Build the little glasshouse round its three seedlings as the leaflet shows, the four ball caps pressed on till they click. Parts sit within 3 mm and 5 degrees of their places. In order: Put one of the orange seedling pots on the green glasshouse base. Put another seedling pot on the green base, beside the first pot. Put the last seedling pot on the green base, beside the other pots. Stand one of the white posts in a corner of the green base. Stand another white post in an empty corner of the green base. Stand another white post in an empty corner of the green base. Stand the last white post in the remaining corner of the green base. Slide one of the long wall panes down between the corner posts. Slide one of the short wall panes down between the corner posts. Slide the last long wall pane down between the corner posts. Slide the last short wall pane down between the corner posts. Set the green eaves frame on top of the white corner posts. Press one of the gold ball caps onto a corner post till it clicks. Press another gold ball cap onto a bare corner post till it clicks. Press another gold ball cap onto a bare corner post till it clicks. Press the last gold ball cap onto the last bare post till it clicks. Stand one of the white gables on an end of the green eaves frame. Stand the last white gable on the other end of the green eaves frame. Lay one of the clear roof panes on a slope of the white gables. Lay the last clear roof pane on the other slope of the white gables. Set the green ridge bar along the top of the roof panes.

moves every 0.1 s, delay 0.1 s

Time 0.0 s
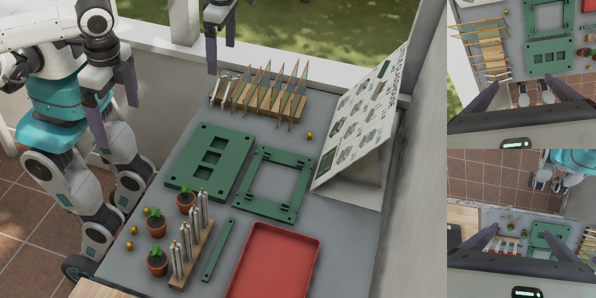C546 R444676438500600500534500594128e372615417 L500689518500600500466500406128e481630590

hold
R500497500 L500497500
R500490500e500491500 L500490500e500491500
R500484500e500482500 L500484500e500483500
R500483500e500481499 L500483500e500481500
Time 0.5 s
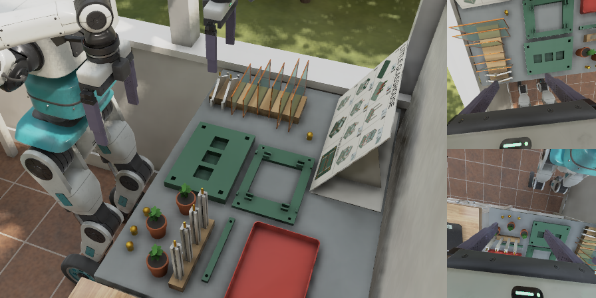C546 R444672438500600500534500594128e372611417 L500685518500600500466500406128e481626590

R500487500e500486499 L500488500e500486500
L500494500
hold
hold
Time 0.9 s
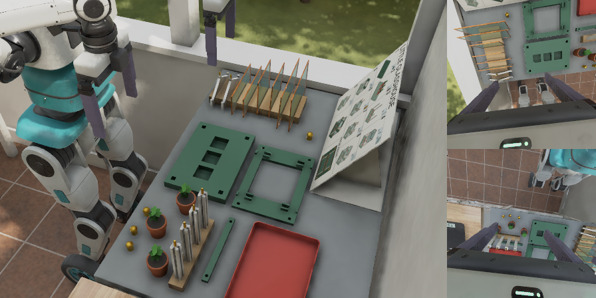C546 R444669438500600500534500594128e372608417 L500682518500600500466500406128e481623590

hold
L500500500
hold
B500500495
B500500487
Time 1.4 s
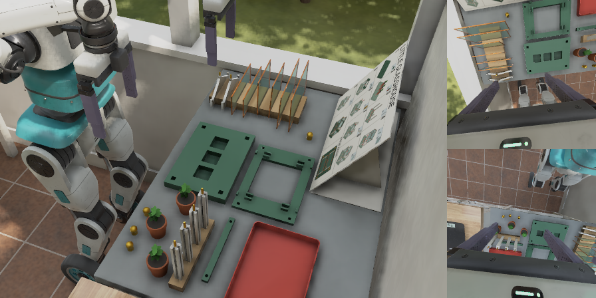C546 R443669438500600500535500594128e371608417 L500682517500600500465500406128e481623590

B500500479
B500500471
R499500500 L500500499 B500500463
B500500456
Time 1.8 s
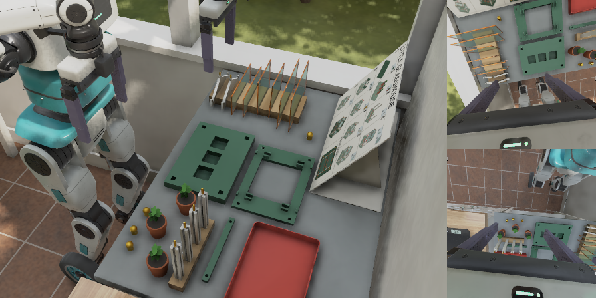C546 R434669433500600500543500590128e361608418 L498682507500600500457500410128e486623581

R499500499 B500500449
B500500442
B500500437
L499500499 B500500432
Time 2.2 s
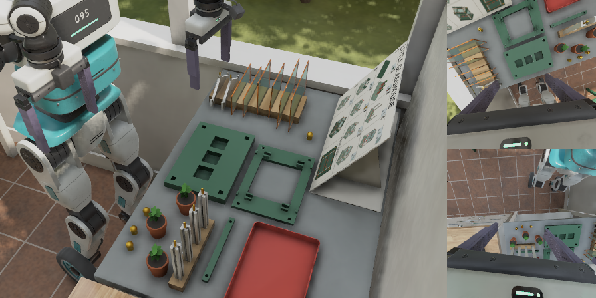C546 R415669425500600500558500582128e340608423 L491682487500600500442500418128e492623561

B500500428
B500500425
B500500422
B500500420
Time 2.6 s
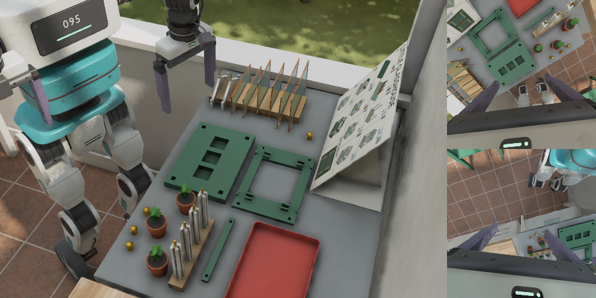C546 R389669420500600500575500566128e315608435 L476682462500600500425500434128e494623535

R499500500 B500500420
B500500420
B500500421
B500500422
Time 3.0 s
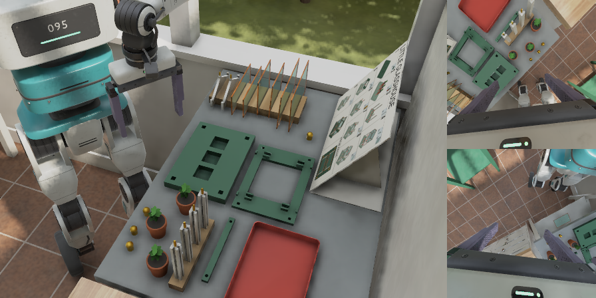C546 R359669421500600500589500546128e292608454 L455682441500600500411500455128e490623506

B500500425
B500500429
B500500433
B500500438
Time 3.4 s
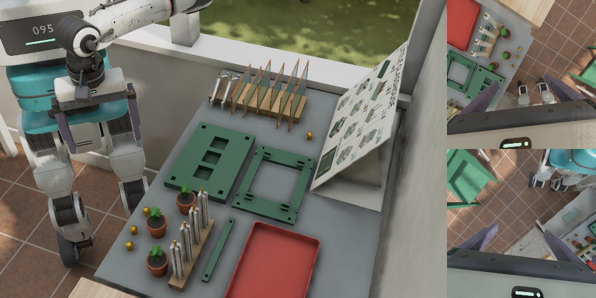C546 R334669428500600500597500525128e276608476 L431682427500600500403500476128e481623483

R501500500 B500500443
B500500450
L501500500 B500500457
B500500464
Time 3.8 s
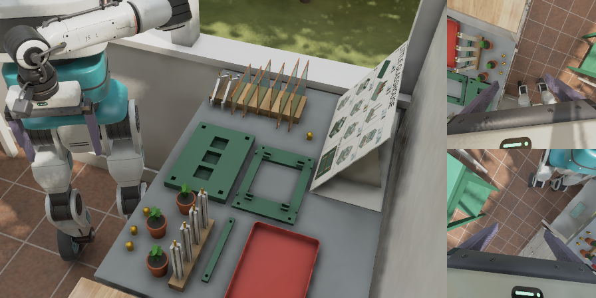C546 R318669437500600500600500509128e268608493 L413682420500600500400500491128e471623467

B500500472
B500500480
R501500499 L501500500 B500500489
B502500496
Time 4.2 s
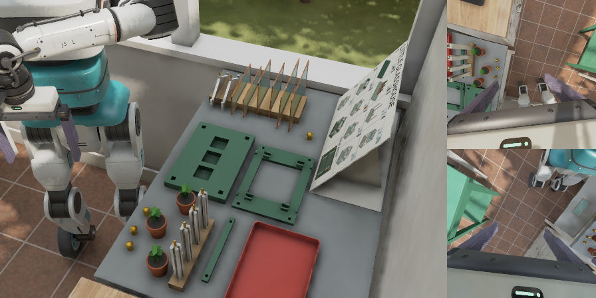C546 R311669441500600500600500502128e265608500 L406682418500600500400500498128e466623462

L501500500 B509500500
B522500501
B536500501
R500501497 B548500500
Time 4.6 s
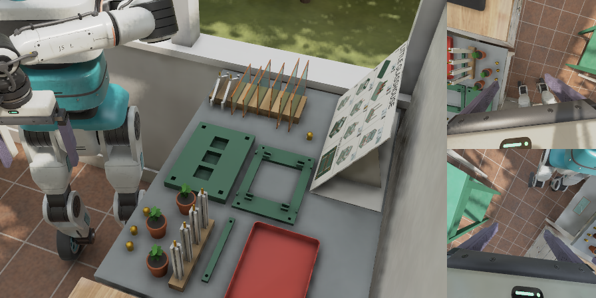C546 R312668433500600499600500503128e266608491 L406681410500600499400500498128e467623453

B555500500
B559500501
B560500501
B557500500
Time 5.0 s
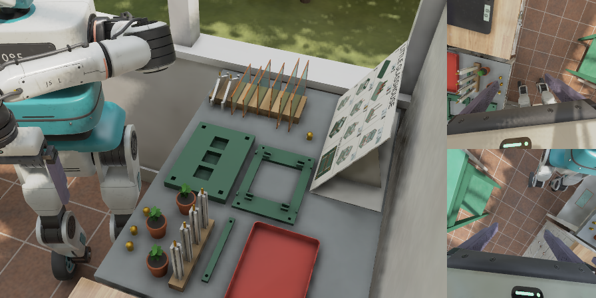C546 R313669410500600500600500503128e266608472 L407682387500600500400500497128e468623434

B550500500
B540500501
B528500501
B515500500
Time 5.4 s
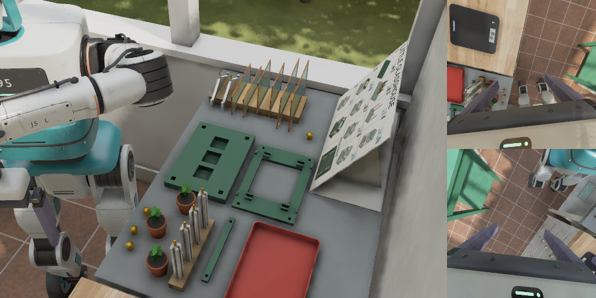C546 R313669388500600500600500503128e267608449 L408682366500600500400500497128e468623411

B504500502
B499500508
B500500516
L501500500 B501500524
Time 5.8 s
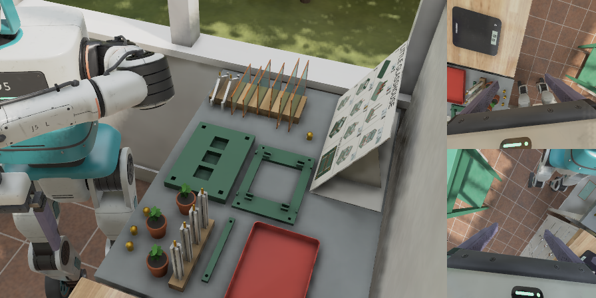C546 R316668385500600500600500505128e268608443 L411682365500600500400500495128e470623410

R501501498 B502500532
R501500499 L501500500 B503500540
B503500547
L501500500 B503500554
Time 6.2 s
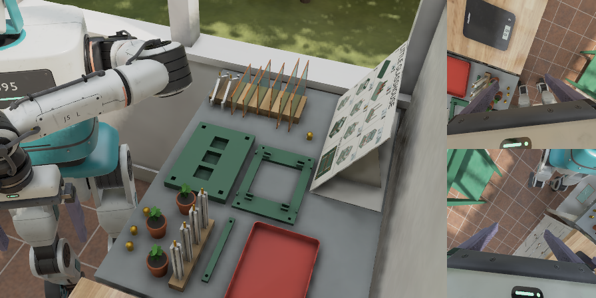C546 R328669377500600500599500517128e274608428 L425682368500600500401500483128e478623420

R501500500 L501500500 B503500560
B504500565
B504500570
B504501574
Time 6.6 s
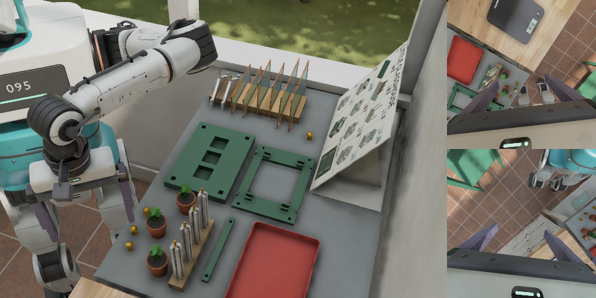C546 R350669367500600500593500536128e287608406 L447682378500600500407500464128e489623440

B504501576
R501500500 L501500501 B504500578
B504500580
B504500581
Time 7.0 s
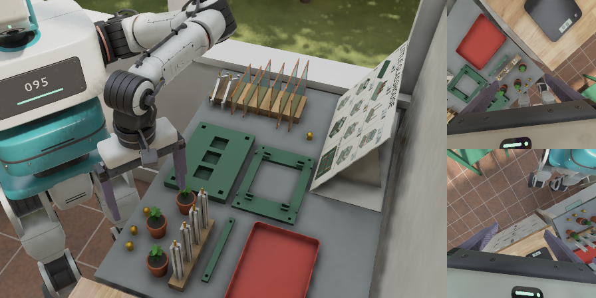C546 R376669361500600500583500555128e302608389 L468682392500600500417500445128e495623458

B504500580
B504501578
B504501576
B503500574
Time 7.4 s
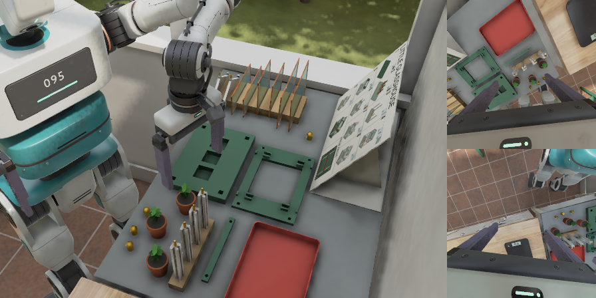C546 R410669363500600500565500576128e335608368 L490682418500600500435500424128e498623492

B503500570
B503500565
R499500500 B503500559
B503500553
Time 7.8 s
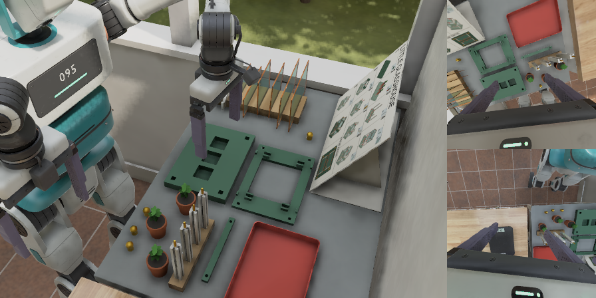C546 R433669369500600500548500588128e359608359 L501682440500600500451500413128e493623514

L499500499 B503500546
B502500539
B501500532
B501500524
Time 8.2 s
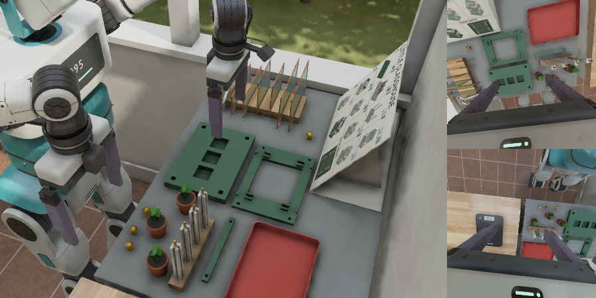C546 R446669375500600500538500592128e372608357 L505682453500600500462500408128e490623524

B501500516
R499500499 L500500499 B501500508
hold
hold
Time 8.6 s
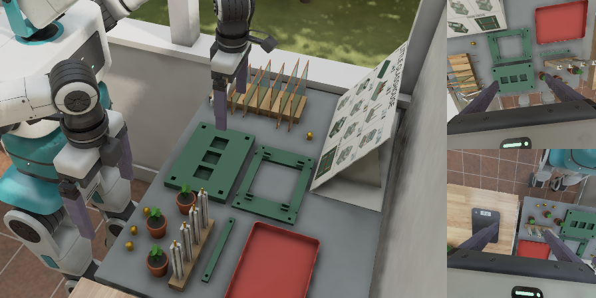C546 R450669377500600500534500594128e378608356 L506682457500600500466500406128e487623530

hold
L500500500
hold
hold
R492503491501509501500
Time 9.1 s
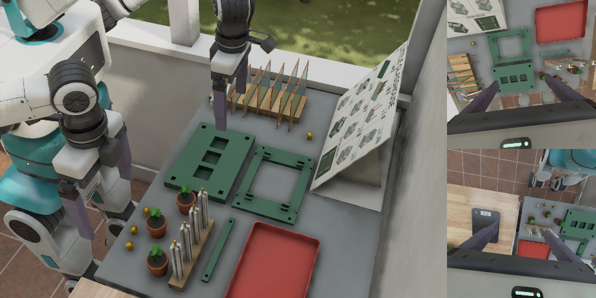C546 R450669377500600500534500594128e378608356 L506682457500600500466500406128e487623529

R484507482501519501500
R479509478502526501500
R476509478504530502500
R475509480505531502500
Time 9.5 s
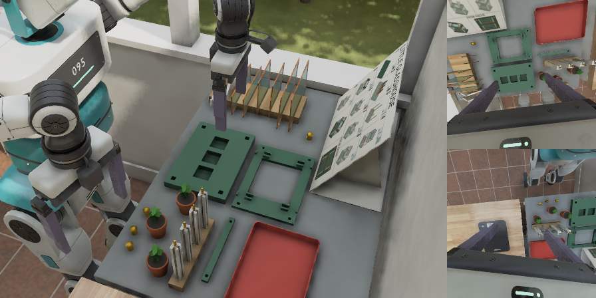C546 R441672368499600504566497575128e369614352 L506682457500600500466500406128e487623529

R476510484505531502500
R477510489507531502500
R480509493509530502500
R483508498510529502500
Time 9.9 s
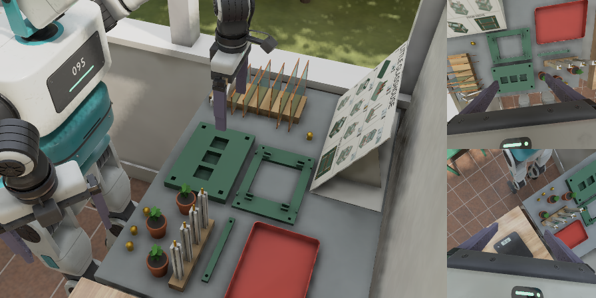C546 R433676363501599514591493541128e360622348 L506682457500600500466500406128e487623529

R487508502511529502500
R491506507513528503500
R495504512515527503500
R500500517517526504500
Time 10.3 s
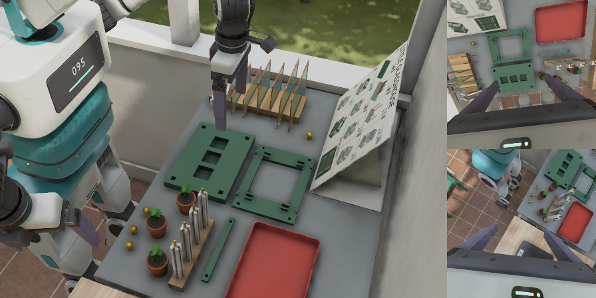C546 R427679366509594534599494491128e352643343 L506682457500600500466500406128e487623529

R505496522519523505500
R510489529520522507500e507524496
R513482535521520509500e498487502
R514475539519517512500e494450509
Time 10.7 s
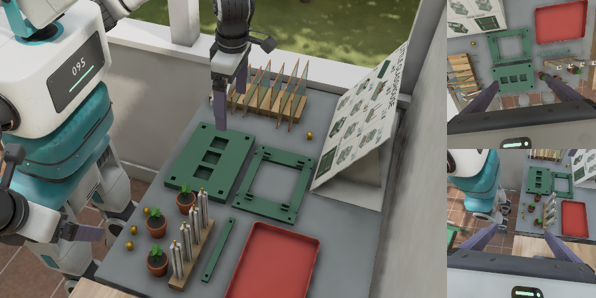C546 R431674378515581556590512459128e353651341 L506682457500600500466500406128e487623529

R515469541516514514500e503438512
R515465541512512516500e513438515
R513464540508512518500e518441519
R509465540503514520500e519443525
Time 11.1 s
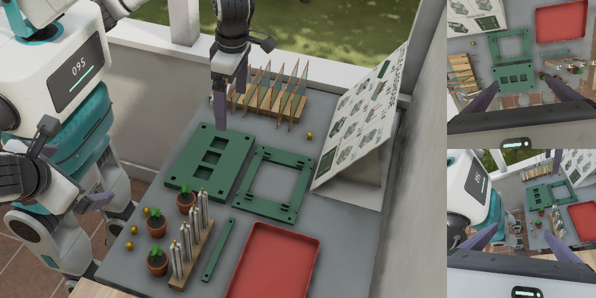C546 R437660396508573568573542446128e357624348 L506682457500600500466500406128e487623529

R507467540499516522500
R506474536496519523500
R507481530494521522500e515466528
R507487524493523520500e514480518
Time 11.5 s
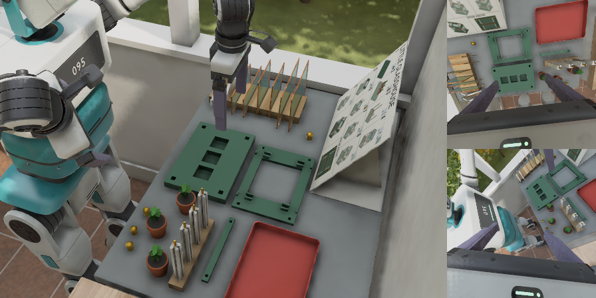C546 R439648412500579561537557427128e365603362 L506682457500600500466500406128e487623529

R508493519492524518500e513487512
R510497515492525516500e513490509
R511501512492526515500e514493507
R513505508493527515500e514495505
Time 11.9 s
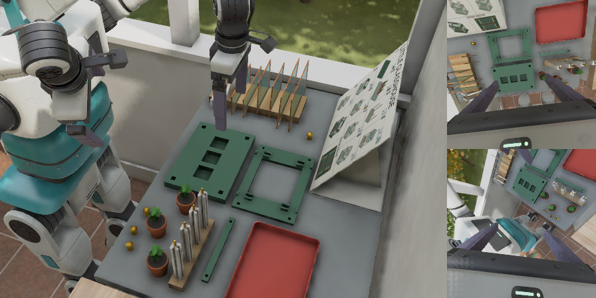C546 R443646419500586550492550414128e371598367 L506682457500600500466500406128e487623529

R515508505493528513500e515496504
R516510503492529512500e516497503
R517512501493529512500e517498502
R518516498493529510500e518499501
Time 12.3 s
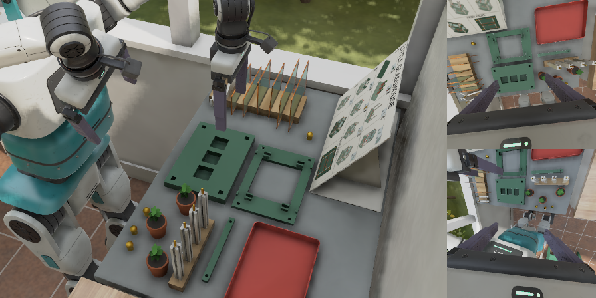C546 R450651421502592539447534423128e379596369 L506682457500600500466500406128e487623529

R519519496493529509500e519500500
R519522494493529509500e521502499
R520524491493530509500e523507496
R520527490493530508500e525511492
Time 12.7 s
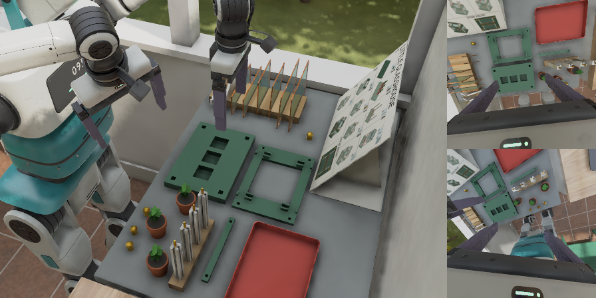C546 R459660418503596527414516452128e388597369 L506682457500600500466500406128e487623529

R520531488492530507500e527515489
R519535486492530506500e529518488
R518538485492530505500e530522488
R516542484491530505500e531525488
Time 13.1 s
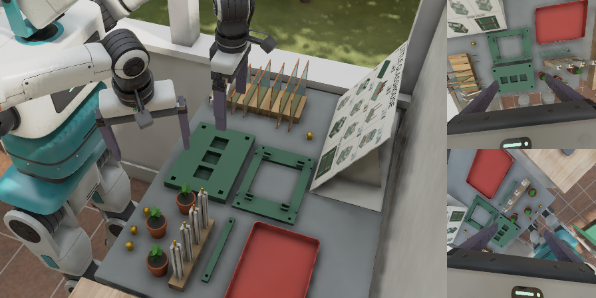C546 R467673413503599515401505489128e398602365 L506682457500600500466500406128e487623529

R515546484491530505500e532530488
R512542486492525503500e527530490
R508535489494519502500e520526492
R503521494497511501500e511516495
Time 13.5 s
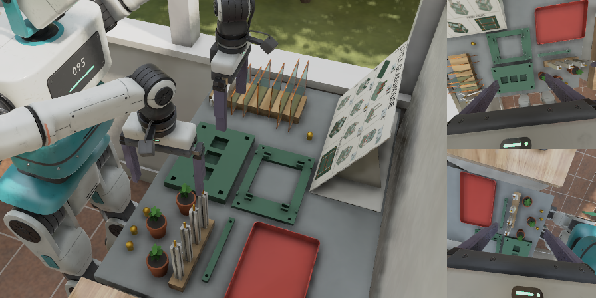C546 R473694406500600501405500532128e414618360 L506682457500600500466500406128e487623529

R501507498499504500500e503505498
Re499500499
hold
R499499500 L499501500500500500496
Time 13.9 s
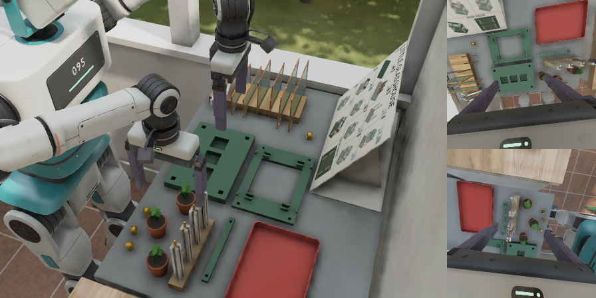C546 R473696406500600500406500535128e415619360 L506682457500600500466500406128e487623529

R492495496 L492502494
R482490491 L482505487500500500475
R471490486 L472513481
R462494482e464505480 L467522477500500500473
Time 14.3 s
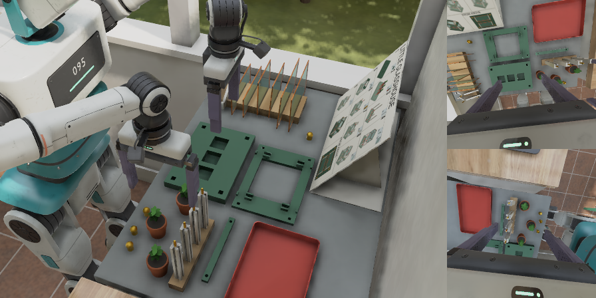C546 R468693403500600500406500535128e411618358 L500684453500600500466500406103e487623528

R458498480e460511478 L467529477
R458501479e458514479 L469533478500501500489
R458505479e458518481 L471535480
R459509480e459522484 L474538482
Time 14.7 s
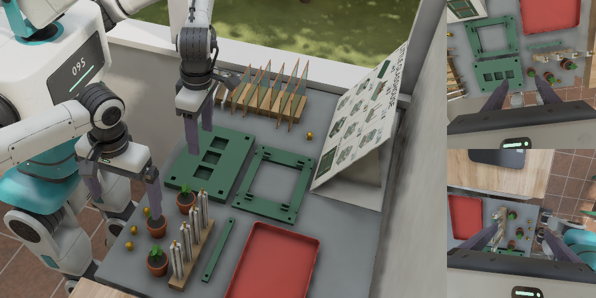C546 R447693393501600500406501535128e388624346 L485699442501600501465501406072e488626516

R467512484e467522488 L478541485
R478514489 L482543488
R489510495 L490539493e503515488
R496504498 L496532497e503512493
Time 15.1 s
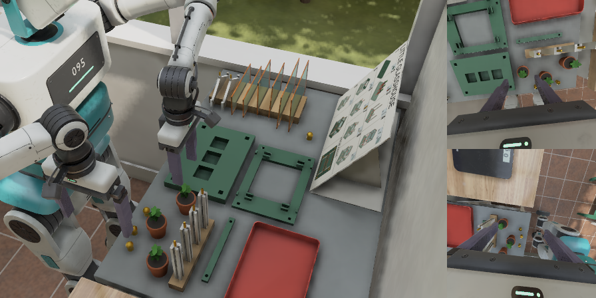C546 R437698388500600501406500535128e378632342 L477715437500600501465501406072e489631510

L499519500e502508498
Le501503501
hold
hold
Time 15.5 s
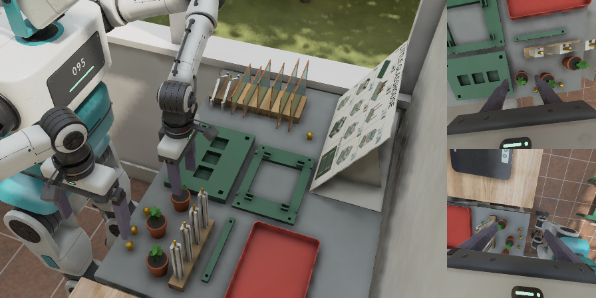C546 R437698387500600500406500535128e377632341 L477722437500600500465500406072e489635508

hold
hold
L495494503
L488488508
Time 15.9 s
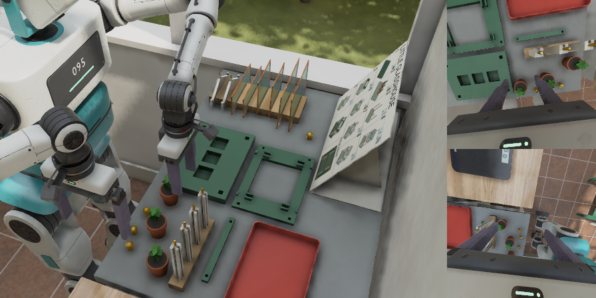C546 R437698387500600500406500535128e377632342 L476721437500600500465500406072e489634508

L479490514
L474497518500500501500
L481506512
L492513505e500501499
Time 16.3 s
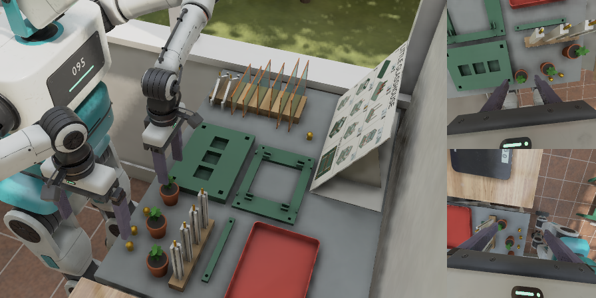C546 R437698388500600500406500535128e377632342 L467720443500600500465500406072e489632512

L498510502
L500503500
hold
hold
hold
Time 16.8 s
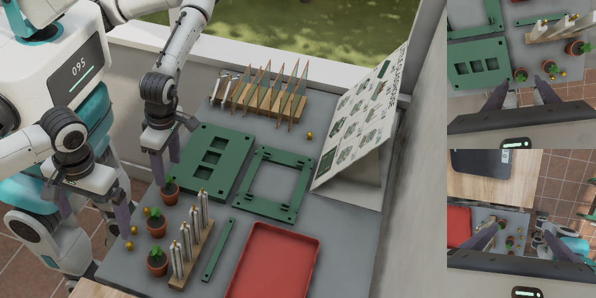C546 R437698387500600500406500535128e377632342 L466722443500600500465500406072e489632511

L499511501
L497523501
L497529501
L498529501
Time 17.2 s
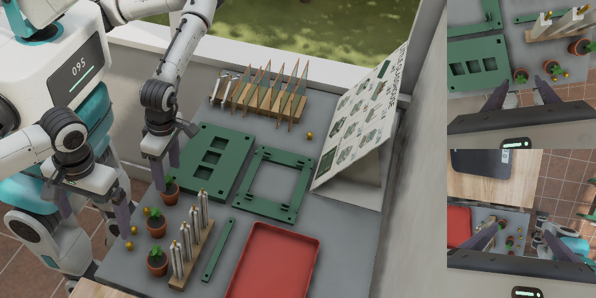C546 R437698387500600500406500535128e377632342 L466730444500600500465500406072e490636509

L499528501
L500525500
L501520500
L500515500e500505496
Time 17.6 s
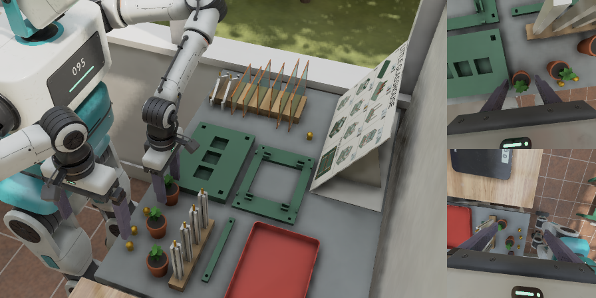C546 R437698387500600500406500535128e377632342 L465741444499600500465500406072e491641507

L500508500
hold
hold
L500499500500500500460
L500499499500500500460
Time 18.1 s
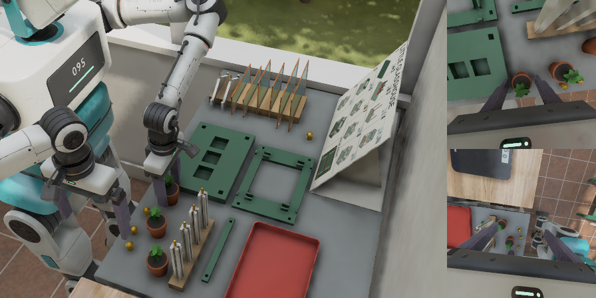C546 R437698387500600500406500535128e377632342 L465744444500600500465500406072e491643506

L500500499500500500460
L500500500500500500460
L500500500500500500460
L500500500500500500490
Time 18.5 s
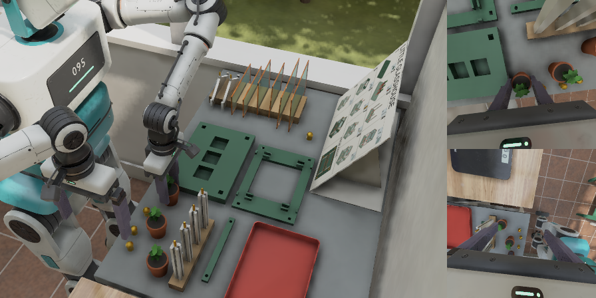C546 R437698387500600500406500535128e377632342 L465743444500600500465500406051e491643506

L500500500500500500490
L500500500500500500490
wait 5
L501485501
L503471504
L511468517
L521473532500500500500
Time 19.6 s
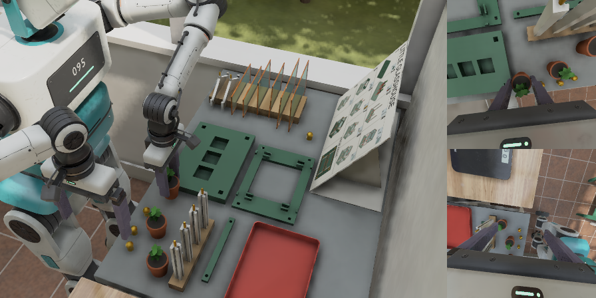C546 R437698387500600500406500535128e377632342 L468734447500600500465500406051e491638513

L527481539e503487549
L528488542
L529491543
L530494543
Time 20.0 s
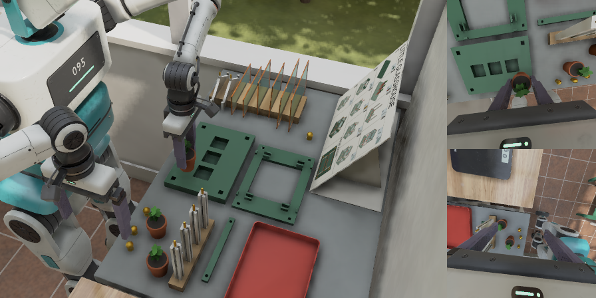C546 R437698387500600500406500535128e377632342 L478728463500600499465499406050e492634530

L529497543e493502547
L529500543e490503544
L529504543e488506542
L528509540
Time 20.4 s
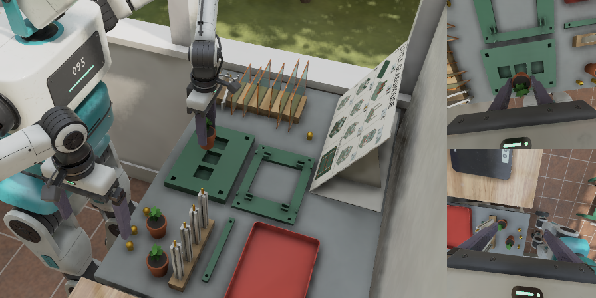C546 R437698387500600500406500535128e377632341 L491727482499600499465499406050e489636552

L520516528
L510521515
L504514506
hold
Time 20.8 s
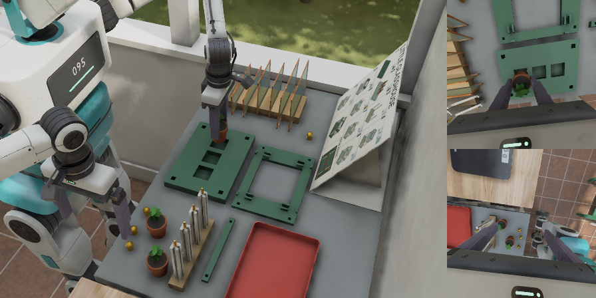C546 R437698387500600500406500535128e377632342 L498734493500600500465500406051e485641563

hold
hold
hold
L500505499
L500509499
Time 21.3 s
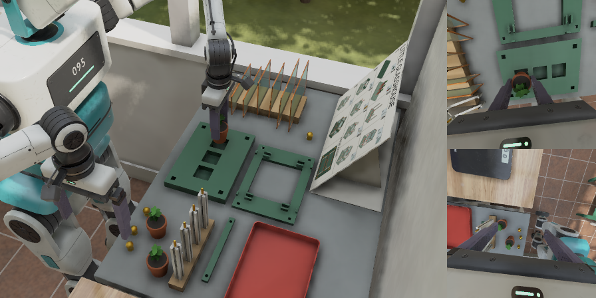C546 R437698387500600500406500535128e377632342 L498734493500600500465500406051e486642563

L500510500
L500509500
L499508500
L500508500
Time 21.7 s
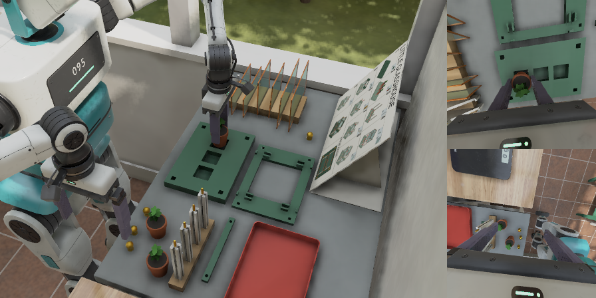C546 R437698387500600500406500535128e377632342 L498738493500600500465500406051e486643562

L500508500
L500508500
hold
hold
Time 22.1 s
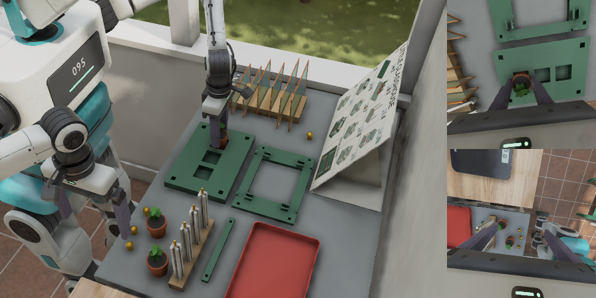C546 R437698387500600500406500535128e377632342 L498742493500600500465500406051e487645561

L500501500500500501516
hold
hold
hold
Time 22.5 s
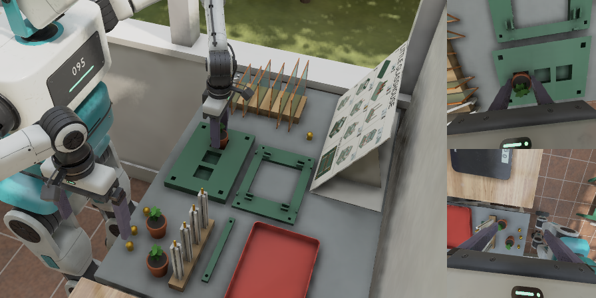C546 R437698387500600500406500535128e377632342 L498742493499600500465500406050e487645561

hold
hold
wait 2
R495495487 L500489500
R489491473 L500478500e496488502
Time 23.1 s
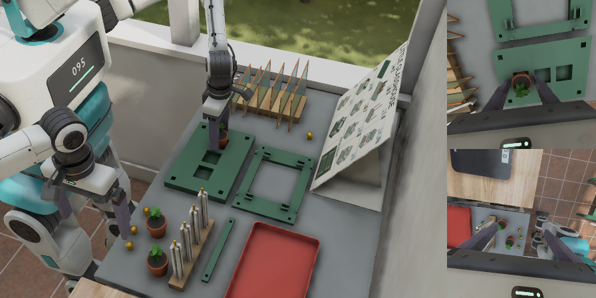C546 R437698387500600500406500535128e375634341 L498742493499600500465500406067e487645562

R484494461 L500473499
R482499455 L499473499
R485505461499500500500 L499469499
R489509472 L497465495501499500500
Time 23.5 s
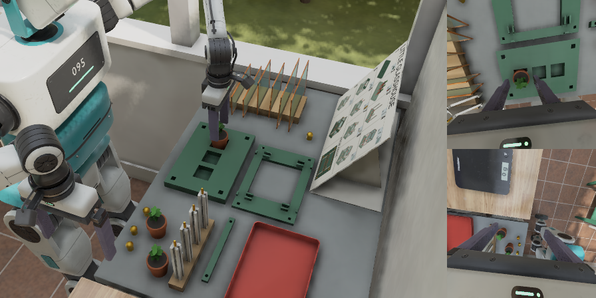C546 R430696370500600501406500535128e362647339 L498730493499600500465500406067e484639564

R494506485 L490468481501494501500
R498502495 L482473466501489502503e507479469
L477480458501484503500e508478459
L475486455501480504500
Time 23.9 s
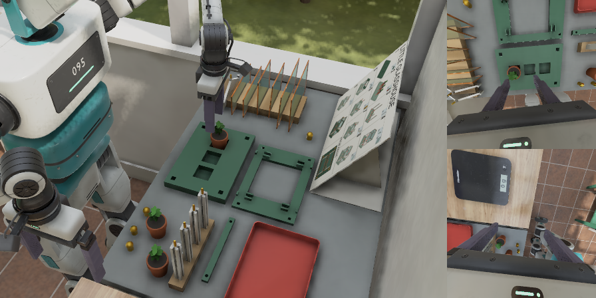C546 R428698364500600500406500535128e359650339 L492716482497600501476500403067e487630552

L474490453500479504500
L474493453499479504505
L474495453499479505500e501492458
L475497453499479505500
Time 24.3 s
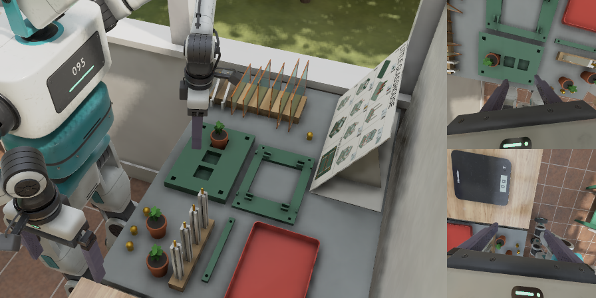C546 R428698364500600500406500535128e359650339 L481712461491600500509501400072e489626532

L475498452498479504500
L474500452498478504500
L474502452498478503500e492497461
L475505452497479503500e490498461
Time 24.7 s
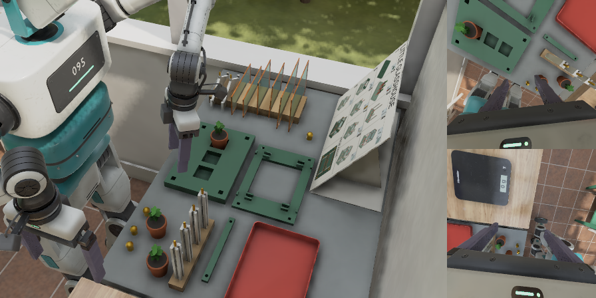C546 R428698364500600500406500535128e359650339 L470712440486599495541501409072e487625513

L476509452497482503500e489502462
L479514456497485502500
L486520470498491501500
L493523485
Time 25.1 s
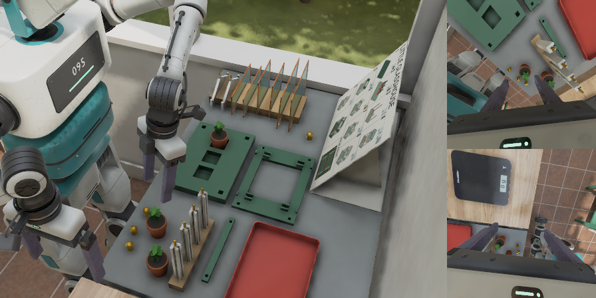C546 R428698364500600500406500535128e359650339 L460717420485598489562500422072e482628497

R500500500 L498516495
L501506499499500500500
hold
hold
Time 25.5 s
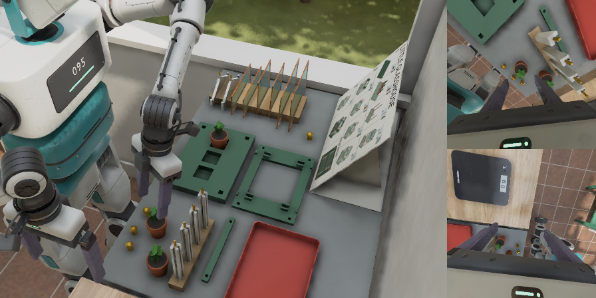C546 R428698364500600500406500535128e359650339 L459722418485598488563500423072e483630495

hold
L500511500
L500523500
L500528500e501512493
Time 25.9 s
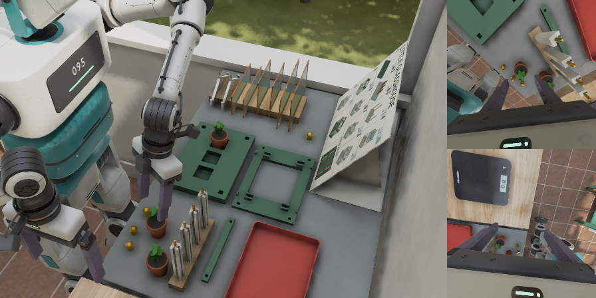C546 R428698364500600500406500535128e359650339 L459727418485598488563500422072e483633494

L500529500e500511492
L500528500
L500526500
L500521500
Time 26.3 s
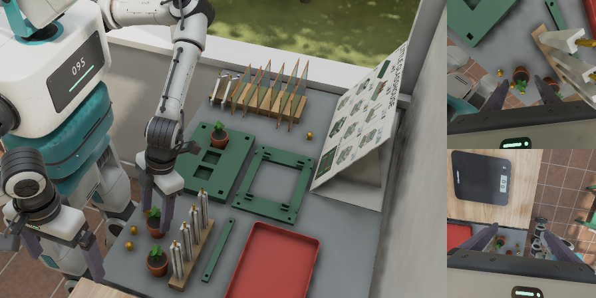C546 R428698364500600500406500535128e359650339 L459738418485598488563500422072e484637492

L500514499
L500507500
L500502500
hold
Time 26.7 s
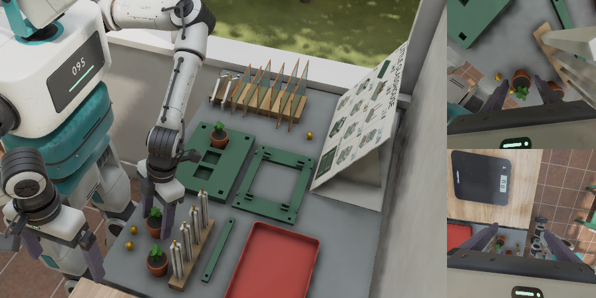C546 R428698364500600500406500535128e359650339 L459744418485598487563500422072e484641490

L500500500500499500460
L500500500500499500460
L500500500500500500460
hold
L500500500500500500460
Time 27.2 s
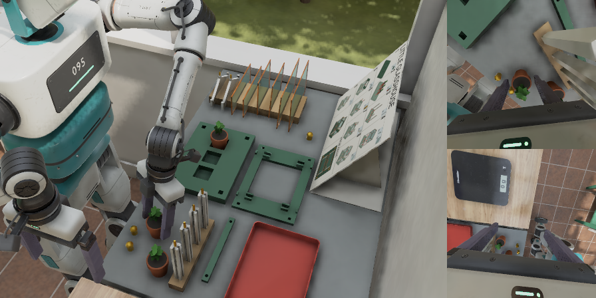C546 R428698364500600500406500535128e359650339 L459744418485598487564500423051e484641490

L500500500500500500490
L500500500500500500490
L500500500500500500490
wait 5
L503488505
L507476512
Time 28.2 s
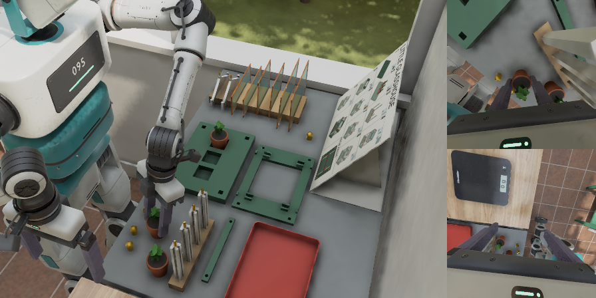C546 R428698364500600500406500535128e359650339 L459742418485598487564500423051e484639491

L514473523
L519477534e510481537
L522481539e510483542
L523485542e509488544
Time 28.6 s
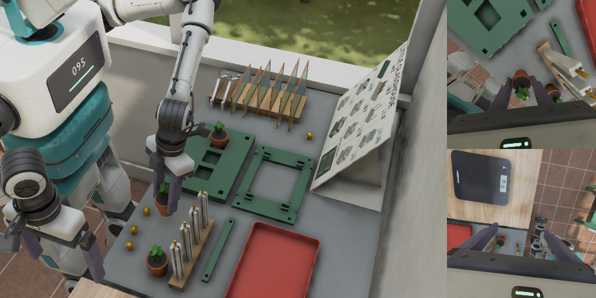C546 R428698364500600500406500535128e359650339 L467731432485598487564499423051e488631507

L524489543e507492545
L524491543e505496545
L524493543e503498545
L524495543e500499544
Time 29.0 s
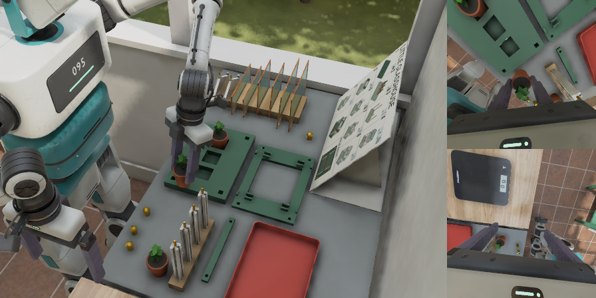C546 R428698364500600500406500535128e359650339 L476727449485598487564499423051e490629523

L524498543e498502543
L524500543e496505542
L524504542
L522510539e497519538
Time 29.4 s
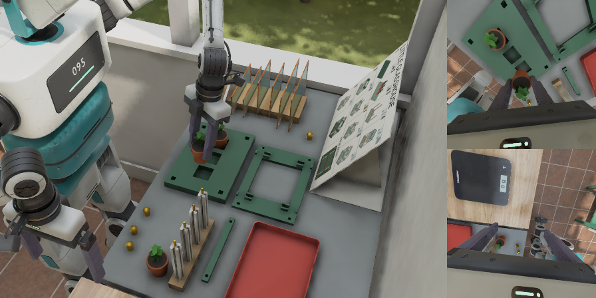C546 R428698364500600500406500535128e359650339 L486727468485598487564499423051e489630543

L515517527e500521525
L508521514e502515508
L503514504e502506500
hold
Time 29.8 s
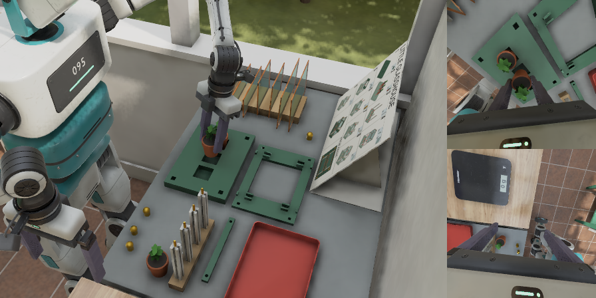C546 R428698364500600500406500535128e359650339 L492734478484598487563500423051e488638554

hold
hold
hold
L500504500
L500509500
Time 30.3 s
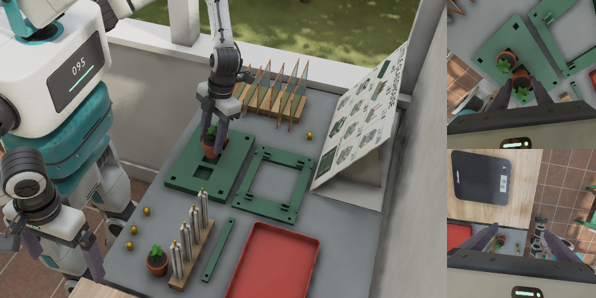C546 R428698364500600500406500535128e359650339 L492735478485598487564500423051e489638554

L500510500
L500509499e502508500
L500508500500500499500e502510501
L500508500e502510501
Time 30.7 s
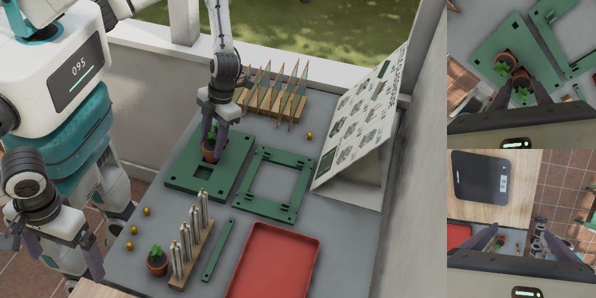C546 R428698364500600500406500535128e359650339 L492739478485598488564500423051e490642554

L500508500
L500508500
L501505500
hold
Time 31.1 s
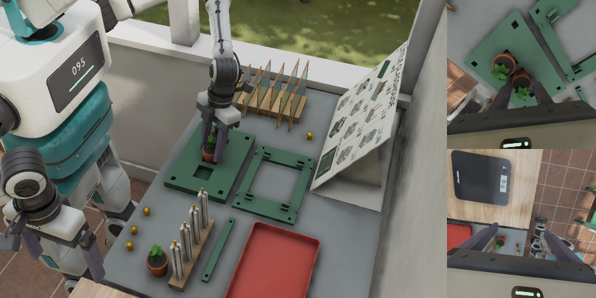C546 R428698364500600500406500535128e359650339 L492742478485598487564500423051e490644554

hold
L500500500500500500516
hold
hold
hold
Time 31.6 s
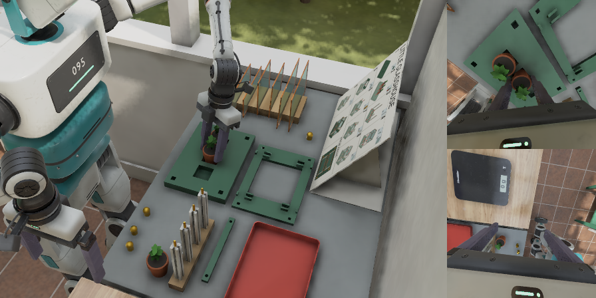C546 R428698364500600500406500535128e359650339 L492742478485598487564500423067e490644554

hold
hold
L500490500
L500479500
L500475500
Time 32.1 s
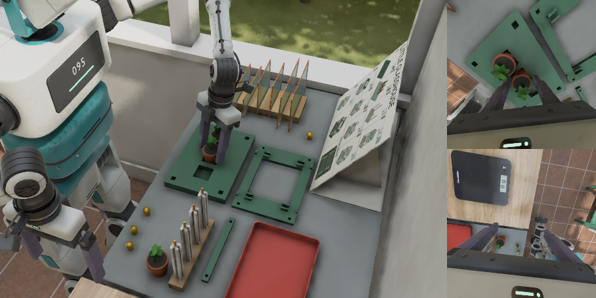C546 R428698364500600500406500535128e359650339 L492739478485598487564500423067e489642555

L499474499
L498472495500501500500
L495470488501504499500
L491471477503513497500e503480472
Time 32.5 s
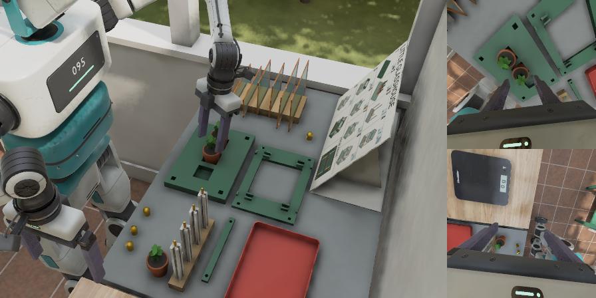C546 R428698364500600500406500535128e359650339 L491727477486598487563499422067e488637555

L488475467504521495500e505479457
L487479462504526493500e504482451
L487483461503528491503e501485450
L487487461502528491500e497487452
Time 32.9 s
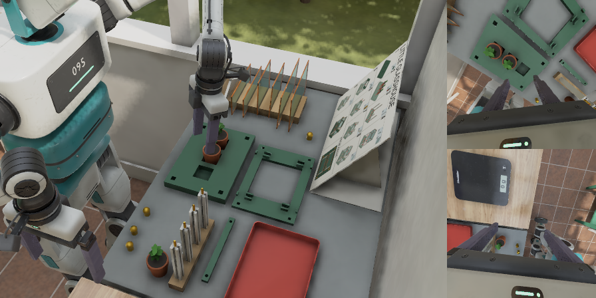C546 R428698364500600500406500535128e359650339 L486716462492600497533500406067e490629534

L487489459501528491504
L487490458500529490500
L486492457499529490500
L486493457497529491500
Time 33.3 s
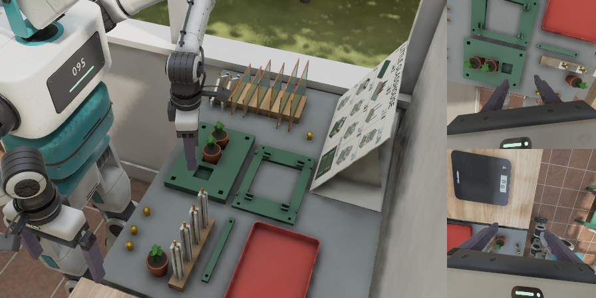C546 R428698364500600500406500535128e359650339 L481712443506600500489500401071e487626513

L486494456496528492500e489496468
L486495455496528492500
L485495454495529492500
L485497454493529492500
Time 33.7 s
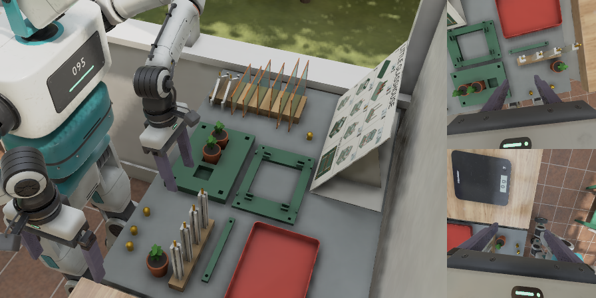C546 R428698364500600500406500535128e359650339 L475709423517598490448500415071e483626499

L485498454492528493500e492505480
L484501454492528494500e493508480
L483504454492527495500e495513481
L484514457494520497500e494518478
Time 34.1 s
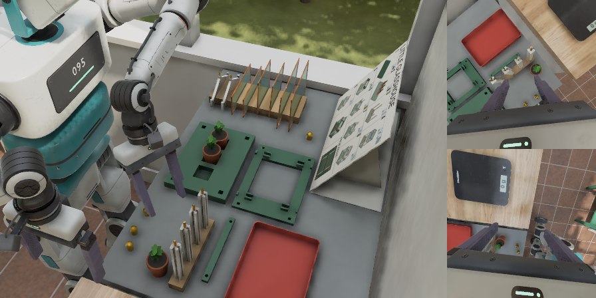C546 R428698364500600500406500535128e359650339 L468709403519594472416500445071e479630490

L487523464496511498500e492520476
L492529479497505499500e495518483
L498528494
L501517501
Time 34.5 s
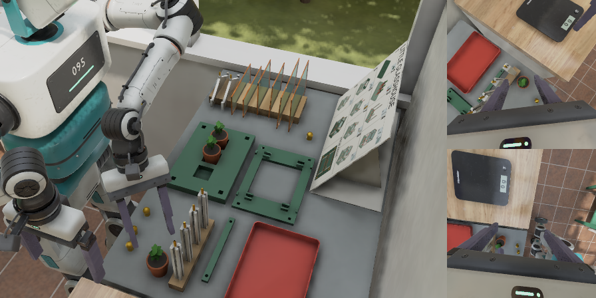C546 R428698364500600500406500535128e359650339 L463719390516592465409501460071e477637482

hold
hold
L500501500
hold
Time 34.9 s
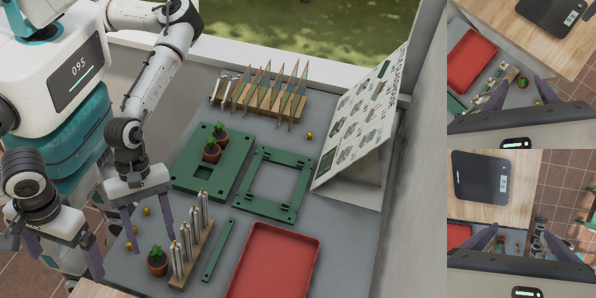C546 R428698364500600500406500535128e359650339 L463722390516592464409500459071e478638482

hold
hold
L500511500
L500523500
L500529500
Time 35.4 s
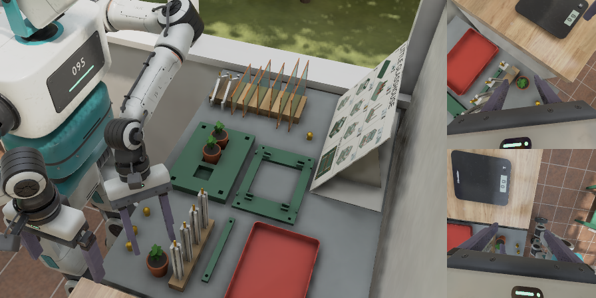C546 R428698364500600500406500535128e359650339 L463725390516592464409500459071e478641481

L500529500
L500527500e498512494
L500525500
L500520500
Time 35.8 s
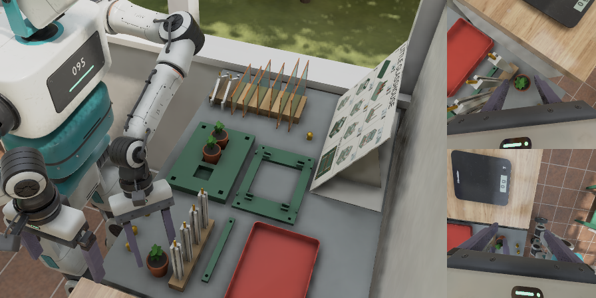C546 R428698364500600500406500535128e359650339 L463738390516592464409500459071e477647479

L500515500e501514498
L500508501
hold
hold
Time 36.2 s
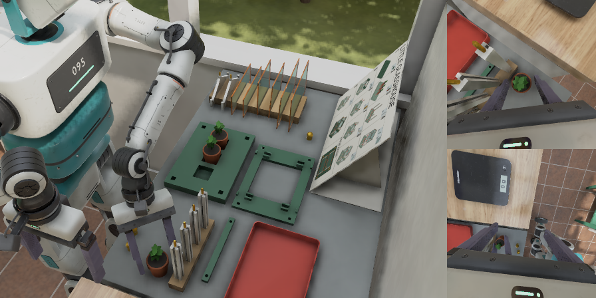C546 R428698364500600500406500535128e359650339 L463743390516592464409500459071e478651479

L500500500500500500460
L500500500500500500460
L500500500500500500460
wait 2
L500500500500500500460
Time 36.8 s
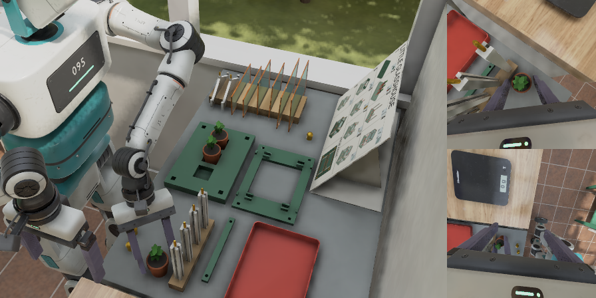C546 R428698364500600500406500535128e359650339 L463743390516592464409500459051e478651479

L500500500500500500490
L500500500500500500490
L500500500500500500490
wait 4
L503487507
L506474516500502500500
L511471529500505500500
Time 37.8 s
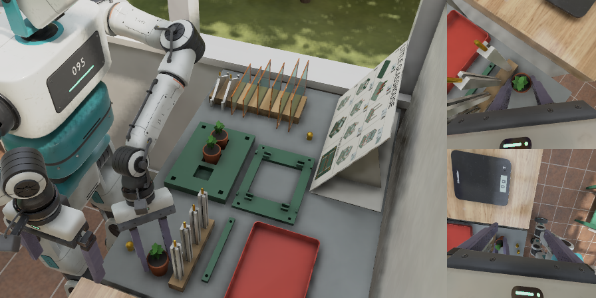C546 R428698364500600500406500535128e359650339 L464739392516592464409500459051e480647483

L514475540501509501500
L516480546501511501500e522482549
L516485549501511500500e519484553
L517489550500511500500e516490556
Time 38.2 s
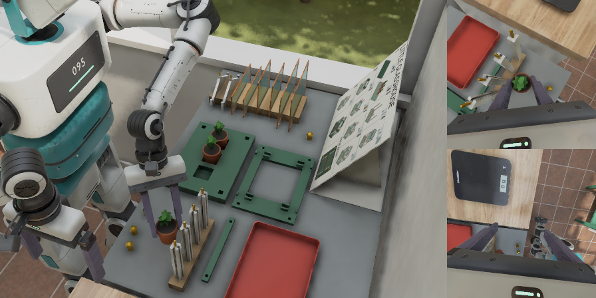C546 R428698364500600500406500535128e359650339 L470729410511592462404500472051e490639504

L518491551500512500500e512494558
L517494551501512500500e508497559
L517496551501512500500e504501561
L517498551501512500500e499504560
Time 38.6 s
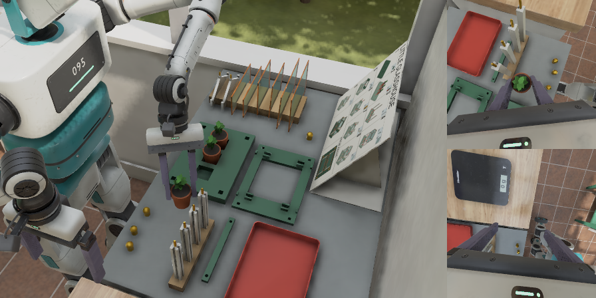C546 R428698364500600500406500535128e359650339 L476726430505592461401500488051e493637524

L518501552501511500500e494506559
L518506552501510500500
L516511548501509500500
L511519534501506500500
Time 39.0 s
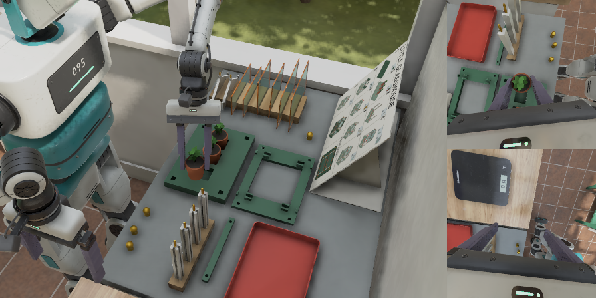C546 R428698364500600500406500535128e359650339 L484726456498592461400500506051e489642556

L506523518
L504516507
hold
hold
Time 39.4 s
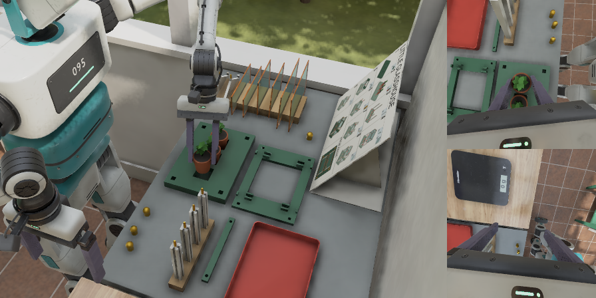C546 R428698364500600500406500535128e359650339 L487734463496592461401500510051e488646560

L500500500
hold
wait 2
L500504500499500500500
L500509499498500500500
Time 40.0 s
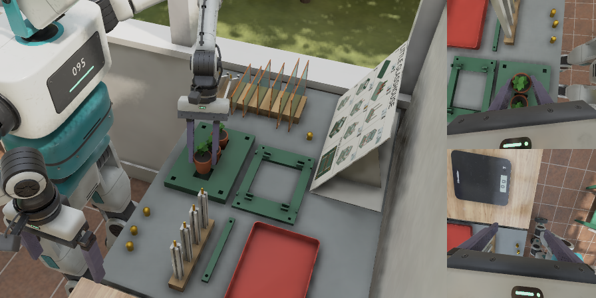C546 R428698364500600500406500535128e359650339 L487734463496592461400500510051e488647560

L500510499e501503499
L500509500e501501499
L501508500499500499500e501502498
L500508500e501504499
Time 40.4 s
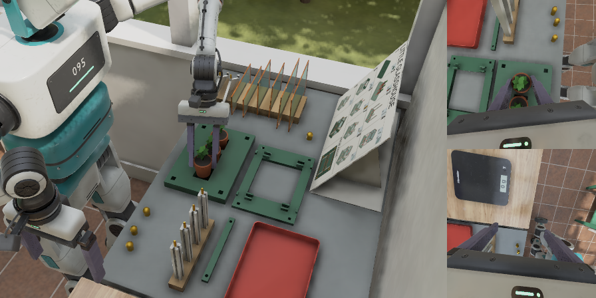C546 R428698364500600500406500535128e359650339 L487738463496591460400501510051e488648560

L500508500
L500509500
hold
hold
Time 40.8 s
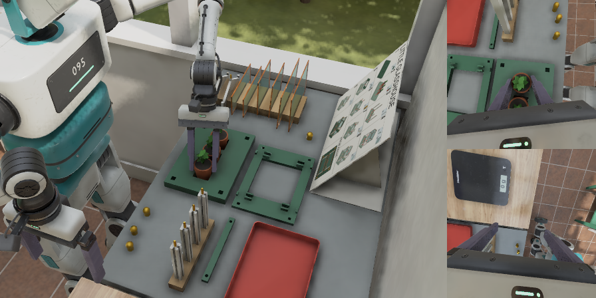C546 R428698364500600500406500535128e359650339 L487742462497591459401501510051e489650559

hold
L500501500500500500516
hold
hold
hold
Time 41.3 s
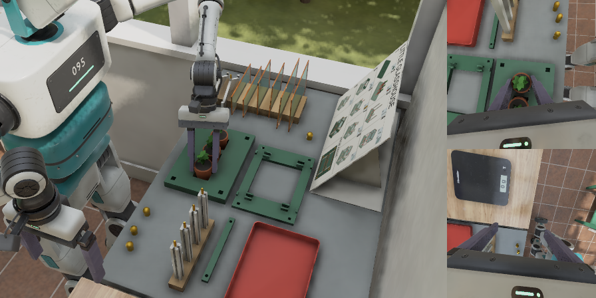C546 R428698364500600500406500535128e359650339 L487742463497591459401501510065e489650559

hold
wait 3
L500489500
L500478500
L500474501
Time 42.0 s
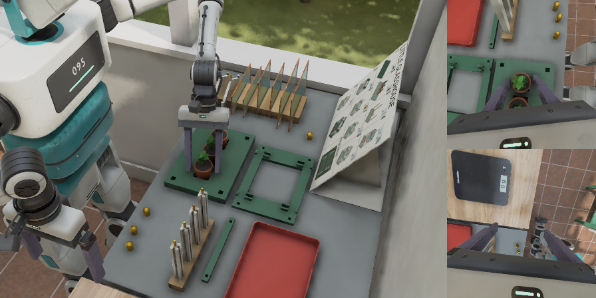C546 R428698364500600500406500535128e359650339 L487740462497591459401501510067e489649559

L499473500501500500497
L500468495502501500500e498482497
L500464489503502500500e500477489
L501462480507504500500
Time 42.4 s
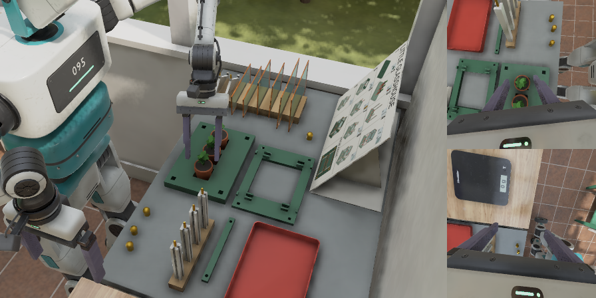C546 R428698364500600500406500535128e359650339 L487725461497592461401501511064e487641559

L501462471511507499478
L501466464513508498500
L501470460513508497493
L501474457513508497500e495480428
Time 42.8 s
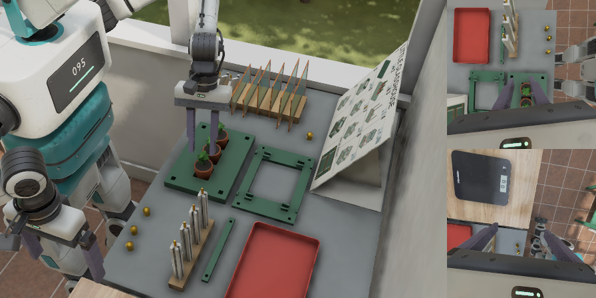C546 R428698364500600500406500535128e359650339 L488711450495597474402500519042e490632541

L501477455513508497500e489485427
L502482453512508496500e484494428
L502488454510507496500e479500432
L501502465505504497500
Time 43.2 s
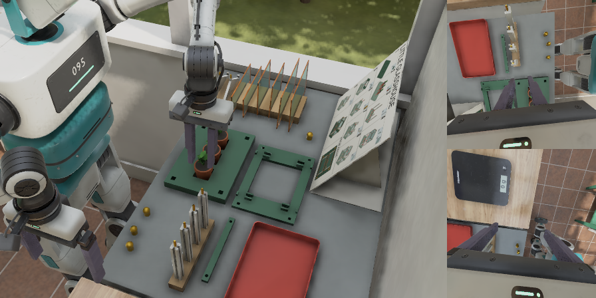C546 R428698364500600500406500535128e359650339 L489700428498600497406499533036e484626501

L501513479501501498500
L503512491
hold
hold
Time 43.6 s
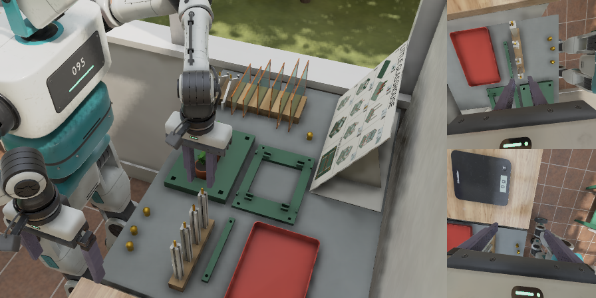C546 R428698364500600500406500535128e359650339 L489703420500600501406499535036e482630494

hold
hold
L501514500
L501528499
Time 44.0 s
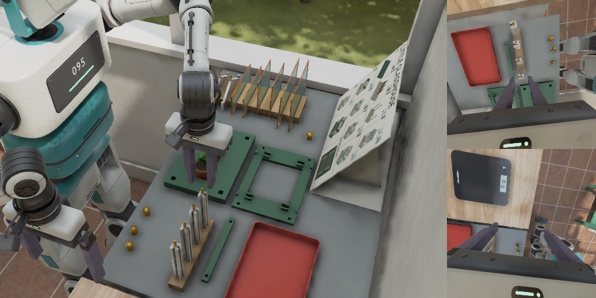C546 R428698364500600500406500535128e359650339 L489704420500600500406500535036e483631494

L500534499e504514497
L500533500e503513497
L500527500e503512498
L500519500e502509498
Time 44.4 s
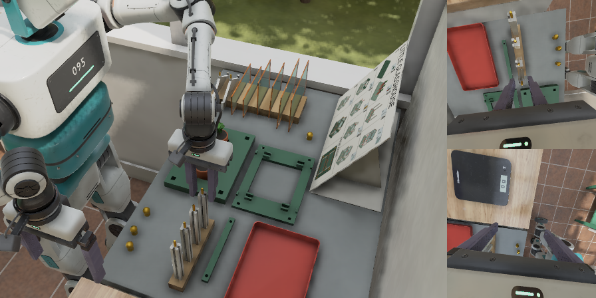C546 R428698364500600500406500535128e359650339 L489719420500600500406500535036e484637493

L500510500
L500503500
hold
L500500500500500500464
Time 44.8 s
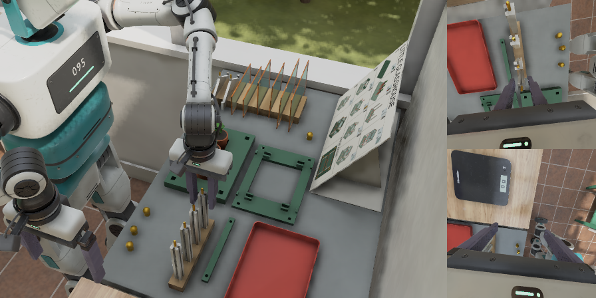C546 R428698364500600500406500535128e359650339 L489722420500600500406500535036e484638493

hold
hold
hold
hold
hold
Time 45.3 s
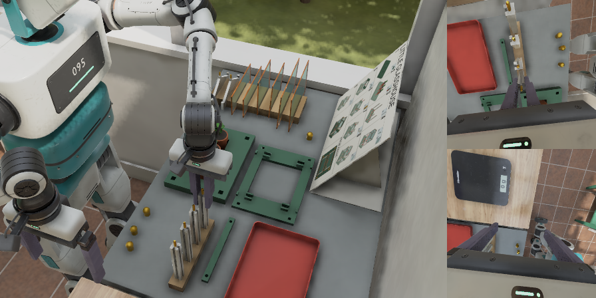C546 R428698364500600500406500535128e359650339 L489722420500600500406500535017e484638493

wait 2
L500489500
L500477502
L500467510
L500463521e502476522
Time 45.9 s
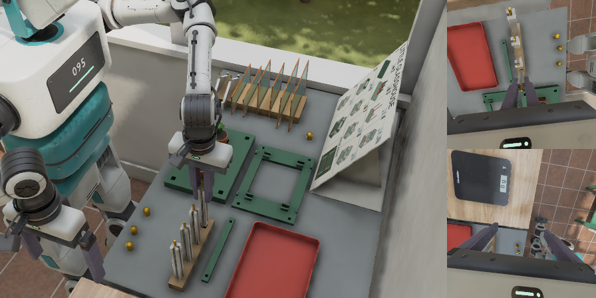C546 R428698364500600500406500535128e359650339 L489716420500600500406500535017e484636494

L500465533e504474534
L499471542e506478542
L498477548e506483547
L498482550e504487548
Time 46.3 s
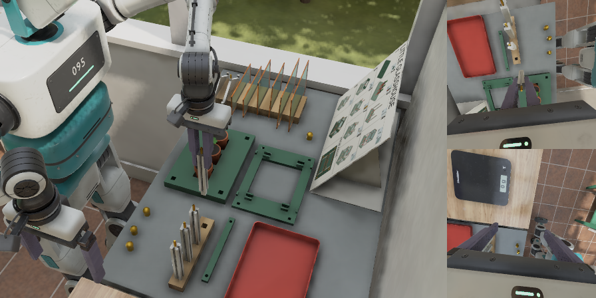C546 R428698364500600500406500535128e359650339 L489700439501600499406501535017e486623514

L499486551e501491549
L499489552e499495550
L499492553e497498551
L499494554e494501552
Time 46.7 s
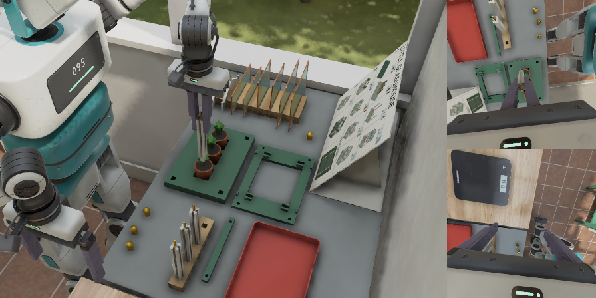C546 R428698364500600500406500535128e359650339 L488695461501600499406501535017e485621537

L499497554e492505552
L499500554e489509551
L499503554e486513551
L499506553e483516550
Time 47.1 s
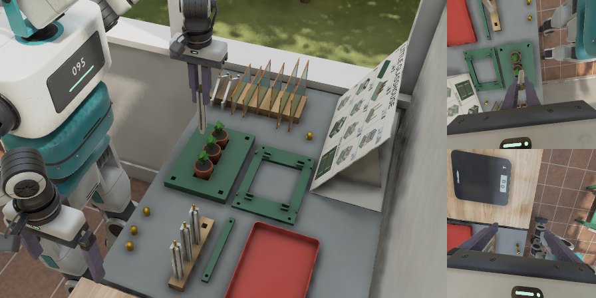C546 R428698364500600500406500535128e359650339 L487694482500600499406501535017e482623555

L499510553
L499516551
L500527542
L500536531
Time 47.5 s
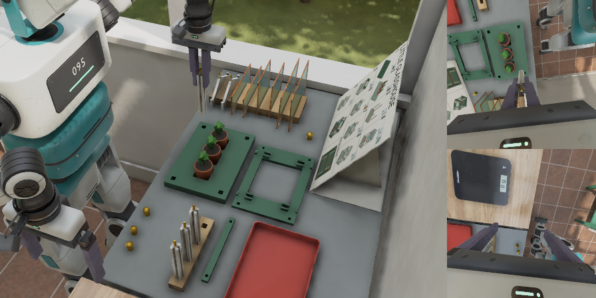C546 R428698364500600500406500535128e359650339 L486702506500600499406501535017e471636580

L500537517
L500531506
L500518500
hold
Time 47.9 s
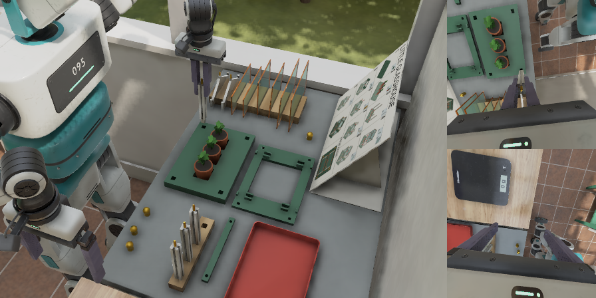C546 R428698364500600500406500535128e359650339 L486714511500600500406500535017e470642584

L500500500
hold
hold
hold
L500504500e500499500
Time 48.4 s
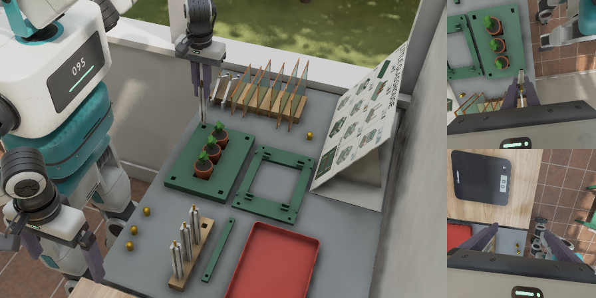C546 R428698364500600500406500535128e359650339 L486715511500600500406500535017e470643584

L500509500e500499500
L500510499
L500508499
L500508500
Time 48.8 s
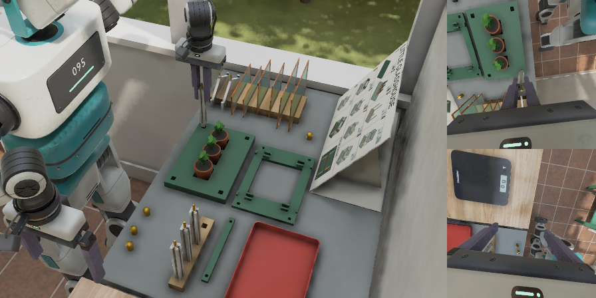C546 R428698364500600500406500535128e359650339 L486718510500600500406500535017e470643584

L500509500
L500509500
L500508500
hold
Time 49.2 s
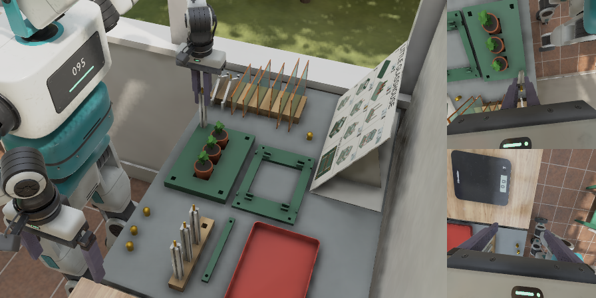C546 R428698364500600500406500535128e359650339 L486722510500600500406500535017e471644583

hold
hold
L500502500499500500515
hold
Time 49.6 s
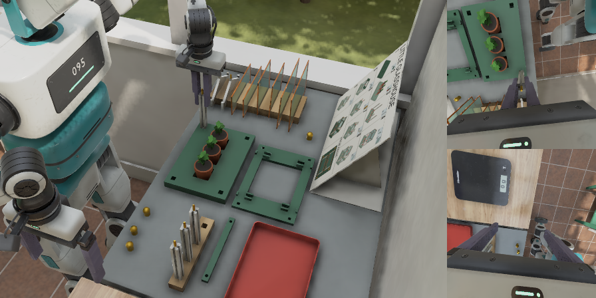C546 R428698364500600500406500535128e359650339 L486722510500600500406500535017e471644583

hold
L500502500500500500500
hold
hold
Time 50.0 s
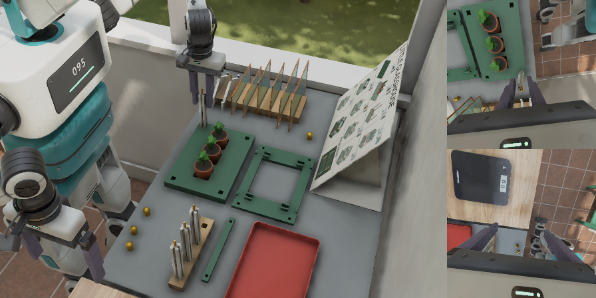C546 R428698364500600500406500535128e359650339 L486723510500600500406500535032e471645583

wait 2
L500489500
L500478500
L500474500
L500473498
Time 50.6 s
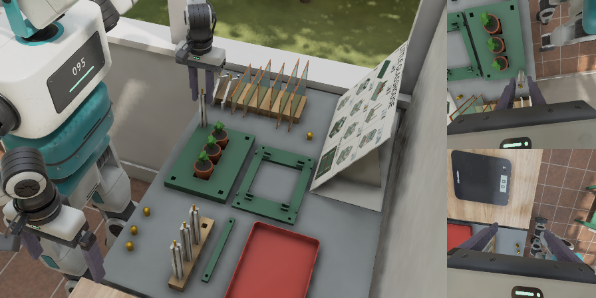C546 R428698364500600500406500535128e359650339 L486717510500600499406501535032e469643584

L500471490e504483491
L499471480e510477482
L499474466499500501500e516475471
L498479454498500501500e520475463
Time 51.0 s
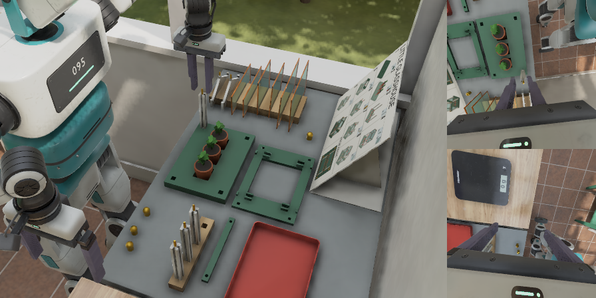C546 R428698364500600500406500535128e359650339 L486704504500600499406500535032e474634576

L499484448497500501500e520477458
L498488446496500502503e518482457
L498490446496500502500e515485456
L499492446496500501500e513489456
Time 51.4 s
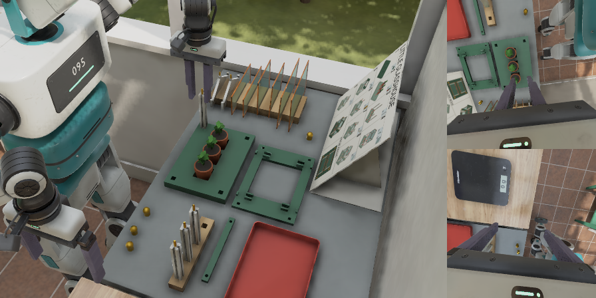C546 R428698364500600500406500535128e359650339 L485697481498600495406500535032e482625556

L499494446496500501500e510492456
L499495445496500501500e508494455
L499496445496500501500e506497455
L499497445496500501500e504500456
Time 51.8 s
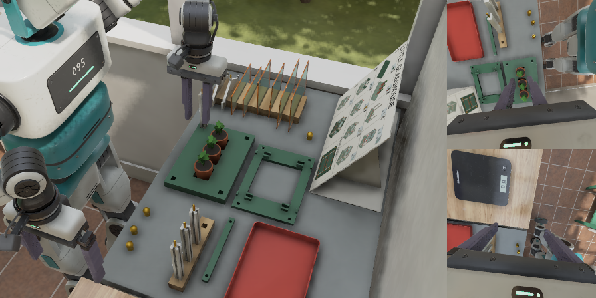C546 R428698364500600500406500535128e359650339 L485694457496600491406500535035e486622535

L499499446496500501500e502502456
L499500445496500501500e500504456
L499502445495500501500e497506456
L499504446496500501500
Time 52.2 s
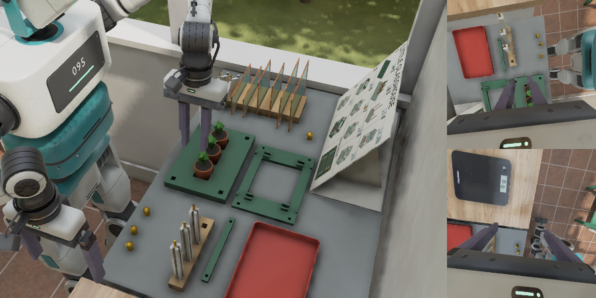C546 R428698364500600500406500535128e359650339 L484693433494599486406499535035e486623515

L500508447496500500500
L500513450497500500500
L501520465e493515469
L502524481e497512484
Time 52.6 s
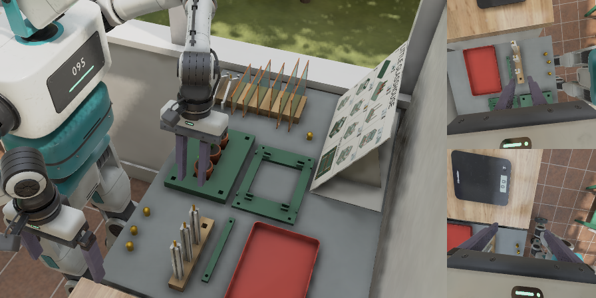C546 R428698364500600500406500535128e359650339 L484698410492598483407499536035e483630496

L502516493
hold
hold
hold
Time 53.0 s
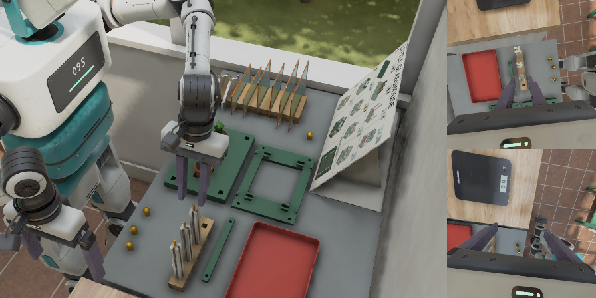C546 R428698364500600500406500535128e359650339 L484703407493598482406500535035e483632494

hold
L501514500499499500500
L501528500
L501534500500499500500
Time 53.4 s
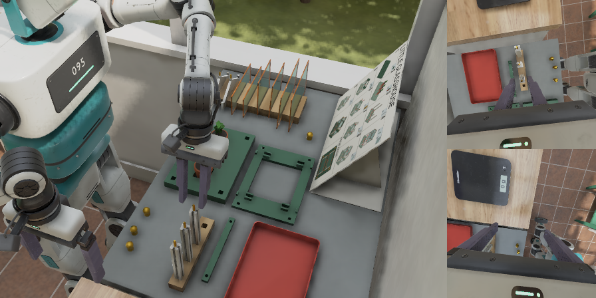C546 R428698364500600500406500535128e359650339 L484709407493598481406500535035e484635495

L501533500e503513497
L500527500e502511497
L500519500e501508498
L500510500
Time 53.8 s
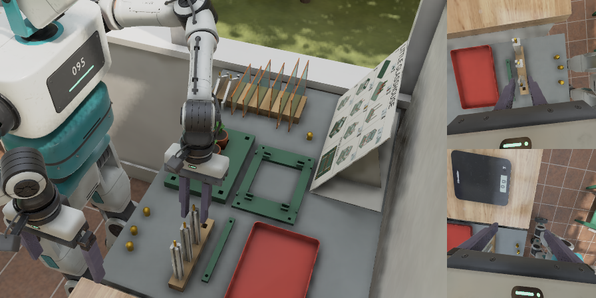C546 R428698364500600500406500535128e359650339 L485721407493598481406500534035e485640493

hold
hold
L500500500500500500465
hold
hold
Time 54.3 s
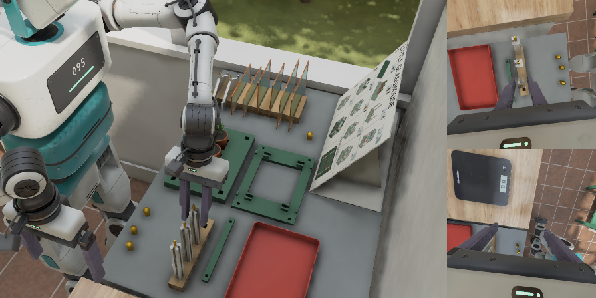C546 R428698364500600500406500535128e359650339 L485722407493598481406500534035e485640493

hold
hold
hold
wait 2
L500489500
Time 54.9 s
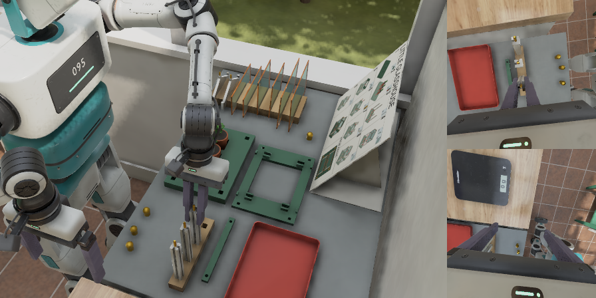C546 R428698364500600500406500535128e359650339 L484722407493598481406500534017e485640493

L501477503
L507472517500504500500
L512473532500510500500e510486531
L516478542500518501500e512491538
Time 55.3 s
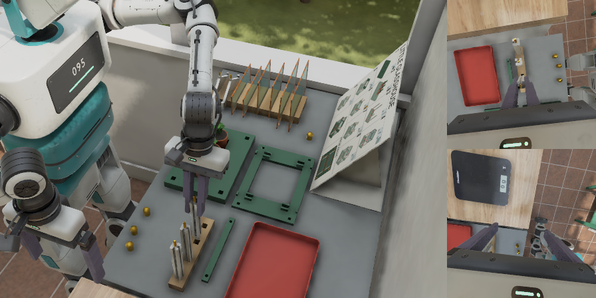C546 R428698364500600500406500535128e359650339 L486713412493598481408501538017e487635502

L518484547500526501500e512498540
L518489550501529500500e511503540
L519491552501529500500e509504538
L519494552501529500500e506505537
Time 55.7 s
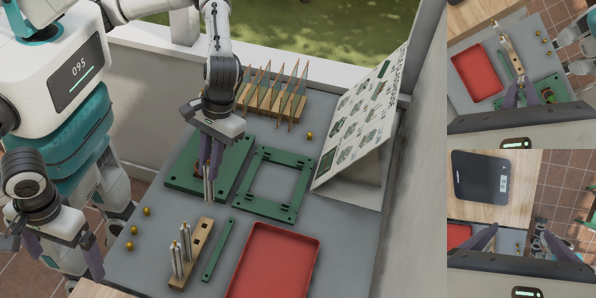C546 R428698364500600500406500535128e359650339 L493706431487598484425501566017e491635515

L519496552501529500500e504506535
L519497552501529500500e502507533
L520498552501529500500e500506533
L520500553501529500500e499506530
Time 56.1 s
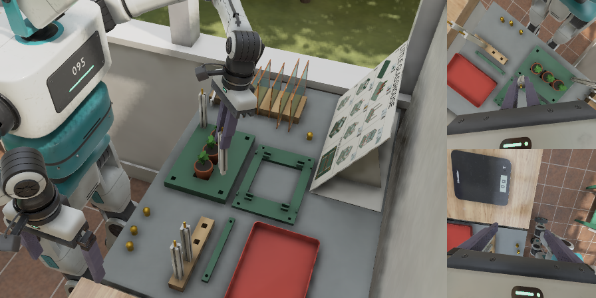C546 R428698364500600500406500535128e359650339 L502704457481598493466500594017e493638535

L520501552500529500500e498506529
L521503552500529500500e497507527
L521505552501529500500e496507526
L520509551501526500500e495508526
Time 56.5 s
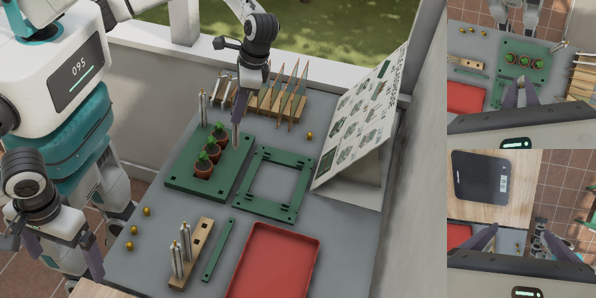C546 R428698364500600500406500535128e359650339 L511705480480598501510501599017e491641548

L518514547501521500500e494508525
L513521533501512499500
L507523517
L503515506500501500500
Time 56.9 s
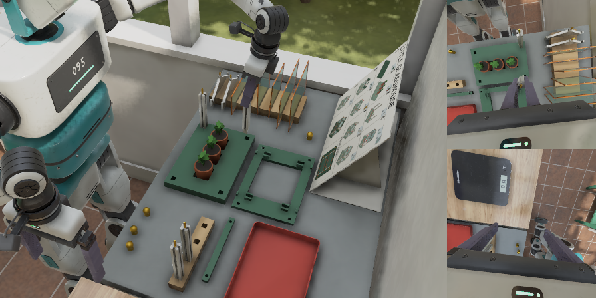C546 R428698364500600500406500535128e359650339 L517711497481598507534500594017e489644556

L501505501
hold
hold
hold
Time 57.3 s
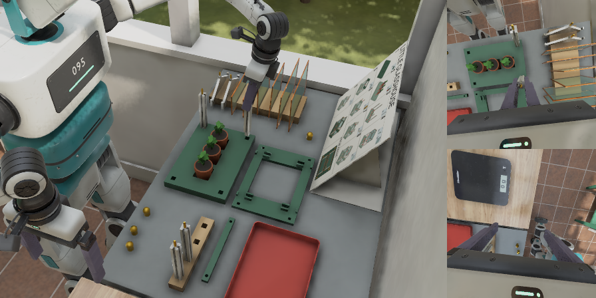C546 R428698364500600500406500535128e359650339 L518715499481598507535500594017e489646557

L500504499
L500509499
L500510499
L500508499
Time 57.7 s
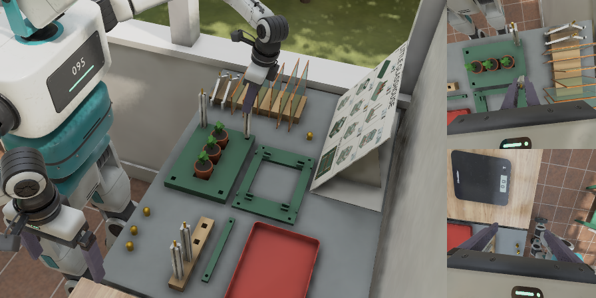C546 R428698364500600500406500535128e359650339 L518717498481598507535500594017e489647557

L500508500
L500509500
L500509500
L500507500
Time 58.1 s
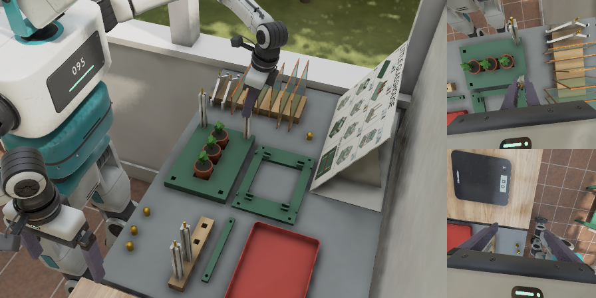C546 R428698364500600500406500535128e359650339 L518721498481598507535500594017e490649557

L500504500
L500502500
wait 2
L500502500500500500515
hold
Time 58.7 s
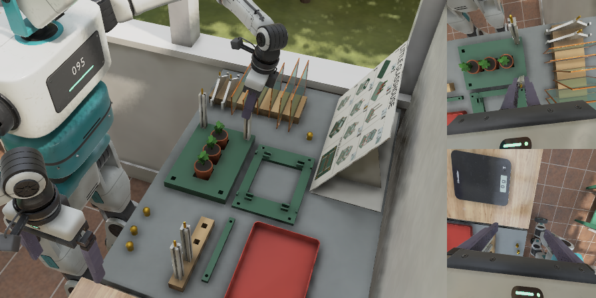C546 R428698364500600500406500535128e359650339 L518722498481598507535500594017e490650557

hold
hold
hold
hold
L500489500
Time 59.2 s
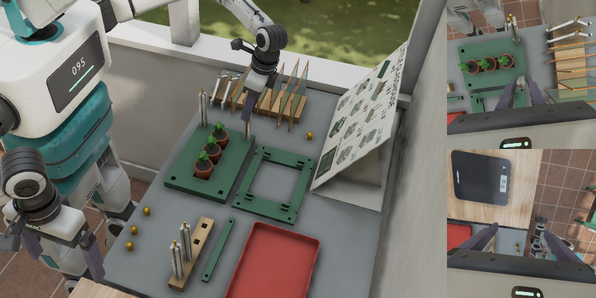C546 R428698364500600500406500535128e359650339 L518723498481598507535500594032e490650557

L500479500
L500474500e499487498
L500473500e499486497
L499469498e499486496
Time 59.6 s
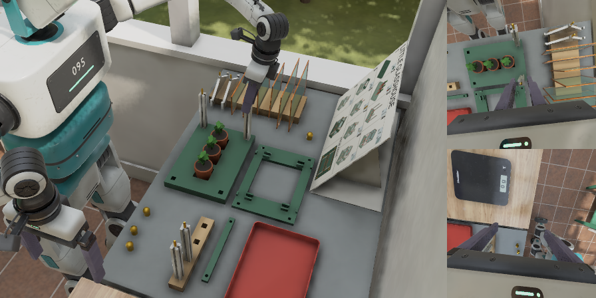C546 R428698364500600500406500535128e359650339 L518714498481598507535500594032e489647557

L498465494500499500500
L491468479500495501500
L484476463501489502500
L481483454501483502500e505487470
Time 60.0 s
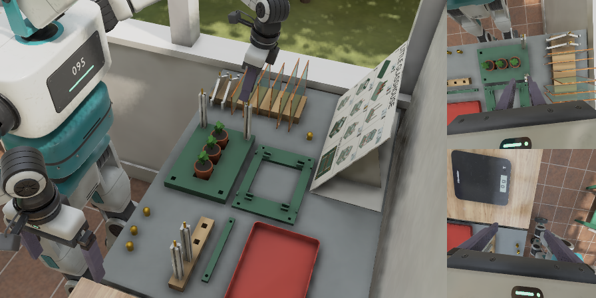C546 R428698364500600500406500535128e359650339 L514699489480598506527500596032e490640550

L480487451501478503500e504489470
L479490451500475504500e504493470
L480493450499475503503e502494472
L480495449499475503500e501495473
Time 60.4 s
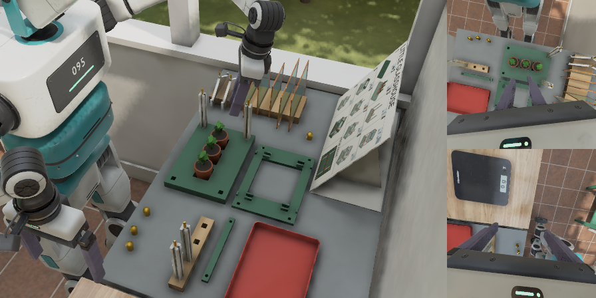C546 R428698364500600500406500535128e359650339 L505694467475597498491500600032e492635537

L479495449499475503500e500495473
L480496449499475503500e499496474
L480498449498475503500e498496475
L481499449498475503500e497496476
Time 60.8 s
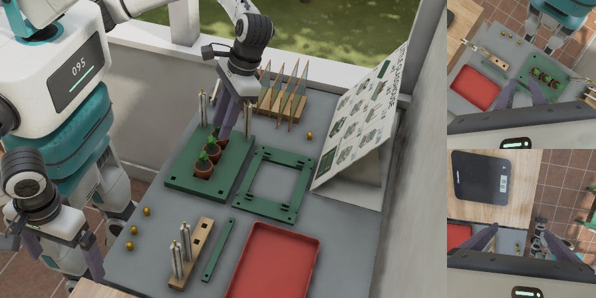C546 R428698364500600500406500535128e359650339 L498692447473596488459500591035e492634527

L481499449498475503500e496496475
L481501448497475503500e495496474
L482502449497474502500e493495475
L482503449497474502500e491494474
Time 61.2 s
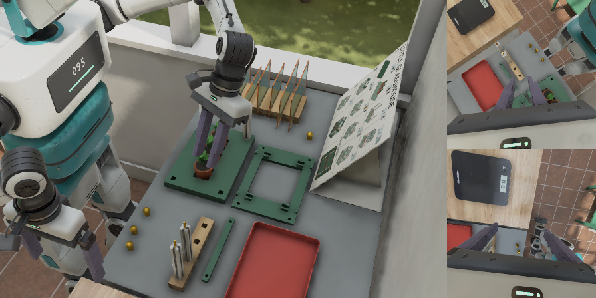C546 R428698364500600500406500535128e359650339 L489693421477594474424499565035e489631512

L482505449497476502500e489494472
L483509451497479501500
L485514454497484500500
L489520468498491500500
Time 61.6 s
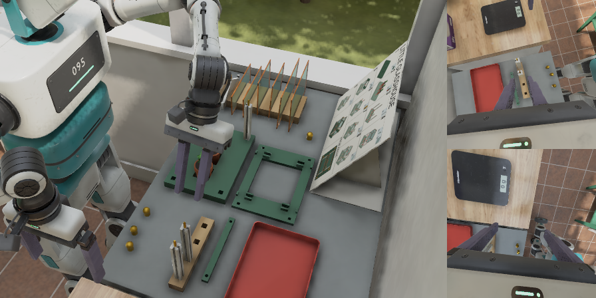C546 R428698364500600500406500535128e359650339 L481697399485592465408499538035e484631498

L495523484
L499515495
L500505499
hold
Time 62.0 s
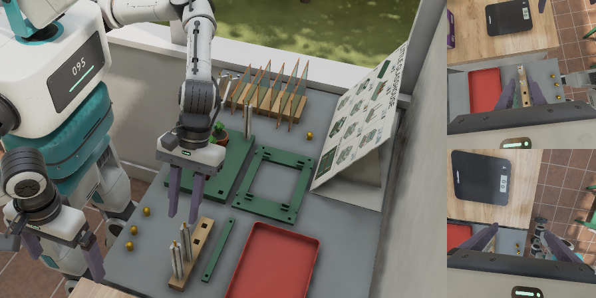C546 R428698364500600500406500535128e359650339 L480703395486592464407500536035e484634494

hold
hold
L500514500e500502499
L500529500
L500535500
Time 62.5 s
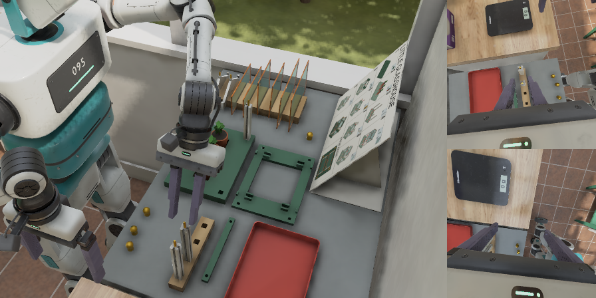C546 R428698364500600500406500535128e359650339 L480707395486592464407500536035e484636493

L500533500
L500526500
L500519500
L500510500e499501497
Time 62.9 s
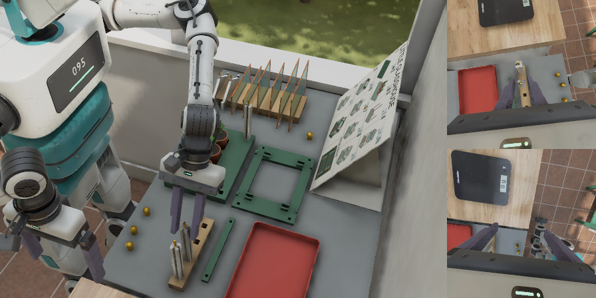C546 R428698364500600500406500535128e359650339 L480720395486592464407500536035e486643493

L500503500e499498499
hold
L501500500500500500465
hold
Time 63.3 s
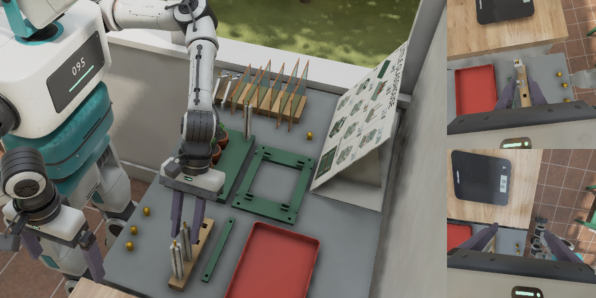C546 R428698364500600500406500535128e359650339 L479722395486592464407500536035e485642492

L500500500
hold
hold
hold
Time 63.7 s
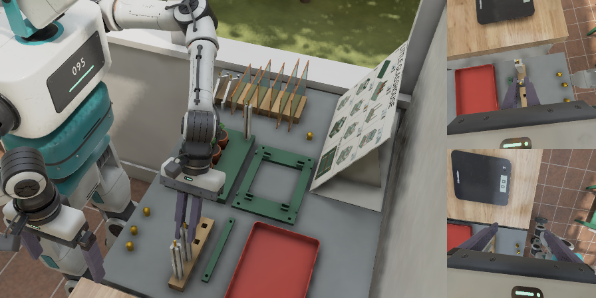C546 R428698364500600500406500535128e359650339 L480722395486592464407500536017e485642492

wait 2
L500489500
L499478503500498500500
L497473515500492500500
L495475528500485500500e501463529
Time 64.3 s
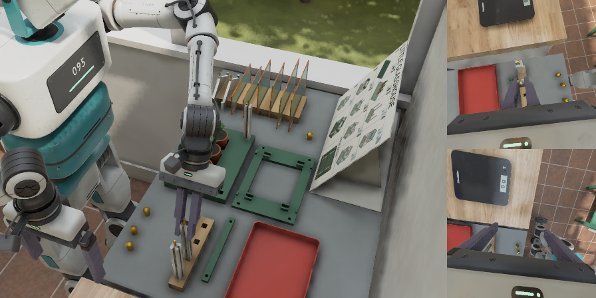C546 R428698364500600500406500535128e359650339 L479716396487592463406500533017e486636496

L495481535500477500500e495455531
L494487537501472501500e487454527
L493492537501469501500e479454521
L494494538501469501500e472454516
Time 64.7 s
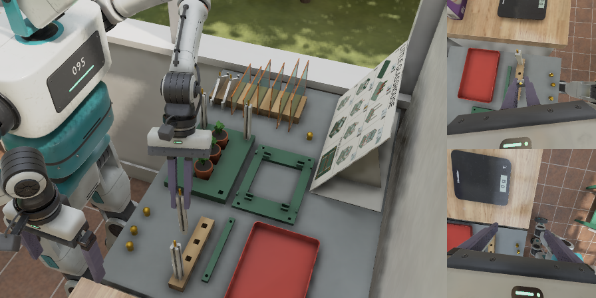C546 R428698364500600500406500535128e359650339 L477708409499592460400501503017e483621506

L494495539501469501500
L494496539501468501500
L494498540501468500500
L494499540501468500500e463472503
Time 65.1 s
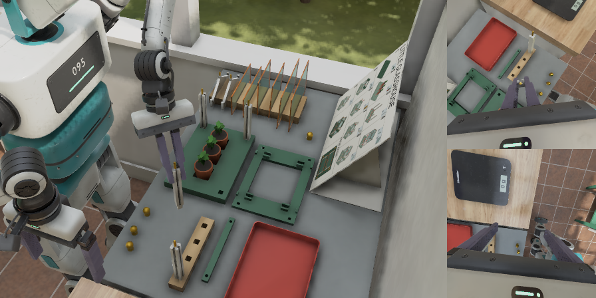C546 R428698364500600500406500535128e359650339 L474706429519592466413500451017e463597512

L493501541501468501500e477483506
L493503542500468501500e492493509
L493506543500470500500e503499510
L493509541500473500500e510505508
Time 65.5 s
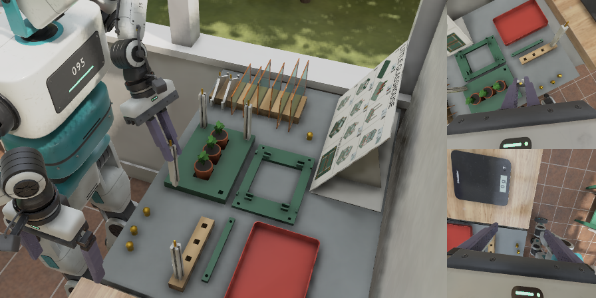C546 R428698364500600500406500535128e359650339 L470707447533592479446500416017e457592516

L494517530500483501500e514509500
L496522517501493501500e510509490
L498516507
hold
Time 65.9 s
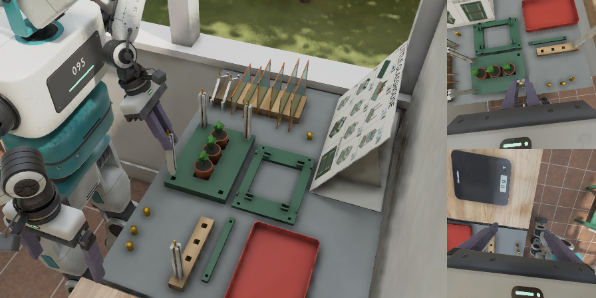C546 R428698364500600500406500535128e359650339 L468714458536592487465500406017e461595514

hold
hold
hold
L500504500
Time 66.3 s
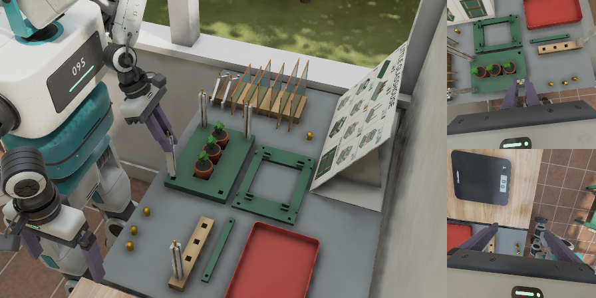C546 R428698364500600500406500535128e359650339 L468714458536592487465500406017e461595514

L500509500
L500510500
L500508500499501499500
L500508500
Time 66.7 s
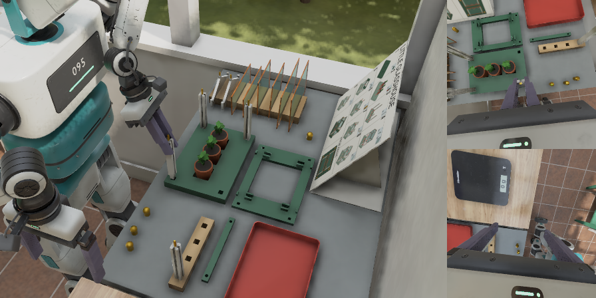C546 R428698364500600500406500535128e359650339 L468718458536592486465500406017e462597510

L500509501500500500500
L500508500
L500507500
L500504500
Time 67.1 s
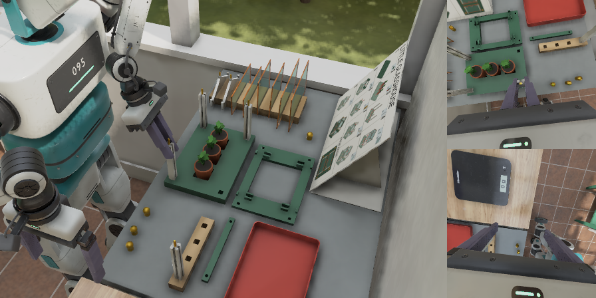C546 R428698364500600500406500535128e359650339 L468721458537592486464500407017e463599507

hold
hold
L500502500500500500515
hold
hold
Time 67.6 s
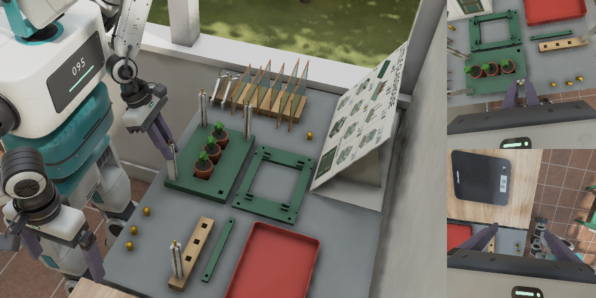C546 R428698364500600500406500535128e359650339 L468722458537592486465500407017e463599507

hold
hold
hold
hold
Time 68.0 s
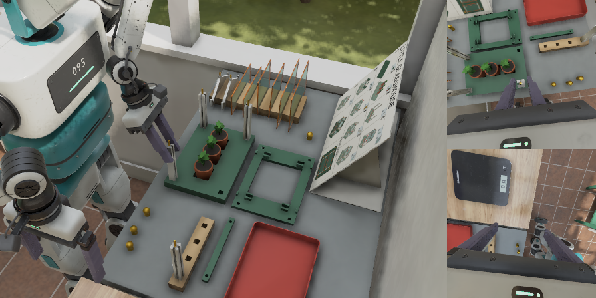C546 R428698364500600500406500535128e359650339 L468722458537592486464500407032e463599506

hold
L500489500
L500478500
L500474501
L500474500e493490523
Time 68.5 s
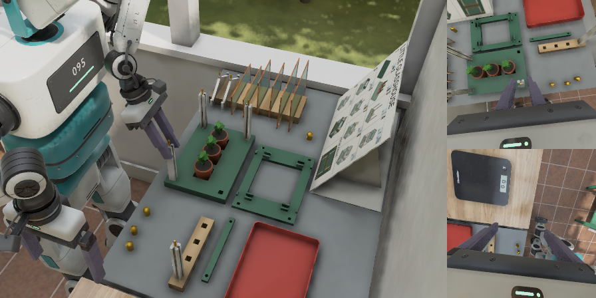C546 R428698364500600500406500535128e359650339 L468717458537592486465500406032e462597511

L501469498e493491525
L501465494500502500500e497494525
L503469478500509500500e504501514
L504476462501518500500e512508501
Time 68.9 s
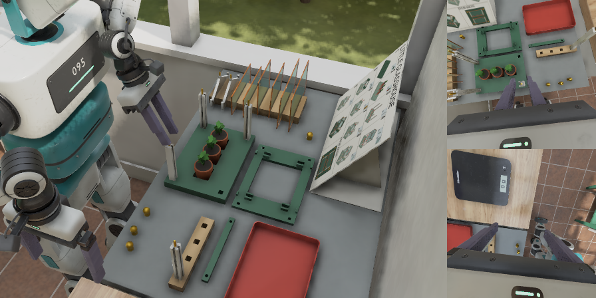C546 R428698364500600500406500535128e359650339 L468704457537592485463500407032e459593522

L505483454501525500500e519514494
L505488452500529500503e523517492
L504492453499531500500e524521490
L503494453499532500500e524524487
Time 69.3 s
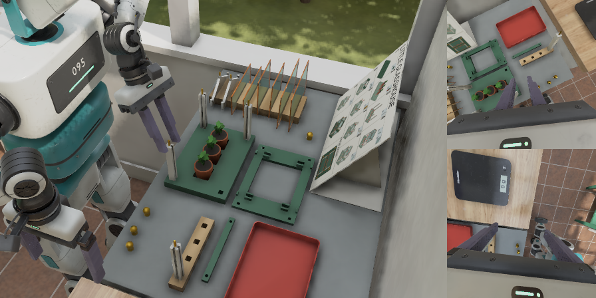C546 R428698364500600500406500535128e359650339 L471695436527592473429500429032e470601519

L503496452499532500500e524527483
L504497452499531499500
L503499454499531499500
L503500454499531500500
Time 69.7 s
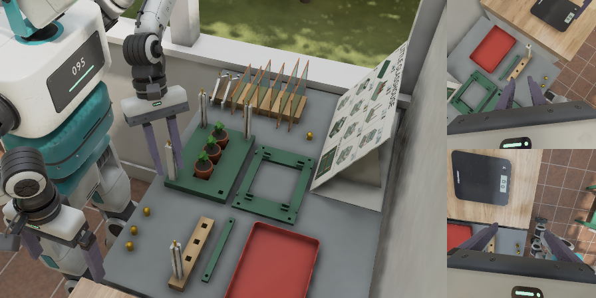C546 R428698364500600500406500535128e359650339 L472693415511592463405500470035e480614510

L503502454500531500500
L503504454499531499500e503535461
L504507454499529499500e494534457
L504512456499525499500e487534454
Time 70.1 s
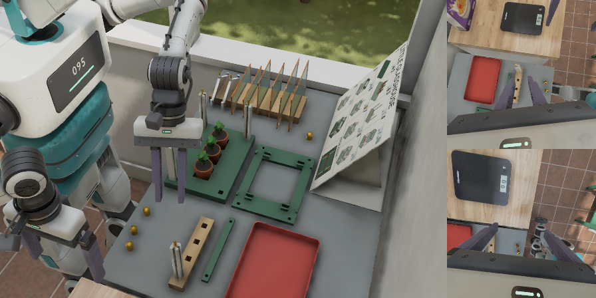C546 R428698364500600500406500535128e359650339 L474694397495592462401499512035e483627498

L503520469499515499500
L502523483499505499500
L502515494
hold
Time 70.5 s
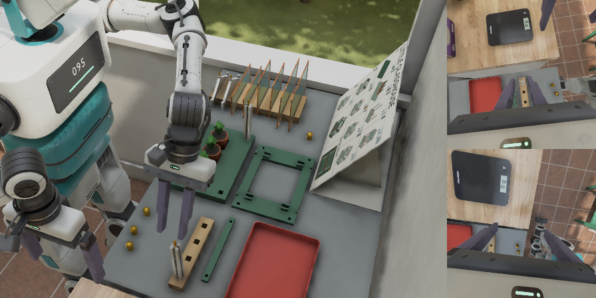C546 R428698364500600500406500535128e359650339 L475703383485592464407499536035e478640482

hold
hold
hold
L500514499500498500500
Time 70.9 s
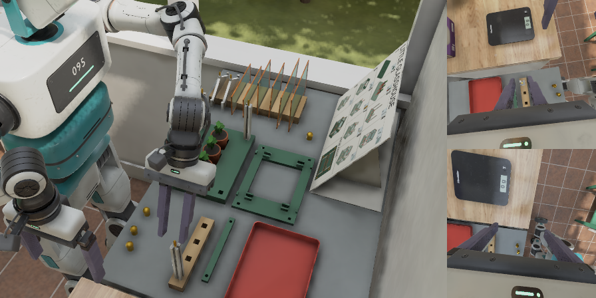C546 R428698364500600500406500535128e359650339 L475703383486592464406500535035e479640483

L501528499500496500500
L500534500
L501532500e502511500
L500526500e501509500
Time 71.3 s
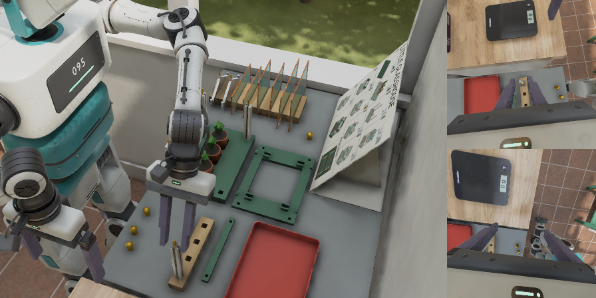C546 R428698364500600500406500535128e359650339 L475713383487592463405499532035e480645483

L500519500
L500510500
L500503500
hold
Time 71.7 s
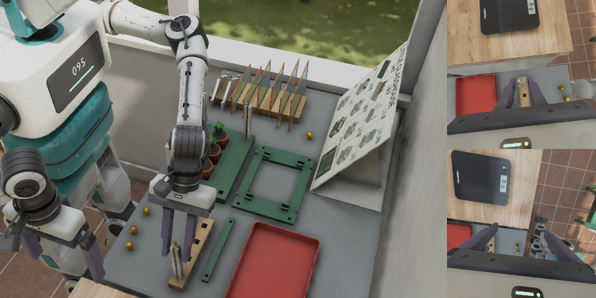C546 R428698364500600500406500535128e359650339 L476722383487592463405500532035e480649482

L500500500500500500465
hold
hold
hold
hold
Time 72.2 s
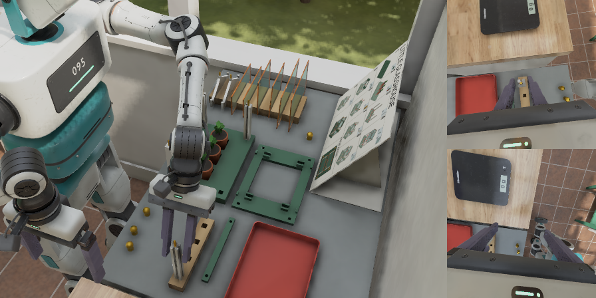C546 R428698364500600500406500535128e359650339 L475722383487592463405500532019e480649482

hold
hold
hold
L500489500
L501478502500498500500
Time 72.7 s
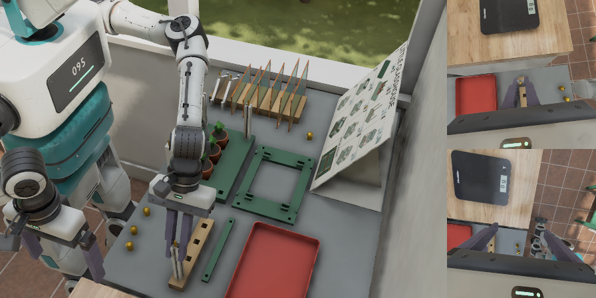C546 R428698364500600500406500535128e359650339 L475720383487592463405500532017e480648482

L505475511500490500500
L510478520500482500500
L512484521500475500500e504467522
L511491519500471500500e498467516
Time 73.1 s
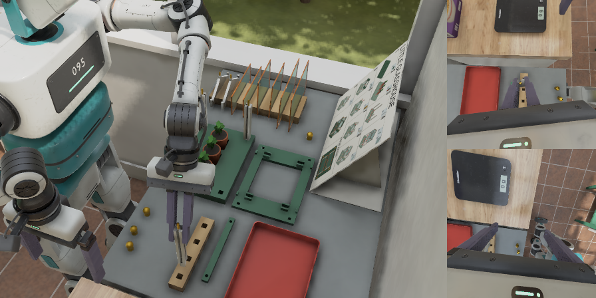C546 R428698364500600500406500535128e359650339 L478711389495592461401500513017e482640488

L510494518501469500500e493469510
L510495518501468501500e490472506
L511495519500468501500e487473503
L511496520500469500500e485474501
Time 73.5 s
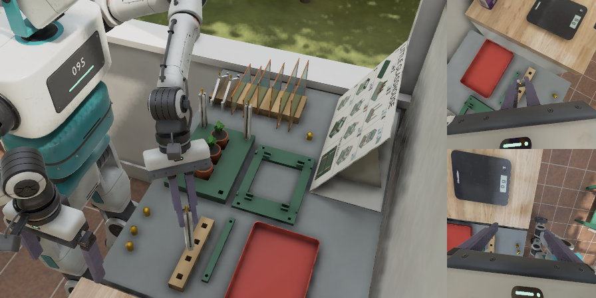C546 R428698364500600500406500535128e359650339 L484708398516592464408500460017e478623494

L510496520500469500500e484477498
L509497520500468500500e483481496
L509498521501468501500e483484494
L509498522501468501500
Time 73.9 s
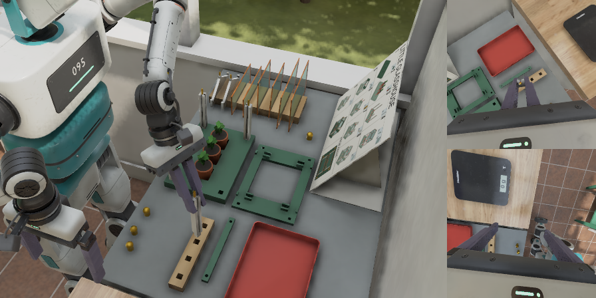C546 R428698364500600500406500535128e359650339 L488707407530592476438500422017e471614492

L510497521500468500500
L508498521500469500500e495499495
L508499522500469500500e498502495
L508500522500468500500e500504495
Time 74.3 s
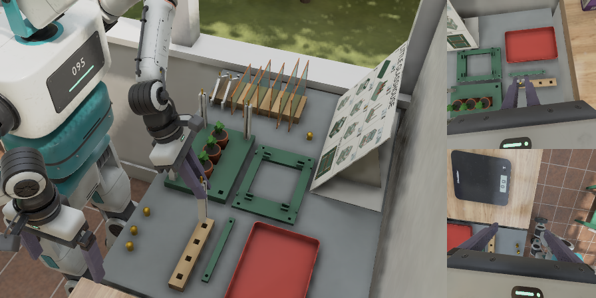C546 R428698364500600500406500535128e359650339 L491706417538592493482500402017e468612490

L508499522500468500500e503506496
L507500522501469500500e506509497
L507500522501469500500e506510497
L506500522500469500500
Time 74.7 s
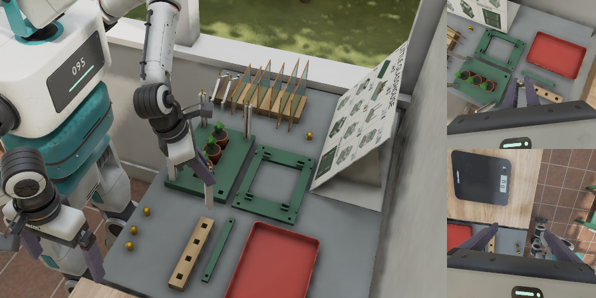C546 R428698364500600500406500535128e359650339 L494706426538592510524500403017e469614489

L505500522500469500500e506509499
L505501522500468500500e510512500
L505502521500468500500
L505503521500469500500
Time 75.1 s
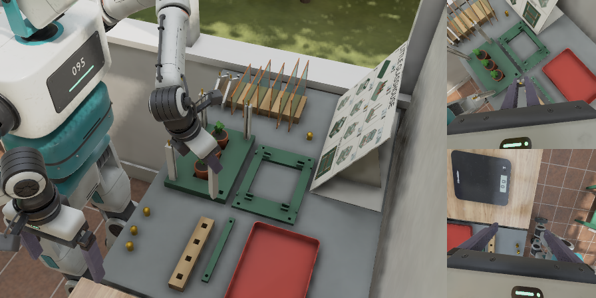C546 R428698364500600500406500535128e359650339 L497706437527592528572500430017e473620489

L506505523500469500500
L507508525500471500500
L506515521501482500500
L504521513501493500500e505506503
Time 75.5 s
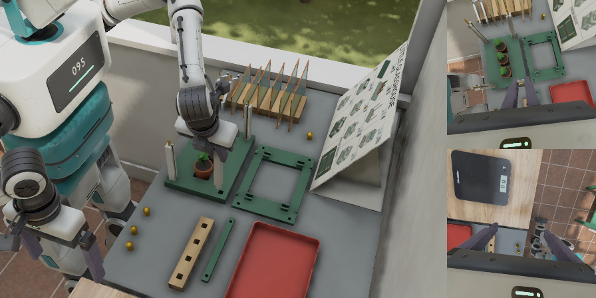C546 R428698364500600500406500535128e359650339 L499710447514592536593500464017e477623492

L502515506
hold
hold
hold
hold
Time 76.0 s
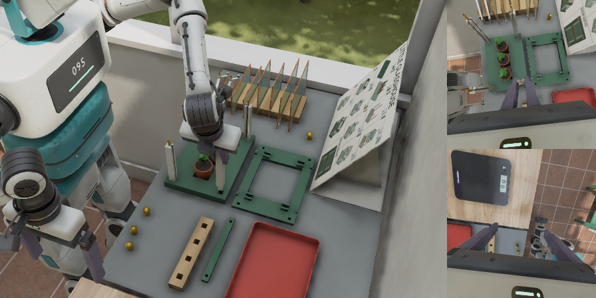C546 R428698364500600500406500535128e359650339 L500714448514592537594500465017e478624492

L500504500
L500509500499499500500
L500510500
L501508499
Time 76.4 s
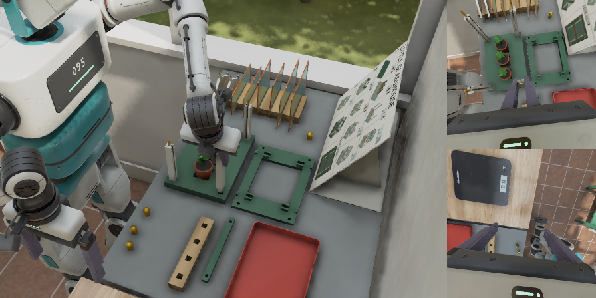C546 R428698364500600500406500535128e359650339 L500717448513592536594500466017e478625492

L500508499
L500509500
L500509500
L500507500
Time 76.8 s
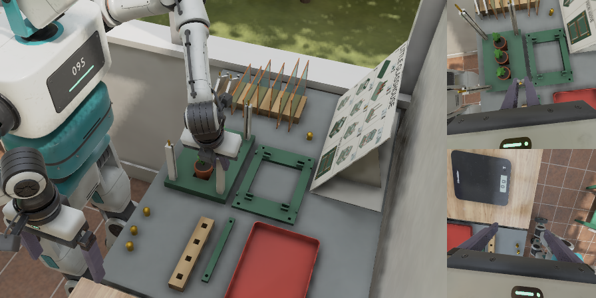C546 R428698364500600500406500535128e359650339 L500721448513592536594500465017e479627491

L500504500500500499500
hold
hold
hold
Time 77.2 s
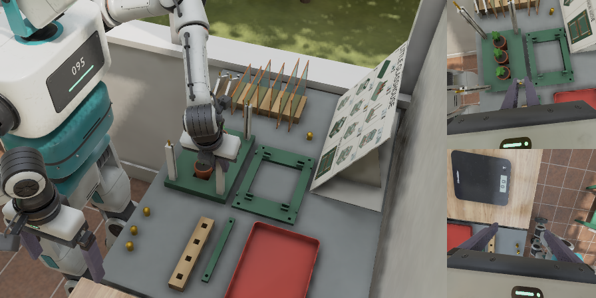C546 R428698364500600500406500535128e359650339 L500722448514592537594499465017e479627491

L501502500500500500515
hold
hold
hold
hold
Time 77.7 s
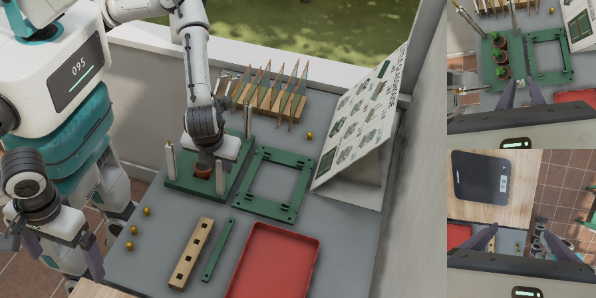C546 R428698364500600500406500535128e359650339 L500722448514592537594500465032e479628490

hold
hold
L500500500
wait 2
L500490500
L500479500
L500475500e495486504
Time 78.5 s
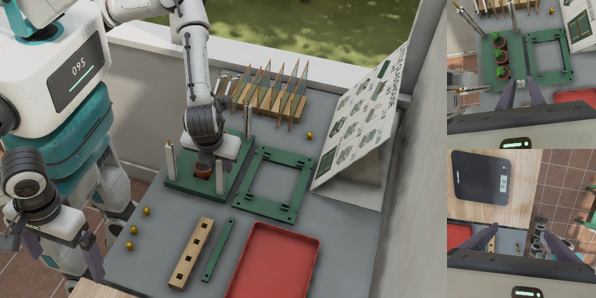C546 R428698364500600500406500535128e359650339 L500719448514592536594499465032e479626492

L500475501e494486504
L504474506
L510474514500500501497
L518479526498500501500
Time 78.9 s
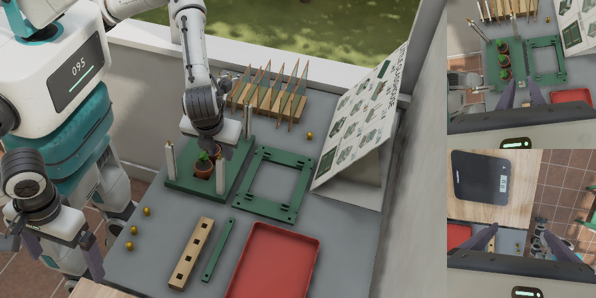C546 R428698364500600500406500535128e359650339 L501708450514592536594499465032e477619496

L525484535496500501500
L528488539495500502500e510489545
L529492540495500502496e508493545
L529494540495500502500e508499546
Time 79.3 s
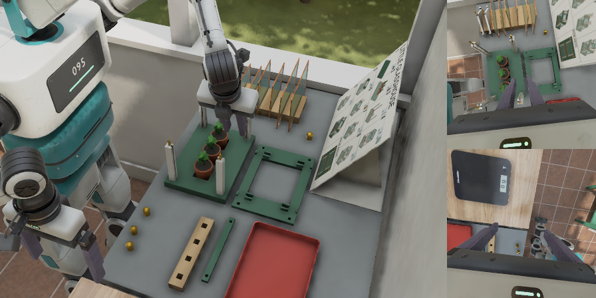C546 R428698364500600500406500535128e359650339 L512701466512595530594499465025e481615516

L528495540495500502497e511509549
L529496540494500502500
L529498540494500502500
L529499540495500501500e504516540
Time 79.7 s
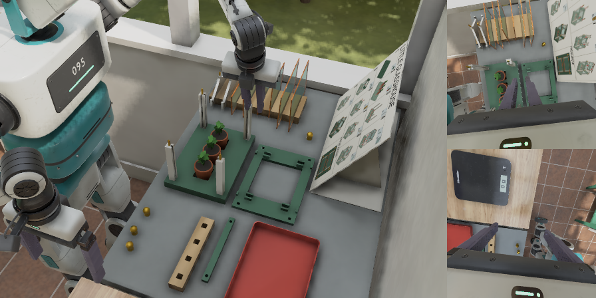C546 R428698364500600500406500535128e359650339 L524699484509597521594499465022e484619537

L529499540495500501496e505523539
L529500540495500502500
L530501540495500502500
L529502540495500501500
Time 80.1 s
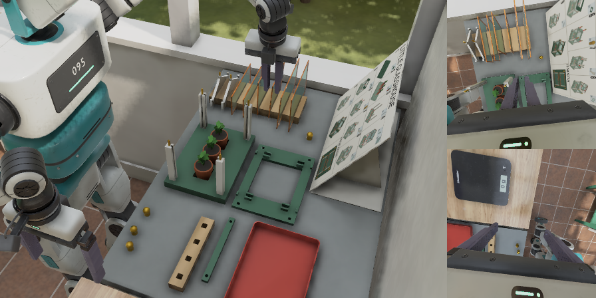C546 R428698364500600500406500535128e359650339 L537699502506599512594498465018e485628553

L529503540494500501500
L529505539494501502500
L529507539495501502500e501511507
L528511539496500501500e502511504
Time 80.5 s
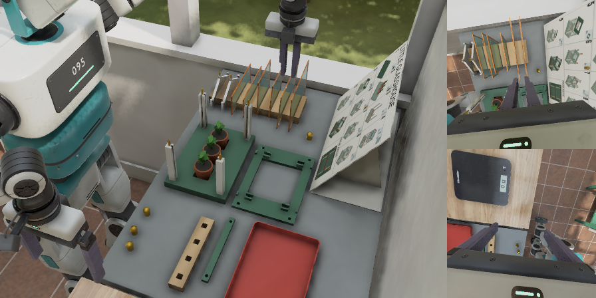C546 R428698364500600500406500535128e359650339 L550701520503600503593498464018e485634559

L526514536497500500500e504513501
L518520525
L510522512
L504515504
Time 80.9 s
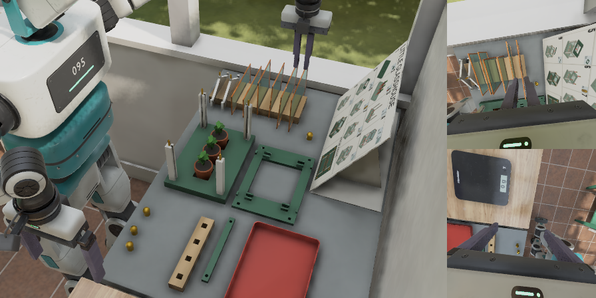C546 R428698364500600500406500535128e359650339 L558707533502600499593498464018e486638559

hold
L500500500
hold
hold
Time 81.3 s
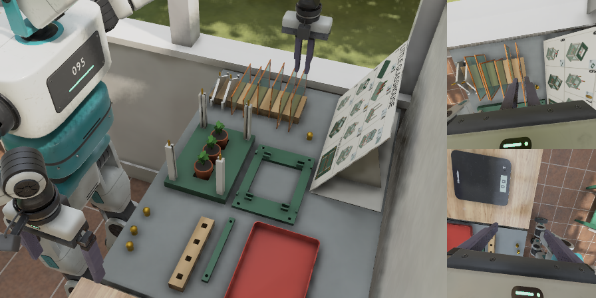C546 R428698364500600500406500535128e359650339 L559710534503600499593497464018e487640560

L500510499500500501500
L499521499501499503500
L500525499
L500523500
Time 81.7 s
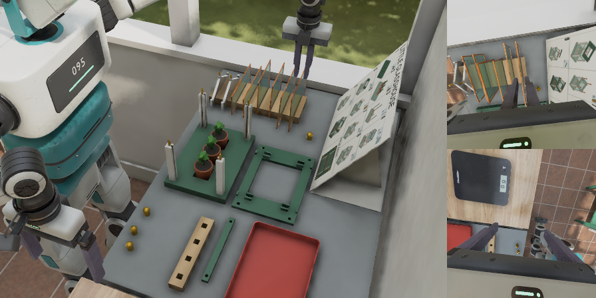C546 R428698364500600500406500535128e359650339 L559716533500600500594500465018e488642558

L499519500
L500514500
L500508500
hold
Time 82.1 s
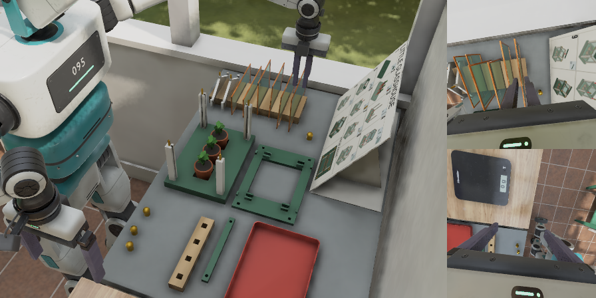C546 R428698364500600500406500535128e359650339 L559724533500600500594500465018e489646558

hold
L500500500500500500482
hold
L500500500
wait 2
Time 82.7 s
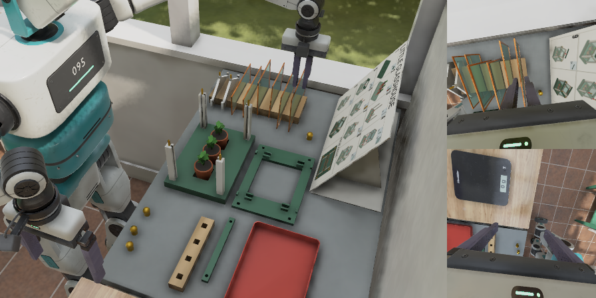C546 R428698364500600500406500535128e359650339 L559724533500600500594500465015e489646558

hold
hold
hold
L499490501500500501500
L499478501e499489497
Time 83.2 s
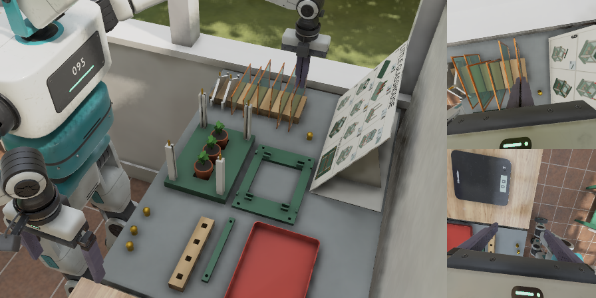C546 R428698364500600500406500535128e359650339 L559724533501600500594499465002e489646558

L499466500e498484496
L498459499e498484496
L496455494e496482497
L491454488e494479498
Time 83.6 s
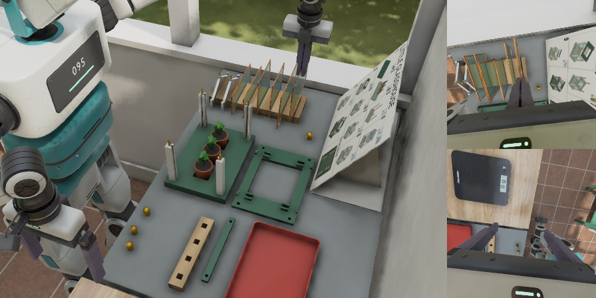C546 R428698364500600500406500535128e359650339 L559708533500600500594500465002e487638557

L483458480e493478500
L477464473
L473471469
L471475467
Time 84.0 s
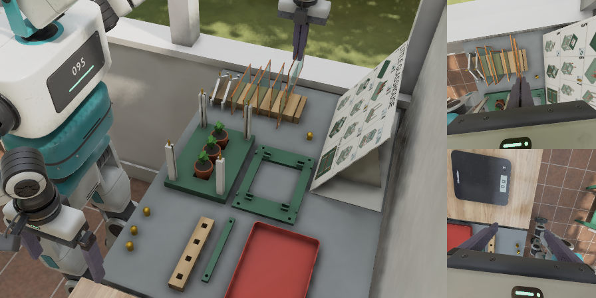C546 R428698364500600500406500535128e359650339 L551691523501600500594500465002e484630558

L470478465
L470480464e495484494
L469482463e495484492
L468484463e496486490
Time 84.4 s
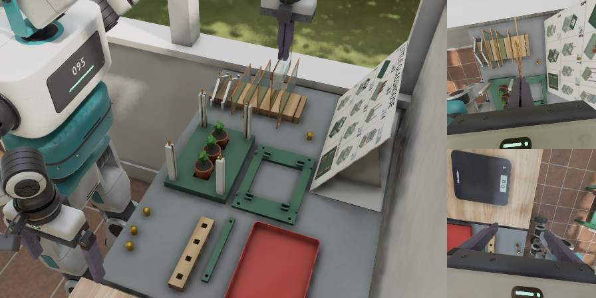C546 R428698364500600500406500535128e359650339 L538681508501600500594500465002e481623556

L468487463e498488488
L468488462e498488486
L467490461e498488484
L467494461e499489482
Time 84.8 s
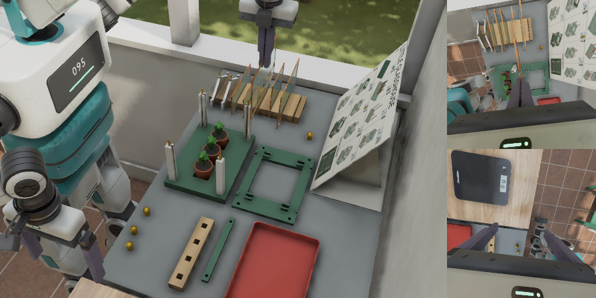C546 R428698364500600500406500535128e359650339 L524676491500600500594500465002e480618550

L467498462e499490481
L469504465e500492481
L479513475
L490519487
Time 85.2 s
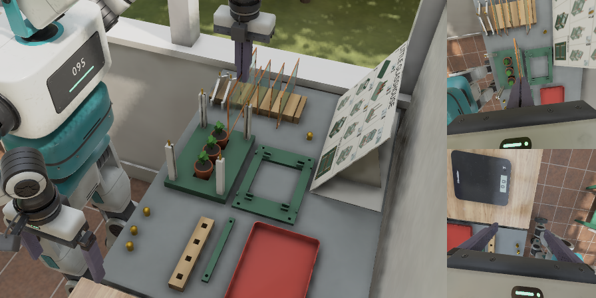C546 R428698364500600500406500535128e359650339 L510676474501600501594500465002e480614543

L497514496
L499505500
hold
hold
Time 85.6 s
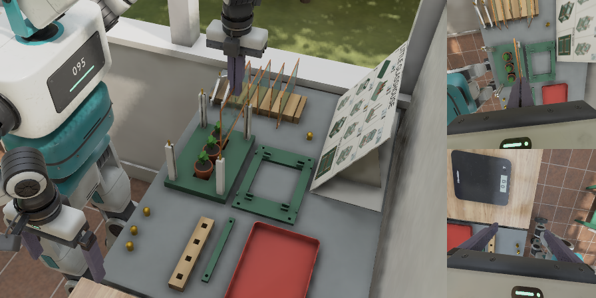C546 R428698364500600500406500535128e359650339 L509681472500600500594500465002e481616543

hold
L501505500
L500509500501500500500
L500510500
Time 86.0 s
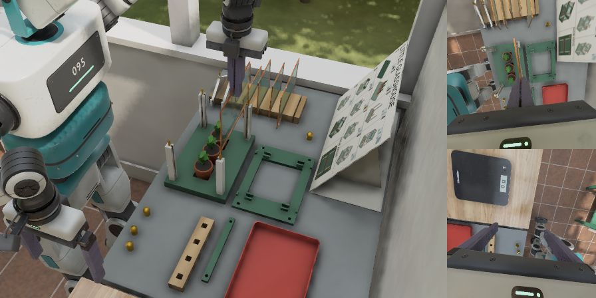C546 R428698364500600500406500535128e359650339 L509683472500600501594500465002e482616542

L500509500
L500508500
L500507500
L500507500
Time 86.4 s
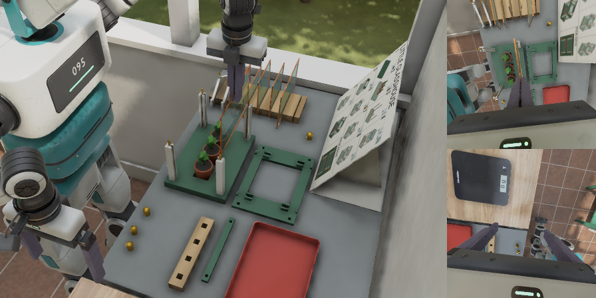C546 R428698364500600500406500535128e359650339 L509687472500600501594500465002e483617542

L500507500
L500504500
hold
hold
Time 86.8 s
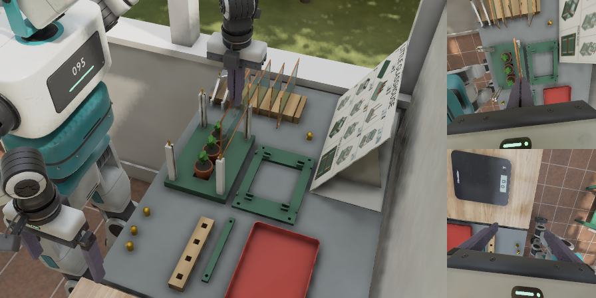C546 R428698364500600500406500535128e359650339 L509689472500600501594500465002e483618543

L500511500
L500524500
L500533500e505509500
L500536500e505509499
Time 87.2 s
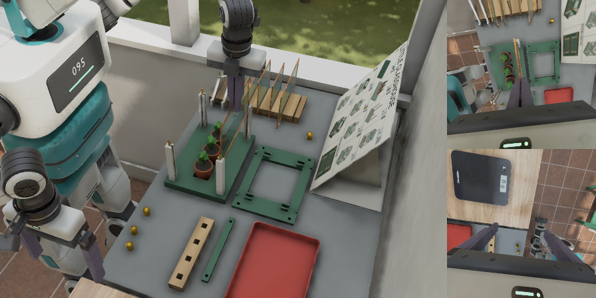C546 R428698364500600500406500535128e359650339 L509698472500600501594500465002e485621542

L500536500
L500536500
L500534500
L500529500
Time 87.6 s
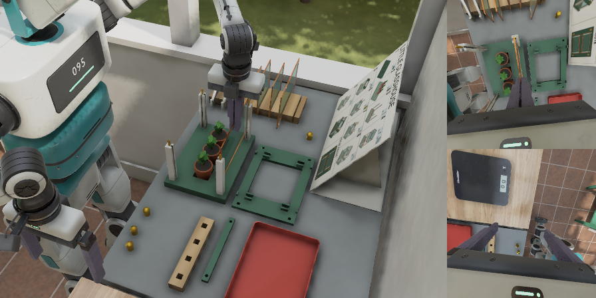C546 R428698364500600500406500535128e359650339 L509714472500600501594500465002e488627541

L500520500
L500512500500500499514
hold
L500501501500500500500
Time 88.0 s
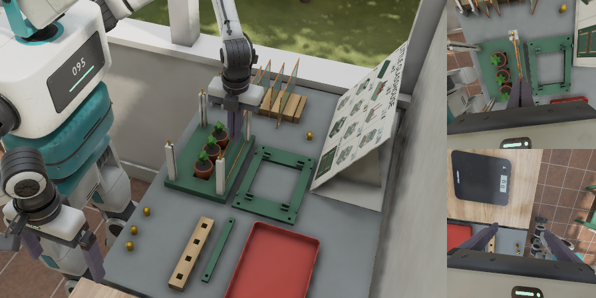C546 R428698364500600500406500535128e359650339 L509720472501600500594499465002e489630541

hold
hold
hold
hold
hold
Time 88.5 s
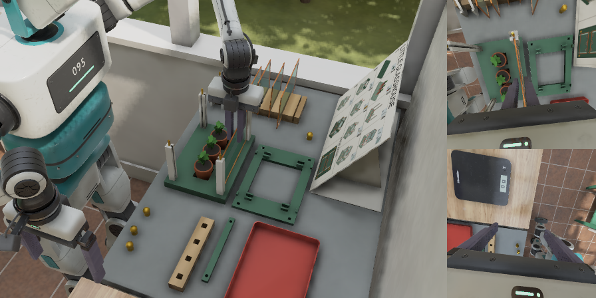C546 R428698364500600500406500535128e359650339 L509721472500600501594500465016e489630541

L500489500
L500478501e495489502
L503472507e493487508
L508472515e493490514
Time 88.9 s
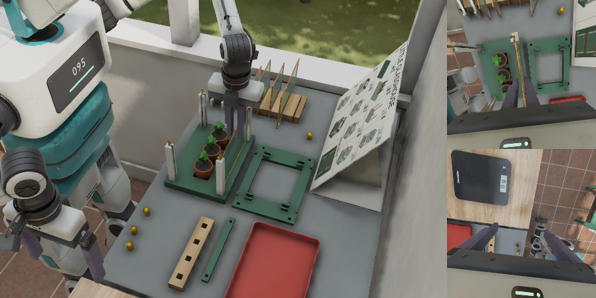C546 R428698364500600500406500535128e359650339 L509714473501600501594500465016e487626543

L515476528e492496523
L521481539500500501500e491501530
L524486545e491504531
L524489546501500501500e491505529
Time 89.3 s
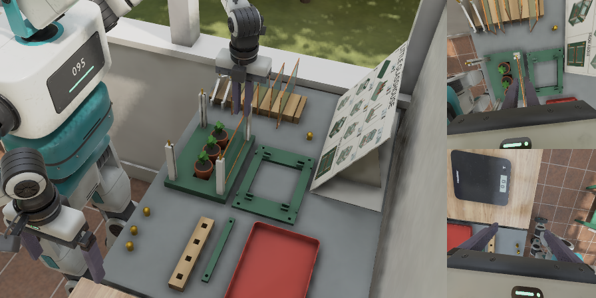C546 R428698364500600500406500535128e359650339 L516704487500600500594500465016e483626556

L524492546e492507526
L525495546501500501503e492508523
L525497547e493509520
L525499547e493509518
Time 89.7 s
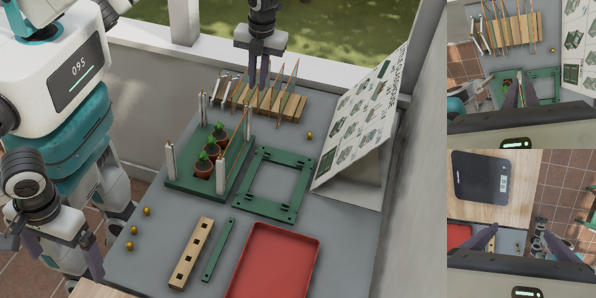C546 R428698364500600500406500535128e359650339 L527701508498600500594502465017e479630566

L525501546e495512516
L525503546501500500500e498516513
L525508546e499514510
L523513543501500500500
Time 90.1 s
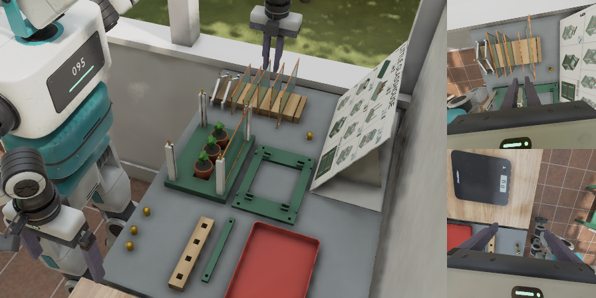C546 R428698364500600500406500535128e359650339 L537702528498600500594502465019e478636572

L515519530
L508523515
L504515505
L501505501500500500500
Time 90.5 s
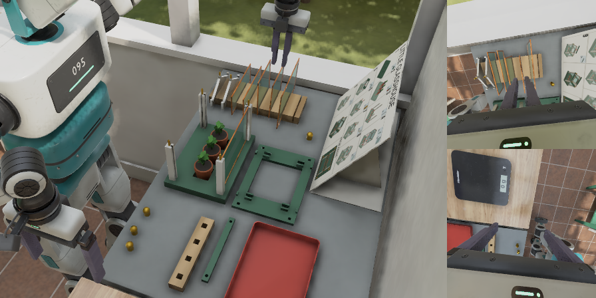C546 R428698364500600500406500535128e359650339 L543710540497600501594503465019e478640574

hold
hold
hold
L500510499500500498500
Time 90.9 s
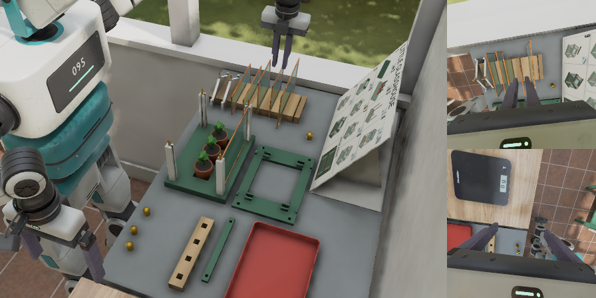C546 R428698364500600500406500535128e359650339 L543710540497600501593503465019e478640574

L499521498499500497500
L499525499
L500523500
L500519500
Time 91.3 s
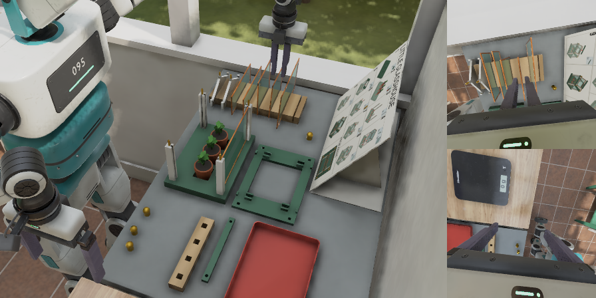C546 R428698364500600500406500535128e359650339 L543720539500600500594500465019e478644576

L500514500
L500508500
hold
hold
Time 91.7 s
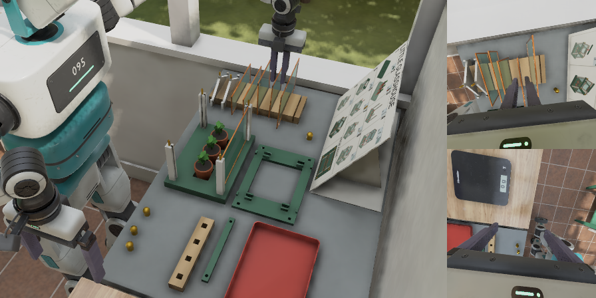C546 R428698364500600500406500535128e359650339 L543724539500600500594500465019e478645576

L500500500500500500481
hold
hold
hold
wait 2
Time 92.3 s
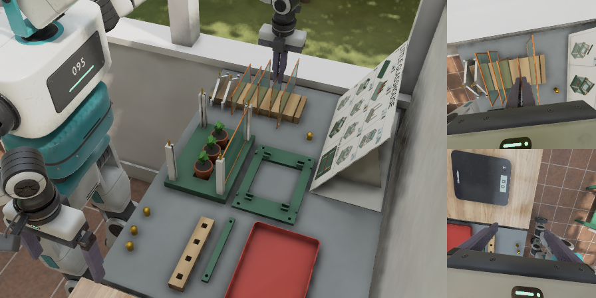C546 R428698364500600500406500535128e359650339 L543724540499600500594501465002e478645576

hold
hold
L501489500
L501478499
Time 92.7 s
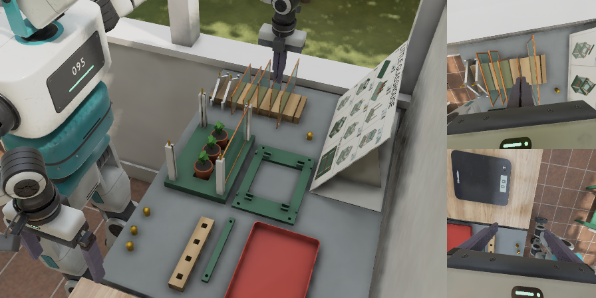C546 R428698364500600500406500535128e359650339 L543724540499600500594501465002e478645575

L498467496500502499500
L495460491500504499500
L489458485500510500500
L484459478500516500500e497483497
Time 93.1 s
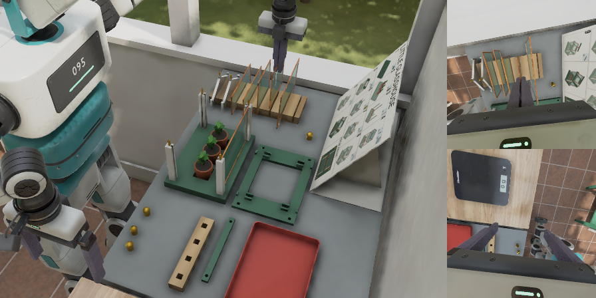C546 R428698364500600500406500535128e359650339 L542711538500600500592500462002e477642576

L480462472500519500500e498483495
L477465468500520501500e499485493
L475470466500521501500e501486491
L475473465500522501500e502486489
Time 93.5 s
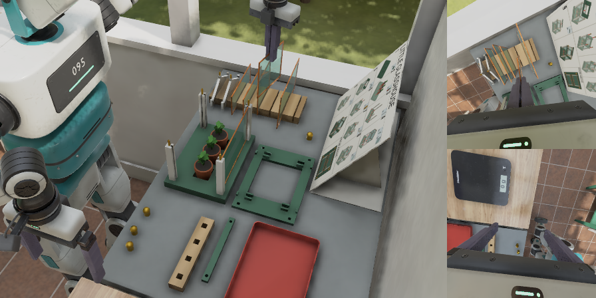C546 R428698364500600500406500535128e359650339 L532692524501600500576500435002e476633573

L474475464500521501500e503486487
L473477463500521501500e503486485
L472479461500521500500e504486483
L472481461499521500500e504487482
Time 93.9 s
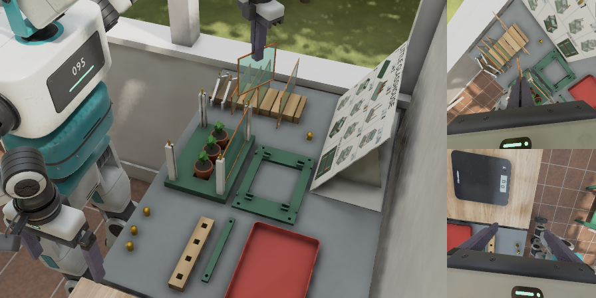C546 R428698364500600500406500535128e359650339 L522683510500600500554500416002e477628568

L472484460499521501500e505487479
L471485460500521501500e505487476
L471487460500521500500e505487474
L471488459499521500500e504488473
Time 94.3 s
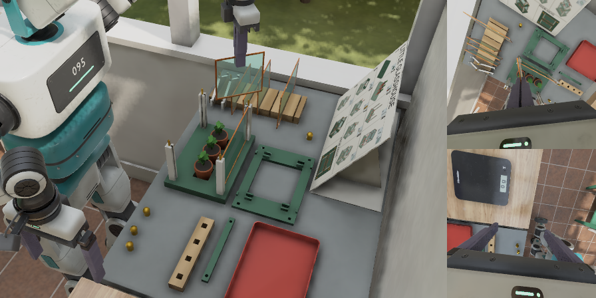C546 R428698364500600500406500535128e359650339 L510675492500600501524501403002e479622559

L470491459499521501500e504489471
L470493459500521501500e504490468
L471496458500521500500e503492466
L470500458499520500500e502494466
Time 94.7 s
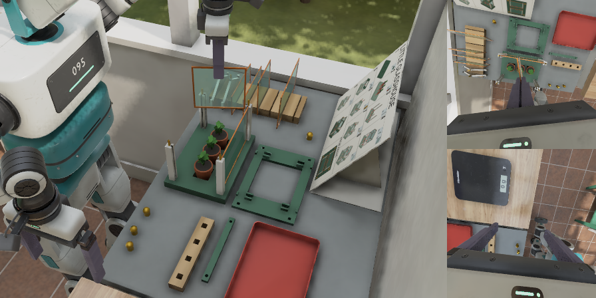C546 R428698364500600500406500535128e359650339 L495671471500600501487501401002e482616541

L471508460499517500500e502497467
L474516464499512500500e503501469
L483523477500506501500e504505480
L493525490
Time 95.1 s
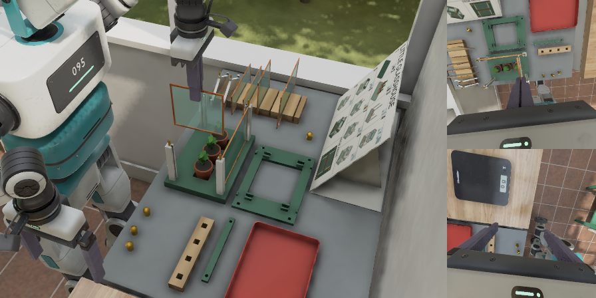C546 R428698364500600500406500535128e359650339 L483675454500600500465501406002e483616528

L499516498499500500500
L500505500
hold
hold
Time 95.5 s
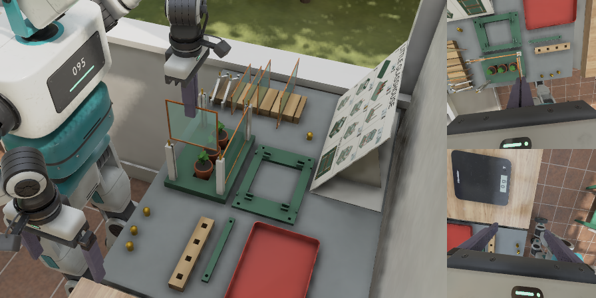C546 R428698364500600500406500535128e359650339 L483681453500600500465500406002e484617528

hold
hold
L500505500
L500510500
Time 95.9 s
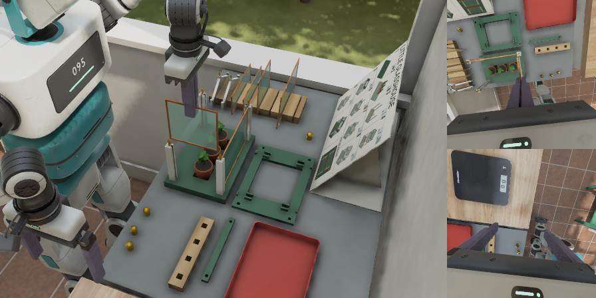C546 R428698364500600500406500535128e359650339 L483682453500600500465500406002e484618528

L500511500
L500509500
L500508500
L500507500
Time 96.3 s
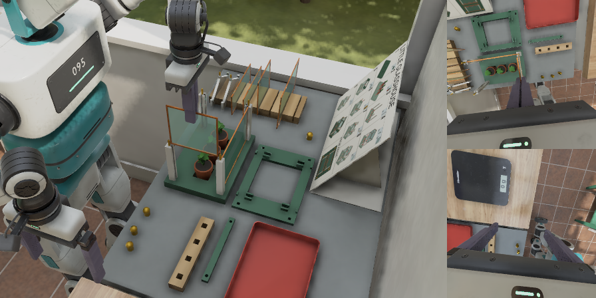C546 R428698364500600500406500535128e359650339 L483686453500600500465500406002e485620528

L500507500
L500507500
L500505500
hold
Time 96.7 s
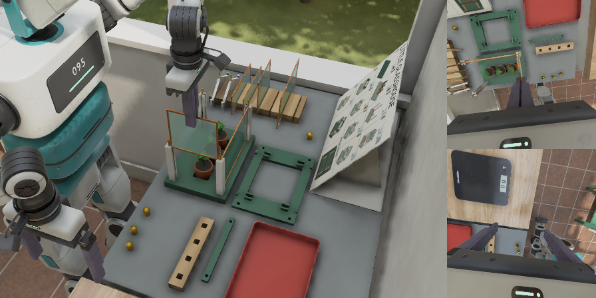C546 R428698364500600500406500535128e359650339 L483689453500600500465500406002e486621528

hold
L500499500
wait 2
L500512500
L500525500
L500532500e505510498
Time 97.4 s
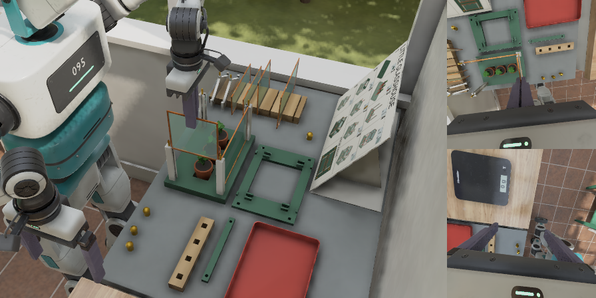C546 R428698364500600500406500535128e359650339 L483693453500600500465500406002e487623528

L500535500e505511497
L500537500e507515496
L500537500e507515496
L500534500
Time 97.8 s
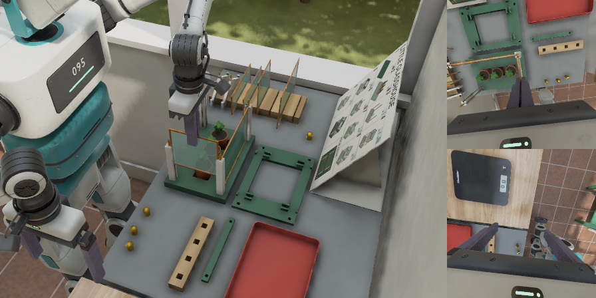C546 R428698364500600500406500535128e359650339 L483709453500600500465500406002e490629526

L500529500
L500520500
L500511500500500500514
L500505500
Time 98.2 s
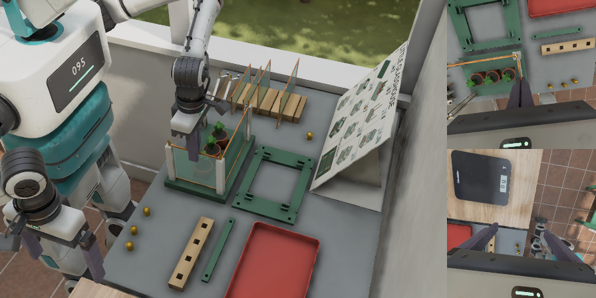C546 R428698364500600500406500535128e359650339 L483719453500600500465500406002e492633525

hold
hold
hold
hold
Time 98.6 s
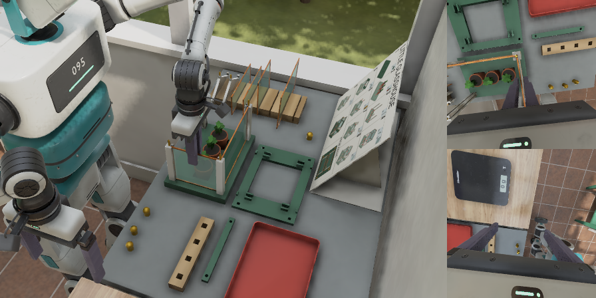C546 R428698364500600500406500535128e359650339 L483721453500600500465500406016e492634525

hold
hold
L500489500
L501478501
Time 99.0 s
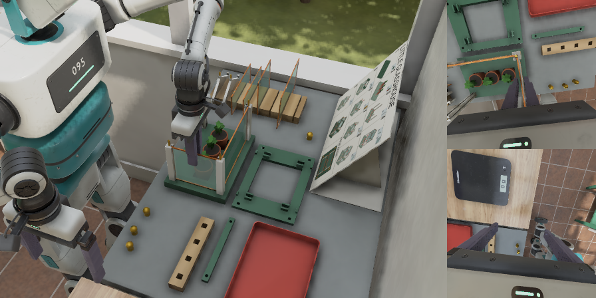C546 R428698364500600500406500535128e359650339 L483719453500600500465500406016e492633525

L505473506500501500500
L511473513500503500500e495488517
L520476523500508500500
L528481533500515500500
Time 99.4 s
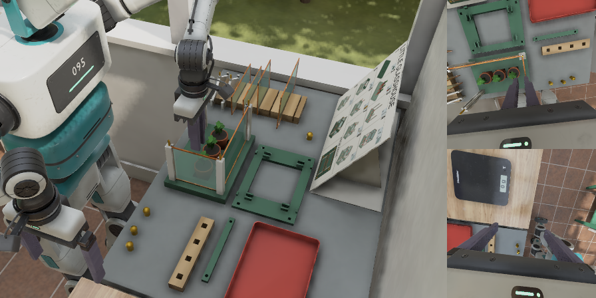C546 R428698364500600500406500535128e359650339 L486709457500600500461500408016e490629530

L532486538500520501500
L533490539500523500500
L534493539500524500500e495507533
L534493539501524500500
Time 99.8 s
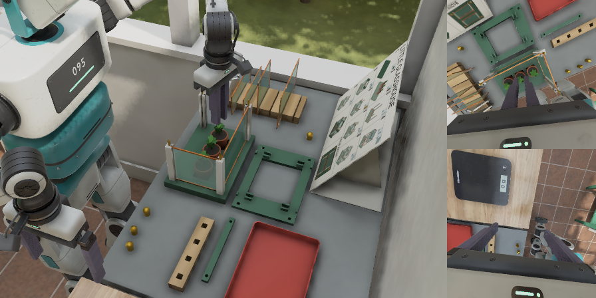C546 R428698364500600500406500535128e359650339 L502702476499600499431498427016e488633550

L533494539501525500500
L533496539500525500500
L534497539500524499500
L534498539500524499500e493506518
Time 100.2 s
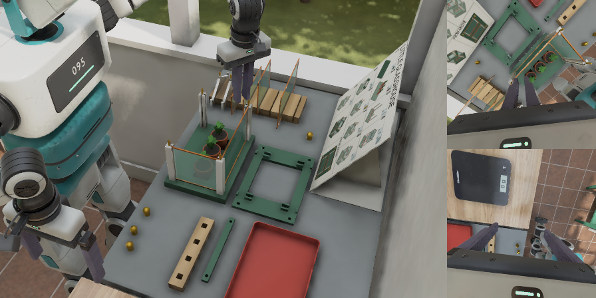C546 R428698364500600500406500535128e359650339 L517700494498600499409498458016e485638562

L534499539501525500500e494505514
L533499540501525500500e496505510
L533501539500524500500
L534502540500524499500
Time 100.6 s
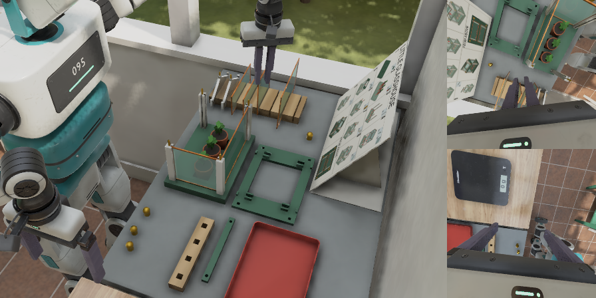C546 R428698364500600500406500535128e359650339 L529700509497600499401497489016e483639566

L534504539501525499500
L534506539501524500500
L534509538500520500500
L531513535500515499500e504504495
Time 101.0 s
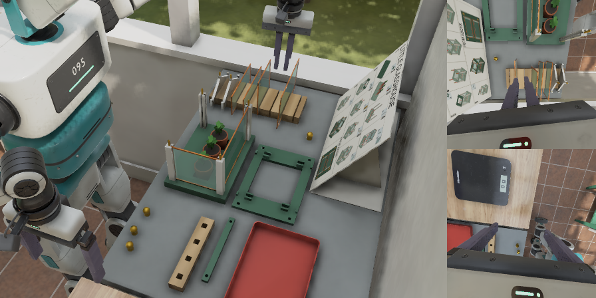C546 R428698364500600500406500535128e359650339 L544702527496600500403496525016e483643568

L521519524501509499500
L512522512
L505515504
L502505500
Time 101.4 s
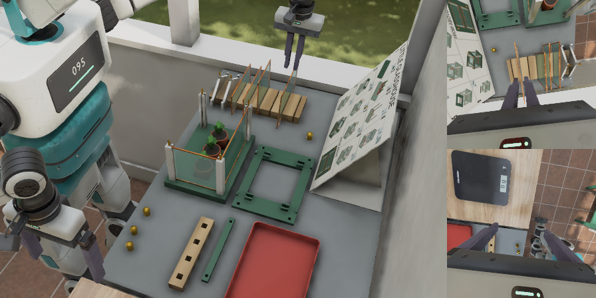C546 R428698364500600500406500535128e359650339 L552710537496600501407496535016e485646566

hold
L500500499500500499500
hold
hold
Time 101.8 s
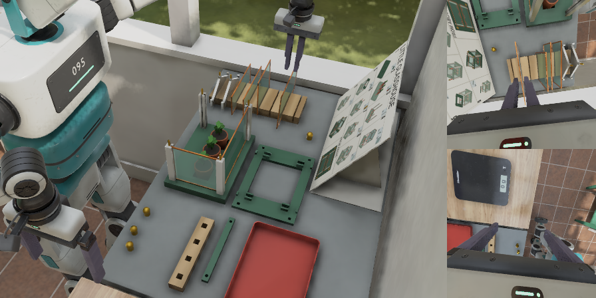C546 R428698364500600500406500535128e359650339 L552710537497600501407497535016e485646566

L500510499499500499500
L500521498499500497500
L500525499
L500523500
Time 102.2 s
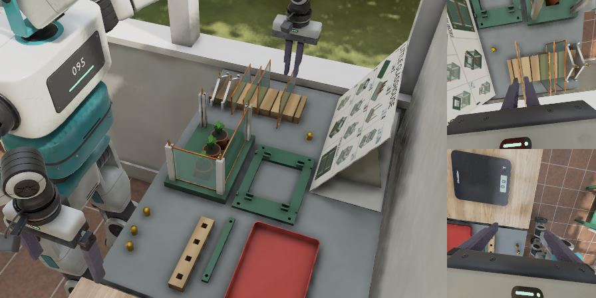C546 R428698364500600500406500535128e359650339 L552716536500600500406500535016e484648568

L500519500
L500514500
L500508500
hold
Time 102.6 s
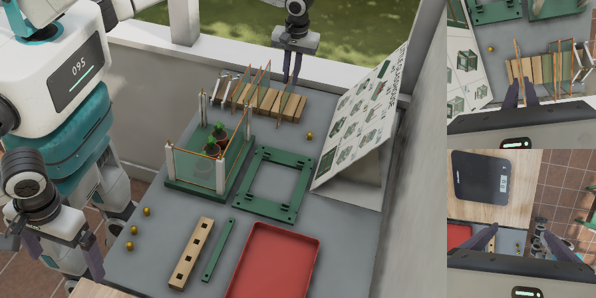C546 R428698364500600500406500535128e359650339 L552724536500600500406500535016e484652568

hold
L500500500500500500484
hold
hold
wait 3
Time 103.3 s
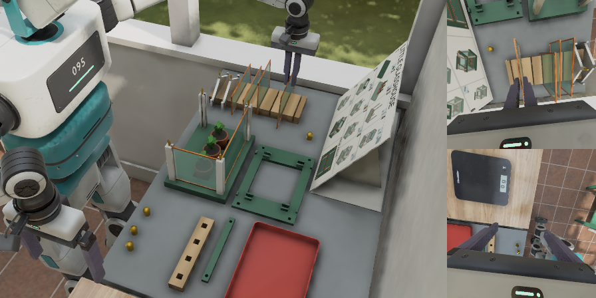C546 R428698364500600500406500535128e359650339 L551724536499600500406499535003e484652568

hold
hold
L501489499
L501476499e498489501
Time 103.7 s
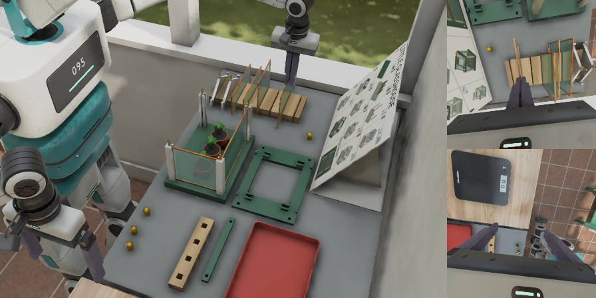C546 R428698364500600500406500535128e359650339 L551724536499600501406499535002e484651568

L501464499e499484499
L501456499e497482499
L494451497
L488450492
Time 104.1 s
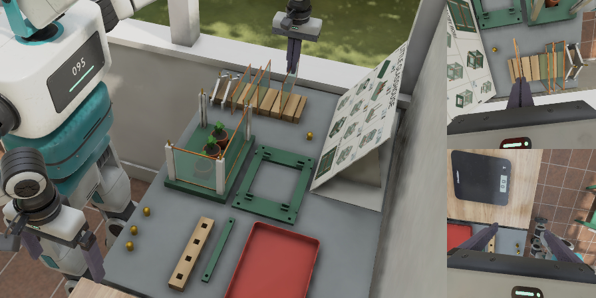C546 R428698364500600500406500535128e359650339 L552707536500600500406500535002e483644568

L480454486
L472459481
L466465479
L462470477e492487506
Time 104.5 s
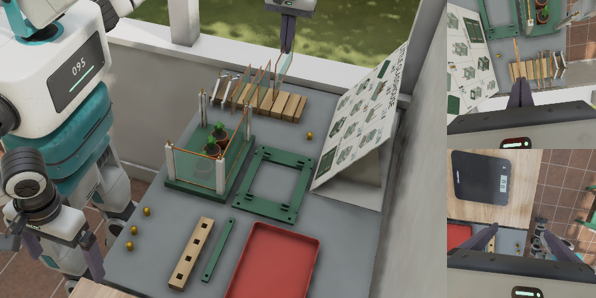C546 R428698364500600500406500535128e359650339 L542688529501600500406501535002e480638570

L460474475e493487504
L458477473e494489502
L457481472e496491500
L457483471e497490498
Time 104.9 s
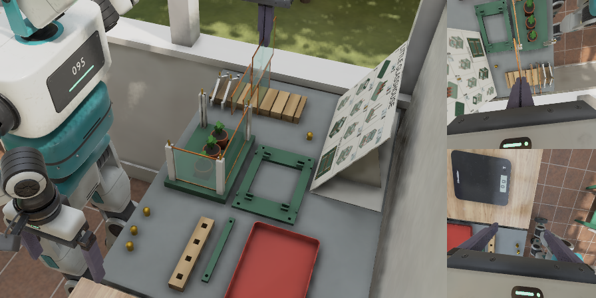C546 R428698364500600500406500535128e359650339 L524676517501600501406501535002e477633571

L456486471e498488495
L455488471
L455491470
L455494470
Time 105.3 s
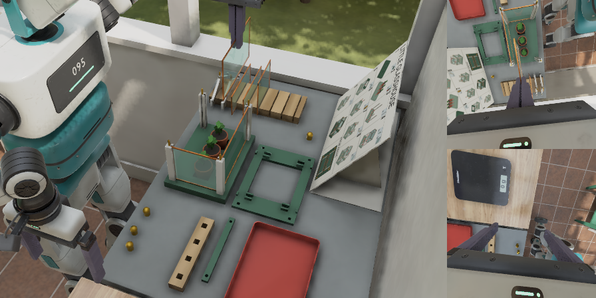C546 R428698364500600500406500535128e359650339 L507671506501600501406501535002e477629570

L454497470
L454502470e501486485
L456511470e502487484
L461519473e504492484
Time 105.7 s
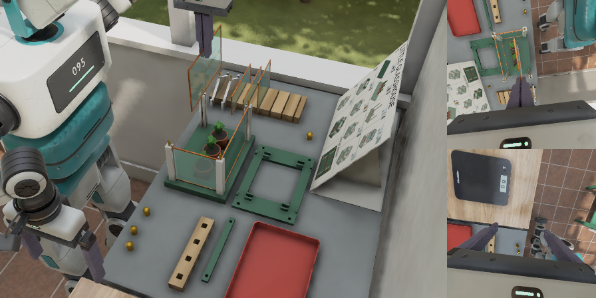C546 R428698364500600500406500535128e359650339 L488670493501600501406501535002e477623564

L474526482e506500490
L488528492e506506497
L496518498
L499506499
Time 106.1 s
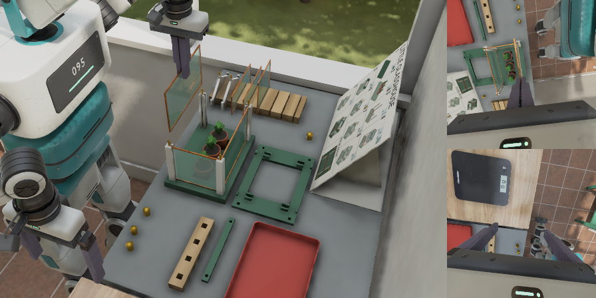C546 R428698364500600500406500535128e359650339 L476681485501600501406500535002e480623559

hold
hold
hold
L500505500
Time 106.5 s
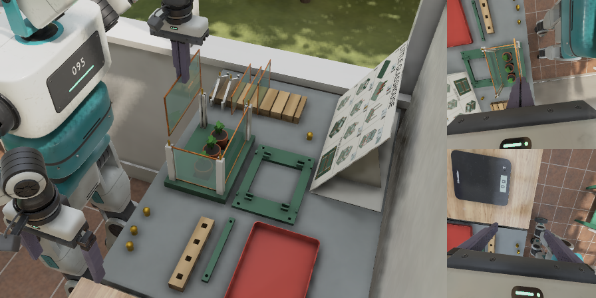C546 R428698364500600500406500535128e359650339 L476681485500600500406500535002e480623559

L500509499
L501510499
L500509500
L500508500
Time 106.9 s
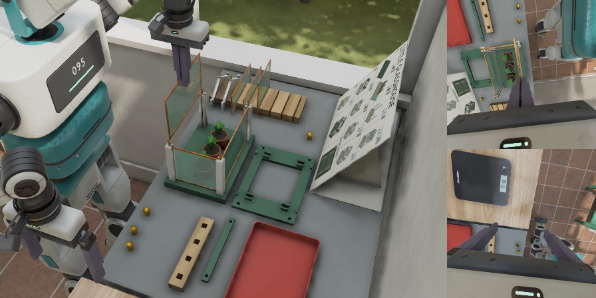C546 R428698364500600500406500535128e359650339 L476685484500600500406500535002e481624559

L500507500
L500507500
L500507500
hold
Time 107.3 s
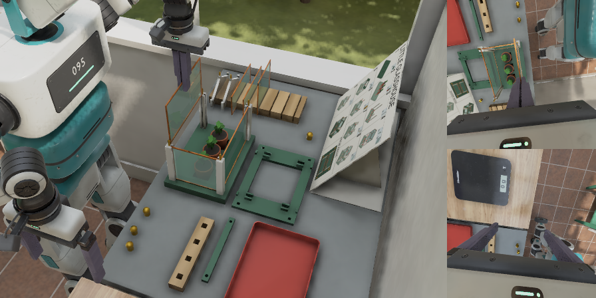C546 R428698364500600500406500535128e359650339 L476688484500600500406500535002e481626559

L500501500
hold
hold
L500512500
L500525500
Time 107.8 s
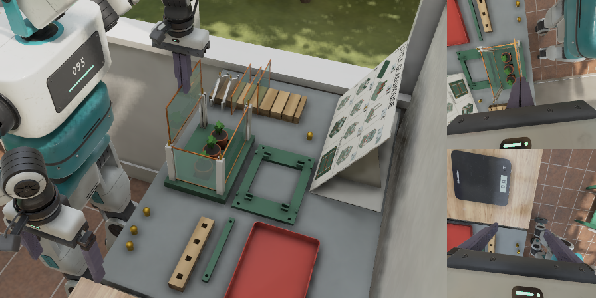C546 R428698364500600500406500535128e359650339 L476690484500600500406500535002e482627559

L500532500e505510500
L500535500e505511499
L499536500e506514498
L500536500e506514498
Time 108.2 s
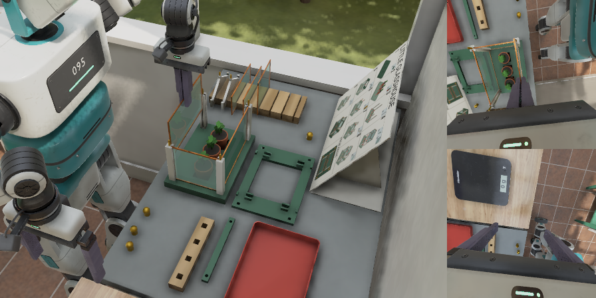C546 R428698364500600500406500535128e359650339 L476705484500600500406500535002e485633559

L500534500
L500529500
L500520500
L500511500500500500514
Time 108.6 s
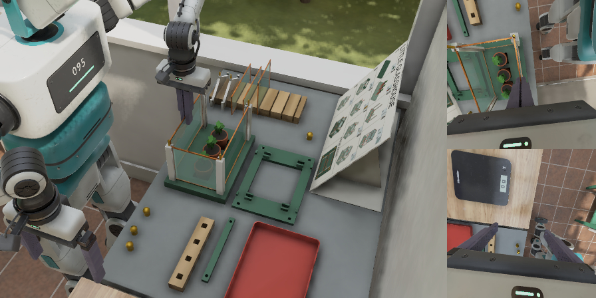C546 R428698364500600500406500535128e359650339 L476719484500600500406500535002e487638557

L500504500
hold
hold
hold
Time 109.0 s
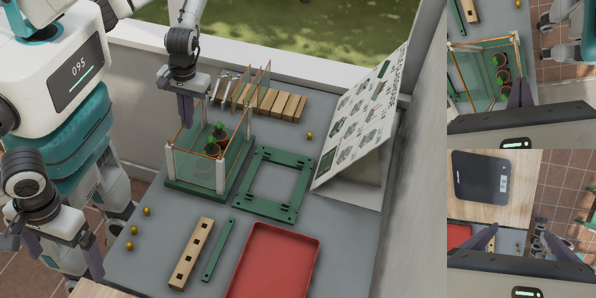C546 R428698364500600500406500535128e359650339 L476720484500600500406500535014e487639557

hold
L500500500
hold
hold
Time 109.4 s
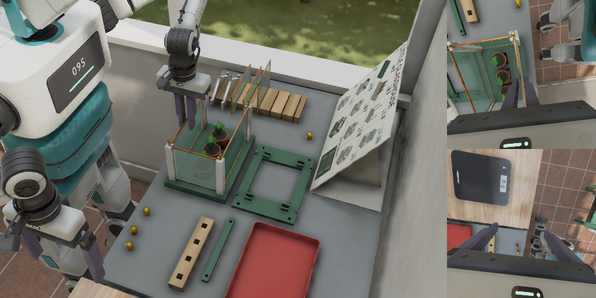C546 R428698364500600500406500535128e359650339 L476721484500600500406500535016e487639557

L500490500
L500479501
L504473505
L510472510
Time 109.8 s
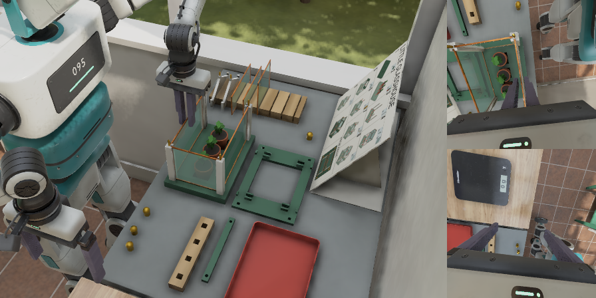C546 R428698364500600500406500535128e359650339 L476716484500600500406500535016e486637558

L520475520e486495526
L528480530
L533485534500500500500
L535489535
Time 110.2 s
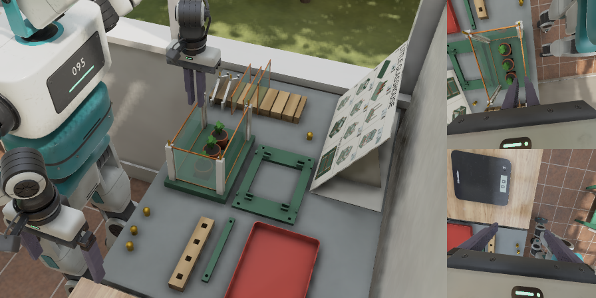C546 R428698364500600500406500535128e359650339 L486704495500600500406500535016e478637572

L535492536500500499500
L535493537
L536495537e487507517
L536497536e489505513
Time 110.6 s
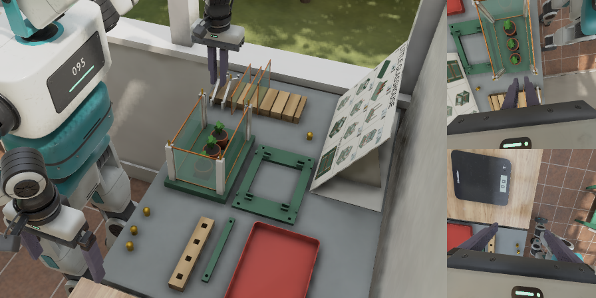C546 R428698364500600500406500535128e359650339 L499701509500600499406501535016e473642580

L536499536501500498500e491506510
L536500536
L536502537
L536505536
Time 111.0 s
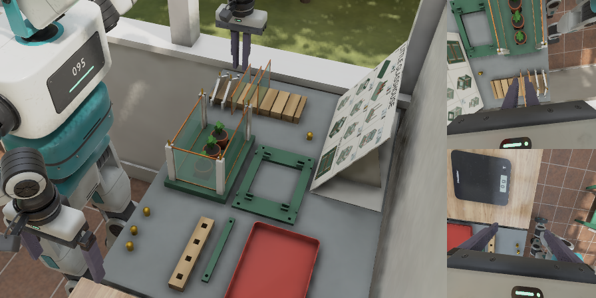C546 R428698364500600500406500535128e359650339 L517700528501600499407501536016e468645586

L536510535
L533514533
L522520522
L511523510e498502502
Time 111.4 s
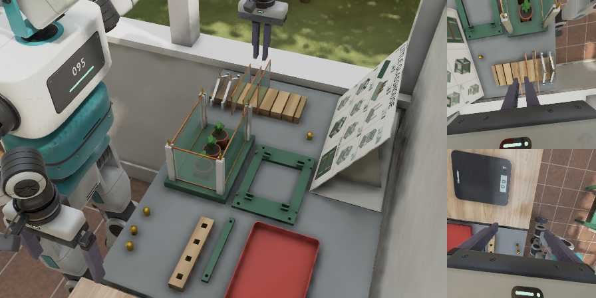C546 R428698364500600500406500535128e359650339 L531705543501600499407501535016e469648586

L505515503500500498500e498500502
L502504500e498501502
L500501500
hold
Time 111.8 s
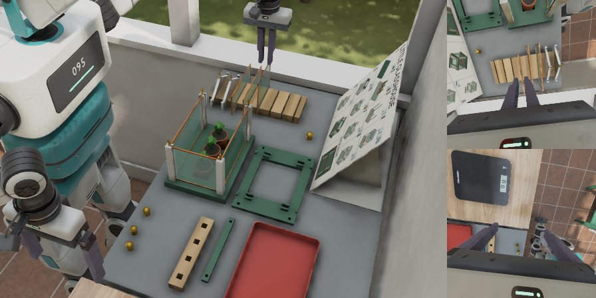C546 R428698364500600500406500535128e359650339 L533710545502600499407502536016e468648586

hold
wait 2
L500510497501499502500
L500520495
L500525497501500502500
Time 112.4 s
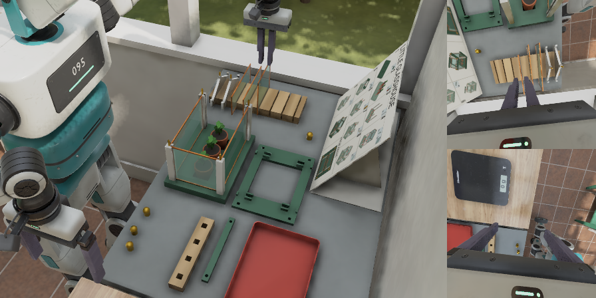C546 R428698364500600500406500535128e359650339 L533713544501600500406501535016e470649585

L499524499
L499520500
L500514500
L500507500
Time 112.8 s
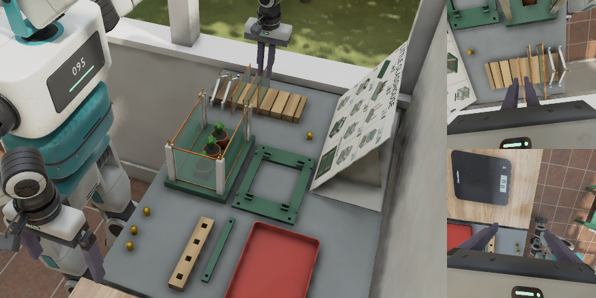C546 R428698364500600500406500535128e359650339 L533722543499600500406499535016e471650585

hold
hold
L500500500500500500484
hold
hold
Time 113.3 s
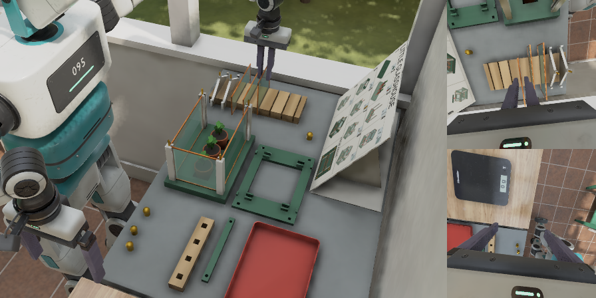C546 R428698364500600500406500535128e359650339 L533724543500600500406499535016e470651585

hold
hold
L499500501500500500500
hold
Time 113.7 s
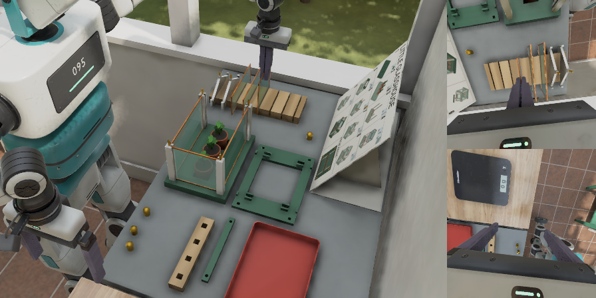C546 R428698364500600500406500535128e359650339 L533724543500600500406500535002e470651585

hold
L499489500
L499477500500501501500
L496466496500506501500
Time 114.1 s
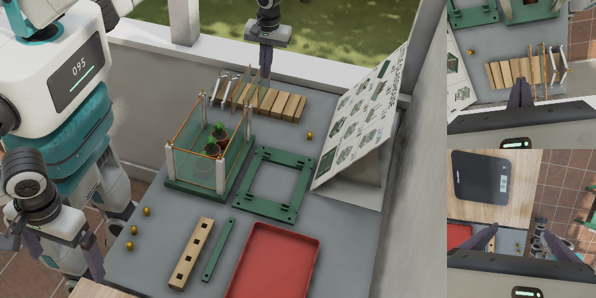C546 R428698364500600500406500535128e359650339 L533719543500600500407500535002e470650585

L492460492500514501500
L490461487500522500500e501488497
L487465483500529500500e501486496
L485468480500531500500
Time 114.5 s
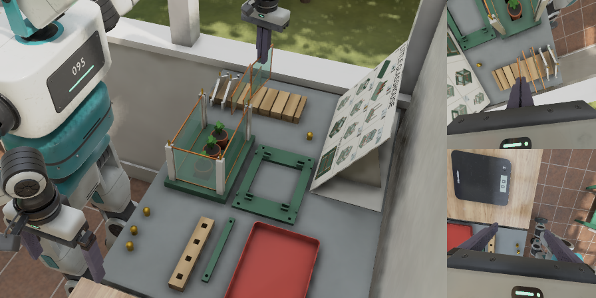C546 R428698364500600500406500535128e359650339 L528703538500600500423500563002e470645584

L482471479500531500500
L481473477500532500500
L480474476500532500500
L480476474500531500500
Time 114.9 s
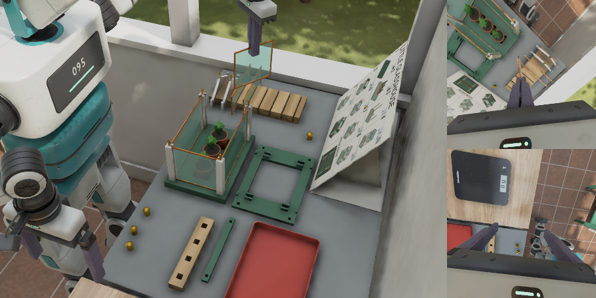C546 R428698364500600500406500535128e359650339 L520690528501600500462500592002e471642582

L479478474500531500500e505487490
L478479473500531501500e505486489
L477480472500531501500e506487488
L475483470500530501500
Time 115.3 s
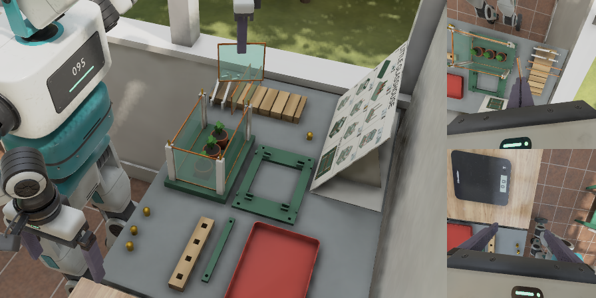C546 R428698364500600500406500535128e359650339 L511681516500600501509499600002e474636577

L475487469499527500500
L480500476499517500500
L488512485
L495511493
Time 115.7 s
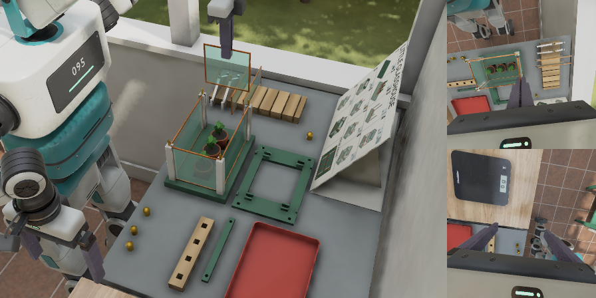C546 R428698364500600500406500535128e359650339 L502680505501600500535500594002e477634573

L499504498500500501500
hold
hold
hold
L500504500
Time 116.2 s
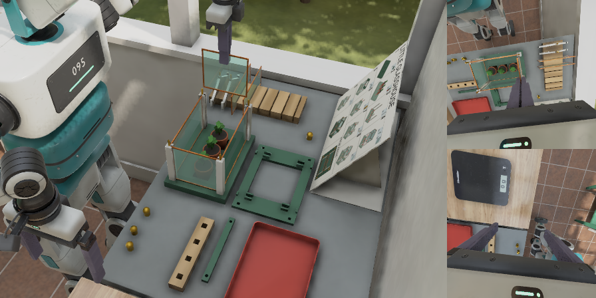C546 R428698364500600500406500535128e359650339 L502681504500600500535500594002e477634572

L500509499
L500510499
L500509500
L500508500
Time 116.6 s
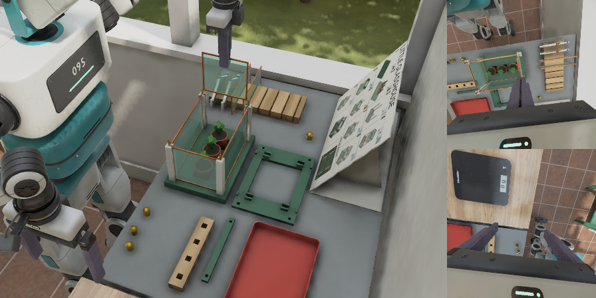C546 R428698364500600500406500535128e359650339 L502685504500600500535500594002e477636573

L500508500
L500507500e499499501
L500507500
hold
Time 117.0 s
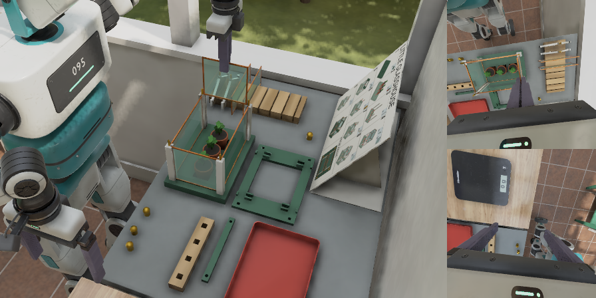C546 R428698364500600500406500535128e359650339 L502688504500600500535500594002e477636573

hold
hold
L500512500
L500525500
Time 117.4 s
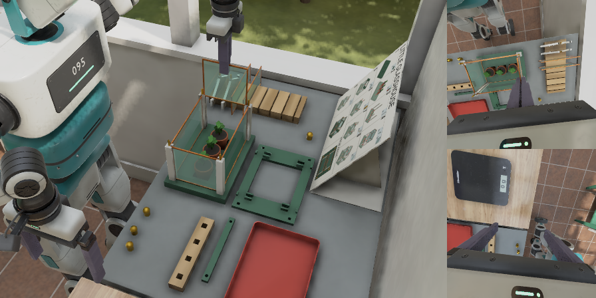C546 R428698364500600500406500535128e359650339 L502689504500600500535500594002e477637574

L500532500
L500535500
L500537500
L500537500e501511502
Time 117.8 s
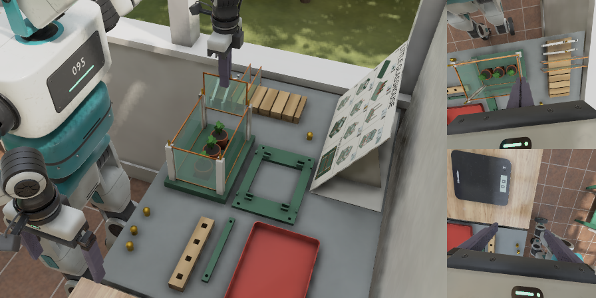C546 R428698364500600500406500535128e359650339 L502702504500600500535500594002e478642575

L500534500e501508501
L500529500
L500520500
L500511500500500500514
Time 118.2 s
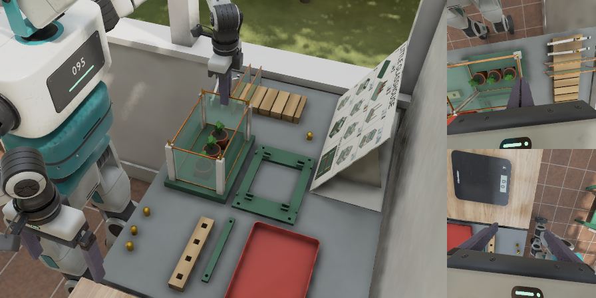C546 R428698364500600500406500535128e359650339 L502719504500600500535500594002e479647575

L500504500
L500501500
hold
hold
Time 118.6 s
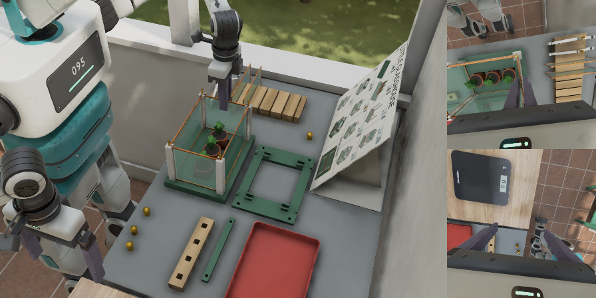C546 R428698364500600500406500535128e359650339 L502720504500600500535500594016e479647575

hold
L500490500
L500479500
L500471500
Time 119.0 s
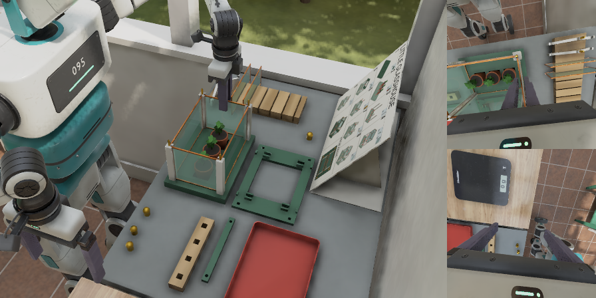C546 R428698364500600500406500535128e359650339 L502718504500600500535500594016e479646575

L502469499500500500510
L516472491e505485488
L530478484500500500528
L539489479
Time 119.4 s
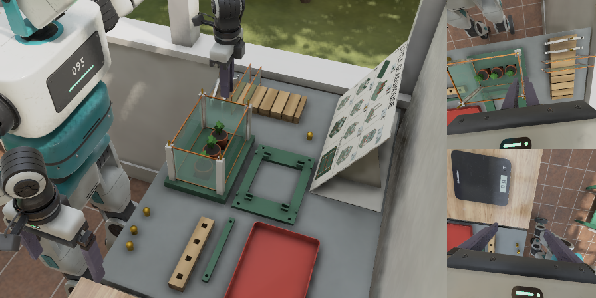C546 R428698364500600500406500535128e359650339 L507705502500600500535500594016e481641570

L543500477500500500540
L544507476500500499529
L543512477500500499514e516502463
L542517478e514504463
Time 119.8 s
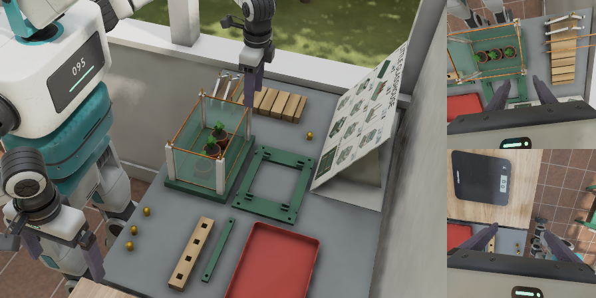C546 R428698364500600500406500535128e359650339 L526705492499600500535500594069e489641554

L540522479e513510463
L536530481e511516466
L530537484e509518469
L518544491
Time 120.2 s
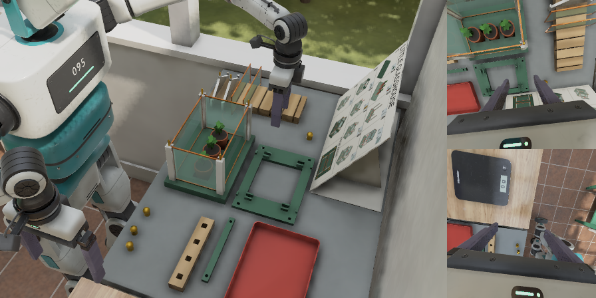C546 R428698364500600500406500535128e359650339 L542716483499600500535500594068e494647538

L507547497
L502542500
L501532500
L501517500
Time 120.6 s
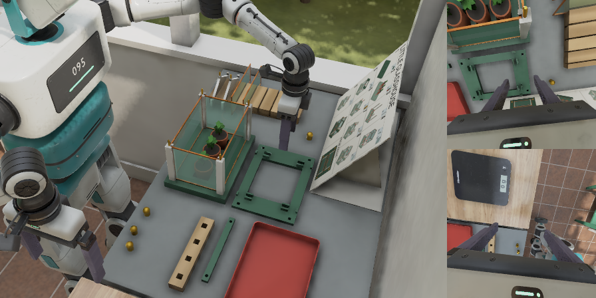C546 R428698364500600500406500535128e359650339 L545734482499600500535500594068e495656536

L500505500
hold
hold
hold
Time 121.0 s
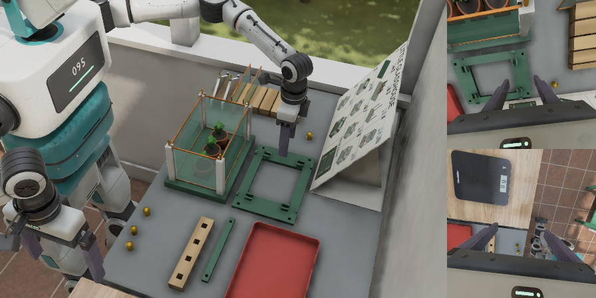C546 R428698364500600500406500535128e359650339 L545737482500600500535500594068e495656536

L500511500
L499521499
L499525499e500508496
L500523500
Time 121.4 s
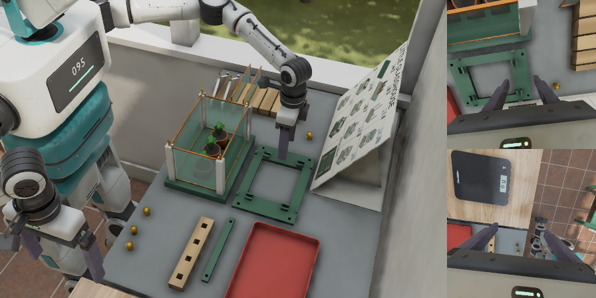C546 R428698364500600500406500535128e359650339 L545742481500600500535500594068e496659536

L500520500
L500515500
L500507500
hold
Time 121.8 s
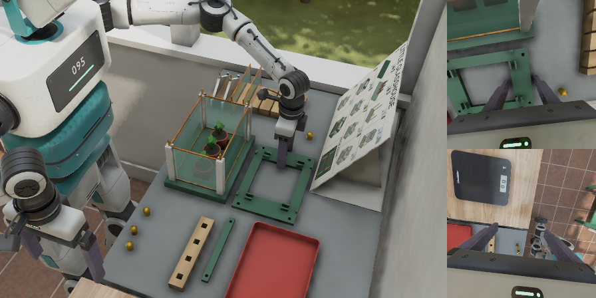C546 R428698364500600500406500535128e359650339 L545750481500600500535500594068e496662534

L500500500
L500500500500500500460
L500500500500500500460
L500500500500500500460
L500500500500500500460
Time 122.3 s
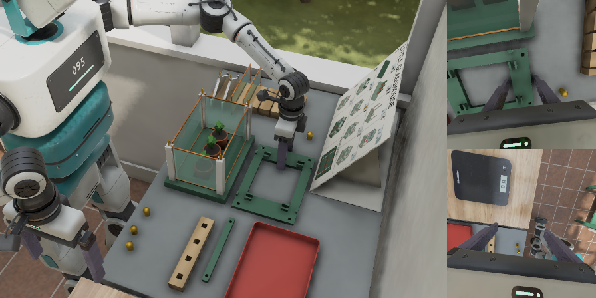C546 R428698364500600500406500535128e359650339 L545751481500600500535500594054e496663534

L500500500500500500490
L500500500500500500490
L500500500500500500490
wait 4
L500485500
L500469500
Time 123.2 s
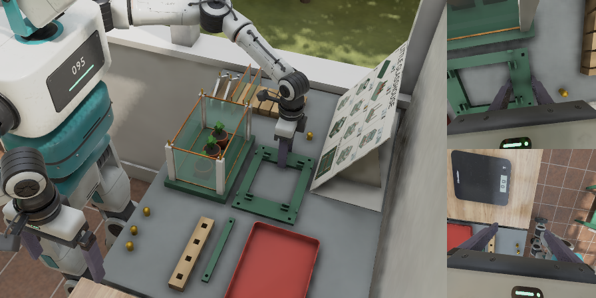C546 R428698364500600500406500535128e359650339 L545750482500600500535500594051e496663534

L500455499
L500450499e499475504
L500447500e498473503
L499448501e497476503
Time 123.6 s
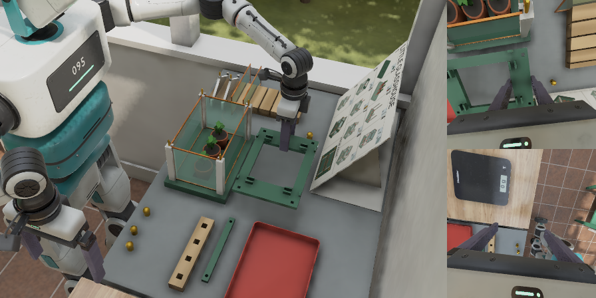C546 R428698364500600500406500535128e359650339 L545728481501600500535500593051e495651537

L497449501e496476503
L492451503
L478460509
L465471516
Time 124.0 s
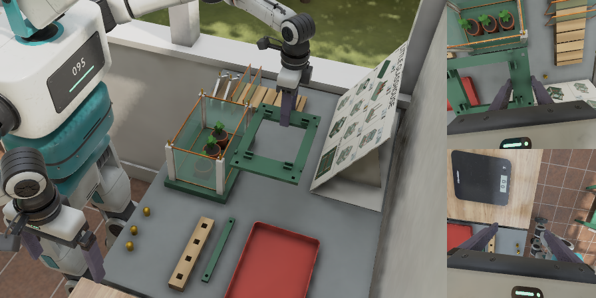C546 R428698364500600500406500535128e359650339 L541707483501600500535499594051e493641542

L458480521
L454486521e486492539
L453490521e485494536
L453493522e484498535
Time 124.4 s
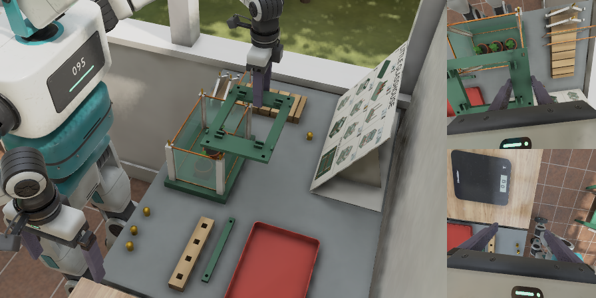C546 R428698364500600500406500535128e359650339 L521700492502600500535499594051e486638559

L452498522e484502532
L455503520e484505530
L468512514e489508521
L482519507e495509512
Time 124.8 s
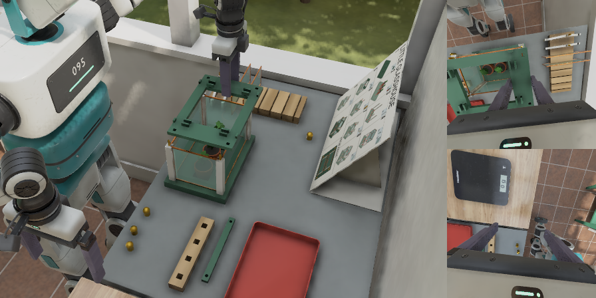C546 R428698364500600500406500535128e359650339 L504700500502600500535499593051e481639570

L493515503
L498505501
hold
hold
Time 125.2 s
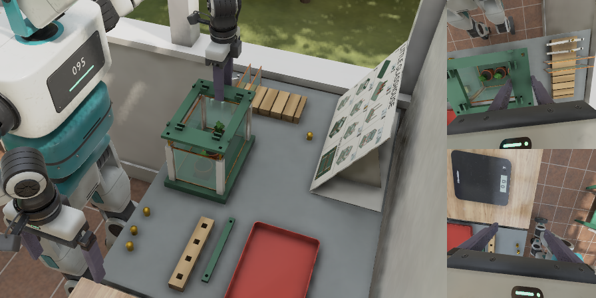C546 R428698364500600500406500535128e359650339 L501705501500600500535499594051e479641573

hold
L500504499
L499508499
L499509499
L500508500499500500500
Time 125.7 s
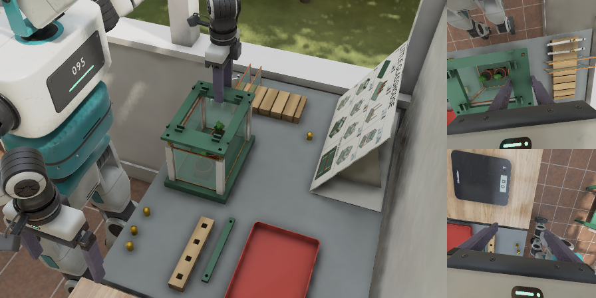C546 R428698364500600500406500535128e359650339 L501707501500600500535500594051e479642573

L500508500
L500509500
L500509500
L500508500
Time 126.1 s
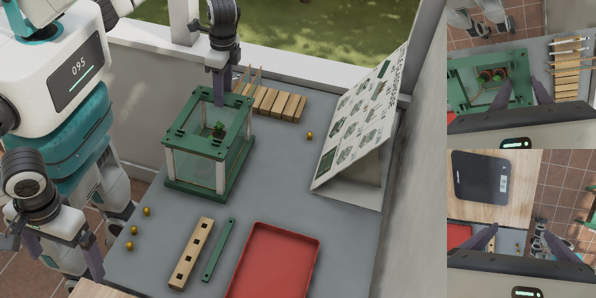C546 R428698364500600500406500535128e359650339 L501711501500600500535500594051e480643573

L500504500
hold
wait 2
L500500500500500500515
hold
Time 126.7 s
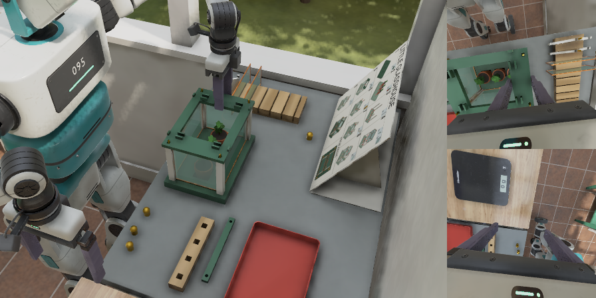C546 R428698364500600500406500535128e359650339 L501713501500600500535500594051e480644573

hold
hold
hold
hold
L499489499
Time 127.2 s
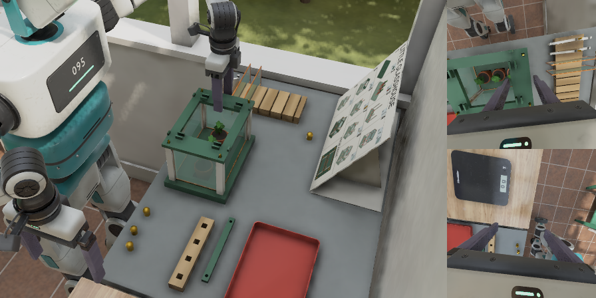C546 R428698364500600500406500535128e359650339 L501713501500600500535500594066e480644573

L497478496500499500496
L489473486500494500500e503484489
L481473474500488500489e507479479
L475480466500481501500e510479472
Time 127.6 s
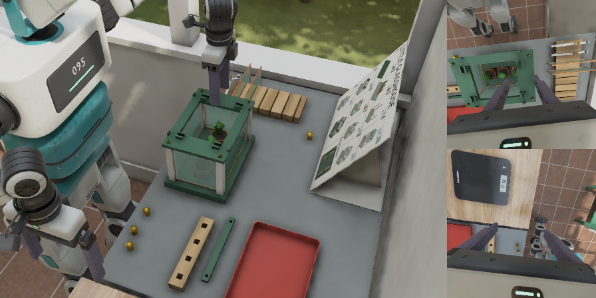C546 R428698364500600500406500535128e359650339 L496702495501600500526500596066e481638568

L471488462500476501482
L470495461500474500500
L470499461500473500494
L470502461500473501500e506482459
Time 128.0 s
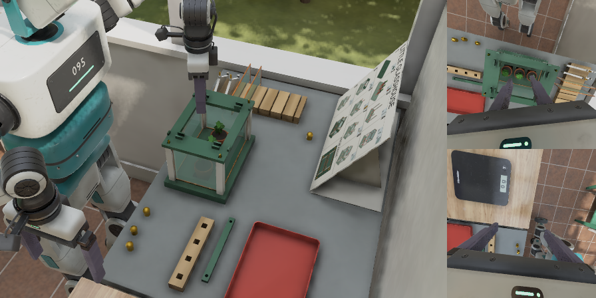C546 R428698364500600500406500535128e359650339 L485699480501600500493500600042e485632557

L470505460499473501493e503482457
L470508460499473500500
L470510461499473500496
L471512462499473500500
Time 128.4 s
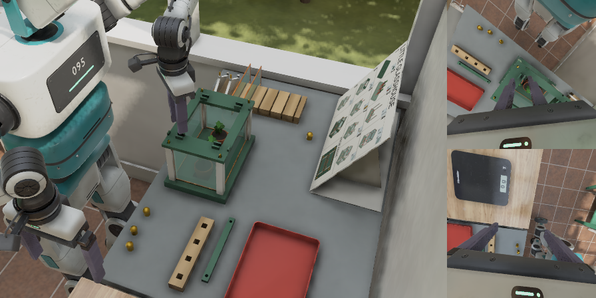C546 R428698364500600500406500535128e359650339 L470702460501600500449500586031e487623532

L472515462499474501500e493492453
L473519463499474501500
L474522465500473500500
L475527467499474500500
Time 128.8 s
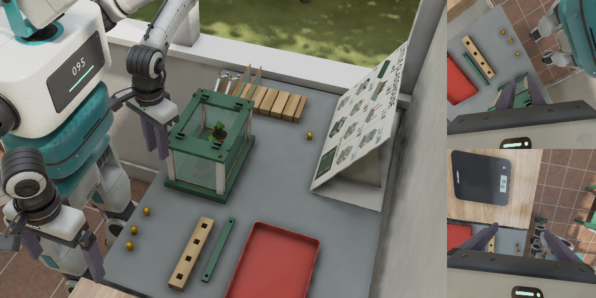C546 R428698364500600500406500535128e359650339 L458710443500600501419500559031e484621510

L478532471499476500500e488506460
L484539479499483500500e491512466
L491543487499491500500e496518474
L496538494e500517484
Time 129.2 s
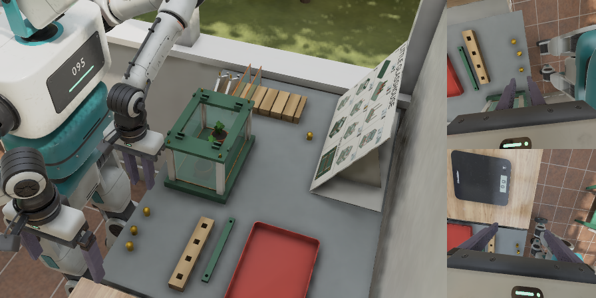C546 R428698364500600500406500535128e359650339 L451725434500600501407500537031e481625496

L499529498e502514491
L500516500499500500500e501507496
hold
L500500500
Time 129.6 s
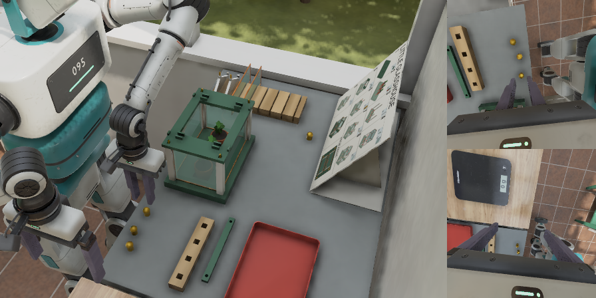C546 R428698364500600500406500535128e359650339 L451735433500600500406500535031e481631491

hold
hold
L501510500
L501521500
L500525500
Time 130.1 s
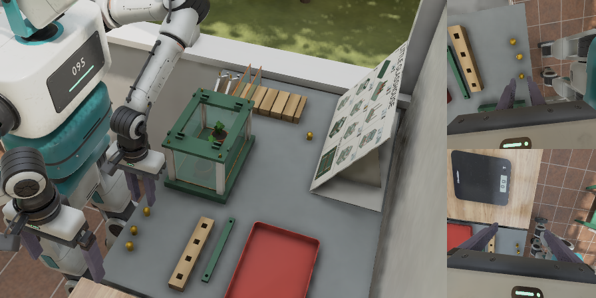C546 R428698364500600500406500535128e359650339 L451740433500600500406500535031e481633490

L500523499
L500519500
L500514500
L500508500
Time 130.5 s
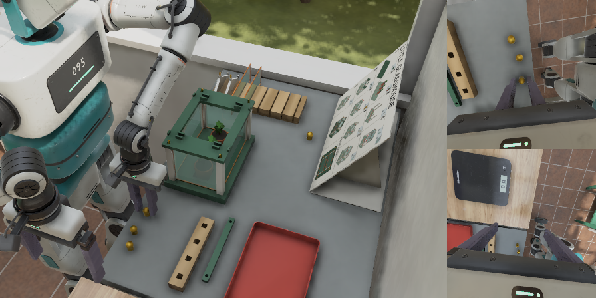C546 R428698364500600500406500535128e359650339 L451748433500600500406500535031e481638487

hold
hold
L500500500500500500469
hold
hold
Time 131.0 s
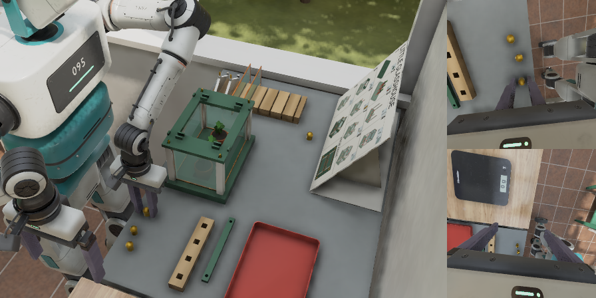C546 R428698364500600500406500535128e359650339 L451749433500600500406500535030e481639487

hold
hold
hold
L500485500e499489504
L500469500e499480509
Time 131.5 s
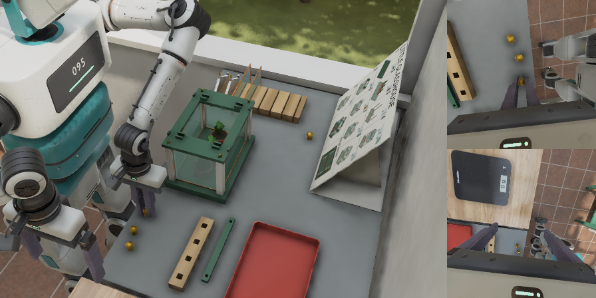C546 R428698364500600500406500535128e359650339 L451748433500600500406500535018e481637487

L500457501e500477514
L500452501e499475516
L502450505e499474520
L505452511e501476525
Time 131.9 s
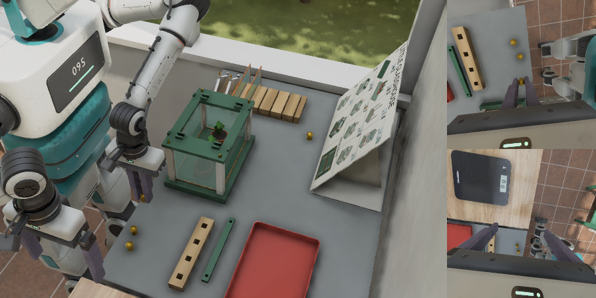C546 R428698364500600500406500535128e359650339 L451729433500600499406501535018e481626495

L509456520e503479532
L513460527e505482538
L516465533e505485543
L517470537e504488547
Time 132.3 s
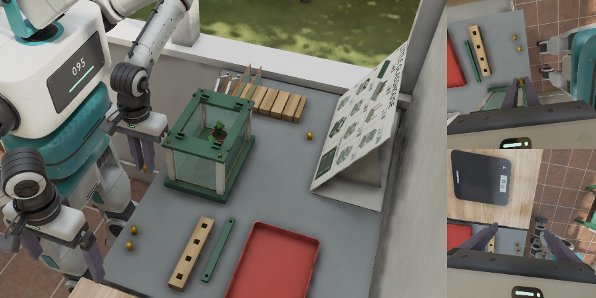C546 R428698364500600500406500535128e359650339 L455710443500600499406501535018e482617512

L518475540e503492549
L520478542e502496550
L521480543501499500500e500500551
L521483544e497504552
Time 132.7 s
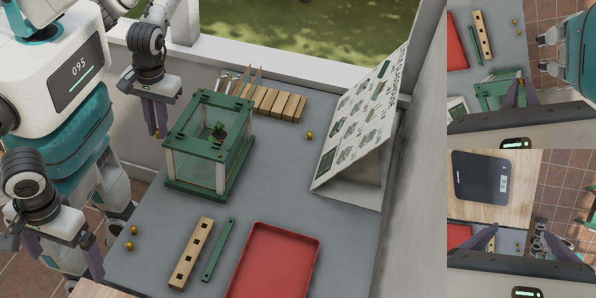C546 R428698364500600500406500535128e359650339 L463698461500600499406501535018e482615535

L521486545e494507551
L521488545e492511550
L522491546e490515549
L523495547e487518547
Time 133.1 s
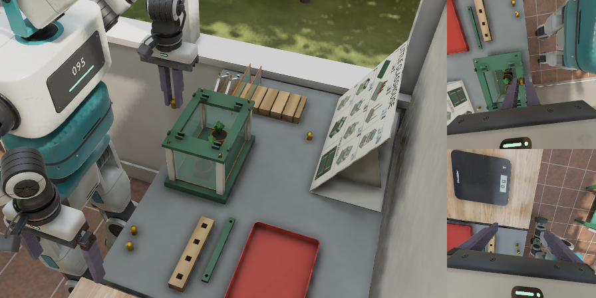C546 R428698364500600500406500535128e359650339 L472692480500600499406500535018e478620559

L523498547e485521545
L522503546e484524542
L521512544e485527537
L519521540e486529531
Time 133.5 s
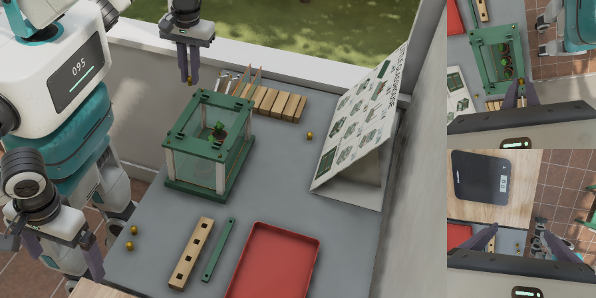C546 R428698364500600500406500535128e359650339 L481692501500600499406500535018e471632578

L513527526e491522519
L506527511
L502517502
L500506500
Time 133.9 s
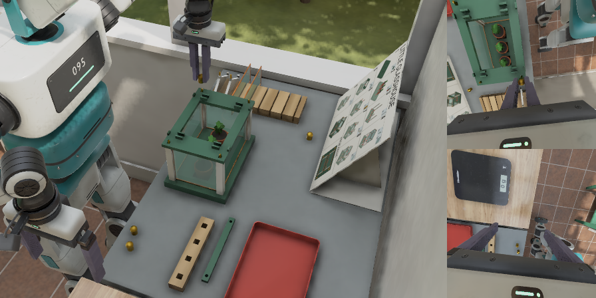C546 R428698364500600500406500535128e359650339 L486702510500600500406500534018e469639584

hold
hold
hold
L501506500
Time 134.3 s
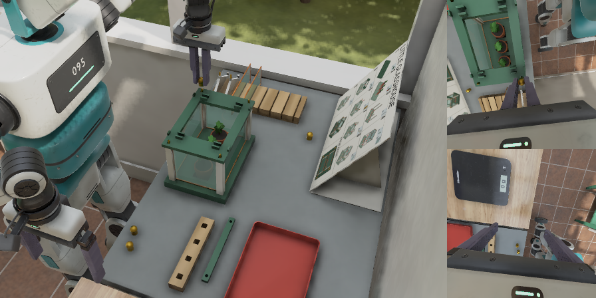C546 R428698364500600500406500535128e359650339 L486703510500600500406500534018e469639584

L500511500
L500511500
L500509500
L500509500
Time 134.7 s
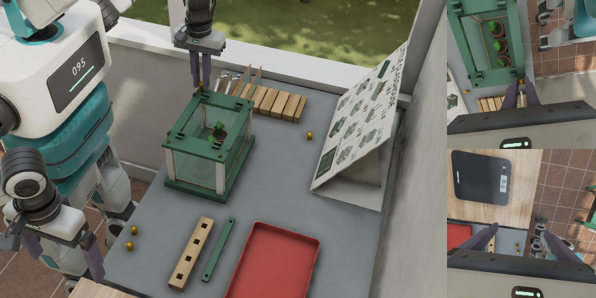C546 R428698364500600500406500535128e359650339 L486707510500600500406500534018e469640584

L500509500
L500510500
L500513501
hold
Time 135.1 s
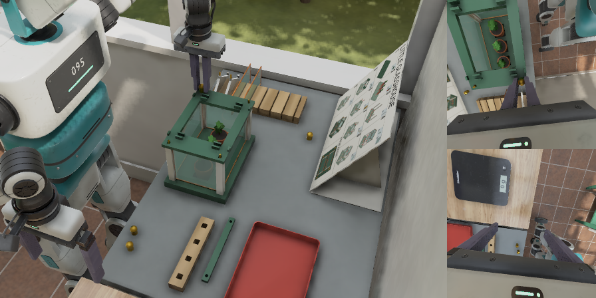C546 R427698364500600500406500535128e359650339 L486709510501600500406501534018e469641584

L499511501
hold
hold
L500503501
L500498501
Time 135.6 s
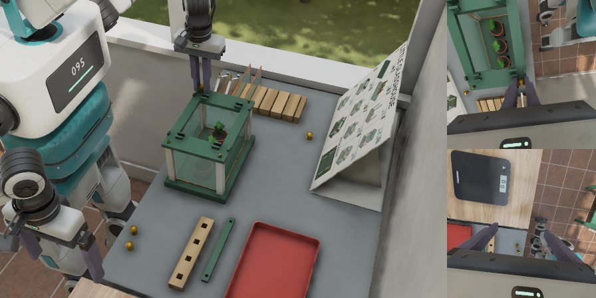C546 R427698364500600500406500535128e359650339 L486710510501600500406501534018e469641584

L500497501500500501500
L499497500
hold
hold
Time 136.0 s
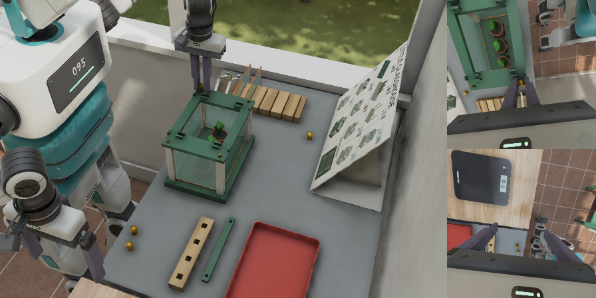C546 R428698364500600500406500535128e359650339 L486709510500600500406500534018e469641584

hold
L500501500
L500503500500500500511
hold
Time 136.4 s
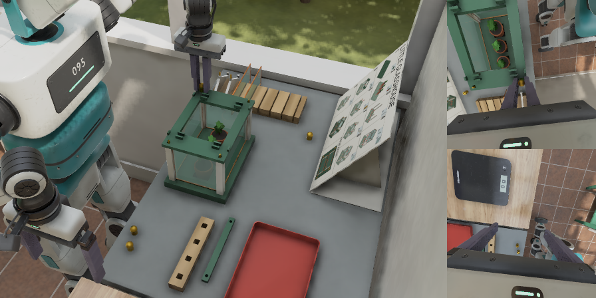C546 R428698364500600500406500535128e359650339 L486710510500600500406500534018e469641584

hold
hold
hold
hold
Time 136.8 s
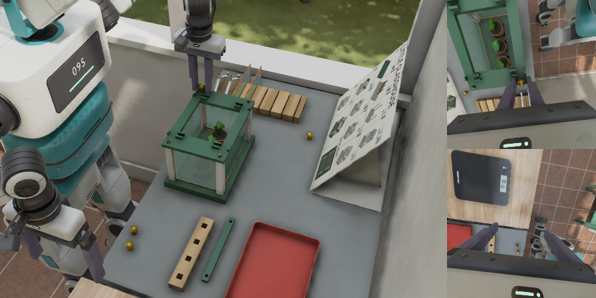C546 R428698364500600500406500535128e359650339 L486710510500600500406500534029e469641584

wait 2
L500490500
L503480500e499491497
L516479498501500500500e503488493
L531484497501501500500e508489488
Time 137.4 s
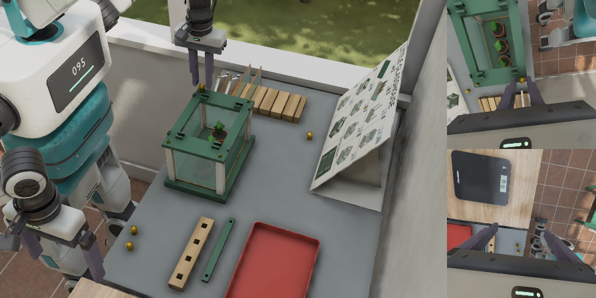C546 R428698364500600500406500535128e359650339 L487704510500600500406500534029e469640584

L543492495502503500500e513491483
L549500495503505499500e517492477
L551505495504505498500e518495476
L551508495503505497500e517497476
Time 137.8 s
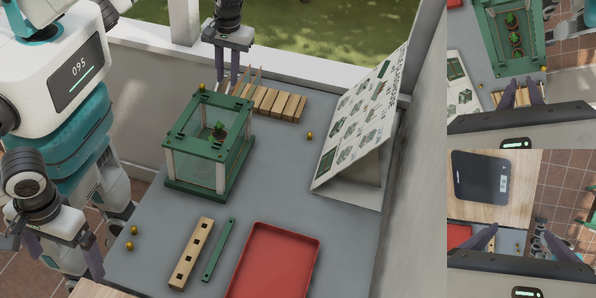C546 R428698364500600500406500535128e359650339 L506701508500600503408499539029e474635576

L551511495503505497500e517499474
L550512495503505497503e517501472
L550514495503505497500e517504471
L549516495504505497500e516506470
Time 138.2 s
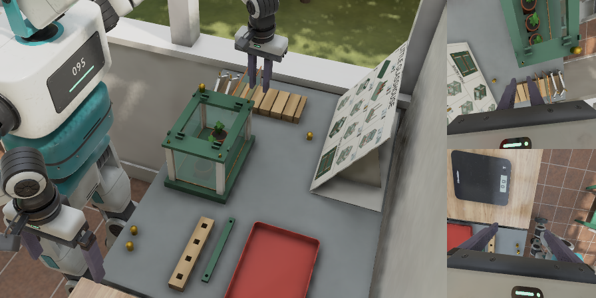C546 R428698364500600500406500535128e359650339 L529706507503600508411499546029e483635564

L549519496504505496500e516509468
L548521495503506496500e514511468
L546524495503506496500
L545527496503505496500
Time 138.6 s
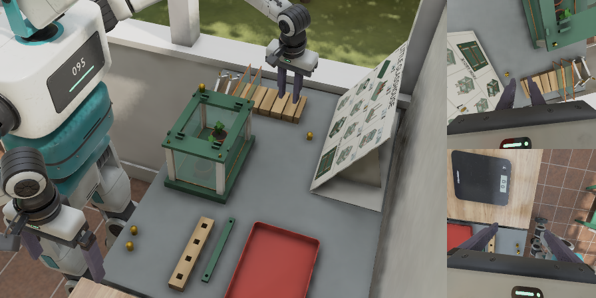C546 R428698364500600500406500535128e359650339 L552716505507599514416499554032e492641546

L540533496502504497500
L533537496502504497500
L521536498
L509530499
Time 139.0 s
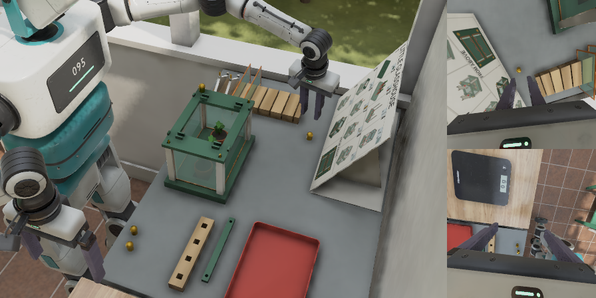C546 R428698364500600500406500535128e359650339 L565729503510598516418499558032e495650534

L503518500
hold
L500500500
hold
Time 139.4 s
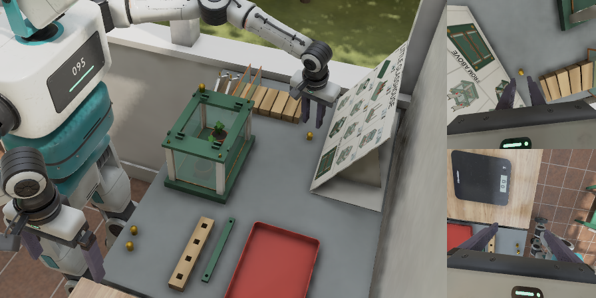C546 R428698364500600500406500535128e359650339 L567735503511598516419500558032e496655531

hold
L500511500
L499521499e500507496
L499525498
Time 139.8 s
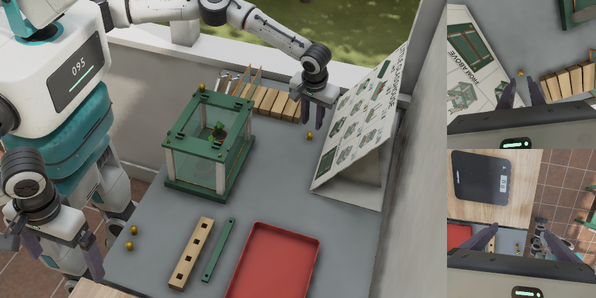C546 R428698364500600500406500535128e359650339 L566738503511598516419500558032e496656531

L500523499
L500520500
L501514500
L500508500
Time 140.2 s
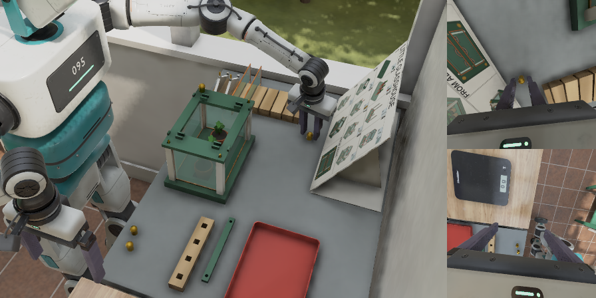C546 R428698364500600500406500535128e359650339 L566748503511598516419500558032e496661529

hold
hold
L500500501500500500468
hold
hold
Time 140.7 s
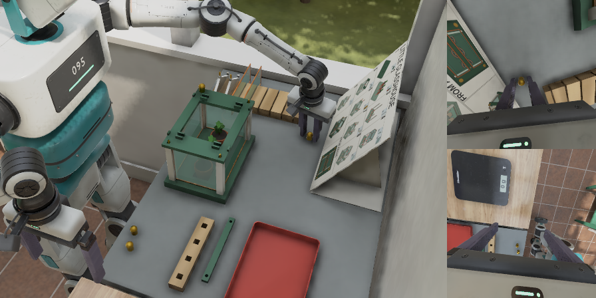C546 R428698364500600500406500535128e359650339 L566749503511598516419500558032e496662528

hold
hold
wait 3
L499486499
L496472499
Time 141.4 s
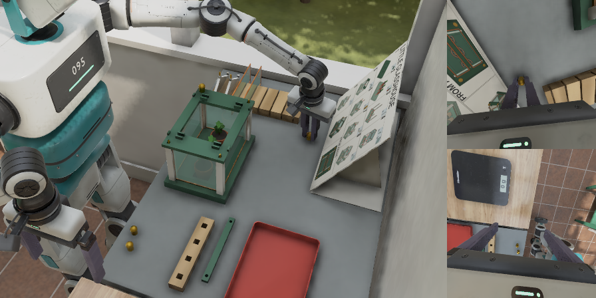C546 R428698364500600500406500535128e359650339 L566749503511598516419500558018e496661529

L490462500
L483459499e497469521
L478458498e495468521
L472460498e494472521
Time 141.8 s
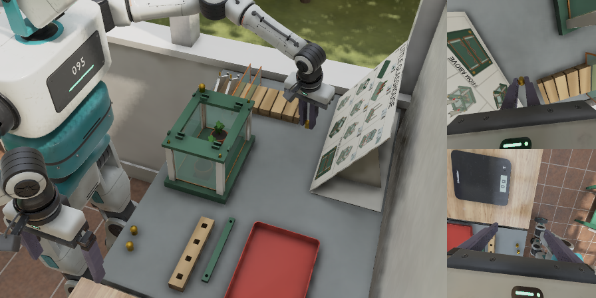C546 R428698364500600500406500535128e359650339 L561732503512598516419501558018e494648539

L469463498e492474521
L467466498500499501500
L465468498
L463469497
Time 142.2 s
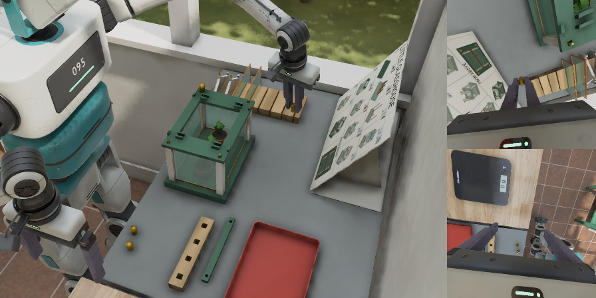C546 R428698364500600500406500535128e359650339 L547716501513598516418501558018e490637549

L461471497
L460473497
L458476497e490485512
L459482497e491486509
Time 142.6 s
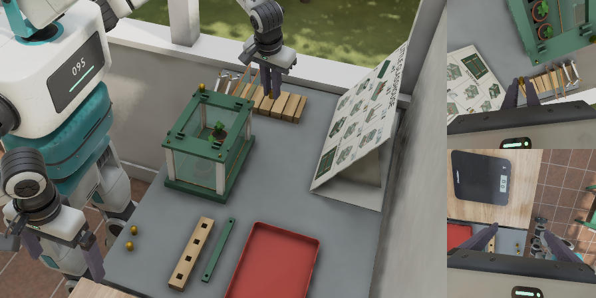C546 R428698364500600500406500535128e359650339 L530703500513598516418501558018e485631556

L470497497
L483511498
L493511499
hold
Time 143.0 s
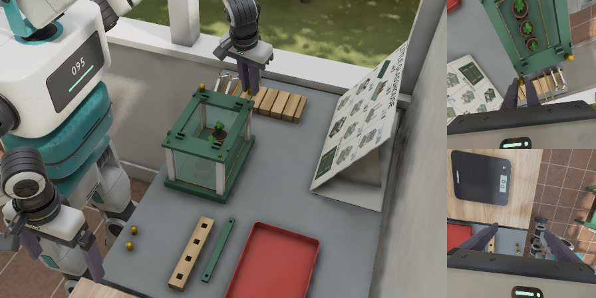C546 R428698364500600500406500535128e359650339 L519702499512598516418501558018e484630558

hold
hold
hold
L500505500
L499510499
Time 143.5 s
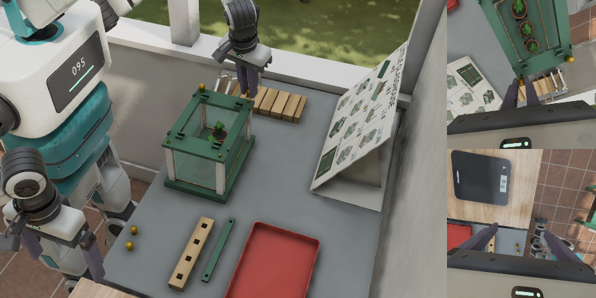C546 R428698364500600500406500535128e359650339 L519703498512598516418500557018e484630558

L499511499
L500509500
L500509501
L500509500
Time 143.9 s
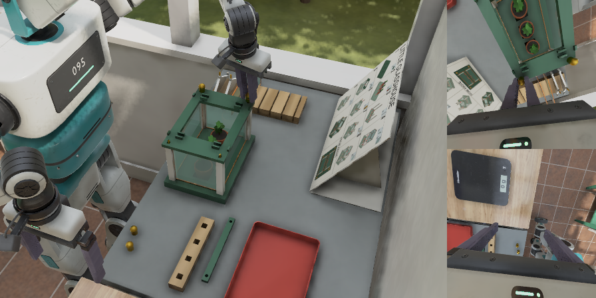C546 R428698364500600500406500535128e359650339 L519707498511598516418500557018e485632557

L500509500
L500512500
L500512501
hold
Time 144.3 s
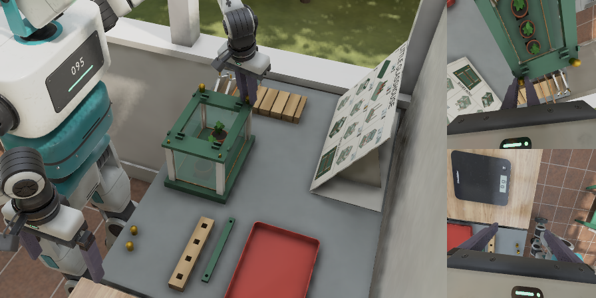C546 R427698364500600500406500535128e359650339 L519709498513598516418501557018e485632557

L499511501
hold
L499509501
L500504502
L500498502
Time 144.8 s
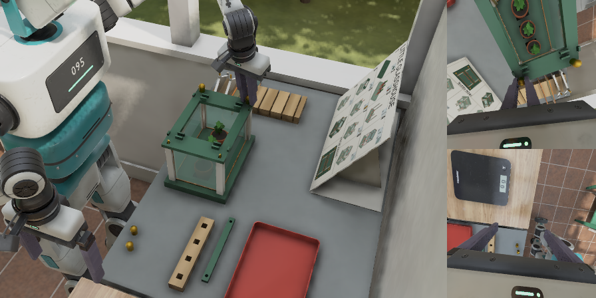C546 R427698364500600500406500535128e359650339 L519709498513598516418501557018e485633557

L500497501
L499497500
hold
hold
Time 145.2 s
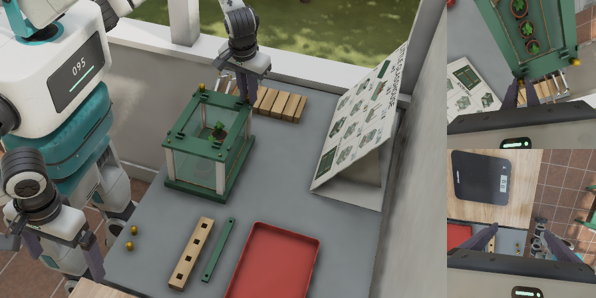C546 R428698364500600500406500535128e359650339 L519708498512598516418501557018e485633558

L500499500
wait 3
L500501500
L500503500500500500511e499496498
Le499496498
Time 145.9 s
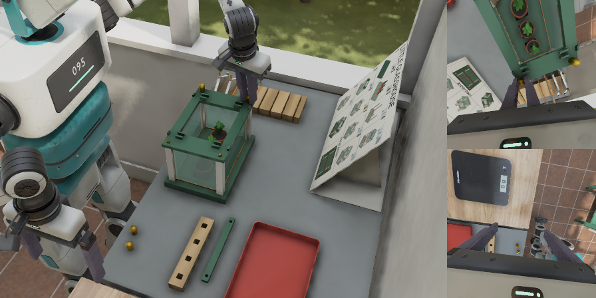C546 R428698364500600500406500535128e359650339 L519709498512598516418501557018e485632557

hold
hold
hold
hold
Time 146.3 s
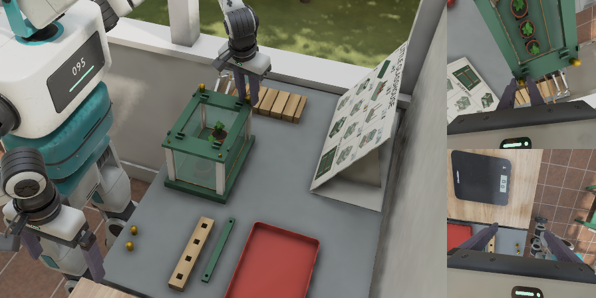C546 R428698364500600500406500535128e359650339 L519709498512598516418500557029e485632557

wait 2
L499490500
L497479497
L487477486
L476482475500500501500
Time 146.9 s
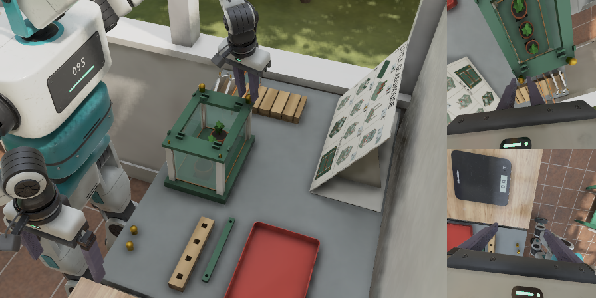C546 R428698364500600500406500535128e359650339 L517703497512598516418501557029e484629556

L468490466499500502500
L464496462498500502500e503489473
L462501461498500502500e503489471
L462502461497500502500e503493470
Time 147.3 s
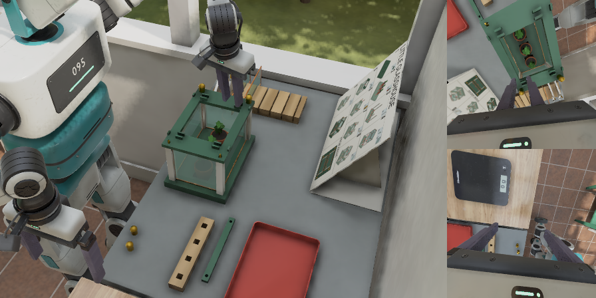C546 R428698364500600500406500535128e359650339 L503699482510598514418500557029e486624544

L462505461497500502500e503495468
L463506461497500502500e502496466
L463507461497500503500e501498465
L463509461497500503503e499500464
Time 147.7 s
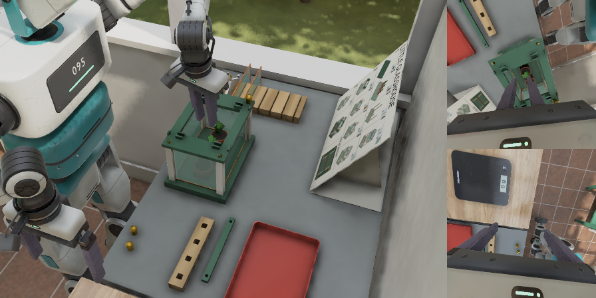C546 R428698364500600500406500535128e359650339 L487702464508599511418500557029e487622529

L464510461497500502500e497500463
L463510462497501502500e496502462
L463512462497501502500e495504462
L464514462497500502500e492506461
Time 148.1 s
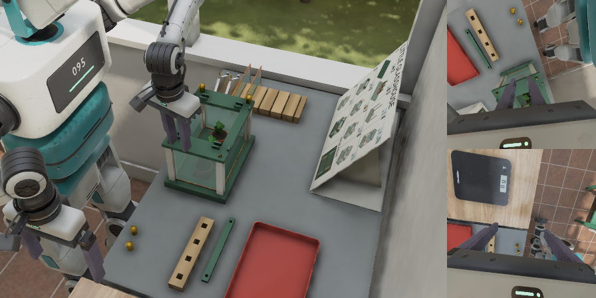C546 R428698364500600500406500535128e359650339 L473705449505600507418500558032e486622515

L465515462497500502500e490507462
L465517463496500503500e489510463
L466521464e488513463
L468526466497500502500e487515464
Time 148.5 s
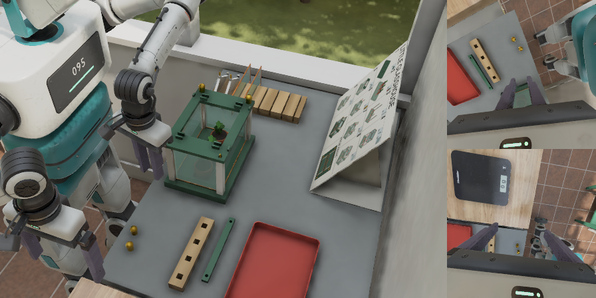C546 R428698364500600500406500535128e359650339 L455713430501600503418499558032e480627493

L474533472
L481539480
L490539489
L497532496498500500500
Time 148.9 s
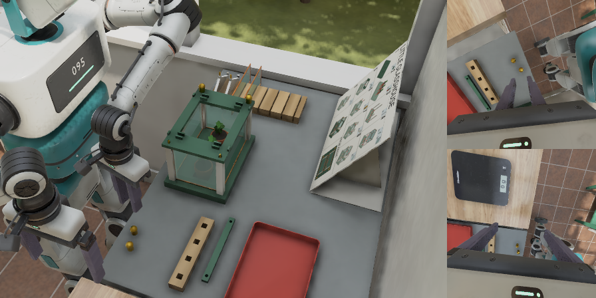C546 R428698364500600500406500535128e359650339 L444729418500600502418499558032e476637480

L501518500
hold
hold
L500500500
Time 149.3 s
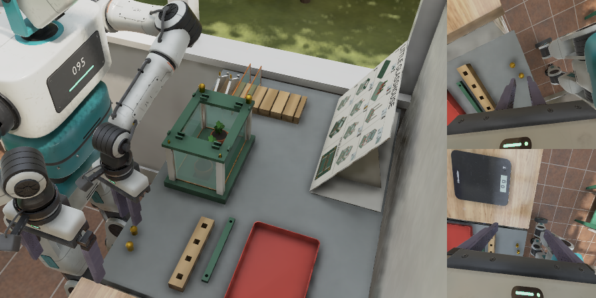C546 R428698364500600500406500535128e359650339 L444735418500600500418500558032e476639480

hold
hold
L500510500e498503497
L500521500e498508495
L500525500
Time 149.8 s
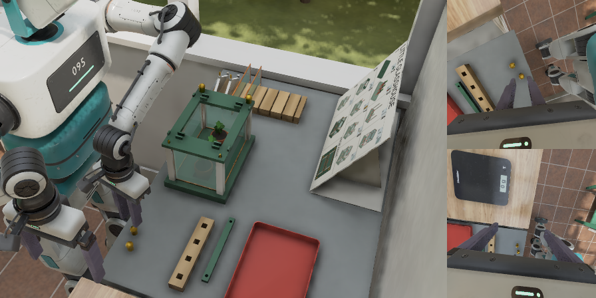C546 R428698364500600500406500535128e359650339 L444739418500600500418500558032e476640479

L501523500e502517497
L501519500e503520498
L500514500e503515500
L500507500e502510500
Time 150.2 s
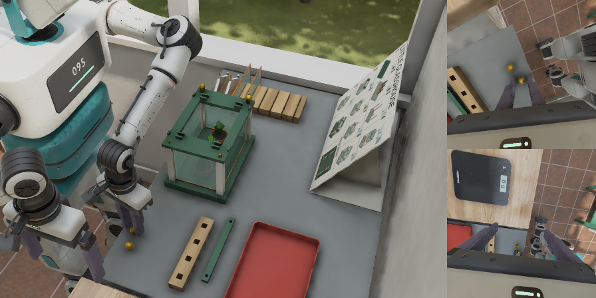C546 R428698364500600500406500535128e359650339 L444748418500600500418500558032e476647478

L500502500e500503499
hold
L500500500500500500468
hold
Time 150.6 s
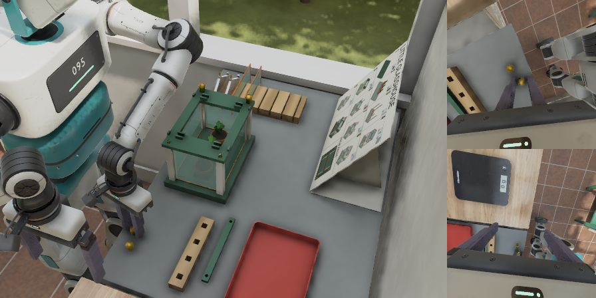C546 R428698364500600500406500535128e359650339 L444749418500600500418500558032e477649478

hold
hold
hold
hold
L502484501
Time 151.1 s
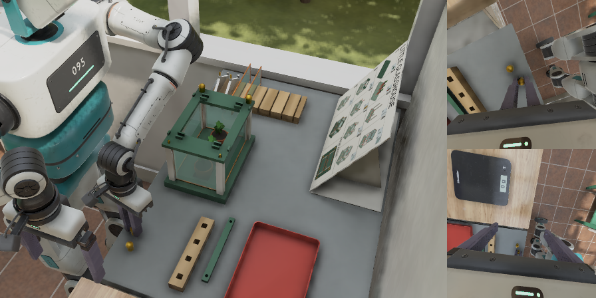C546 R428698364500600500406500535128e359650339 L444749418500600500418500558018e477649478

L503467504
L506458512
L510454519e510471524
L513454524e511470530
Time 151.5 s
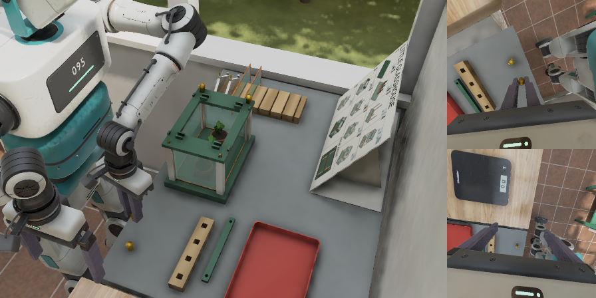C546 R428698364500600500406500535128e359650339 L446734422500600499418501558018e479642483

L515457528e512474535
L517460532e512478539
L519463535e510480542
L520465536e509483544
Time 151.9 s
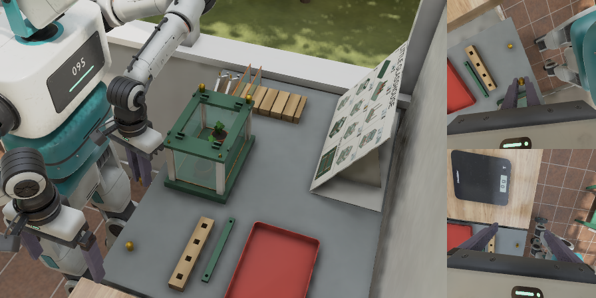C546 R428698364500600500406500535128e359650339 L454714437500600499418501558018e485628503

L521467538e507487546
L522471540e505490548
L522478540e504495547
L517493531501499500500e503501534
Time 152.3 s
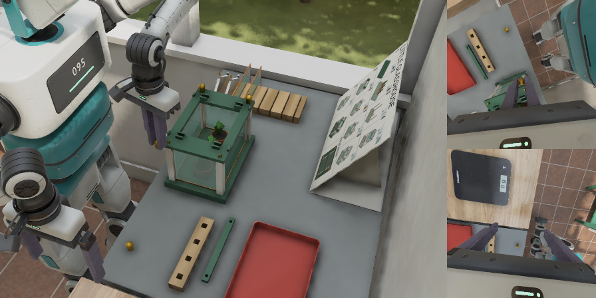C546 R428698364500600500406500535128e359650339 L464701454500600499418501558018e488624525

L511508519e503505519
L505509508
L501503502
L500501501
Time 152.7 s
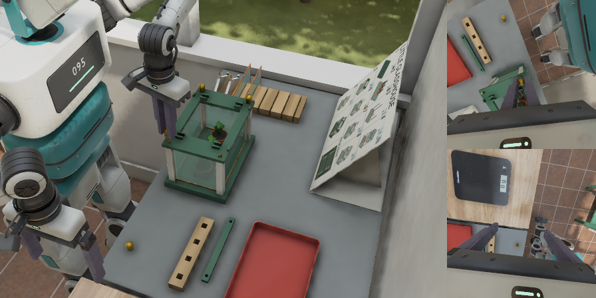C546 R428698364500600500406500535128e359650339 L466703459500600500418500557018e488625530

hold
hold
hold
L500505500
L500510500
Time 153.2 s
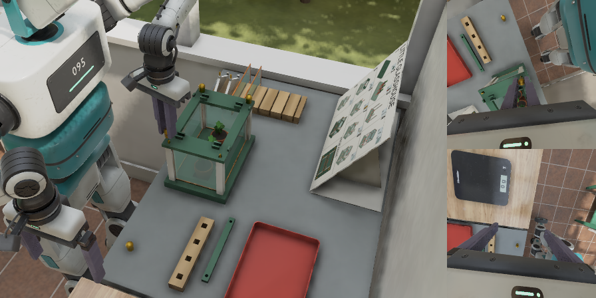C546 R428698364500600500406500535128e359650339 L466703459500600500418500557018e489625530

L500511500
L501509499
L500509499
L500509500
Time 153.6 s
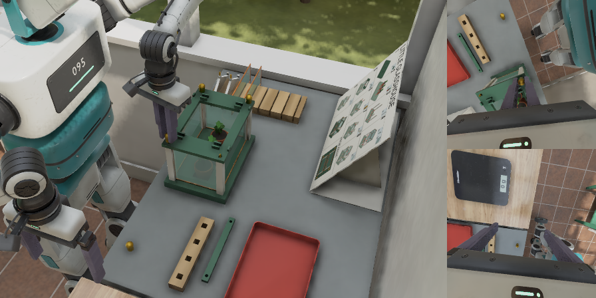C546 R428698364500600500406500535128e359650339 L467708459500600500418500557018e490628529

L500509501
L500512501
L500512501
hold
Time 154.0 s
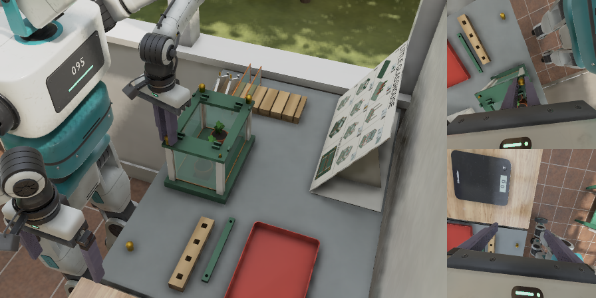C546 R428698364500600500406500535128e359650339 L466709459501600499418501557018e490628529

hold
hold
L500503502
L500498502
L500497501
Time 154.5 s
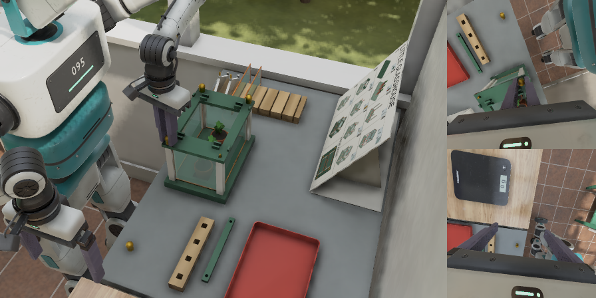C546 R428698364500600500406500535128e359650339 L466709459500600499418501557018e490628529

hold
hold
hold
hold
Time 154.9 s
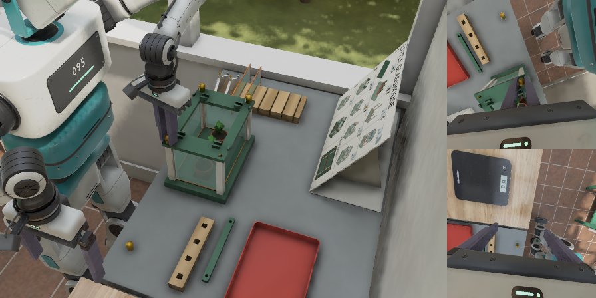C546 R428698364500600500406500535128e359650339 L466709459500600500418500557018e490628530

L500501500
L500503500501500500511
hold
hold
hold
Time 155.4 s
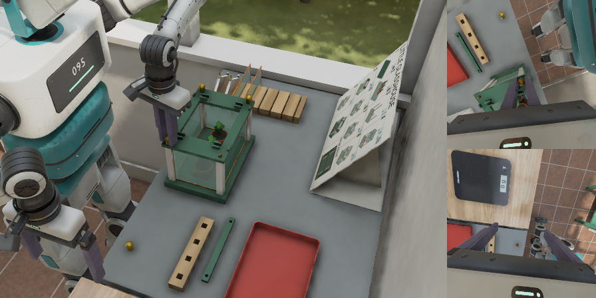C546 R428698364500600500406500535128e359650339 L466709459500600500418500557029e490628529

hold
hold
L500490500
L499481497e495488501
L493483484499499501500
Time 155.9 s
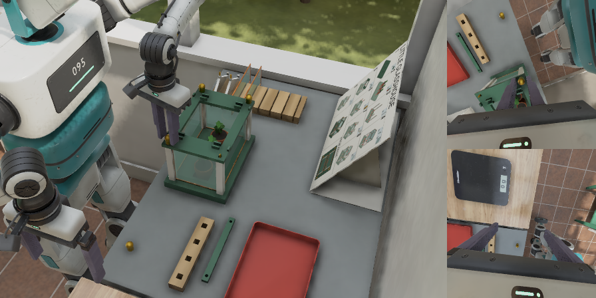C546 R428698364500600500406500535128e359650339 L466707459500600500418500557029e490628529

L486490470498498501500
L481500461497496502500
L480508456496495503500e495502461
L480514455496494503500
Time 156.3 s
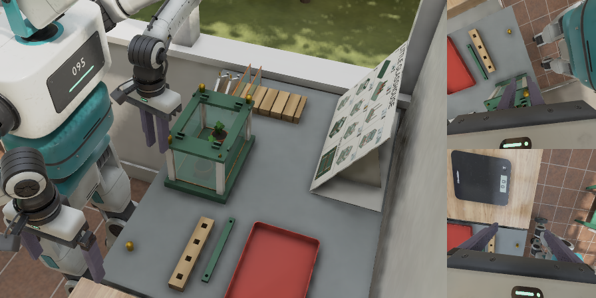C546 R428698364500600500406500535128e359650339 L459705443497600497415499553029e487625514

L479517455495493502503
L480519456494493502500
L481521457494494502500e491512466
L482525459495494503500e490513468
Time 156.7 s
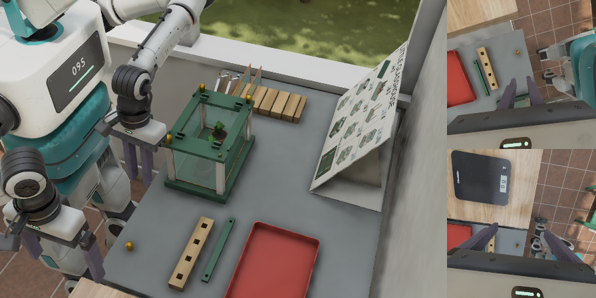C546 R428698364500600500406500535128e359650339 L450713423495599490410500544029e484630497

L483529461495494502500
L485534466495494502500
L488537472495495502500
L493535484
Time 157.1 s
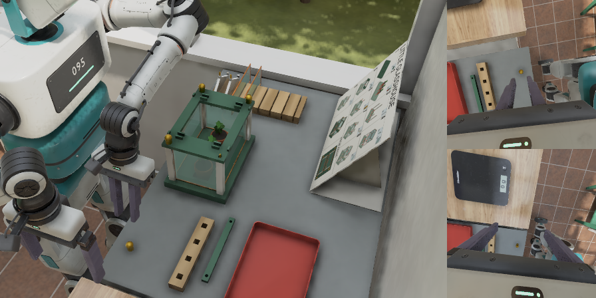C546 R428698364500600500406500535128e359650339 L444727408492598483407499536032e480639484

L498529494498499500500e497513491
L500517498
hold
hold
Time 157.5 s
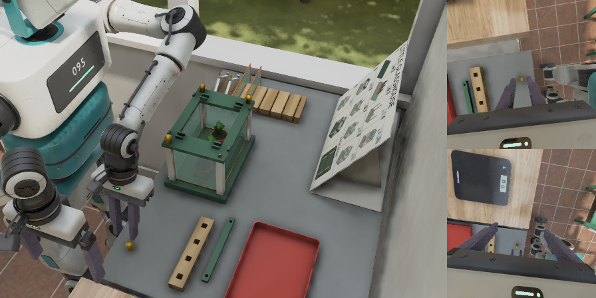C546 R428698364500600500406500535128e359650339 L443735406492598482406499535032e479643482

hold
L501500500
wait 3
L501511500
L501521500
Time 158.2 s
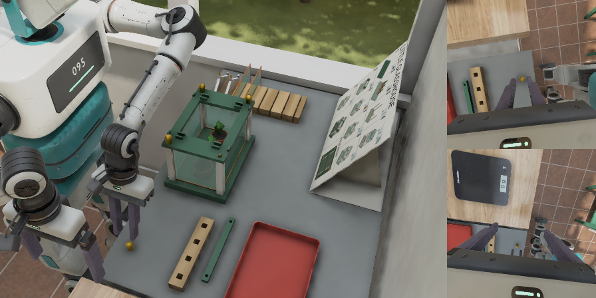C546 R428698364500600500406500535128e359650339 L444737406493598481406500535032e479644482

L500525500
L500524500
L500519500
L500514500
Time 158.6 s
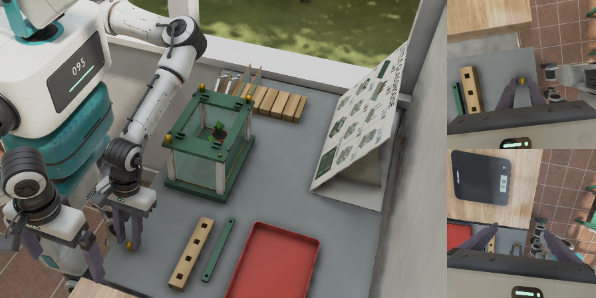C546 R428698364500600500406500535128e359650339 L444747406492598482406499535032e479650480

L500507500
hold
L500500500
L500500501500500499468
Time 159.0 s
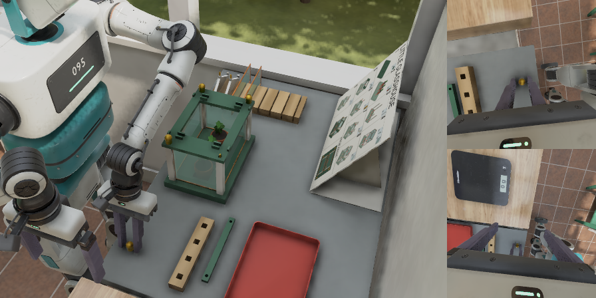C546 R428698364500600500406500535128e359650339 L444749406492598481406499535032e479651480

hold
L500500500500500500500
hold
hold
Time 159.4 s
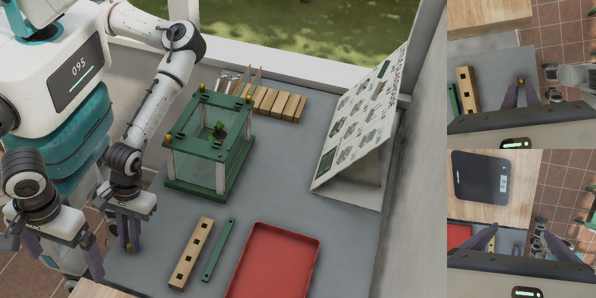C546 R428698364500600500406500535128e359650339 L444749406493598481406500535018e479651480

hold
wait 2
L502485501e500488502
L505470503e503479508
L511460508e508477517
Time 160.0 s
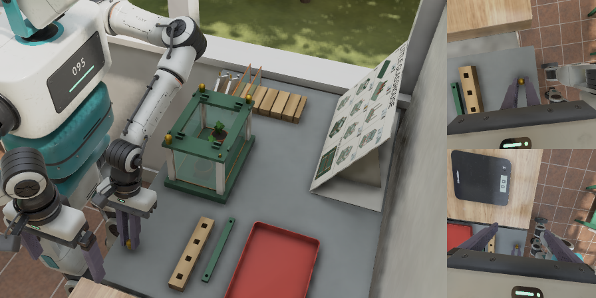C546 R428698364500600500406500535128e359650339 L445742407493598481406500535018e479646482

L517457513e512477525
L524458517e513478529
L528462519e513481532
L531465521e512485533
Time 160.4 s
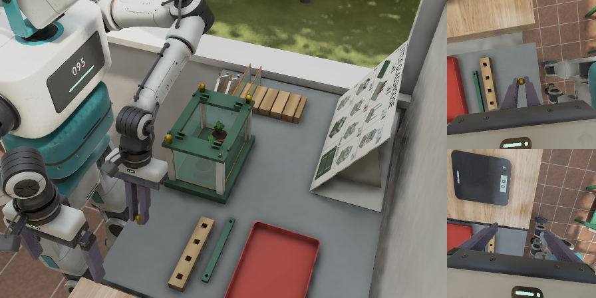C546 R428698364500600500406500535128e359650339 L454724414493598481406500535018e485636494

L533468523e511487535
L534470524
L535472525
L537475526501499500500
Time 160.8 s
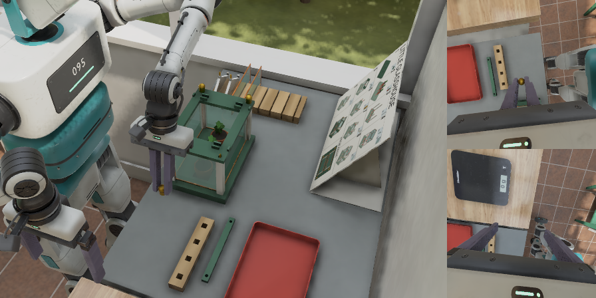C546 R428698364500600500406500535128e359650339 L469710425493598481406500535018e489632511

L538477526
L538479527e503495531
L539481527e502496530
L540485528e502501528
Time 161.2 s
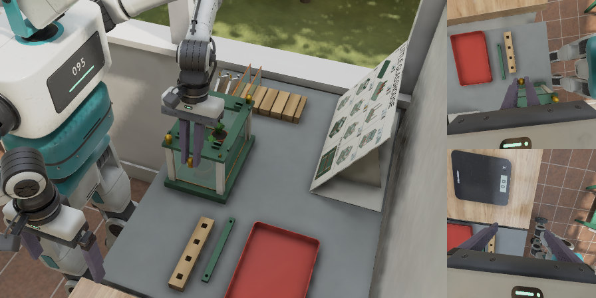C546 R428698364500600500406500535128e359650339 L486701437493598481406500534018e491631525

L539492527e502505525
L528505519e502506517
L515516510
L507513504
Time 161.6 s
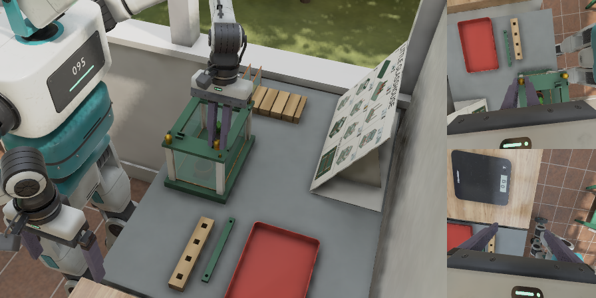C546 R428698364500600500406500535128e359650339 L498701446493598481406499534018e491633532

hold
hold
hold
hold
L500505500
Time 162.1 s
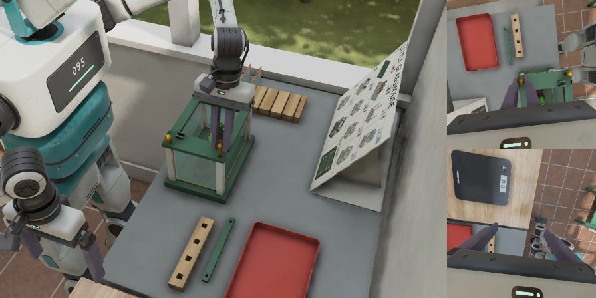C546 R428698364500600500406500535128e359650339 L499703446493598482406500534018e492634533

L500510500
L500511500499500500500
L500509500
L500509501
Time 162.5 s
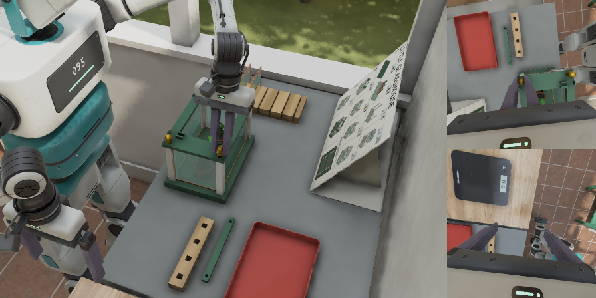C546 R428698364500600500406500535128e359650339 L499707446493598481406500534018e492636534

L500509500
L500509500
L500512500
L500513501
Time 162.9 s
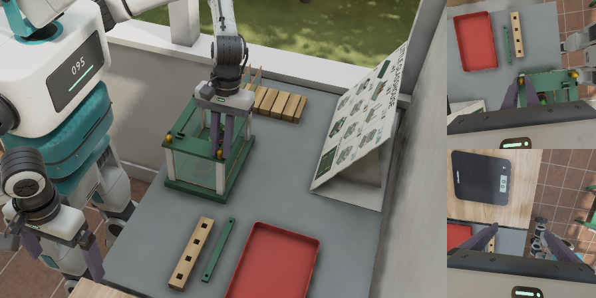C546 R427698364500600500406500535128e359650339 L499709446494598480406501534018e493637534

hold
hold
hold
L500504502
L500498502
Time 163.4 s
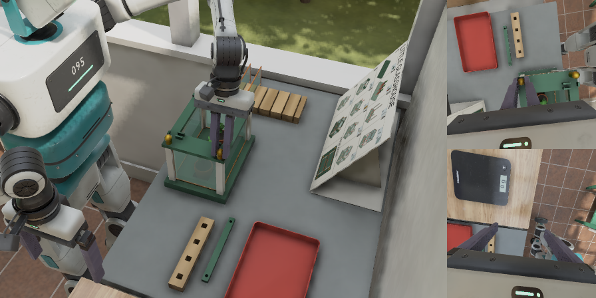C546 R427698364500600500406500535128e359650339 L499709446494598480406501534018e493638534

L500497500
hold
hold
hold
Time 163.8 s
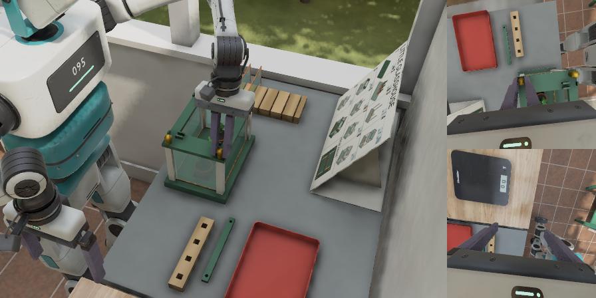C546 R428698364500600500406500535128e359650339 L499708446493598481406500534018e493637534

hold
L500500500e499496499
L500502500500500500511
L500502500
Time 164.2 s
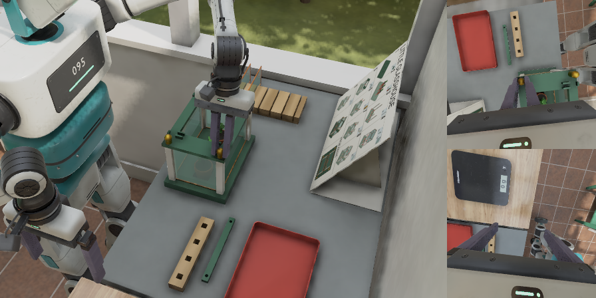C546 R428698364500600500406500535128e359650339 L499709446493598481406500534018e493636533

hold
hold
hold
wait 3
L500490500
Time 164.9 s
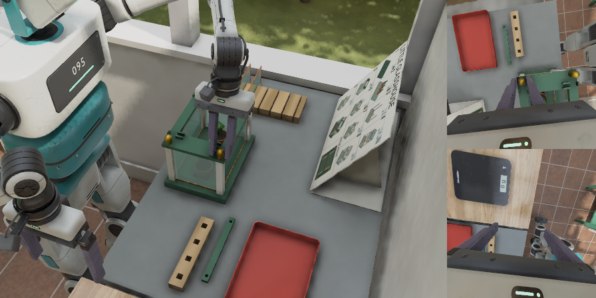C546 R428698364500600500406500535128e359650339 L499709446493598481406500534029e493636534

L500480503
L500477516
L500481532501500500500
L500487544502500500500e491494537
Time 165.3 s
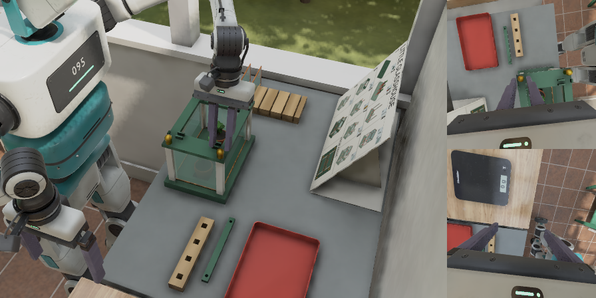C546 R428698364500600500406500535128e359650339 L499701451493598481406500534029e491634541

L500493550503500499497e489497541
L500497552503500499500e488503543
L500500552503501499500e486505541
L500502552504501500500e484507540
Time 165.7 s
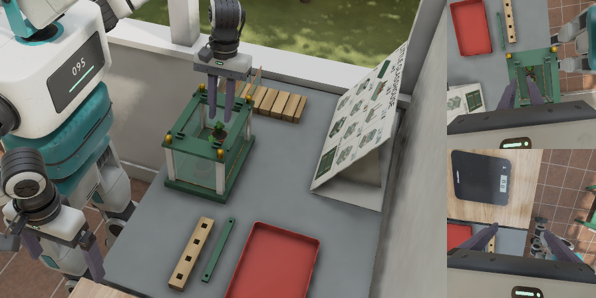C546 R428698364500600500406500535128e359650339 L499698470495599484406501534029e487633555

L500503552504500500500e482509539
L500504552504500499500e480511538
L501505552504500499497e478512536
L501506552504500499500
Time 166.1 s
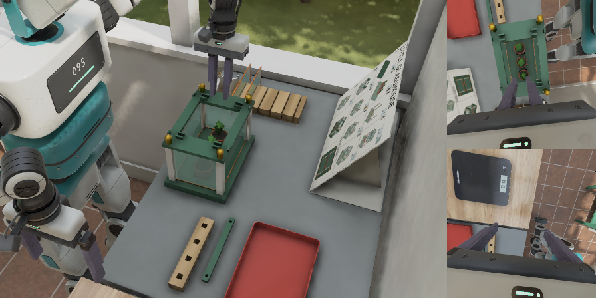C546 R428698364500600500406500535128e359650339 L498699493496599488406501535026e478638573

L500507552504500499500
L500508552504500499500
L501509552
L501511551503501499500
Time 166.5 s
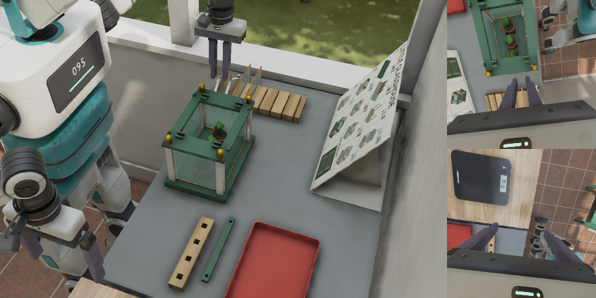C546 R428698364500600500406500535128e359650339 L498703519498600493406501535023e462649591

L501512550504501499500
L500514550504500499500
L500517549504500499500
L500522546504500499500
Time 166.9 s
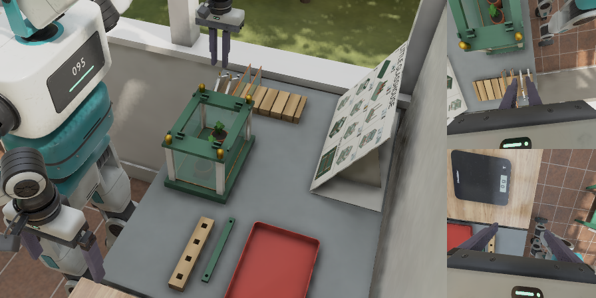C546 R428698364500600500406500535128e359650339 L498708542499600497406500535023e448658600

L501527541
L501529527
L501526512e490509502
L500516503
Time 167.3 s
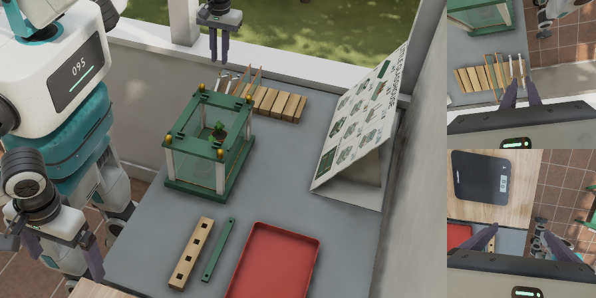C546 R428698364500600500406500535128e359650339 L498720556499600499407500536023e439664603

hold
hold
hold
hold
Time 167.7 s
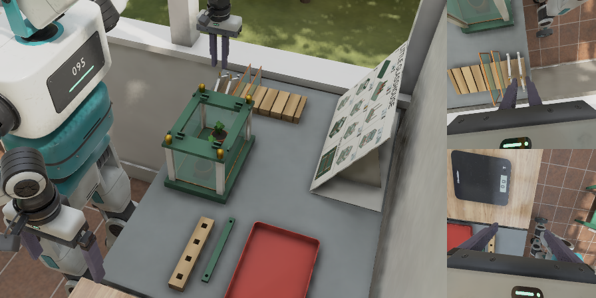C546 R428698364500600500406500535128e359650339 L498723557500600500407500535023e439664603

L500513500
L500526500
L500531500
L500530500
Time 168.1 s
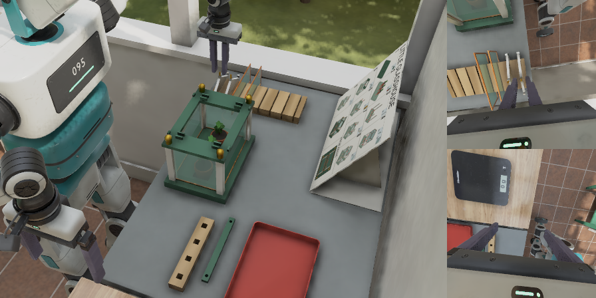C546 R428698364500600500406500535128e359650339 L498730557500600500406500535023e438664603

L500525499
L500518499
L500509500
hold
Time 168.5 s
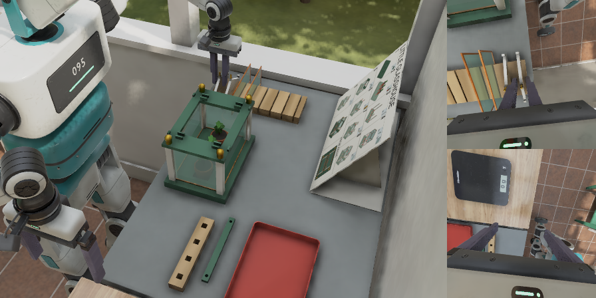C546 R428698364500600500406500535128e359650339 L498740557500600500407500535023e439664603

hold
L500500500500500500477
hold
hold
hold
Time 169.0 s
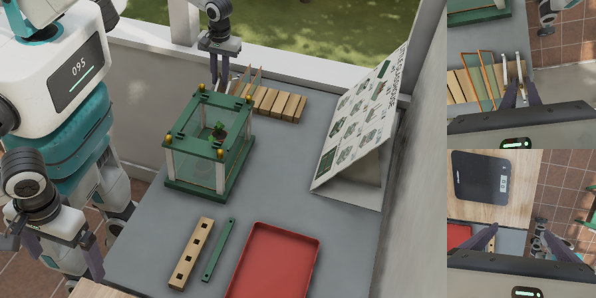C546 R428698364500600500406500535128e359650339 L498740557500600500406500535019e439664603

hold
hold
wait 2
L500490500
L500478500
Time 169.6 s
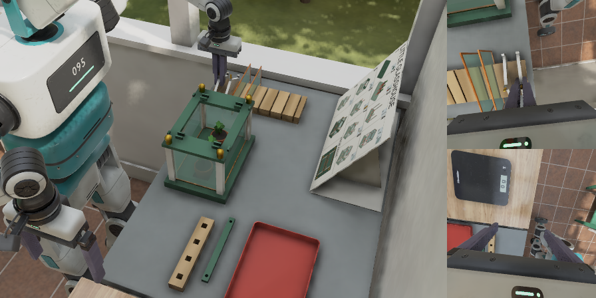C546 R428698364500600500406500535128e359650339 L498740557500600500406500535007e439664603

L500467500
L500459499
L499454495501502500500
L498452488501505500500
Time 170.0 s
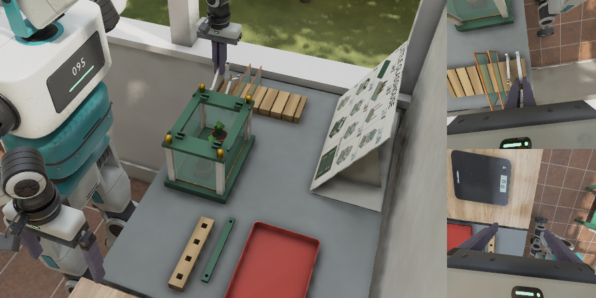C546 R428698364500600500406500535128e359650339 L498724556500600500407501536007e439663603

L497455478500512501500
L496460469500518501500
L495466463500522501500
L494470459500523501500
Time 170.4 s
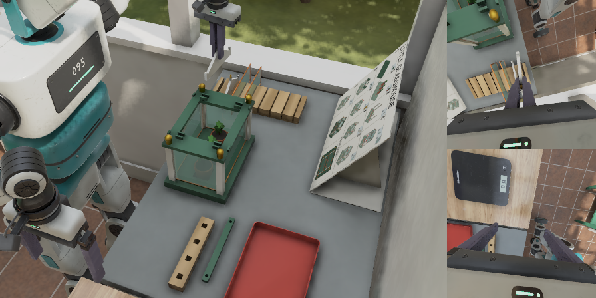C546 R428698364500600500406500535128e359650339 L496705545500600500416500555007e450657599

L493474456500523500500e529472482
L493476454499523500500e528470479
L494478454499523500500
L493482452499524501500
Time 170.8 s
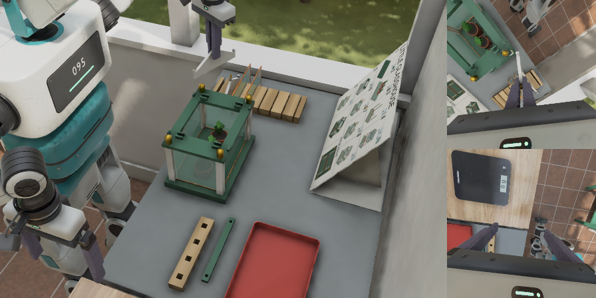C546 R428698364500600500406500535128e359650339 L494693526500600501441499581007e464644589

L493485451499523501500
L493487451499523500500
L493488450499523500500e523476462
L493490449499523500500e521477459
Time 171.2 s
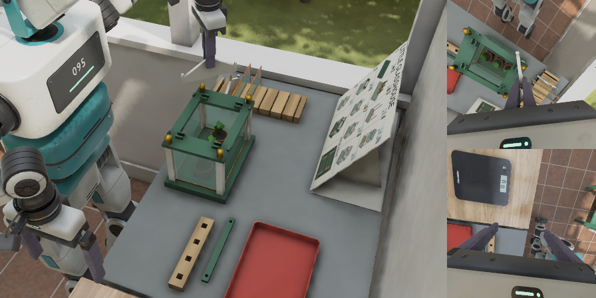C546 R428698364500600500406500535128e359650339 L491686504500600501474499596007e476633573

L493492449499523500500e519482457
L492495449499523500500e517487456
L493498449499523500500e515490454
L493503449499523500500e513494454
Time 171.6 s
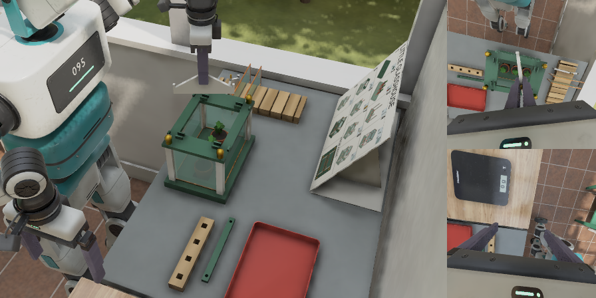C546 R428698364500600500406500535128e359650339 L488683481500600501509499600007e484626552

L494511452499519500500e511499456
L494519457499513500500
L497525472499507500500
L499526488
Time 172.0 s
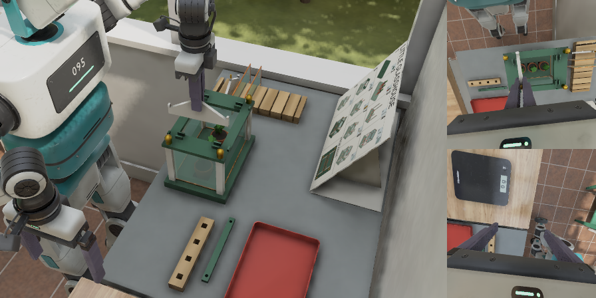C546 R428698364500600500406500535128e359650339 L485689461499600501534499594007e489627535

L500517498
hold
hold
hold
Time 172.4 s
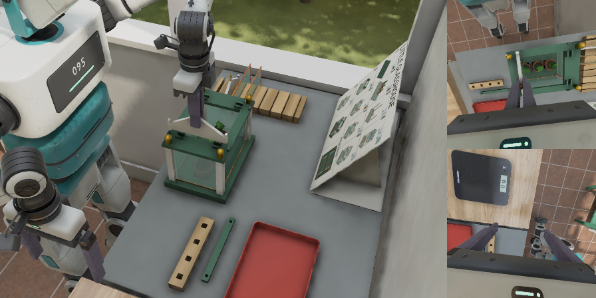C546 R428698364500600500406500535128e359650339 L485695460499600500535500594007e490630535

hold
L501505500
L501510499
L501510499
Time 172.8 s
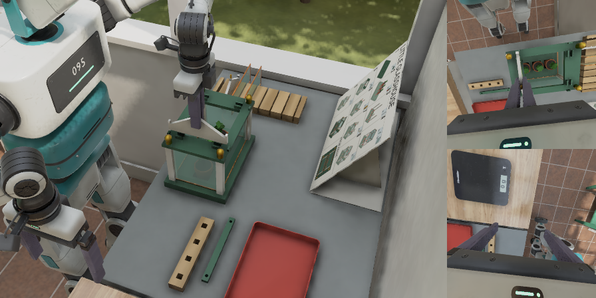C546 R428698364500600500406500535128e359650339 L485697459499600500535500594007e490631534

L500508500
L500508500500501499500
L500508500e500500500
L500505500500500500500
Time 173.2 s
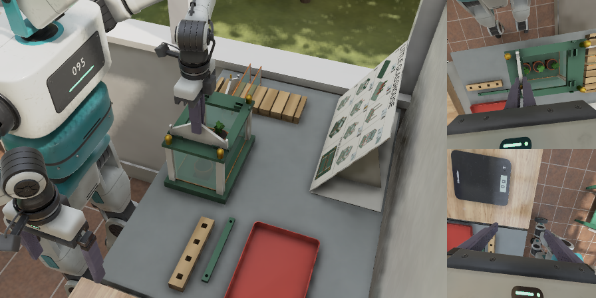C546 R428698364500600500406500535128e359650339 L485701459500600500536500593007e491632534

L500501500
hold
hold
L500501500500500500515
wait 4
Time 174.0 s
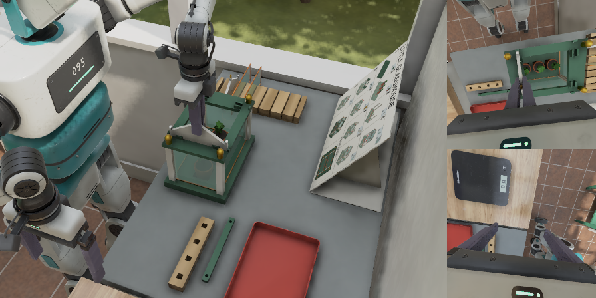C546 R428698364500600500406500535128e359650339 L485701459500600500536500593022e491632534

hold
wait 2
L500489500
L500479500
L500475500
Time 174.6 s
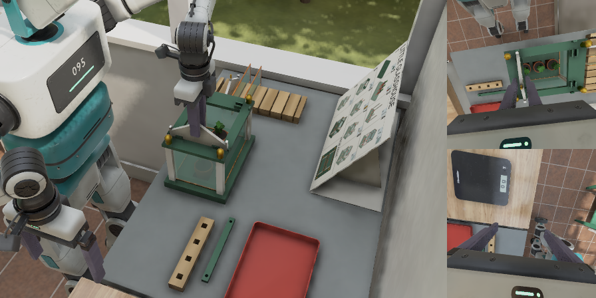C546 R428698364500600500406500535128e359650339 L485698459500600500536500593022e490630534

L500475503
L503473513500497500500e494488512
L507473526500493500500e492489524
L509480538500487500500e491495536
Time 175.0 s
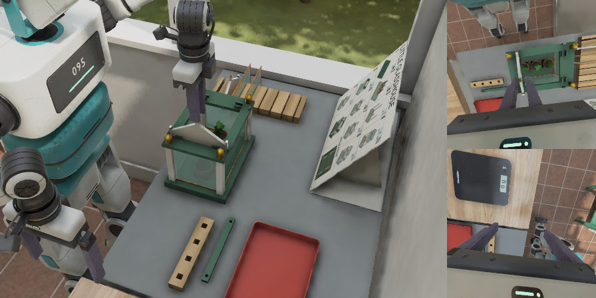C546 R428698364500600500406500535128e359650339 L486687463500600500532500595022e488626540

L511489545500481501500e490501543
L512496548501478501500e488504545
L512500549501477500500
L512503549501477500500
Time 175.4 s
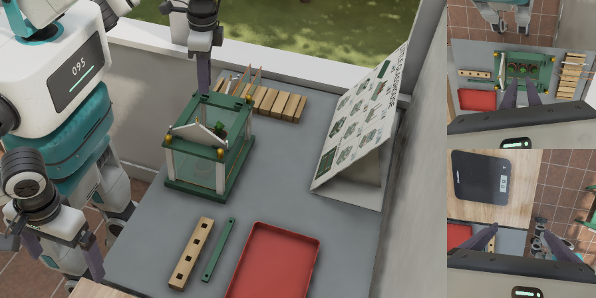C546 R428698364500600500406500535128e359650339 L490682481499600500508500600022e484626555

L512506549501477500500
L512509548501477500500
L512510548501477500500e479516536
L511512547501477500500e477516534
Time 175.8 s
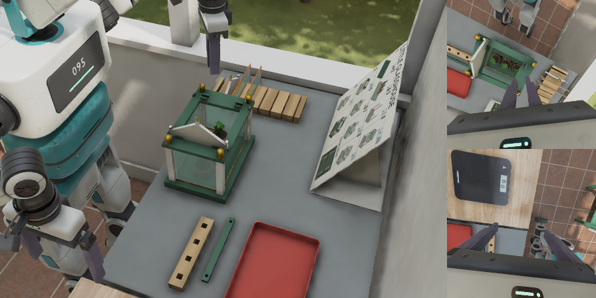C546 R428698364500600500406500535128e359650339 L495685502500600500472500596022e476634574

L511514547501477500500
L511516546501477500500
L512519545501477500500
L511522544501477500500
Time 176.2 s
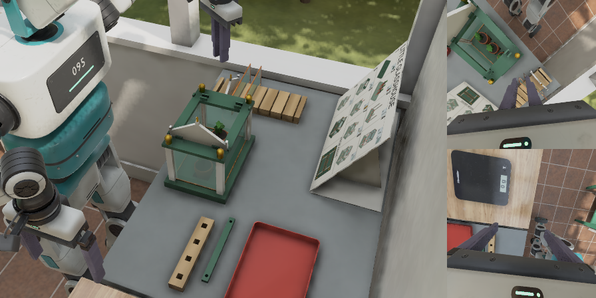C546 R428698364500600500406500535128e359650339 L500692526500600499437500577022e463646590

L511524543501477500500
L510528541501478499500
L509532537501478499500
L508537531500481500500
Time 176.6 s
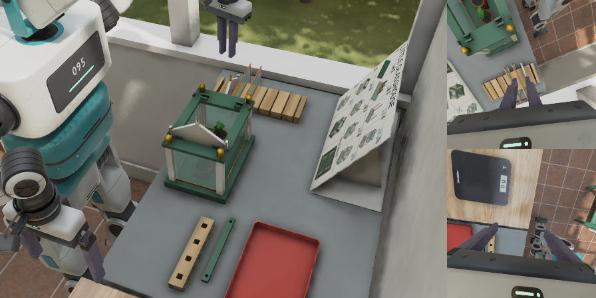C546 R428698364500600500406500535128e359650339 L505704545500600500414500551022e452655598

L506540524500487500500
L503537513501493500500
L502529505
L501516501
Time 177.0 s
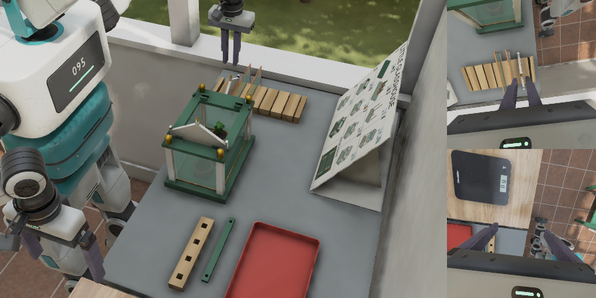C546 R428698364500600500406500535128e359650339 L507720553499600500406499535022e448659600

hold
L500500500500500499500
hold
hold
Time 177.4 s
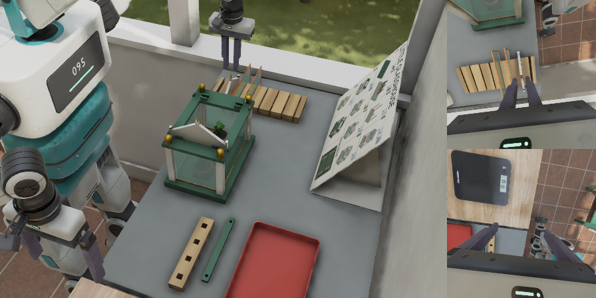C546 R428698364500600500406500535128e359650339 L507723554500600500406500535022e448659600

L500513499
L500526499
L500531500
L500530500
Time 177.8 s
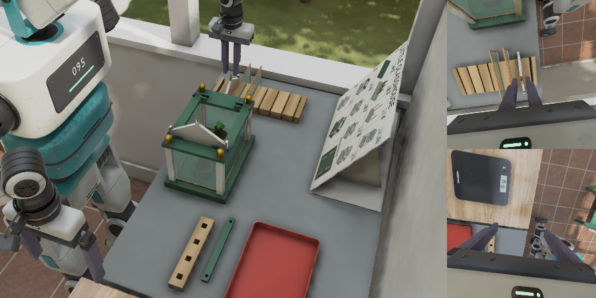C546 R428698364500600500406500535128e359650339 L507730553500600500406500535022e448660600

L500525500
L500518500
L500509500
hold
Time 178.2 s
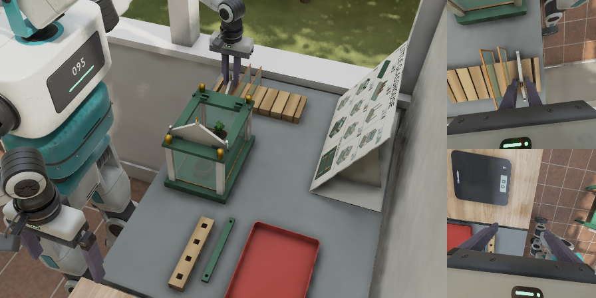C546 R428698364500600500406500535128e359650339 L507740553500600500406500535022e449660599

hold
L500500500500500500478
L500500500
hold
hold
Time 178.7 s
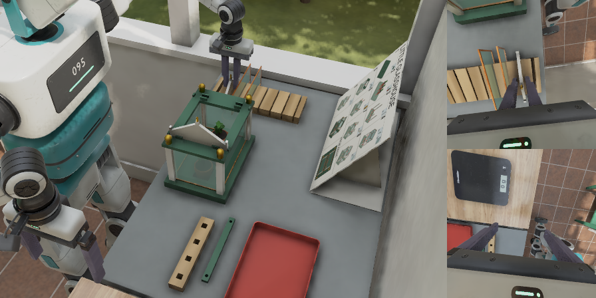C546 R428698364500600500406500535128e359650339 L507740553500600500406500535014e449660599

hold
hold
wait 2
L500490500
L500479499
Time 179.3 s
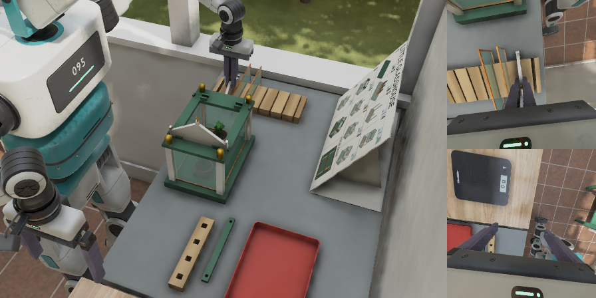C546 R428698364500600500406500535128e359650339 L507739553500600500406500535007e448660599

L499469497500503500500
L499463494500508500500
L498461488500517500500
L498461482500525501500
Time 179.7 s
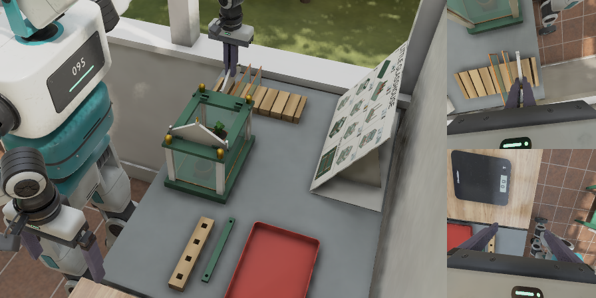C546 R428698364500600500406500535128e359650339 L506723550501600500412501548007e449659599

L497463478500528501500
Re500500501 L496465474500529500500e517485491
L495468471500529500500
L495470469500529500500
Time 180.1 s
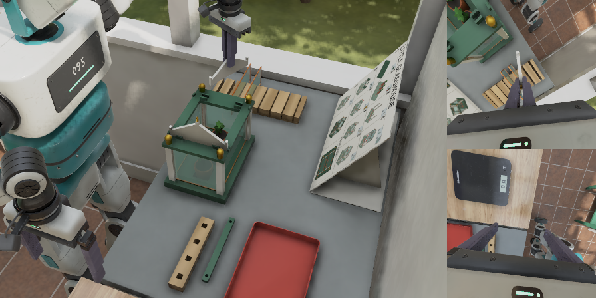C546 R428698364500600500406500535128e359650339 L505707539501600500441500581007e456653595

L495474467500529501500
L496475466500528501500
L495476464499528500500e520477479
L494478462499529500500
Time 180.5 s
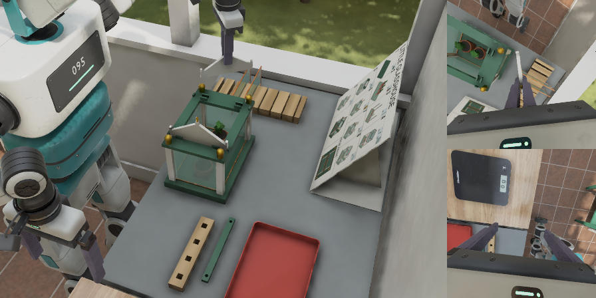C546 R428698364500600500406500535128e359650339 L503696524500600501482499598007e466644587

L494481461499529500500
L495485460499528500500
L494492458500525500500
L494500458500521500500e518486471
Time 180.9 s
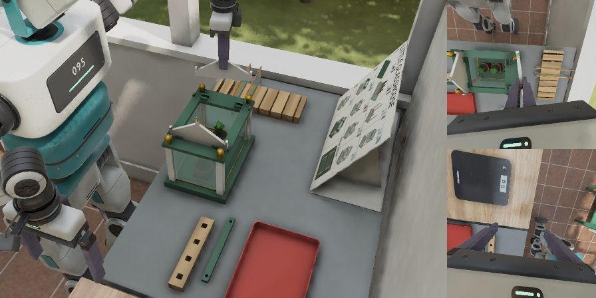C546 R428698364500600500406500535128e359650339 L501689506500600501525499597007e476636575

L496512471499512500500
L498520487499504500500
L499515497
hold
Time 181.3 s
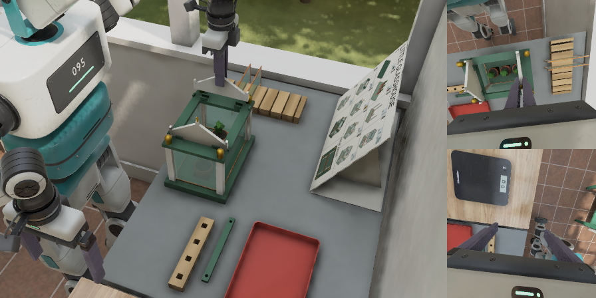C546 R428698364500600500406500535128e359650339 L499695498500600500536500593007e479635570

hold
hold
hold
L501505500
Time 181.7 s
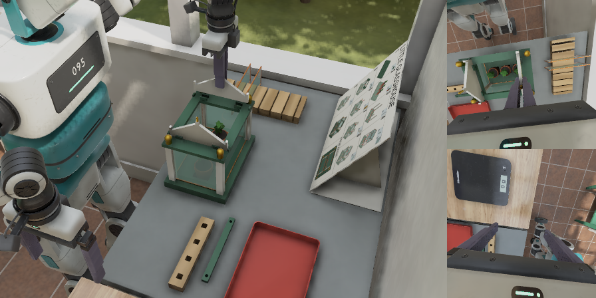C546 R428698364500600500406500535128e359650339 L499695498500600500535500594007e479635570

L501510499
L500511499
L500509500
L501508501
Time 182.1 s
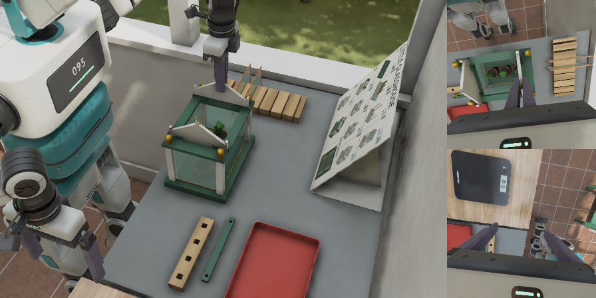C546 R428698364500600500406500535128e359650339 L500699497500600500535500594007e480637570

L501510501
hold
L500510501
hold
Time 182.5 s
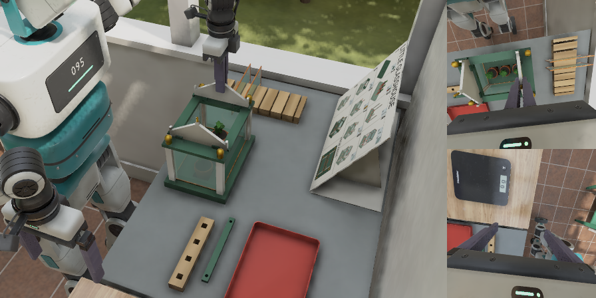C546 R427698364500600500406500535128e359650339 L500699497501600500535500594007e480637570

hold
L500505501
L500500501
L500495501
L500492500
L500493499
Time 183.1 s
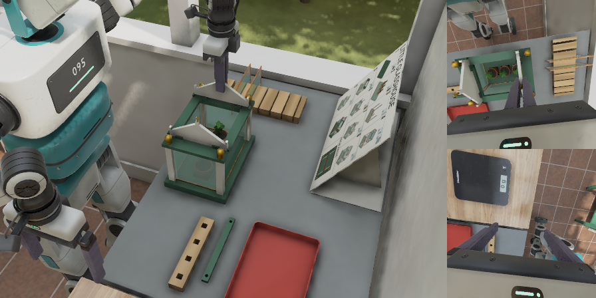C546 R428698364500600500406500535128e359650339 L500698498500600500535500594007e480637570

L500497500
hold
hold
hold
L500504500
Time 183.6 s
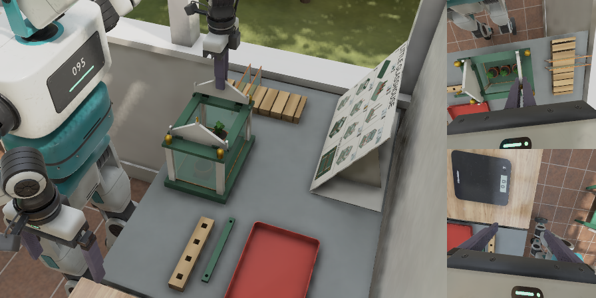C546 R428698364500600500406500535128e359650339 L500696498500600500535500594007e480636570

L501508501500500499500e499500502
L501509501e499500502
L500507500
L500507500
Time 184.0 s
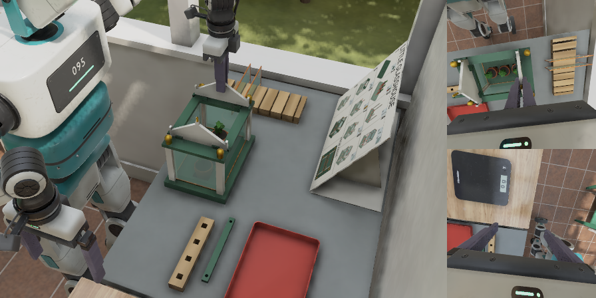C546 R428698364500600500406500535128e359650339 L500699498501600500535500594007e480637570

L500510500
hold
hold
L500505500
L499500500
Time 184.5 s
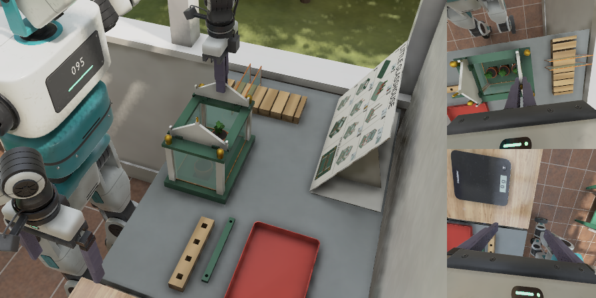C546 R427698364500600500406500535128e359650339 L500699498502600500535499594007e480637570

L499496500
L500492500
L500493500
L500497500
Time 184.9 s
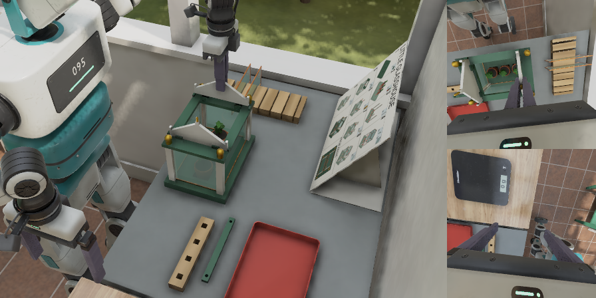C546 R428698364500600500406500535128e359650339 L500697498501600500535500594007e480636570

hold
hold
hold
L500504500499500500500
L500507500
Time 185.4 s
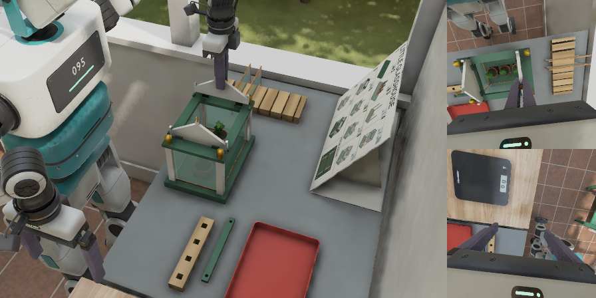C546 R428698364500600500406500535128e359650339 L500697498501600500535500594007e480636570

L500508500
L500508500
L500507500
L500506500
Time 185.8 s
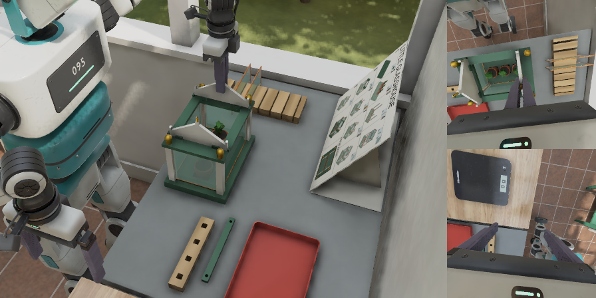C546 R428698364500600500406500535128e359650339 L500700498501600499535500594007e480638571

L500504500
hold
L500501500500500500500
hold
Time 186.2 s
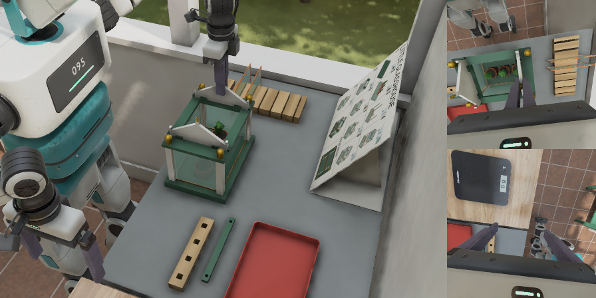C546 R428698364500600500406500535128e359650339 L500701498501600499535500594007e480638571

L500501500500500500515
hold
hold
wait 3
L500490500
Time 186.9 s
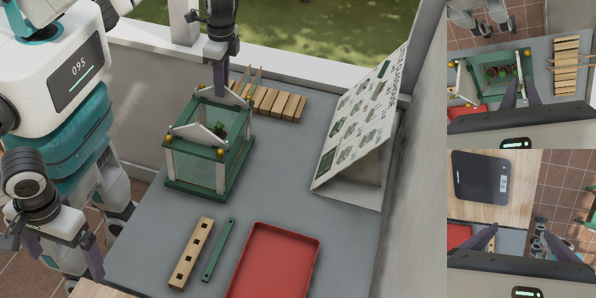C546 R428698364500600500406500535128e359650339 L500702498501600499535500594022e480638571

L500479500e497490499
L500475500e497488498
L500475502e497490498
L503474509500499500500
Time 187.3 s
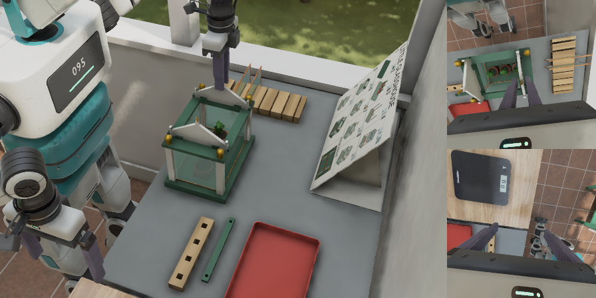C546 R428698364500600500406500535128e359650339 L500693498501600499535500594022e478634570

L506476518500496500500
L509489528500486500500
L511503535500476501497
L511510537500472501500
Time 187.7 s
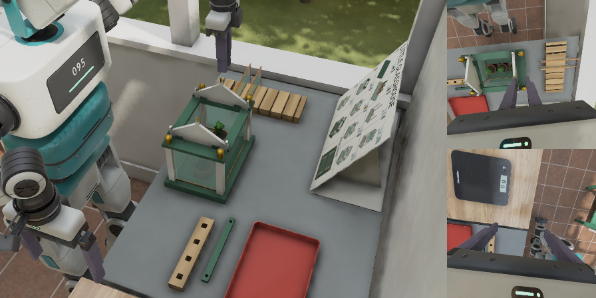C546 R428698364500600500406500535128e359650339 L503686507501600499521501598022e474636578

L510513535500471500500
L510514534500471500500e484512520
L510515533500471500500
L510517532500471500500
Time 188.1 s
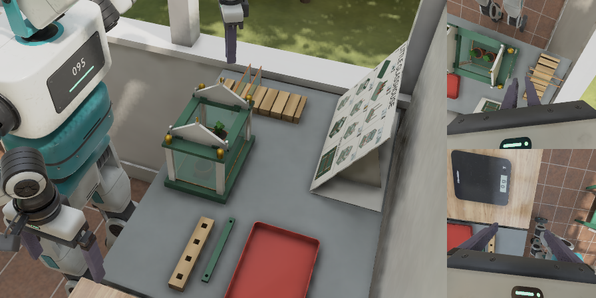C546 R428698364500600500406500535128e359650339 L507691523501600498476502597019e466643587

L510519531500471500497
L510520530500471500500
L509521530500471500500
L509524528500471500500
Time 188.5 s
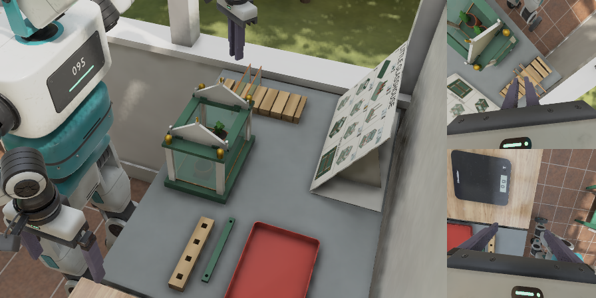C546 R428698364500600500406500535128e359650339 L511700537502600498436503577016e460650593

L509526526500471500500
L507531524500473500500
L506535520501476499500
L504533512501486499500
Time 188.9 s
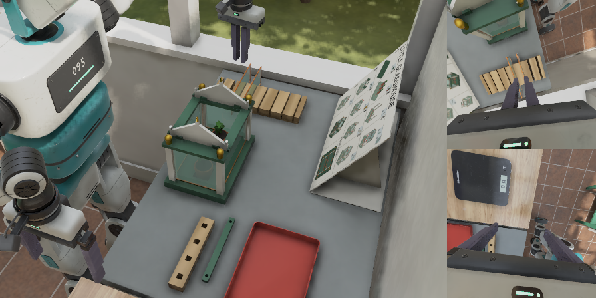C546 R428698364500600500406500535128e359650339 L514713548502600498410502543016e455655596

L502527505500495500500
L500516502
L500505500
L500500499500501499500
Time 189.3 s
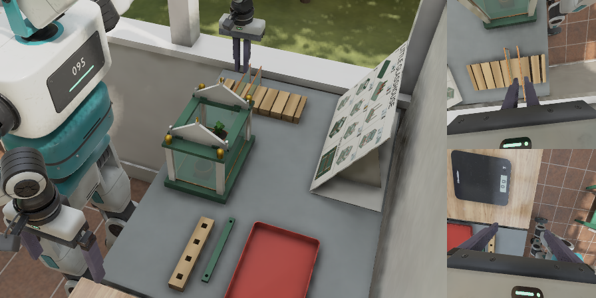C546 R428698364500600500406500535128e359650339 L515723551502600499406502534016e454656597

hold
hold
L500508499501500502500
L500517498501501503500
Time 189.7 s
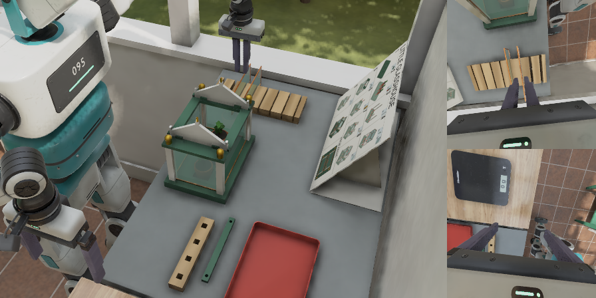C546 R428698364500600500406500535128e359650339 L515723550503600499406503535016e454656597

L500520498
L500519499
L500515500
L500512500
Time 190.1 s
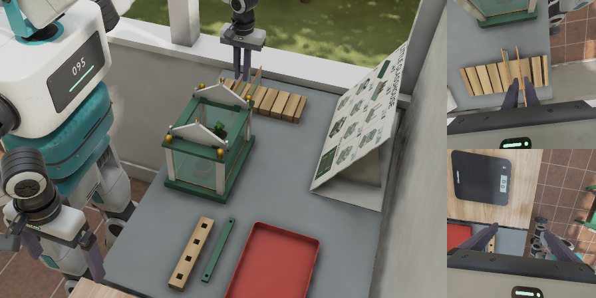C546 R428698364500600500406500535128e359650339 L515732550500600500407500536016e456657596

L500507500
hold
hold
L500500500500500500484
hold
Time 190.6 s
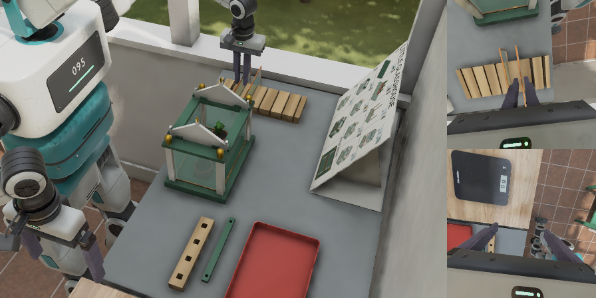C546 R428698364500600500406500535128e359650339 L515734550500600500407500536016e456657596

hold
hold
hold
hold
L499489500
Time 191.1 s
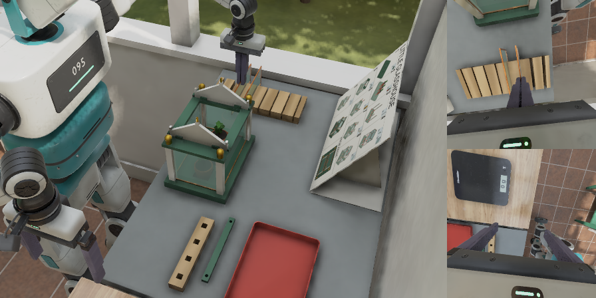C546 R428698364500600500406500535128e359650339 L515734550500600500407500536002e456657596

L499477500
L500466500
L500458500
L500453500e502490497
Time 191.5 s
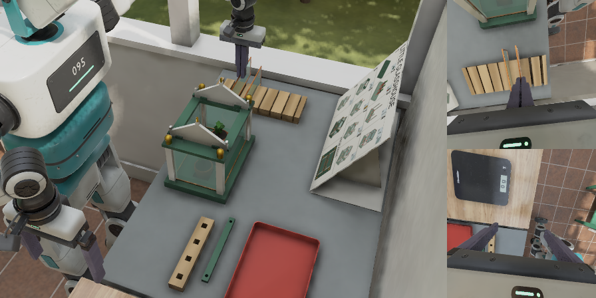C546 R428698364500600500406500535128e359650339 L515723550500600500407501536002e455656596

L500450499e504487496
L499449498
L497450495501500501500
L491454485501500503500
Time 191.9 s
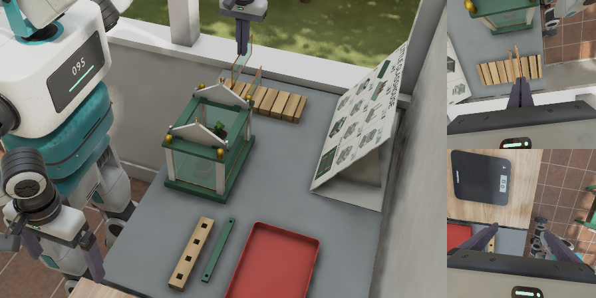C546 R428698364500600500406500535128e359650339 L515700549500600500407501536002e458650594

L486459475501500504500
L482466467502500504500
L479472462502500505500e517474480
L477477459502500505500
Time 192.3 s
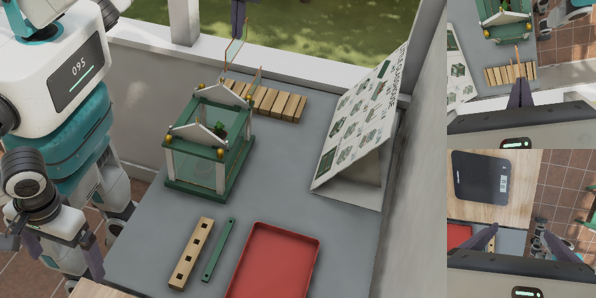C546 R428698364500600500406500535128e359650339 L509685539496600502407496536002e464644589

L476481458501499505500
L475485457501500506500
L475488456501500506500
L475491455501500505500e514479471
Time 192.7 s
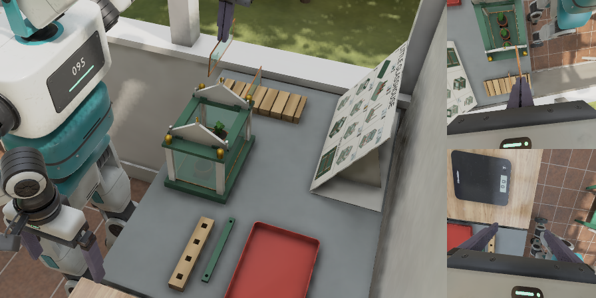C546 R428698364500600500406500535128e359650339 L499676521488599505407487535002e471633579

L474494454501500505500e512479469
L474498454501499505500e512482467
L475503455501499505500e513487465
L477511457501500505500e513492466
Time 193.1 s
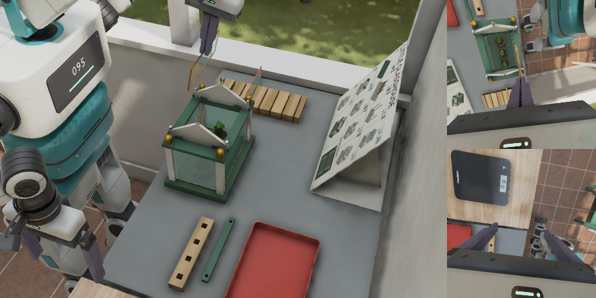C546 R428698364500600500406500535128e359650339 L487673498481598508408479534002e479623561

L479519461500500504500e511497470
L486526474e509503482
L494527489e507508494
L500517497e504507500
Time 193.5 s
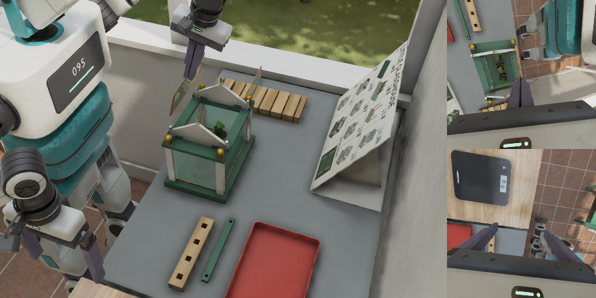C546 R428698364500600500406500535128e359650339 L479682484476597510410474534002e483623552

L501506500e501503501
hold
L500500500500500500500
hold
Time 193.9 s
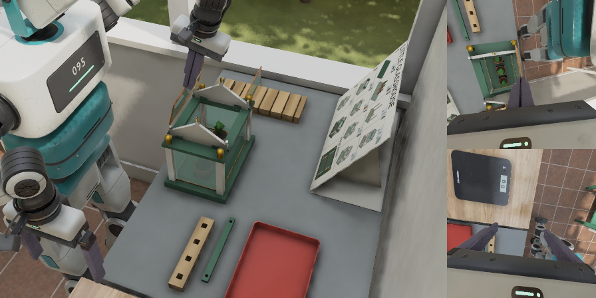C546 R428698364500600500406500535128e359650339 L479685484476597509410475534002e483624552

hold
L501504499
L502509498
L502510498
L500508499
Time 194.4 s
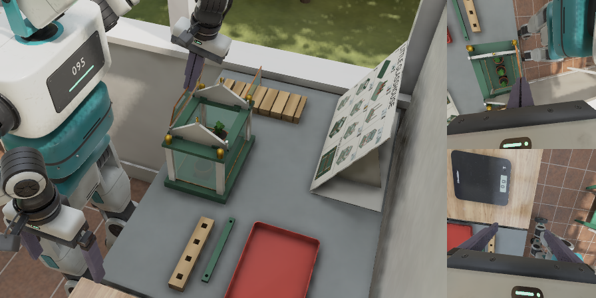C546 R428698364500600500406500535128e359650339 L480687483476597509410474534002e484625552

L499507500
L499506501
L499504501
hold
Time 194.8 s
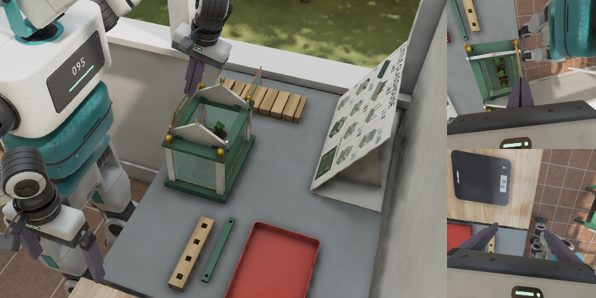C546 R428698364500600500406500535128e359650339 L479690483476597509410474534002e485626552

hold
L500500500500500500520
hold
hold
hold
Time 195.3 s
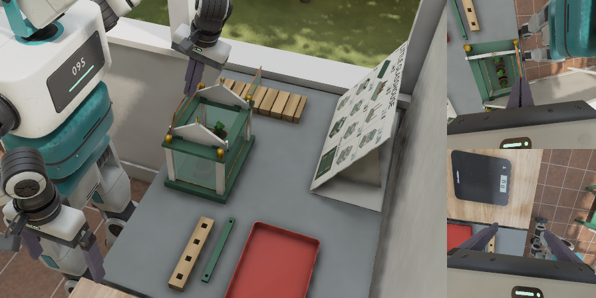C546 R428698364500600500406500535128e359650339 L479690483476597509409474534016e485626552

hold
hold
L501501499
L506504497
L511507495
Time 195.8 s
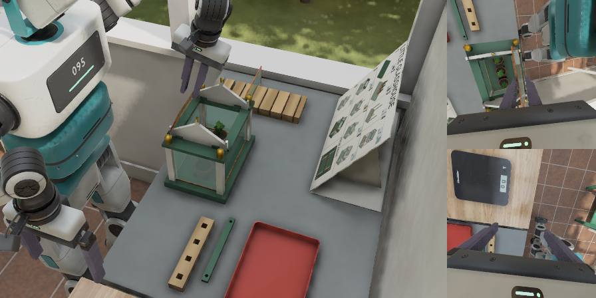C546 R428698364500600500406500535128e359650339 L479691483476597509409474534022e485626552

L513510495
L513511496
L510510497e502502495
L507508497
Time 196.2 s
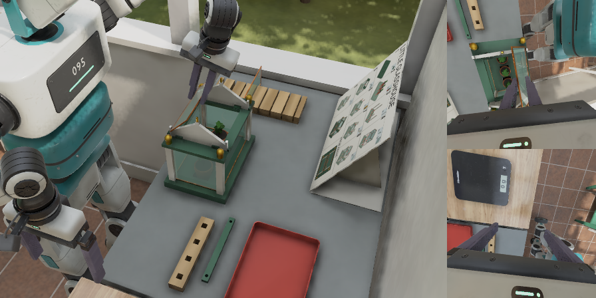C546 R428698364500600500406500535128e359650339 L485695481476597509410474534022e487629549

L505507497
L505506498
L503504499
hold
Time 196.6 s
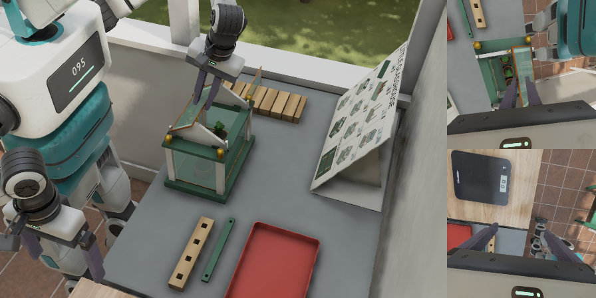C546 R428698364500600500406500535128e359650339 L488698480476597509410474534022e488630548

L500500500
hold
L500498500
L502489499
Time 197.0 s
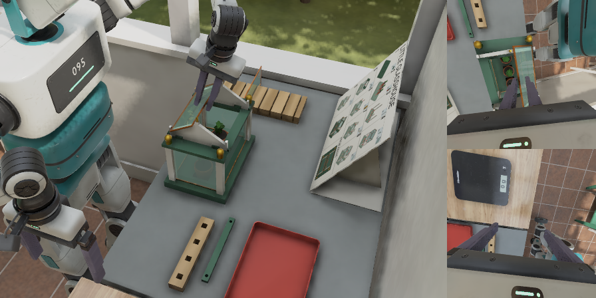C546 R428698364500600500406500535128e359650339 L488698480476597509410474534022e488630548

L506480500
L513474511
L520474523500500499497e491492518
L524481535499500497500
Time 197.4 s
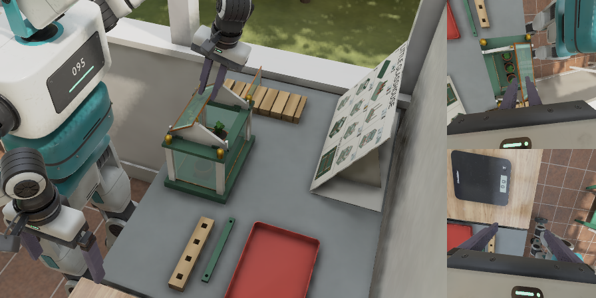C546 R428698364500600500406500535128e359650339 L493688485477597508409475534022e485627551

L525490543499500495500
L525498546499500495500
L525503546499500495500e486511535
L525507546499500495500e485512533
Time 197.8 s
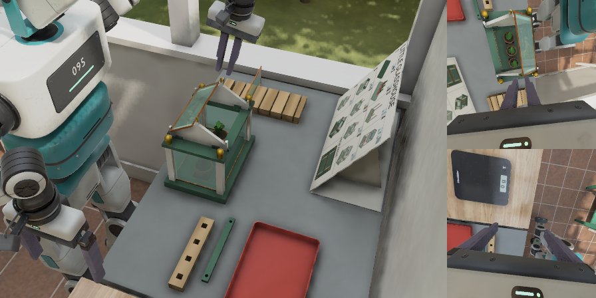C546 R428698364500600500406500535128e359650339 L504686505483598506408482534019e480631566

L524510546499500495497e485514531
L523513546499500495500e484516530
L522517545499500495500e484517527
L521520543499500495500
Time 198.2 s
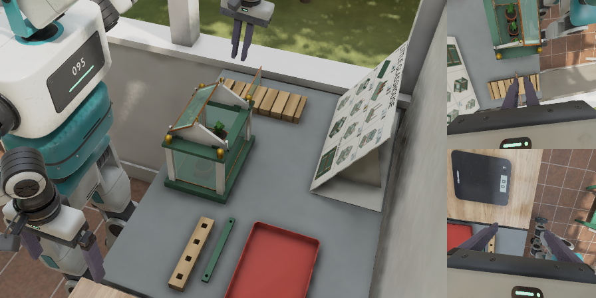C546 R428698364500600500406500535128e359650339 L514691525490600503407490535016e472638580

L520523542499500495500
L519528539499500494500
L518534535499500494500
L513541526499500496500
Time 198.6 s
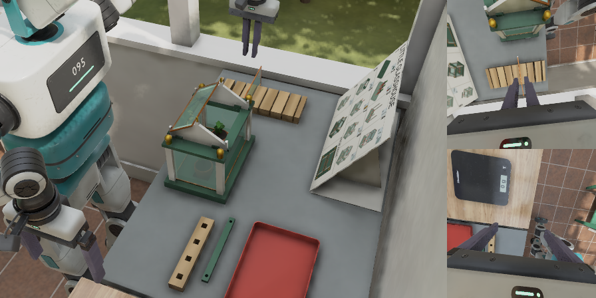C546 R428698364500600500406500535128e359650339 L522704543498600501406498535016e465647589

L508545517
L504540508500500499500
L501531502
L500517499
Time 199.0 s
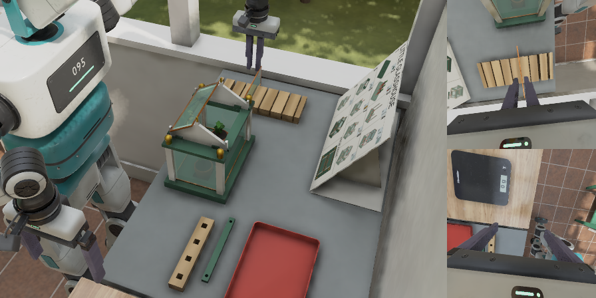C546 R428698364500600500406500535128e359650339 L524720548500600500406500535016e463652591

L500506500
hold
hold
hold
L500508498
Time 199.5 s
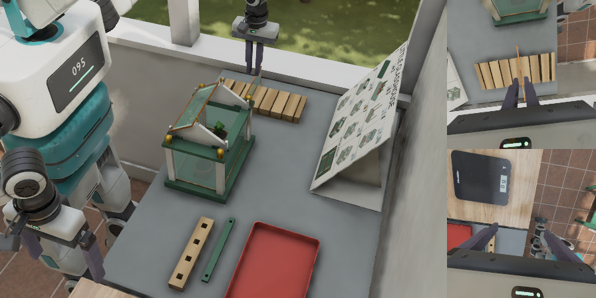C546 R428698364500600500406500535128e359650339 L524723548500600500406500535016e463653591

L499516497e502498498
L499520498
L500518499
L500516500
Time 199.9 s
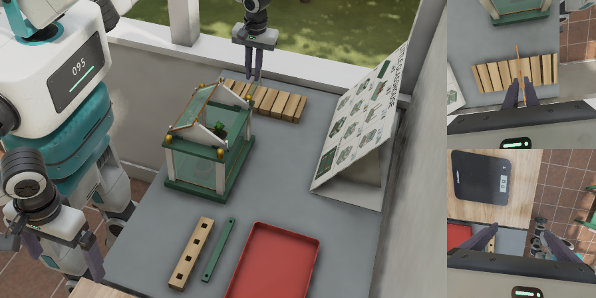C546 R428698364500600500406500535128e359650339 L524730547500600500406500535016e464653591

L500512500
L500506500
hold
L500500500
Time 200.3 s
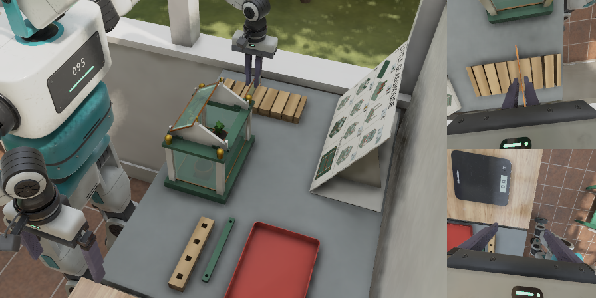C546 R428698364500600500406500535128e359650339 L524734547500600500406500535016e464653590

L500500500500501500484
hold
L500500500500500500500
hold
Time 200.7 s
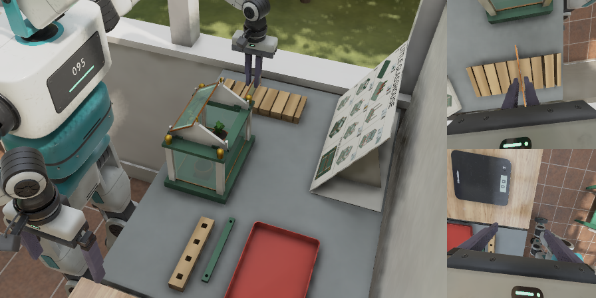C546 R428698364500600500406500535128e359650339 L524734547500600500406500535013e464653590

hold
hold
hold
hold
L499490500
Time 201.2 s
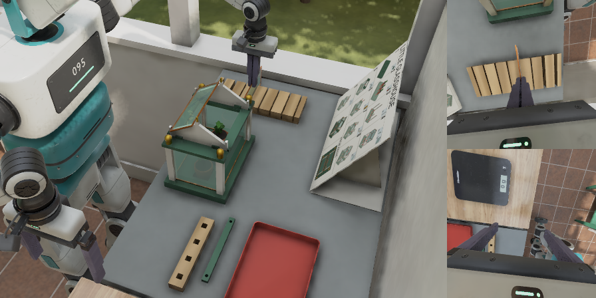C546 R428698364500600500406500535128e359650339 L524734547500600500406500535002e464653590

L500478500
L500466500
L500458500
L500452500
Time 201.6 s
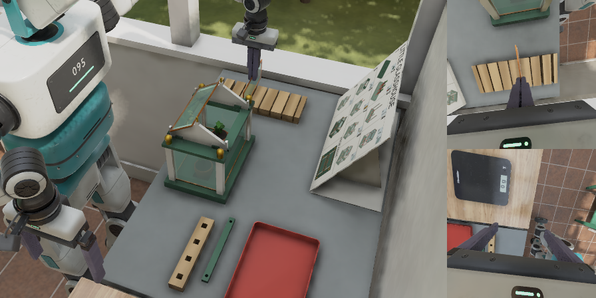C546 R428698364500600500406500535128e359650339 L524723547500600500406500535002e463652591

L500449500
L499449497e504486495
L498450493500500500500e505482493
L496454484500500498500
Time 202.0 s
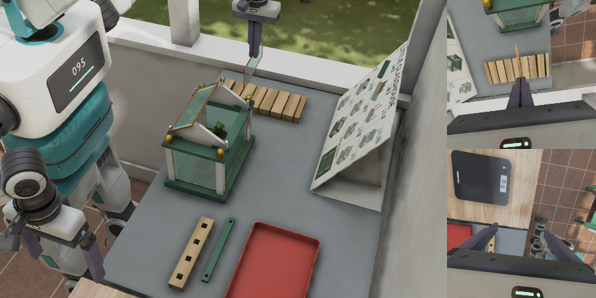C546 R428698364500600500406500535128e359650339 L524700546500600500406500535002e464646589

L493459473499500497500
L490466463498500496500
L489472458498500496500
L488477455498500496500e509481485
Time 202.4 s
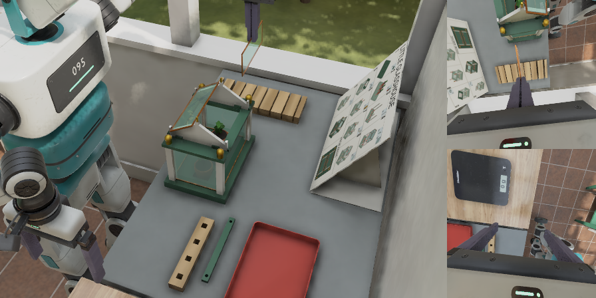C546 R428698364500600500406500535128e359650339 L520683533506600498407506535002e468639584

L488480453498500496500e509480483
L487484452498500496500e510481481
L487488451497500495500e510483480
L487491450497500495500e510483478
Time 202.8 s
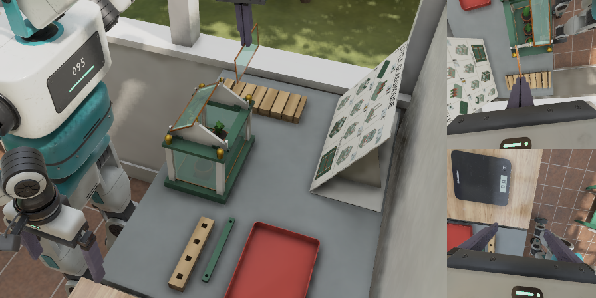C546 R428698364500600500406500535128e359650339 L515675512513599496407513535002e472630576

L486493450497500496500e511483474
L486497450497500496500e511484472
L487502450498500495500e510485470
L488510452498500496500e510488469
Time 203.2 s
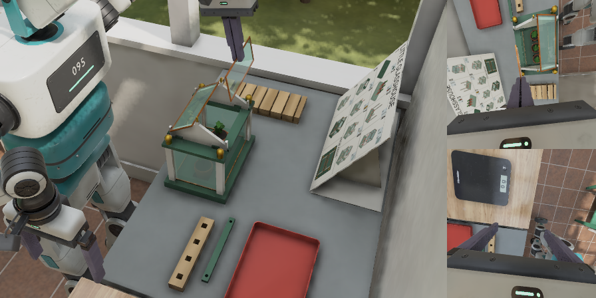C546 R428698364500600500406500535128e359650339 L510673492519598493408520534002e476624567

L488519458498500497500
L492526473
L497526489
L500517498499501500500
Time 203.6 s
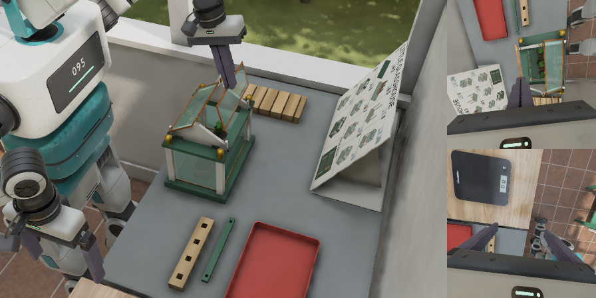C546 R428698364500600500406500535128e359650339 L505682474524597492409525533002e482622554

hold
hold
hold
hold
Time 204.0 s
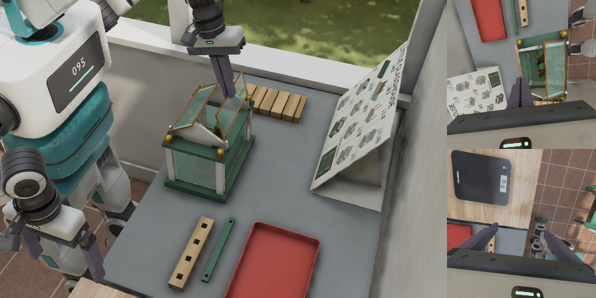C546 R428698364500600500406500535128e359650339 L505685474524597491409526534002e482623555

L499504500
L498509500
L499510501
L500508500
L501507499
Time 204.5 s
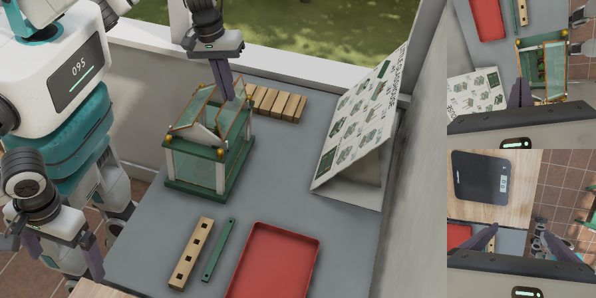C546 R428698364500600500406500535128e359650339 L505688474524597491409526534002e483624555

L501506499
L501504500
hold
hold
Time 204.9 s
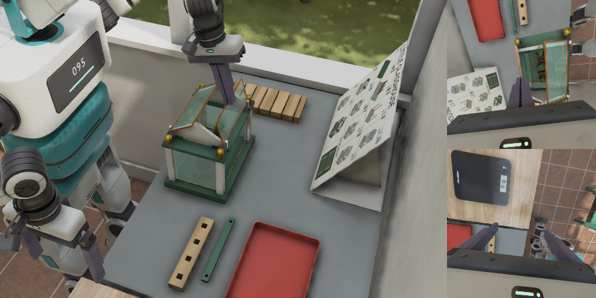C546 R428698364500600500406500535128e359650339 L506690474524597491409526534002e483626555

hold
L500500500500500500520
hold
hold
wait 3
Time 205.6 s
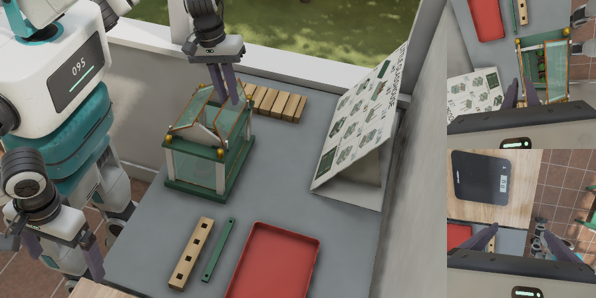C546 R428698364500600500406500535128e359650339 L506690474524597491410526534022e483626555

L497502501e498497500
L491505503
L487509505
L487511506
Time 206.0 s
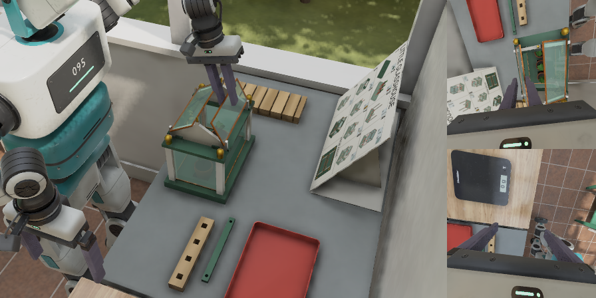C546 R428698364500600500406500535128e359650339 L503692475524597491410526534022e482625556

L489511505
L492509503
L493507502
L494507502
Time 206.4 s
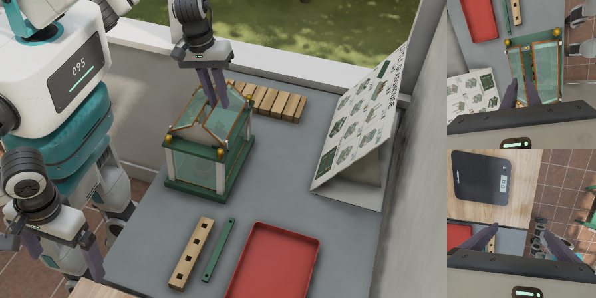C546 R428698364500600500406500535128e359650339 L499696476524597491410526534022e482627558

L496505502
hold
L500500500
hold
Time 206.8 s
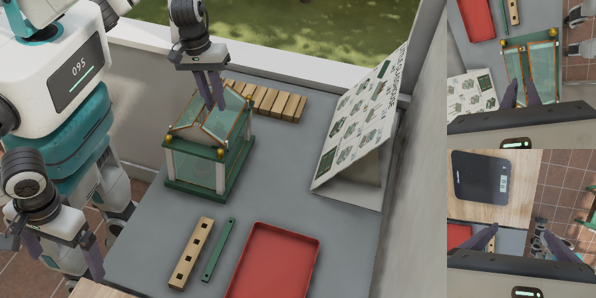C546 R428698364500600500406500535128e359650339 L497698477524597491410526534022e482627558

hold
L497490501
L495480499500499500500
L496477489501492501500e498482482
L497480478502484501500e501477464
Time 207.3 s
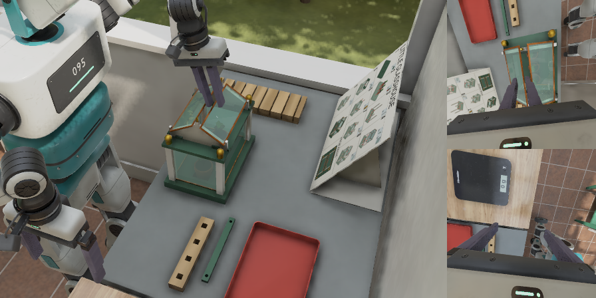C546 R428698364500600500406500535128e359650339 L496693477524597491409526533022e482625558

L499488474502477501500e502480457
L501497477502472502500e502485457
L502501480502470503500e501490459
L501503480501470503500e500494461
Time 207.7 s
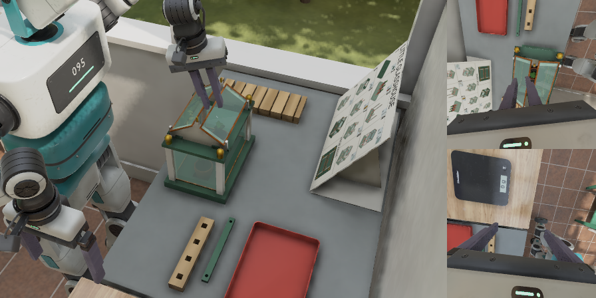C546 R428698364500600500406500535128e359650339 L496688467523597502403523502022e483617541

L500504480501470502500e499497463
L501504480501470502500e499499465
L501505479500470503500e499502467
L501506479500470503503e498504470
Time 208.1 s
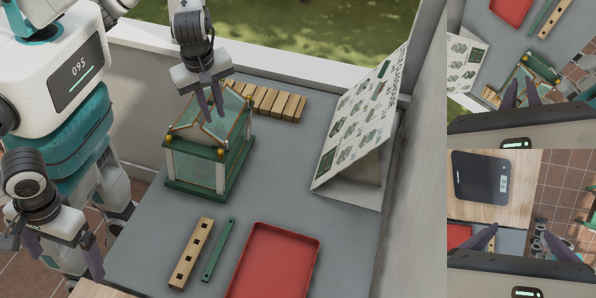C546 R428698364500600500406500535128e359650339 L496689458515598513411519458022e483615524

L500507479500471503500e498506472
L500508479499471503500e499508475
L501508479499470503500e499509477
L501508479498470503500
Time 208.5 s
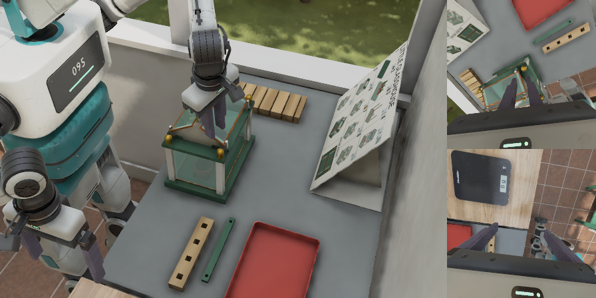C546 R428698364500600500406500535128e359650339 L497692449503598518438516423025e482618511

L500509478498470502500
L501510478498470502500
L501510478498471502500
L501511479497471502500e499508488
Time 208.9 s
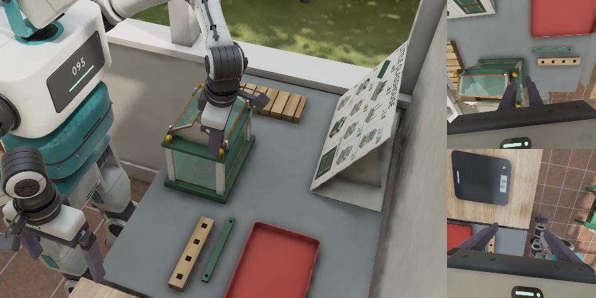C546 R428698364500600500406500535128e359650339 L497697438490599513485512402025e482625500

L502512479497470501500
L502512479497470501500
L502513479497470501500
L503514479496470501500
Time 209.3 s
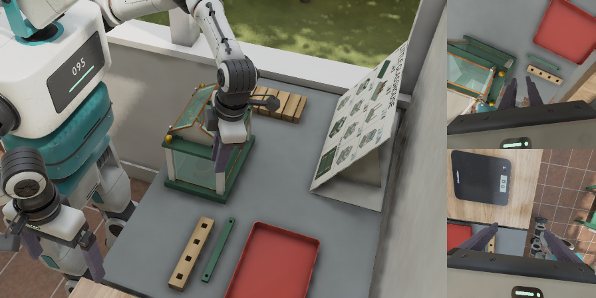C546 R428698364500600500406500535128e359650339 L498702428484599503530508405025e482629496

L503515480496470500500
L503515482497470500500
L503516483497470500500
L503518483496470499500
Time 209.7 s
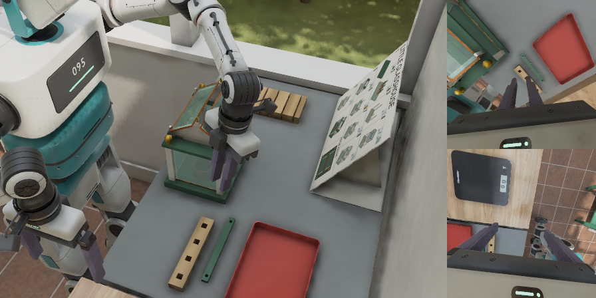C546 R428698364500600500406500535128e359650339 L499709420485598491570504429025e483631495

L504524484497471498500
L504530486497473499500
L502540490498483499500
L501546496499494499500
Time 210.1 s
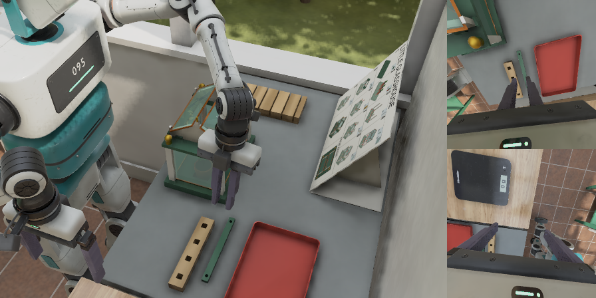C546 R428698364500600500406500535128e359650339 L501721413492598482593501463025e484635494

L500542499
L501532500
L501517500
L500505500
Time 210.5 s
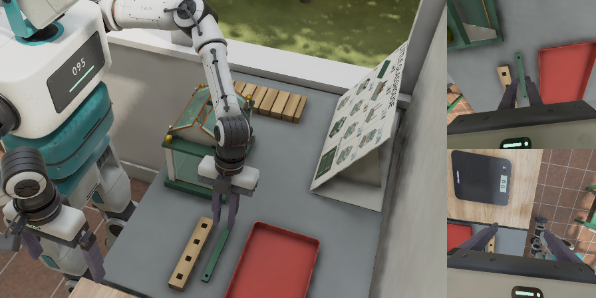C546 R428698364500600500406500535128e359650339 L501738413493598482594500465025e485643492

hold
hold
hold
L500509500
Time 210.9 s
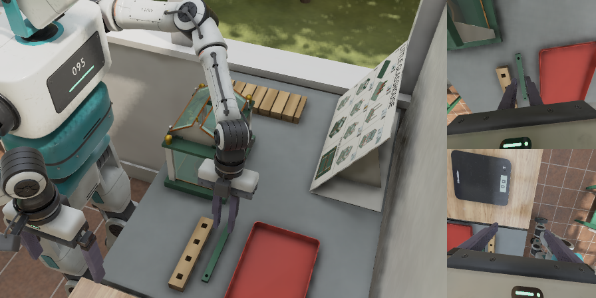C546 R428698364500600500406500535128e359650339 L501738413493598481594500465025e485643492

L499519500
L499523500
L500521500
L500518500
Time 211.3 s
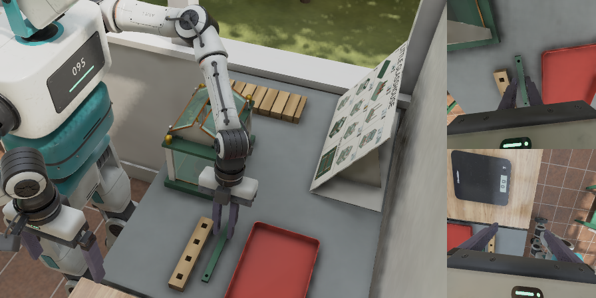C546 R428698364500600500406500535128e359650339 L501746413493598481594500465025e486648491

L500513500
L500507500
hold
hold
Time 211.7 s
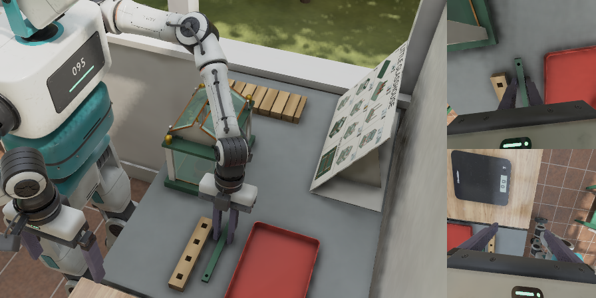C546 R428698364500600500406500535128e359650339 L501750413493598481594500465025e486652490

L500500500500500500475
hold
hold
hold
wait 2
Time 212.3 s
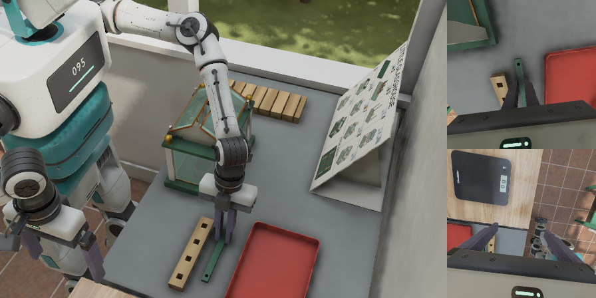C546 R428698364500600500406500535128e359650339 L501750413493598481594500465015e486652490

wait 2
L500484500
L500467500
L500454500
L499449500
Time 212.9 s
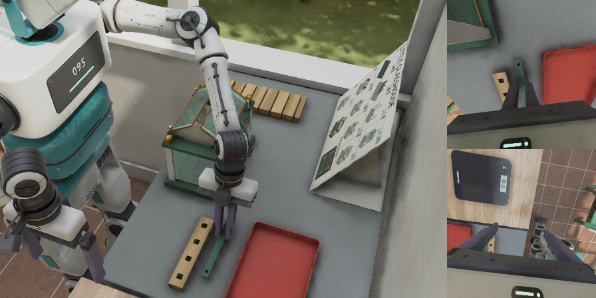C546 R428698364500600500406500535128e359650339 L501743413494598481594499465015e486647492

L500446501
L500447503e495471508
L499450512e496469515
L498454522e499470526
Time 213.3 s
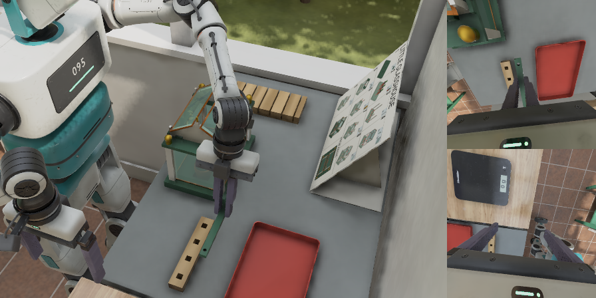C546 R428698364500600500406500535128e359650339 L501717414494598481594499465015e484631498

L498458532e501472534
L498463538e500474539
L497467542e499478542
L497471545e497481544
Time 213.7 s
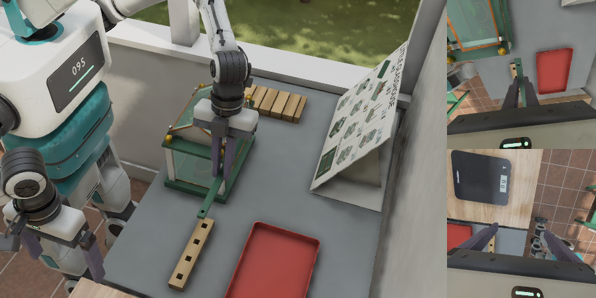C546 R428698364500600500406500535128e359650339 L500701426494598481594499465015e484621511

L497474547e495484545
L497476548e494488546
L497479549e492492547
L497481550e490495547
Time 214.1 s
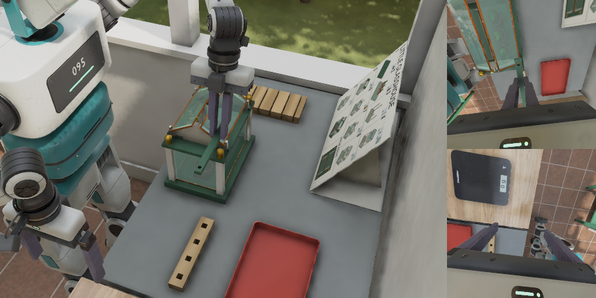C546 R428698364500600500406500535128e359650339 L498687449494598481594499465015e481613537

L497483552e488499547
L497486553e487503547
L497491553e486507547
L498497551e486511543
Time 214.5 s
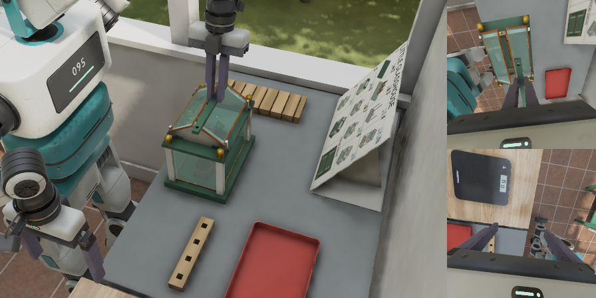C546 R428698364500600500406500535128e359650339 L496680472494598480594499465015e474614559

L498509537
L499518520
L500515508
hold
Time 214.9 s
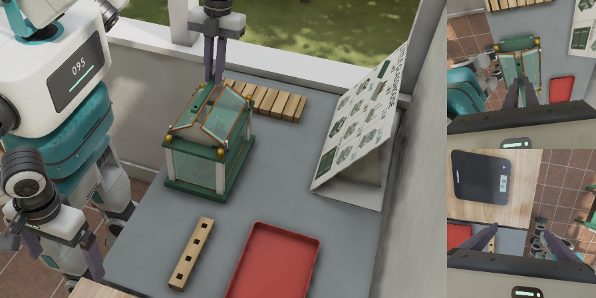C546 R428698364500600500406500535128e359650339 L495683485493598481594500465015e471618568

hold
hold
hold
L501506500
L501511500
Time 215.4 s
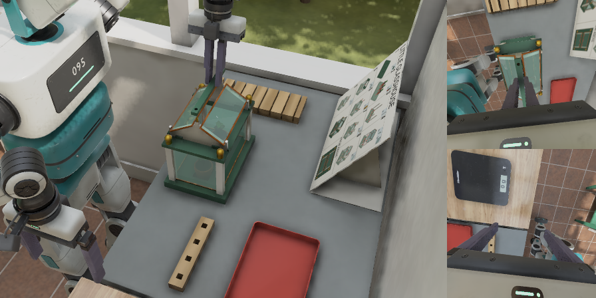C546 R428698364500600500406500535128e359650339 L495685486493598481594500465015e472619568

L501512500
L500510500
L500510500
L500510500
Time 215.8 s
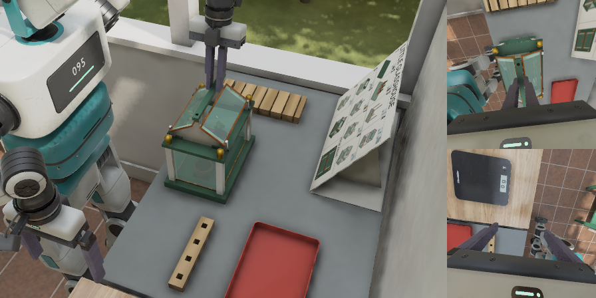C546 R428698364500600500406500535128e359650339 L495690486493598481594500465015e473621568

L500506501
hold
L500500500
hold
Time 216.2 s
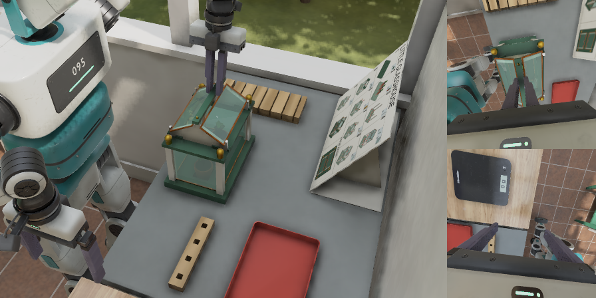C546 R428698364500600500406500535128e359650339 L495692486493598481594500465015e473622569

L500500500500500500511
hold
hold
hold
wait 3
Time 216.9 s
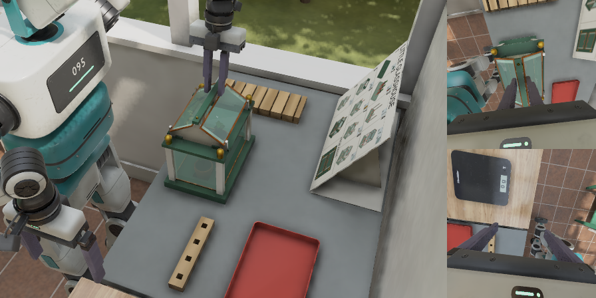C546 R428698364500600500406500535128e359650339 L495692486493598481594500465026e473622569

hold
L503490502
L508480507
L519481520501500499500e494499507
L531488532503500499500e494501509
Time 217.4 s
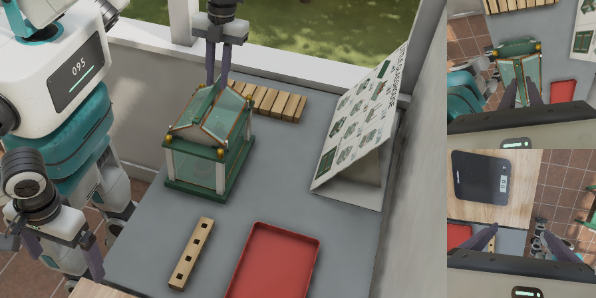C546 R428698364500600500406500535128e359650339 L499686490494598482594499465026e471621570

L536495538505500499500e500510508
L538500539506500498500e504515507
L538504539506500498500e503511505
L538506539505500497500e502507503
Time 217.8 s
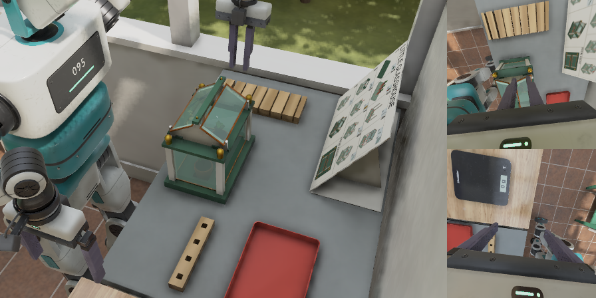C546 R428698364500600500406500535128e359650339 L515685507495599489594500465026e472626573

L538509539506500497500e503506501
L538511539506500498500e505506498
L537515537506500498500
L534519535505500497500e508514499
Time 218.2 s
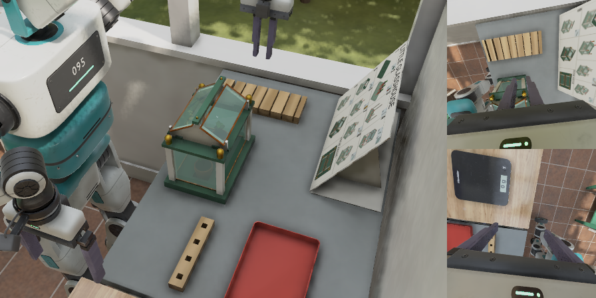C546 R428698364500600500406500535128e359650339 L530689523498600495594501465026e473628574

L526522526504500498500e507515500
L517523517
L509514508
L502505502
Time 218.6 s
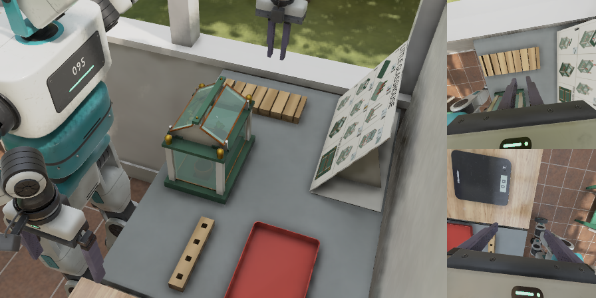C546 R428698364500600500406500535128e359650339 L540698533499600500594501465026e476634573

hold
hold
hold
hold
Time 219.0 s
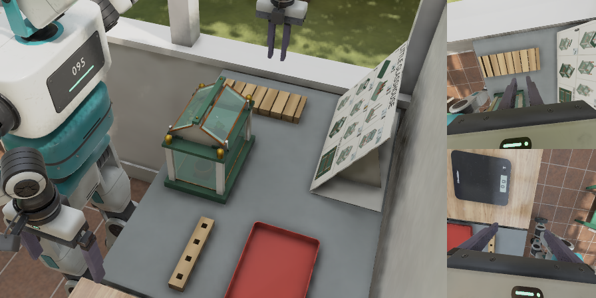C546 R428698364500600500406500535128e359650339 L540698533499600500594501465026e476634573

hold
hold
hold
hold
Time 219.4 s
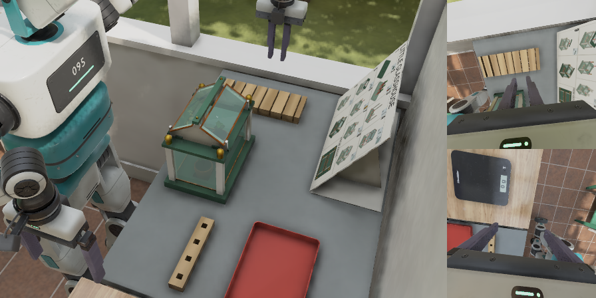C546 R428698364500600500406500535128e359650339 L539698533499600500594500465026e476634573

hold
hold
hold
hold
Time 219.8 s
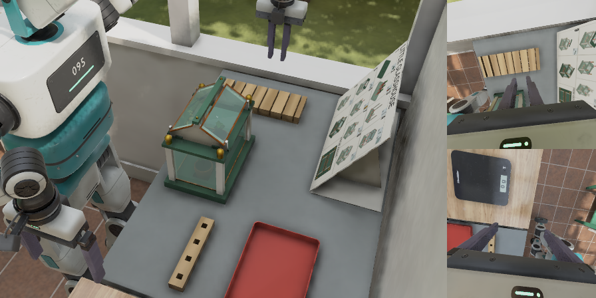C546 R428698364500600500406500535128e359650339 L539698533499600500594500465026e476634573

done
